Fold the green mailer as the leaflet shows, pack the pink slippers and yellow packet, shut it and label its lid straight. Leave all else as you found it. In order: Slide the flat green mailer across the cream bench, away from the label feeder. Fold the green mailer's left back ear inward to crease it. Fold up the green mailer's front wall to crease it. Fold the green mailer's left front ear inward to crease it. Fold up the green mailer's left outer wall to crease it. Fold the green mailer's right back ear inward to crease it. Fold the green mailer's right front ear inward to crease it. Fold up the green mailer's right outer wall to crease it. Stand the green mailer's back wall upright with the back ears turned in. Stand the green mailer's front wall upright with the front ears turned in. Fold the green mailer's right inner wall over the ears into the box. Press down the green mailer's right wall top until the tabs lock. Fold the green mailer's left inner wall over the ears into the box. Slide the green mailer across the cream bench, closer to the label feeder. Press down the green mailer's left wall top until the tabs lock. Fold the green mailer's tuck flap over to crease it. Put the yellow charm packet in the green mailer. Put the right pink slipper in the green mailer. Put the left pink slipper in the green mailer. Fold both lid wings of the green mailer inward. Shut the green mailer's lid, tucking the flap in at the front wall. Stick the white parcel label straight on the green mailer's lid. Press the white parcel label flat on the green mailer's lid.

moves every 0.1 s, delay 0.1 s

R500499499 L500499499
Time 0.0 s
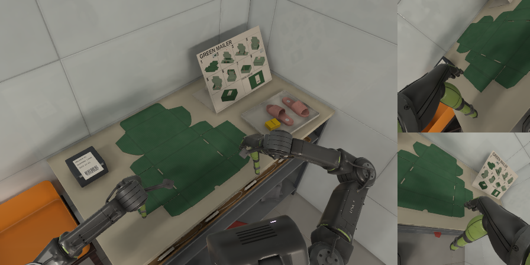C547 R544710414500600501466499594096t515488623i521606624m504606625r487607622l472604602e623694385 L450716376500600500535500406096t515512623i521394624m504394625r487393622l472396602e402692308

R500497499 L500497499
R500492499e500493500 L500492499e500493500
R500485499e501486500 L501485499e500486500
R501479499e500480500 L501479499e500480500
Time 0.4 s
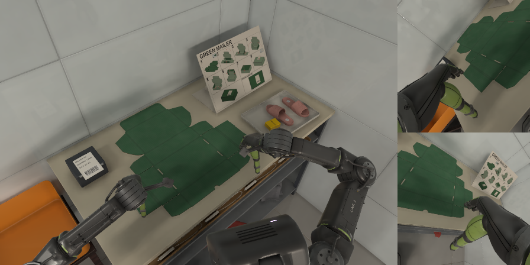C547 R544708414500600500466499594096t515488623i521606624m504606625r487607622l472604602e623693385 L450714376500600500535500406096t515512623i521394624m504394625r487393622l472396602e402691308

R501475499e499478500 L500475499e500477500
R500473499e499477500 L500473499e501477501
R500478499e499481500 L500479499e500481501
R500481499e500482500 L500481499e500482500
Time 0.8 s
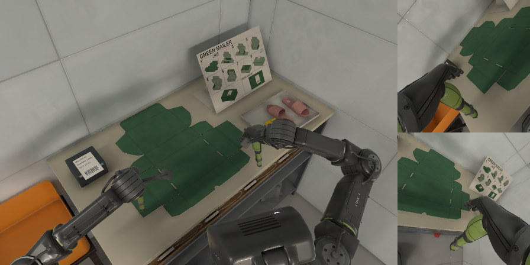C547 R544697414499600500466499594096t515488623i521606624m504606625r487607622l472604602e622683385 L450703376500600500535500406096t515512623i521394624m504394625r487393622l472396602e402682308

R500482499e500482500 L500481499e500482500
R501480498e500482500 L500480498e500482500
R501480498e501482500 L501481498e500482500
R500481499e500481500 L501481499e500481500
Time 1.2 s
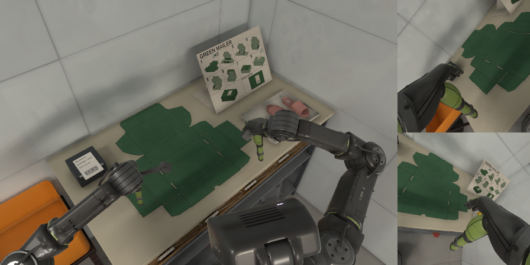C547 R545689414499600500466499594096t515488623i521606624m504606625r487607622l472604602e622676385 L450695376500600500535500406096t515512623i521394624m504394625r487393622l472396602e402674308

R500481499e500481500 L500481499e500481500
R500480499e500480500 L500480499e500481500
R500479499e500480500 L500479499e500481500
R501480499e500482500 L500480499e500482500
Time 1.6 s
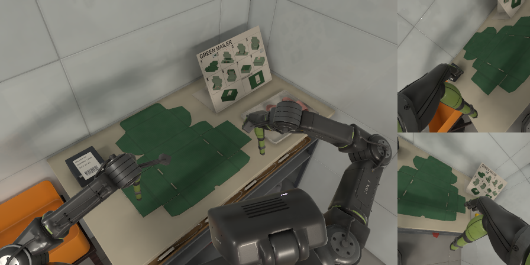C547 R544681414500600500466499594096t515488623i521606624m504606625r487607622l472604602e622667385 L450687376500600500535500406096t515512623i521394624m504394625r487393622l472396602e402666308

R501482499e500483500 L500483499e500483500
R500487499e502485500 L501487499e499484499
Re501491500
L500498499
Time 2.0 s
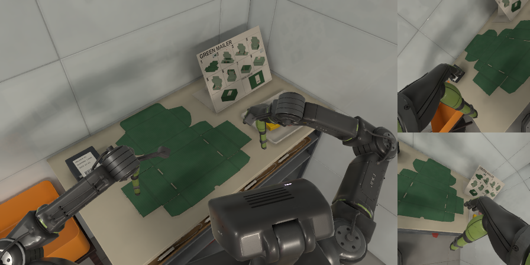C547 R544675414499600501466499594096t515488623i521606624m504606625r487607622l472604602e623660385 L450681376500600500535500406096t515512623i521394624m504394625r487393622l472396602e402658308

hold
hold
hold
hold
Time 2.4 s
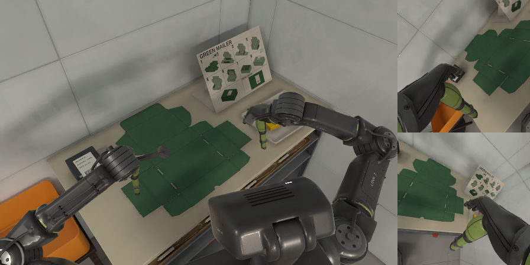C547 R544675414500600501466499594096t515488623i521606624m504606625r487607622l472604602e623659385 L450681376500600500535500406096t515512623i521394624m504394625r487393622l472396602e402658308

B500495504
B501486510
B501475518
B502464525
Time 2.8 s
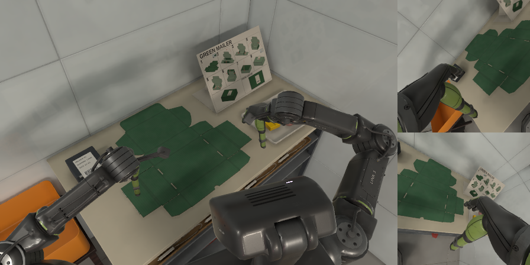C547 R544675415500600501464499593096t515488623i521606624m504606625r487607622l472604602e624659387 L450681375500600500537500407096t515512623i521394624m504394625r487393622l472396602e404658307

B503455532
B504448537
R501499500 B504444541
B504441543
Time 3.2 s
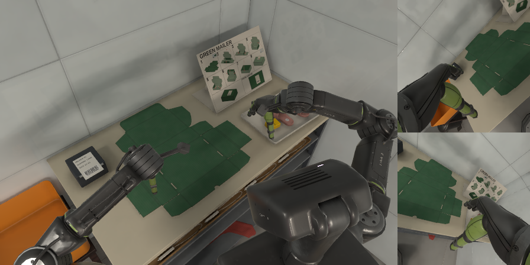C547 R551675425499600500455499589096t515488623i521606624m504606625r487607622l472604602e632659402 L462681376500600500546500411096t515512623i521394624m504394625r487393622l472396602e419657304

B505440544
B505441543
B504445540
B503450536
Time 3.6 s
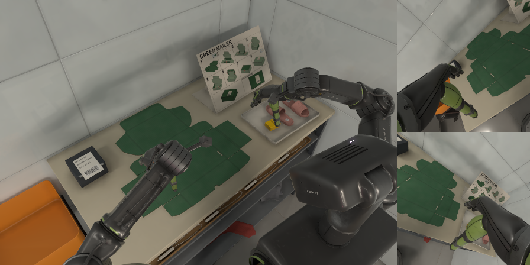C547 R556675436499600500445499584096t515488623i521606624m504606625r487607622l472604602e639659426 L473681377500600500556500417096t515512623i521394624m504394625r487393622l472396602e442658300

B503457531
B502466525
B501476518
B501486510
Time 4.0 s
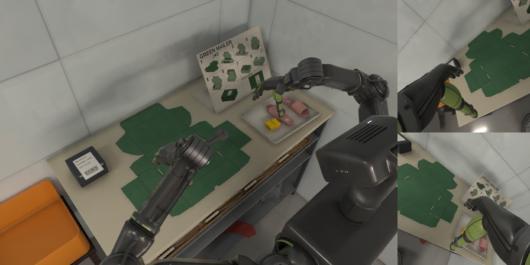C547 R560675446499600500438499578096t515488623i521606624m504606625r487607622l472604602e643659444 L483681380500600500564500423096t515512623i521394624m504394625r487393622l472396602e459658299

hold
hold
hold
hold
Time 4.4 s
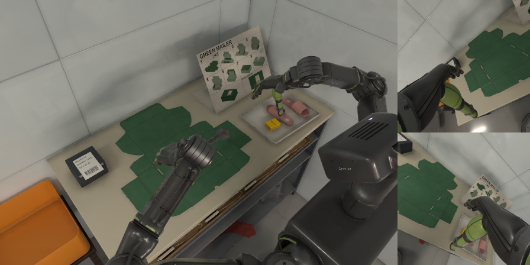C547 R559675448500600500436499577096t515488623i521606624m504606625r487607622l472604602e643659447 L483681380500600500565500424096t515512623i521394624m504394625r487393622l472396602e462658299

hold
hold
hold
hold
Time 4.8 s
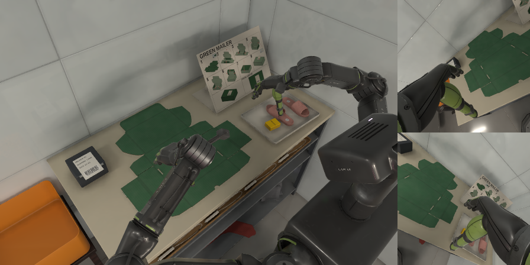C547 R560675448499600500436499577096t515488623i521606624m504606625r487607622l472604602e643659447 L484681380500600500565500424096t515512623i521394624m504394625r487393622l472396602e462658299

hold
hold
R499500498499499500500
R496502497498498501500
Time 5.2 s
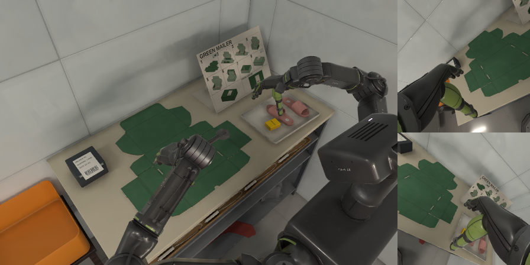C547 R560675448499600500436499577096t515488623i521606624m504606625r487607622l472604602e643659447 L484681380500600500565500424096t515512623i521394624m504394625r487393622l472396602e462658299

R492504496497497502500
R488507495496496502500e498501501
R485509493494495503500e496502501
R482510491492494504500e495503501
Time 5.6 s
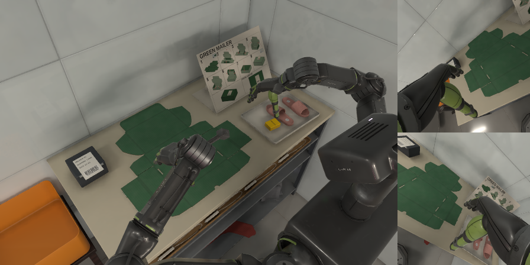C547 R555678446497600495432502573096t515488623i521606624m504606625r487607622l472604602e642660447 L484681380500600500565500424096t515512623i521394624m504394625r487393622l472396602e462657299

R479512489490493505500e494506502
R476513488489493506500e492505502
R473515487488493507500e493505502
R472517486487493508500e491509502
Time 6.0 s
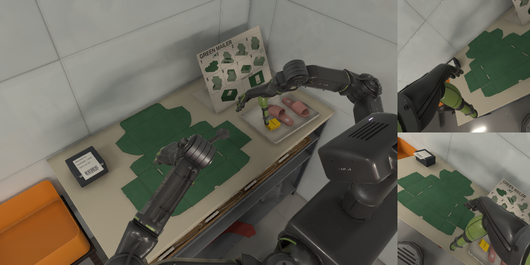C547 R547683442492598482425506566096t515488623i521606624m504606625r487607622l472604602e640662448 L484681380500600500565500424096t515512623i521394624m504394625r487393622l472396602e462657299

R470515485485494510500e490510502
R469515486484495511500e491511502
R468515487484496512500e490512502
R466515488483498513500e488512502
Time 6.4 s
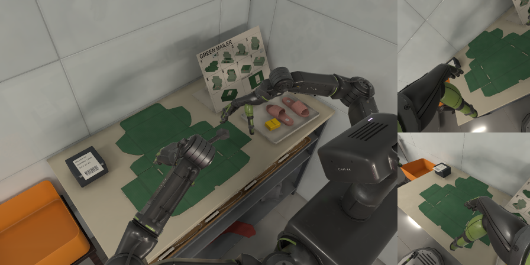C547 R533690436482590460418509557096t515488623i521606624m504606625r487607622l472604602e636665449 L484681380500600500565500424096t515512623i521394624m504394625r487393622l472396602e462657299

R466515491482500514500e489511502
R466515495482503515500e490512501
R467514501483506516500e489516500
R468515506484508516500e488515500
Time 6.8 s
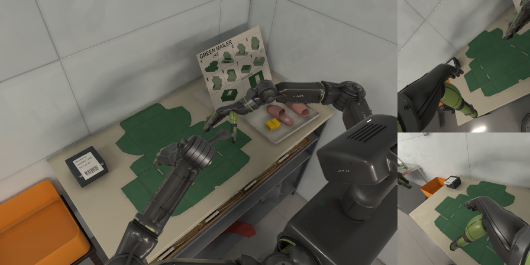C547 R517696431466572439416506554096t515488623i521606624m504606625r487607622l472604602e631670450 L484681380500600500565500424096t515512623i521394624m504394625r487393622l472396602e462658299

R470519513485511516500e489517499
R473523519486514515500e487518499
R476520524486517515500e488517498
R475508530475523516500e486520497
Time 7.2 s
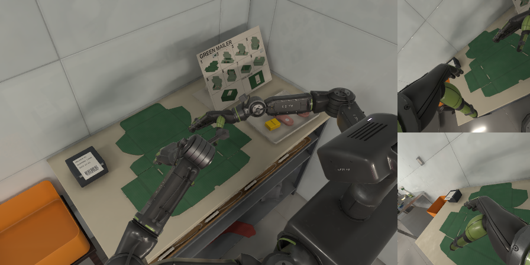C547 R501704438439543433426500567096t515488623i521606624m504606625r487607622l472604602e625677449 L484681380500600500565500424096t515512623i521394624m504394625r487393622l472396602e462657299

R473475536454527520500e484522495
R476450541436526523500e483520495
R484443547428522525500e484519494
R494452552426518525500e486521493
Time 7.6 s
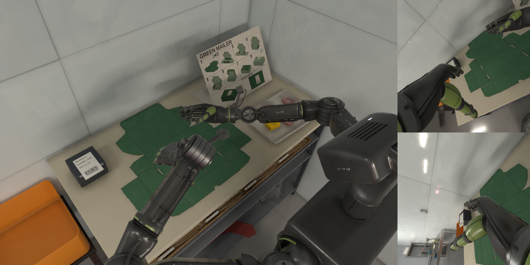C547 R490690455414476454448538577096t515488623i521606624m504606625r487607622l472604602e619686448 L484681380500600500565500424096t515512623i521394624m504394625r487393622l472396602e462657299

R504465556426516527500e487520493
R511480557427513528500e488520492
R515492555429511529500
R517504550431509529500
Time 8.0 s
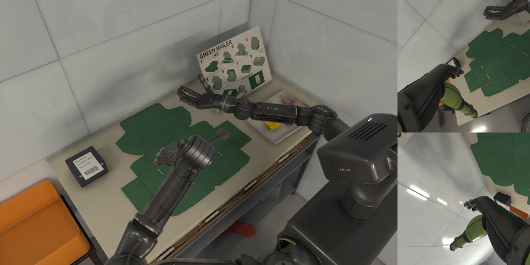C547 R493675482434431530434572523096t515488623i521606624m504606625r487607622l472604602e614695445 L484681380500600500565500424096t515512623i521394624m504394625r487393622l472396602e462658299

R518516543433509530500
R518525536436509530500
R517531528439508530500e492517490
R515534521441508529500e494514491
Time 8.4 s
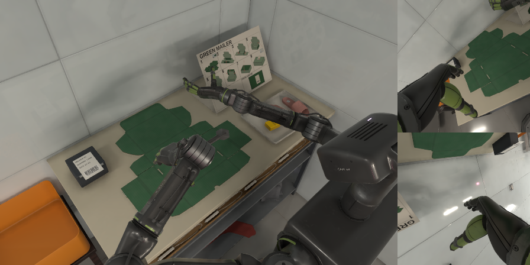C547 R502686503468471590408532477096t515488623i521606624m504606625r487607622l472604602e610703441 L484681380500600500565500424096t515512623i521394624m504394625r487393622l472396602e462657299

R513535514445508528500e494514491
R511535507448508527500e494515491
R509532502452508525500e495513491
R506529498455507523500e495512491
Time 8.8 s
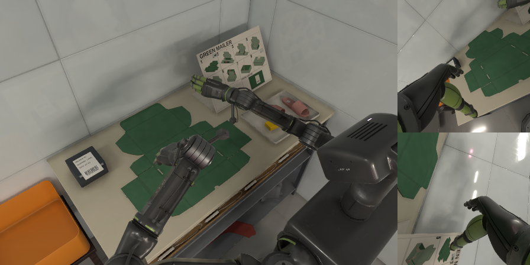C547 R508704508477537590405473487096t515488623i521606624m504606625r487607622l472604602e608709437 L484681380500600500565500424096t515512623i521394624m504394625r487393622l472396602e462658299

R505525496460507521500e496510492
R505523494464507518500
R504518493468506516500
R503514493472505514500
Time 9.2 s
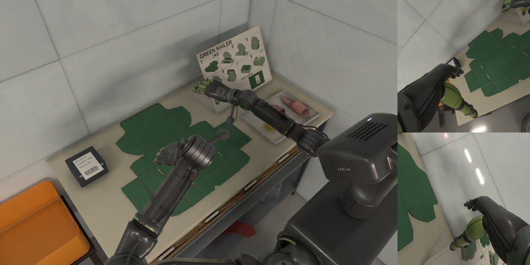C547 R509717505467573560418446520096t515488623i521606624m504606625r487607622l472604602e607714433 L484681380500600500565500424096t515512623i521394624m504394625r487393622l472396602e462657299

R502511494477504512500
R502508495482504510500
R502506496486503507500
R501503497491502504500
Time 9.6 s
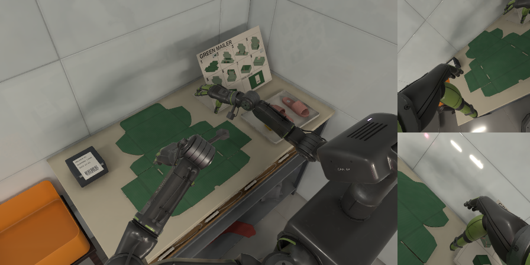C547 R509722502456582537430443543096t515488623i521606624m504606625r487607622l472604602e606717431 L484681380500600500565500424096t515512623i521394624m504394625r487393622l472396602e462657299

R501500498496501502500
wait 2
R501498500500500500500
hold
R502501501t500505501i500495501m500495500r500495500l500497502 L496503504501501501500t500496501i500505501m500505500r500505500l500503502
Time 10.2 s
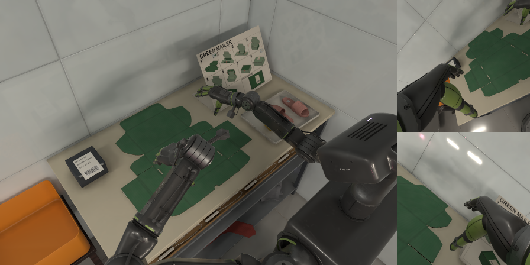C547 R509723501454583532432444548096t515488623i521606624m504606625r487607622l472604602e605718430 L484681380500600500565500424096t515512623i521394624m504394625r487393622l472396602e462657299

R503507503 L485513515504502503500
R504511505i500495501m500495500r500495500l500497502 L475522524507503505500i500505501m500505500r500505500l500503502
R503512505500501501500t500504501m500499500r500497500l500497501 L470526527508504505500t500495501m500501500r500503500l500503501
R502510504t500509502i500496501m500499500l500498501 L470526528509504505500t500490502i500504501m500501500l500502501
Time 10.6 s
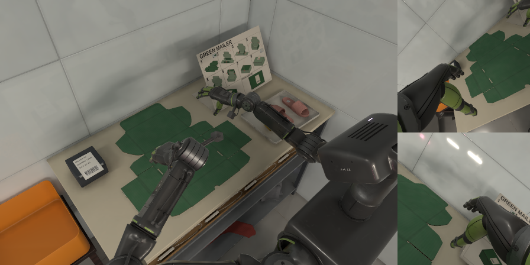C547 R510726503454583532432444548093t515493624i521600625m504601625r488602622l472601604e606718430 L478686386496600505563506422094t515508624i521400625m504399625r488398622l472399604e461662299

R502509503t500501500i500499500m500498500 L470526528509504506500t500498501i500501500
R502509503l500499501 L470526527509504506500t500495501i500503500m500502500
R502510504l501500500 L471526527509504506500t500504499i500498499e500515501
R502509504e501497503 L471526528509505506500m500501500
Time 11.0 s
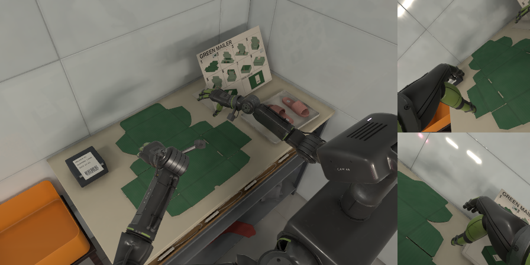C547 R510731504454583532433444548088t515496625i521598626m504600625r488600622l472599605e606718430 L464698399490598517557520420087t515503626i521403626m504400625r488400622l472400605e461670298

R502509504 L471525529509505506500
R502507504l500501500 L470525529509504505500
R501510503 L470527528509504505500
R501507503 L470526528509504506500
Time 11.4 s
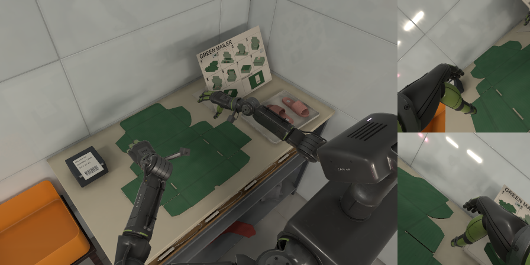C547 R511735506454583533433444548089t515495624i521599626m504599625r488600622l473599605e607718431 L453708410485595528550532419090t515505625i521401625m504401625r488400622l472401605e461677301

R501503501 L471526527509504506500
L471526527509504506500
L471526527508504505500
L473526525508503505500
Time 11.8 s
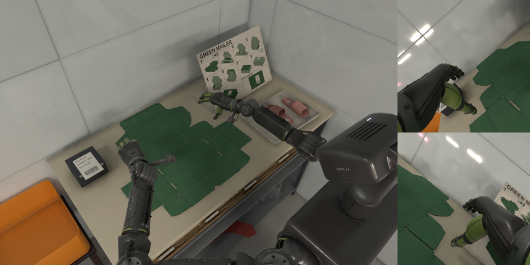C547 R511738507454583532433444548089t515495624i521599626m504599625r488600622l473600605e606717431 L440719423480589540542545421090t515506625i521401625m504401625r488400622l472401605e463685308

R501499499 L477527518506502504500
L481529511504502502500
L484529505
L489525501501500501500
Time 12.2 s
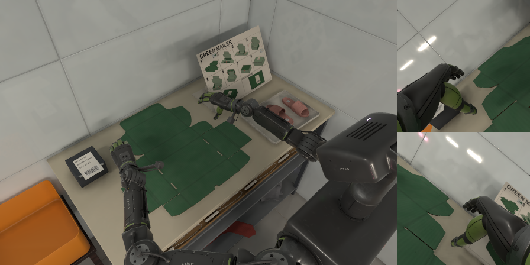C547 R511738507454583532433444548089t515495624i521599626m504599625r488600622l473600605e606717431 L428733433477584550535555424090t515506625i521400625m504401625r488400622l472401605e467692318

L495513499
hold
hold
hold
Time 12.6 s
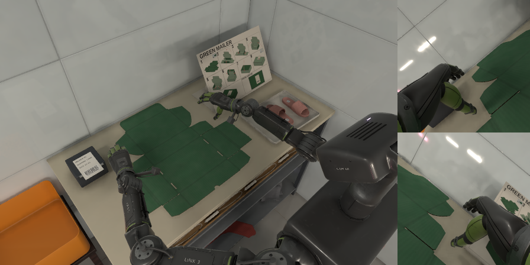C547 R511738507454583532433444548089t515495624i521599626m504599625r488600622l473600605e606717431 L424740433477583550534555424090t515506625i521400625m504401625r488400622l472401605e468695321

hold
hold
R501498498 L501497499
R501497498 L502497499
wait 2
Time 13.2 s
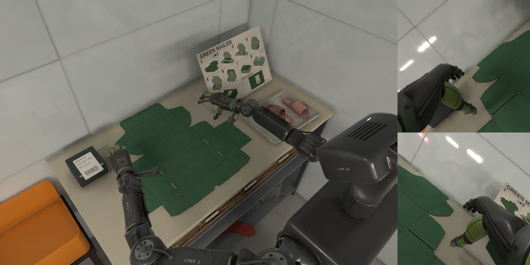C547 R511737507454583532433444548089t515495624i521599626m504599625r488600622l473600605e607718431 L425740433477583550534555424090t515506625i521400625m504401625r488400622l472401605e468695321

hold
R501505499 L501507499
R502511498 L501514499
R502514498 L502516499
R501512498 L502512500
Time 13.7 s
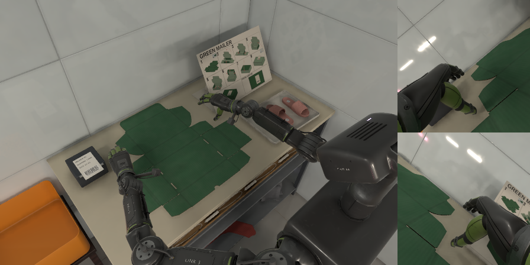C547 R511740507454583533433444548089t515495624i521599626m504599625r488600622l473600605e607718430 L424743433477583550535555424090t515506625i521400625m504401625r488400622l472401605e469697322

R501510498 L502509499
R500509498 L502509499
R498506493 L507508500
R498505486 L514508500
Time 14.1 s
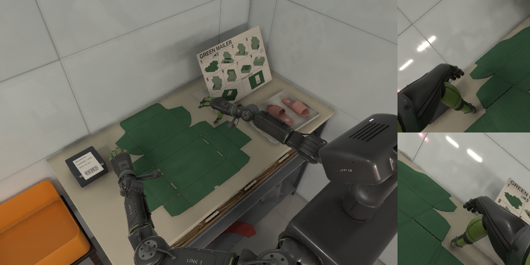C547 R512744506454582533433443548089t515494624i521599626m504599625r488600622l473600605e606719430 L425744433477583550535555424088t514503625i521400625m504401625r488400622l472401605e470698322

R501505481 L518507497t505506499
R507504481t505496500 L520506492t510509499
R513503481t505493500 L519506487t511512498
R516503482t505491499 L519505483t511515497
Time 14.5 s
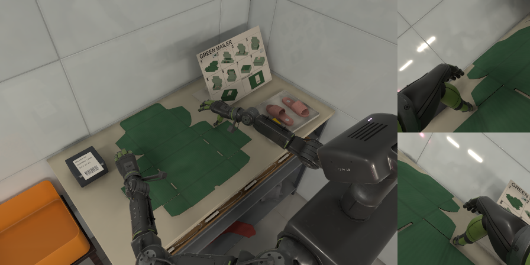C547 R512744500454583533433444548083t512501625i521599626m504599625r488600622l473600605e609724426 L431745432477583550534555424081t509497625i521400625m504401625r488400622l472401605e471703318

R519503481t504489498 L520505481t510517497e505515476
R520503479t505489497 L522505479t509518496e505513475
R522504477t505488497 L524506478t509518496e506514474
R523504477t506488497 L525506477t508519496e507514474
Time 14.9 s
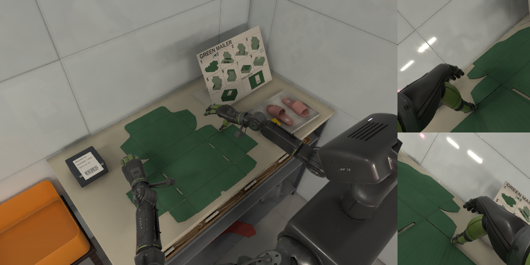C547 R519744493454582533433443548085t513499626i521599626m504599625r488600622l473600605e617730420 L438745424476583551534556424084t515499625i521400625m504401625r488400622l472401605e472708307

R524504476t506488497 L526507477500499499500t507518496e508513474
R524504476499499499500t506488497 L527507476t507519495
R524505476t506488497 L527508476
R523505476499500500500 L527508477t506519495
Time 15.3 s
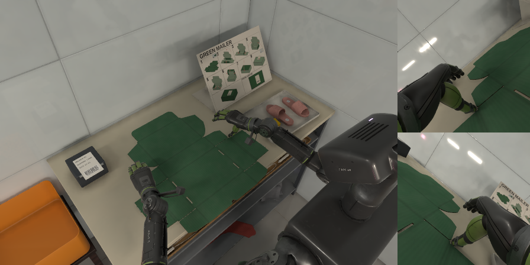C547 R529744484454582533432443547088t515496624i521599626m504599625r488600622l473600605e628735414 L448744415476583551534556425087t516503625i521400625m504401625r488400622l472401605e474712296

R523505478 L526508478
R522505479t505488497 L525509479
R520505481 L522509481t506518494
R518505483 L521509483
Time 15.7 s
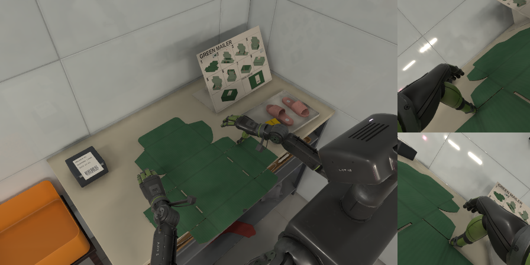C547 R537744476454582533433443547088t517496624i521599626m504599625r488600622l473600605e637737408 L456744407476583551534556425089t516504625i521400625m504401625r488400622l472401605e477714287

R516505486t502488497 L518509485
R513503489t501488497 L515507487t505519494
R508496495t500488497 L508499492e500497493
R505485501 L501488497t504518494e494491497
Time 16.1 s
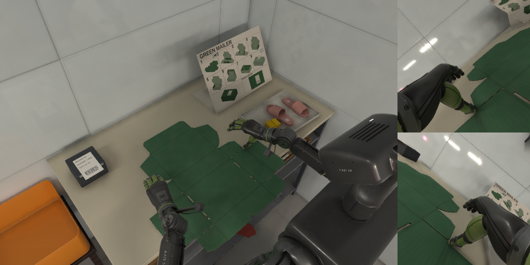C547 R544744469454582533433443548090t518494624i521599626m504599625r488600622l473600605e644738403 L463744400476583551534556425089t517504625i521400625m504401625r488400622l472401605e479715281

R502468503t499493498 L497472499t501512495e490485499
R501459501t497505502 L499460500t497495502e488481500
R501471499t497510503 L501471499t495487504e491486500
L502489499t496486504
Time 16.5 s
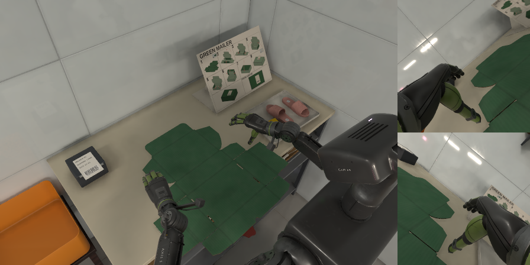C547 R545733470454583532432444548096t517484622i521599626m504599625r488600622l473600605e644736407 L463734399477583550535556425096t520520620i521400625m504401625r488400622l472401605e475709280

Rt499506501 Lt497491502
hold
hold
hold
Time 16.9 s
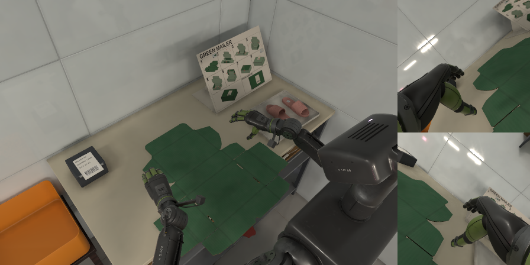C547 R545730470454583532433444548089t515495624i521599626m504599625r488600622l473600605e643736409 L463731399477583550535556425091t515506624i521400625m504401625r488400622l472401605e474708281

B496499500
B484497500
B468493501
B456490502
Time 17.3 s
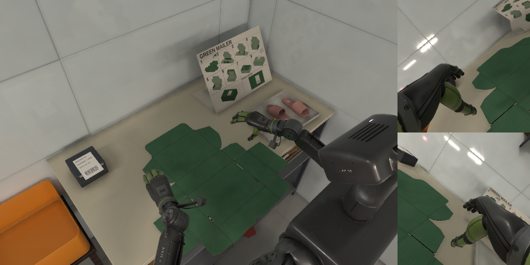C547 R547731468455583532432444548089t515495624i521599626m504599625r488600622l473600605e645736407 L466732397477583550535555424091t515506624i521400625m504401625r488400622l472401605e476708279

B452489502
B456491501
B467493501
B484497500
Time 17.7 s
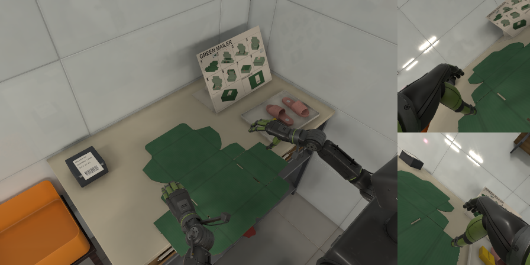C547 R565730454453582532433443547089t515494624i521599626m504599625r488600622l473600605e661736395 L483730383476583551535556425091t515506624i521400625m504401625r488400622l472401605e492708266

hold
hold
R498500501
hold
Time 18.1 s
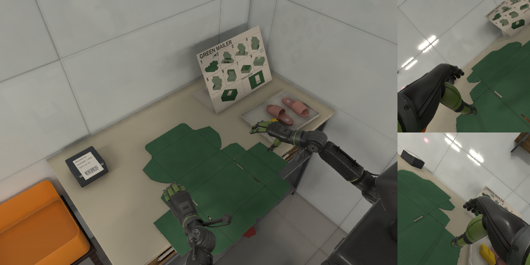C547 R564731454454583532432444548089t515494624i521599626m504599625r488600622l473600605e663736393 L483732383477583550536555425091t515506624i521400625m504401625r488400622l472401605e495708264

hold
hold
hold
hold
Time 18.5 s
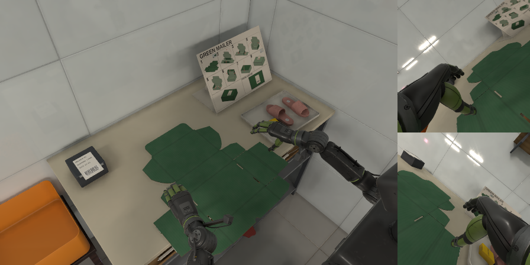C547 R565730453454583532432444548089t515494624i521599626m504599625r488600622l473600605e664736393 L484731382476583550535556425091t515506624i521400625m504401625r488400622l472401605e495708264

L500499500
R500499498 Lt500495500i500505500m500504500r500504500
R491500486497499496500 L499498500500496496500t500487500i500513500m500512500r500512500l501507503
R479503470493498492500 L497497502500492490500t500492501i500506501m500503500r500507500l500506503
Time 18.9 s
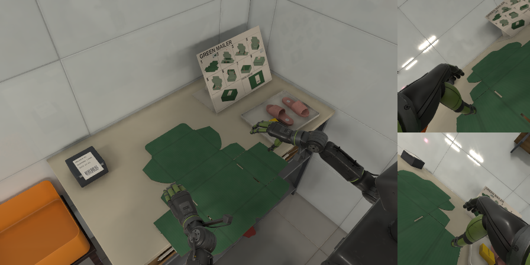C547 R565730453454583532432444548089t515494624i521599626m504599625r488600622l473600605e663736393 L484732383476583550535556425089t515505624i521402625m504401625r488401622l472401605e495708264

R471504461491497489500 L494497503501489487500t501485501i500507501m500504500r500507500l500508503
R470505459490497489500 L493497503501489487500t500498500i500501500r500504500l500502501
R471505460490497489500 L494497502500489486500t501484499i500510500m500506500r500503500l500504501
R471505460490497489500 L495496502500489486500t500502499i500499499m500502500
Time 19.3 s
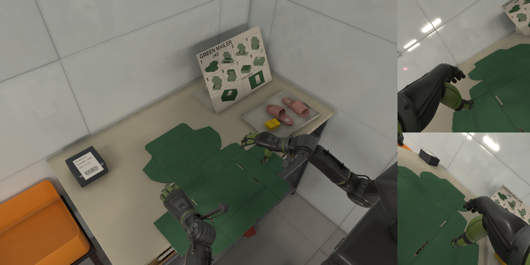C547 R552733436467593517423463551089t515494624i521599626m504599625r488600622l473600605e650738394 L481731384485587548557547433066t515491625i521412626m504409625r488412622l472408608e495710268

R471504460491497489500 L496496503501489487500t500493500i500503500m500503500
R471504459491496489500e459494501 L495496503501489487500t499508500i500497500
R472506460490496489500e466487511 L494497502500489487500
R473507462490497490500e472481519 L494496503500489487500i500499500
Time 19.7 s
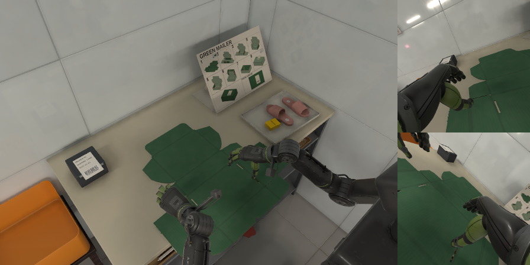C547 R539736418482598502416484551089t515494624i521599626m504599625r488600622l473600605e632737394 L479730385495588547576534444061t515489625i521414626m504412625r488412622l472411609e495711273

R479512471492498492500e481483517 L495496503500489487500
R486517480495499495500e490490510 L496496503500489487500
R494521489497499497500e500498502 L495496503500489487500
R499523496e506504497 L495497503500489487500
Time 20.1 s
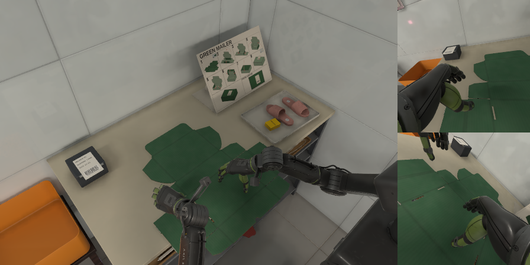C547 R531743407493599492413498550089t515494624i521599626m504599625r488600622l473600605e624730401 L476729387505588547589517458065t514493624i521414626m504413625r488412622l472411609e495712279

R502522500 L495496502501489487500
R502517500 L495497502501489487500
R501510500 L494497502500488487500
L495497503500489487500
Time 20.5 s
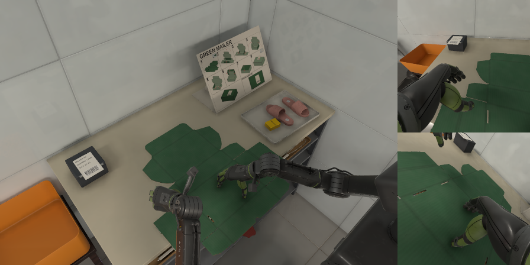C547 R531750406493599492413498550089t515494624i521599626m504599625r488600622l473600605e626732399 L474728388515586549596498474065t514493624i521414626m504413625r488412622l472411609e495713284

Rm500501501 L495497503500489487500
L494498503500489487500
Rm500502501 L494498503500489487500
L494498502500489487500
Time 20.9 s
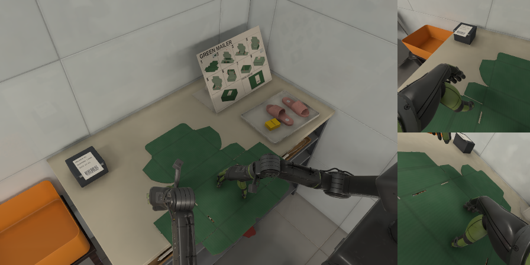C547 R530750407492599492413497550089t515494624i521599626m504598625r488600622l473600605e626732399 L472727389522583552598481488065t514493624i521414626m504413625r488412622l472411609e495713291

L495497502501489486500
Rm500503502 L495497503501489487500
L495498503500489487500
Rm501504501 L495497502500489487500
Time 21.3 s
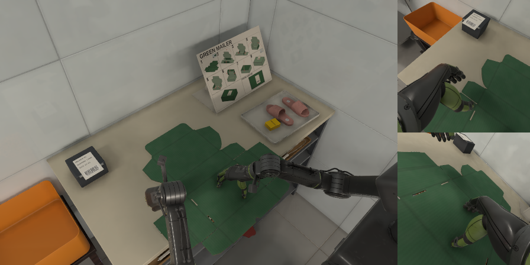C547 R530750407492599493413497550089t515494624i521599626m504598625r488600622l473600605e627732399 L469726390530576557591460505065t514493624i521414626m504413625r488412622l472411609e496713296

L495497502500489487500
Rm501505500 L495498502500489487500e499494510
L495498503501489487500
L495498502501489487500
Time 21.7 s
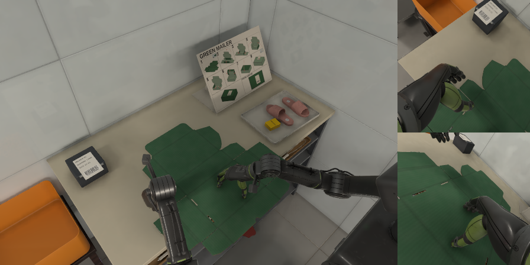C547 R531750407492599493413497550089t515494624i521599626m504598625r488600622l473600605e627732399 L467725391535570563579443520065t514493624i521414626m504413625r488412622l472411609e496711301

Rm500506501 L497498501500493491500
hold
L500499500500499500500
Rm500506500 L500499500
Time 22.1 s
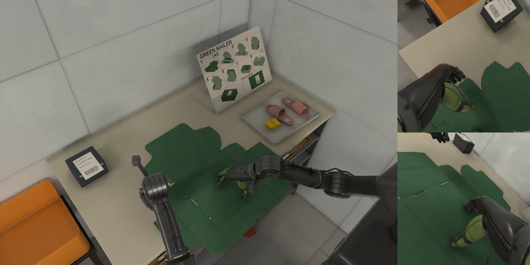C547 R531750407492599493413496550089t515494624i521599626m504598626r488600622l473600605e627732399 L466725392536566566571434526065t514493624i521414626m504413625r488412622l472411609e496709304

Rm500507500 L501499500500500500500
R502505500499500499500 L501500500
R502504499502500501500 L499505502
R503504497506500504500t501501501 L498511504
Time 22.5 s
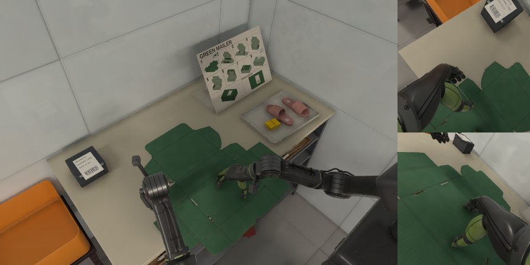C547 R531750407491599493413496550091t515494624i521599626m504602626r488600622l473600605e627732399 L465725392536566566571434526065t514493624i521414626m504413625r488412622l472411609e496710304

R504503496509500507500 L498514505
R505503496509500508500m500504500l500501500 L499515505
R504504497509500509500t501506501i500498501m500499500l499500500 L498515505
R504504497510500509500t501514501i500494501m500496500 L498515505
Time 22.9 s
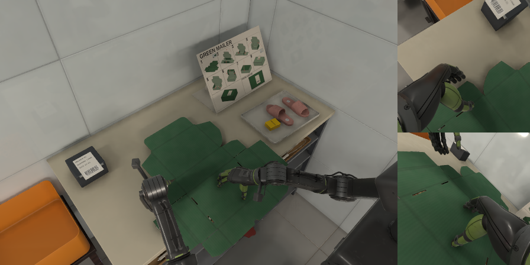C547 R531750406482598506415481549092t514495625i521599626m504605626r488600622l472600604e631735397 L464732394536566566571434526065t514493624i521414626m504413625r488412622l472411609e497711305

R504504497510500509500t501523502i500489502m500493501 L498516505
R503504498509500509500t501527501i500488501m500491501 L498516506
R502504499506500506500t501519501i500494501m500493501l500502499 L505510510
R501505501503500502500t501509500i500501499m500496500 L514504515
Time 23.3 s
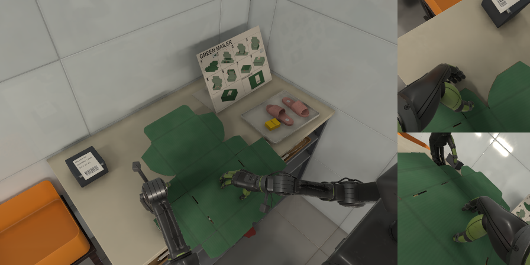C547 R532750405471594518417466545075t514505626i521589627m504602626r488600622l472597606e638738393 L463738396536566566571434526065t514493624i521414626m504413625r488412622l472411609e499712307

Rt501500500i500505499 L519501518
Rt501495500i500507499 L520500518
R499505503496500496500t501493499i500506499 L516499513
R499505505490500492500t501492499i500505499 L510497507
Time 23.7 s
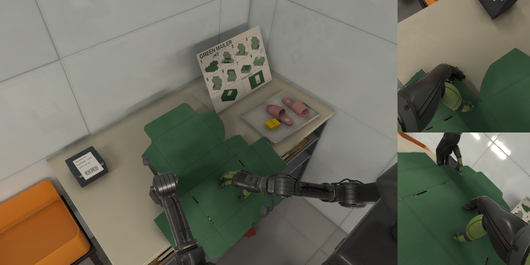C547 R532750405470593520418464544073t514508626i521592627m504599625r488600622l472598606e639738392 L471739404536566566571435526065t514493624i521414626m504413625r488412622l472411609e502714311

R498505505487500489500t501491499i500504499m500501500 L506497503l501502501
R499506504487500488500t500491499i500503500m500501500 L506496502l501502501
R499506504487500488500t500491499 L507496502l500502501
R500506504487500489500t500492499i500501500 L508496503l500501500
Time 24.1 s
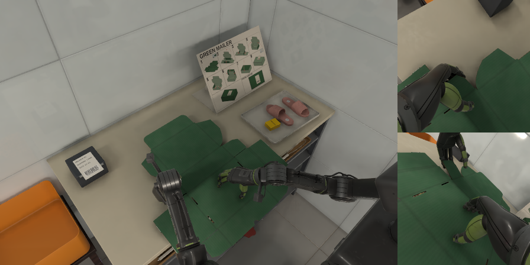C547 R530750406484599503414485549079t515504626i521598626m504598625r488600622l472598606e632735396 L473738405536566566571435526065t514493624i521413626m504413625r488412622l473411609e503714313

R501506502491500492500 L510493506499499501500l499500500
R503505500496500496500 L513488510498498503500
L516486513498498503500l499497499
Rt500496500 L517488514498499503500e502492515
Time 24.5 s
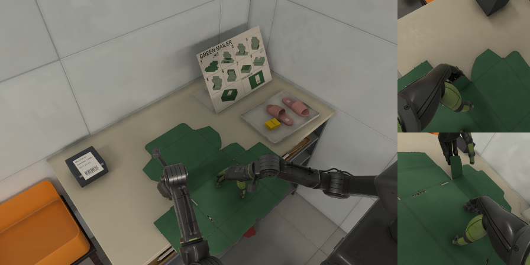C547 R530750406493599492413498550083t515500625i521598626m504598625r488600622l472598606e626732399 L477736408534567566572436528066t514493624i521412626m504413625r488412622l473413610e504714315

Ri500501500 L518491515498499503500i500502500
L517494515498499502500i500503500
L518499514498499501500
Rt500501499i500498500 L516502513m500501500
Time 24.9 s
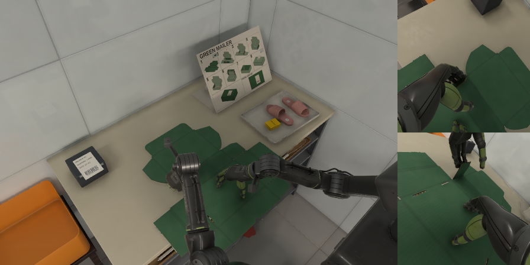C547 R530750406493599492413497549086t515498626i521599626m505599625r488600622l472598606e626732398 L484733415530571564574440532066t514493624i521413626m504412625r488412622l473413610e506711322

Rt500503500i500497500m500499500 L516504513m500502500
L514505511t501497500i500503500m500504500r500503500l499499499
R502504500t500501500 L501499497501500502500t501495500i500504500m500505500r500505500l499501499
Ri500501500m499499501 L485491479502500503500i500504500m500505500r500505500l499500499
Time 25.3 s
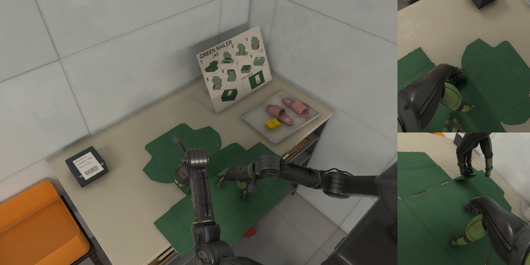C547 R530750406493599492413498549085t515498625i521596626m505600625r488600622l472598606e626732398 L490735419529571564574441532062t515492624i521416626m504414625r488413622l473414610e509711326

Rt500499500i500502500 L476486469502500504500t500495500i500505500m500505500r500505500l499499499
Rm499500501 L478487468503501505500t500496500i500505500m500505500r500505500l499497498
R502497500t500499500 L487491471504504505500t500496500i500505500m500505500r500505500l499497498e486506467
R502489500500499500500 L495494474506507506500t500496500i500505500m500505500r500505500l499492498
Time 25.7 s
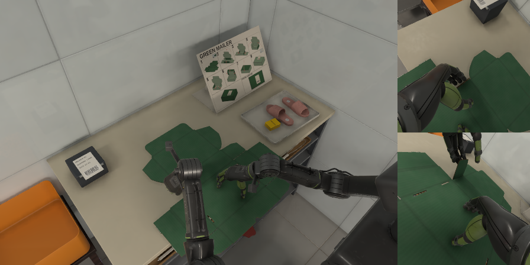C547 R530750406493599492413498549086t515498625i521598626m504600625r488600622l472598606e626732398 L481730407525570567578445529051t515486624i521422626m504420625r488420622l473418611e504713317

R499485502500495500500t500497499i500501500 L503497476507510506500t500496500i500505500m500505500r500505500
R497487503500490500500 L509500477508512507500t500496500i500506500m500505500r500505500
R496493504500485500500 L513502478509513507500t500496500i500506500m500505500r500505500
R495497505500483500500t500499500 L514503478509514508500t500496500i500506500m500505500r500505500
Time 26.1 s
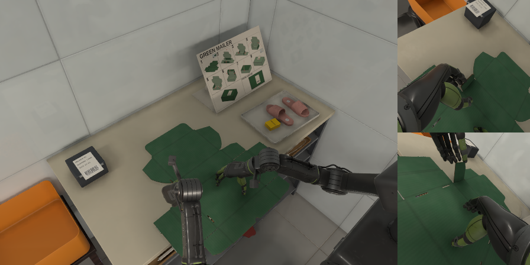C547 R529746407494599491408498540089t515495624i521599626m504600626r488600622l472598606e625730401 L483729397529566570586450510040t515482624i521428626m504426625r488426622l472410609e501718300

R494499506500482500500 L514502479509514508500t500496500i500506500m500505500r500505500
R494499505500481501500 L513502479509514507500t500496500i500506500m500505500r500505500
R494499505499481501500 L513502479509514507500t500496500i500506500m500505500r500505500
R495499505499482501500 L513503479509514507500t500496500i500506500m500505500r500505500
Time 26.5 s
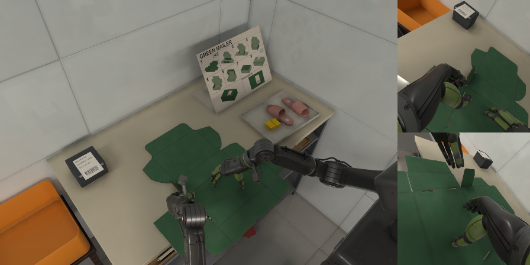C547 R527746409497599490401498513090t515494624i521599626m504600626r488600622l472598606e623726406 L488731388537560571591460486028t515477625i521436626m504433625r488433622l472410609e502722283

R494498505500482501500 L514502479509514507500t499496500i500506500m500505500r500505500e503495459
R494499505500482500500 L514502479508514508500t499496500i500506500m500505500r500505500e503491460
R495500504500483500500 L513502479509513508500t500495500i500507500m500505500r500505500e504489462
R496502504500485500500 L513503479509513507500t500495500i500507500m500505500r500505500
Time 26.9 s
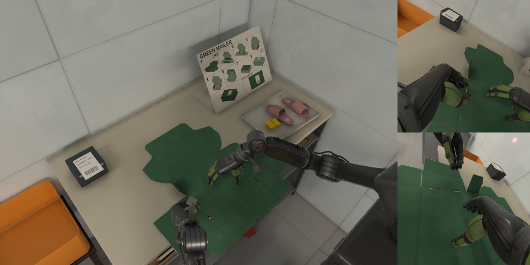C547 R524745412500599489401498486090t515494624i521599626m504600626r488600622l472598606e619721409 L494732379546556569589474462017t515473625i521443626m504439625r488439622l472410609e504721265

R497505504500488500500 L514503479509514507500t500495500i500506499m500505500r500505500
R498507503500491501500 L514502480509514507500t500495500m500505500r500505500
R499510501500494501500 L516503480509512507500t500495500m500505500r500505500
R501513501 L519505479508509506500t500495500m500505500r500505500
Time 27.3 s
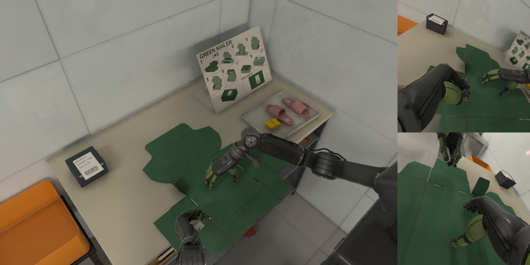C547 R522748413501599489404498471090t515494624i521599626m504600626r488600622l472598606e615717410 L499733371553552567582487445005t515467625i521450625m504444626r488444622l472410609e505713250

R501514500 L524509477507505504500t500495500
R502516500501500499500 L529512476507501502500t500495500
R503518500 L535516476507498499500t500495500
Rt500503501 L538519476506494497500t500497499m500501499
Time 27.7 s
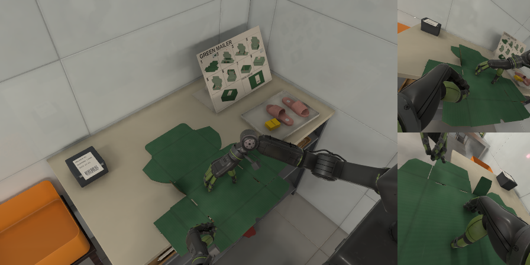C547 R521750413500599490405497469091t515492624i521599626m504598625r488600622l472598606e614718409 L511737360555547569578500437000t515461625i521449625m504449626r488449622l472410609e509708238

L540521476505491496500t501486495i499507498m500504498
Rt500504501m499503501 L540522475505490496500t503473487i499515493m500508496l500501500
Rt500505501m499504501 L527515483503493497500t503476489i499514494m500506497
Lt502487494i498509496m500503498l500501500
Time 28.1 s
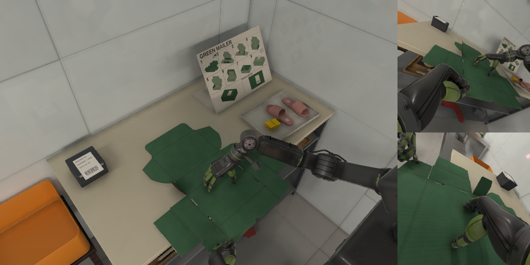C547 R521750413500600491405497469091t515492624i521599626m504597624r488600622l472598606e614718409 L526745350549539578584501446000t515457624i522450626m504451624r488449622l472410609e537718226

Rt500505501 L500501502t501498499i497502499m501500500l500501500
Rt501505501m500503502 L499501503t501502500i498501499m500499500
Rm499504502 L500501502t501501500i500501500l500501500
Rt500506501
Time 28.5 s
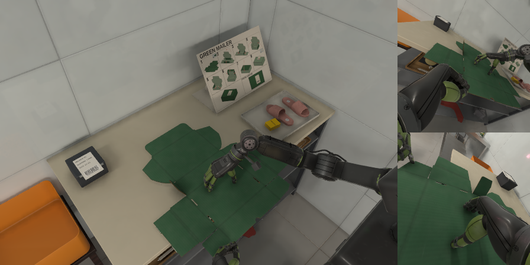C547 R521750413500600491405497469091t515492624i521599626m504598625r488600622l472598606e614718409 L528746348548537580586500449000t514457623i522449625m504450625r488449622l473411609e542719225

Rm499505502 Ll500501500e504502500
Rt500506501 Lm500501500l499502500e510505501
Le515507502
Rt500507501 Le519509504
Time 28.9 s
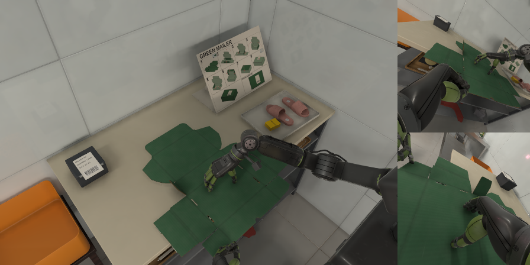C547 R521750413499600491405496469091t515493624i521599626m504598625r488600622l472598606e614718409 L529746348548537579586500448000t514458623i522449626m504450625r488449622l473412609e543720225

Rm499505501 Ll499502501e523511505
Le527513508
Rt500508502m498506501 Le531515511
Ll500501500e535516515
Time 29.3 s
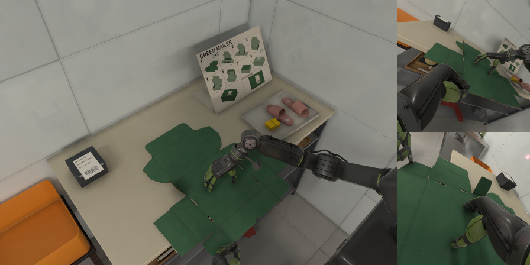C547 R522750413499600491405496469091t515493624i521599626m504599625r488600622l472598606e614718409 L529746348548537579586500448000t514458623i522449626m504450625r488449622l473413609e553724228

Ll500499500e539517520
Ll500499500e541517525
Li499502499l499500500e540517529
Rt500508502 Ll499500500e539515533
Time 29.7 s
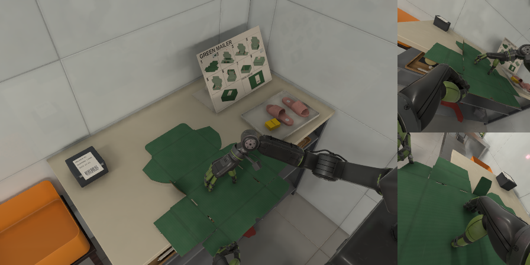C547 R522750413499600491405496468090t515494624i521599626m504599626r488600622l472598606e614718409 L529746348548537579586500448000t514458623i522449626m504450625r488449622l473413609e569732236

Le538513538
L500501502e531509535
Rt500508501m498506500 Le517505520
hold
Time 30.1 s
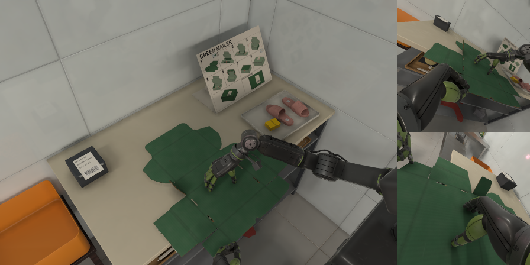C547 R522750413499600490405496468090t515494625i521599626m504599626r488600622l472598606e614718409 L529746349548538580586500449000t514458623i521449626m504451625r488449622l473413609e584737251

hold
L498500501
Rt500508501
Le494497491
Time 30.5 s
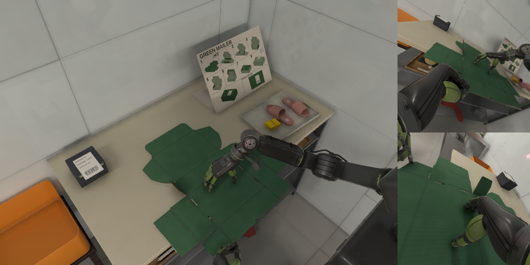C547 R522750413500600491405497468090t515494624i521599626m504600625r488600622l472598606e614718409 L529746349548538579586500448000t514458623i521449626m504451625r488449622l473413609e586738252

Le482493476
Le472490465
L498501501e467487464
Rm498505501 Le465485468
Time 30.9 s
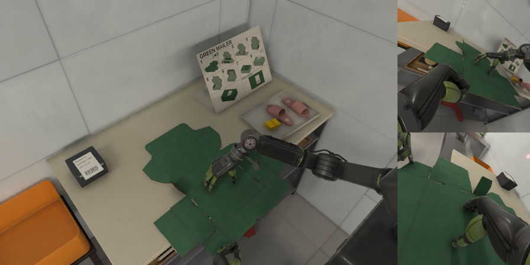C547 R522750413500600491405497468090t515494624i521599626m504600625r488600622l472598606e614718409 L529746349548538579586500448000t514458623i521449626m504451625r488449622l473413609e578735244

Le464484471
Le464484475
Li500501499e465484479
Le467484483
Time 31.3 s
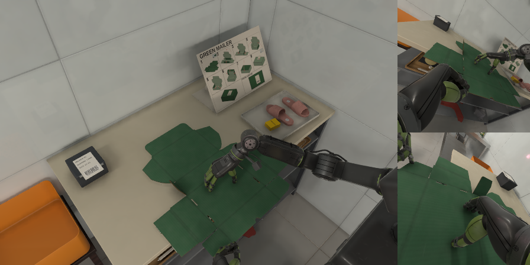C547 R522750413500600491405497468090t515494624i521599626m504599625r488600622l472598606e614718409 L529746348548538579586500448000t514458623i521449626m504451625r488449622l473413609e563729232

Le470485487
Li500502500e474486491
Rt500509502 Le478488493
Le481490495
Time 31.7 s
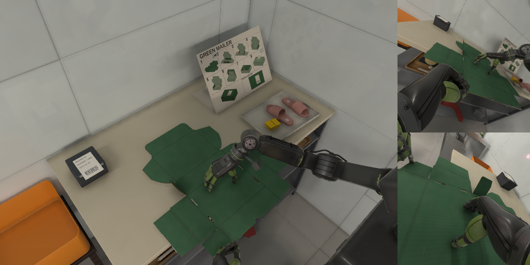C547 R522750413500600491405497468090t515494624i521599626m504599625r488600622l472598606e614718409 L529746348548537579586500448000t514458623i522448626m504450625r488449622l473413609e550723227

Le484491496
Le486492497
Le488493498
hold
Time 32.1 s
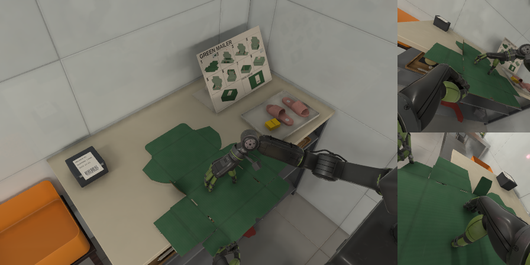C547 R522750413500600491405497468090t515494624i521599626m504599625r488600622l472598606e614718409 L529746348548537579586500448000t514458623i522449626m504450625r488449622l473413609e542719225

Le491494499
L499500502500500500500
Rt500509502 Le490494499
hold
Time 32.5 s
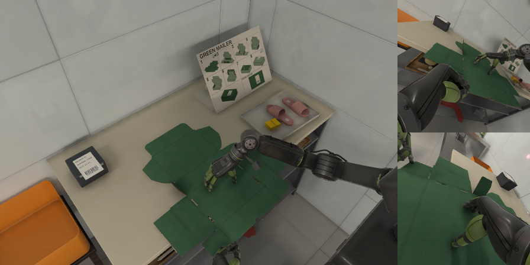C547 R522750413500600491405497468090t515494624i521599626m504599625r488600622l472598606e614718409 L529746348548537580586501448000t514458623i522449626m504450625r488449622l473413609e539717225

Le492495499
Rm498506501 L507507504501499499500
Rt501509501 L523520509502496498500
L534527515503493498500
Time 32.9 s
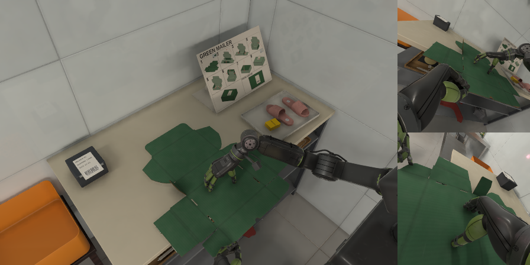C547 R522750413500600491405497468090t515494625i521599626m504599625r488600622l472598606e614718409 L531748349547536581586501449000t514458623i522449626m504450625r488449622l473412609e537716225

Rt500510501 L534526520504493498500
L526521524503495498500
Rt501510501 L515514528502496498500i499502499
L507508529502497499500
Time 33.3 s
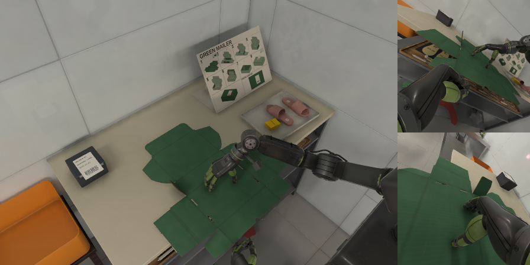C547 R522750413500600491405497468090t515495624i521599626m504600625r488600622l472598606e614718409 L543757356541531586590501457000t514458623i522449626m504450625r488449622l473413609e561730233

L503504529502498499500
L501497526501498499500
Rt501509502 L500487519500497499500
Rm501502501 L499478515499497500500e507505511
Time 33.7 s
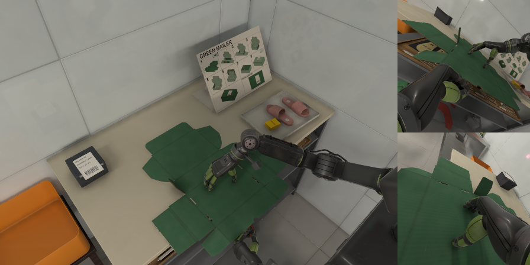C547 R521750413500600491405497469089t513496624i521599626m501603625r488600622l472598606e614717409 L546758368537528589592501461000t514459623i521451625m504451625r488449622l472413609e569737244

Rt503507502 L497473514498497501500e500505509
Rm502500501 L493471516496497502500i501499500e496508513
Rt505506501m503499501 L490472518493498502500t501497499i501498501e492511519
Rt506505501m503498501 L488476519491498502500e483513523
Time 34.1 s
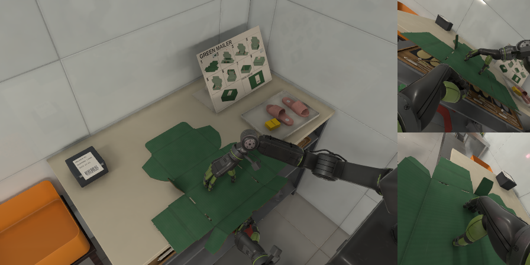C547 R521750413500600491405497469089t512497625i521599626m501604625r488600622l472598606e614717409 L545748373531532590594501467000t513460624i521452625m504451625r488449622l472413609e572739248

Rm504497501 L485479521490499503500t501498499e469514527
Rt506504501m504496501 L482483522489499504500e457513532
Rm504496501 L480487523487499504500e455511538
Rt506504501m504495501 L480491523485499505500i500501499e462509544
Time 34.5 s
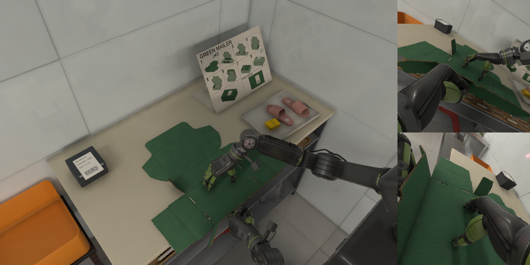C547 R521750414500600491405497469090t514496624i521599626m502603625r488600622l472598606e614717409 L539741380527544585595500470000t514459623i522450626m504451624r488449622l472413609e562745260

L480496523484500505500e464505546
Rm503495501 L480500524483501506500l504494499e464501545
Rt509503501m502494501 L481505523483502506500t500498500e469497542
Rt510503501 L488504516490502504500e481497525
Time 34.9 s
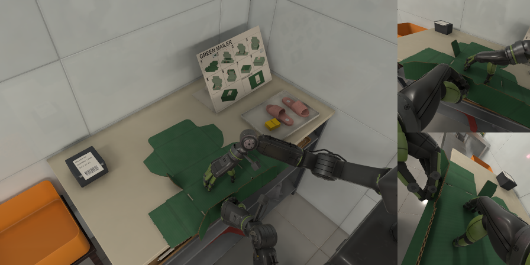C547 R521750413500600492405497468089t511496624i521599626m505601625r488600622l472598606e613717409 L531741388521568571596500472000t514459623i522450625m504451625r488449622l468422611e549747279

Rt511502501m501495501 L499500501502502501500
Rt512502501m500495501 L507495488512502498500t501498500i499502500
Rt512502501 L511495479515501496500l503492498
Rt513502501m499495501 L513496474516501496500t501498499
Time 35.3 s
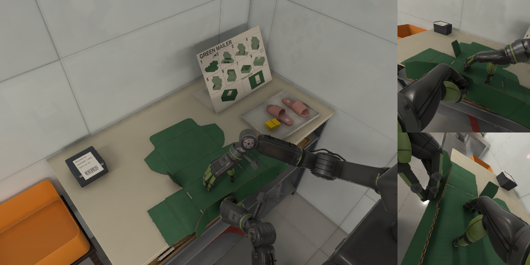C547 R521750414500600491405497468089t512496624i521599626m506600625r488600622l472598606e613717409 L532740387522565573596500471000t514459624i522449626m504450625r488449622l470419611e547747280

L514498469515501496500t501497499
Rt514502501 L512501466513501497500l501500500e516486443
Rm499495502 L505504465511500497500e511481445
Rt515501501 L495506465508500497500
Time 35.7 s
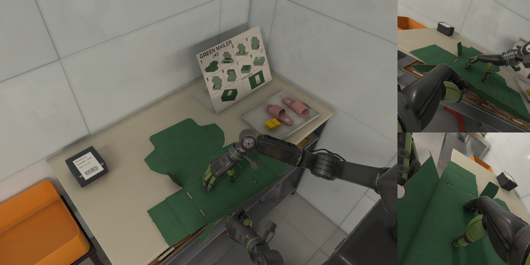C547 R521750414500600491405497468089t512495624i521599626m505600625r488600622l472598606e613717409 L537739376525549583596501471000t514459623i521450626m504450625r488449622l472414609e555744258

Rt514502501m499494502 L484508466506500498500
L476510467504500499500
Rt512502500 L472511467503500499500
L476509474503500499500
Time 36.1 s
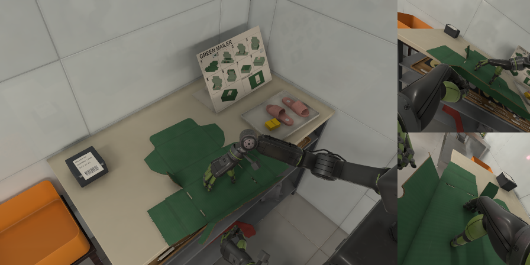C547 R521750413499600491405497468090t517494625i521599626m504600625r488600622l472598606e613717409 L531742361527540588596501470000t514459624i521450626m504450625r488449622l473415609e554733238

Rt509503500 L487504487
L497501498500500500500
Rt505505501
Rt503505501
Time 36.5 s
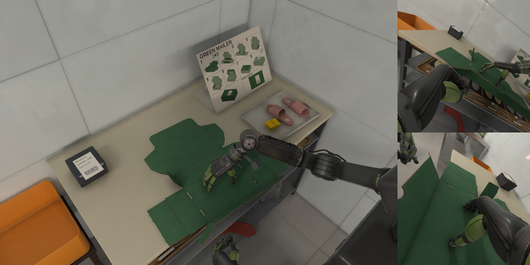C547 R521750413499600491405496468092t521492624i521599626m504600625r488600622l472598606e614718409 L525744354528537589595501470000t514459624i521450626m504450625r488449622l473415609e552727230

Rt501505501
Rt499506501
Rt498506501 L499501503
Rt496507501 L498502504
Rt495507501 Li499503499
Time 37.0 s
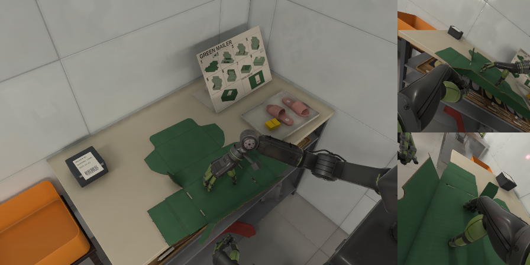C547 R521750413499600491405496469092t522492624i521599626m503600625r488600622l472598606e614718409 L525744354528537589595501470000t514459624i521450626m504450625r488449622l473415609e552727231

Rt494507502
Rt493508502m501493502
Rt492508501m502493501 Li500502499
R508513496499497497500t491508501
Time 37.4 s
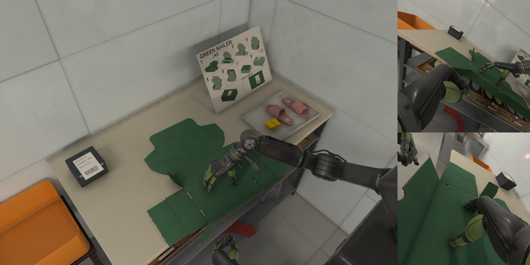C547 R521750413499600490405496469092t521493624i521599626m503600625r488600622l472598606e614718409 L525745354528537589595501470000t514459624i521450626m504450625r488449622l473415609e551728231

R512504488499492497500t491508501
R514496481499489497500t492507501
R514488478499489498500m502494501
R513485479500490499500t501498500m501499501 Lt501497499
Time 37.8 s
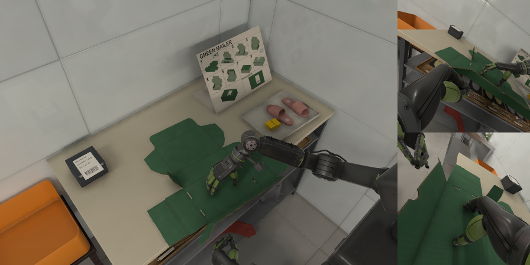C547 R524750408502599490408498461082t512500625i521599626m504595626r488600622l472598606e615719409 L524745355528538588595501470000t513460624i521452625m504450625r488449622l473415609e551728231

R512488480500492499500t504494499m500504499
R511495483500495499500m499506499
R510501486500497499500 L501499500i500499500
R509507487
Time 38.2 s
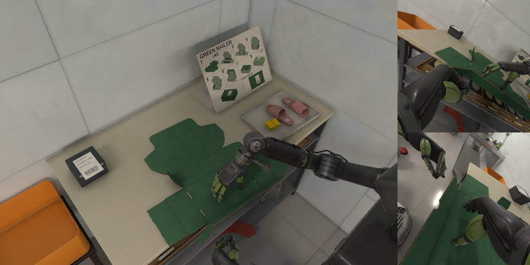C547 R528745401504599491413499451085t513497625i521599626m505596626r488600622l472598606e617719409 L524745355528537588595501470000t513460624i521452625m504450625r488449622l473415609e551728231

R509510488 Lt501497499i501499500
R510508490500499500500
R510504493500497500500
R510500495499495501500
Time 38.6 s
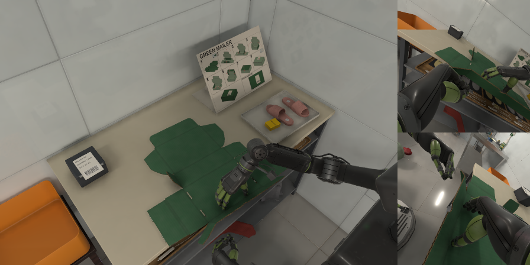C547 R533749395505599491414500449089t515495624i521599626m504599625r488600622l472598606e621723408 L524745355528538588595501470000t513460624i522452625m504450625r488449622l473415609e551728231

R510500495499494500500
R511500495500494500500
R511499495500495500500
R505497500500496500500 Li500498500
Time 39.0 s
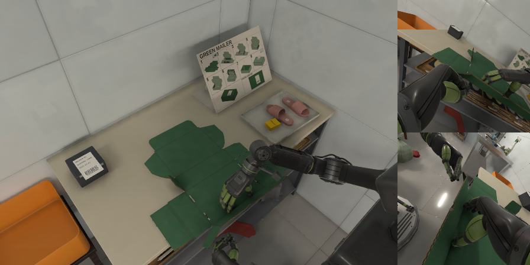C547 R537749393506599491418499443089t515495624i521599626m504599625r488600622l472598606e623723408 L524745355528538588595501470000t513460624i522452625m504450625r488449622l473415609e551728231

R494494509
R486493517500502500500
R484495520500506500500
R484497522500509500500
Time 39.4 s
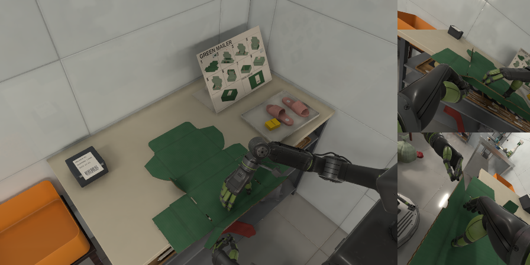C547 R536748395506599491420499440089t515495624i521599626m504599625r488600622l472598606e621721409 L524745355528538589595501470000t513460624i522452625m504451625r488449622l473415609e552728231

R483498523500512501500 Lt500498499
R483499523500513501500
R484501522500513501500
R486502519500512501500
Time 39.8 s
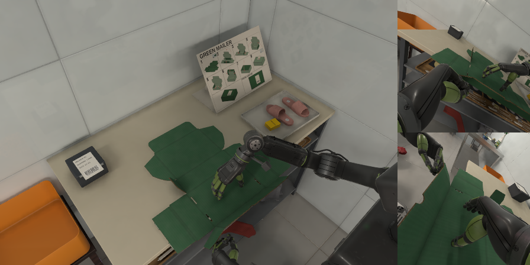C547 R528747405504599490411499454089t515495624i521599626m504599625r488600622l472598606e617718410 L524745355528538588595501470000t513460623i522452625m504451625r488449622l473415609e552728231

R489504515500509501500
R492507511500506501500
R496510507500504501500
R499512503
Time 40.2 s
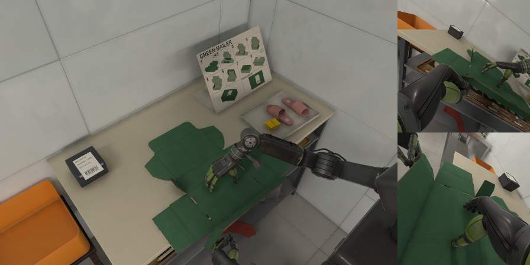C547 R522749412502599489406498467089t515495624i521599626m504599625r488600622l472598606e614717410 L524745355528538588595501470000t513460623i522452625m504451625r488449622l473415609e552728231

R501514501
R502517501
R503517501m499503501
hold
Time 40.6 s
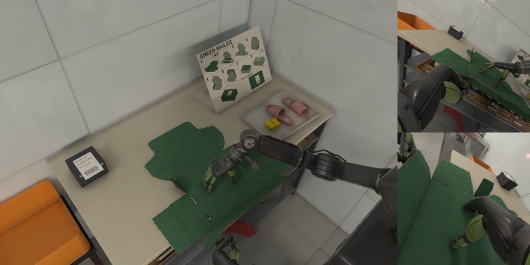C547 R521750413500599490405497469090t515492624i521599626m505597625r488600622l472598606e614718409 L525745354528537589595501470000t513460623i522452625m504451625r488449622l473415609e552728231

Rt500503501m498504501
Rt500504501m498505501
hold
Rm498506501 Lt501497499e513504503
Rt499505501m497507501 Le523507506
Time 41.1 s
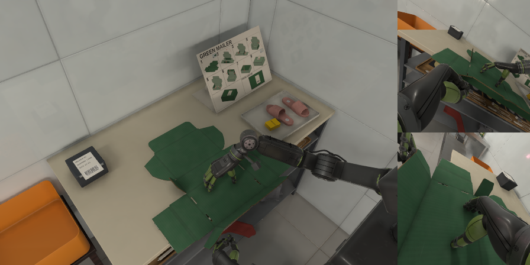C547 R521750413500600490405497468090t515492624i521599626m505597625r488600622l472598606e614718409 L525745354528537589595501470000t513460623i522452625m504451625r488449622l473415609e551728231

Le525508507
Rt499505501m497507501 Le524507508
Rt499505501m498506501 Le524507509
Rt499506501m498506501 Le525506510
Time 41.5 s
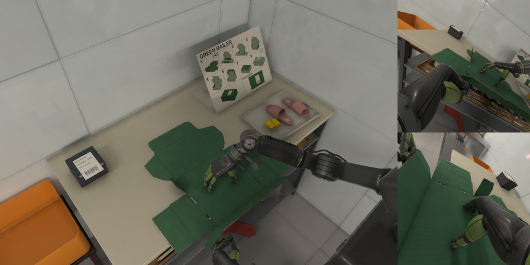C547 R521750413500600490405497468091t515493624i521599626m504599625r488600622l472598606e614718409 L525745355528537589595501470000t513460623i522452625m504451625r488449622l473415609e561731234

Le526506512
Le527506514
Rt499506501 Le529506517
Le531506520
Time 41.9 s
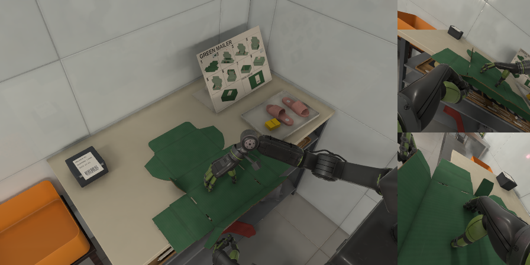C547 R521750413500600490405496469091t515493624i521599626m504599625r488600622l472598606e614718409 L525745355528537589595501470000t513460623i522452625m504451625r488449622l473415609e572734239

Le532505524
Le532505527
Rt499507501 Le523503520
hold
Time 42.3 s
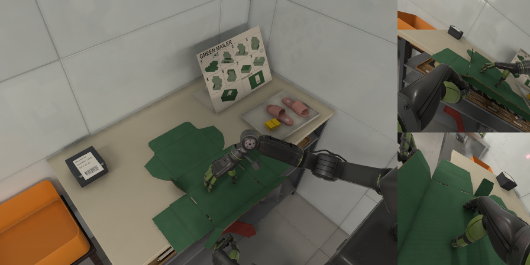C547 R521750413500599490405496469091t515493624i521599626m504600625r488600622l472598606e614718409 L525745355528537589595501470000t513460623i522452625m504451625r488449622l473415609e585736250

Rt498507501 L499500501
hold
hold
L483504495500501499500e473500482
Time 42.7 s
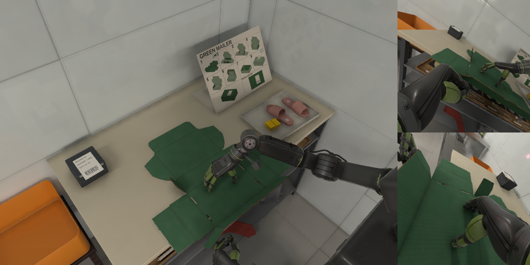C547 R522750413500600490405496469091t515494624i521599626m504600625r488600622l472598606e614718409 L525745354528538589595501470000t513460623i522452625m504451625r488449622l473415609e588736252

L468507488500503499500t500498499e444498465
L461505487499504500500e435493464
Rm498503501 L464502492499503500500e446492476
R502517501499500498500 L471496502500503500500e461498493
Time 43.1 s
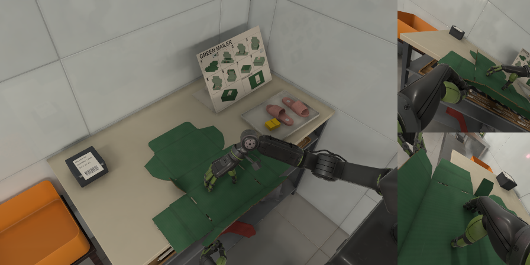C547 R521750413500600490405497469091t515494624i521599626m504601625r488600622l472598606e614718409 L515746350531538587594500466000t513460623i522452625m504451625r488449622l473415609e569735241

Rt498508502 L478492512500503500500e471505507
L482489519499504500500e472507514
L484489523499506500500e469506516
Rm498503500 L487490526500509500500
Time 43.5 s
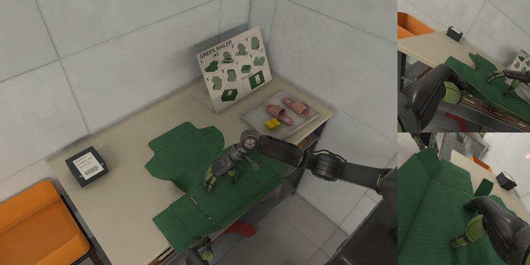C547 R521750413499600490405496469091t516494625i521599626m504600625r488600622l472598606e614718409 L504743355537538585592500460000t513461623i521452625m504451625r488449622l473415609e554736242

Rt497508501 L490491528500511500500
L493493528500513500500
Rt497509501 L497494528500514500500
R503517501 L502495527499515500500
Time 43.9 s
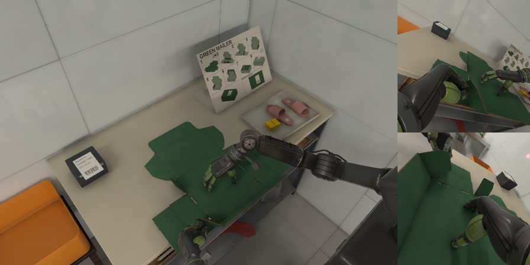C547 R521750413500600490405497469091t515493624i521599626m504600625r488600622l472598606e614718409 L501740366551538577583501445000t513461623i521453625m504451625r488449622l473415609e537736250

L507495525499516500500
L511496523500516500500
Rt497510502m498503502 L511497516500515500500
L500499495500506500500
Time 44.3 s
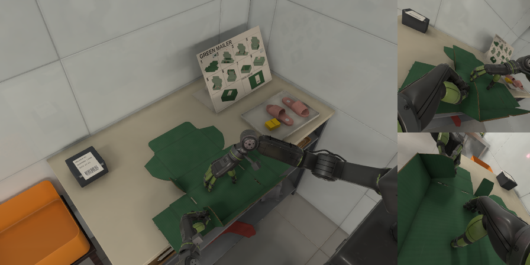C547 R521750413500600490405497469091t515493624i521599626m504600625r488600622l472598606e614718409 L506738375568538563568500427000t513461623i521453625m504451625r488449622l473415609e524735259

L489502472500495500500
Rt496511501 L486506460500489500500
L488509459500488500500
Rm498502501 L493514462500486500500
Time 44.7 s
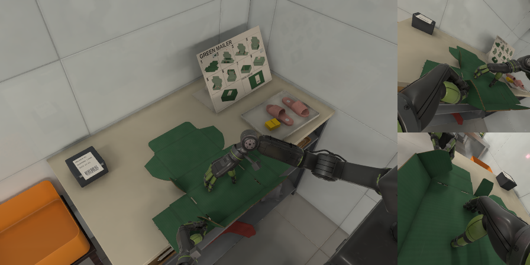C547 R521750413499600490405496469091t515493624i521599626m504600625r488600622l472598606e614718409 L503738365565538566571501430000t513461623i521452625m504451625r488449622l473415609e526733251

Rm498502501 L497519465500485499500
L500525472501485498500
L501529480502486498500
Rt497511502 L501537491503488497500
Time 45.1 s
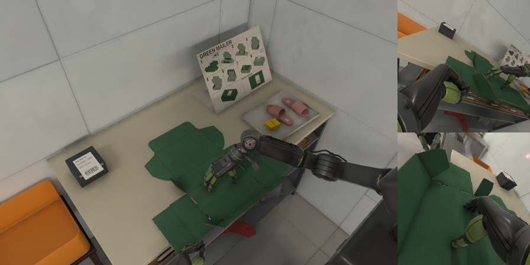C547 R521750413499600490405496469091t515494624i521599626m504600625r488600622l472598606e614718409 L500745350549536579585501447000t513461623i521452625m504451625r488449622l477414609e542731239

Rm498501501 L499535502506490497500
Rt497512502 L498529512505492497500
L496519520503493498500
L495510526502494499500
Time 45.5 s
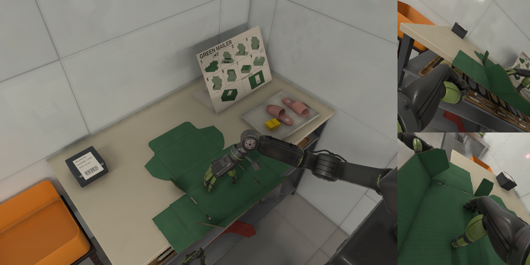C547 R521750413499600490405496469091t515494624i521599626m504600625r488600622l472598606e614718409 L500759349538529588592500460000t513461623i521452625m504451625r488449622l473415609e556737244

Rm498501501 L494503528501495500500
L495493524
L495485518
Rm498500501 L496478512499502500500
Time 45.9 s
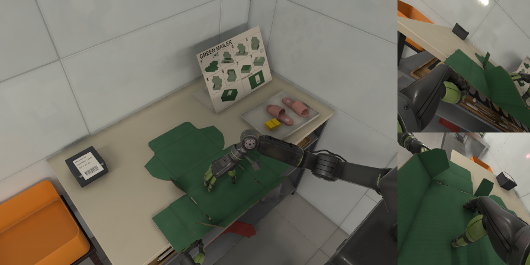C547 R521750413500600490405497469091t515494624i521599626m504600625r488600622l472598606e614718409 L498759360532527591594501467000t513461623i521452625m504451625r488449622l473415609e555741252

Rt497513501 L499473510499506500500e488500502
Rm499500501 L501471511497509501500t501497499
L503472515496512502500
L505475518495514502500
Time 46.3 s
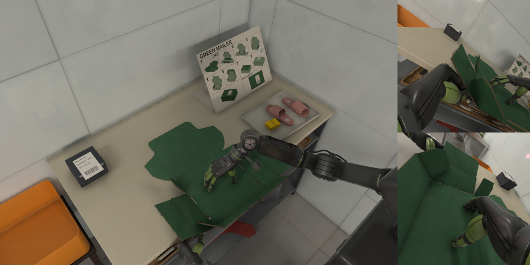C547 R521750413500600490405497469091t515493624i521599626m504600625r488600622l472598606e614718409 L498748364540530587591501458000t513461623i521453624m504451625r488449622l473415609e549741253

L508480520494516503500
L510484522493516505500
Rt497514502 L512488522492515505500
Rm498499501 L513493521492515506500
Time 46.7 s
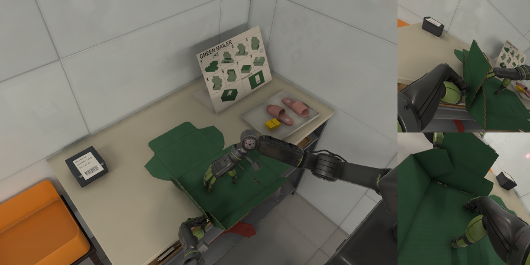C547 R521750413500600490405497469091t515493624i521599626m504600625r488600622l472598606e614718409 L503740371556540573579501439000t513461623i521453624m504451625r488449622l473415609e535739257

L514496520492514507500
Rt497515502 L514499520491513508500
L512500516492511508500
L501503497497502503500
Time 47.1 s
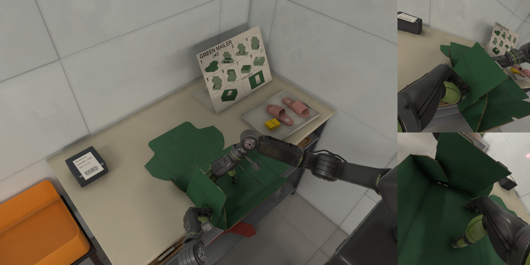C547 R521750413500600490405497469091t515493624i521599626m504600625r488600622l472598606e614718409 L509739378563555555565500424000t513461623i521453624m504451625r488449622l473415609e523736265

L490506477503493497500
Rt496516503m498499502 L488506465505490494500
L492503463504491495500
L500501463502493498500
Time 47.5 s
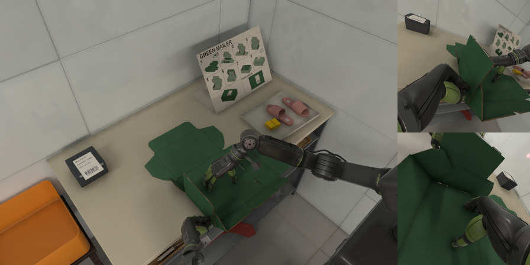C547 R521750413500600490405497469091t515494624i521599626m504600625r488600622l472598606e614718409 L506740368560551562571500430000t513461623i521452625m504451625r488449622l473415609e526735257

Rm499498502 L508498464500496500500
L513491472498499501500e516489471
L516484483496502503500e505490481
L517475499494507505500e485490496
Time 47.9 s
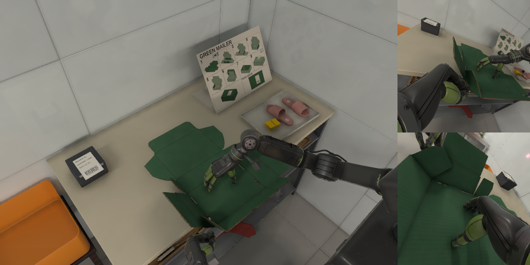C547 R521750413500600490405497469090t515495625i521599626m504600625r488600622l472598606e614718409 L510738353557551564575501433000t513461623i521452625m504451625r488449622l473415609e534731242

R502515501t497514501m499497501 L517469514492511507500e466491513
R503506501499501498500t497513501 L514469525491511509500
R504495502499503498500 L510473531490509510500
R504486504499505499500t498508501 L507477533490508511500
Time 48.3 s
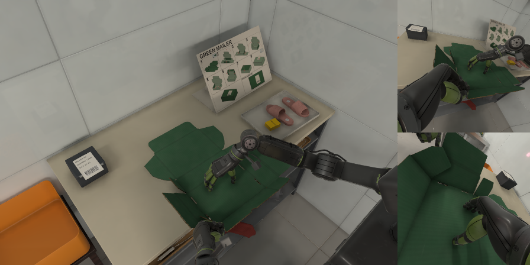C547 R522750413501600490405498470083t513501626i521599626m504600626r488600622l472598606e614718409 L516726359558565549565500424000t513461623i521452625m504451625r488449622l473415609e522727246

R506478505499506499500t501503499i500495500m500495500r500494500l500495502 L506480532491508512500t501498500i501496501r500499500
R510478509499509499500t503502498i500489500m501490499r500488500 L505484527492509512500t500509503i502485504m500489503r499488502l500496499
R513481513500512499500t503500499i500489500m501490499r500489500l500495502 L504487522494511512500t500531503i502464504m499470504r498471503l500490498
R515485518500515498500t502502500i500496500m501498499r500495500l500498501 L503491516496513510500t501544501i500456502m500454501r500460501l500487496
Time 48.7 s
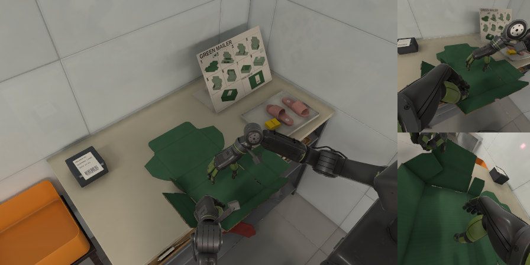C547 R524742416501599489402499482067t514508625i521591626m504591626r488591622l473591608e616716411 L518720371550580533555500416005t513465625i523445627m504445626r487442623l473413609e505723267

R516487521500517497500t502522498i500488500m500494500r500498500l499499500 L502495511497514508500t501536498i500462497m501464498r499465498l500492497
R517489523500517497500t501504500i500498500m500498500e514495510 L502497508498515508500i498476496r500480497l500496498
R516489523500517497500t501512498i500491499m500493499 L502497508498516508500i499489497m501492498r501490498
R516490522499517497500t499486500i500505500m500501500 L502497507498516508500t501502500r501496499l499496498
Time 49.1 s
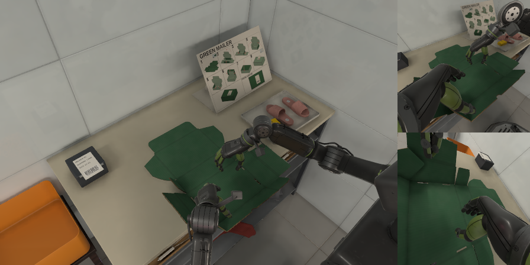C547 R531737426502599488400503506050t516519624i521583626m504586625r488588622l472589609e622715415 L518718375545587519535502406087t514505624i522404627m504403626r486403622l473404607e500719278

R515490520498517498500i500504500 L501498507498515508500
R514491518498517498500 L502499508498514508500i500497499
R513492517497517498500 L503499509498513508500t501499500i500497498
R511493517496517499500 L504502512498510508500
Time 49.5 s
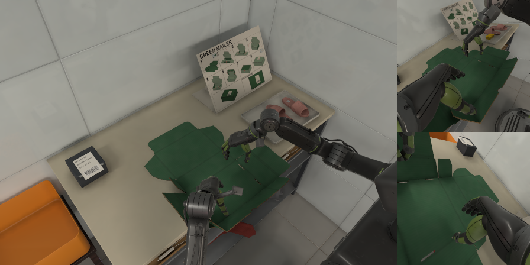C547 R537733434502599484405507532064t515508624i521586626m504587625r488588622l472589609e627714417 L518718378537593506513501401089t515506624i521404627m504401625r487400622l473404606e497715286

R510494515496517499500 L506506515498506508500i500496498
R509494513495516500500 L507510519498500508500i500496498
R507495511494516500500 L509514523499495509500i500496498
R506496510493516501500 L511518527499491509500i500496498
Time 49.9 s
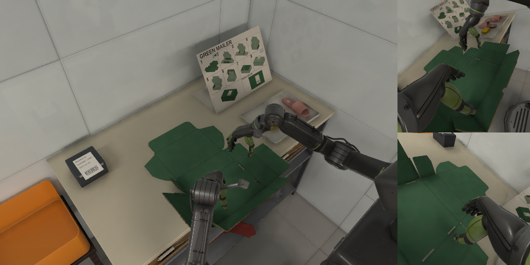C547 R541731440497597477416510553064t515507624i521586626m504587625r488588622l472589609e629714418 L520722385526596501507499400088t515506624i521405627m504401625r487400622l473404606e496713295

R505496509493516501500 L512521530499487509500i500496498
R506497509493516501500 L512522532500485509500i500496498
R505497508493516502500 L512520530500486509500
R505498508493516502500 L508512519500491506500i500495498
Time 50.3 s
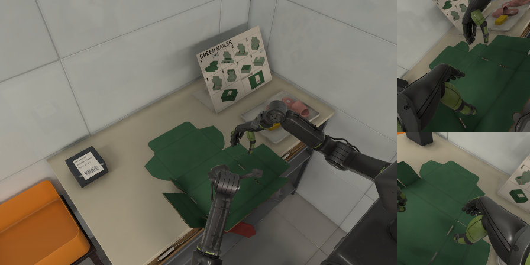C547 R543730444489594468431516571064t515507624i521586626m504587625r488588622l472589609e629714418 L524731399513599504526500403088t515506624i521405627m504401625r487400622l473403606e502717306

R505497507493516501500 Li500495498
R505496507493516501500
R504496506493515501500
R502498504496509501500
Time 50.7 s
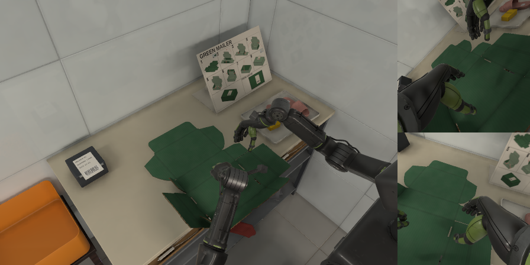C547 R545729448478590462449523583064t515507624i521586626m504587625r488588622l472589609e630715417 L525733402509600504531501405088t515506624i521405627m504401625r487400622l473403606e505718311

L501499499
hold
R501499498500500500500
hold
hold
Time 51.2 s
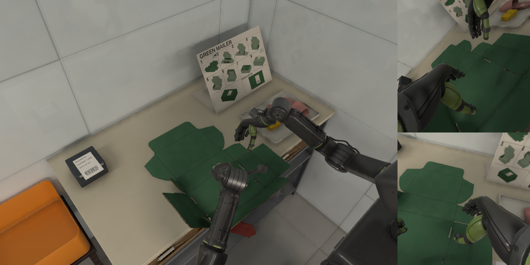C547 R545729448476589461453525585064t515507624i521586626m504587625r488588622l472589609e630716417 L525733402509599504531501405088t515506624i521405627m504401625r487400622l472403606e505718311

hold
L500499498
L500499497
hold
hold
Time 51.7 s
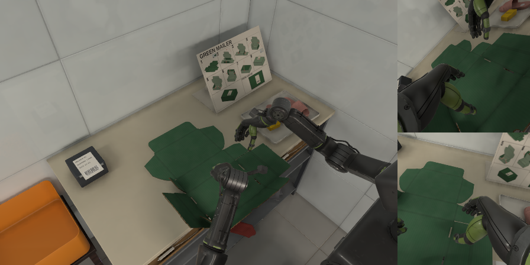C547 R545729448476589461453525585064t515507624i521586626m504587625r488588622l472589609e630716417 L525733402509599504531501405088t515506624i521405627m504401625r487400622l473403606e505718311

R500499500499501500500
R502498503497507501500
R504497506494513501500
R505497507493516501500
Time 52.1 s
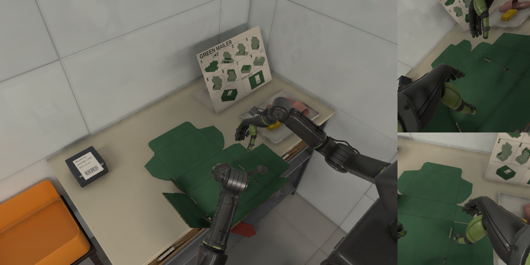C547 R545729449472587460459527587064t515507624i521586626m504587625r488588622l472589609e630716417 L525733402509599504531501405088t515506624i521405627m504401625r487400622l472403606e505718311

R505497507493516502500
R505497507493516502500
R505497508492516502500
R505497507492516501500
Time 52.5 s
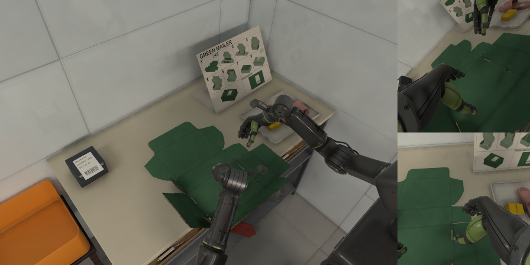C547 R547727453460582458480536591064t515507624i521586626m504587625r488588622l472589609e630717416 L525733402509599504531501405088t515506624i521405627m504401625r487400622l473403606e505718311

R505497506493516501500
R505496507493516502500
R505497507493516502500
R505497506493516501500
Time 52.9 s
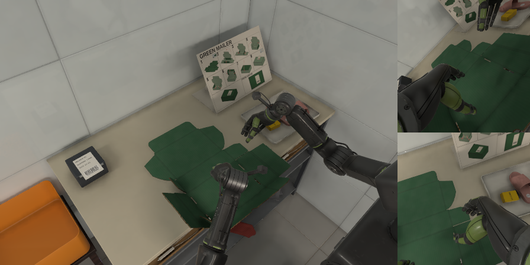C547 R549726456448576460500547588064t515507624i521586626m504587625r488588622l472589609e629717415 L525733402509599504531501405088t515506624i521405627m504401625r487400622l472403606e505718311

R504497506493516501500
R504497506492516502500
R505497506492516502500
R505497506493516501500
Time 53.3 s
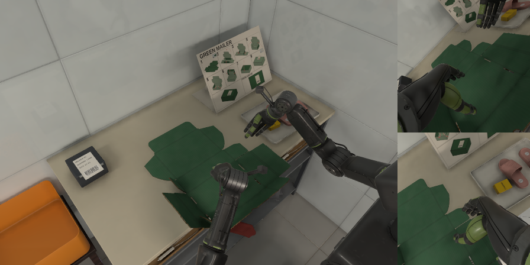C547 R550726459437570466520557580064t515507624i521586626m504587625r488588622l472589609e627718414 L525733402509599504531501405088t515506624i521405627m504401625r487400622l472403606e505718311

R505497506493516501500
R505497506493516501500
R504497506493515502500e497498501
R502497503496509501500
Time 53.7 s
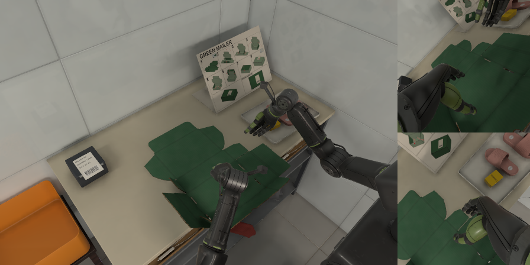C547 R552725463429565475536565566064t515507624i521586626m504587625r488588622l472589609e625718414 L525733402509599504531501405088t515506624i521405627m504401625r487400622l472403606e505718311

hold
R500498499500500500500
hold
L501501499
R501499499 L501510498
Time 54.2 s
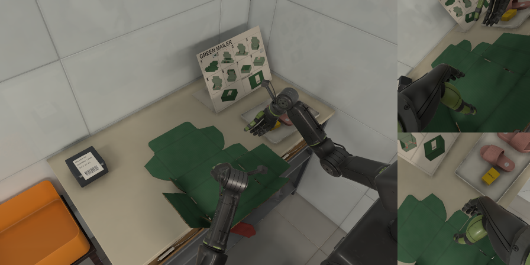C547 R552724464427564477539568563064t515507624i521586626m504587625r488588622l472589609e625718414 L525733402509599504531501405088t515506624i521405627m504401625r487400622l472403606e505718311

R501499500 L501520498
L500525499
L500525499
L500523499
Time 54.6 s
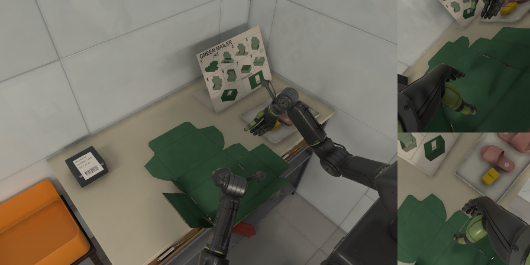C547 R552724464427564477539568563064t515507624i521586626m504587625r488588622l472589609e625717414 L526742401509599504531501405088t515506624i521405627m504401625r487400622l472403606e506721308

L500520498
L501517498
R500499499 L501512499501500501500
R498505501 L501506498504500504500
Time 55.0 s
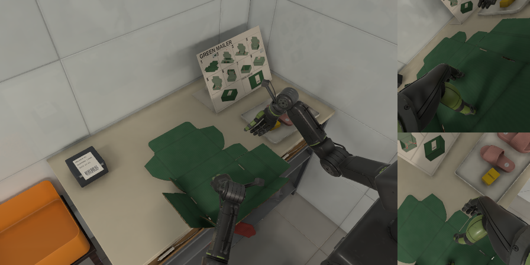C547 R552724464427564477539567563064t515507624i521586626m504587625r488588622l472589609e625717414 L526750401509599505531502405088t515506624i521405627m504401625r487400622l472403606e508724305

R496512503 L502504496507500506500
R495516503 L503504496509500508500
R495515503 L503504496509500508500m499499500
R495515503 L503504496509500508500m499498500
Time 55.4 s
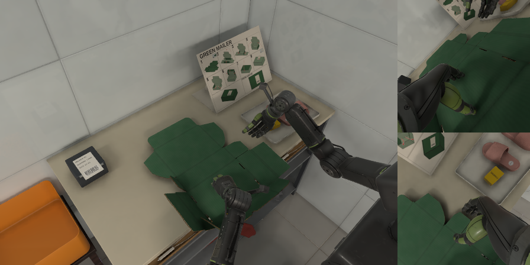C547 R550730465427564476539567563064t515507624i521586626m504587625r488588622l472589609e625718413 L526750401499599516530515406088t515506624i521405627m504402625r487400622l472403606e509727301

R495515504 L502504496510500508500
R495515504 L502504495510500509500
R494514502 L502504496509500508500
R488509494 L501504497506500505500
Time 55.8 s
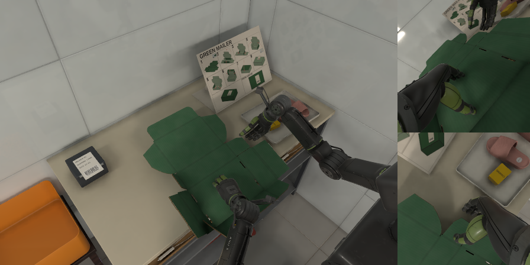C547 R549736467427564476539568563064t515507624i521586626m504587625r488588622l472589609e624719412 L527750400489595528527530409088t515506624i521405627m504401625r487400622l472403606e512730295

R482503487
R479500483
R480500484 L499504499499500499500m501499501
R486499488e495499498 L498504501495500495500
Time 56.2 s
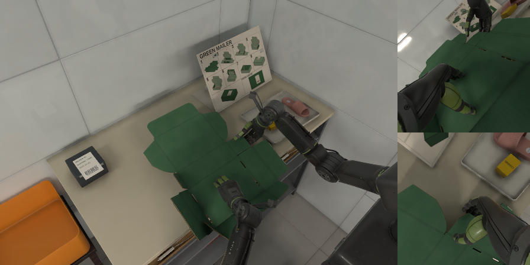C547 R541739462427564476539567563064t515507624i521586626m504587625r488588622l472590609e620720410 L527750400485593533526536410088t515505624i521405627m503400625r487400622l472403606e513732293

R494497492e501498502 L496504502490500491500
R497496494l501498501e503498503 L496505503487500489500
R496497494e502499502 L496505503486500489500
R496497494l500497501e501499501 L497506502487500488500t500500501
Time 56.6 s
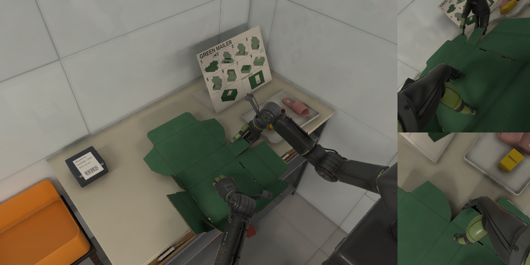C547 R538738459427564477539567563065t515507624i521587626m504587625r488588622l473591608e619719410 L526750401497598519529519406088t515506624i521405627m504401626r487400622l472403606e510728298

R496496493500501500500 L497506502488500489500
R493491491501502499500l499500500 L499505500492500493500t500498501i500492498m500499500
R488487489502501498500e491492503 Lt500493501i500494499m500501500
R484486487503501497500e491488506 Lt500486502i500499500m500502501
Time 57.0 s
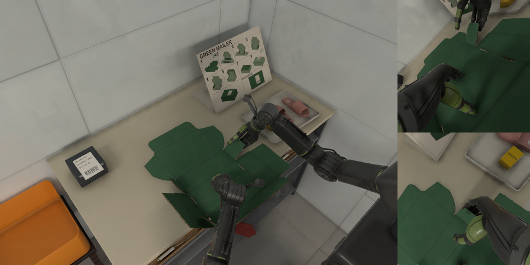C547 R535736456427565478540566563066t515507624i521588626m504587625r488588622l473589609e618719410 L526750402508600506531503405090t515506625i521401626m504401625r487400622l472403606e509724305

R483490486502502497500i500498500e491487507 Lt500479502i500507502m500505501
R483493485502501497500i500497500e491488505 Lt500481502i500506502
R483496486e491489504 L500505499499500499500t500485501i500503501m500505500
R483500486501501499500e492490503 Lt500490500
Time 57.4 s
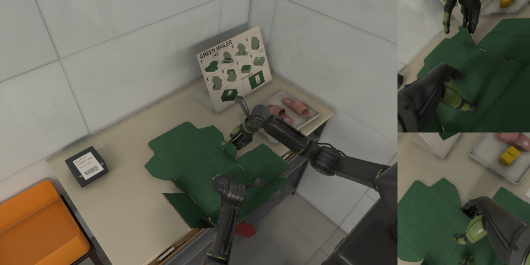C547 R528732450430569482544562565065t515507624i521587626m504588625r488588622l472589609e614714412 L526750401508600505531502405079t515497626i521406628m504401625r487400622l472403606e509724305

R484503487e493491503 Lt500492500i500498499
R486504487i500501500e494493502 Lt500495500m500503500
R490505490t500505500i500495500m500495500r500495500l500495500e495496500 Lt500499500i500497499m500502500
R507497501502500500500 Lt500501500m500501501
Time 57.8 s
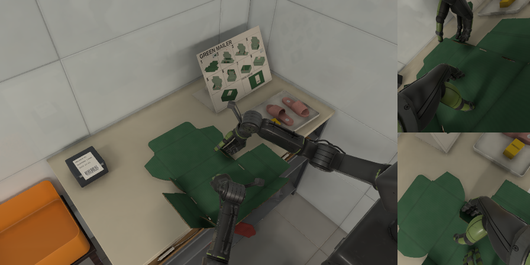C547 R521734445430570483545561565065t515507624i521586626m504588625r488588622l472589609e611710414 L526750402509599505530502405078t515496626i521405627m504402625r487400622l472403606e509724305

R526489514504500501500t500505500m500495500r500495500l500495500 Lt500503500i500497500m500500501
R536486518504500502500t500504500i500495500m500495500r500495500l500495500 Lt500504500i500497500
R535487516504498502500t500504500i500495500m500495500r500495500l500495500 Lt500505499
R531491510506496503500t500504500i500495500m500495500r500495500l500495500 Lt500506499i500499500
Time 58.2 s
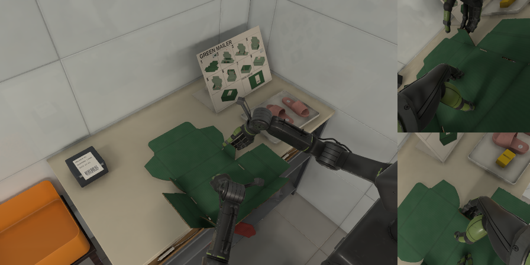C547 R531730451429569486544559568052t515513624i521579626m504581626r488581622l473581609e619711416 L525750402509599505531502405081t515497626i521400626m504403625r487400622l472402606e509724305

R528495504507493505500t500504500i500495500m500495500r500495500l500495500 L501506497t500504499
R525498497508490506500t500504500i500494500m500495500r500495500l500495500 L501509497
R523499493508488507500t500504500i500494500m500495500r500495500l500495500 L501512497t500503500
R521501491508487507500t500504500i500494500m500495500r500495500l500495500 L501516497t500503500i500499500m500498500
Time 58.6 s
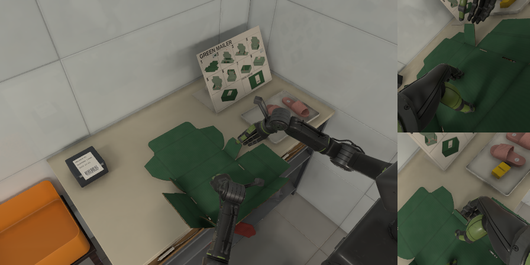C547 R542728452426566486534554577042t515517624i521573626m504575625r488575622l473576609e634715418 L525750402509599505531502405084t515500625i521400626m504403625r487400622l472402606e509724305

R520502491509486507500t500504500i500494500m500495500r500495500l500495500e542506497 L501519496
R520502491509486507500t500504500i500494500m500495500r500495500l500495500e543503496
R520502491509487507500t500505500i500494500m500495500r500495500l500495500e543502494 L501519495
R520502491509487507500t500505500i500494500m500495500r500495500l500495500
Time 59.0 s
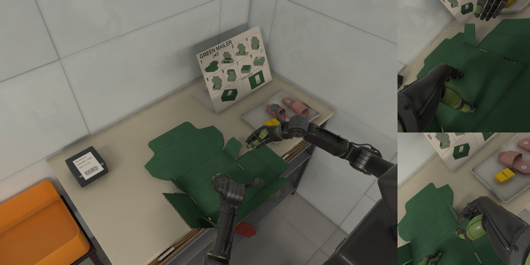C547 R552728448423560479510544589029t515522624i521565626m504568626r488568622l473569609e652718416 L525750402508599506531503405084t515501625i521400626m504404624r487400622l472402606e509724306

R519502491509486507500t500505500i500494500m500495500r500495500l500495500
R519502492508486507500t500505500i500494500m500494500r500495500l500495500
R519502491508487507500t500505500i500494500m500494500r500495500l500495500
R519502491509487508500t500505500i500494500m500494500r500495500l500495500
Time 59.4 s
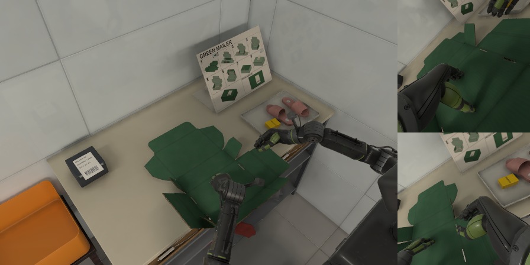C547 R560729444422556472490532594018t515527624i521558626m504563626r488563622l473563609e670717412 L525750402508599506531503405084t515502625i521400626m504405624r487400622l472402606e509724306

R519502491509486508500t500505500i500494500m500494500r500495500l500495500
R519502491508486507500t500505500m500494500r500495500l500495500
R519501491508487507500t500505500i500497499m500494500r500495500l500495500
R520503490508489507500t500505500r500494500l500496500
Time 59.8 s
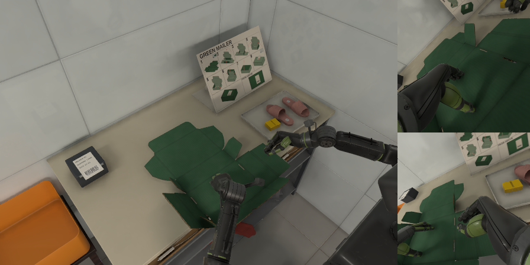C547 R570730439423552463466516593004t515534625i521551626m504554626r488556622l473556609e685710409 L525750402508600506531503405084t514502625i521400626m504405624r487400622l472402606e509724306

R522504488507491506500t500505500
R525507484506495505500t500505500m500499499
R527509480504500505500t500506500
R524509477502503504500t500506498i500497499m500498499
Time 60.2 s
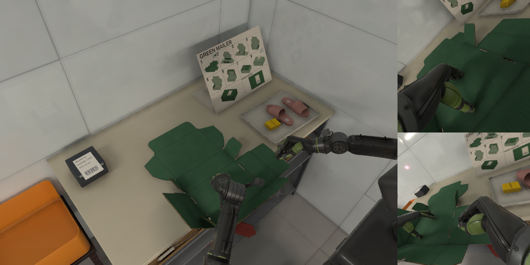C547 R580732433423550460455502590000t515539625i521551625m504551625r488551622l473553609e697698406 L525750402508600506531503405084t514502625i521400626m504405624r487400622l472402606e509724306

R520508477500504503500t502517493i499490496m500495498
R520509479499505502500t502521490i499487495m500494497
R525512476499508502500t501511495i499492497m500497499 Lt501501500
R531515470498511503500t501501500i499497499m500501501
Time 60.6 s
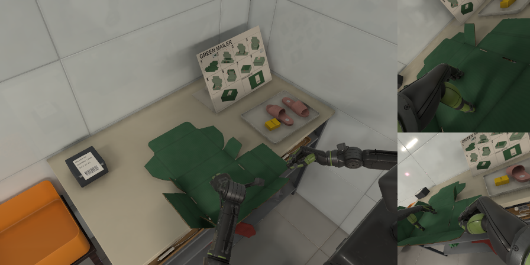C547 R590736424418546466462499592000t515544623i522551626m504549624r488551622l473553609e707699394 L525750402508600506531503405084t515501625i521400626m504404624r487400622l472402606e509724306

R524511476499509502500t501500500i499498499
R510505490t500501499 Li501500500m500497501
Lt501500500i500501500
Lt501498500i500501500m500499501
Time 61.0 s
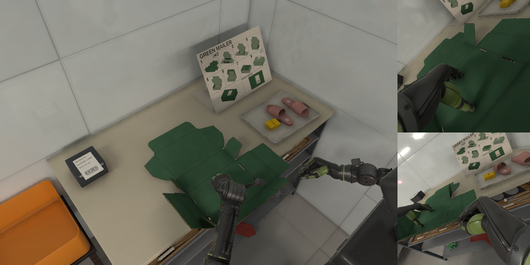C547 R599739416414544475471499596000t515541624i522551625m504549625r488551622l473553609e713705372 L526750402508599506531503405083t515500626i521401626m504403624r487400622l472402606e509724306

hold
Lt501498500
Lt501500500i500495499
R496501500 Lt501501500
R496501501 Lt501502500i500495499
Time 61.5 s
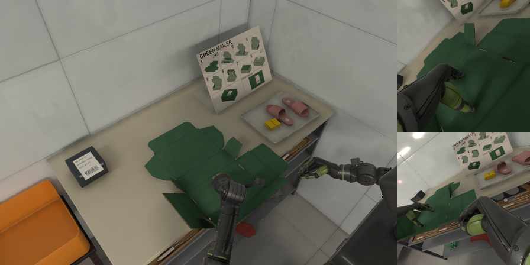C547 R599740416414544474471500596000t514541623i522551625m504549625r488551622l473553609e713705373 L526750402508600506531503405082t514501625i521405627m504404624r487400622l472402606e509724306

Lm500498501
R498500501 Lt501503499i500498499
Rt501503500i499497499 Lm500497501
hold
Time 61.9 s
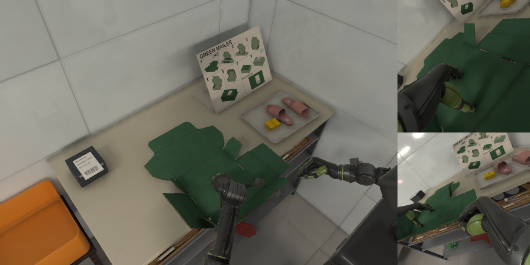C547 R598740416414544474471500596000t514541623i522551625m504549625r488551622l473553609e713706373 L526750402508600506531503405084t514501625i521400626m504404624r487400622l472402606e509724306

Re499502497
Re498508491
Re496513486 Li500501500
Re494517482 Lt501503500
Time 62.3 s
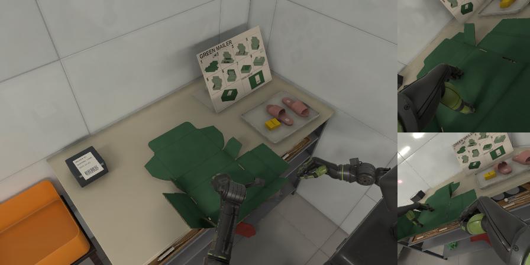C547 R598740416414544474471500596000t514541624i521551625m504550625r488551622l473553609e712707371 L526750402508600506531503405085t514502625i521399625m504404624r487400622l472402606e509724306

Re490521478
Re486525474
Rt501503499e481528471
R498499501e476531469
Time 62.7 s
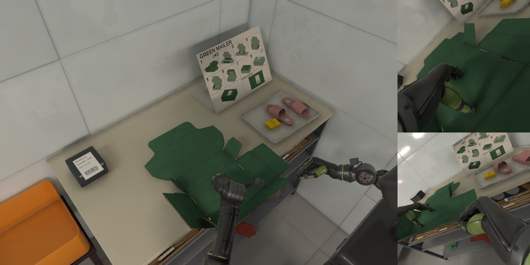C547 R598740416414544474471500596000t514541624i521551625m504550625r488551622l473553609e708716362 L526750402508600506531503405085t514501625i521400625m504404624r487400622l472402606e509724306

Re471531469
R497499501i500498499e466531470
Re461529472
Re457527474
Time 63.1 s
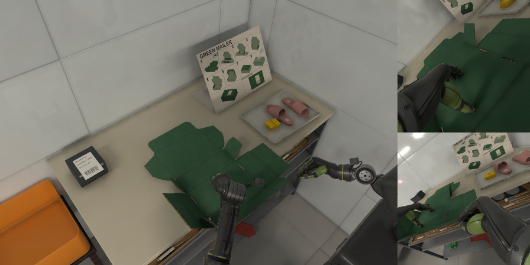C547 R598740416414544474471500596000t514541624i521551625m504550625r488551622l473553609e696729349 L526750402508600506531503405085t514501625i521400625m504404624r487400622l472402606e509724306

R499500501501500500500e454524477
Re450521480
R498499501i500497499e448518484
Rm500499499e447515489
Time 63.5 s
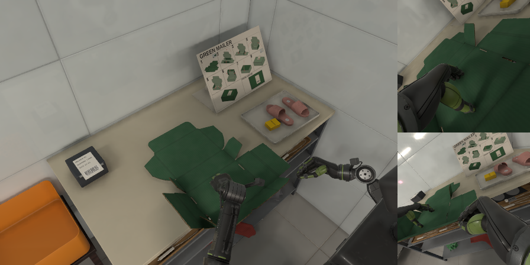C547 R598740416414544474471500596000t515541624i521551625m504550625r488551622l473553609e676740338 L526750402508600506531503405084t514501625i521400625m504404624r487400622l472402606e509724306

Re460510494
hold
Ri499497499
hold
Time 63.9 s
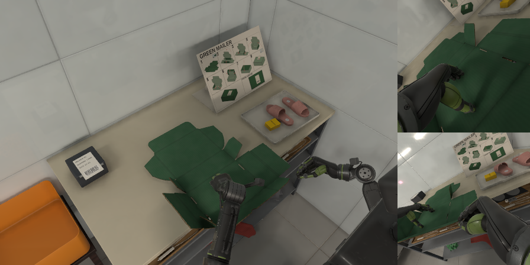C547 R598740416414544474471500596000t515541624i522551625m504549625r488551622l473553609e660745335 L525750402508599506531503405084t515501625i521400625m504404624r487400622l472402606e509725306

hold
hold
Re515497503
Re532492506
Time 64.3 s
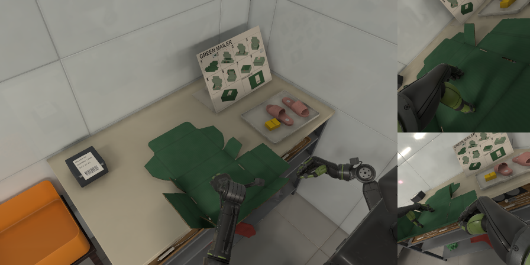C547 R598740416414544474471500596000t515541624i521551625m504549625r488551622l473553609e660744335 L526750402508600506531503405084t515501625i521400625m504404624r487400622l472402606e509725306

R499501501i500497499e540489509
Re540487511
Re538486513
R498500500e537484514
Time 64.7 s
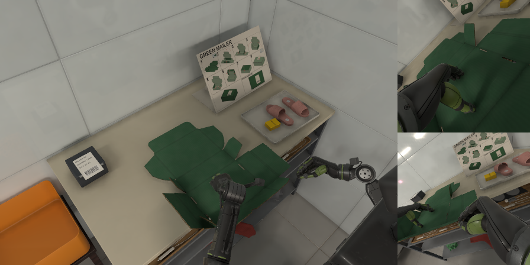C547 R598740416414544474471500596000t515541624i521551625m504549625r488551622l473553609e675740339 L526750402508600506531503405084t514501625i521400625m504404624r487400622l472402606e509724306

R498500500499500500500e536482516
R495506496499502501500e526484507
R486518488499508502500e501495480
R480524483499513504500e480504462
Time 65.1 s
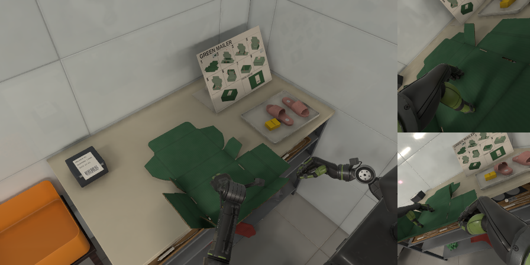C547 R597741416414543475472500596000t515541624i521551625m504549625r488551622l473553609e690733344 L526750402508600506531503405085t514502625i521400625m504404624r487400622l472402606e509724306

R478520485499512504500e476506464
R479511493499508503500e481505481
R482499503499504501500e487507501
R483490511499500500500e494509519
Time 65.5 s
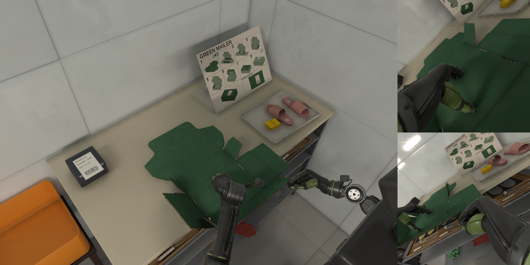C547 R589749410408538488487500599000t515541624i521551625m504549625r488551622l473553609e681735331 L526750402508599506531503405084t515501625i521400625m504404624r487400622l472402606e509724306

R483485516500496500500e499509534
R481485517500493500500e501508543
R478486516500490500500e499507548
R476487513500488500500
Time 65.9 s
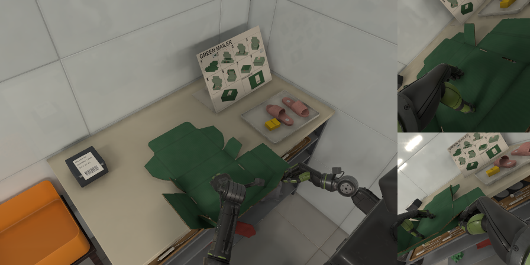C547 R582744416409538484483500599000t515541624i521551625m504549625r488551622l473553609e680739344 L526750402508600506531503405085t515501625i521400625m504404624r487400622l472402606e509724306

R474489509500486500500
R474491504500485500500
R475492500500484500500
R476494496500484500500
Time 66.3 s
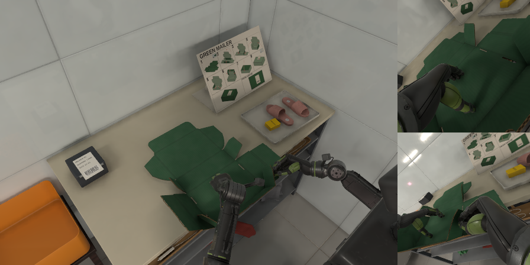C547 R572739419414537466464500593000t515541624i521551625m504549625r488551622l473553609e678740365 L526750402508600506531503405085t514502625i521400625m504404624r487400622l472402606e509724306

R477495492500484499500t500502499
R490498495500489499500
R514503505500499500500i500498499
R533508511500508500500
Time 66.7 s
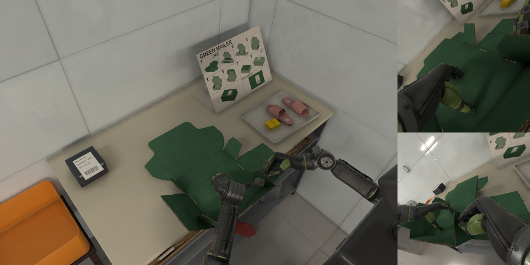C547 R564736416423538449445500583000t514541624i521551625m504549625r488551622l473553609e675738379 L525750402508600506531503405085t515502625i521400625m504405624r487400622l472402606e509724306

R540510510500512500500
R539514504499514500500t501503499
R536518497499515500500e522495451
R530522493500515501500
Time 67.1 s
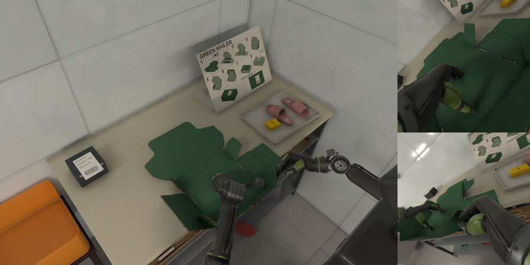C547 R578740420417537459456500590000t514541624i521551625m504549625r488551622l473553609e688734368 L526750402508600506531503405085t514502625i521400625m504404624r487400622l472402606e509724306

R522527493500514502500
R512531495499513504500
R502534498498511506500
R493531502498510506500
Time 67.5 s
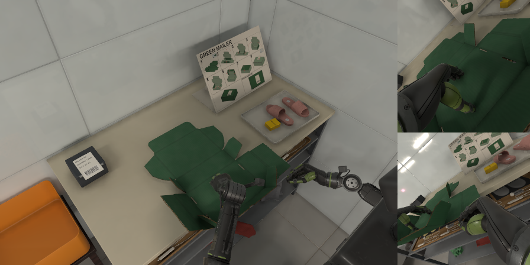C547 R591752418408534479478500598000t514541624i522551625m504549625r488551622l473553609e691733348 L526750402508600506531503405084t514501625i521400625m504404624r487400622l472402606e509724306

R485523506499508504500
R478514509499506502500
R474506511500505501500i499497499
R475497511500503501500
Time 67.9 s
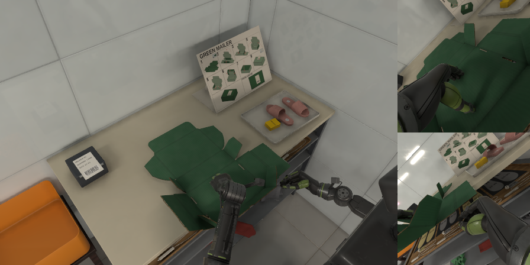C547 R586762420404527490490501599000t514541624i522551625m504549625r488551622l473553609e683738345 L526750402508600506531503405084t514501625i521400625m504404624r487400622l472402606e509724306

R481489509
R487481507500499500500e486506501
R491475504500497499500e497502509
R491472502500493497500e503500518
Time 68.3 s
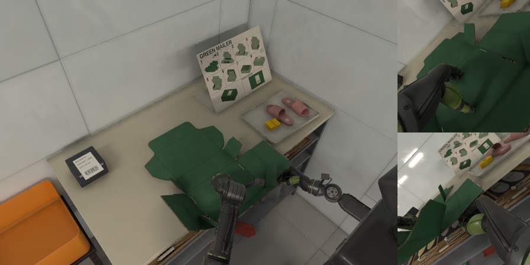C547 R578758424404526492492501600000t514541624i521551625m504549625r488551622l473553609e674742345 L526750402508600506531503405085t514501625i521400625m504404624r487400622l472402606e509724306

R488472501501489496500
R483473500502487495500
R479477497502485494500
R477481494502484493500i500499500
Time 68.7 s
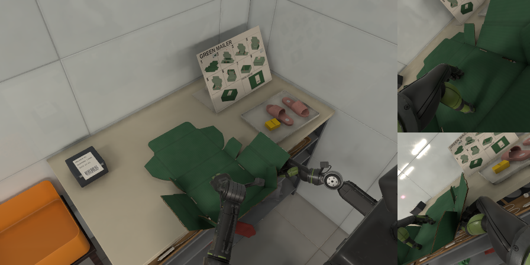C547 R573747424407531479478500598000t514541624i521550625m504549625r488551622l473553609e674742355 L526750402508600505531503405085t514502625i521400625m504404624r487400622l472402606e509724306

R477486493503485492500
R477490492504486491500
R477494491505486490500t502513495i500493497m501497499
R478497491506486490500t504523489i499487494m501495497
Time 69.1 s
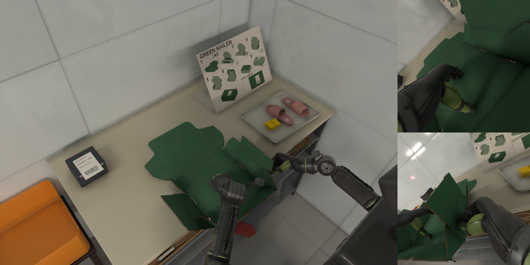C547 R566741421416541463460500591000t514541624i521551625m504549625r488551622l473553609e671742371 L526750402508600505531503405085t514502625i521400625m504404624r487400622l472402606e509724306

R478499490506487490500t506534482i498481490m501492495
R490501493504492493500t506535480i498479490m501491495
R513504500500502500500
R532506504497509505500i497479489
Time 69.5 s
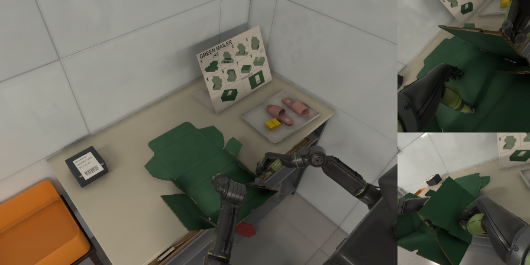C547 R558740417432555452443500582000t514546622i521550625m505549625r488551622l473553609e666740383 L525750402508600505531503405085t514502625i521400625m504405624r487400622l472402606e509724306

R540505501496510506500
R539502494497509504500
R537499486499506501500t503525485i497482491m496492495
R530493480500503498500t502518490i498487494m496495497
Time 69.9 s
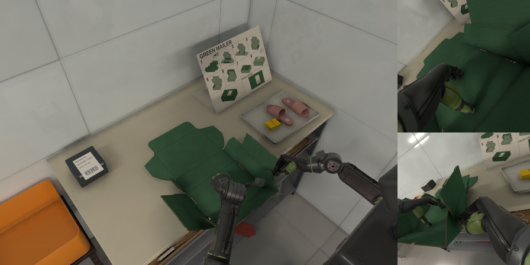C547 R571741417424549458452500588000t515546622i522551626m508550625r488551622l473553609e680738370 L526750402508600506531503405085t514502625i521400625m504405624r487400622l472402606e509724306

R518485479502499496500t501509495i499492497m497497499e519491485
R503477481504494494500t501499499i499498499m499500500e504496506
R486469485505490491500t500495501i498501501m500501501
R473467490506489489500t500496501
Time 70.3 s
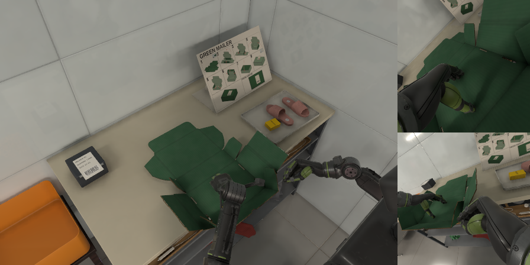C547 R582735408426554460453500588000t514546621i523550625m503550625r488551622l473553609e689734364 L526750402508600506531503405084t514501625i521400625m504404624r487400622l472402606e509724306

R467471496508490488500
R465476501510491487500
R465480505510491487500
R467484509509490490500t501498500i500501500m500501500r500502500l499501500
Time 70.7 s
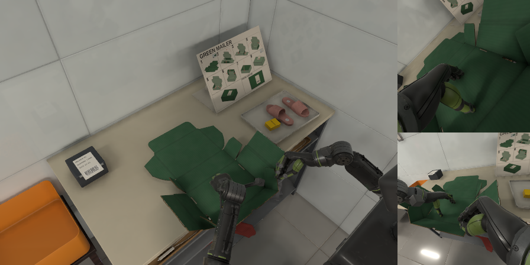C547 R570723405443570457440500580000t513542622i522551626m503551626r488551622l473553609e673734390 L526750402508600506531503405085t514502625i521400625m504404624r487400622l472402606e509724306

R471489512508488493500t500491501i501510502m499510501r499509500l499507501
R475493515507485495500t500481502i502518502m500515501r500517501l499517500
R479496518505483496500t500480501i500520501m501516500r500519500l499518500
R482497519504483498500t501486501i499517500m501513499l501513499
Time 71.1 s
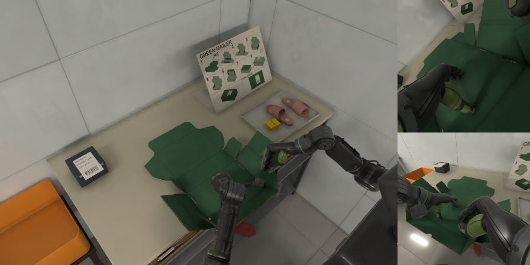C547 R559719410460581458427499568010t513534623i523560627m503559627r487559622l472560610e656728407 L525750402508600506531503405085t515502625i521400625m504405624r487400622l472402606e509724306

R483498519504483498500t501494500i498507498m500508499r500507499l501507499
R483498519505483498500i499501498
R483498519505483499500m500502500
R485498518505483499500t501501501
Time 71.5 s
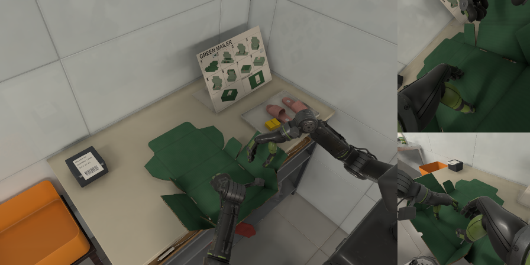C547 R552718418475585454412499547037t514521624i522573626m504572626r487573622l472574609e647721415 L525750402508600506531503405085t514502625i521400625m504405624r487400622l472402606e509724306

R486498517507484499500
R487499516508485500500i499500500
R489500516509485500500
R491500515509486501500
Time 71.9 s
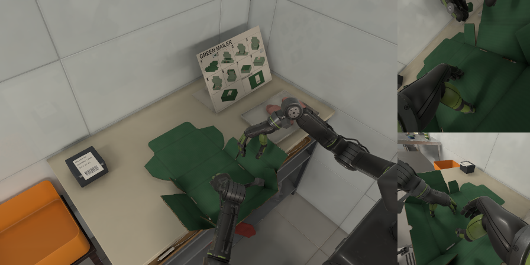C547 R547717425486589457404497526036t515521625i522573625m504573626r487573621l472575609e637714419 L525750402508600506531503405085t515502625i521400625m504405624r487400622l472402606e509724306

R492500514510487502500
R494500513512487502500
R496501512513488503500
R497501511513488504500
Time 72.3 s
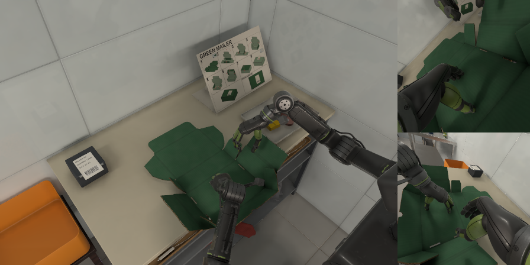C547 R544718432493595470400493502036t515522625i521573625m504573626r487573621l472575609e632709422 L525750402508600506531503405085t515502625i521400625m504405624r487400622l472402606e509724306

R498501511514489504500
R498501511514489504500
R499502510514489505500
R499502510514489505500
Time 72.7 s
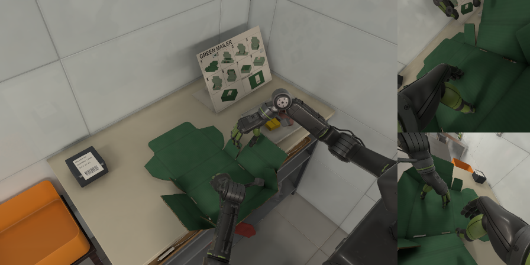C547 R543718438491599488402489483036t515522625i521573625m504573626r487573621l472575609e631707423 L525750402508600506531503405085t515502625i521400625m504405624r487400622l472402606e509724306

R500502510514489504500
R499502509511491503500
R499501505506496502500
hold
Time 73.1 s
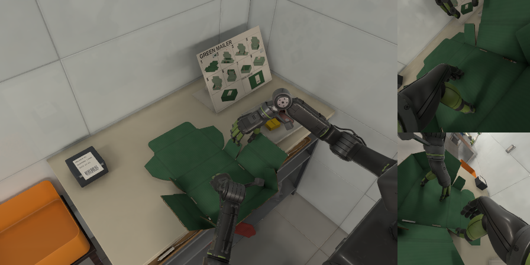C547 R543719442486599505406489468036t515522625i521573625m504573626r487573621l472575609e632706423 L525750402508600506531503405085t515502625i521400625m504405624r487400622l472402606e509724306

hold
hold
hold
R500500499
hold
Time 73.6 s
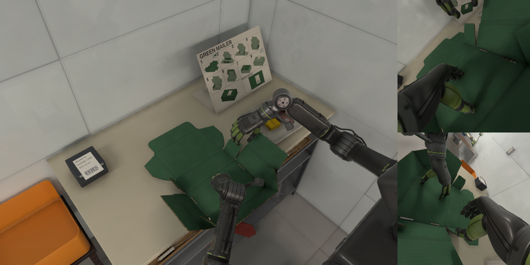C547 R543719443485599508407488466036t515522625i521573625m504573626r487573621l472575609e633707423 L525750402508600506531503405085t515502625i521400625m504405624r487400622l472402606e509724306

hold
hold
R500500504506495502500
R500502509511491504500
R499503511514489504500
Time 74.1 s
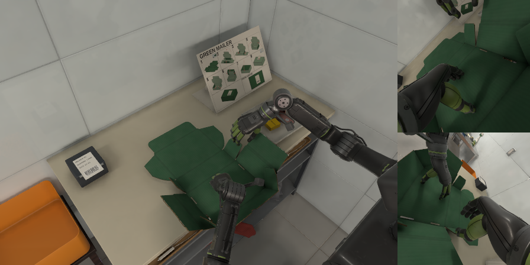C547 R543720444484598510408489463036t515522625i521573625m504573626r487573621l472575609e633707423 L525750402508599506531503405085t515502625i521400625m504405624r487400622l472402606e509724306

R499503511514489504500
R499502511514489505500
R499506511513489504500
R493517512511492501500
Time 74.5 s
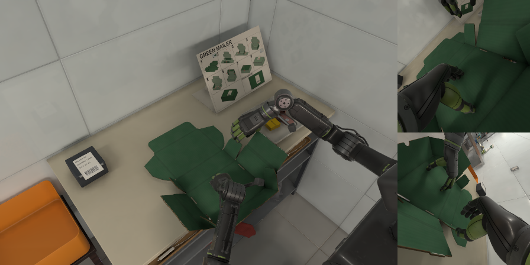C547 R543720449476594525415492448036t515522625i521573625m504573626r487573621l472575609e635707424 L525750402508599506531503405085t515502625i521400625m504405624r487400622l472402606e509724306

R487527512508496499500
R489521507
hold
R499500500
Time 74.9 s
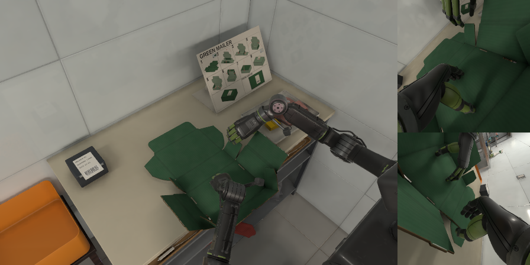C547 R540728454472589536420499440036t515522625i521573625m504573626r487573621l472575609e633708422 L525750402508600506531503405085t515502625i521400625m504405624r487400622l472402606e509724306

hold
R499500500t500501500i500498500m500499500r500499500l500499500
R497505502
R495511504
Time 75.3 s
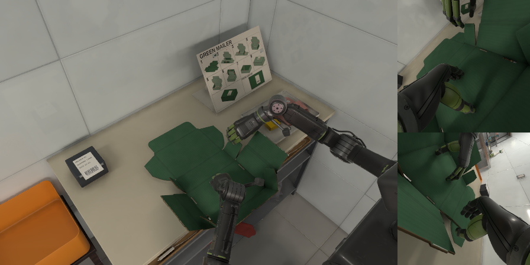C547 R540729455472589536420499440035t515522625i521572625m504572626r487573621l473574609e633708422 L525750402508600506531503405085t515503625i521400625m504405624r487400622l472402606e509724306

R495515505
R495515505
R494514505
R494513505t500506500i500495500m500494500r500495500l500494500
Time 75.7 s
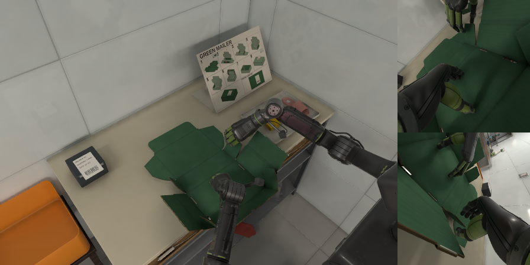C547 R538736457472589536420499440034t515522625i521571625m504572626r487572621l473574609e631709421 L525750402508600506531503405085t515503625i521400625m504405624r487400622l472402606e509724306

R495508502
R495502498501500499500t500506500i500495500m500494500r500495500l500495500
R495499496t500505500i500495500m500494500r500495500l500495500
R494499496t500505500i500495500m500494500r500495500
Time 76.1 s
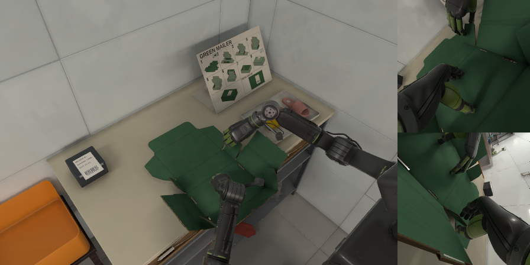C547 R536739458472589536420500440023t515528625i521566625m504566626r487567621l473568609e629710421 L525750402508600506531503405085t515503625i521400625m504405624r487400622l472402606e509724306

R495500496t500505500i500494500m500494500r500495500l500495500
R495500496501500499500t500506500i500494500m500494500r500495500l500496500
R495499496t500506500i500494500m500494500r500495500l500496500
R494499496t500506500i500494500m500494500r500495500l500496500
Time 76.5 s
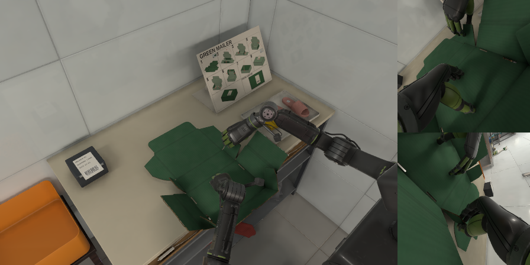C547 R534739456473589537420501440010t515534625i521559626m504559626r487561622l473563609e627710420 L525750402508600506530503405085t515503625i521400625m504405624r487400622l472402606e509724306

R495499496t500506500i500494500m500494500r500495500l500496500
R495500496500500499500t500505499m500498499r500494500l500495500
R495500496501500499500t501516494i500492497m500496498r500492500l500492500
R495500496t503530485i499486492m501493495
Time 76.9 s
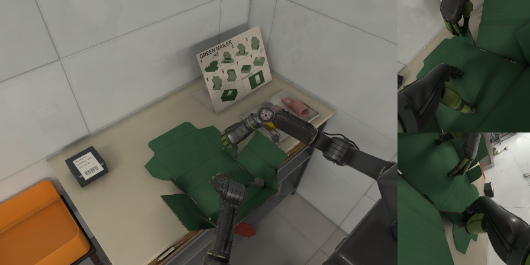C547 R532738455474589537420502439000t515538625i521554626m504553626r487554622l472557609e626710420 L525750402508600505531503405085t515503625i521400625m504405624r487400622l472402606e509724306

Rt505538477i499480488m501489493
R499499498t505536479m501488493
R502496495503500501500i499478489m501485493r500498500l500498500
R505493490505501502500
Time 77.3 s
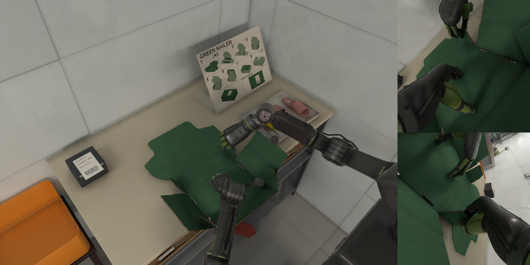C547 R531738454474589538420503439000t515543623i520554625m503555625r487549622l473551609e625710420 L525750403508599506530503405085t515503625i521400625m504405624r487400622l472402606e509724306

R507492487506501502500
R508494486506501502500
R509494486506502503500
R509495485505502503500
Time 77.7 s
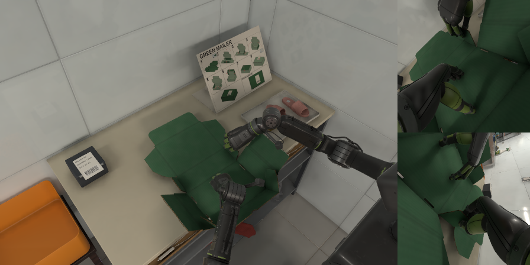C547 R533736450472584546420506441000t515542624i521554625m502554625r487548622l472549609e631713419 L526751403508599506530504405086t514504625i521400625m505406623r487400622l472402606e509725305

R508496484505502503500
R507497483505502503500
R508499483505503503500
R508500483505503503500
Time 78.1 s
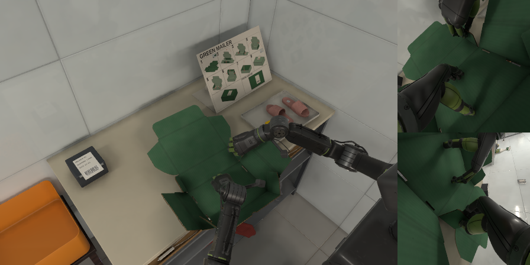C547 R537735445469577556417507445000t514542624i522553625m502554625r487548622l473549609e638716418 L526751402508599507529504405088t512507624i521400625m506409623r488400622l472402606e509725305

R508502483504503503500
R507504484503502502500
R505504489501501501500t507535479
hold
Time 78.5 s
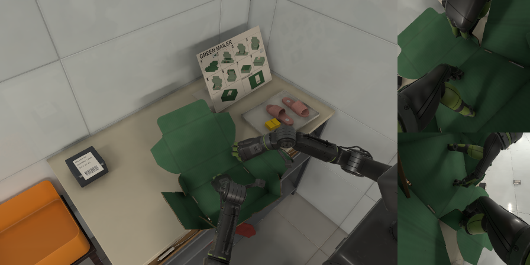C547 R540735441468571563415507448000t514542624i522553625m502554625r487548622l473549609e644720415 L526751402508599506529503405091t513509623i521400625m506407623r488400622l472402606e509725305

R500502495
hold
hold
hold
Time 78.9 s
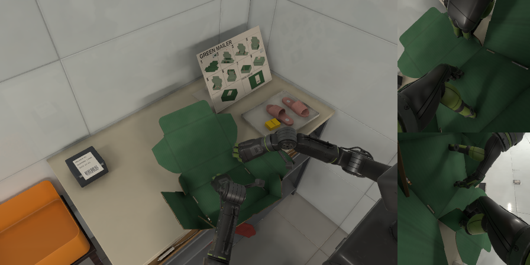C547 R541735440468571563415507448000t514542623i522553625m502554626r487548622l473549609e645721415 L526751402508599506530503405095t514512623i521400625m505403623r488400622l472402606e509725305

hold
R502502494501506497500t508535480i498478489m503485492 L500518496
R504504493503511494500 L500519496
R505507490503512495500 L500520495
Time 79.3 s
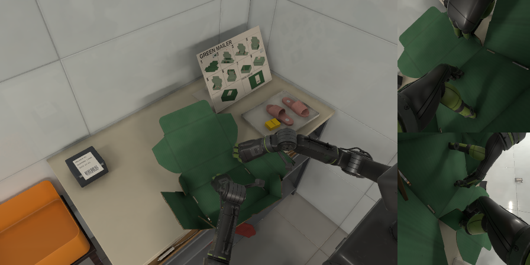C547 R541735440473570566412510453000t514542623i521554625m504554626r487548622l473549609e644721414 L526751402508599506530504405096t514512623i521400625m505403623r488400622l472402606e509725305

R507508488502510497500
R509510486500508499500 L500521495
R509512485498506501500m499486492r501498499
R508514484498506502500t506536479i499479490m499488494r501499500
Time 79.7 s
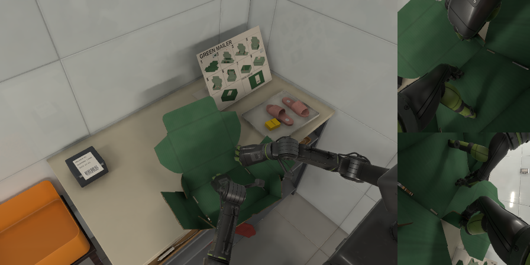C547 R544735436482567572407512466000t515542624i520553625m506554626r487548622l473549609e643724411 L526751402508599506530503405096t514512623i521400625m505403623r488400622l472402606e509725305

R507517485497507502500
R506519484496508502500
R505521484496509501500
R504523485496509501500 L499521496
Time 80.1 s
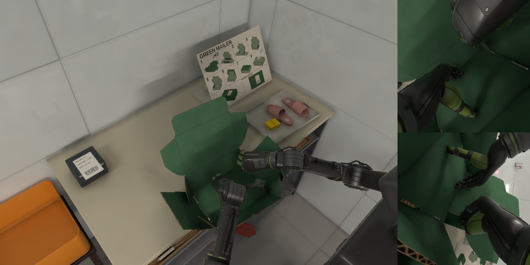C547 R546736431483564575404506473000t516542624i522553626m504554626r486549622l473549609e646729406 L526751402508599506530503405095t514511623i521400625m505402623r488400622l472402606e509725305

R503525486495510501500
R502526490494510500500
R500526493493510499500
R500523498493507498500
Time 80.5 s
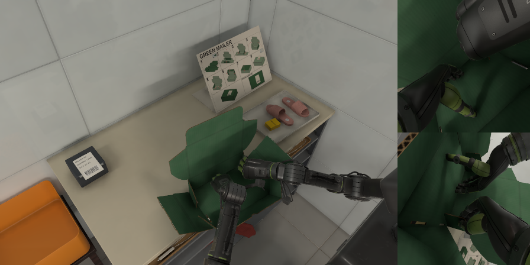C547 R546739425489562578401499486000t517541624i522553626m504553626r487548620l473549609e645735398 L526751402508599506530503405095t514510623i521400625m505401624r488400622l472402606e509725306

R501521502493504497500
hold
hold
hold
L501507495498502499500t501481502i500504501m499506502r500507500l500504502
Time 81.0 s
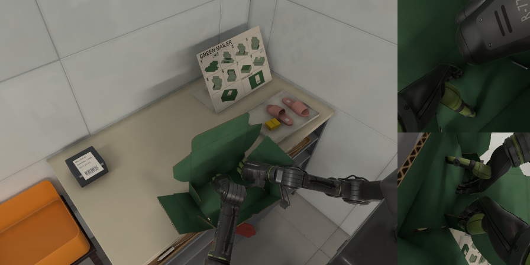C547 R546740424491562578401498490000t518541624i522553625m504553626r487547619l473549609e643737395 L526751402508599506530503405095t514510623i521400625m505401624r488400622l472402606e509725306

L503492492498504499500t502467502i500512503m499510502
L502477492500505499500t502455497i500520503m499517501r500505500
L501465493501504500500t502461493i499521501m500513500r500503500l500502501
L496463490501501501500t499513499i500503497m500504500r500507500l500504502
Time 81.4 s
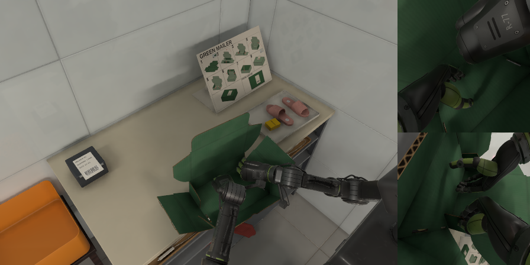C547 R545740424491562578401498490000t518541624i522553626m504552625r487546619l473549609e642737395 L527748399509600503526501403064t515487626i521407627m504408625r488407622l472405607e507723305

L491463487500498502500
L486468486500496502500m500498500l500504501
L491482492500497501500t500510500
hold
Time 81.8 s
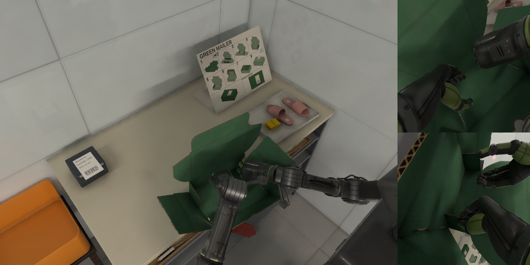C547 R546740424491562578401499490000t518541624i522553625m504552625r487546619l473549609e643737395 L523731393507600505527504404060t515489624i521415625m504415625r488413622l472410609e502718304

hold
R500501502500500500500 L500500503
L500500502
L500500501
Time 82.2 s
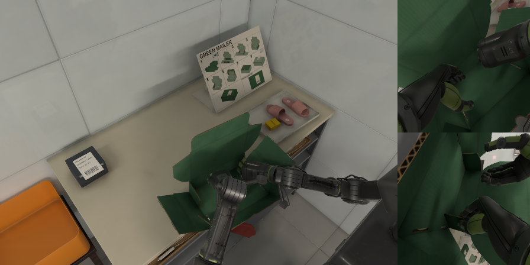C547 R546739424492561579401499490000t518541624i522553626m504553626r487547620l473549609e643737395 L522730392506600505528503404063t515492624i521414625m504414625r488414622l472411609e501717303

hold
hold
R505516502493502498500 L496491493501497501500
R508526504489502496500 L490483486502495503500
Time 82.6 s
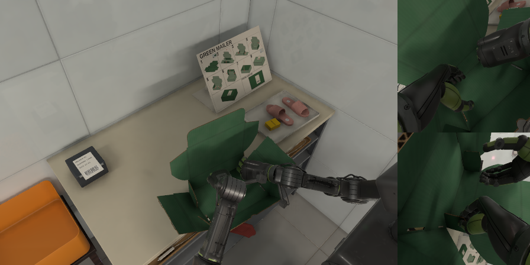C547 R545738424491560579401498490000t517541624i522553626m504553626r487547621l473549609e642737395 L522730392506600505528503404063t515492624i521414625m504414625r488414622l472411609e501717303

R508528504490502495500 L487480478505496504500
L486484474507498505500
L487493471510501506500
L490500469513504506500
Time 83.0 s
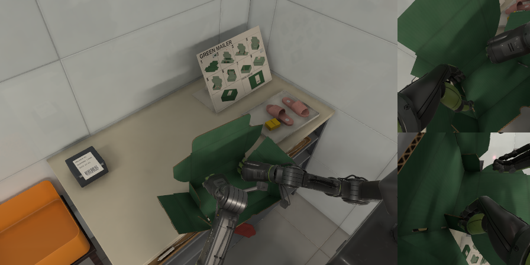C547 R546740423491564576401498490000t518541624i522553626m504552625r487546619l473549609e643737395 L518723384502599511533510406063t515492624i521414625m504414625r488414622l472411609e498715294

L493503467514506506500
L494504468513506507500
L495506475510506506500
L495508485506505503500
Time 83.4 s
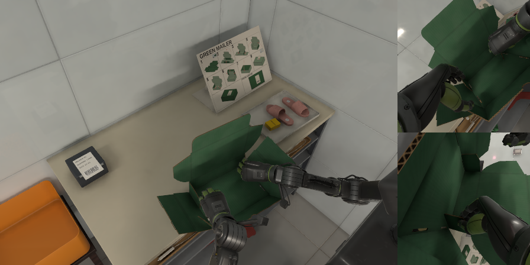C547 R546740423491564577401498490000t518541624i522553626m504552625r487546618l473549609e643737395 L513722369493594533524534409063t515492624i521414625m504414625r488414622l472411609e498714265

L494510499500502501500
L493511509495500499500
L492510515491499498500
L491508517489498498500
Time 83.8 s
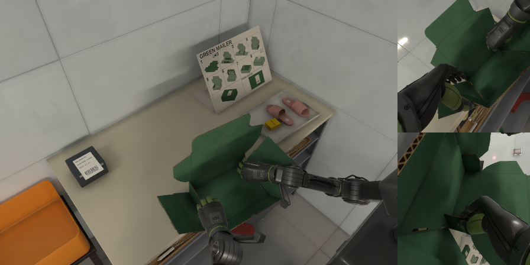C547 R546740423491564577401498490000t518541624i522553626m504552625r487546618l473549609e643737395 L511726366492593536519537409063t515492624i521414625m504414625r488414622l472411609e499711257

L492505518488498497500
L493503518488498497500
L493503518488498497500
L492503518489498497500
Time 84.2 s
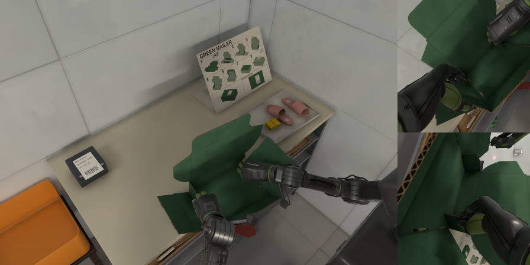C547 R546740423491564577401498490000t518541624i522553626m504552625r487546618l473549609e643737395 L507729371495598520523520405063t515492624i521414625m504414625r488414622l472411609e496713271

L492503518491498498500
L493504518493497498500
L494505518494496498500
L494506517495496499500
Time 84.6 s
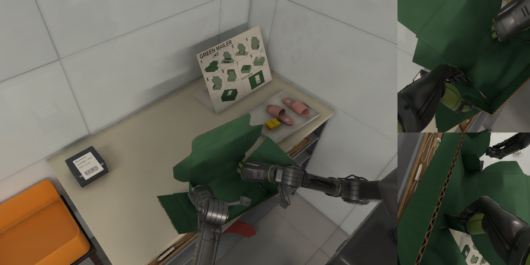C547 R546740423491564577401498490000t518541624i522553626m504552625r487546618l473549609e643737395 L504730377498600506526506404064t515493624i521414625m504414625r488414622l472411609e495712284

L494506517497495499500t501498500
L495507517498493499500
L497508516499493500500
L498509514500494501500t501497500
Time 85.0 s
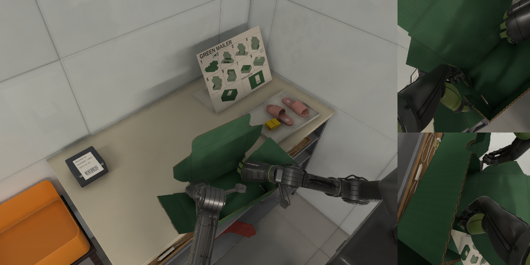C547 R546740423491564577401498490000t518541624i522553626m504552625r487546618l473549609e643737395 L502731382500600500532500405064t514494624i521414625m504414625r488414622l472411609e495712293

L498512509
L499513505500498500500t502498501
L499512502
Lt501500501
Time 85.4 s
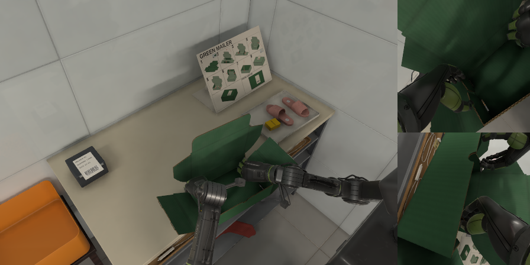C547 R546740423491564577401498490000t518541624i522553625m504552625r487546618l473549609e643737395 L502733387499600499539500408062t515491624i521414625m504414625r488414622l472411609e497713297

hold
hold
R503517504495502498500 L499513501t500502500
R502511501497501499500
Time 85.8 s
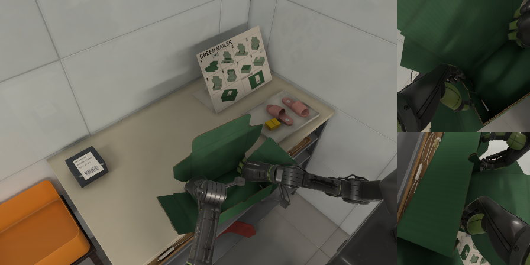C547 R546740423491564577401498490000t518541624i522553626m504552625r487547619l473549609e643737395 L502733387500600499539499408061t516490624i521414625m504414625r488414622l472411609e497713297

R500510502496499499500 L500514500501499501500
R499510505495498499500 L500513498501498501500t500501501
R497510508495497499500 L500513498501496500500m500497501
R496510511496496499500 L500513498500495500500m500497501
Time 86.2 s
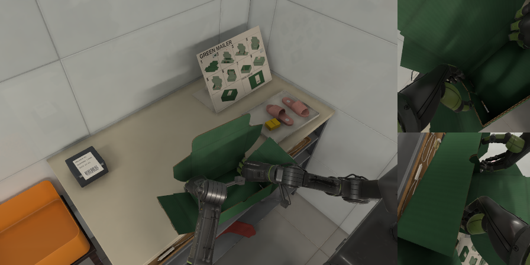C547 R545739423489563577401498487000t518541624i522553626m504552625r488545619l473549609e643737396 L502733388500600499541500409062t515491624i521414625m504415625r488414622l472411609e497714297

R495511513496496498500i497478489r499504503 L500514499500495500500
R494511515496496498500 L500514499500495500500
R495511516496496498500 L500514499500494500500m499498502
R496511517497496499500 L500514499499494500500t502503500m499499502
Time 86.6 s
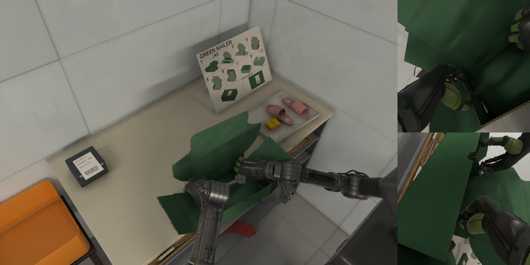C547 R542739425483564575402498480000t519544623i521556626m504552625r488543618l473549609e643735399 L501733387500600501548501412062t514491625i521414625m505413625r488414622l472411609e498714298

R496511514497497499500 L499514499498496500500
R497512513497498498500 L499514499498497500500
Lt502503500m498499502
L498514498499498499500m498499502
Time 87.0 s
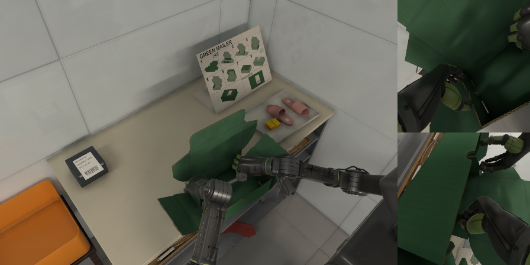C547 R540739428480564574403498475000t519544623i520556626m504552625r488542617l473549609e643732402 L502733388499600501552501415063t515492625i521414625m505414625r488414622l472411609e498715299

R500512507498500499500
Lt501503499
Lm498498501
hold
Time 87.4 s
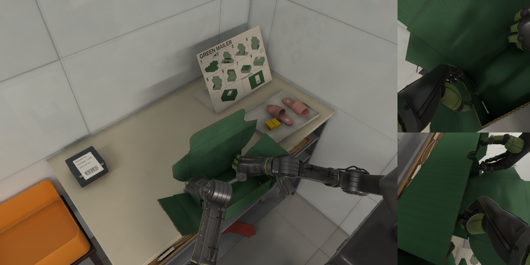C547 R540739428479563574403498475000t519544623i520556626m504552625r488542617l473549609e643732402 L502733388499600502553502415063t515492624i521414625m505415625r488414622l472411609e498715299

hold
R501510506t501527486i500482492m501492496r499503502 L499514498497500499500m497497502
R501508504t500510497i500494498m500497499r500501501 L499514498497501499500t501502501
R501507502t500499500i499501500m500501500r500501500l500501500 L499514498498502499500
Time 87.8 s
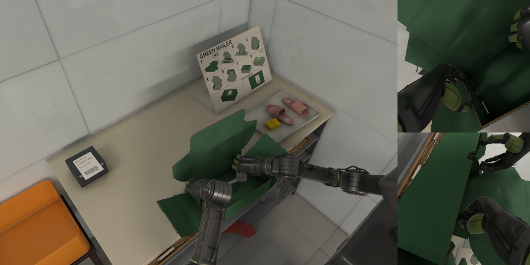C547 R540739428480564574403498475000t520544623i521556626m504552625r488542617l473549609e643732402 L502733388499600502552502415063t515492624i521414625m504415625r488414622l472411609e498715298

R501505501t499497500i497503500m500503500r500503500l500504500
R504503503t499495500i499504500m500505500r500504500l499505500 L499514497t500502501m499495502
R506499504t497486500i499512499m500510498r498521504l499514500 L499514497498500499500
R508487504t496484500i500507499m500511500r499520504 Lm500494502
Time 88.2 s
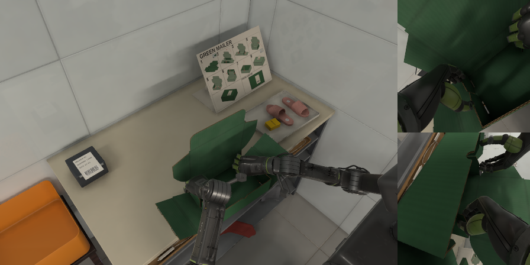C547 R542739428480565573403498475004t519539624i520560626m504556625r488545617l472554609e644732402 L502733388499600501550502414063t516493625i521414625m503416625r488414622l472411609e498715298

R509476502499500500500t496488500m500507500l500509500 Lm500493502
R511471501498500500500t496494501i501499500r500507501l501506500
R513472501496500500500t498495500i501505500m500506500r500508501l500509500 Lt499501500m500492502
R516475502493498501500t500492500i501511500m500512500r500512501l500513500 Lm500491502
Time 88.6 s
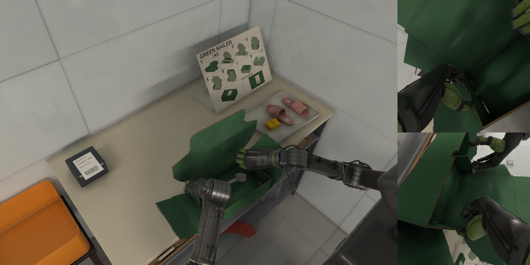C547 R546729429480567572403498475026t515524624i521566626m504565625r487565621l472566609e646729406 L502733388499600501550501414063t516493625i521414625m503417625r488414622l472411609e498715298

R519477505489497502500i500510500r500510500l500511500
R523480507485497502500 Lt498501499m500490502
R525482507483497503500
R526483507482496503500r500501500 L500514497m500490502
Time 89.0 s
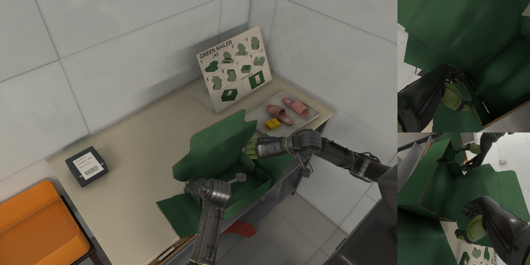C547 R556720430474577558405489472044t515517624i521577626m504577625r487577621l472579609e652724411 L502733388499600501550501414063t516493624i521414625m504416625r488414622l472411609e498715298

R525483507482496503500 Lt498500500
R525484508482496503500 Lm500489502
R526486508482495503500e523491500
R527490510483495502500 Lm500489502
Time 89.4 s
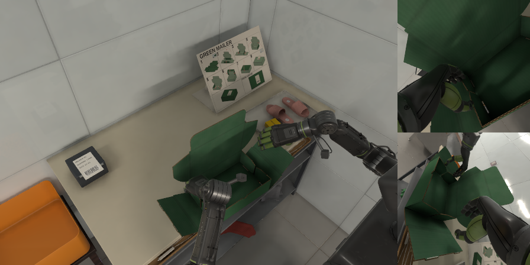C547 R567713432467588535407476471045t515517624i521577626m504577625r487577621l472579609e664717414 L502733388499600501550501414062t515492624i521414625m504416625r488414622l472411609e498715298

R528495512484495502500
R531502516484495502500 Lm500488502
R533509519485494502500
R535516522486494502500 Lt498502501
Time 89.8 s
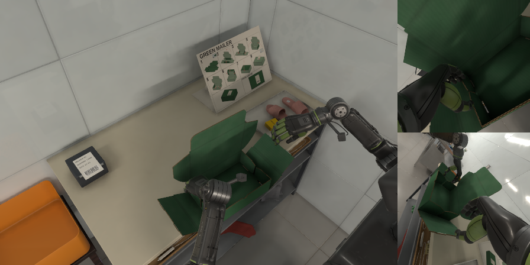C547 R581712437461591510411465471045t515517624i521577626m504577625r487577621l472579609e674715412 L502733388499600501550501414062t515492624i521414625m504415625r488414622l472411609e498715298

R536521524487494502500
R534525524488493502500 Lm499487502
R529527523489493502500
R518530517491494502500
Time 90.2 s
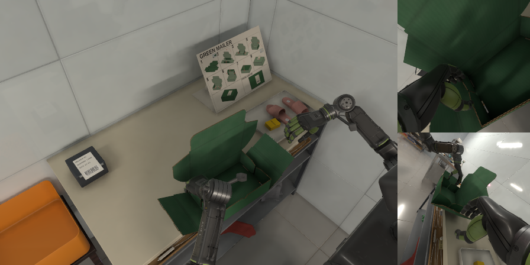C547 R597722446457590489416456469045t515517624i521577626m504577625r487577621l472579609e680715409 L502733388499600501550501414062t515491625i521414625m504415625r488414622l472411609e498715298

R505533510493494503500 Lt499503500
R492536504496494503500
R485534500498495503500 Lm500487501
R488522499499497502500
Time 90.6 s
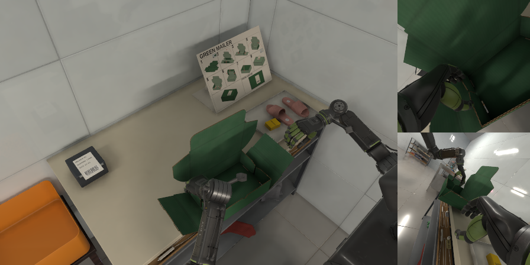C547 R598736449453586477421448466045t515517624i521577626m504577625r487577621l472579609e674719409 L502733388499600501550501414062t515491625i521414625m504415625r488414622l472411609e498715298

Lt499504499m500486501
hold
hold
hold
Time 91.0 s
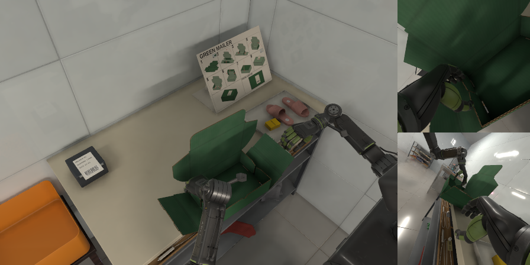C547 R596740449453585476423447465045t515517624i521577626m504577625r487577621l472579609e671721408 L502733388499600501550501414062t515492624i521414625m504415625r488414622l472411609e498715298

Lm499486502
R498500501
hold
R498500501
hold
Lm499485502
hold
R493499496
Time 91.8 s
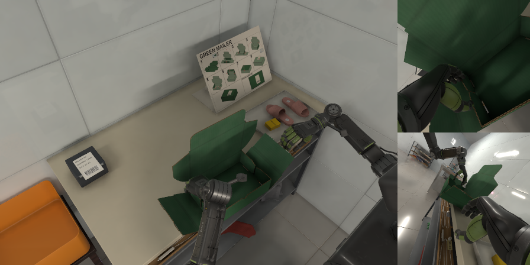C547 R596740449453585476423447465045t515517624i521577626m504577625r487577621l472579609e671721409 L502733388499600501550502414062t515492624i521414625m504415625r488414622l472411609e498715298

R483497489 Lt499504501
R477495484499501501500 Lm500485502
R476492484498501504500 Lt499505501
R478490486497500506500
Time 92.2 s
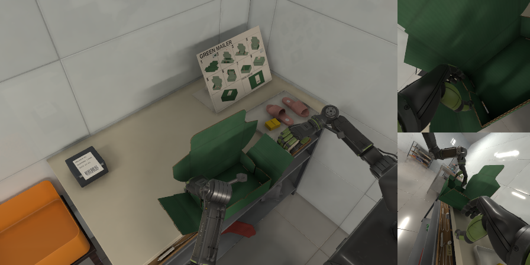C547 R591739445452584476423446466045t515517624i521577626m504577625r487577621l472579609e670723407 L502733388499600501550502414064t515492625i521414625m504411625r488414622l472411609e498715298

R479489487497500507500 Lm500491502
R479489487497500506500 Lm499494502
R479490485497500505500 Lm499496501
R478491485498500504500 Lt500503499m499498501
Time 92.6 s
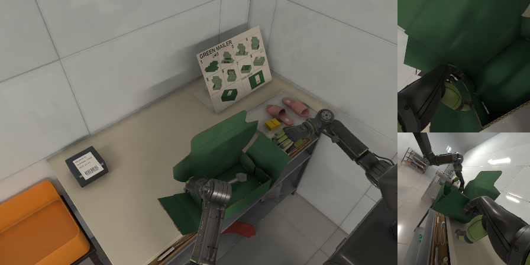C547 R582734440445579473428438468045t515517624i521577626m504577625r487577621l472579609e666726405 L502733388499600502550502414067t515493625i521414625m504407626r488414622l472411609e498715298

R478494485498500503500 Lm499499501
R477495486499500503500 Lm499500501
R477496485 Lm499502501
R477496485500500500500 Lm499503501
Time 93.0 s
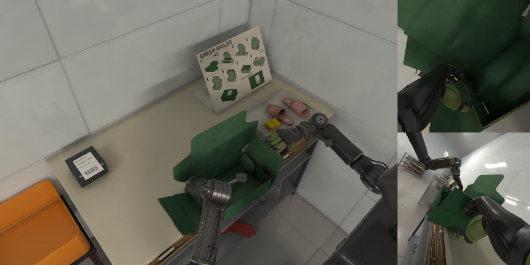C547 R572731433441575471431434470045t515517624i521577626m504577625r487577621l472579609e662729403 L502733388499600502550502413068t514494624i521414625m504408626r488414622l472411609e498715298

R476497486501499498500 Lt500501500m500504501
R476498487503497494500 Lm500505501
R476499489506496489500 Lt501500500m500506501
R476502491508495486500i500505500 Lt500499500m500507501
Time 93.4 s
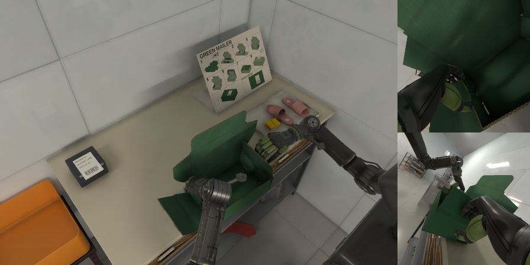C547 R563730428444577471430437468043t515517624i521573625m504577625r487577621l472579609e656730404 L502733389498600502550502413068t515495624i521414625m504408625r488414622l472411609e498715298

R477508492508495484500i500508501 Lm500508501
R478513492508496484500i500511502 Lt500498500m500509501
R481518493509496484500i500511502m500501501 Lm500510501
R487521496510496485500i500504500 Lt500497501m500511501
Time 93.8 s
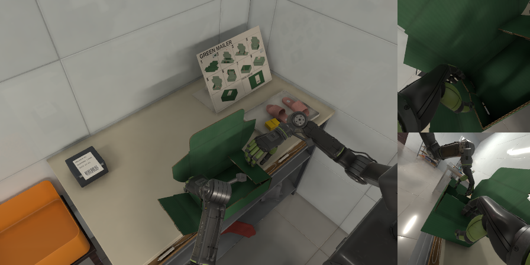C547 R555732425463590476421457457044t515517624i521576625m504575624r487577621l472579609e647724411 L502733389498600502550503414069t515495624i521414625m504408625r488414622l472411609e498715298

R492524499509495486500i500498499m499503502 Lt500496501m500512501
R497525502508495487500t500501500i500500499r500497500l500497500 Lm500512500
R500524504507494489500t500506500i500498500m500498500 Lt499495500m500511499
R501520505506495491500t500508499i500498500m500496499r500499500
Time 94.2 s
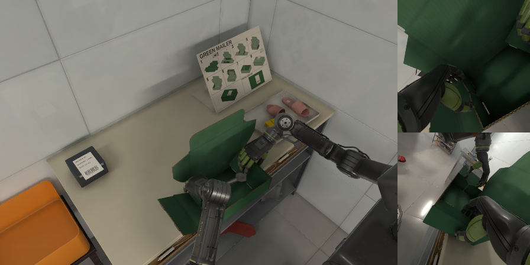C547 R551741424483598486418479447047t515517624i521579625m504579626r487577621l472578609e640721414 L502733389499600501550502414066t516495624i521414625m504414626r488414622l472411609e498715298

R500514503505497492500i500497500l500499500 L500514496499500500500t499495500
R499508501505498493500t500505500i500497500m500496500l500498500 Lt499495501m501501501
R499506500506498493500t500503500i500497500 Lm501500501
R499506500506498493500t500504500i500497500m500496500r500499500l500497500 Lt498495501m501498501
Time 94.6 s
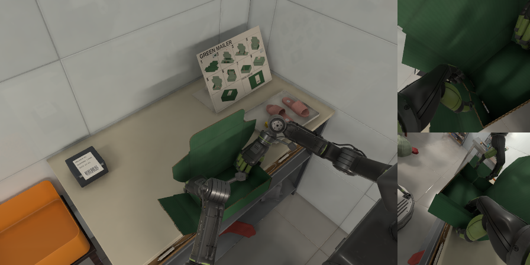C547 R552747426495600492420491441038t515524623i521577625m504577625r487576621l472576609e636719416 L502733388500600500550500414061t516494624i521414625m504421625r488414622l472411609e498715299

R499507500505499493500t500506499i500495499m500495499l500497500 Lm500497501
R499505501t500507499i500495499l500497500 Lt498495500m500496501
R501502502498499502500t500507498i500495499m500496499r500499500 Lm500495501
R503500503495499506500t500508498i500496500m500496500l500498500 Lt498495500m500494501
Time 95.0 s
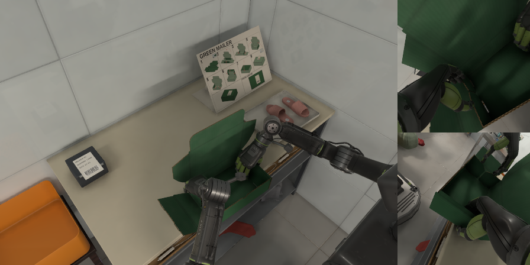C547 R552750426504600500421503439030t515528623i521573625m504573625r487575621l473572609e634717417 L502733388500600499550499414061t516493625i521414625m504420625r488414622l472411609e498715299

R503500503494500507500t501509498i500495500m500496500r500499500l500498500 Lm500493501
R502499503494501508500i500495499m500495499r500498500 Lm499493501
R502499503494500508500t501508498i500493499m500494499l500498500 Lm499492501
R502499503494500507500t500509498i500493499l500497500 Lm499491501
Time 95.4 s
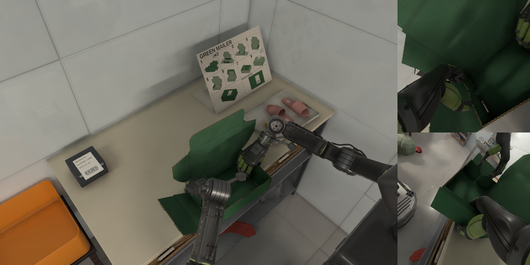C547 R553750427496600493421493439022t516533622i521570625m504570625r487574621l473570609e637719415 L502733388500600499550499414061t515492624i521414625m505419625r488414622l472411609e498715299

R502499502494500507500t500509498i500493499m501495499r500498500 Lm500490501
R502499502t500509498i500493499m501495499l500497500
R500500501501500499500t501510497i500493498m500495499r500498500l500499500 Lm500490502
R499500501503500497500t501512496i499493498m500495499r500498500l500499500 Lm499489502
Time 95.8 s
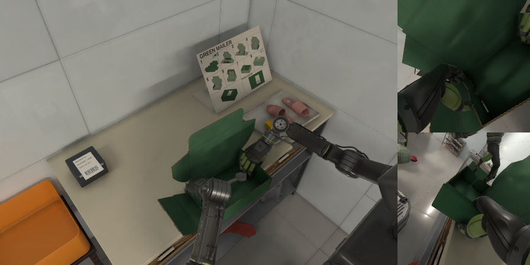C547 R554750428486598485423479440012t516538622i521565624m504565624r487572621l473567609e639721414 L502733388500600499550500414061t515492624i521414625m504417624r488414622l472411609e498715299

Rt501512495i499494498r500498500l500498500
Rt501513496i500494499m500497500r500498500 Lt499497500m499488502
Rt501514495i500494499m500497500r500497500
Rt501515494i500492498m500496499l501498500 Lt499497501m500487502
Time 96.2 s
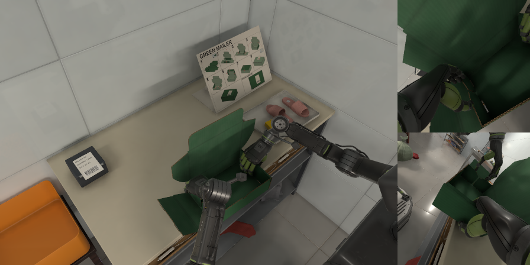C547 R554750428488599488422483439005t516541621i521561624m504561624r487569621l472566609e639720415 L502733388500600500550500414061t514491624i521414625m504417624r488414622l472411609e498715298

Rt501517493i499490497m500494498r500497500
Rt502518492r500497499l501498500 Lt500497501m500487502
Rt502520491i500489496m500494498
Rt502521491i500489496m500493498r501497500l500498500
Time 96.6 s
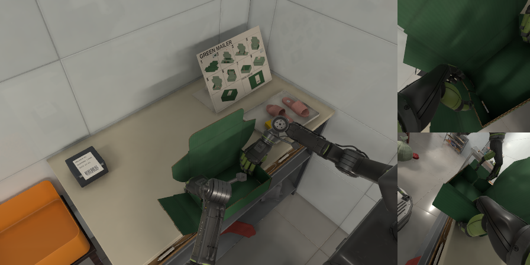C547 R554750428488599488422483439004t516541622i520560624m504560624r487565621l473564609e639720415 L502733388499600500550501414064t515492625i521414625m504411625r488414622l472411609e498715298

Rt502522490i500488496 Lm500494502
Rt502523489i499487495m501492497r500498500 Lt499497500
Rt502525488i499486495m501491497r500497499l500498500 L499510498499501499500m500496501
Rt503526487i499485494 L499502498499502499500m500497501
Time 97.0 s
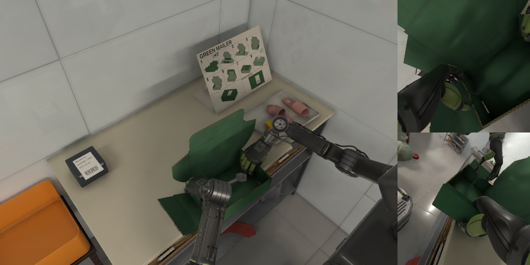C547 R554750428488599488422483439003t516541622i521560624m504559625r488563621l473563609e639720415 L502733388499600501550501414065t515492625i521414625m504410626r488414622l472411609e498715298

R497500501t503527486m500491496 L499493499499503499500t499497499m500498501
R495499503499498500500 L500484500500504500500t500500499m500499501
R495499504500497500500t503529485i499484494m500490496r500499500l500498500 L512482504501502500500t501502499m500503500
R495499504500496500500 L533487510501499499500t501503500m500505499
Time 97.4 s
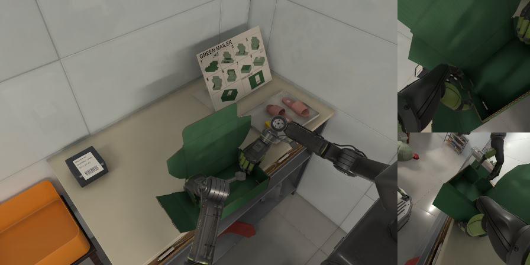C547 R553750429489599487423483438003t516541622i521560624m504559625r488560620l473561609e637719415 L502730388499600500547500412063t514489624i521414625m504407627r488414622l472411609e497713299

R495500505500496500500t503527486r500499500 L548493515500497499500m500505499
R495500507500496501500t502525487l499499500 L551494518501496499500m500504499e517503537
R494500507500496500500t502523489i500484494m501491496 L551495518501496499500e519502537
R494500506500496500500t501521490i500485494 L550495517501496499500
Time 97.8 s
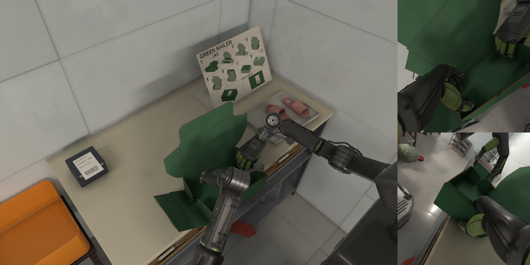C547 R550750432489598487427483434003t516542622i520561625m503559625r488560620l473560609e632717417 L519726394501600501550500413064t515492624i521414625m504413626r488414622l472411609e502714311

R495500504500497500500t501520490l500499500 L550495517501496498500e521496537
Rt501520491i500486495m501492497l501498500 L550495517501496498500e514484536
Rt500519491i500487495 L547497518501496499500e510477534
L541499518500497499500e511476532
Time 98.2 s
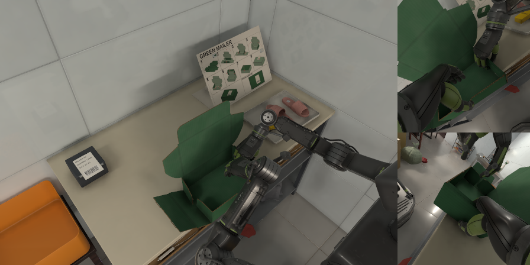C547 R548750434490598486430483431003t516542622i521561625m504559625r488560620l472559609e628714417 L538725401503600502554500416063t515492624i521414625m504414625r488414622l472411609e510712327

L535502519500498499500e511478528
L529505520e510478524
L523508520e511483519
L520510521e515490517
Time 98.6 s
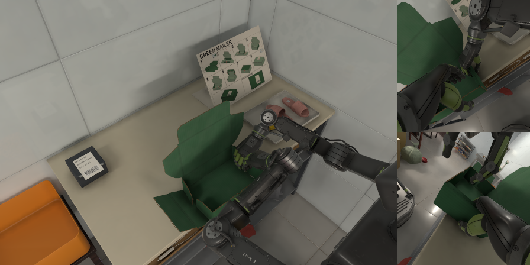C547 R548750434490598486430483431003t516542622i522561625m504559625r488560620l473558609e628714417 L556726411503600503558500419063t515492624i521414625m504414625r488414622l472411609e515702340

L515508516e511493512
L507503507
hold
hold
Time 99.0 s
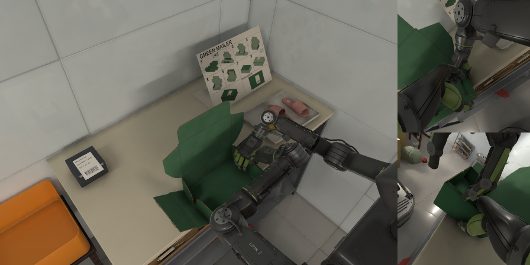C547 R548750434490598486430483431003t516542622i522561625m504559625r488560620l473558609e628714417 L562729417503600503558500418063t515492624i521414625m504414625r488414622l472411609e520698345

hold
L500499499
Rt499514494i499490497m500494497r500500501
Rt498509497i499493498m500495498r500501501
Rt498506498i499494498m500496498
Rt497504498i500495498
R500500499t498503499i500496499m500497499
Rt498503499i500497499
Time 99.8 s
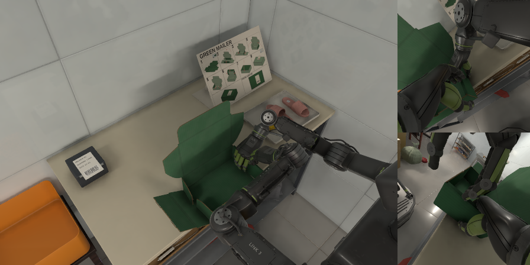C547 R548750434490598486430483431004t516540623i521561625m504559625r488560621l473558609e628714417 L562729417504600503558500418063t515492624i521414625m504414625r488414622l472411609e520698345

Rt498502499m500498499
Ri500498499
L498502498
Rt499502500 L496507497500503500500
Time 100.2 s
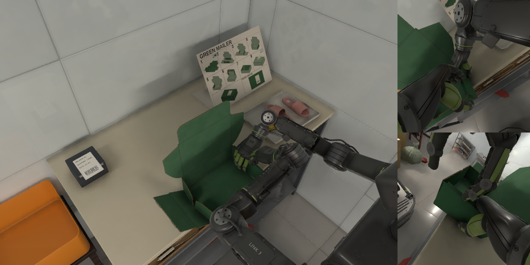C547 R548750434490598486430483431006t515539623i521561625m504559625r488560621l473558609e628714417 L562729417504600503558500418063t515492624i521414625m504414625r488414622l472411609e520698345

Ri500498500 L495510496500504500500
L497511496
L498513497
Ri500497499 L499516498m499499502
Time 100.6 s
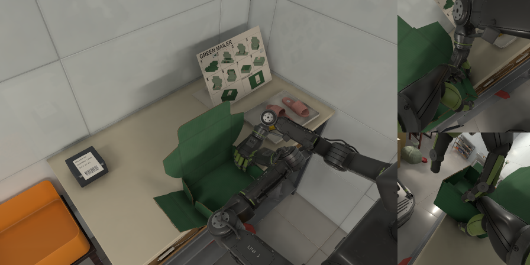C547 R548750434490598486430483431006t515539623i521562625m504559625r488560621l473558609e628714417 L561731417503600505554502416063t515492624i521414625m505415623r488414622l472411609e518700343

Rl499500500 L499518497m499498503
L499520496
L499521496m499496505
Lm499495506
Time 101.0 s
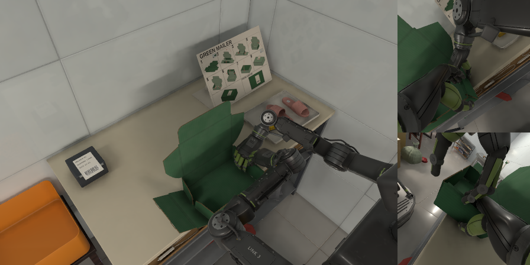C547 R548750434490598486430483431006t515539623i521561625m504559625r488560621l472558609e627714417 L561732418501600507554505416062t515492624i521414625m504417621r488414622l472411609e518700342

L500520495m499494507
Lm499494508
Rl501499500 Lm499493508
hold
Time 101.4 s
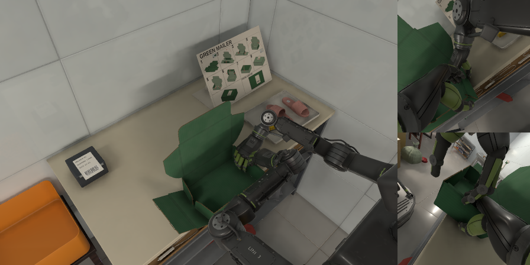C547 R549750434490598486430483431006t515539623i521561625m504559625r488560621l472558609e627714417 L561732418501600508554506416062t515492624i521414625m504417622r488414622l472411609e518701342

Lm500492507
hold
hold
Rt502511496i500494498m501496499 L500510496
R500501500t504521491i499489497m501493498r500498500 L499499494t500495500i500506500m500502504r500505500l500506500
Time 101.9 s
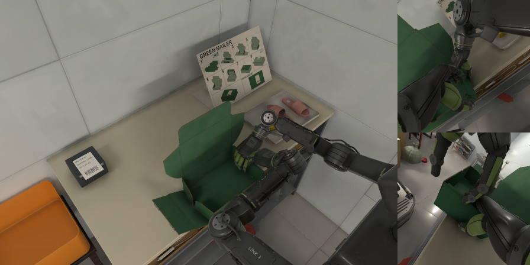C547 R549750434490598486430483431006t514539624i521561625m504559625r488560621l472558610e627714417 L561732417500600508554507416062t515492624i521414625m504417624r488414622l472411609e518700342

R500502500t505527487i499485495m501491497r500497499l500499499 L493490490m500505500
R500502500m500491496 L486483483t500495500i500505500m500508498r500505500l500505500e484492491
Rt503524488i499485494r500498499l500497499 L477478474500501498500t500495500i500505500r500505500l500504500e474491482
R500502498t503523489l500498500 L468481468501503500500
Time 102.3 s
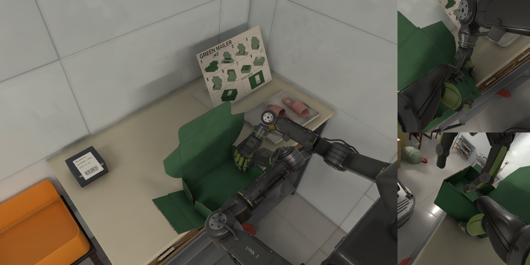C547 R548750434490598485430482431003t516541623i521561625m504559625r488559621l472558609e628714417 L558728414503600503555501416053t515488624i521420625m504421626r488418622l472417609e515699341

Rt503522490i499486495r500499500 L459487470502506502500t500498500i500501500m500502499r500503500
Rt503521490 L454491475503509503500t500490499i500504500m500504499
Rt503521491i500487496m501492497 L452493477504512504500t500497500i500501500m500501500
Rt503520491i500488496 L451493478505513504500t500491499i500505500m500502500e467491444
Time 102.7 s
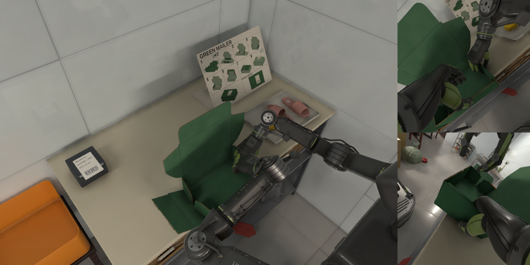C547 R548750434490598486430483431003t515541623i520560625m504559625r488558621l472557609e628714417 L542722402501600506547505412044t515483624i521423625m504424625r488422622l472420609e500697326

Rt502519492m500493497l500499500 L452494478505513504500t500504500i500498500m500498500
Rt502518492 L452492478505513504500
Rt502518493i499489496 L454491477505514504500
Rt502517493 L455489477505515504500
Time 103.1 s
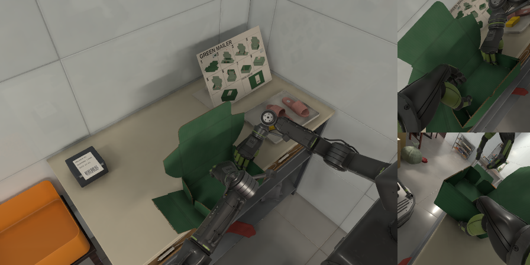C547 R548750434490598486430483431003t515541623i521560625m504558625r488558621l472557610e628714417 L521719393497599514529514405042t515481624i521424625m504424625r488423622l472420609e488693301

Ri499490496 L457488477505516503500
Rm501494498 L458487477504517503500
L459487476504517503500
Rt502518492i500489496m501493497l499499500 L460489475505517502500
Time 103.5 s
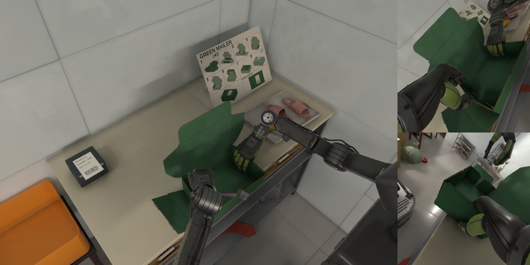C547 R548750434490598486430483431004t515540623i520560625m504558625r488558621l472557610e628714417 L502714384496598521505521402045t515483624i521423625m504423625r488423622l472420609e484687278

Rt502519492 L462495474505516501500
L463500473506515500500
Rt503520491l500500499 L464507472506514499500
L465514470506513498500
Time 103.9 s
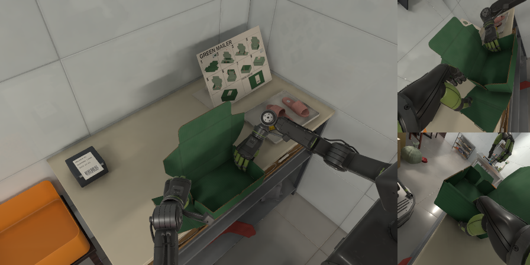C547 R548750434490598486430483431003t515540623i521560625m504558625r488558621l471557610e628714417 L487712375500596528484527405045t515483624i521423625m504423625r488423622l472420609e486683263

Rl501500500 L466520469507511497500
Rl501498500 L467525469507510496500e505509492
L470528471507510496500
L473529474507510496500
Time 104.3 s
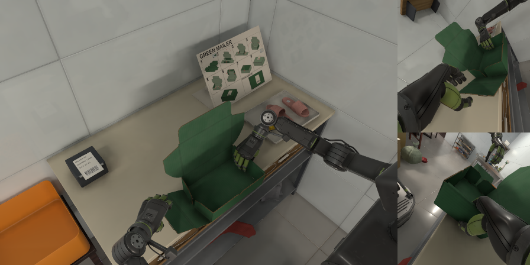C547 R548750434490598486430483431003t516541623i521560625m504558625r488558621l472557609e628714417 L470720360511592537469538413045t515483624i521423625m504423625r488423622l472420609e488686257

L482531484506509496500
L491534495505508497500
L500536506504507498500
L505533512504505498500
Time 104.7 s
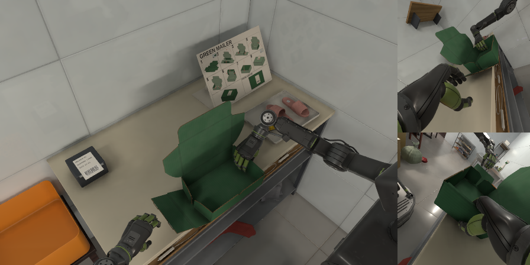C547 R548750434490598486430483431003t516541623i521560625m505558625r488558621l472556609e628714417 L461734353522587543460549422045t515483624i521423625m504423625r488423622l472420609e489695263

L505521509
L503507503501501500500
L501499500
hold
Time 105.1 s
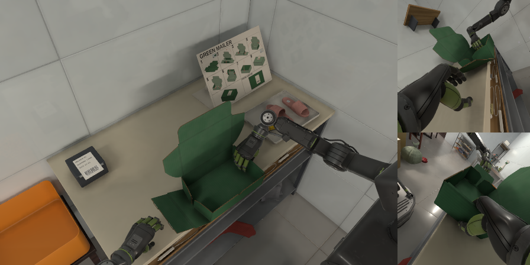C547 R548750434490598486430483431003t516541623i521560625m505558625r488558621l472556609e628714417 L462743357526585546458553426045t515483624i521423625m504423625r488423622l472420609e490701270

hold
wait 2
L501498501
hold
hold
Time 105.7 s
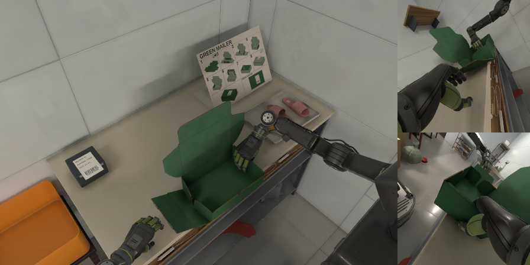C547 R548750434490598486430483431003t516541623i521560625m505558625r488558621l472556609e628714417 L462743357526585546457553426045t515483624i521423625m504423625r488423622l472420609e490701270

hold
L510501509500501500500
L519502518e500502504
L521497520501501499500e500501503
Rt502519492r500499500l501500500 L518489516503501499500
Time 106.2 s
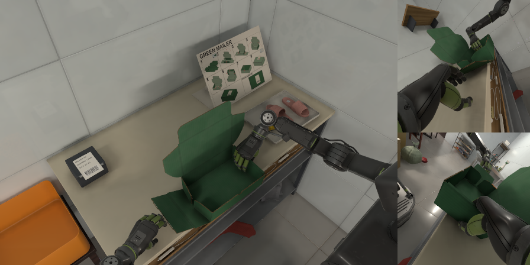C547 R548750434490598486430483431003t516541623i521560625m505558625r488558621l472556609e628714417 L466744361527585545457553427045t515483624i521423625m504423625r488423622l472420609e490702271

L517484513504500498500
L516481512505500497500
L516481512505501497500
L517483513504501498500
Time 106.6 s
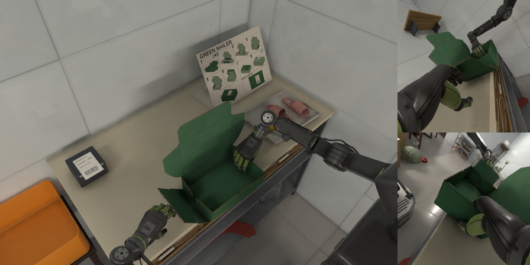C547 R548750434490598486430483431003t516541623i521560625m505558625r488558621l472557610e628714417 L473738367530582550458558430045t515483624i521423625m504423625r488423622l472420609e490702270

L519485514504502498500
L520488515504503497500
L520490516504504497500e500503510
Rr500498499l500498499 L521492517503505498500
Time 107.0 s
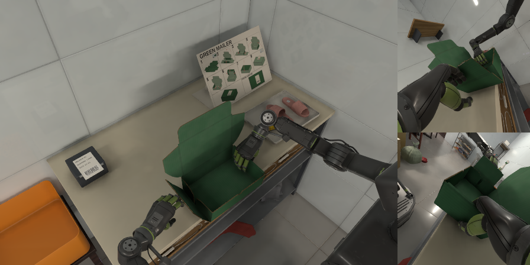C547 R548750434490598486430483431003t516541623i521560625m505558625r488558621l472557610e628714417 L481732373534577553458563435045t515483624i521423625m504423625r488423622l472420609e491703271

L521494518502505499500
L521496518501506500500
L519496518499508502500
L517497518497509503500
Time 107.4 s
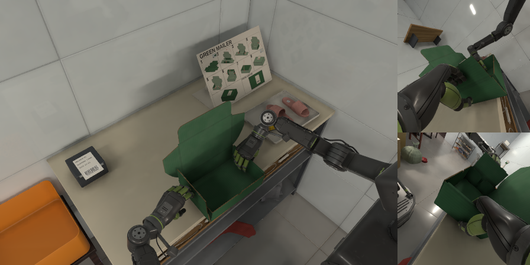C547 R548750434490598486430483431003t516541623i521560625m505558625r488557621l472556609e628714417 L490730381540575553455566440045t515483624i521423625m504423625r488423622l472420609e491705277

L515498518494509505500
L514500518491509508500
L514503518488508511500i501495501
L515507518487506513500i501493502e495483526
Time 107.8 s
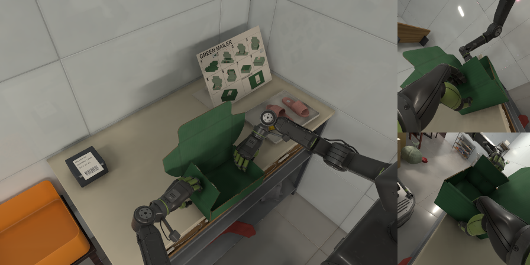C547 R548750434490598486430483431003t516540623i521560625m505558625r488557620l472556609e628714417 L495730387541582541442558442042t515483624i521429624m504423625r488423622l472420609e490703289

L513513516487504514500i501492502
L511518513488504514500i500493501
L506520509489505513500
L502522506490505512500i500501500
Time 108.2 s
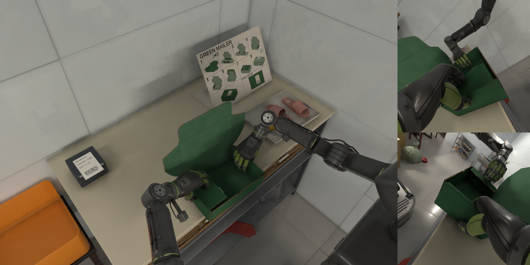C547 R548750434490598486430483431003t516541623i521560625m505558625r488557620l472556609e628715417 L500735394526594522429534439046t515483624i522421626m504424624r488423622l472420609e488697299

L498522503492505511500i500502499m499499501r500504500l500504500
L496522500493506509500t500492500i500505499m500501501
L496516499494505508500m500502500
L498510500495503507500t500493500i499504500m500503500l500502500
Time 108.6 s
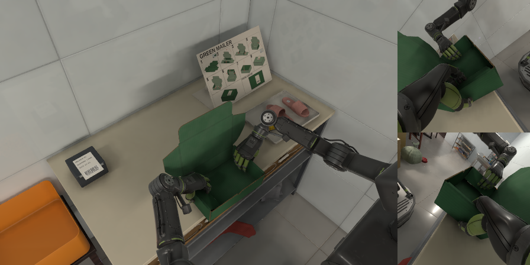C547 R548750434490598486430483431003t516541623i521560625m505558625r488557620l472556609e628715417 L499744395512599509420515442046t515483624i521422625m504422625r488425622l472423609e490695308

L500506500495501507500t500495500i500504500m500504500l500503500
L501506500495501507500i500505500m500504500r500502500l500503500
L501506501495501508500t500494499i500506500m500504500l500504500
L500506501496501507500t500492498i500506499m500504499
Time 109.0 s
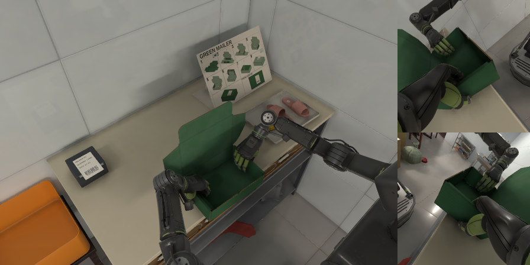C547 R548750434490598486430483431003t516541623i521560625m505558625r488557620l472556609e628715417 L498748395502600501417502444036t516477624i521426625m504426625r488427622l472427609e491694311

L499503499500501501500t500490498i500506499m500504499r500502500l501503500
L498500498503501495500t500490498i500505499m500504499l501503500
L497499497505500492500t500490498i500505499e500503496
L497499497506500492500t500490498i499507499m500504500r500502500l500502500
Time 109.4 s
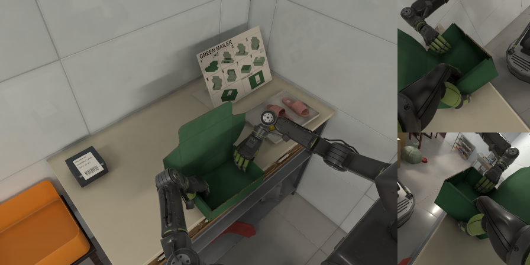C547 R548750434490598486430483431003t516541623i521560625m505558625r488557620l472556609e628715417 L497749394499600499416499445028t516472623i521429625m504430624r488429622l473430609e491694312

Rt501518493 L497499497506500492500t500490498i499508499
L497499497506500492500t500490497i499509498m500506498r500502499l500501500
L496499497505500492500t500488497i500511498m500507498r500502499l500502500
L496498497505500493500t501488497i500512497m500508498
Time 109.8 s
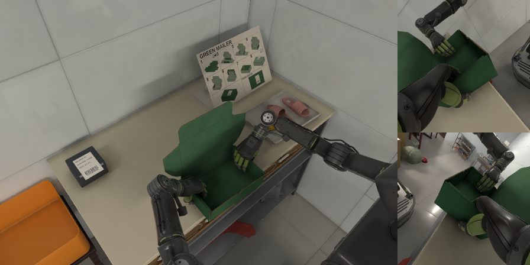C547 R548750434490598486430483431004t516541623i521560625m505558625r488557620l472556609e628714417 L496749394511599508417514446024t515469623i521430625m504430625r488431621l473432609e491696310

L498499498502500498500t501488497i500513497
L499499498498500503500t501486496i500514496m500509497r500502500l500502500
Lt501485495i500515496m501510496
hold
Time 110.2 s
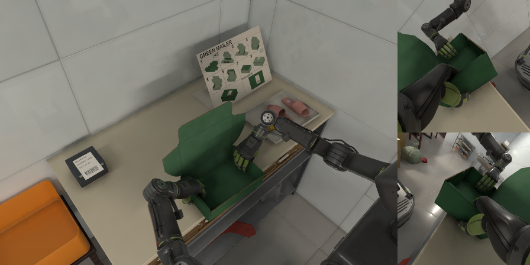C547 R548750434490598486430483431003t516541623i521561625m505558625r488557620l472556609e628714417 L495749394515598510418518446022t515468623i521430625m504431626r488431621l472434609e492697310

Rt501516493i500489497 Lt501483495i499515496r500503500
Lt501482494i499516496m500510497l500501500
Lt502480493i499516495l500502500
Lt502479492i499516495m500510496r500503499
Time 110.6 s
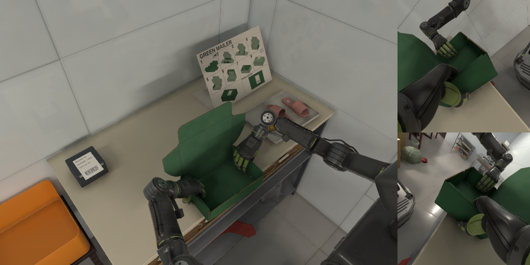C547 R548750434490598486430482431004t516541623i521561625m505559625r488557621l472556609e628714417 L495749394514599510417517446021t515468623i521432625m505432625r488432621l472435609e492697310

Lt502478492i499516495m500510496r500503499l500502500
hold
Rt500515494m500493497l501500500 Lt502477491i500516495m500510497r500502500l500502500
Ri499490497 Lt503476490i500516495r500502500l500502499
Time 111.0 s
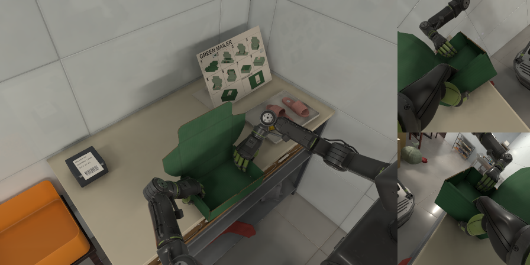C547 R548750434490598486430483431004t516541623i522561625m505558625r488557620l472556609e628714417 L495749393514599509417517446014t515465623i521435625m504436624r488435621l472437609e492697310

hold
Rl500499500 L502499500t503474489i499516495m501509497r500502500l500502500
Lt503473488i499516494m501509497r500502500l500501500
hold
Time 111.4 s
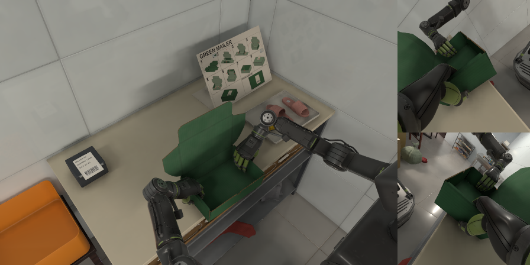C547 R548750434490598486430483431004t516541623i521561625m504558625r488557620l473556609e628714417 L495749393514599509418517446008t515463622i521439624m504440624r488438621l472439609e491697310

Lt504473487i499515494m500508497r500503499l500501500
Lt504472486i499516494
Lt504471485i499517493m500509496r500503500
Rt501514494m500494497 Lt505470484i499518493m500510496l500501500
hold
Li498517493r500503499l500501500
Rt501516494l499500500 Lt504471485i498516493m501509496l500501500
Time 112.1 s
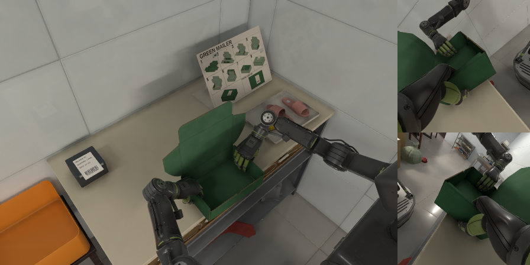C547 R548750434490598486430483431004t516540623i521560625m504558625r488557620l472556609e628714417 L495749393514599509418517446003t515461622i521442624m504443624r487442621l472441609e491697310

R501500500t501518493i499490496 L503497501t504473487i499515493m501508496
R499495501 L502493502500498500500t504474488i500514494
R497491503500499500500 L501489504500497500500t504475488l500501500
R495491507499498501500 L501490506501495500500m500507497
R494493510500496501500 L502493507501494500500t504475489i499513495
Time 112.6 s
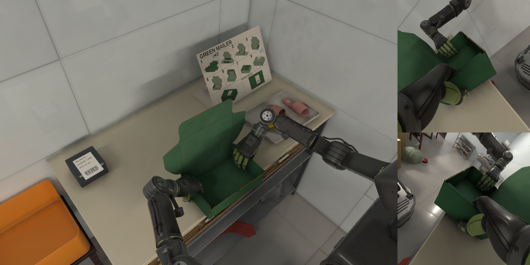C547 R548749435490598486430483431004t515540623i521560625m504558625r488557620l471556609e627713418 L495747394514599509419516444004t515461623i521442624m504443624r487442620l472441609e491696309

R493495512500495500500 L502496505
R493496511500496500500 Lt504475489i499512495l501502499
R496497505 L502498501t504476490
Lt503478490i499512495
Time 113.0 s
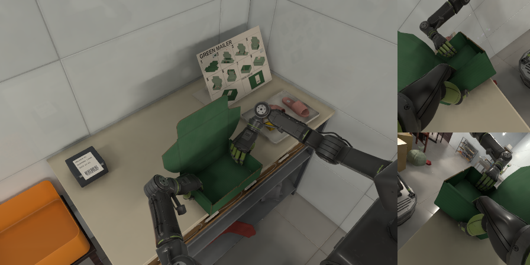C547 R545748440491598484434482427004t515540623i521560625m504558625r488557620l471556609e619707419 L495746396513599510421517440004t515461623i521442624m504442624r487442620l473441609e491696309

R500498499 Lm501506497l499500500
Lt503479491i499511496
hold
Ll501501500 B502499500
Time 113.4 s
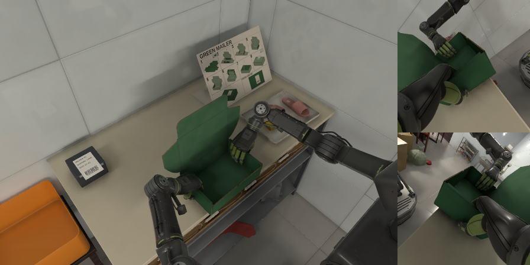C547 R545747441491598484435483426004t515540623i521560625m504558625r488557620l471556609e618706420 L495746396513599510422517440004t515461623i521442625m504442624r487442620l472441609e491696309

Li499512495 B510496500
B522491501
B533487501
Rl501500500 B540484501
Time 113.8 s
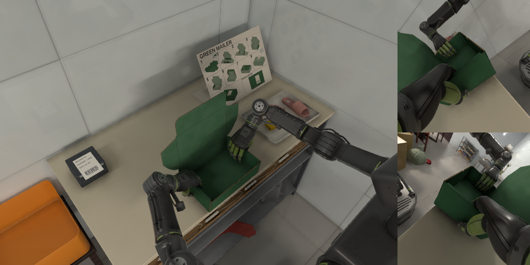C547 R543747446491598485435483426004t515540623i521560625m504558625r488557620l471556609e616706424 L493746401513599511422517440004t515461623i521442624m504442624r487442620l473441609e490696314

B541484501
B535486501
B524491500
B510496500
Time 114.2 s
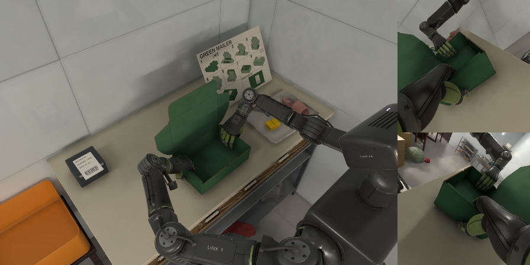C547 R536748464492598484435482426004t515540623i521560625m504558625r488557620l472556609e610706441 L486747419513599510422516440004t515461623i521442624m504443624r487442620l473441609e484696330

hold
hold
hold
hold
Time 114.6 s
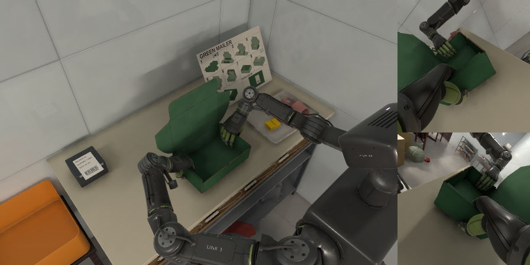C547 R537747463491598485435483426004t515540623i521560625m504558625r488557620l472556609e610706443 L487745418513599511422517440004t515461623i521442624m504442624r487442620l473441609e483696332

hold
hold
hold
hold
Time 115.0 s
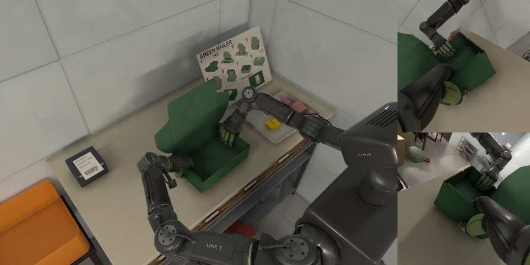C547 R536747464491598484435483426004t515540623i521560625m504558625r488557620l472556609e609706443 L486746419513599510422517440004t515461623i521442624m504443624r487442620l473442609e483696332

hold
R501502498 L501502501
R501505499500499501500 L500506502
R501506499 L500507502r501503499l499501500
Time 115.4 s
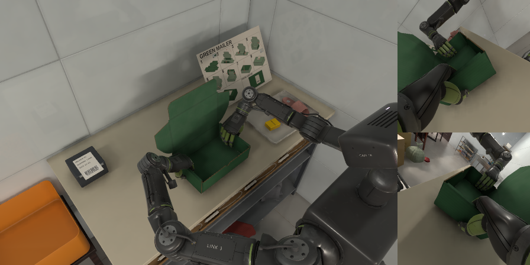C547 R536748464491598485435483426004t515540623i521560625m504558625r488557620l472556609e610706443 L486747419513599510422517440004t515461623i521442624m504442624r487442620l473441609e483696333

R501505499 L501506501
L501503500
hold
R501499498 L501499500
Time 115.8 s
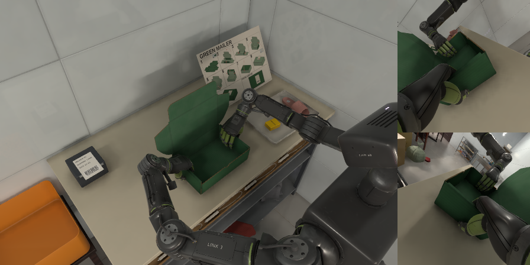C547 R537750464491598485436482426004t515540623i521560625m504558625r488557620l472556609e609706443 L486749420513599510422517440004t515461623i521442624m504443624r488443620l472442609e484697334

Li499511496l501502500
Rt501514495i500493498m500496499
Rt500505498i500498499m500499499
Rt500499500i500501500m500501500r500501500l500501500
Rt500497500i500503500m500503500r500504500l500504500
Rt500495500i500505500m500505500r500506500l500506500
Rt500486500i500513500m500511500r500511501l500515500 Lt503480492i500510496r500503498
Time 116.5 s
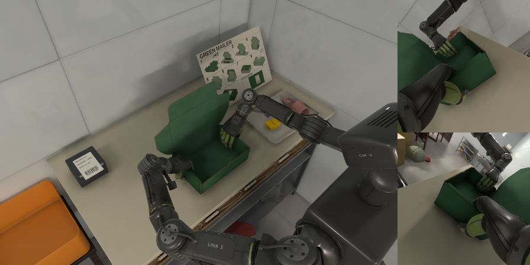C547 R536750464491598485436482426008t515537624i521562625m504559625r488558620l472558609e609706443 L486749420513599510422517440004t515461623i521442625m504443624r488443620l472442609e484697334

Rt500484500i500508500r500510501l500512500
Rt500488500i500503500l500509500
Rt500491501
Rr500501500
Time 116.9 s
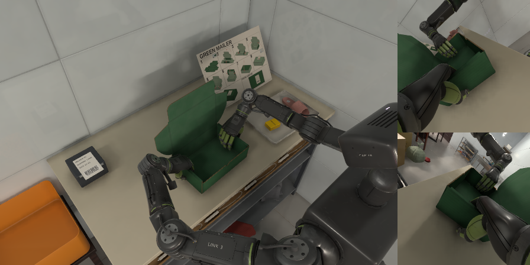C547 R536750464491598484436482426031t515524623i521571625m504570625r488570621l472572609e609706443 L486749420513599511422517440004t516461623i521442625m504442624r488443620l473443609e484697334

hold
R502500500t499495501
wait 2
R502500500501501500500t499496501 Lt502482493r500502499
R501499499503503499500
R500498498506506497500
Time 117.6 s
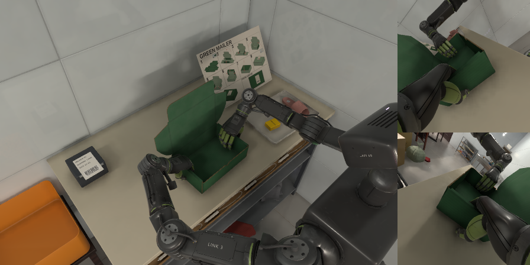C547 R536750464491598485435483426033t515522624i521570625m504570625r488570621l472573609e610706443 L486749420513599511422517440004t516461623i521441625m504442624r488443620l473443609e484697334

R498496497507507496500 Lt502480492i499513496m500507498l500502499
R499492497507507496500t500502500
R502479494506506497500t500504499
R505467491504504497500t500497499i500507500m500507500r500507500l500507500 Lt502482493i499512495l501501500
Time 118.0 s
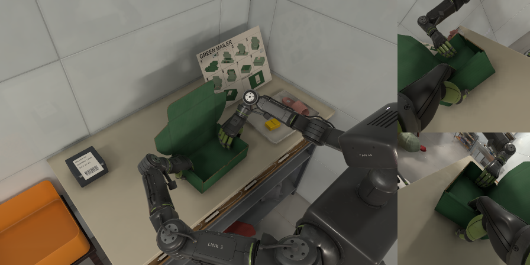C547 R536748464495600495428493431035t514519625i521570625m504570625r488570621l472573609e614709443 L486749420513599510422517440004t516461623i521442625m504443625r488443620l472443609e484697334

R507460491502505497500t500487499i500516500m500516500r500514501l500516500 Lt501484494i499511496m500506497
R507460491501508498500t500486500m500514500r500514500 Lt501485494i499510496m500505497r500501500
R505466490500511499500i500509500r500509500 Lt501486495i499509497m500505498
R502473488500513500500 Lm500504498
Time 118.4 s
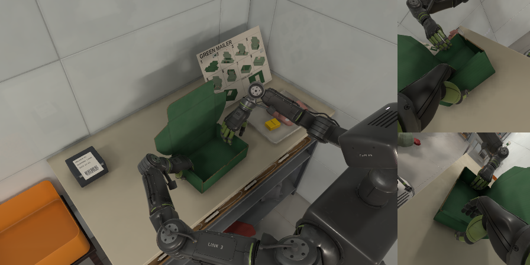C547 R538733461499600500422499438057t514511624i521583625m504583625r488582622l472587610e618707445 L486749420513599510422517440004t516462623i521442625m504443625r487443620l473443609e484697334

R498483485499515500500
R495491483499517500500r500501500
R495495482499518500500 Li500509497
R494495481499518500500
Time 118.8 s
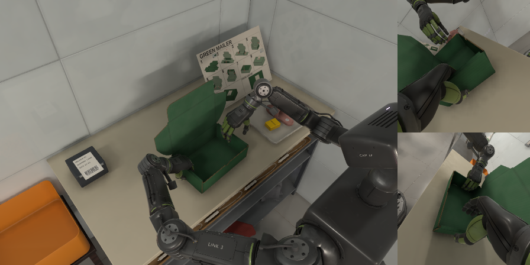C547 R537725455499600499410499456063t515507624i521586625m504586625r488586622l472589609e622709445 L486749420513599510422517440004t516462624i521442625m504443625r487443620l473443609e484697334

R494496481499518499500
R494496481499519499500 Lt501487495
R493496481499519500500
R492496480499518500500
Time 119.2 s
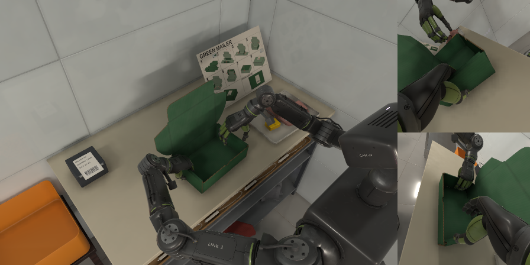C547 R535724447499600498402499483063t515507624i521586625m504586625r488586622l472589609e623712443 L486749420513599510422517440004t516462623i521442625m504443625r487443620l473443609e484697334

R491496479499518500500
R490497478499519500500 Lt501485495m501506498l500501500
R488498477499519500500
R487498477499518500500
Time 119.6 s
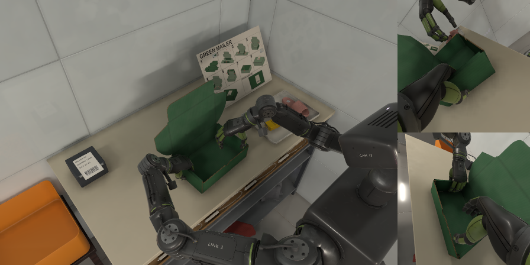C547 R530723439498600497401499510063t515507624i521586625m504586625r488586622l472589609e619715440 L486749420513599510422517440004t516462623i521442625m504443625r487443620l473443609e484697334

R486498476499518500500
R484498476500518500500e475500489
R483498475500519500500e475493493 Lt501487496l500502499
R482499474499519500500e475487497 Lt500488496m500505498
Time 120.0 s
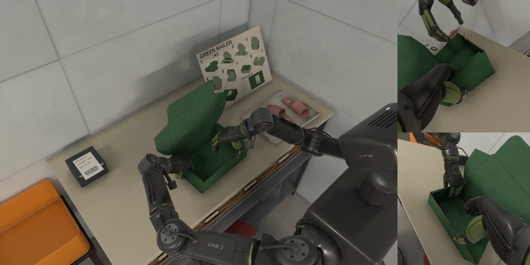C547 R524722429498600496407499537063t515507624i521586625m504586625r488586622l472589609e609717435 L486749420513599511422517440004t516461624i521442625m504443625r487443620l472443609e484697334

R482500474499518500500e474483498 Li499508497
R482501475500517500500e472481497 Lt500489496
R481502476500515500500e472479496 Ll501501500
R480503477499512500500e473479494 Lt500490497i500507498m500504498
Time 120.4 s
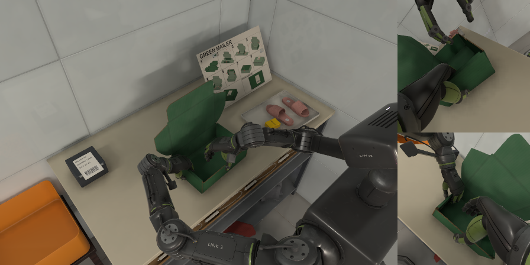C547 R515723418497600496420499560063t515507624i521586625m504586625r488586622l472589609e598710434 L486749420513599511422517440005t515462624i521442625m504443625r487443620l472444609e484697334

R478506480499508500500e476482492
R477508482500505500500e478490487
R477510483e481494485
R478510485e483490489
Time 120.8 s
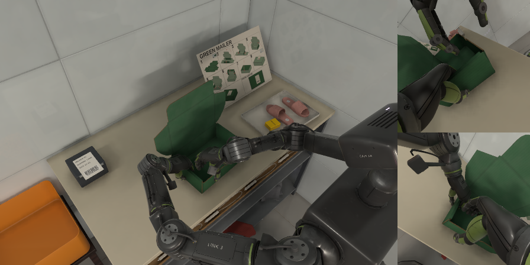C547 R505725409497600496429500571063t515507624i521586625m504586625r488586622l472589609e587703430 L486749420513599511422517440005t515462624i521441626m504443625r487443620l472444609e484697334

R487506491e490490496
R497501497 Lt500491497i500507498
hold
Li499506498
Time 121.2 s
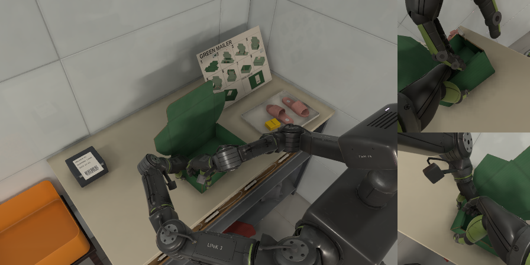C547 R499728405497600497429500571063t515507624i521586625m504586625r488586622l472589609e582700427 L486749420513599511422517440005t515462624i521441626m504443625r487443620l472444609e484697334

hold
Lt500492497r501500500
hold
R503498500 Lt500491497
Lt500490497i500507497
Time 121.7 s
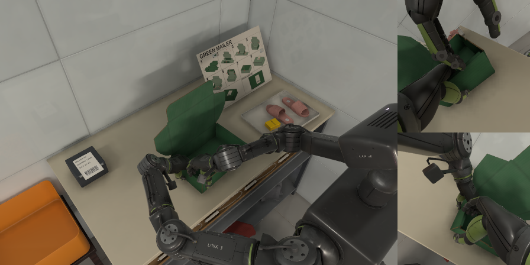C547 R499728405496600497429500571063t515507624i521586625m504586625r488586622l472589609e582700428 L486749420513599511422517440005t515462624i521441626m504443625r488443620l472444609e484697334

Lt500488496i500508497m500505498
hold
Lt500486495i500509497
Lt500488496i500507498
Lt500491497i499506498
Lt500492497i499505498m500504498r499500500
Lt500493498r499499500
Lt500494498r499498501
Li500505499m501503499r500498501
Lt500495499i500504499
R502500500
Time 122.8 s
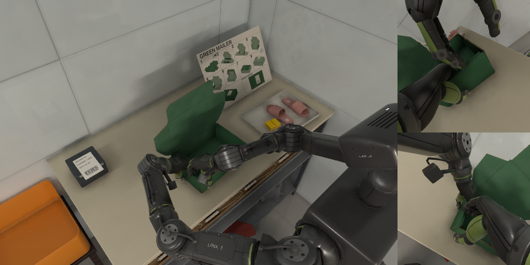C547 R499728405496600496429500571063t515507624i521586625m504586625r488586622l472589609e583700428 L486749420513599511422517440005t515462624i521441625m504443625r487441621l472444609e484697334

R503504501500496501500
R503507502500494501500
R503508502500496500500
R502509501
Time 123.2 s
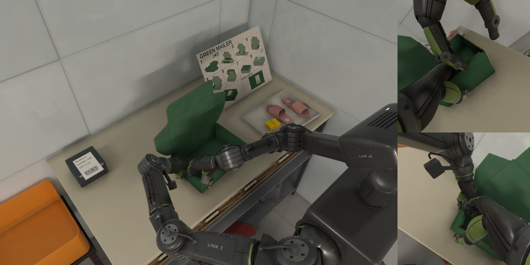C547 R500730405496600497426499567063t515507624i521586625m504585625r488586622l472589609e584701429 L486749420513599511422517440006t516463624i521441625m504443625r488441621l472444609e484697334

R501511500
R502514500499500499500m500502502
R503516499
R503518499m501504504
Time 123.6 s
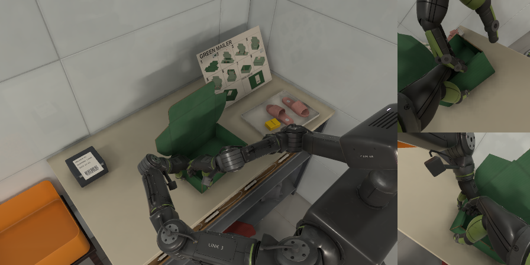C547 R499731406494600498425496566062t515507624i521586625m504583622r488586622l472589609e585702429 L486749420513599511422517440006t515462624i521441625m504443625r488441621l472444609e484697334

R503518499
Rm501504505
hold
Rm500506506
hold
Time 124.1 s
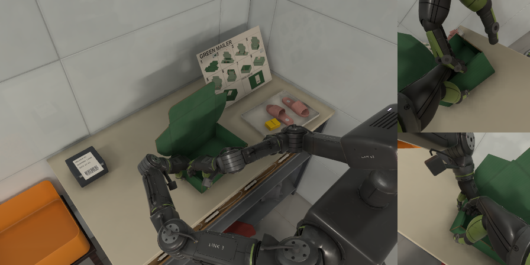C547 R499732406492600500425494566062t515507624i521586625m504583622r488586622l472589609e586703429 L486749420513599510422517440006t515462624i521441625m504443625r488441621l472444609e484697335

Rm500508507
Rm500509507
Rm500510507
hold
hold
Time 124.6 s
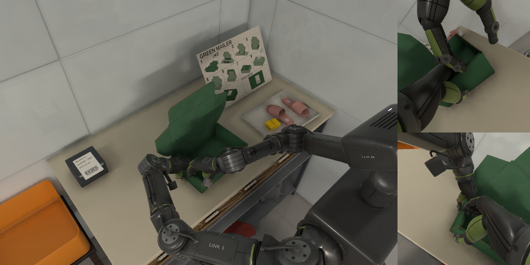C547 R499731406492600500425494566062t515507624i521586625m504582624r488586622l472589609e585702429 L486749420513599511422517440006t515463624i521441625m504443625r488441621l472444609e484697335

R503508499m500511505 Lt501492497l500499500
R505498499t500507500i500494500m500498503r500494500l500495500 Lt502489496i500506498m500504498
R508489503t500513500i500488500m500489500r500488500l500489500 Lt502488496
R514482508t500512500i500488500m500492498r500488500l500489500 Lt502487496i499507498m500505498r500501500l500501500
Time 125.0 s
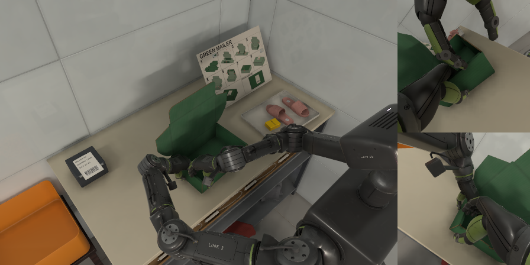C547 R500730405495600498425497566058t515510624i521583625m504584628r488583622l472585610e585702429 L486749420513599511422517440005t515462624i522441625m504443625r488441621l472443609e484697335

R524476516t500505500i500495500m500491498r500495500l500492499 Lt501486495i499508497m500506497
R530475522t500503500i500496500r500496500e521491523 Li499509497
R524471526499499501500t500502500l500498500e522481527 Lt501487495r500501500
R515466528499499502500i500498500e518471526
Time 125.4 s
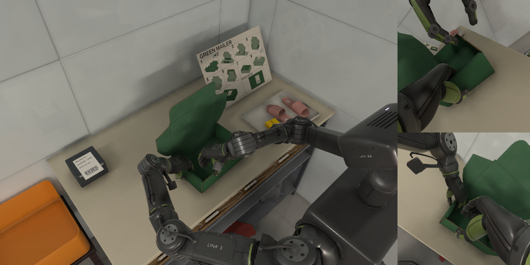C547 R510720413495600496425499566038t515519624i521573625m504572626r488574622l472575609e591699436 L486749420513599511422517440005t515462624i521441625m504443625r488442621l472443609e484697334

R507461528499499503500t501510498i500495499m500497499
R503458528498499503500t501503500i500498500m500499500
R502458528498499503500t500499500i500501500m500501500
R502457529499500504500
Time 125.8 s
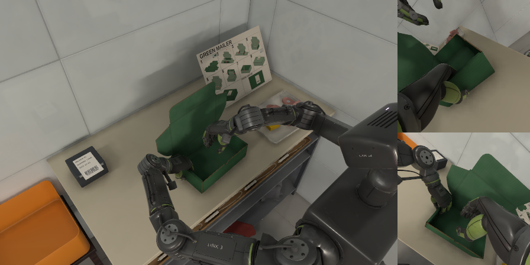C547 R512703425491599494424497565030t515525624i521569625m504570625r488572622l472574609e597689445 L486749420513599511422517440005t515462624i521441625m504443625r488442621l472444609e484697334

R502457529499500504500m500501500
R501457528499499503500
R501458528499499503500
R501458528499499504500e506476506
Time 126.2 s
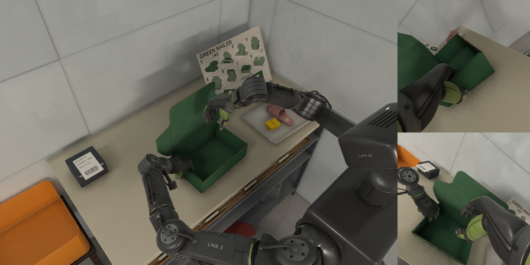C547 R513685438486599492424494564035t515522624i521572625m504572625r488572622l472574609e600680448 L486749420513599511422517440005t515462624i521441625m504443625r488442621l472444609e484697334

R501461530500500505500e506479505
R501466532501501506500e506484504
R500476535502502508500e508495504
R498486539504504511500e509506504
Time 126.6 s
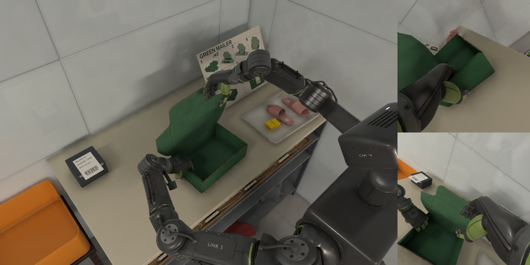C547 R512670451479597493424488564035t515522624i521572625m504572625r488572622l472574609e602671450 L486749420513599511422517440005t515462624i521441625m504443625r488442621l472444609e484697334

R497496543505507513500e511515504
R497501542505507513500
R499501527504505508500
R500500509502502503500
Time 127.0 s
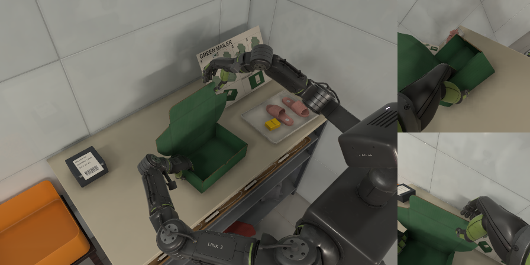C547 R511668469462593502434472569035t515522624i521572625m504572625r488572622l472574609e607675452 L486749420513599511422517440005t515462624i521442625m504443625r488442621l472444609e484697334

hold
hold
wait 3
R501500498
hold
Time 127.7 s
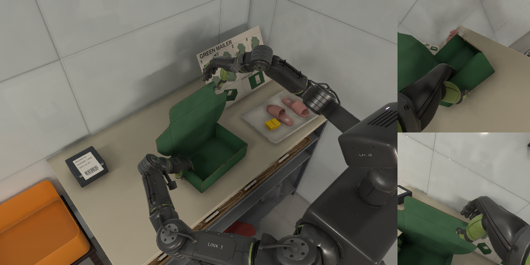C547 R510668470461592503434470569035t515522624i521572625m504572625r488572622l472574609e608676452 L486749420513599511422517440005t515462624i521441625m504443625r488442621l472444609e484697334

hold
hold
R498509499501500501500
R494519498t500504500i500496500m500495500r500495500l500495500
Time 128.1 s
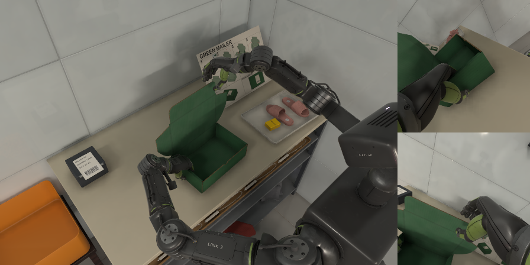C547 R510669470461592503435470569035t515522624i521572625m504572625r488572622l472574609e608676452 L486749420513599511422517440005t515462624i521441625m504443625r488442621l472444609e484697334

R492523499501500501500
R493519499t500504500i500496500m500495500r500495500l500495500
R497511498501500501500t500503500i500496500m500495500r500495500l500495500
R502504497502500502500t500503500i500496500m500495500r500495500l500495500
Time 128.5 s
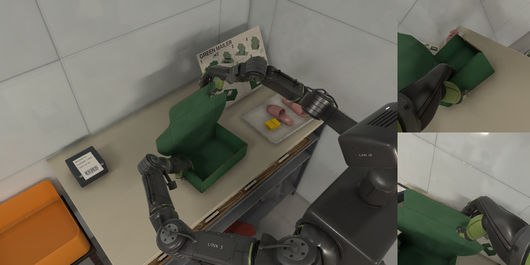C547 R507677470460592504435469569027t515525624i521568625m504567625r488567622l472570609e608682451 L486749420513599511422517440005t515462624i521442625m504443625r488442621l472444609e484697334

R505500496502500503500t500503500i500496500m500495500r500495500l500494500
R505500496502500502500t500503500i500496500m500494500r500495500l500494500
R504499497502500502500t500503500i500496500m500494500r500495500l500494500
R504499496503500503500t500504500i500496500m500494499r500495500l501494500
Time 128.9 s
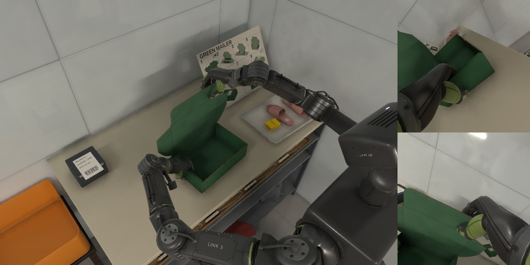C547 R508679468457590507436465568018t515528624i521563625m504561626r488561622l472563609e610684452 L486749420513599511422517440005t515462624i521441625m504443625r488442621l472444609e484697334

R506501494504500504500t500499500i500496500m500494499r500495500l501494500
R508503493506500505500i500496500m500495500r500495500l500494500
R508503493507500506500i500495500m500495500r500494500
R508504492507500507500i500495500l500499499
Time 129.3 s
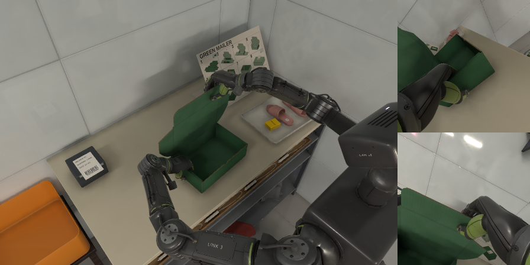C547 R510679467453587513438457566012t515529624i521558625m504554625r488555622l472556610e613688452 L486749420513599511422517440005t515462624i521441625m504443625r488442621l472444609e484697334

R508505492509500510500i500495500
R508506492512500512500i500495500
R508507492513500513500t501511498i500496498m500498499r500499500
R508508493513500514500t502524492i499490495m500495497r500497500e520526493
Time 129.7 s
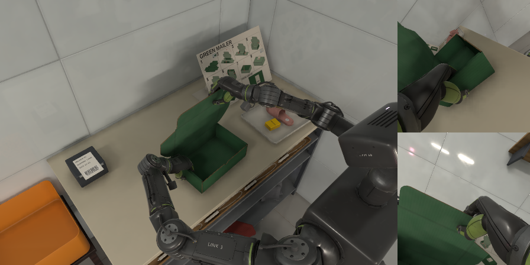C547 R512681464441577525445440558008t515528624i521553626m504551625r488551622l473554609e620696451 L486749420513599511422517440005t515462624i521441625m504443625r488442621l472444609e484697334

R507509494513500514500t504535484i499484491m501491495l500499500
R506510494514500513500t504533483i498483490m501491495
R506511495514500513500t504531484i500481490m501489494r501494497
R505513497514500514500t504530485i501480490r502493496
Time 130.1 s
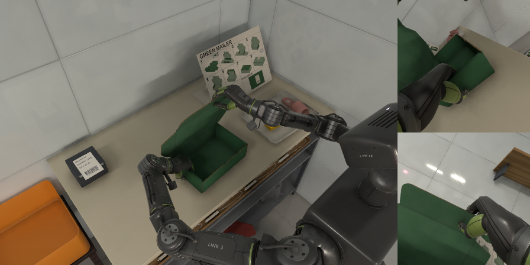C547 R515684461427555540461418542000t516538622i520551624m505549624r487549622l472554609e628708447 L486749420513599511422517440005t515462624i521441625m504443625r488442621l472444609e484697334

R503515498514500514500l501499500
R502517499513501514500t502529486m501488494 Lt501488496m500507497r500501500l501501500
R501519500512501513500e500540461
R500520501512501512500e493542451
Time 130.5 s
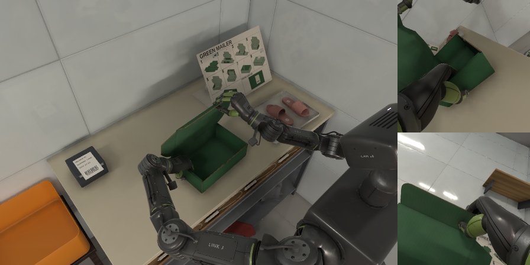C547 R517687460418530549479405522000t517540621i520552624m505550625r488549622l473554609e632723436 L486749420513599511422517440005t515462624i521442625m504443625r488443621l472444610e484697335

R499519502510501511500t503529485i499481491m499489494r500494497e489536451
R498521502507501508500e491524463
R497521503505501506500e497509485
R497520503506500507500e503495508
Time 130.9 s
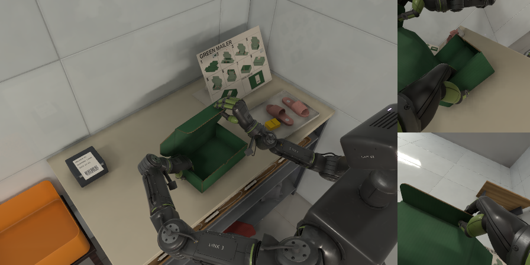C547 R517690460415511552492401508000t517541622i520552625m507552626r487551623l473554609e630736420 L486749420513599511422517440005t515462624i521442625m503443625r488443621l472444610e484697335

R497519503509500510500e503485523 Lt502489496i500508497r500501500
R498518502509499510500t504530483i499483491r502491496
R498514501505499505500
hold
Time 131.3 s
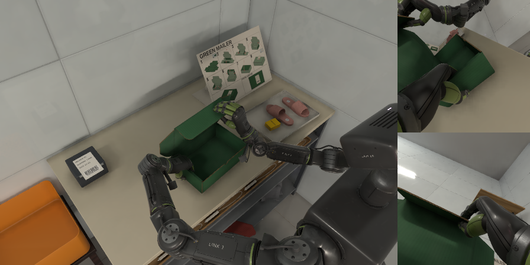C547 R516695460415490552507401492000t516539622i521551624m507552626r486552623l474553609e630732426 L486749420513599511422517440005t515462624i522442625m503444625r488444621l473444610e484697335

Lt502487496r500501500l500501499
hold
R498506501497500498500t502520491i499490496m499492496r501494498
R498504501495500496500t500504499i500498500m500499500r500499500
R499502501493500494500t500498500i500502500m500502500r500502500l500502500
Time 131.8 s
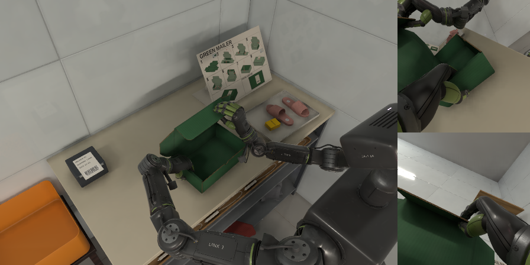C547 R516695460415490552507401492000t516538623i521551624m506552626r486552623l474553609e630731427 L486749420513599511422517440005t515462624i522442625m503444625r488444621l472444609e484697335

R499499501493500494500t500496500i500503500m501503500r500504500l500504500 Lt501489496l500499500
R500496501493500494500t500492500i500510500m501509500r500511500l500511500 Lt501493498i499504499m501504498l500499500
R501493501491500491500t500481501i500521500m500524500r500521497l499517501 Lt500499500i500501500m500501500l500501500
R502491500490500491500t500485501i500522498m498520497r502521496e488519467 Lt500502500i500498500m500498500r500498500l500499500
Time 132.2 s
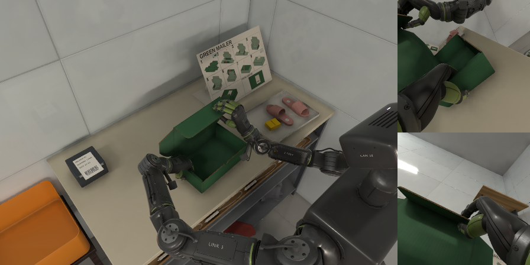C547 R516694460415501553499400500009t516534623i521558625m507559627r486559624l474558609e631734423 L486749420513599510422517440005t515463624i522442625m503444625r488444621l472443609e484697335

R503490498492500493500i500518498m497513497r502512498l498513500e490512478 Lt500504500i500496500m499496500r500496500l500496500
R503489498494500495500i500505500m497501499r501502500l499509499e498499502 Lt500508500i500492500m500492500r500492500l500490500
R503490498494500495500i500497502m499497501l500507499e507487523 Lt500513500i500487500m500487500r500490500l500486500
R510487497492500493500m499497501r500498500l501501500e517476540 Lt500510500i500492500m501491500r500490500l499488500
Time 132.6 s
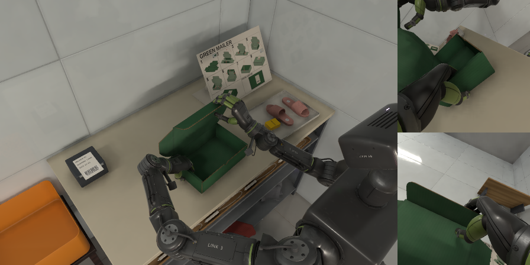C547 R517691460416517552488402513044t516520624i521580624m505578624r488577621l472576609e628738416 L486749420513599511422517440014t515467624i522437626m503439625r488440621l472439609e484697334

R521481493490500490500t500497500i500499500m500501500r500501500l501501500 Lr500493500l500493500
R530483496488501488500t500491501i500507500m500509500r500508500l501504500 L502499502497498503500i499501500
R535492505486503488500 L501498504493495508500
R538501517486505488500l500504500 L503488503492494510500
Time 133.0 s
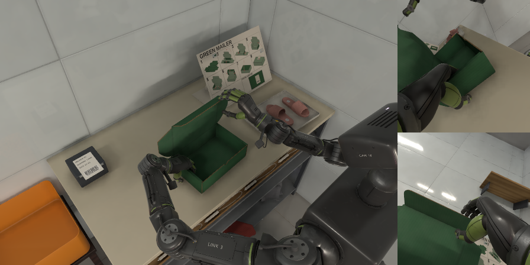C547 R524685458420534549476407526047t515516624i521578625m504578625r488578621l473580609e638726433 L486750420512599509422515439032t515476624i521429626m504430625r487430621l472427609e484697334

R540506525486506489500l499503500e536471520 L506472498494495507500
R541508528486506489500l499503500 L508461493496495504500
R541509528486507489500 L508458491498494502500
R539511527487506489500 L505462490499491499500e491482485
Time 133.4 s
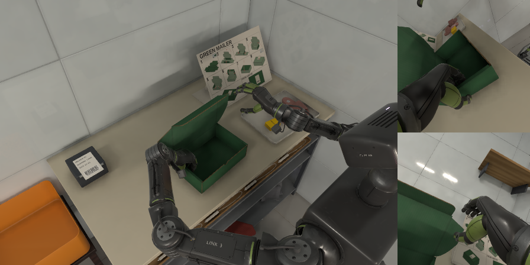C547 R539687466429554546466417545058t515510625i521583626m504584625r487584621l473585609e653714442 L487742420501600501426501433032t515477624i521430626m504430625r487429621l472427609e481690332

R536514526487506489500 L499468490499489496500e493486485
R534516524486505489500 L493475489498488492500e495492487
R532518522486504489500 L488482488498488489500e496496488
R531520520486504489500 L484486487498487488500
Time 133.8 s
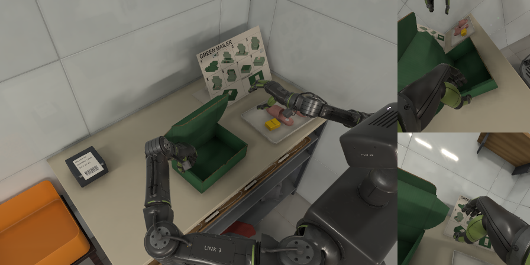C547 R557694477443573539459434563058t515510625i521583626m504584625r487584621l472586609e668702444 L488727417503600499436502423032t515477624i521430626m504430625r487429621l473427609e478684326

R529523518485504489500 L483487486498487487500
R527526517485503489500 L483488486497487487500
R525527516485502489500 L484488488498487487500
R524528515485501489500 L484489489498487487500
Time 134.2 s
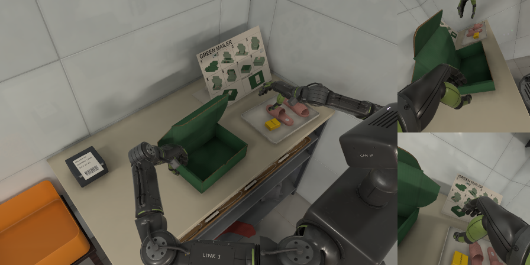C547 R572705486459589521454460579058t515510625i521583626m504584625r487584621l472586609e676693443 L481720411524597498456509411032t515477624i521430626m504430625r487429621l473427609e476683320

R524529514485501489500 L485490490499487487500
R524529514485501489500 L486490492499486488500
R524529514486502489500 L487490494500486488500
R518521510490501492500 L487491496501487488500
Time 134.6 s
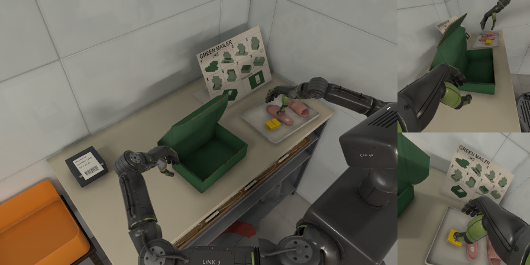C547 R582719492474597500451487586058t515510625i521583626m504584625r487584621l472586609e678690443 L475716407542591503477514404032t515477624i521430626m504430625r487429621l473427609e476684315

R508509504495500496500 L487492498501487487500
R501501500499500499500 L488492500501486487500
L489493500502486488500e500502491
L490493501503486488500e500502491
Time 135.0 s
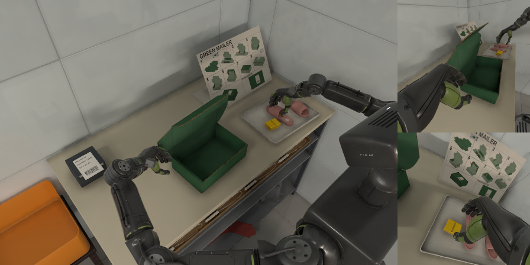C547 R587725495481598491451499587058t515510625i521583626m504584625r487584621l472586609e676690444 L470712407557581514500517401032t515477624i521430626m504430625r487429621l473427609e476685311

L491493503503486488500e500502492
L490494503503486488500e501505492
L491495503502487488500
L491494503503487488500
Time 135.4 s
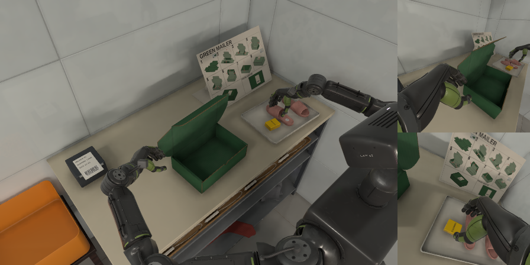C547 R587725495481598491451499587058t515510625i521583626m504584625r487584621l472586609e676690444 L467710409565571528521518404032t515477624i521430626m504430625r487429621l473427609e476687307

L491494503503486488500
L491493503503486488500
L491493503502486488500
L491494503502486488500
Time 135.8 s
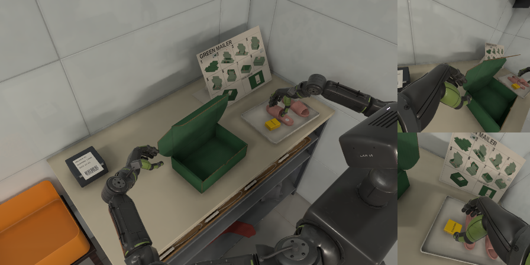C547 R587725495481598491451499587058t515510625i521583626m504584625r487584621l472586609e676690444 L462707412570555546545516412032t515477624i521430626m504430625r487429621l473427609e476689303

L492494502503486488500
L492494503503486488500
L492494503503486487500
L492494503503487487500
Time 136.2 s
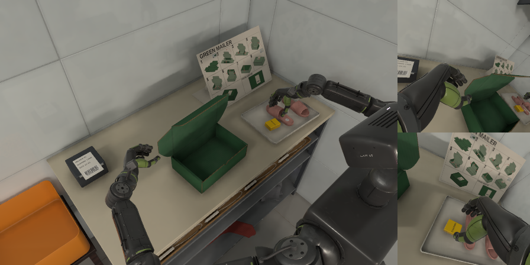C547 R587725495481598491451499587058t515510625i521583626m504584625r487584621l472586609e676690444 L458704414567541562565508424032t515477624i521430626m504430625r487429621l473427609e477690299

L492493503503487488500
L494495502502490491500
L498497500501495496500
hold
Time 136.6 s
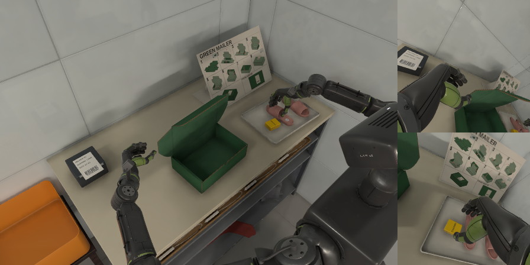C547 R587725495481598491451499587058t515510625i521583626m504584625r487584621l472586609e676690444 L455701416561528574577499437032t515477624i521430626m504430625r487429621l473427609e477689296

hold
hold
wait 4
R501513500
R500526501500501500500
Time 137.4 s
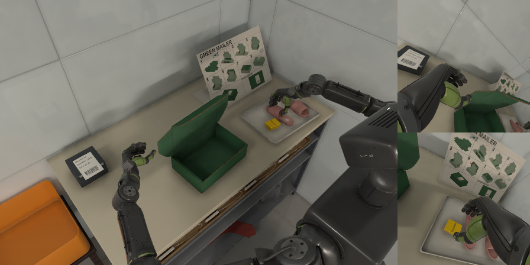C547 R587725495481598491451499587058t515510625i521583626m504584625r487584621l472586609e676690444 L455701416560527576579498438032t515477624i521430626m504430625r487429621l473427609e477689296

R499532501
R499531501
R500528501 L500499499
R501524500
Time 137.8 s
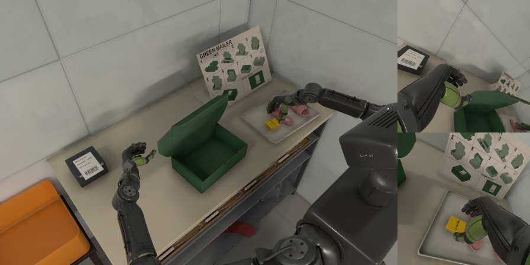C547 R587738496481598491452499588058t515510625i521583626m504584625r487584621l472586609e676695442 L455701416560527575579498438032t515477624i521430626m504430625r487429621l473427609e477689296

R501519500
R500516499
R500509499
hold
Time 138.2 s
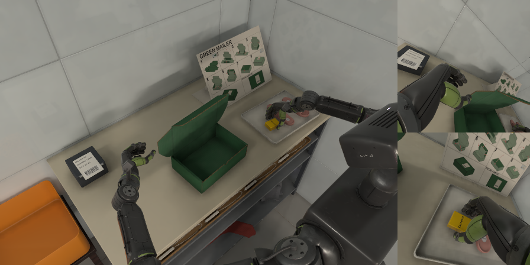C547 R587747496481598491452499588058t515510625i521583626m504584625r487584621l473586609e675698441 L454701416560527575579498438032t515477624i521430626m504430625r487429621l473427609e477689296

hold
Rt500505500i500496500m500495500r500495500l500494500
hold
Ri500496500m500495500r500495500l500495500
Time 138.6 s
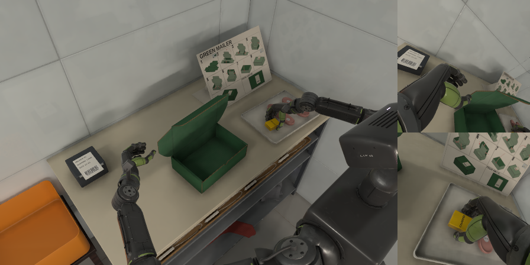C547 R587748496481598491452499588057t515511625i521582626m504583625r487583621l473585609e675698441 L454701416560527575579498438032t515477624i521430626m504430625r487429621l473427609e477689296

Rt499504500i500495500m500495500r500495500l500495500
Rt499504500i500495500m500495500r500495500l500494500
Rt500504500i500494500m500495500r500495500
Rt500505500i500494500m500495500r500495500l500495500
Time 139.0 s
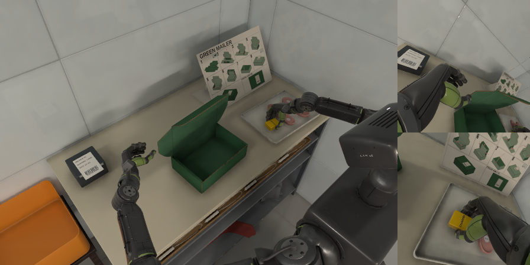C547 R587748496481598491452499588044t515516625i521576626m504576625r488576621l473577609e675698441 L454701416560527575579498438032t515477624i521430626m504430625r487429621l473427609e477689296

Rt500500499i500494500m500495500r500495500l500495500
Rt500503499i500498499m500500499r500495500
Rt500509498i500497499m500500499r500499500
Rt501513499i500497499
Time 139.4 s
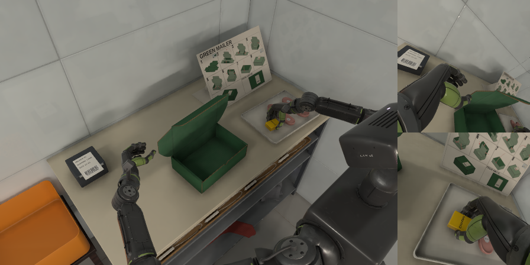C547 R587748496481598491452499588041t515515624i521572626m504572625r487571622l473571609e675698441 L454701416560527575579498438032t515477624i521430626m504430625r487429621l473427609e477689296

Rm500499500
Rt500510499m500498500
Rt500509499i500495499
hold
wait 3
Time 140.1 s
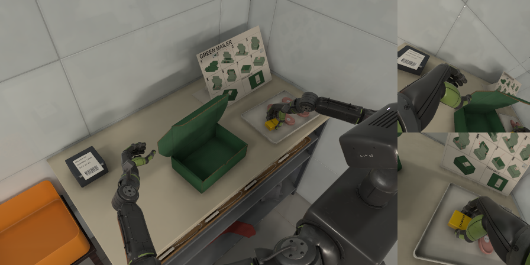C547 R587748496481598491452499588040t516518625i521573625m504573625r487572622l473570609e675698441 L454701416560527575579498438032t515477624i521430626m504430625r487429621l473427609e477689296

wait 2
R501498499
R501492499t499509498
R500486499e501492503
R500479500
R500475499
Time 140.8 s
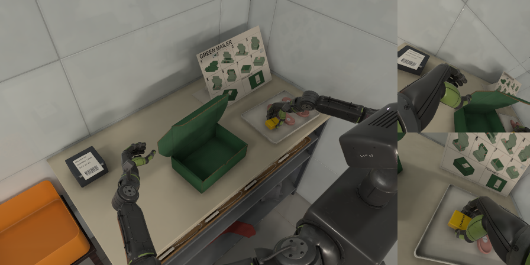C547 R587745496481598491452499588040t515518624i521573625m504573625r487573622l473570609e675697442 L454701416560527575579498438032t515477624i521430626m504430625r487429621l473427609e477689296

R500471499
R501472499499500500500
R501482499
R501493499
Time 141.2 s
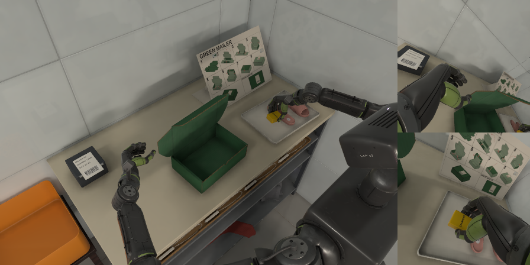C547 R587734496481598491452499588040t515518624i521573625m504573625r487573622l473570609e676693443 L454701416560527575579498438032t515477624i521430626m504430625r487429621l473427609e477689296

hold
hold
R491486487500499500500
R480474476500497500500
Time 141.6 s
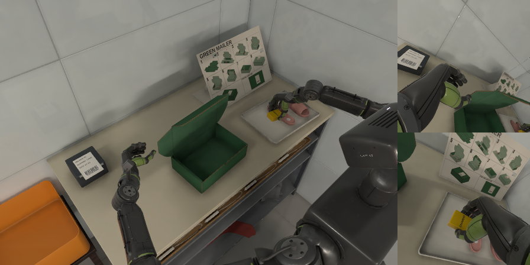C547 R587732495481598490452500588040t515518624i521573625m504573625r487573622l473570609e676692443 L454701416560527575579498438032t515477624i521430626m504430625r487429621l473427609e477689296

R469474479501494501500
R462483488500491500500
R456491495500489500500
R454495496500489500500
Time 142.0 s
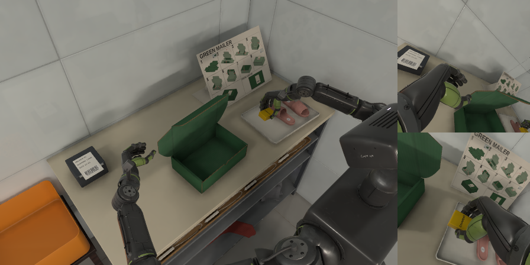C547 R572723488482598489443499582040t515518624i521573625m504573625r487573622l473570609e667695447 L454701416560527576579498438032t515477624i521430626m504430625r487429621l473427609e477689296

R456497488500492500500
R460497478500495500500
R464498469500497501500
R467499464
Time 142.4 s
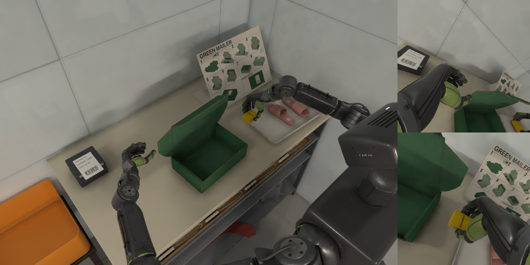C547 R553722482484598486435500576040t515518624i521573625m504573625r487573622l473570609e650699451 L454701416560527575579498438032t515477624i521430626m504430625r487429621l473427609e477689296

R467499462
R466498462501499500500e468504499
R466498462
R467499462500499500500
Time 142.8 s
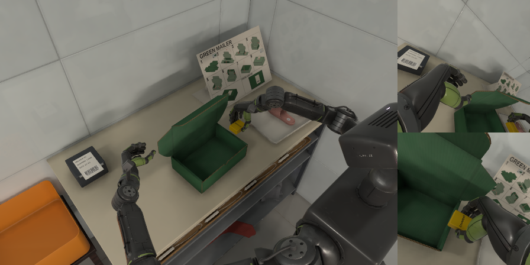C547 R538722466484598487434499575040t515518624i521573625m504573625r487573622l473570609e637702450 L454701416560527576579498438032t515477624i521430626m504430625r487429621l473427609e477689296

R467499461
R467499462t499508499m500497499r501497499
R467499462500499500500
R468499462
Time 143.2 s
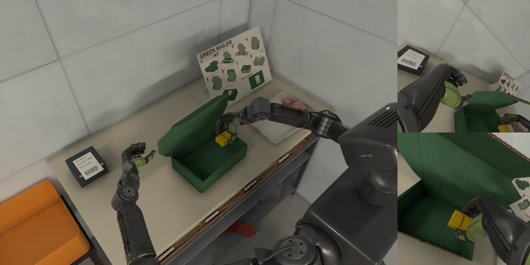C547 R523723450484598486433500574040t515518624i521573625m504573625r488572622l473570609e621704448 L454701416560527576579498438032t515477624i521430626m504430625r487429621l473427609e477689296

R468499463499499500500e463498487
R469500464498499499500t500509499r500499500e463496486
R471504467496498497500
R474508470495498495500
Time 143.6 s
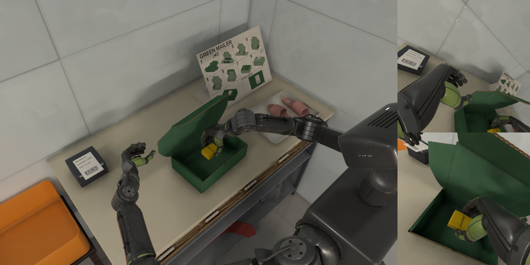C547 R510723436485598484432501573040t515518624i521573625m504573625r488572621l473570609e605704442 L454701416560527576579498438032t515477624i521430626m504430625r487429621l473427609e477689296

R480513476494498494500
R486519481494498495500
R493526488496499497500
R499531494
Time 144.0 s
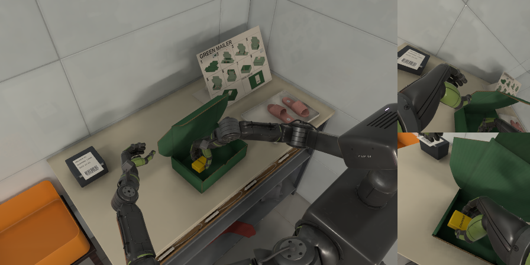C547 R500731424495597475430514570040t515518624i521573625m504573625r488572622l473570609e593704435 L454701416560527576579498438032t515477624i521430626m504430625r487429621l473427609e477689296

R502531497
R503528498
R504523498
R504518498t500507499i500497499m500498499
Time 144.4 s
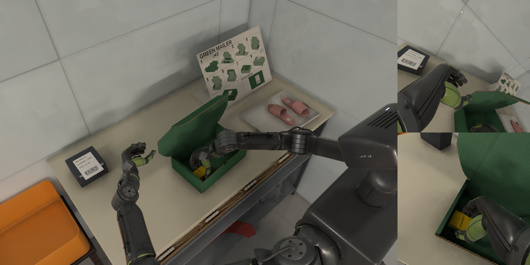C547 R500744423495597474430515570040t515518624i521573625m504573625r488572622l473570609e594710432 L454701416560527575579498438032t515477624i521430626m504430625r487429621l473427609e477689296

R503509499t500502500i500499500m500499500r500499500
Rt500499500i500501500m500501500r500501500l500501500
R501499500t500497500i500503500m500503500r500504500l500504500
Rt500495500i500505500m500505500r500506500l500506500
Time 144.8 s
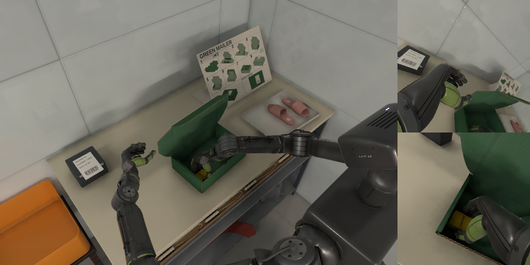C547 R501748422495597475430515570042t515516624i521574625m504574625r488573622l473571609e596713431 L454701416560527576579498438032t515477624i521430626m504430625r487429621l473427609e477689296

Rt500496500
Rt500498500i500503500m500503500r500504500l500507500
Rt500501500i500502500m500502500l500506500
Rt500501500l500505500
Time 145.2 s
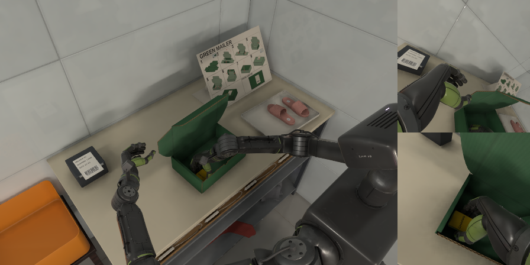C547 R501748422495597475430515570051t515513624i521578625m504578625r488579622l473579609e596713431 L454701416560527576579498438032t515477624i521430626m504430625r487429621l473427609e477689296

hold
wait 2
R501496500
R500485502e496491504
R499471504501500502500e494485507
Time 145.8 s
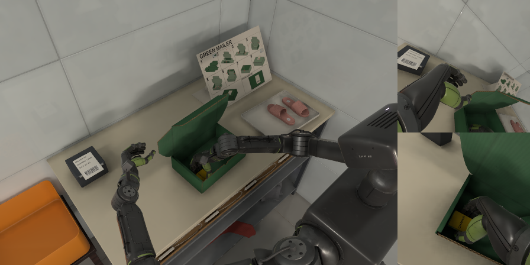C547 R501747422495597475430515570051t515513624i521579625m504579625r488580622l473582609e596712431 L454701416560527576579498438032t515477624i521430626m504430625r487429621l473427609e477689296

R499459506504501504500e495483509
R501454507507503506500t500495500i500506500m500506500r500506500l500506500
R508460513507505506500
R516470521506507505500
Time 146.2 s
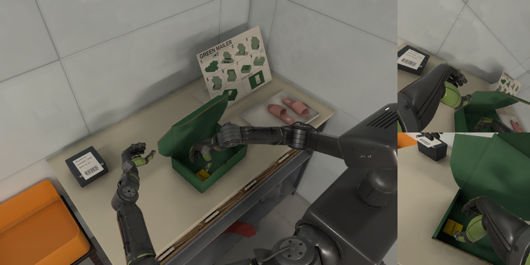C547 R500732425489597480431507572053t515513624i521581625m504580625r488581622l473584609e594706434 L454701416560527575579498438032t515477624i521430626m504430625r487429621l473427609e477689296

R525482530503510503500
R532491536501512501500
R536497539500513500500
R536498539500513500500e530500515
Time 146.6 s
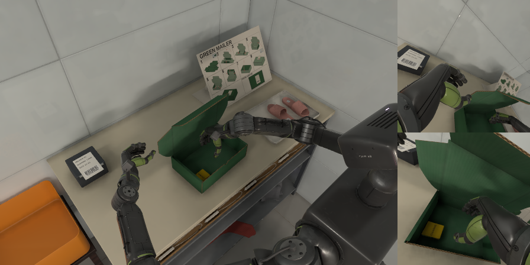C547 R511723439482598488444500583061t515509624i521585625m504585625r488586622l473588609e602705440 L454701416560527575579498438032t515477624i521430626m504430625r487429621l473427609e477689296

R536498538500513500500e529498514
R535497538500513500500e528498511
R535497539500513500500e528499509
R535498539500513500500e527498508
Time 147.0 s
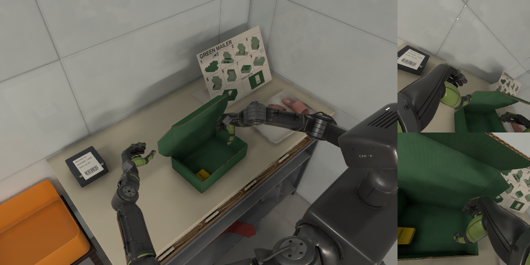C547 R526722456480598492461500592061t515509624i521585625m504585625r488586622l473588609e615705446 L454701416560527576579498438032t515477624i521430626m504430625r487429621l473427609e477689296

R536499537500513499500e526498507
R535498535500514499500e524497506
R534499533500514500500
R534500531500515500500
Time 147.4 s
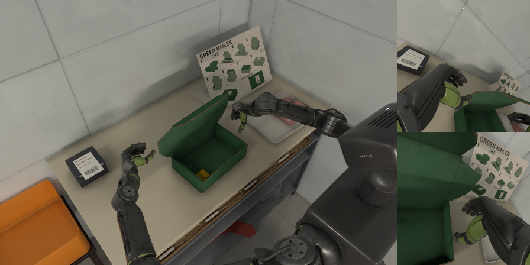C547 R539722470479598495478500598061t515509624i521585625m504585625r488586622l473588609e627704449 L454701416560527575579498438032t515477624i521430626m504430625r487429621l473427609e477689296

R534501528500515499500
R533501526500516499500
R532502523500516499500
R532503521500516499500
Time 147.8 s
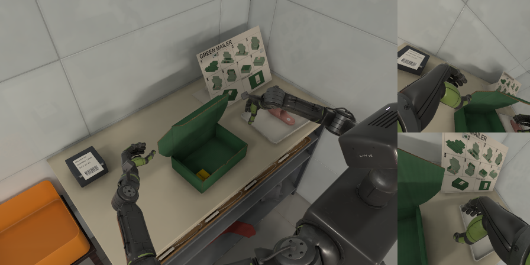C547 R556723484479598500504501600061t515509624i521585625m504585625r488586622l473588609e636704450 L454701416560527576579498438032t515477624i521430626m504430625r487429621l473427609e477689296

R531504519500517499500e513497501
R531504517499518499500
R531505516499518498500
R530505515500517498500
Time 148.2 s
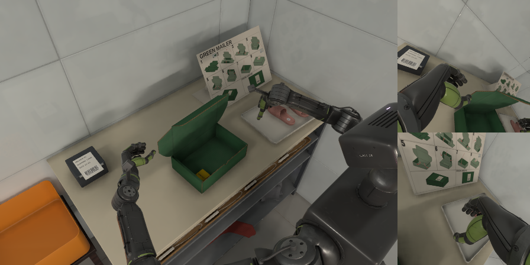C547 R569725492481598504529501596061t515509624i521585625m504585625r488586622l473588609e642703450 L454701416560527575579498438032t515477624i521430626m504430625r487429621l473427609e477689296

R530505515500518499500
R531504515500518499500
R530504515500518498500
R530504516500518499500
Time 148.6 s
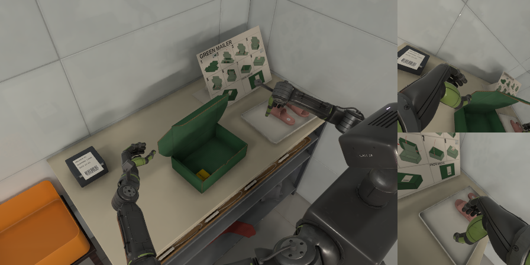C547 R582728498485598508553501585061t515509624i521585625m504585625r488586622l473588609e645703449 L454701416560527575579498438032t515477624i521430626m504430625r487429621l473427609e477689296

R530504516499518499500
R530505515499518499500e505497501
R529505515500517499500
R528504514500516498500
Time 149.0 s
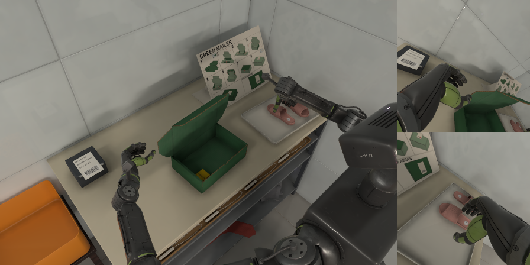C547 R593730504488599510571501570061t515509624i521585625m504585625r488586622l473588609e648703449 L454701416560527576579498438032t515477624i521430626m504430625r487429621l473427609e477689296

R518501508500511499500
R506500502
hold
R500499499
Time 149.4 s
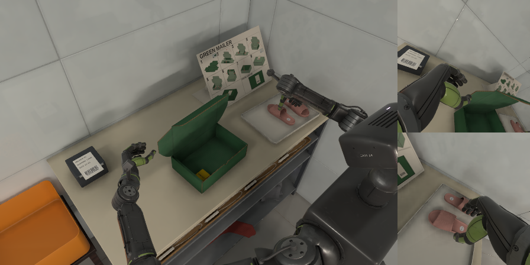C547 R601731508491599512582501558061t515509624i521585625m504585625r488586622l473588609e648703449 L454701416560527575579498438032t515477624i521430626m504430625r487429621l473427609e477689296

hold
hold
hold
R500498500
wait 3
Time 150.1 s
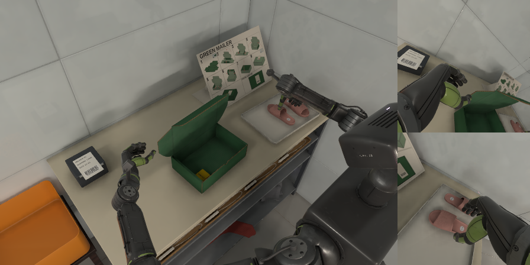C547 R601731509491599512582500558061t515509624i521585625m504585625r488586622l473588609e648702449 L454701416560527575579498438032t515477624i521430626m504430625r487429621l473427609e477689296

R501514499
R501529499
R501533499
R501527499
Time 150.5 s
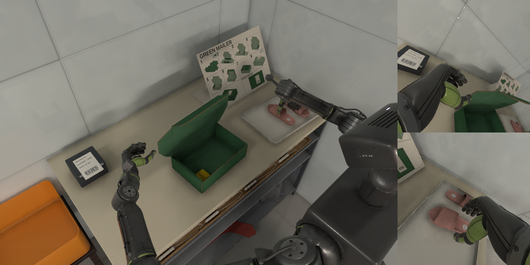C547 R601739509491599512582500558061t515509624i521585625m504585625r488586622l473588609e649705448 L454701416560527575579498438032t515477624i521430626m504430625r487429621l473427609e477689296

R501523499
R501518499
R501510499
hold
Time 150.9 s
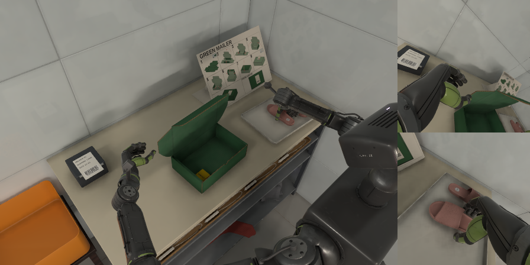C547 R601748508491599512582500558061t515509624i521585625m504585625r488586622l473588609e649709446 L454701416560527575579498438032t515477624i521430626m504430625r487429621l473427609e477689296

hold
Rt500506500i500495500m500495500r500495500l500495500
hold
Rt500506500i500495500m500495500r500495500l499495500
Rt500504500i500495500m500495500r500495500l499495500
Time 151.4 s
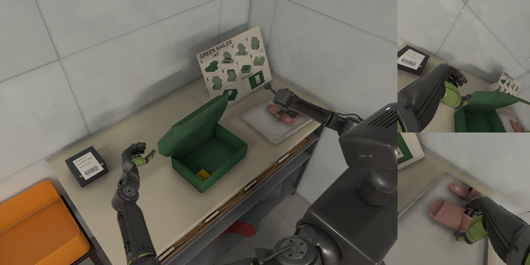C547 R601749508491599512582500558054t515513624i521582625m504582625r488582622l473584609e649709446 L454701416560527575579498438032t515477624i521430626m504430625r487429621l473427609e477689296

Rt500504500i500495500m500495500r500495500l500495500
Rt500499500i501500500m500496500r500495500l500495500
Ri500501500m500496500r500495500l500495500
Rt501506499i500497500m500499500l500497500
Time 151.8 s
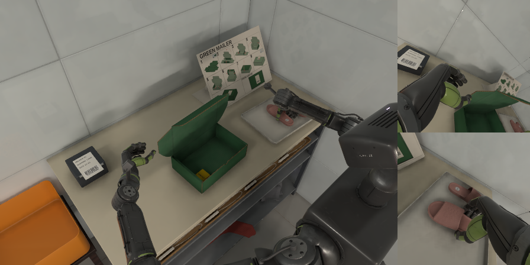C547 R601749508491599512582500558048t515514625i521579625m504577625r488576622l473578609e649709446 L454701416560527575579498438032t515477624i521430626m504430625r487429621l473427609e477689296

Rt501514498i499493499
Rt501520497i500490499m500498499r500498499
Rt500518497m500497499r500497499
Rt500518497i500489499m500495499l500498500
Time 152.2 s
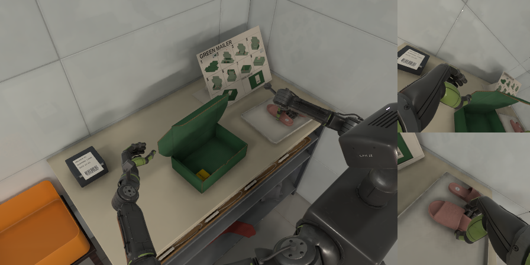C547 R601749508491599512582500558046t516516624i521578625m504577625r488574622l473575609e649709446 L454701416560527575579498438032t515477624i521430626m504430625r487429621l473427609e477689296

hold
Rt500517497
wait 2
R500498500
R500492500e500494503
R501486499
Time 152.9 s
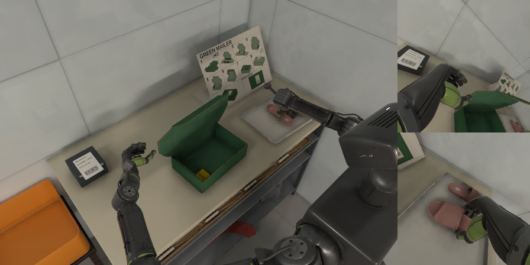C547 R601748508491599512582500558045t515516624i521578626m504576625r488574621l473573609e649709446 L454701416560527575579498438032t515477624i521430626m504430625r487429621l473427609e477689296

R501479499
R500475499
R500471500
R501473500
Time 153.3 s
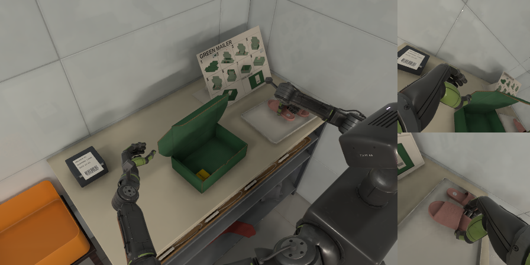C547 R601741508491599512582500558045t515516624i521578626m504576625r488574621l473573609e649706447 L454701416560527576579498438032t515477624i521430626m504430625r487429621l473427609e477689296

R501482500
hold
hold
hold
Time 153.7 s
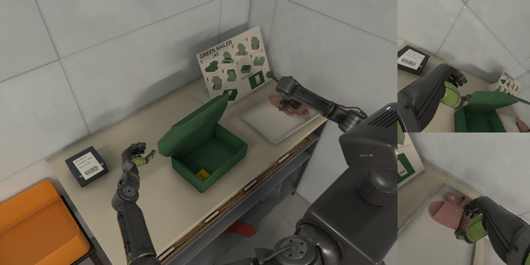C547 R601734509491599512582500558045t515516624i521578626m504576625r488574621l473573609e648703449 L454701416560527575579498438032t515477624i521430626m504430625r487429621l473427609e477689296

hold
R494488488500492500500
R487477477500485500500
R484477476500482500500t499517497r500498500
R483483482500481500500
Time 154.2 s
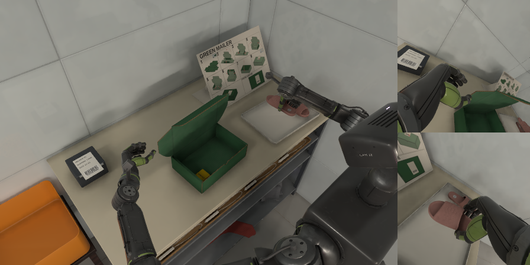C547 R597728503490599511573500569045t515516624i521578626m504576625r488574621l473573609e650703449 L454701416560527575579498438032t515477624i521430626m504430625r487429621l473427609e477689296

R483490488500481500500
R483495492500482500500e503496502
R483498494500482500500e503496502
R484498494500482500500
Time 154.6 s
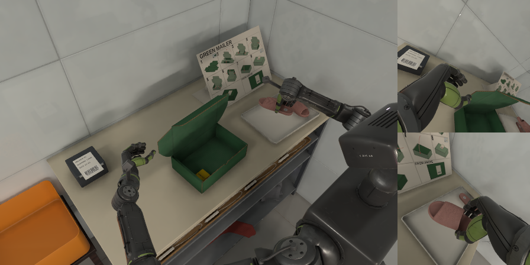C547 R589724498488599508551500586045t514516624i521578626m504576625r488574622l473573609e652701449 L454701416560527575579498438032t515477624i521430626m504430625r487429621l473427609e477689296

R484498494500482501500
R483498495500482501500
R483498495500482500500
R483498494500482500500
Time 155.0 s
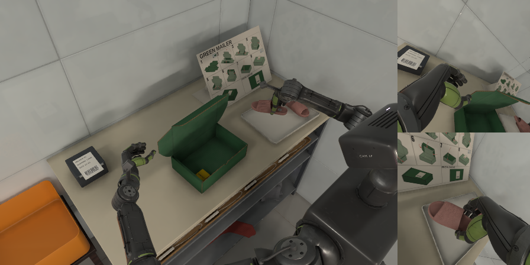C547 R582724496486599504526500597045t514516624i521578626m504576625r487574622l473573609e653701449 L454701416560527575579498438032t515477624i521430626m504430625r487429621l473427609e477689296

R484498494500482501500
R484498494500482501500
R484499495500482500500
R483499495500482500500
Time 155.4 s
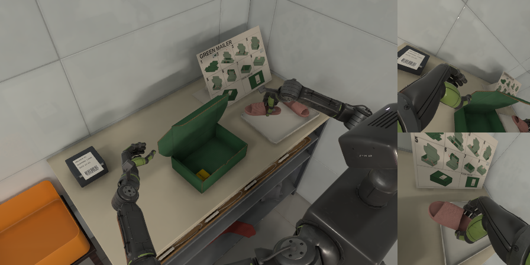C547 R574724494485599500499500600045t514516624i521578626m504576625r487574622l473573609e653700450 L454701416560527576579498438032t515477624i521430626m504430625r487429621l473427609e477689296

R483498494500482501500
R483498493500482501500
R482498491500483500500
R480498488500484500500e492498502
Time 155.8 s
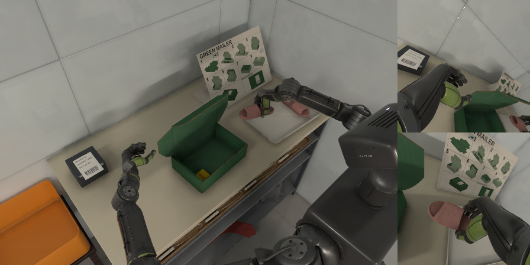C547 R566724491486599496472500596045t514516624i521578626m504576625r487574622l473573609e651700450 L454701416560527575579498438032t515477624i521430626m504430625r487429621l473427609e477689296

R478498483500484501500e490499502
R476498479500486501500e487501501
R474499473500487500500
R472498469500488500500
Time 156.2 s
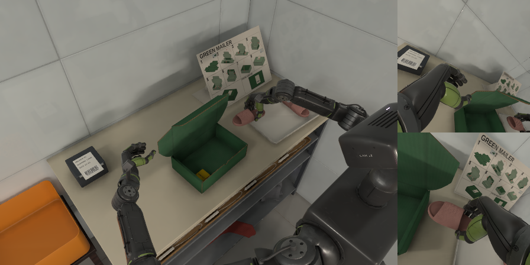C547 R556723484487599493452499588045t514516624i521578626m504576625r487574622l473573609e647700451 L454701416560527575579498438032t515477624i521430626m504430625r487429621l473427609e477689296

R470499464500489500500
R468499461500491501500
R468499459500491500500
R468499460499492500500
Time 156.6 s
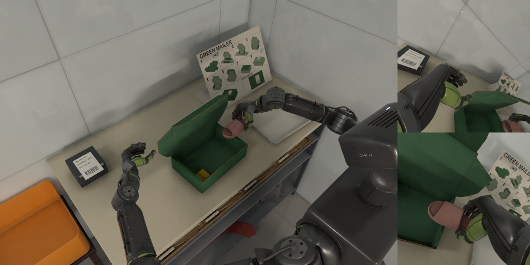C547 R542723468488599492439499579045t514516624i521578626m504576625r487574622l473573609e637703450 L454701416560527576579498438032t515477624i521430626m504430625r487429621l473427609e477689296

R469502463497493498500t501517497r500497499
R472507467495495495500
R477512472493496494500e468499494
R482518478493498494500
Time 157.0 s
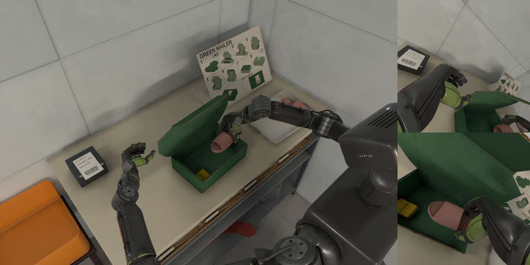C547 R529726453494599485431507572045t515516624i521578626m504576625r487574621l473573609e622704448 L454701416560527576579498438032t515477624i521430626m504430625r487429621l473427609e477689296

R490526487495499496500
R497531493
R502533496
R503530497500500500500
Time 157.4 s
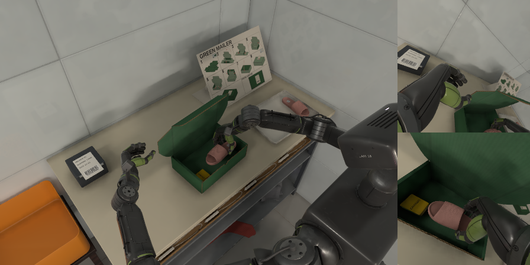C547 R525736448500598479431515571045t515516624i521578626m504576625r487574621l473573609e616707445 L454701416560527576579498438032t515477624i521430626m504430625r487429621l473427609e477689296

R504525498
R504519498t501513498i499492499m500496499r500498500
R503510499t500504500i500497500m500499500r500499500
Rt500499500i500501500m500501500r500501500l500501500
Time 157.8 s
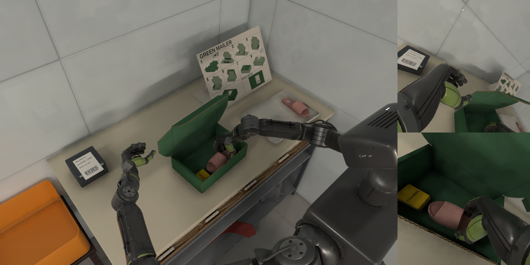C547 R526748447500598479431515571046t515516624i521578626m504576625r487574621l473573609e619712442 L454701416560527576579498438032t515477624i521430626m504430625r487429621l473427609e477689296

Rt500497500i500503500m500504500r500503500l500504500
Rt500496500i500505500m500506500r500506500l500506500
Rt500496500i500505500r500508500l500509500
Ri500502500m500505500
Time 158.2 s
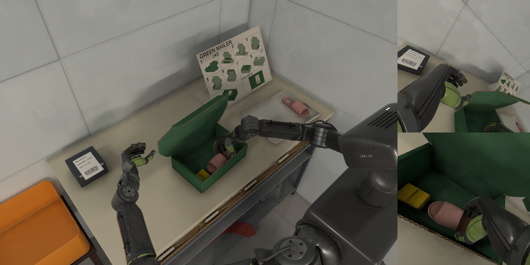C547 R526748447500598479431515571052t515513624i521581626m504579625r487577622l473577609e619713442 L454701416560527576579498438032t515477624i521430626m504430625r487429621l473427609e477689296

Rt500499500l500505500
Rm500504501l500503500
hold
hold
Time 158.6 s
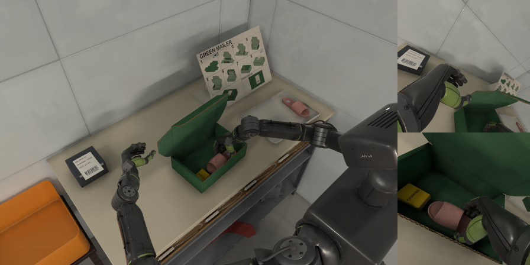C547 R526748447500598479431515571057t515511624i521583626m504583625r487583621l473585609e619713442 L454701416560527576579498438032t515477624i521430626m504430625r487429621l473427609e477689296

Rt501500500
R501497500
R500485502501500501500t501499500
R498470503502501502500m500501500
R499458505504501504500m500498500
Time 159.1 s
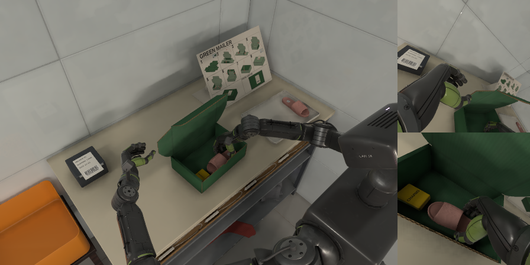C547 R526747447500598479431515571057t515511624i521583626m504585626r487583621l473585609e618712443 L454701416560527576579498438032t515477624i521430626m504430625r487429621l473427609e477689296

R501454506506502506500t500497500i500502500m500500499r500503500l500502500
R506458511507505506500e504485510
R512468517506509505500r500502500l500502500e508487509
R518481524503513503500m500501500
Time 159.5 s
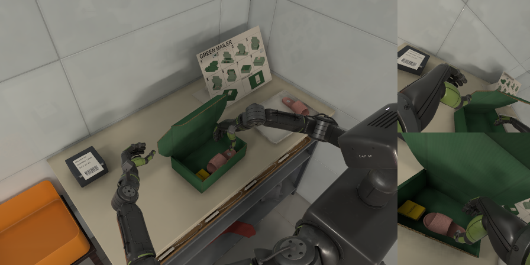C547 R525728450492599488433503574060t515509624i521584626m504584625r487585621l473587609e618706446 L454701416560527576579498438032t515477624i521430626m504430625r487429621l473427609e477689296

R522491529501516501500
R525496531500518500500
R526497531500518500500
R526497531500518500500
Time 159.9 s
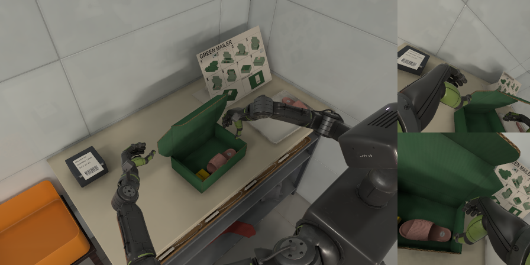C547 R534723462487599493452500588062t515508624i521585626m504585625r487586621l473588609e624704448 L454701416560527576579498438032t515477624i521430626m504430625r487429621l473427609e477689296

R527498531500518500500
R529498531500518500500
R530499531500518500500e515495504
R532501531500519500500
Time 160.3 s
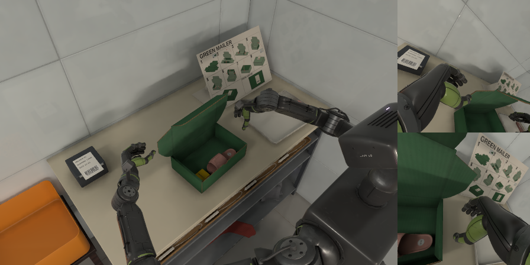C547 R545722475485599497477500597062t515508624i521585626m504585625r487586621l473588609e630703449 L454701416560527576579498438032t515477624i521430626m504430625r487429621l473427609e477689296

R533501530500518500500
R535502530500518499500
R536502531500518499500
R538504530501518500500
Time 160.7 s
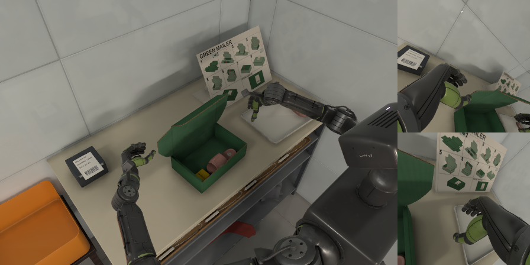C547 R559723489485599500504500600062t515508624i521585626m504585625r487586621l473588609e637702450 L454701416560527575579498438032t515477624i521430626m504430625r487429621l473427609e477689296

R539504530501518500500
R540505530500518500500e516495501
R540505530500519500500
R540505529500519500500
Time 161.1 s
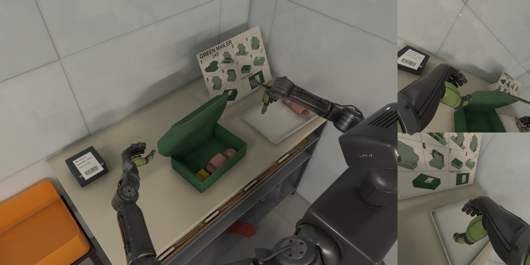C547 R576725502486599504531500595062t515508624i521585626m504585625r487586621l473588609e644701450 L454701416560527576579498438032t515477624i521430626m504430625r487429621l473427609e477689296

R540505529500518500500
R540505530500518500500
R540505530501518499500
R540504530501518499500
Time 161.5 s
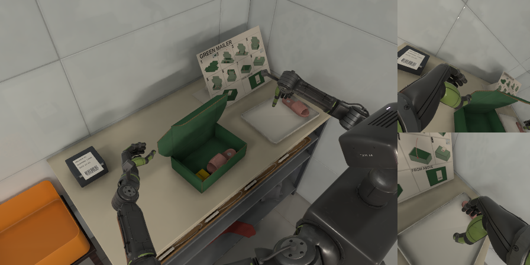C547 R591727513487599507553501585062t515508624i521585626m504585625r487586621l473588609e649700450 L454701416560527576579498438032t515477624i521430626m504430625r487429621l473427609e477689296

R540504530500518500500e500492504
R539504530500518500500e497491504
R537504527501517500500e493492505
R523502516501511500500
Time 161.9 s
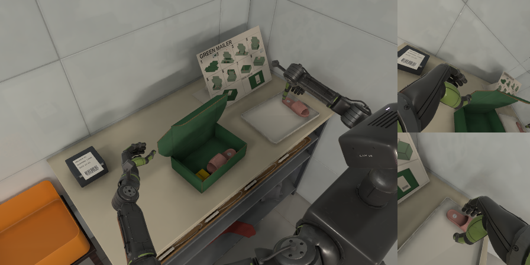C547 R611730528490599510576501565062t515508624i521585626m504585625r487586621l473588609e649697452 L454701416560527575579498438032t515477624i521430626m504430625r487429621l473427609e477689296

hold
R500499499
hold
hold
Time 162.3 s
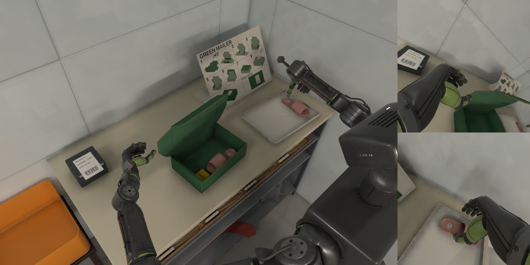C547 R617731532491599512582501558062t515508624i521585626m504585625r487586621l473588609e648696452 L454701416560527575579498438032t515477624i521430626m504430625r487429621l473427609e477689296

hold
R500514499
R500528499
R501532499
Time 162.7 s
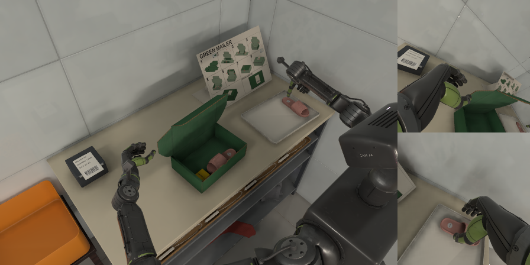C547 R617733532491599512582500558062t515508624i521585626m504585625r487586621l473588609e648697452 L454701416560527575579498438032t515477624i521430626m504430625r487429621l473427609e477689296

R501527499
R500522499
R500517499
R501509499
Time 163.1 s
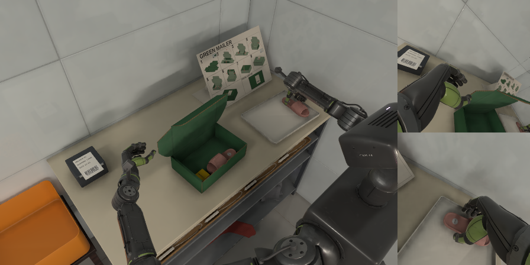C547 R617746532491599512582500558062t515508624i521585626m504585625r487586621l473588609e647701450 L454701416560527575579498438032t515477624i521430626m504430625r487429621l473427609e477689296

hold
hold
Rt500505500i500496500m500495500r500495500l500495500
hold
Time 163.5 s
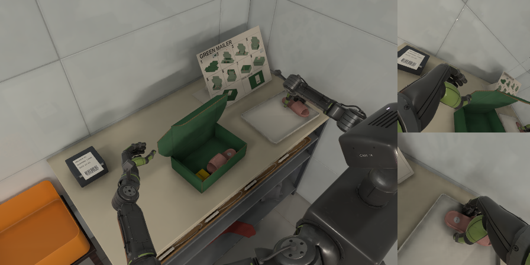C547 R617749532491599512582500558062t515508624i521585626m504585625r487586621l473588609e647702450 L454701416560527575579498438032t515477624i521430626m504430625r487429621l473427609e477689296

Rt500505500i500496500m500495500r500495500
Rt500504500i500495500m500495500r500495500l500496500
Rt500504500i500495500m500495500r500495500l500496500
Rt500504500i500495500m500495500r500495500l500496500
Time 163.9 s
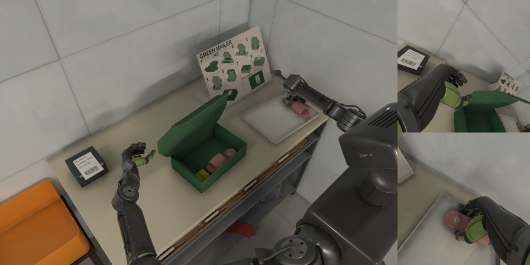C547 R617749532491599512582500558049t515514624i521579626m504578625r487579622l473581609e647702450 L454701416560527575579498438032t515477624i521430626m504430625r487429621l473427609e477689296

Rt499499500i500494500m500495500r501500500l500496500
Ri500494500m500501500r500501500l500496500
Ri500494500m500501500l500496500
Rt501508499i500498499m500499499r500499500l499494500
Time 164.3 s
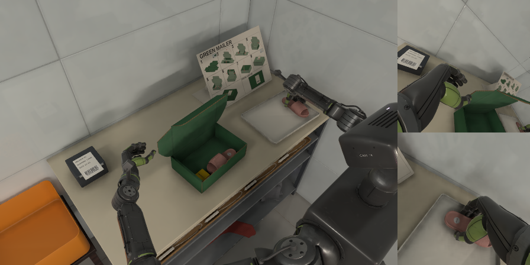C547 R617749532491599512582500558047t515512625i521573626m504576625r488578622l473576609e647702450 L454701416560527575579498438032t515477624i521430626m504430625r487429621l473427609e477689296

Rt501516498i500496499m500496499
Rt502522497i500493498m500494499r500498500l500500499
Rt500519497i500491498r500498500l501499500
Ri500490498m500495499r500498500
Ri500489498r500498500
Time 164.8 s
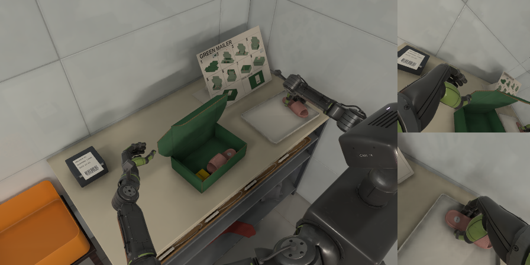C547 R617749532491599512582500558043t517516624i521574626m504575625r488577622l472575609e647702450 L454701416560527575579498438032t515477624i521430626m504430625r487429621l473427609e477689296

Rt499518497l501499500
Rr500498500
hold
R500498499
R500492499
R500485499
R501479499
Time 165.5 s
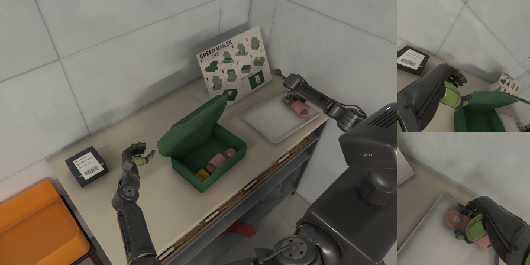C547 R617747532491599512582500558043t516516624i521574625m504574625r487576622l473575609e647702450 L454701416560527575579498438032t515477624i521430626m504430625r487429621l473427609e477689296

R501475499
R501472500
R500472499
R500482499
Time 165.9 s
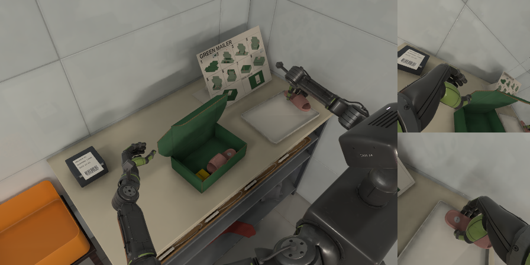C547 R617737532491599512582500558043t516516624i521574625m504574625r487576622l473575609e648699451 L454701416560527575579498438032t515477624i521430626m504430625r487429621l473427609e477689296

R500493499t498518497r500498499l502500500
hold
hold
R494488488500493500500e511496500
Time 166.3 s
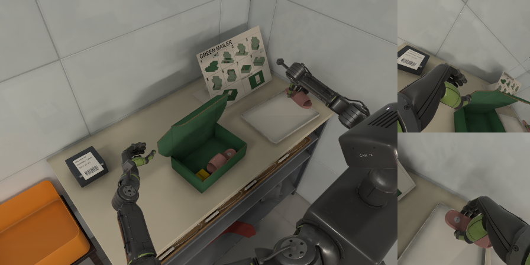C547 R617734532491599512582500558043t515516624i521573625m504575625r487576621l474576609e648698452 L454701416560527575579498438032t515477624i521430626m504430625r487429621l473427609e477689296

R487478477500485500500i499490498r500498500l500501500
R484477474500482500500
R481483477500482500500
R477489481500482500500l499501500
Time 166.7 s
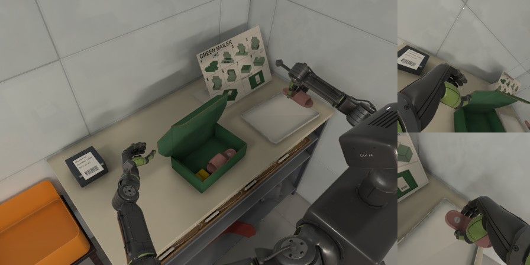C547 R611726524489599510568500573043t515516624i520573625m504575625r487576622l474576609e654696451 L455701416560527575579498438032t515477624i521430626m504430625r487429621l473427609e477689296

R474495484499482500500
R473498485499482500500
R473498484500482500500
R474498484500482501500
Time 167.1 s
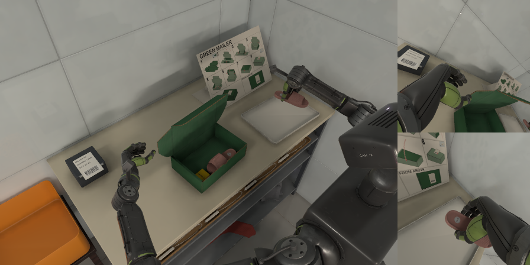C547 R601725518488599507549500587043t515516624i520573625m504575625r487576622l473577609e656697450 L454701416560527575579498438032t515477624i521430626m504430625r487429621l473427609e477689296

R474498485500482501500
R474498485500482500500
R473498485500482500500
R473498485500483500500
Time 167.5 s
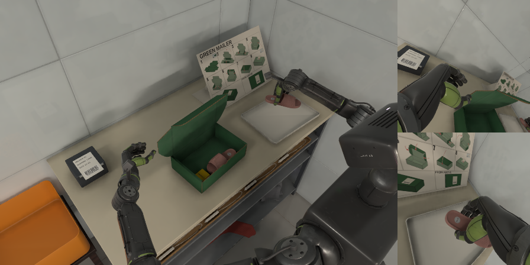C547 R588724511486599503521500598043t515516624i520573625m504575625r487576622l473577609e655698450 L454701416560527575579498438032t515477624i521430626m504430625r487429621l473427609e477689296

R474498485500483500500e495500501
R474498484500482501500e495498502
R474498485500482501500
R474498484500482500500
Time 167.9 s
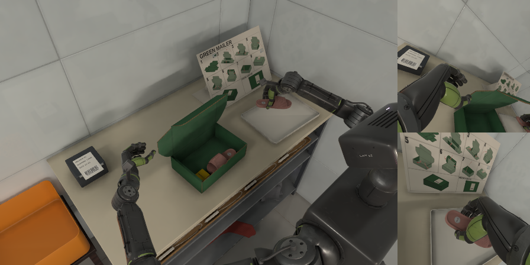C547 R576724505485599500495499600043t515516624i520573625m504575625r487576622l473577609e653698450 L454701416560527575579498438032t515477624i521430626m504430625r487429621l473427609e477689296

R473498484500483500500t501518497m500494499
R472498482500484501500
R471499481500485501500
R470498478500486500500
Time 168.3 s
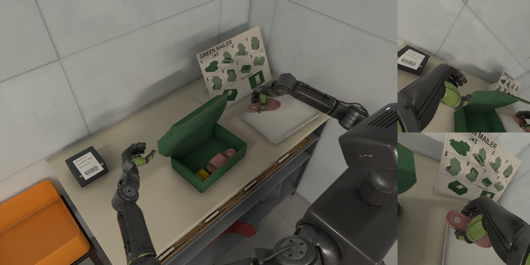C547 R563724498486599496470499595043t515516624i520573625m504575625r487576622l473577609e648699451 L454701416560527575579498438032t515477624i521430626m504430625r487429621l473427609e477689296

R470498476500487500500
R469498474500489500500
R467499473500490501500
R466499471500491501500
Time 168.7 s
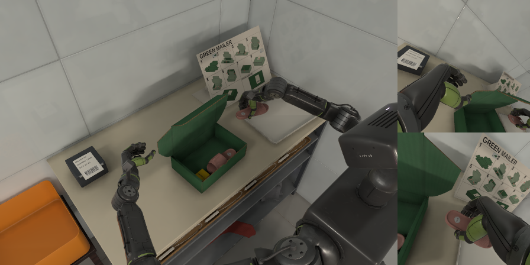C547 R549723488487599494453500588043t515516624i520573625m504575625r487576622l473577609e640701451 L454701416560527576579498438032t515477624i521430626m504430625r487429621l473427609e477689296

R465499469500492500500
R464498466500493500500e469500497
R464498465500494500500e468499496
R464498465500494500500e467500493
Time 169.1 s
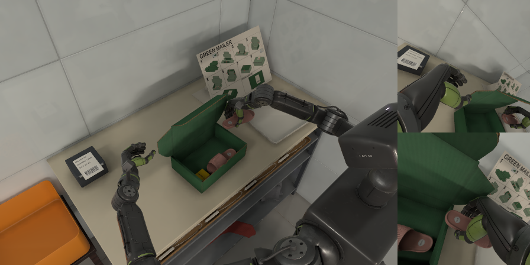C547 R533723474488599492443499582043t515516624i520573625m504575625r487576622l473577609e627702450 L454701416560527576579498438032t515477624i521430626m504430625r487429621l473427609e477689296

R463499464500494500500e465500491
R463499464500495500500
R464499465500495501500
R464499465500495501500
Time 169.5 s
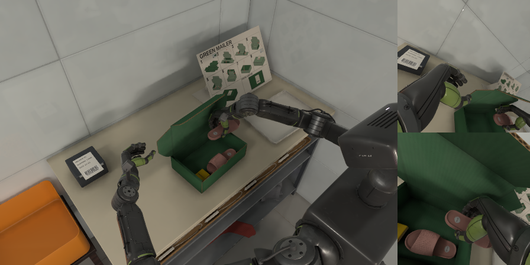C547 R517723459489599491436500577043t515516624i520573625m504574625r487576622l473577609e613702447 L454701416560527576579498438032t515477624i521430626m504430625r487429621l473427609e477689296

R465500466500495501500
R467503467501496501500
R471507470
R477514475501499502500
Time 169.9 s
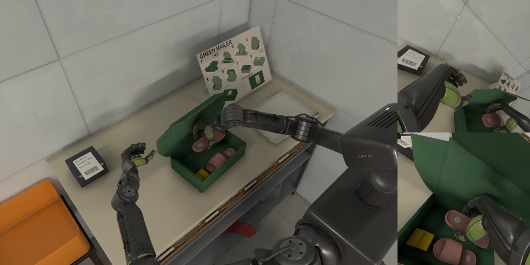C547 R503724446489599491432499573043t515516624i520573625m503574625r487576622l473577609e598702440 L454701416560527576579498438032t515477624i521430626m504430625r487429621l473427609e477689296

R483519481501500502500
R491527488e494508490
R496531494501500501500
R500533499
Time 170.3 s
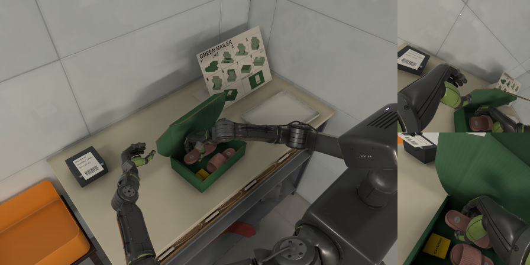C547 R494735438487599492431497573043t515516624i520573625m504574625r487576622l473577609e592705434 L454701416560527576579498438032t515477624i521430626m504430625r487429621l473427609e477689296

R501529500
R502524500
R501518499t500514498i500493499m501495499
R501510500t500505500i500497500m500498500r500499500
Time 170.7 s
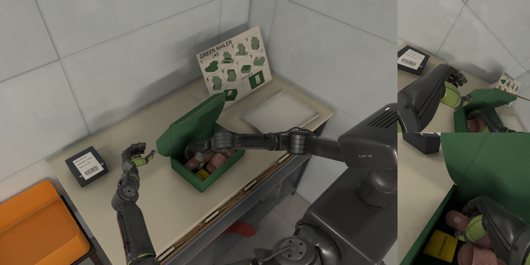C547 R494747438487599493431496573043t515516624i520574625m504574625r487576622l473577609e594710431 L454701416560527576579498438032t515477624i521430626m504430625r487429621l473427609e477689296

R502503500t500499500i500501500m500501500r500501500l500501500
R502499500t500497500i500503500m500503500r500504500l500504500
Rt500495500i500505500m500505500r500506500l500505500
Rt500494500i500509500m500508500r500506500l500506500
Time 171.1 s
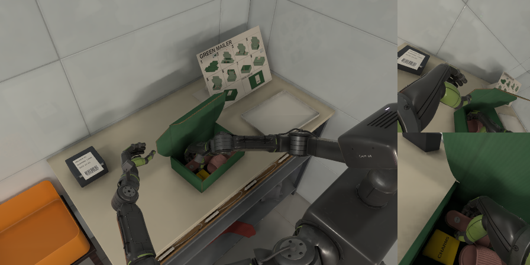C547 R494749438487599493431496573047t515514625i520575626m504576625r487577622l473579609e594711430 L454701416560527576579498438032t515477624i521430626m504430625r487429621l473427609e477689296

Rt500496500i500506500m500508500
Rt500499500m500507500l500503500
hold
Rt500502500
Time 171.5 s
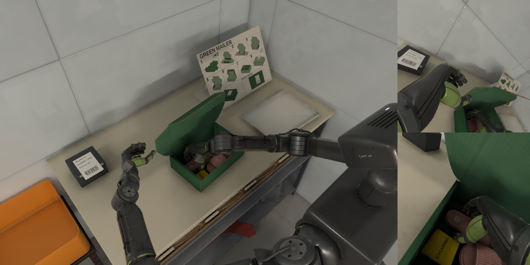C547 R494749438487599493431496573060t515509625i521583626m504585625r487583622l473585609e594711430 L454701416560527576579498438032t515477624i521430626m504430625r487429621l473427609e477689296

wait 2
R501496500m501500500
R501484500
R502470500499500500500m501499500
R503458502499500499500m500498500
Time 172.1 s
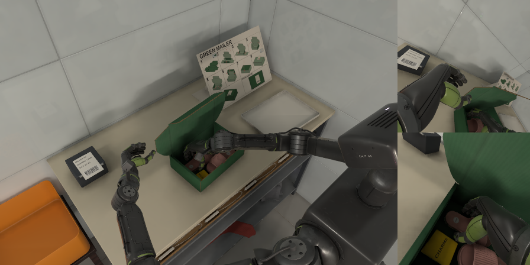C547 R494745438487599493431496573058t515511625i521583626m505585625r487583622l473586609e594710431 L454701416560527576579498438032t515477624i521430626m504430625r487429621l473427609e477689296

R505452504498500499500t500506500i500495500m500494500r500494500l500495500e494477511
R513456507496498500500t500512500i500489500m499488500r500488500l500489500
R522464513495497502500i501488500m499488500l500489500
R534475520493496506500t500502500i500499500m500499500r500496500l500495500
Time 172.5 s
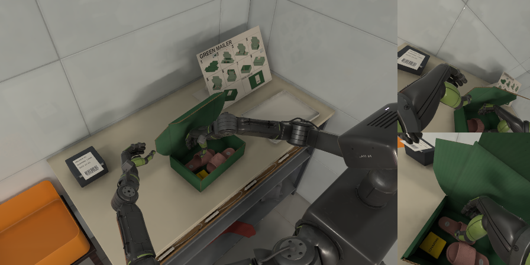C547 R497727440487598488430499572043t515518625i521575626m504577626r487575622l473578609e594703436 L454701416560527576579498438032t515477624i521430626m504430625r487429621l473427609e477689296

R542483525491494509500t500508498i500496499m500498499r500498500l500497500
R547489527491493510500t500501499
R548490527491493510500t500507499i500492499m500495499
R547490527490494510500t501510498i500492499m500495499
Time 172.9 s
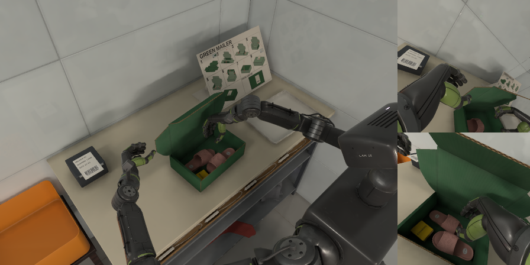C547 R515720450476594476425497566032t515524623i521570625m504573625r487571622l472573609e613706444 L454701416560527575579498438032t515477624i521430626m504430625r487429621l473427609e477689296

R545490527490494510500t500500501i500501500m500501500
R542491528489494510500t500504499i500499500m500499500
R538491529488494510500t499493502i500505501m500500501
R534492531488495510500
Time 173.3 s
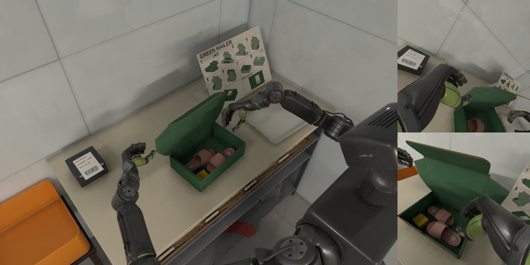C547 R533715461465585460420495559025t516529623i521567625m504571624r487571622l472573609e634709447 L454701416560527576579498438032t515477624i521430626m504430625r487429621l473427609e477689296

R529492531487496510500
R525492531486496510500t500498500
R520492532486496510500
R515493531486497509500
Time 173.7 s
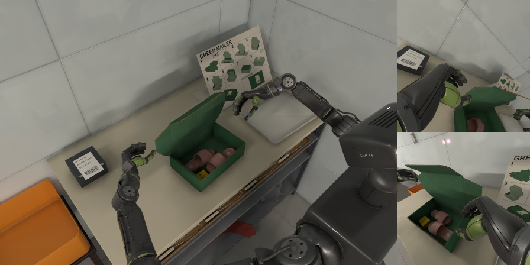C547 R545712474456569442417493555032t515523625i521570625m504570625r487571622l472573609e643709447 L454701416560527576579498438032t515477624i521430626m504430625r487429621l473427609e477689296

R511492529486499509500
R506492526487502508500
R502493523488504508500
R497492519489507507500
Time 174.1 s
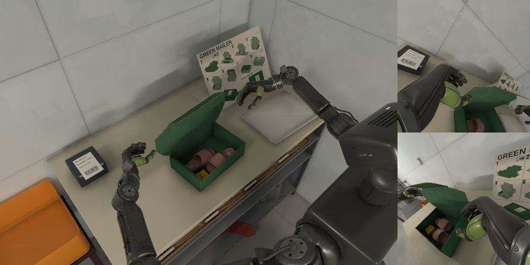C547 R548708486448550431418493557032t515523624i521570625m504570625r487571622l472573609e638707448 L454701416560527575579498438032t515477624i521430626m504430625r487429621l473427609e477689296

R492491516490510507500 L502499500
R487491512492513506500 L509501501503499503500
R484492509493515506500 L515503502505499505500
R483490508493516506500e502510495 L512503501
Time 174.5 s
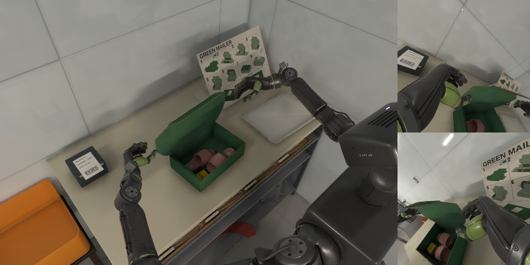C547 R545705493435536433426494568032t515523624i521570625m504570625r487571622l472573609e634708447 L456701416559526576579500439032t515477624i521430626m504430625r487429621l473427609e478690295

R484491507493515505500
R490494505496509503500 L501499500501500501500
Le499498502
R501498500500501501500 L501500500500500500500
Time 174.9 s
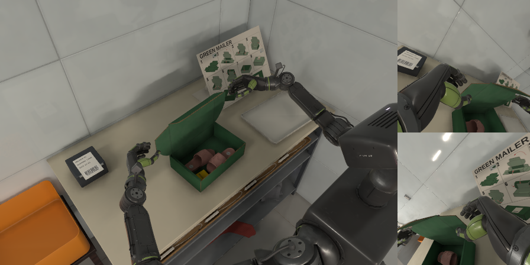C547 R537701496421525444441496581032t515523624i521570625m504570625r487571622l472573609e635712445 L458702417558526577579505439032t515477624i521430626m504430625r487429621l473427609e478692295

hold
R502499499500500500500
R501499499
hold
R494500498499500499500 L502500505499500499500
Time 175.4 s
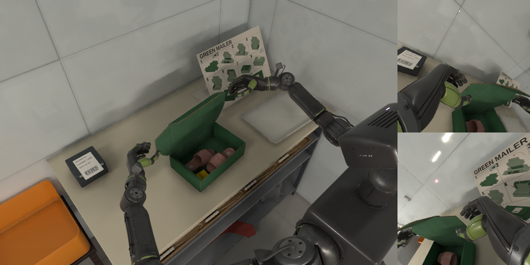C547 R538701496420524444442495581032t515523624i521570625m504570625r487571622l472573609e635712445 L458702417558526577579505439032t515477624i521430626m504430625r487429621l473427609e478691295

R481502497498500498500 L503502516498500498500
R479502497498500498500 L503502519498500498500
R488501498
hold
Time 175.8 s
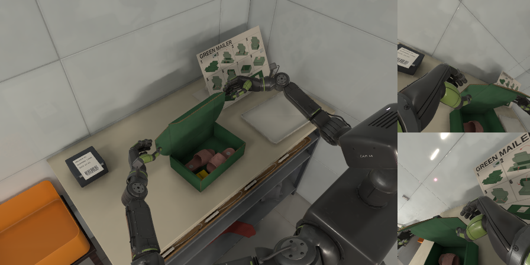C547 R531702496421525444442499581032t515523624i521570625m504570625r487571622l472573609e630711446 L459704422559526577579502439032t515477624i521430626m504430625r487429621l473427609e477690300

R502499498 L502498498
hold
hold
hold
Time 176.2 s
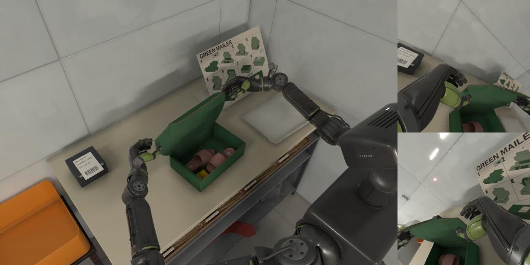C547 R531702495421525444442499581032t515523624i521570625m504570625r487571622l472573609e630711446 L459703423558526577579502439032t515477624i521430626m504430625r487429621l473427609e477690300

L501500501
hold
hold
hold
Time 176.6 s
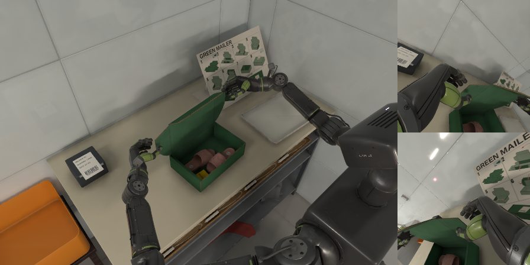C547 R531703496421525444442499581032t515523624i521570625m504570625r487571622l472573609e630711446 L459704423559526577579501439032t515477624i521430626m504430625r487429621l473427609e477690300

Le501504502
Le503510502
Le505516503
Le506519504
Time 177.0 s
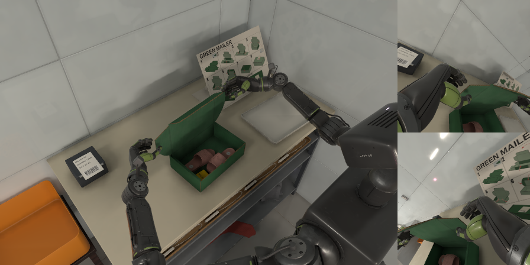C547 R531703496421525444442499581032t515523624i521570625m504570625r487571622l472573609e630711446 L459704423558526577579502439032t515477624i521430626m504430625r487429621l473427609e478692300

Le507520505
R501499500 Le509522505
Le510523508
R501499499 L501499499e511524510
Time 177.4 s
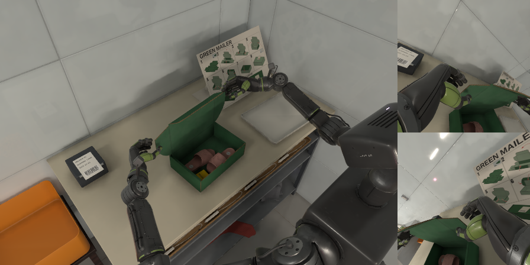C547 R531703496421525444442499581032t515523624i521570625m504570625r487571622l472573609e630711446 L459704423558526577579502439032t515477624i521430626m504430625r487429621l473427609e480700302

Le512524511
Le513524514
Le515524516
Le516524519
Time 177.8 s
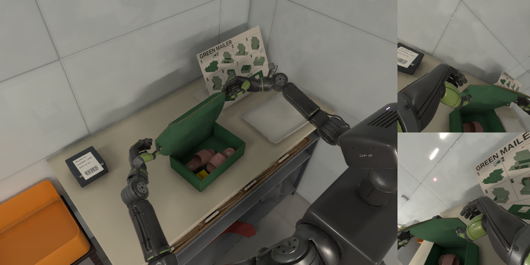C547 R531703496421525444442499581032t515523624i521570625m504570625r487571622l472573609e630711446 L459704423558526577579502439032t515477624i521430626m504430625r487429621l473427609e486710306

Le517523522
Le518521524
L501499499500500500500e514514519
L501500499e507506510
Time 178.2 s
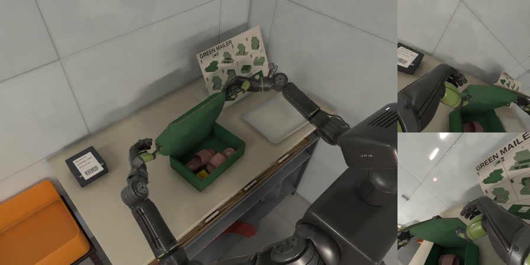C547 R531703496421525444442499581032t515523624i521570625m504570625r487571622l472573609e630711446 L459704423558526577579502439032t515477624i521430626m504430625r487429621l473427609e493720314

hold
hold
hold
R492502493t500505500i500495500m500495500r500494500l500496500 L507500508t500495500i500506500m500505500r500505500l500505500
R484504487500499500500 L513502516
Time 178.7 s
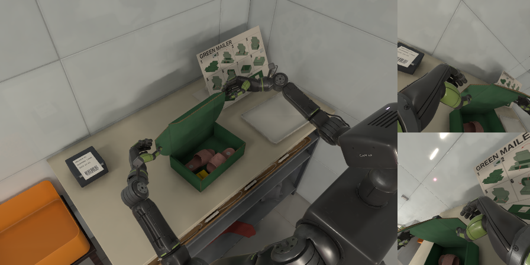C547 R531703496421525444442499581032t515523624i521570625m504570625r487571622l472573609e630711446 L459704423558526577579502439032t515477624i521430626m504430625r487429621l473427609e495722316

R485504488t500505500i500495500m500495500r500494500l500495500 L512502514i500506500m500505500r500505500l500505500
R492501493t500504500i500495500m500495500r500494500l500495500 L507501508t500496500i500506500m500505500r500505500l500505500
R495500495t500504500i500495500m500495500r500494500l500494500 L505501505i500506500m500505500r500505500l500505500
R496500495t500504500i500495500m500495500r500494500l500494500 L505500504t500497500i500506500m500505500r500505500l500505500
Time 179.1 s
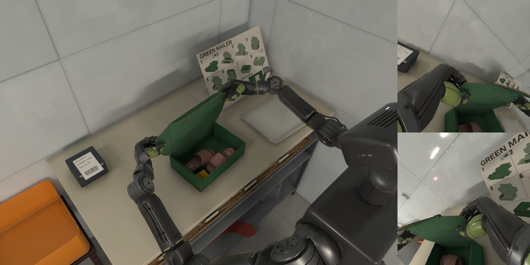C547 R525705492422525443441499581021t515528624i521565625m504565625r487565622l472568610e627712444 L463705428558527577579502439021t515472624i521436626m504435625r487435621l473433609e496723319

Rt500504500i500495500m500495500r500494500l500494500 L503500502t500496500i500506500m500505500r500505500l500505500
R500499498t500504500i500495500m500495500r500494500l500494500 Li500506500m500505500r500505500l500505500
Rt500504500i500494500m500495500r500494500l500494500 Lt500496500i500507499m500505500r500505500l500505500
Rt500504500i500494500m500495500r500495500l500494500 Lt500496500m500505500r500505500l500505500
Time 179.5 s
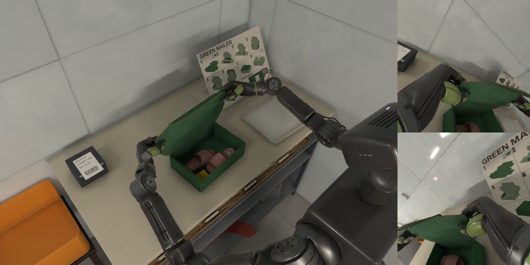C547 R524705491422525443441499581009t515534624i521558626m504558625r487556622l472560610e626712444 L464706430558526577579502439009t515467624i521445626m504443625r487442622l473440609e497723320

Rt500505500i500494500m500495500l500495500 Lt500496500m500505500r500505500l500505500
Rt500502499i500498499m500500499l501495500 Lt500496500i500501500m500504500r500504500l500504500
Rt500507497i500498498m500500499r501497499l501498499 Lt500499500m500500499r500507500l500506500
R501499498500502500500t501511496i500496497m500500499l501498499 L501499499500498500500t500495498i500504499m500501499l500505500
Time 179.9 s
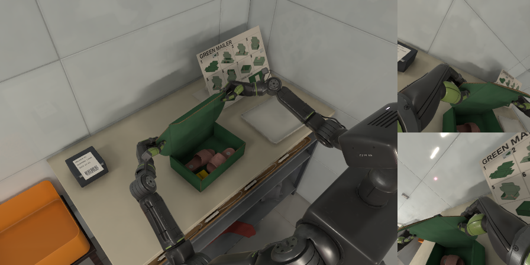C547 R524705491422525443441499581001t515536625i521552626m504553625r487552623l472554610e626712444 L464706430558526577579502439001t515464625i521448626m504448626r487447622l472446609e497723320

R504500495499508499500r501497499 L505499496499492500500t501490496i500506497m500502498r500502499
R507500492499515499500t501511497i500495498m500498499 L510500493499486500500t501488496r501504498
R508500489500518500500 L513499492501482500500i499505498m500502499
R508500487500518501500 L513499493502482500500r501503499
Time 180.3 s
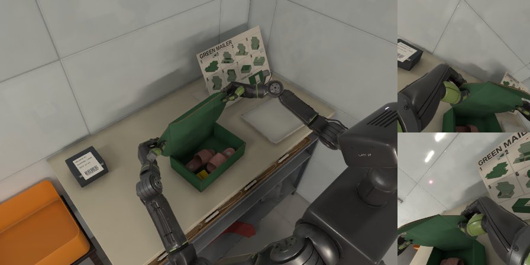C547 R525705490416526452451500587000t516537624i521551625m504553624r488552622l472553609e633715443 L465706429549527583586502448000t516464624i521450625m504449624r487450622l472450610e499726317

R506501487501518502500r500496498 L513500495502482501500l501502499
R503501486502518502500 L513500497502482501500
R502501486502517502500 L513501498502482501500
R501502486501518503500t500509497 L513501499502482501500i500506498e543519520
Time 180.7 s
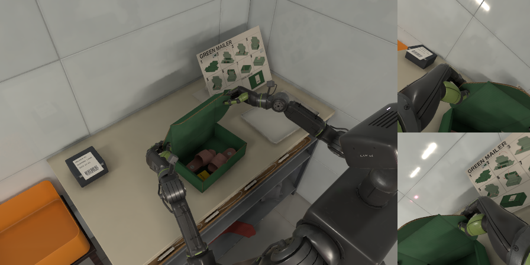C547 R527705487407525474472497596000t516538624i521551625m504553624r487552622l472553609e640723436 L469705426528526593595505470000t516463624i520450625m504449624r487450622l472450609e512736318

R500502486501518502500 L513501499502482502500l500501500e540514519
R499502486501518501500 L513502500501482501500e539510519
R498502487501518499500e470520461 L513502502500482500500e537506522
R496503486500518498500e472513468 L514502504498482500500e534503523
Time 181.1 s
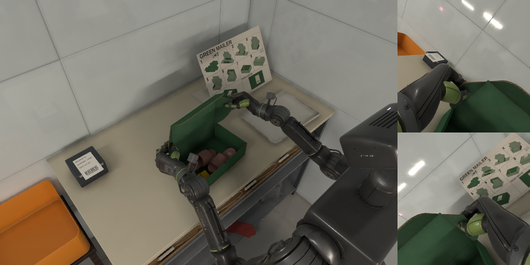C547 R529706482403522503501493600000t516539624i522552625m504552624r487551622l473552609e630736419 L473705425498523597600508500000t516463624i521449626m504449624r487450622l472450609e529742325

R494503485500517498500e475509473 L515502506497483501500e529501522
R493504484502515498500e479506476 L516502508498486502500e523499517
R491505481504511498500i499492497m500498499r501498499e487505480 L519504509499490504500e517500509
R491507478506507499500i499493497e496505485 L522505510499493506500e510501501
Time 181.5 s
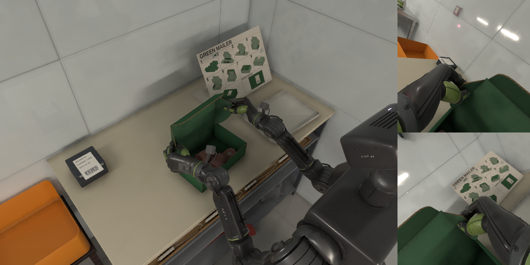C547 R528706477407524527526490596000t516539624i522553626m504552624r487550621l473552609e621741408 L477705426473524593596511525000t516462624i521448626m504449624r488451622l472451609e541743332

R496511477506504499500e507505490 L523509505499496506500t498491497e504503492
R502514478504501498500t498507498m500499500r500501500e516505495 L522513499498499505500e499505483
R506519479503499497500e523505498 L521517495498502504500e494506477
R508522481503497497500e526506495 L519520493497503503500t498493498e490505472
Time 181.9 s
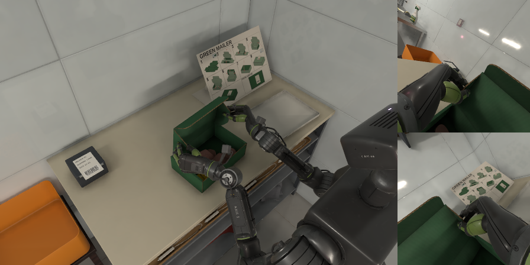C547 R528708470410522537534482592002t517539624i522558627m503554625r488549621l473552609e623743404 L485708425463521590592519533002t517462624i521443627m504447625r488453621l472451609e543744329

R509525484504496497500e527506491 L516524492496504504500e486504469
R508527487505495496500 L514526493496505505500e483502468
R507528489505495496500 L512528494496506505500e481500469
R505529490506495496500 L511529496495507506500e481497471
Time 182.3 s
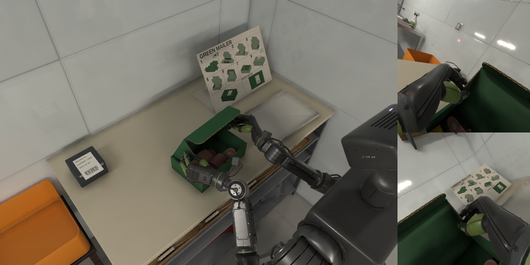C547 R533716463409521537531474591004t516538624i522561627m503554625r488550621l473552609e634745400 L491715420463521591591527531004t515462624i522441628m504447625r488453621l472451609e538746316

R504529491506494496500 L509530497495507506500e486497474
R503528492506494496500 L508529497495507506500t501492498i498517495e492498478
R501520495 L506520500e496499487
R498510497501497498500
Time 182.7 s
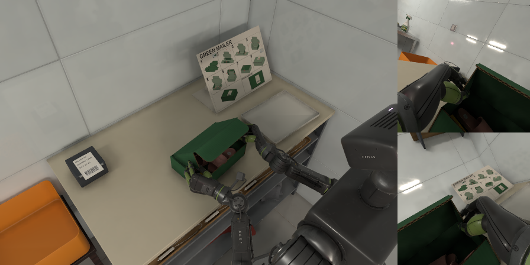C547 R537726460408522534525464590005t515537624i522562628m504553625r488550621l473552609e643746395 L495725416467521592590537523005t515463624i522439628m504447625r488453621l472451609e533745305

hold
hold
R497505499t500506498i498487497m501499500 L502504503t501492497m501502499
R498504499499499499500t500502499i499496499m500499500 L501503503499501500500t501494498i499516495
R498502500t500499500i500501500m500501500r500501500l500501500 L501502502t500495499m500501500r500499500
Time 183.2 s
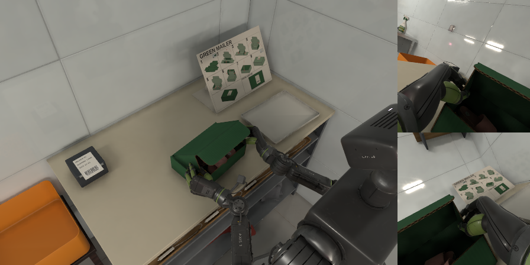C547 R538727459408521533523462590006t515537624i522563628m504553625r488550621l473552609e644746394 L495726416468521592590538522006t515464624i521439628m504447625r488452621l472451609e533745304

R499501500500500499500t500497500i501503500m499503500r500503500l500504500 L502501501499501499500i500514496
R500500501t500495500i501505499m500505500r500505500l499506500 L502500501499501499500t500496499
R502499500500500500500t500485500i500513498m500513500r500521500l499518500 L501500501i500513496m500499500
R508497498t500488500i499510496m500514500r500519500l500515501 L501500501500500500500m500501499
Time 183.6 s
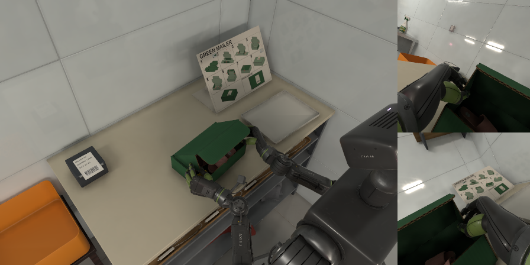C547 R538727459408521533524462590012t516534624i522567628m503556625r488553621l473555609e644746394 L495726416467521592589538523005t515464625i522440628m504448625r488451621l472451609e533745304

R515496496m500513500r500513500l500511500 Lt500497499
R521495495i499499499m501507500r500504500l501507500 L501501501499501500500m500501500
R524495495t500496500i500500501m501507500r500505501l500508500
R525493497499500499500t499484500i500511501m500516500r500515501l500518500 Li499510497
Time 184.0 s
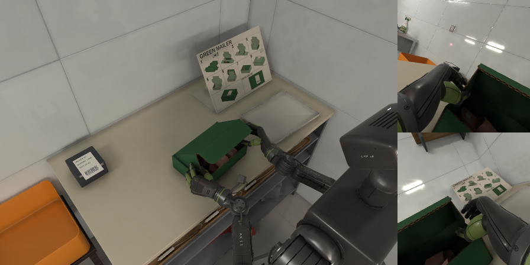C547 R543726458408521533524462590036t516522624i521577624m504571625r488571621l472571609e649746392 L495726416467520592589538523005t516465624i522442627m504449624r488451621l472451609e534745304

R524491500497500497500t500483500i500514500m500516500r500515501l500518499e527491512
R519488504495499494500i500511500m500512500r500513500e524487529
R512486507492498490500t500494500e517483541
R507483510490497488500e509480547
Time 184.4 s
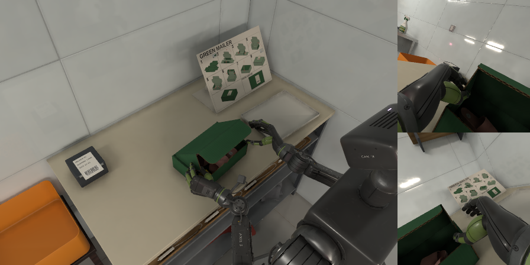C547 R553722457409526532522465591066t515507625i521588625m504588625r488587622l472591609e660742398 L495726416468521592590538523005t517465624i522442628m504449625r488451621l472451609e533745304

R505482510489497487500e503477549
R504483509490496486500
R503483508491495485500
R501483506492495486500
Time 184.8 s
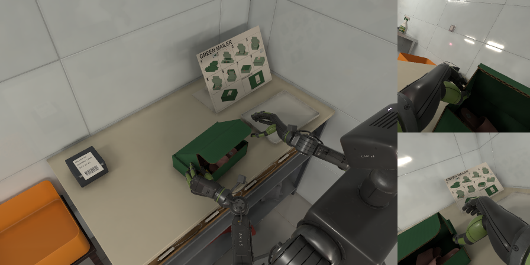C547 R556716461414547523512476596070t515504625i521590625m504589625r488590622l473591609e663733418 L495726416468521592590538523005t517465624i522442627m504449625r488451621l472451609e533745304

R498483504493494486500
R495484503495493486500
R494484501496492486500
R492484498497490487500
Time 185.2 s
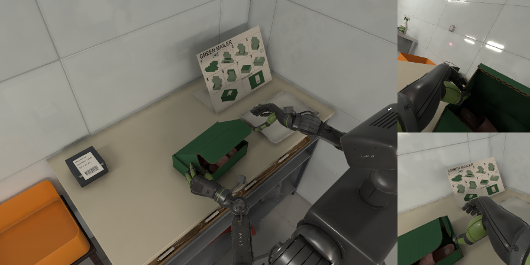C547 R556709463425565510500485599070t515504625i521590625m504589625r488590622l473591609e658723433 L495726416468521592590538523005t517465624i522442627m504449625r488451621l472451609e533745304

R490484497499489487500
R488485496500488487500
R486485494501488487500
R486484494501488488500
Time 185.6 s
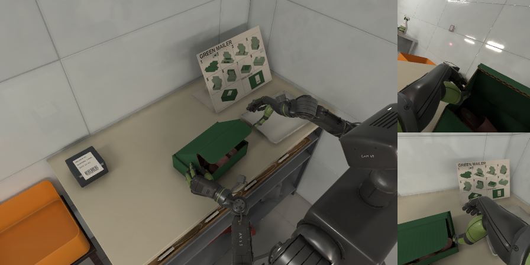C547 R553704462436577499485489598070t515504625i521590625m504589625r488590622l473591609e649714443 L495726416468521592590538523005t517465624i522442627m504449625r488451621l472451609e533745304

R486485494500487488500
R485487493501487487500
R483488490502488487500
R479491486502489487500
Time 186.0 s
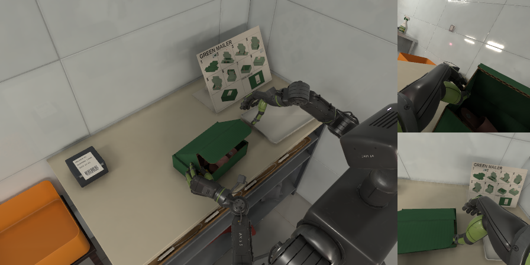C547 R547698459456589487463494593070t515504625i521590625m504589625r488590622l473591609e637705449 L495726416468521592590538523005t517465624i522442627m504449625r488451621l472451609e533745304

R475495484503489487500
R470499480504489488500
R466502477504489488500
R463505473505489487500e456482493
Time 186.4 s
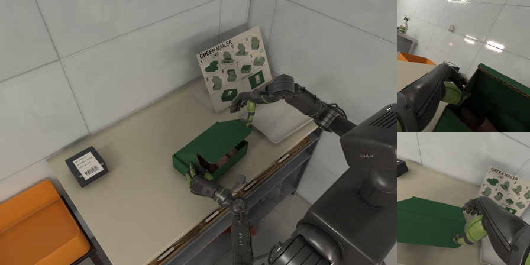C547 R537696452476596485447500585070t515504625i521590625m504589625r488590622l473591609e620697451 L495726416468521592590538523005t517465624i522442627m504449625r488451621l472451609e533745304

R461507471506489488500e455482489
R462509470506490489500e457485485
R465510470505492490500e462483485
R473511471503494493500e474481490
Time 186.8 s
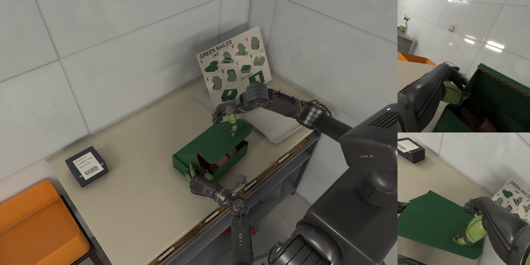C547 R521700441497599490434506575070t515504625i521590625m504589625r488590622l473591609e601690446 L495726416468521592590538523005t517465624i522442627m504449625r488451621l472451609e533745304

R481513473502496496500e484483494
R488514475e490484497
R492513476e493487498
R496508485e497493499
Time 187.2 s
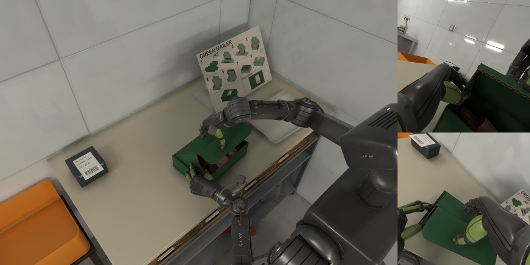C547 R511706429506600494430508571070t514504625i521590625m504589625r488590622l473591609e592682443 L495726416468521592590538523005t517465624i522443627m504449625r488451621l472451609e533745304

R499503494
Rt501500500
hold
Rt502501500 Lt499497499i499507498
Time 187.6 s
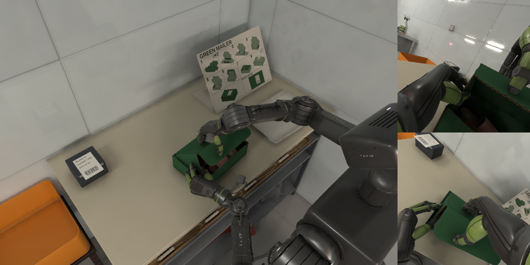C547 R510708426505600494430508571071t514504624i521590625m504589625r488590622l473591609e591680443 L495726416468521592590538523005t517466625i522443627m504449625r488451621l472451609e533745304

R502499500 Lt500499500i500502499
R504499501i500499500 L501499500500500500500t500501500i500499500m500499500r500499500l500499500
R504499501 Lt500503500i500497500m500496500r500496500l500496500
R504499501 Lt500505500i500495500m500494500r500494500l500495500
R504499500 Lt499516499i500483498m500481500r500481500l499479500
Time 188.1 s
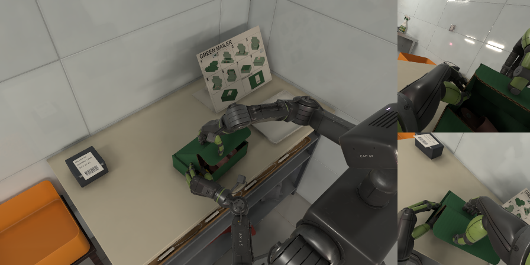C547 R510708426505600494430508571070t516504624i521590625m504590625r488590622l473591609e592680443 L495726416468521592590538523007t517467625i522442627m504448625r488451621l472451609e534745304

R505500500e503495503 L501498498t499511500i499484499l499482500
Re503495503 L504497491t499505500i499491499r500489500
R502499501m499499501 L507495484i499500499r500493500l501492500
Rt499500499i499499500 L507494478
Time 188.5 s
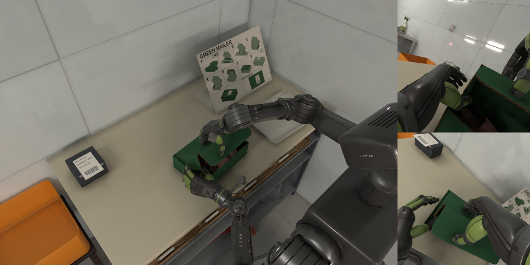C547 R511708426505600494430508571070t516504624i521589625m504590625r488590622l473591609e593679444 L496726414468521592590538523037t516480625i521426626m504430625r488432621l472431609e534745303

L506493475t500503500i500498500m500496501r500493500l501493500
Rm500499500 L504494476499501499500t500516500i500484500m500484500r500486501l500484500
Rt499501500 L500495478497502497500t500517500i500483500m500483500r500485501l500483499e492494478
Ri501500500m500498499 L493496485493503494500r500487500e482492484
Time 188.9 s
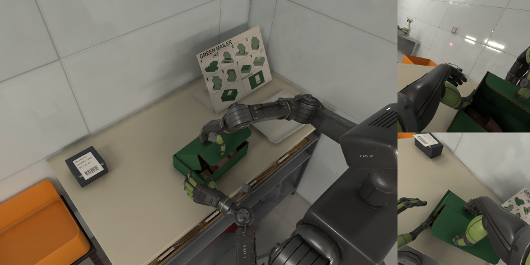C547 R511708426505600494430508571070t516504624i520589625m503590626r488590622l473591609e593679444 L498724406468521592590538522039t515480625i521426626m504426625r488426622l473424610e535744293

Rt499501501 L487497492489505493500
L484498497487506492500
Rt499501501m501499500 L483498499486507491500
L484499502486508492500
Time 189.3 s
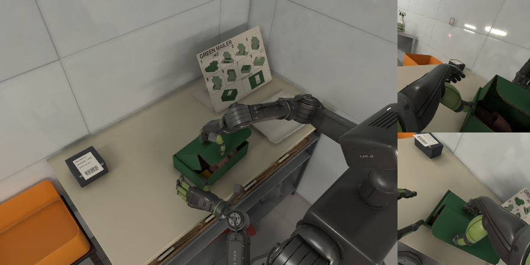C547 R511708426505600494430508571070t515504624i521589625m503589625r488590622l473591609e593679444 L493724400477538590594531511069t515495625i521411625m504411625r488411622l473409608e525740288

L485499503487509494500
L484501506488510495500
Rt499501500 L484502508489511497500
L485502511490512500500
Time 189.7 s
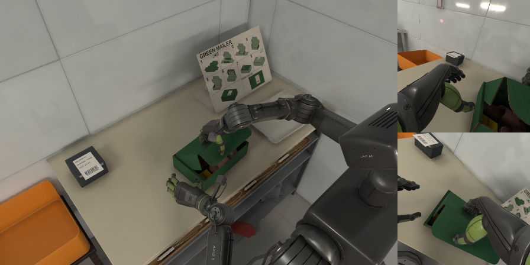C547 R511708426505600494430508571070t515504625i521589625m504589625r488590622l473591609e593679444 L486725401493556582597522493070t515496625i521411625m504411625r488410622l473409608e509732289

L485502513490514502500
L485503516491515503500
L485503517492515504500e474475507
Rt499501499m499500500 L486504518492516504500
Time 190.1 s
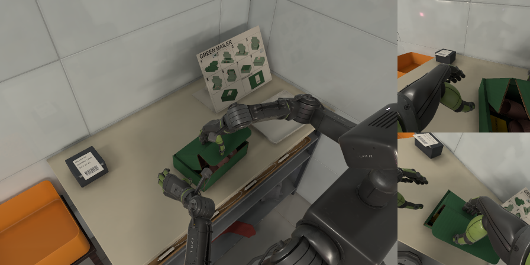C547 R511708426505600494430508571070t515504625i521589625m504589625r488590622l473591609e593679444 L480727406506567574594521474070t515496625i521411625m504411625r488410622l473409608e497722291

L486504518493516505500
L486504518493516505500
L486504518493516505500
L487504518493516505500
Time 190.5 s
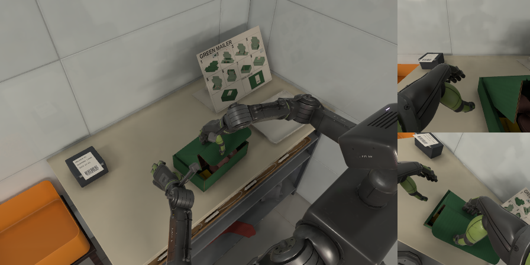C547 R511708426505600494430508571069t514504624i521589625m504589625r488590622l473591609e593679444 L473730414518577562582523447070t515496625i521411625m504411625r488410622l473409608e488712296

L490505518493516506500
Rm501500500 L494505517494516507500
Rt500501501 L497506516494516507500
L500508515495515507500
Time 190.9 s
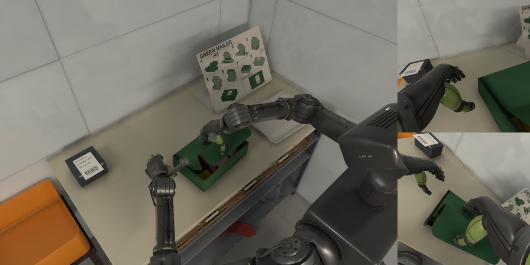C547 R511708426505600494430508571069t514504624i521589625m504589625r488590622l473591609e593679444 L468733421525584548565522427070t515496625i521411625m504411625r488410622l473409608e482704305

L503509515496515508500
L505509514496515508500
L508508513497514508500
L512508511498512506500
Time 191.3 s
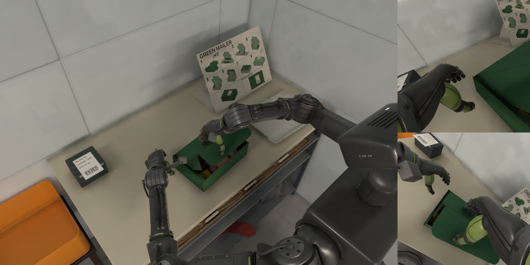C547 R511708426505600494430508571069t515505625i521589625m504589625r488590622l473591609e593679444 L468737427525590536544523413070t515496625i521411625m504411625r488410622l473409608e481702314

Rt501500500 L516507509498509504500
L519505506499505503500
R501500500 L521504504499503502500
R499504502502500502500 L515502502e500499502
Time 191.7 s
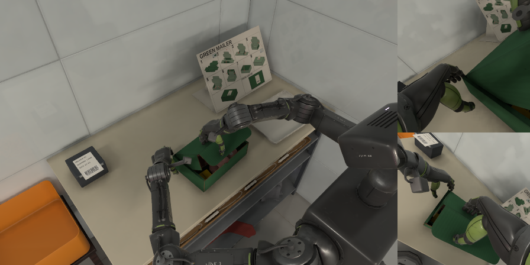C547 R511708426505600494430508571069t515504625i521589625m504589625r488590622l473591609e593679444 L474741431524592531531523408070t515496625i521411625m504411625r488410622l473409608e482702319

R496509505503500503500
R494512508503500504500
R493513508503500503500m499500500
R493513509502501502500i499499500r500497500l500498501
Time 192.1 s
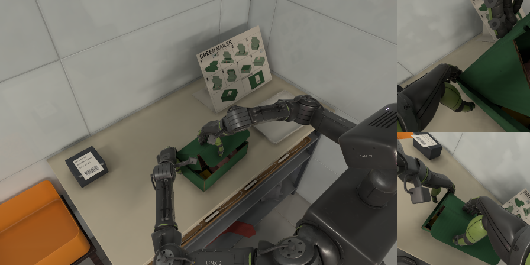C547 R509711428502600497430503571073t515501624i521589625m504589625r488590622l473591609e594681444 L478742432523593530529522407070t515496625i521411625m504411625r488410622l473409608e482702320

R493513509t500508500i500497500m500498500r500494500l500495501
R493513509500500500500t500511501i500496500
R494513507
R499515503502500502500t500511501i500498500r499500500
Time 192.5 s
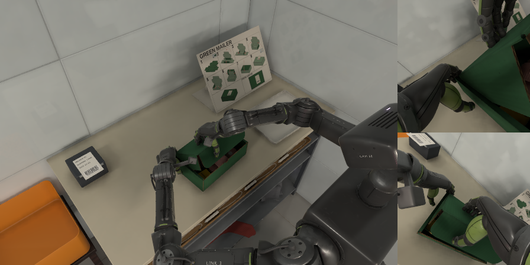C547 R506715432500600499430501572074t515499624i521588625m504589625r488585622l473586610e593683443 L477742432523593530529522407070t515496625i521410625m504411625r488410622l473409608e482702320

R504517499505501506500 Li500501500
R508518496507501507500r500500499
R510518494507500507500t501509501i500500501e512512504
R511518493507500507500t501507501i500500501e511511503 Li500502500
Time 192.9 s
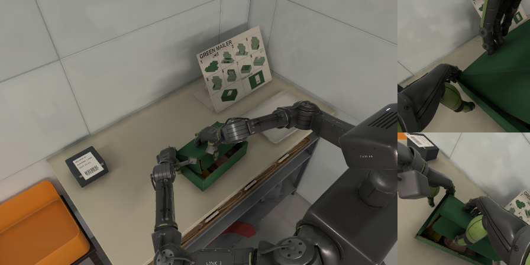C547 R506721431493600507431490571071t514501624i521587625m504589625r487585622l473586610e596687444 L478742432523593530529522407070t515496625i521410625m504411625r488410622l473409608e482702320

R510516493506501506500t500506500r500499500
R508511495503501503500t500508500i500496500m500494500
Rt500508500r500499501
hold
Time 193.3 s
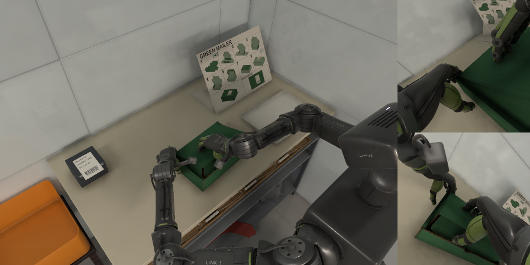C547 R508726429483597516432476570075t515502624i521590625m504592625r488586621l473586610e599691445 L477742432523593530529522407070t515496625i521411625m504411625r488410622l473409608e482702320

R503502500499500499500
Rr500499500
Li501501501
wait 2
L502498500
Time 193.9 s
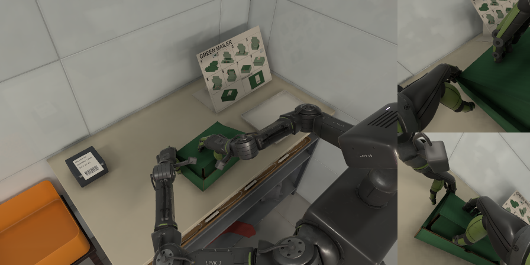C547 R508726429483597517432476569074t515502624i521590625m504592625r488586622l473586610e599691445 L477742432523593530529522407070t515496625i521410626m504411625r488410622l473409608e482702320

Li500502500
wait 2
R502502500497501497500t500504500i500498500m500497500
R503501499495501495500t500501500i500500501m500500501r500500501 Li500501499
R503500499494500494500t500498500i500502500m500502500r500502500l500502500
R503500500494500494500t500497500i500503500m500503500r500504500
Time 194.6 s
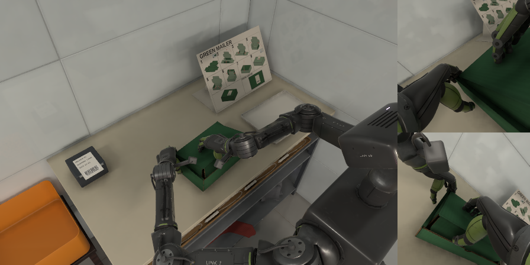C547 R509726429486598514432480570076t515500624i522591625m505593625r488587622l473586610e599691445 L478742432523593530529522407070t515496625i521411626m504411625r488410622l473409608e482702320

R503501500494501494500t500492500i500509500m500507500r500513499l500510497
R503501499494501494500t500494500i499509500m499507500r500513499l500511496
R504505498493500494500t500497500i499507499m499506500r500508500
R505510497493500494500r500502500
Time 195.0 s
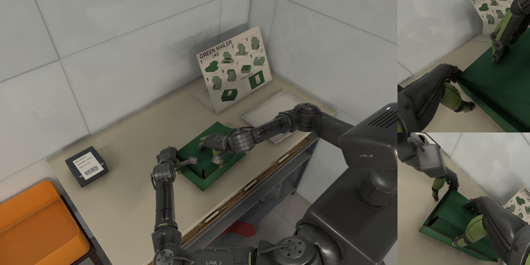C547 R510725428493600507431490572091t515494624i521601625m505601625r488598622l473595607e597690444 L478742432523593530529522407070t515496625i521411625m504411625r488410622l473409608e482702320

R505514498495500495500m500501501l499502499 Li500502501
R504514498i500498500m500499501
R504512499i500497501m500498502
R503515499m500497502
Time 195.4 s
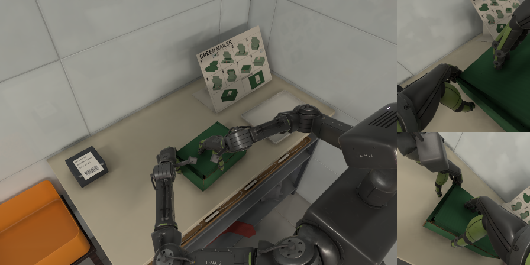C547 R510728427498600501430497572094t515494624i521603625m504604624r488600622l473597606e597691444 L478742432523593530529522407070t515496625i521411625m504411625r488410622l473409608e482702320

R503518500i500497501m500495503
R503520500m500495503
Rm501494503
Ri501497501m501494504 L500499502
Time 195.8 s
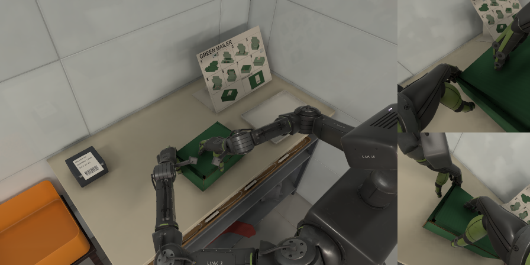C547 R510729427495600504431493572093t515494624i521601625m503604623r488600622l472597606e598692444 L478741432523593530529522407070t515496625i521410626m504411625r488410622l473409608e482702320

R504510501m501493504 L496496506500501500500
R504502500m501493504e498495501 L493492510i501503500
R502490501i500498500m500492502 L494493507i500501500
R502480500i500501499 Li500499500
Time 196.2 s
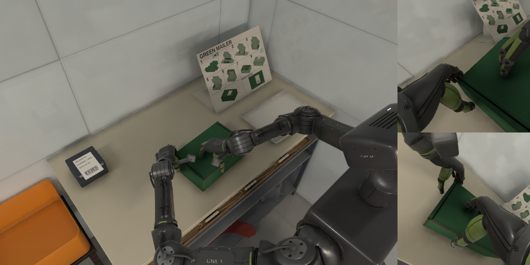C547 R511731427497600502431496572090t515494624i521598626m504601627r488600622l472598606e598692444 L476740434524593530529522407069t515496625i521412626m504411625r488410622l473409608e482701322

R502484498m500500499 Li500498500
R502492498m500503498
hold
hold
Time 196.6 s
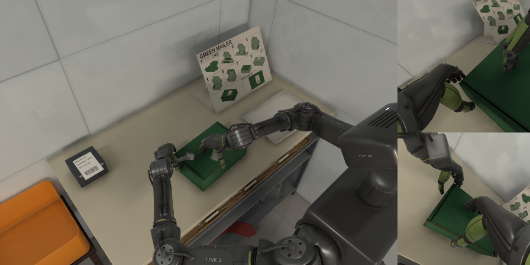C547 R511725426499600500430499572088t515494624i521599625m504597627r488600622l472598606e597689444 L476739434524593530529522407070t515496625i521411626m504411625r488410622l473409608e482701323

hold
hold
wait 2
R502499500 L501499500
hold
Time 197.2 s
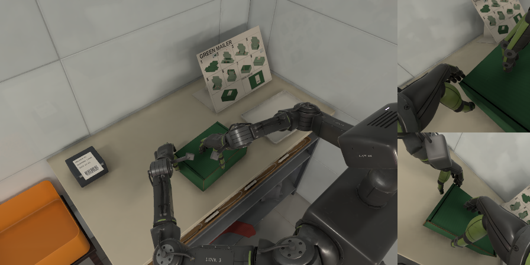C547 R511725427499600500430499572090t515494624i521599625m504599625r488600622l472598606e597689444 L475740434524593530529522407070t515496625i521411626m504411625r488410622l473409608e482701323

hold
hold
R502484500t500513500i500487500m500488500r500488500l500489503 L502484500t500489500i500510500m500512500r500511500l500512501
R503471501l500489503 L501470498
R507468507500498501500t500511500i500488500m500488500r500488500l500488502 L497467491501498502500t500490500i500510500m500512500r500511500l500511500
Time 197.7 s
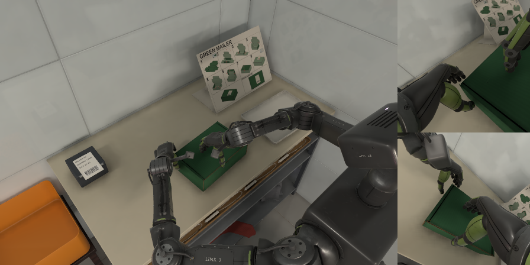C547 R511721427499600500431499572076t515501625i521592625m504593625r488594622l473591609e597688445 L475735435524592530529523407059t515491625i521416626m504417625r488416622l473416610e482700323

R513476515499497502500t500511500i500487500m500488500r500488500l500492499 L493475481502496504500t500490500i500512500m500511500r500512500l500509499
R521484526499494503500t500512500i500487500m500488500r500488500l499494499e532494518 L487484469504493506500t500491500i500505500m500505500r500505500l500503500
R527492535499492504500t500511500i500488500m500488500r500488500l499491499e546499521 L482492459505491508500t500496500i500506500m500505500r500506500l500504500
R531496540498491505500t500510500i500495500r500490500l500495500e554503519 L480496454505490508500t500496500i500503500l500503500
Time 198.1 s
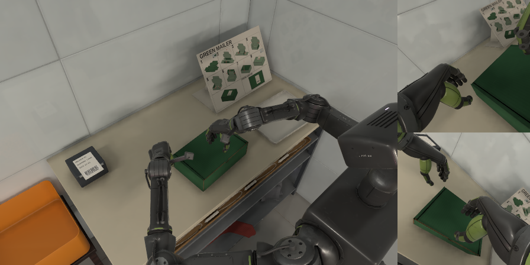C547 R518712435496600499426497567046t515515625i521576625m504578626r488578622l473579609e604684449 L470727425515592535534529411036t515479625i521427626m504429625r488427622l473425609e479696313

R533498541498490505500t500508500i500495500m500495500r500495500l500495500e557505515 L480496453505490508500t500497499i500505499
R533498542498490505500t500503500m500496500r500496500l500497500e555504510 L479497452505489509500t500489497i500507498m500503499
R533499542498490505500i500499500m500499500e553502506 L478498452504489509500t499499500i500501500m500501500
R534498539498491505500t501506498i499497499m500497499 L478497453504489509500m500499500
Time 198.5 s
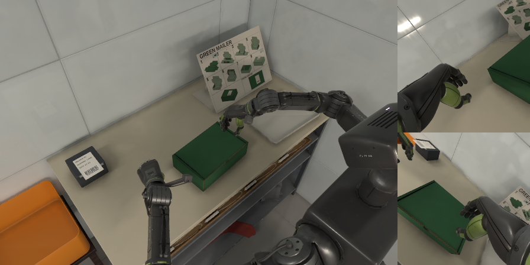C547 R531712453489599495417493556032t515523625i521570625m504570626r488571622l472572609e628685456 L460725405496590543543540420024t516472623i521434625m504432625r488430622l473428609e480694291

R535497535499492504500t500501500i499500500m500499500 L479498453505489509500i500497501m500499501
R537498530499493503500t500505499i500498500m500498500 L479498453505489509500
R538498526499494502500t500508499i500496500m500498500 L479498453505489509500
R538498521499496501500t500499500i500501500m500501500 L479497455505490509500e513479469
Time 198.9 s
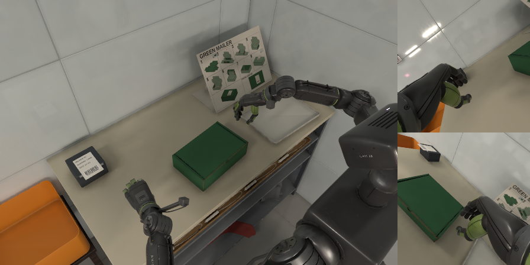C547 R544711466484598493412489547028t515525624i521569625m504569625r488570622l472572609e648685455 L451724387480586547549551429030t515475625i521431626m504431626r488430622l473428609e485690272

R538498516499497501500t500496501i500502500m500501500 L480498457504490508500e510472475
R539498511 L480499457504490508500
R541497507500499499500 L480498457505489508500
R544497502500500498500 L480498457505490508500
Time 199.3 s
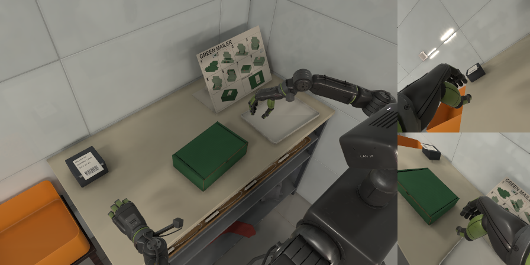C547 R561711473483598491410488543029t515525624i521569625m504569625r488570622l472572609e664682452 L440723369462579549552562441030t515476625i521431626m504431626r488430622l473428609e490678260

R547498499500501497500 L479497456505490509500
R549498495500503496500 L479497455506489509500
R550497492500503496500 L478497453506489509500
R550496491500503496500 L477498452505489509500
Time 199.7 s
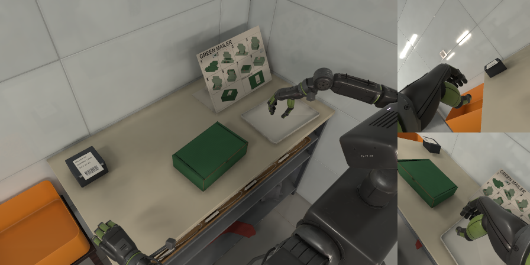C547 R583710472487599492411492545030t515525624i521569625m504569625r488570622l472572609e681676444 L429722348444567548551574456030t515476625i521431626m504431626r488430622l473428609e490660261

R551497491500503496500 L476498452505488509500
R551497491500504496500 L477499453505488509500
R550498491500504496500 L477499453505488509500
R537498493500502497500e522482470 L477499453505488509500
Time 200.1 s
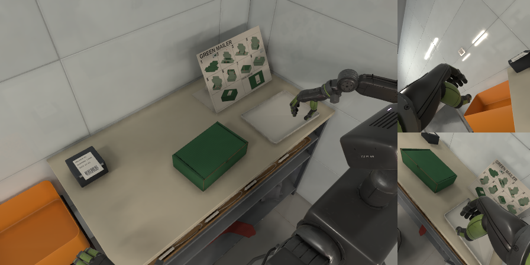C547 R603709469492599493413496549030t515525624i521569625m504569625r488570622l472572609e697665430 L420721330430557543547582468030t515476625i521431626m504431626r488430622l473428609e490657260

R517499497500501498500 L476498454505488509500
L476499455505489509500
L476499455505489509500
L482499467503491507500
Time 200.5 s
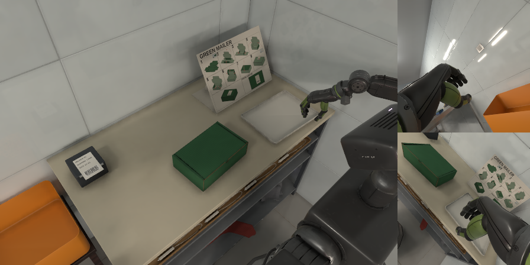C547 R612708467495600494414499551030t515524624i521569625m504569625r488570622l472572609e702660422 L408720307415542533538591484030t515476625i521431626m504431626r488430622l473428609e490661259

L492499485
L499498497
hold
hold
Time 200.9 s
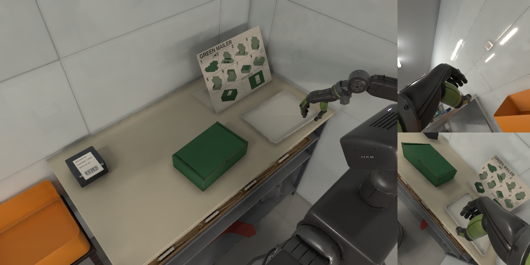C547 R612708467495600494414499551030t515524624i521569625m504569625r488570622l472572609e702660422 L404719301412537529535593488030t515476625i521431626m504431626r488430622l473428609e490665259

hold
hold
R499500501 L499500502
hold
hold
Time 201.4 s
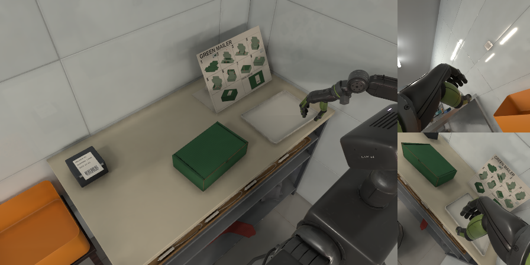C547 R612709467495600494414499551030t515524624i521569625m504569625r488570622l472572609e702660422 L404719301412537529535593488030t515476625i521431626m504431626r488430622l473428609e491665259

hold
B500500499
B500501492
B499503479
B499505463
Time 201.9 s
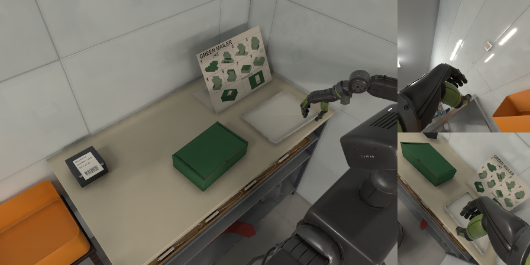C547 R614709467495600494415499552030t515524624i521569625m504569625r488570622l472572609e703661422 L403719304412537530535593487030t515476625i521431626m504431626r488430622l473428609e490665259

B499506451
B498507441
B498508433
B498509427
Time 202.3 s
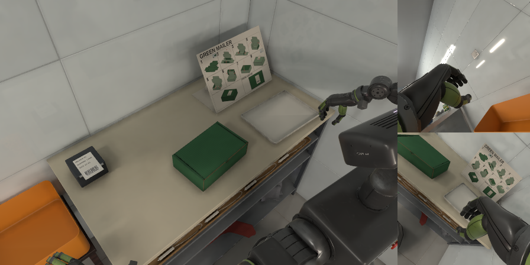C547 R632709461494600495424499565030t515524624i521569625m504569625r488570622l472572609e712661405 L399719333418537543532593482030t515476625i521431626m504431626r488430622l473428609e479665273

B498509425
B498509426
B498509430
B498508437
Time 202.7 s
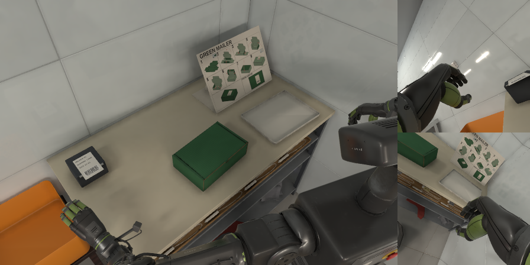C547 R657708448493600496440499580030t515524624i521569625m504569625r488570622l472572609e722661376 L401719374430537560528593475030t515476625i521431626m504431626r488430622l473428609e466665299

B499507447
B499505459
B499503472
B499501486
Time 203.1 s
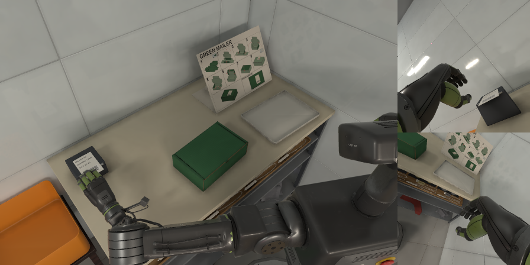C547 R670708437492600497451499587030t515524624i521569625m504569625r488570622l472572609e725660353 L406720400438537569524593472030t515476625i521431626m504431626r488430622l473428609e460665319

hold
hold
hold
hold
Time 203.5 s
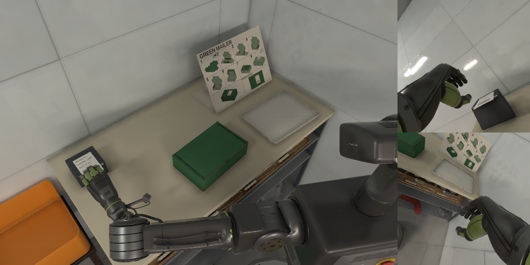C547 R672709435492600497454499589030t515524624i521569625m504569625r488570622l472572609e726661350 L408719404440537571523593471030t515476625i521431626m504431626r488430622l473428609e459665322

L498514504t501497500i500502500m500501500r500503500l500503500
L495527509t501493499i500504499m500503499
L494532511500499499500t500496499i500502499m500502499
L493528512t499500500i500501500m500502500
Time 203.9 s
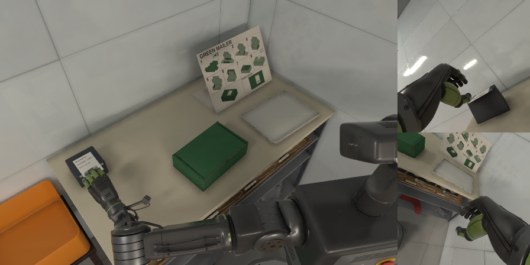C547 R672709435492600497453499589030t515524624i521569625m504569625r488570622l472572609e726661350 L407725406440537571523593471026t515473624i521433625m504432625r488432622l473431609e459674321

L491520513t500502500
L489511514
L488504515t500501500
L489501514t500496500i500505500m500505500r500506500l500505500
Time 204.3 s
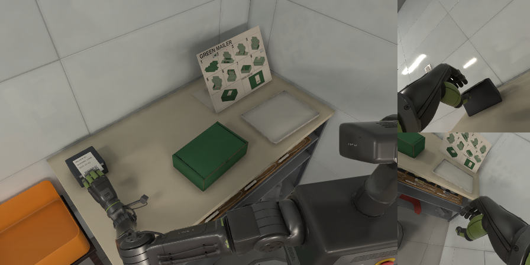C547 R672708435492600497453499589030t515524624i521569625m504569625r488570622l472572609e725661350 L403735411440538571524593471024t515472624i521434625m504434625r488433622l473431609e462689322

L492499510
L495499506i500505500m500506500r500506500l500505500
Lt500497500i500505500m500506500r500506500l500505500
Lt500497501i500505500m500506500r500506500l500505500
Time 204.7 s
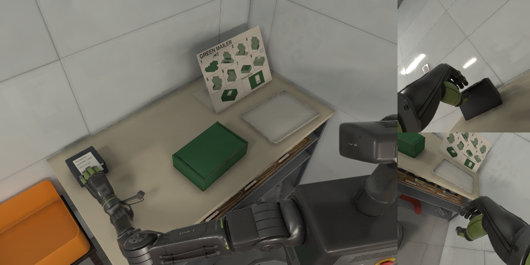C547 R672709435492600497454499589030t515524624i521569625m504569625r488570622l472572609e725661350 L399735416440537571524593471014t515469624i521439625m504440626r488440622l473437609e463694325

Li500506500m500506500r500506499l500505500
Lt500496500i500506500m500506500r500506499l500505500
Lt500494500i500506500m500505500l500505500
Lt500494499m500501499r500503500l500505500
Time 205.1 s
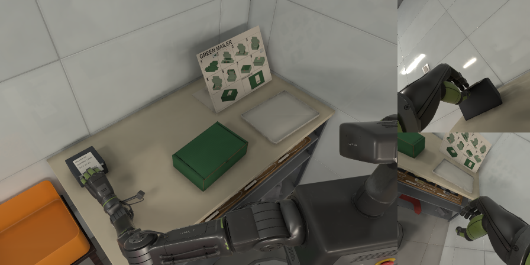C547 R672709435492600497454499589030t515524624i521569625m504569625r488570622l472572609e725661350 L399735416440537571524593471004t515465625i521446626m504446626r488447621l473443609e463694325

Lt500494500
Lt500497499i500503499m500503499r500505500l500506500
Lt500493498i499506498m500505499r500503500
Lt501489496i499508497m501506498r500502499
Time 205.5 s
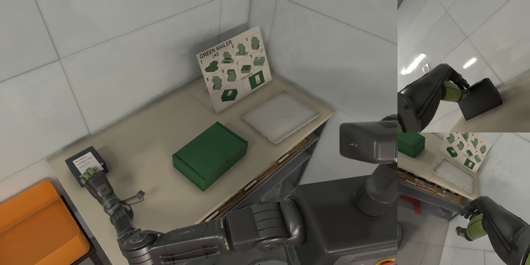C547 R672709435492600497454499589030t515524624i521569625m504569625r488570622l472572609e725661350 L399735416440537571524593471000t515462625i521447626m504447626r487450622l473449609e463694325

Lt501488495i499508497r500503499
L500500500
L500496500
L501492500r501503499
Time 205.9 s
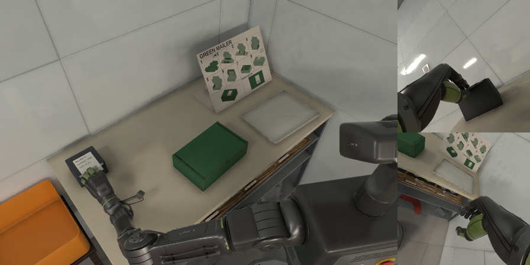C547 R672709435492600497454499589030t515524624i521569625m504569625r488570622l472572609e725661350 L399734416440537571524593471000t515461624i521449626m504449625r487451622l473451609e463694325

L501488500
L502486499
L503483498
L503479497
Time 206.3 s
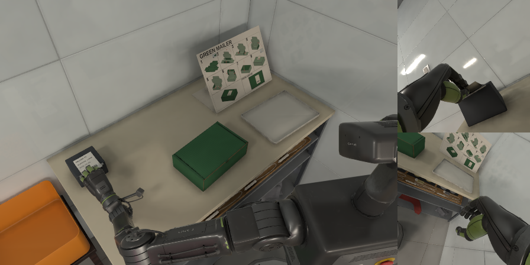C547 R672709435492600497454499589030t515524624i521569625m504569625r488570622l472572609e725661350 L399730416440538570524593471000t515460624i521449625m504449625r488453621l473451609e462690324

L503476497
L504474496
L505473496
L505474496
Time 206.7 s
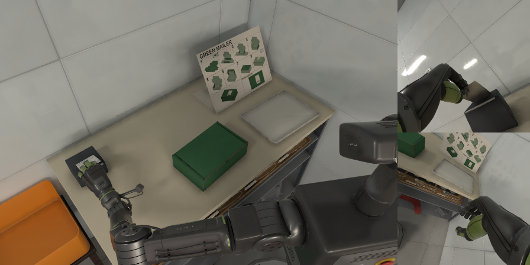C547 R672709435492600497453499589030t515524624i521569625m504569625r488570622l472572609e725661350 L400720414440538570524593471000t515460624i521449626m504449625r488453621l473451609e460679322

L503483497
hold
L500499500
Lt501490497m500503499
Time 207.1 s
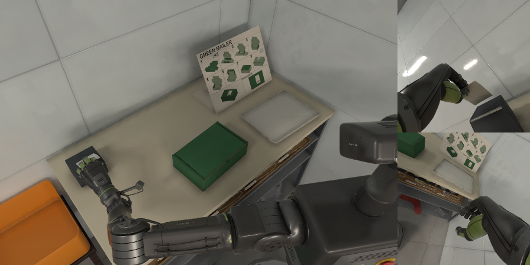C547 R672709435492600497454499589030t515524624i521569625m504569625r488570622l472572609e726661350 L401715413440538570524593471000t515460624i521449626m504449625r488453621l473451609e459670322

hold
hold
hold
L501498500
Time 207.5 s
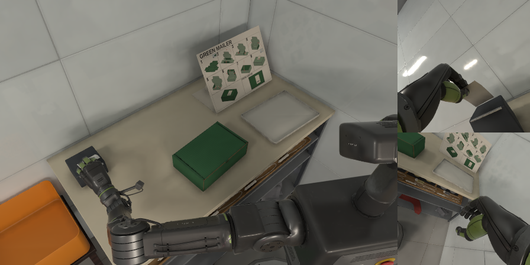C547 R672709435492600497454499589030t515524624i521569625m504569625r488570622l472572609e726661350 L401715413440538570524593471000t515460624i521449626m504449626r488453621l473451609e459670322

hold
hold
hold
L512495486
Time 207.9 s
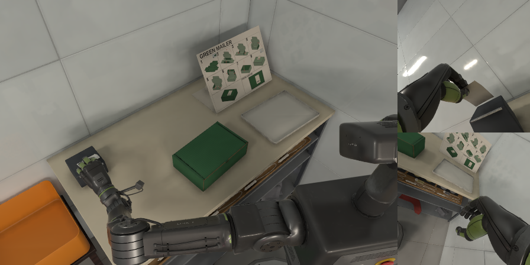C547 R672709435492600497454499589030t515524624i521569625m504569625r488570622l472572609e725661350 L401714413440538570524593471000t515460624i521449626m504449626r488453621l473451609e459670322

L525491474
L533489474500501500500
L536492483500502500500
L541495497500503500500
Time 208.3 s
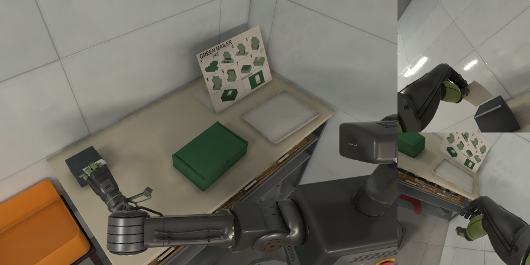C547 R672708435492600497454499589030t515524624i521569625m504569625r488570622l472572609e725661350 L412711404441538571524593471000t515460624i521449626m504449626r488453621l473451609e460657323

L545498509500504500500
L547499517500505500500
L549500519500505500500
L549500519500505500500
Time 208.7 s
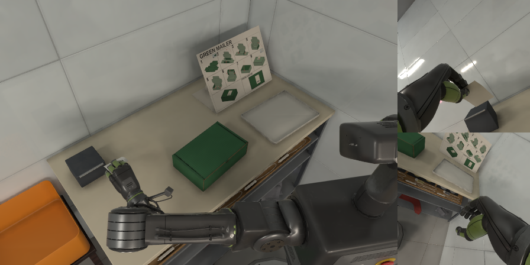C547 R672709435492600497454499589030t515524624i521569625m504569625r488570622l472572609e726661350 L429711407444538574523593470000t515460624i521449626m504449626r488453621l473451609e460654323

L549499519500505500500
L549499519500506500500
L549500519500506500500
L548501519500505500500
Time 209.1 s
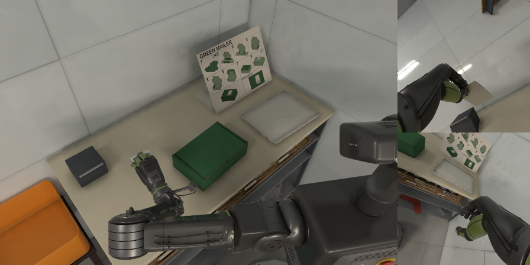C547 R672709435492600497453499589030t515524624i521569625m504569625r488570622l472572609e725661350 L453711416450538578520592468000t515460624i521449626m504449626r488453621l473451609e460661322

L548500519500505500500
L548500519501506500500
L548500519501506500500
L548500519500506500500
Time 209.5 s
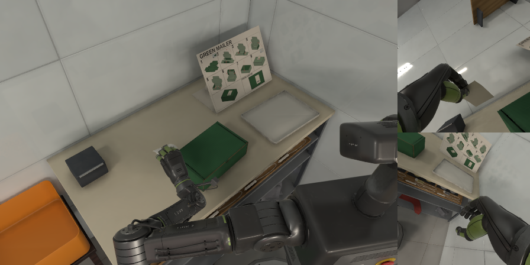C547 R672709435492600497453499589030t515524624i521569625m504569625r488570622l472572609e725661350 L474711424456537582518593467000t515460624i521449626m504449626r488453621l473451609e460677322

L548500519500505500500
L548500518500505500500t502491497
L548500518500506500500
L548500519500506500500
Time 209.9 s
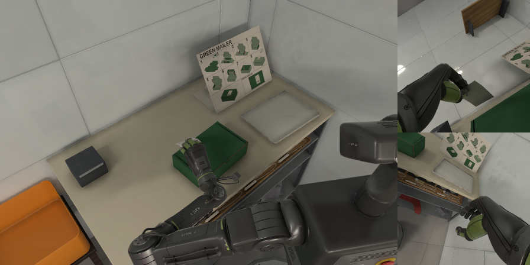C547 R672709435492600497454499589030t515524624i521569625m504569625r488570622l472572609e725661350 L492711431461537584516593466000t515460624i521449626m504449626r488453621l473451609e465699326

L548500519500505500500
L548500519500505500500e526536527
L548501519500506500500e526530529
L547501519500506500500e528527529
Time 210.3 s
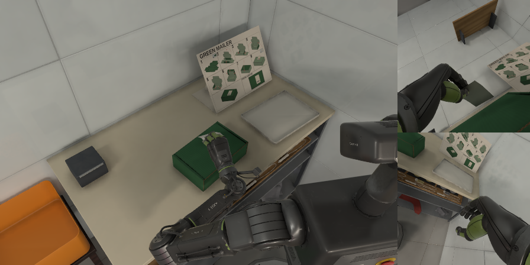C547 R673709435492600497454499589030t515524624i521569625m504569625r488570622l472572609e726660350 L514711439467537587513593465000t515460624i521449626m504449626r488453621l473451609e476717336

L547500518500505499500e531525528
L547500518500505499500e532521529
L547500518500505500500e533518528
L547500518500505500500e533515527
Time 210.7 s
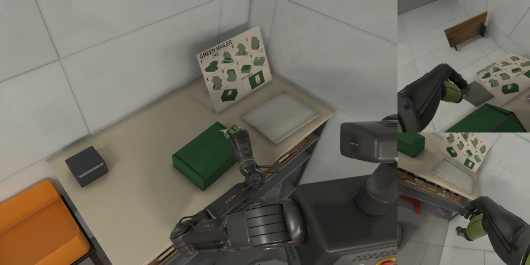C547 R673709435492600497454499589030t515524624i521569625m504569625r488570622l472572609e726660350 L537712448474538589510593464000t515460624i521449626m504449626r488453621l473451609e489728349

L547500518500506500500e534512527
L547500518500506500500e534509526
L547500518500505500500e535506526
L547500518500505500500e536504525
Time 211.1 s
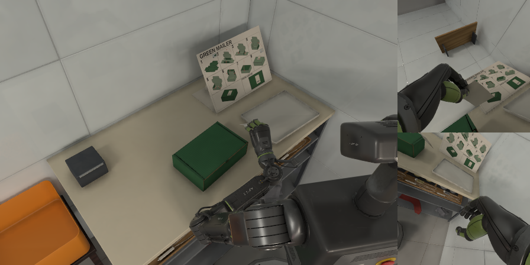C547 R673709435492600497454499589030t515524624i521569625m504569625r488570622l472572609e725661350 L558712456481537591507593463000t515460624i521449626m504449626r488453621l473451609e504734360

L544500517500505500500e533502522
L527499510
hold
L499499499500501499500
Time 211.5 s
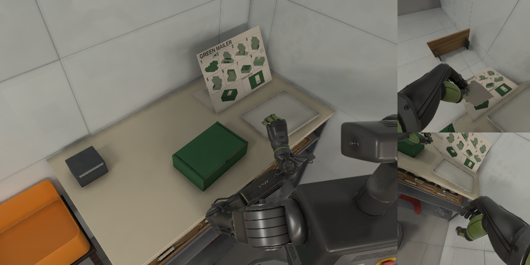C547 R673709435492600497454499589030t515524624i521569625m504569625r488570622l472572609e725661350 L574712462485537592505593463000t515460624i521449626m504449626r488453621l473451609e518735369

hold
hold
hold
hold
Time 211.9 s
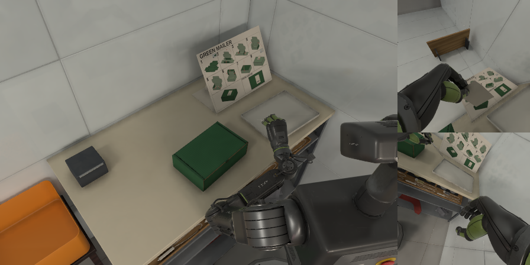C547 R673709435492600497453499588030t515524624i521569625m504569625r488570622l472572609e726661350 L574712462486538592505593463000t515460624i521449626m504449626r488453621l473451609e517735369

L498500499
R498498498 L497500498
hold
hold
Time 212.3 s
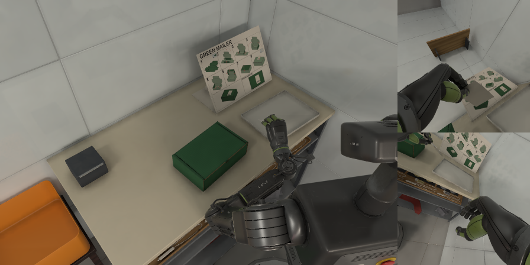C547 R672709435492600497454499589030t515524624i521569625m504569625r488570622l472572609e726661350 L573712461486538592505593463000t515460624i521449626m504449626r488453621l473451609e517735369

hold
hold
B501498507
B502495518
B503492532
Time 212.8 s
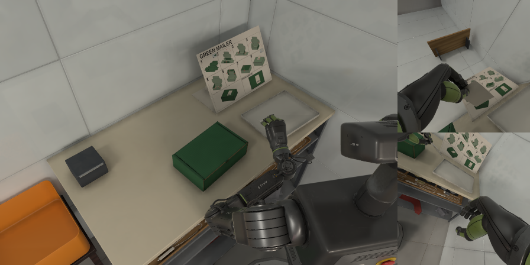C547 R671708436492600497452499588030t515524624i521569625m504569625r488570622l472572609e726661351 L572712461485537592506593463000t515460624i521449626m504449626r488453621l473451609e517735368

B504490544
B505487554
B507485563
B508483570
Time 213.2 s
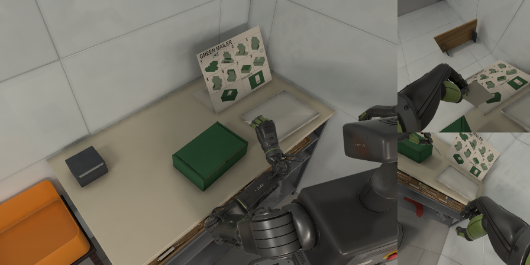C547 R660708449493600496441499581030t515524624i521569625m504569625r488570622l472572609e726661369 L558712460473537589511593464000t515460624i521449626m504449626r488453621l473451609e517735361

B508482575
B508481576
B508482576
B508483574
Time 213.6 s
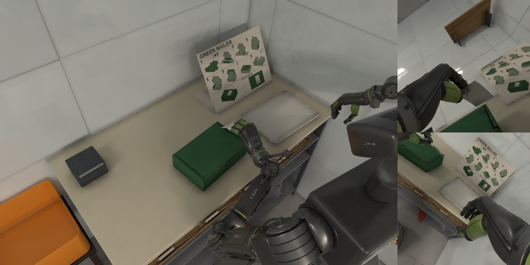C547 R639709465494600494424499565030t515524624i521569625m504569625r488570622l472572609e721661402 L537712454454538580519593467000t515460624i521449626m504449626r488453621l473451609e518735348

B507484569
B506485561
B505487552
B504490542
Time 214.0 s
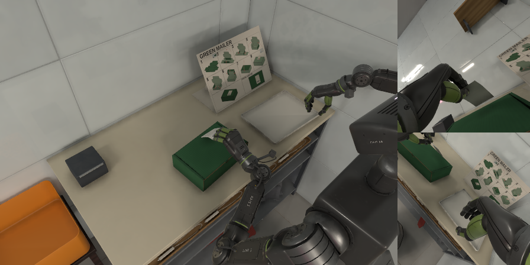C547 R619709475495600493414499551030t515524624i521569625m504569625r488570622l472572609e709661431 L521712445440538571524593471000t515460624i521449626m504449626r488453621l473451609e522735336

B503493530
B502496516
hold
hold
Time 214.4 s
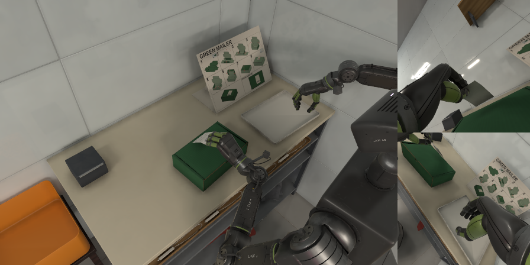C547 R608709479496600493409499542030t515524624i521569625m504569625r488570622l472572609e702661443 L513712440434538565527593474000t515460624i521449626m504449626r488453621l473451609e525735331

hold
hold
hold
R479499498501495504500 L501505501
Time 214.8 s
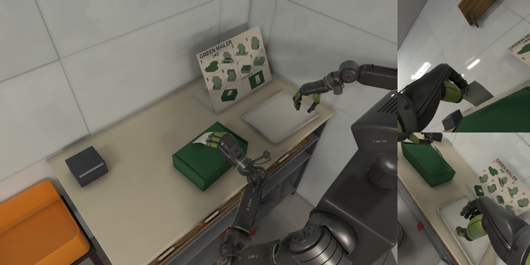C547 R608708478495600493409499542030t515524624i521569625m504569625r488570622l472572609e702661443 L513712439434538565527593474000t515460624i521449626m504449626r488453621l473451609e525735331

R458499496502489508500 L503511502500501500500
R448500496502486509500 L503514502t502492498m500504498
R449500496502487510500 L503514501
R450499495502487510500 L504512500499501498500
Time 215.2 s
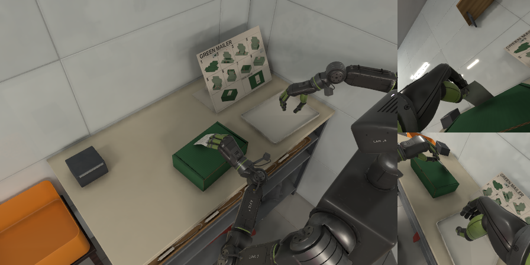C547 R594709478488599494405490530030t515524624i521569625m504569625r488570622l472572609e695667451 L514716440434538565527593473000t515460624i521449626m504449626r488453621l473451609e526736331

R450498495502487510500 L504511498497501498500
R450498496502487510500 L504509496497500497500
R450499496502487510500 L504509495497500496500
R451499496502487510500 L504508495496500496500
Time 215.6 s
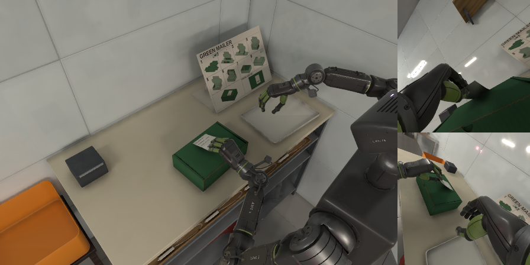C547 R569709477473596492404474508030t515524624i521569625m504569625r488570622l472572609e680677462 L516722440436542564530591470000t516460624i521449626m504449626r488453621l473451609e528737330

R451500496502487510500 L503508496496500496500
R451500496502487510500e456518510 L502508497496500495500
R450500496502487510500 L502507497495500495500
R452500495503488510500 L502507497495500495500
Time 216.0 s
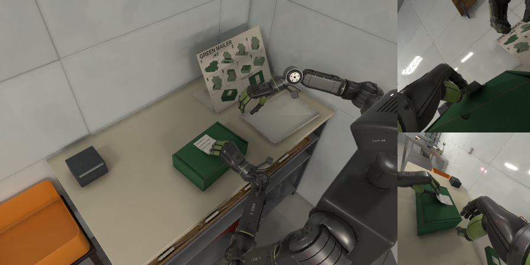C547 R550709476463592489408462491030t515524624i521569625m504569625r488570622l472572609e661686468 L518726439439549562535587465000t516460624i521449626m504449626r488453621l473451609e529738329

R454502493502489509500 L502506497495500495500
R458505490502491507500 L501503497
R462509487502494505500
R467513483501497503500
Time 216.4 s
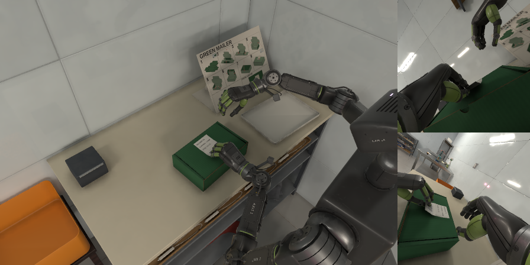C547 R527711473454587484417451474030t515524624i521569625m504569625r488570622l472572609e641693468 L518729438442557558540582459000t516461624i521449626m504449626r488452622l473451609e530738329

R471516480500498502500
R473518478e478508494
R476517479
R485509487 L500499499t500491497m500502499r500502499e497498501
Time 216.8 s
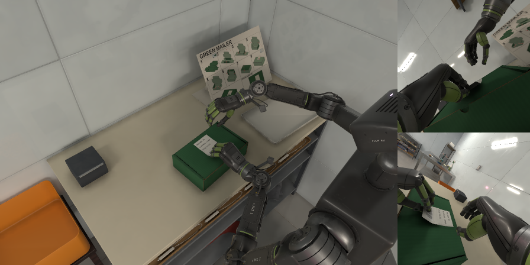C547 R514719465452586483419449471030t515524624i521569625m504569625r488570622l472572609e629698466 L518729438442557558540582459000t516461624i521449626m504449626r488452622l473451609e530739329

R495503494
hold
hold
hold
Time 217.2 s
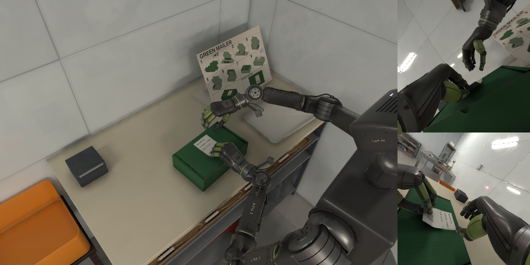C547 R512720463452586483419449472030t515524624i521569625m504569625r488570622l472572609e626699465 L518729438442557558540582459000t516461624i521449626m504449626r487453621l473451609e530738329

hold
hold
R500498498
hold
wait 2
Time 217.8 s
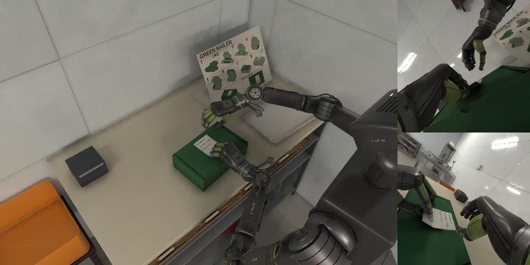C547 R512720463452586483419449472030t515524624i521569625m504569625r488570622l472572609e626699465 L518729438442557558540582459000t516461624i521449626m504449626r487453621l473451609e530738329

R492501491 L500499497i500506498r501503499
R485503484 L500499496
R481505480 L500499495
R482506482 L501499495
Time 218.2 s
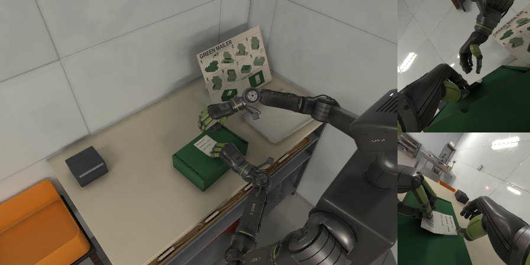C547 R507721459452586483419449472030t515524624i521569625m504569625r488570622l472572609e623700464 L518729438442557558540582459000t516461624i522449626m504449626r488453621l473451609e530738329

R485506484
R489506487
R492508491
R495510494
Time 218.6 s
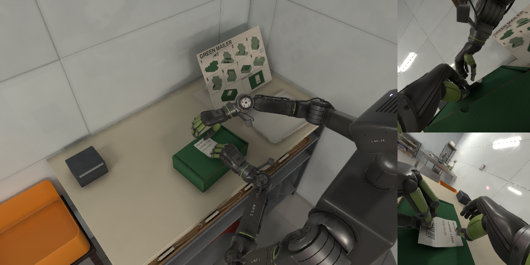C547 R501725453452586483419449472030t515524624i521569625m504569625r488570622l472572609e618701461 L519729437442557558540582459000t516461624i522449626m504449626r488454621l473451609e530738328

R497510495
R499508496
R500506498 L500499499
Lt500493497i499504498m500502499
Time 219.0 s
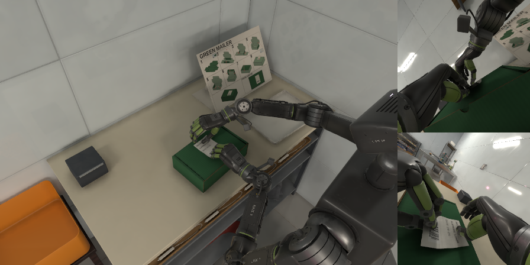C547 R500728452452586483419449472027t515527624i521569625m504569625r488570622l472572609e616703460 L519729437442557558540582459000t516461624i522449626m504449626r488454621l473451609e530738328

Rt500496501 L500498499499500498500t500498499i500501499m500501499r500501500
L500497499498500497500t500501500i500499500m500499500r500499500l500499500
Rt499494501 L501496499497500497500t500503500i500497500m500496500r500496500l500496500
Rt499493501 L501496498497500497500t500505500i500495500m500494500r500494500l500495500
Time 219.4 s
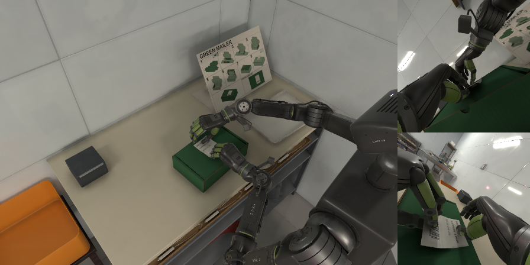C547 R500728452452586483419449472026t516528624i521569625m504569625r488570622l472572609e616703460 L519729437443560557542580458000t516462624i522448626m504448626r488454621l473451609e530738328

Rt499492501 L501496498498500497500t500510500i500488500m500489500r500487501l499484501
L502496498497500497500t499511500i500491500m500492500r500490500l499487500
Rt498492501 L502494498493500493500t499510500r500491500
Rt497491501 L503492497490500489500r500494500
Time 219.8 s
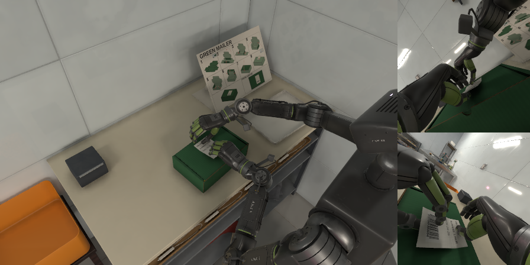C547 R500728452452586483419449472027t517527624i521569625m504569625r488570622l472572609e616703460 L518728437445564554545577455016t516469624i522439625m504438625r488443622l472438610e530738330

L504492497489500488500
Rt496491501 L505493496489500489500i499500500e497494516
Rt496490502 L507493493490501491500t499501500e497495513
Rt496490502 L507492489492501492500t500497500
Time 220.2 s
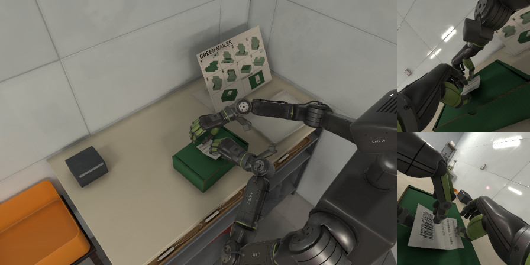C547 R500728452452586483419449472028t516526624i521569625m504569625r488570622l472572609e616703460 L520726435458581541557559443023t515475624i521437625m504437625r488437622l472435609e529736336

L506491484495501494500t500494500
Rt496489501 L503489478497502497500
L498488472498503499500
Rt495488501 L493487470499503500500t500506500i500493500m500493500r500493500l500493500
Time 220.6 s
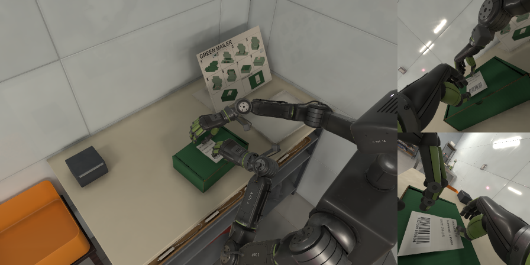C547 R500728451452586483419449472028t516526624i521569625m504569625r488570622l472572609e616703460 L523723427465586537559551437017t515470624i521437625m504437625r488437622l472435609e529736336

L484488471500504500500t500516500i500483500m500485500r500487500l500484500
L474488473501505500500m500485500r500488500e476491467
Rt495488501 L465489476501505500500t500510500r500490500l500490500e472486462
L460490477501505501500
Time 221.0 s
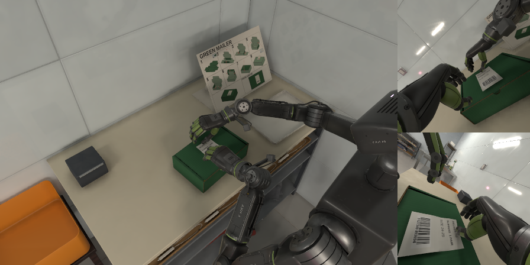C547 R500728451452586483419449472028t515526624i521569625m504569625r488570622l472572609e615703460 L514718415467586539555551434046t515483624i521422625m504423626r488425622l472420609e521734325

Rt495487501 L458490477501506501500
L458490477501506501500
L458490478501505501500
L461491480501505501500
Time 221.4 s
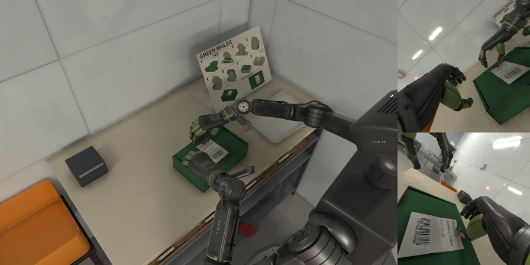C547 R499728451452586483419449472029t515525624i521569625m504569625r488570622l472572609e615703460 L498714407469585542549552430050t515486624i521420625m504421625r488421622l472418609e511726306

L476494487
L492497495
hold
hold
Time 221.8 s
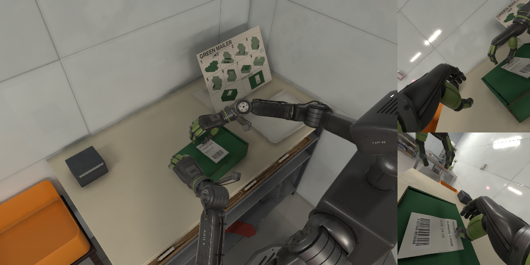C547 R499728451452586483419449472029t515525624i521569625m504569625r488570622l472572609e615703460 L487712401471585544546553428050t515486624i521420625m504421625r488421622l472418609e507719295

Rt496487501
hold
L502500501
L503500502
hold
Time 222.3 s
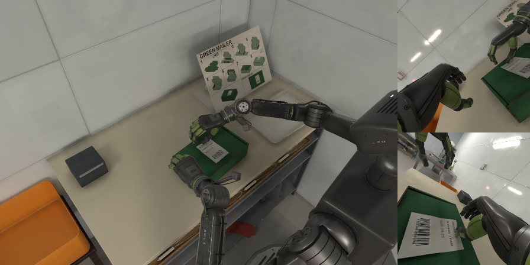C547 R499728451452586483419449472030t515524624i521569625m504569625r488570622l472572609e615703460 L487712402471585544546553428050t515486624i521420625m504421625r488421622l472418609e507719295

L501499501
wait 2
R505498496
R509491491e510492508
R514489486
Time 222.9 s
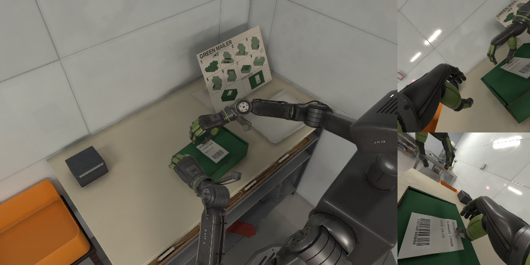C547 R500727451452586483418449472032t513522625i521569625m504569625r488570622l472572609e616703460 L487712402471585544546553428050t515486624i521420625m504421625r488421622l472418609e507720296

R517491484500501500500t501499500
R516498485t503509499
R512504489t504511499
R507510494
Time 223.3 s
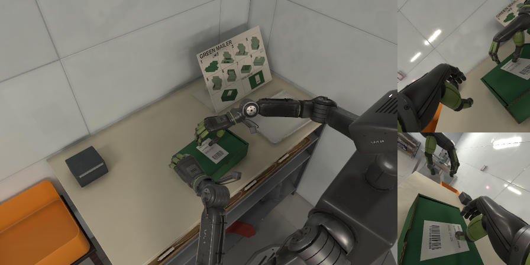C547 R505724445452586484418450472040t512514625i521569625m504569625r488570622l472572609e622700464 L488712402471585544546553428050t515486624i521420625m504421625r488421622l472418609e507720296

R503511497
R502508499
R502502498
R503494496
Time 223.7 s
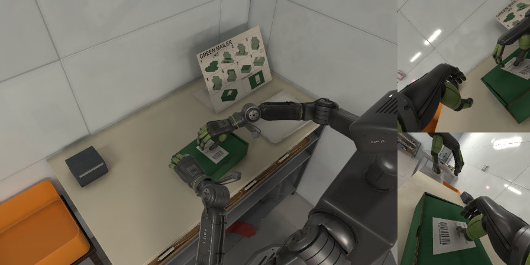C547 R507728443452586484418449473028t515526624i521569625m504569625r488570622l472572609e624702463 L488712402471585544546553428050t515486624i521420625m504421625r488421622l472418609e507720296

R506487494
R511486490
R516493486
R514501486
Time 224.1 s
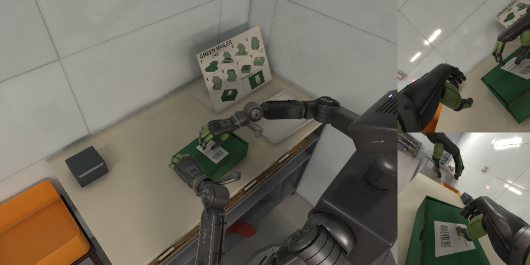C547 R509725441452586484418450472030t515524624i521569625m504569625r488570622l472572609e626700464 L487712402471585544546553428050t515486624i521420625m504421625r488421622l472418609e507720296

R510507491
R505510495
R503511497
R502507498
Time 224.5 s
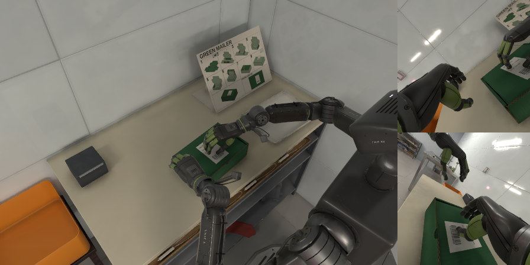C547 R513727436452586484418450472030t515524624i521569625m504569625r488570622l472572609e630701464 L488712402471585544546553428050t515486624i521420625m504421625r488421622l472418609e507720296

R502501499
R501491500
R503480502t501490501i500507500m500507500r500507500l500507500
R510474507t500488500i500510500m500510500r500510500l500509500e509486507
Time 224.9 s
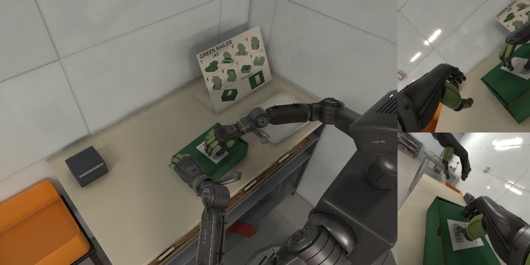C547 R514727436452586484418450472029t515525624i521569625m504569625r488570622l472572609e630702464 L488712402471585544546553428050t515486624i521420625m504421625r488421622l472418609e507720296

R519476513t500491500r500509500l500508500e517484508
R526479519l500504500
R531481522l500502500
R533482523
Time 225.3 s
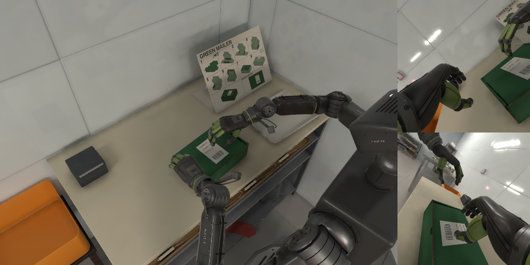C547 R521718441452586484418450472049t515514624i521579625m504579625r488579622l472581609e637696467 L488712402471585544546553428050t515486624i521420625m504421625r488421622l472418609e507720296

R533482523
R532482523
R532482524
R532482523
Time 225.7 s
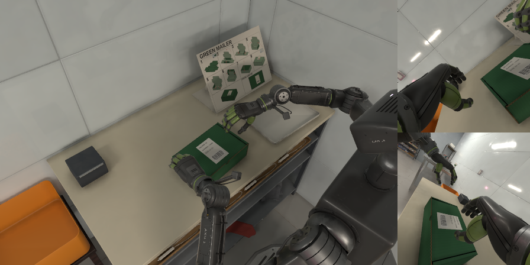C547 R535710452452586484418449472050t515514624i521579625m504579625r488580622l472582609e651692468 L488712402471585544546553428050t515486624i521420625m504421625r488421622l472418609e507720296

R530483521
R519488513
hold
hold
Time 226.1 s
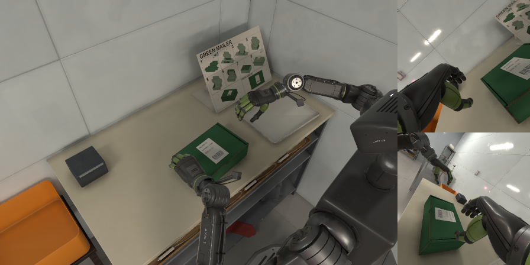C547 R546704460452586484418449472050t515514624i521579625m504579625r488580622l472582609e662688467 L488712402471585544546553428050t515486624i521420625m504421625r488421622l472418609e507720296

hold
hold
hold
L501498498
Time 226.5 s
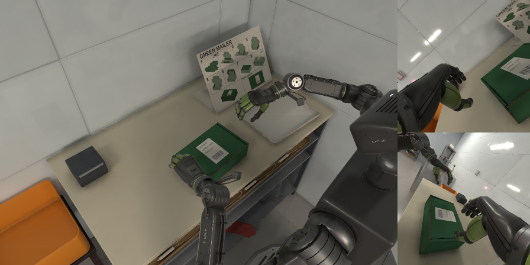C547 R546704460452586484418450472050t515514624i521579625m504579625r488580622l472582609e661688467 L488712402471585544546553428050t515486624i521420625m504421625r488421622l472418609e507720296

hold
hold
hold
hold
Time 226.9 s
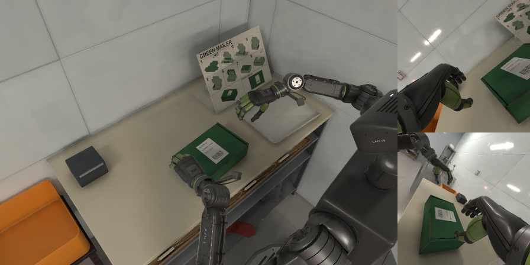C547 R546704460452586484418450472050t515514624i521579625m504579625r488580622l472582609e661688467 L488712402471585544546553428050t515486624i521420625m504421625r488421622l472418609e507719295

hold
hold
hold
hold
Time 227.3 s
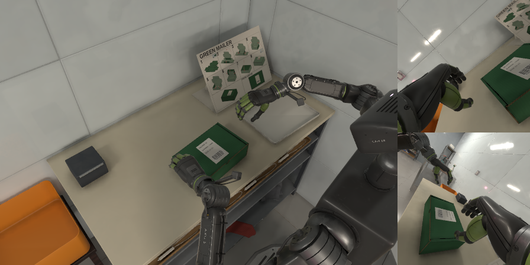C547 R546704460452586484418450472050t515514624i521579625m504579625r488580622l472582609e661688467 L488712402471585544546553428050t515486624i521420625m504421625r488421622l472418609e507719295

done
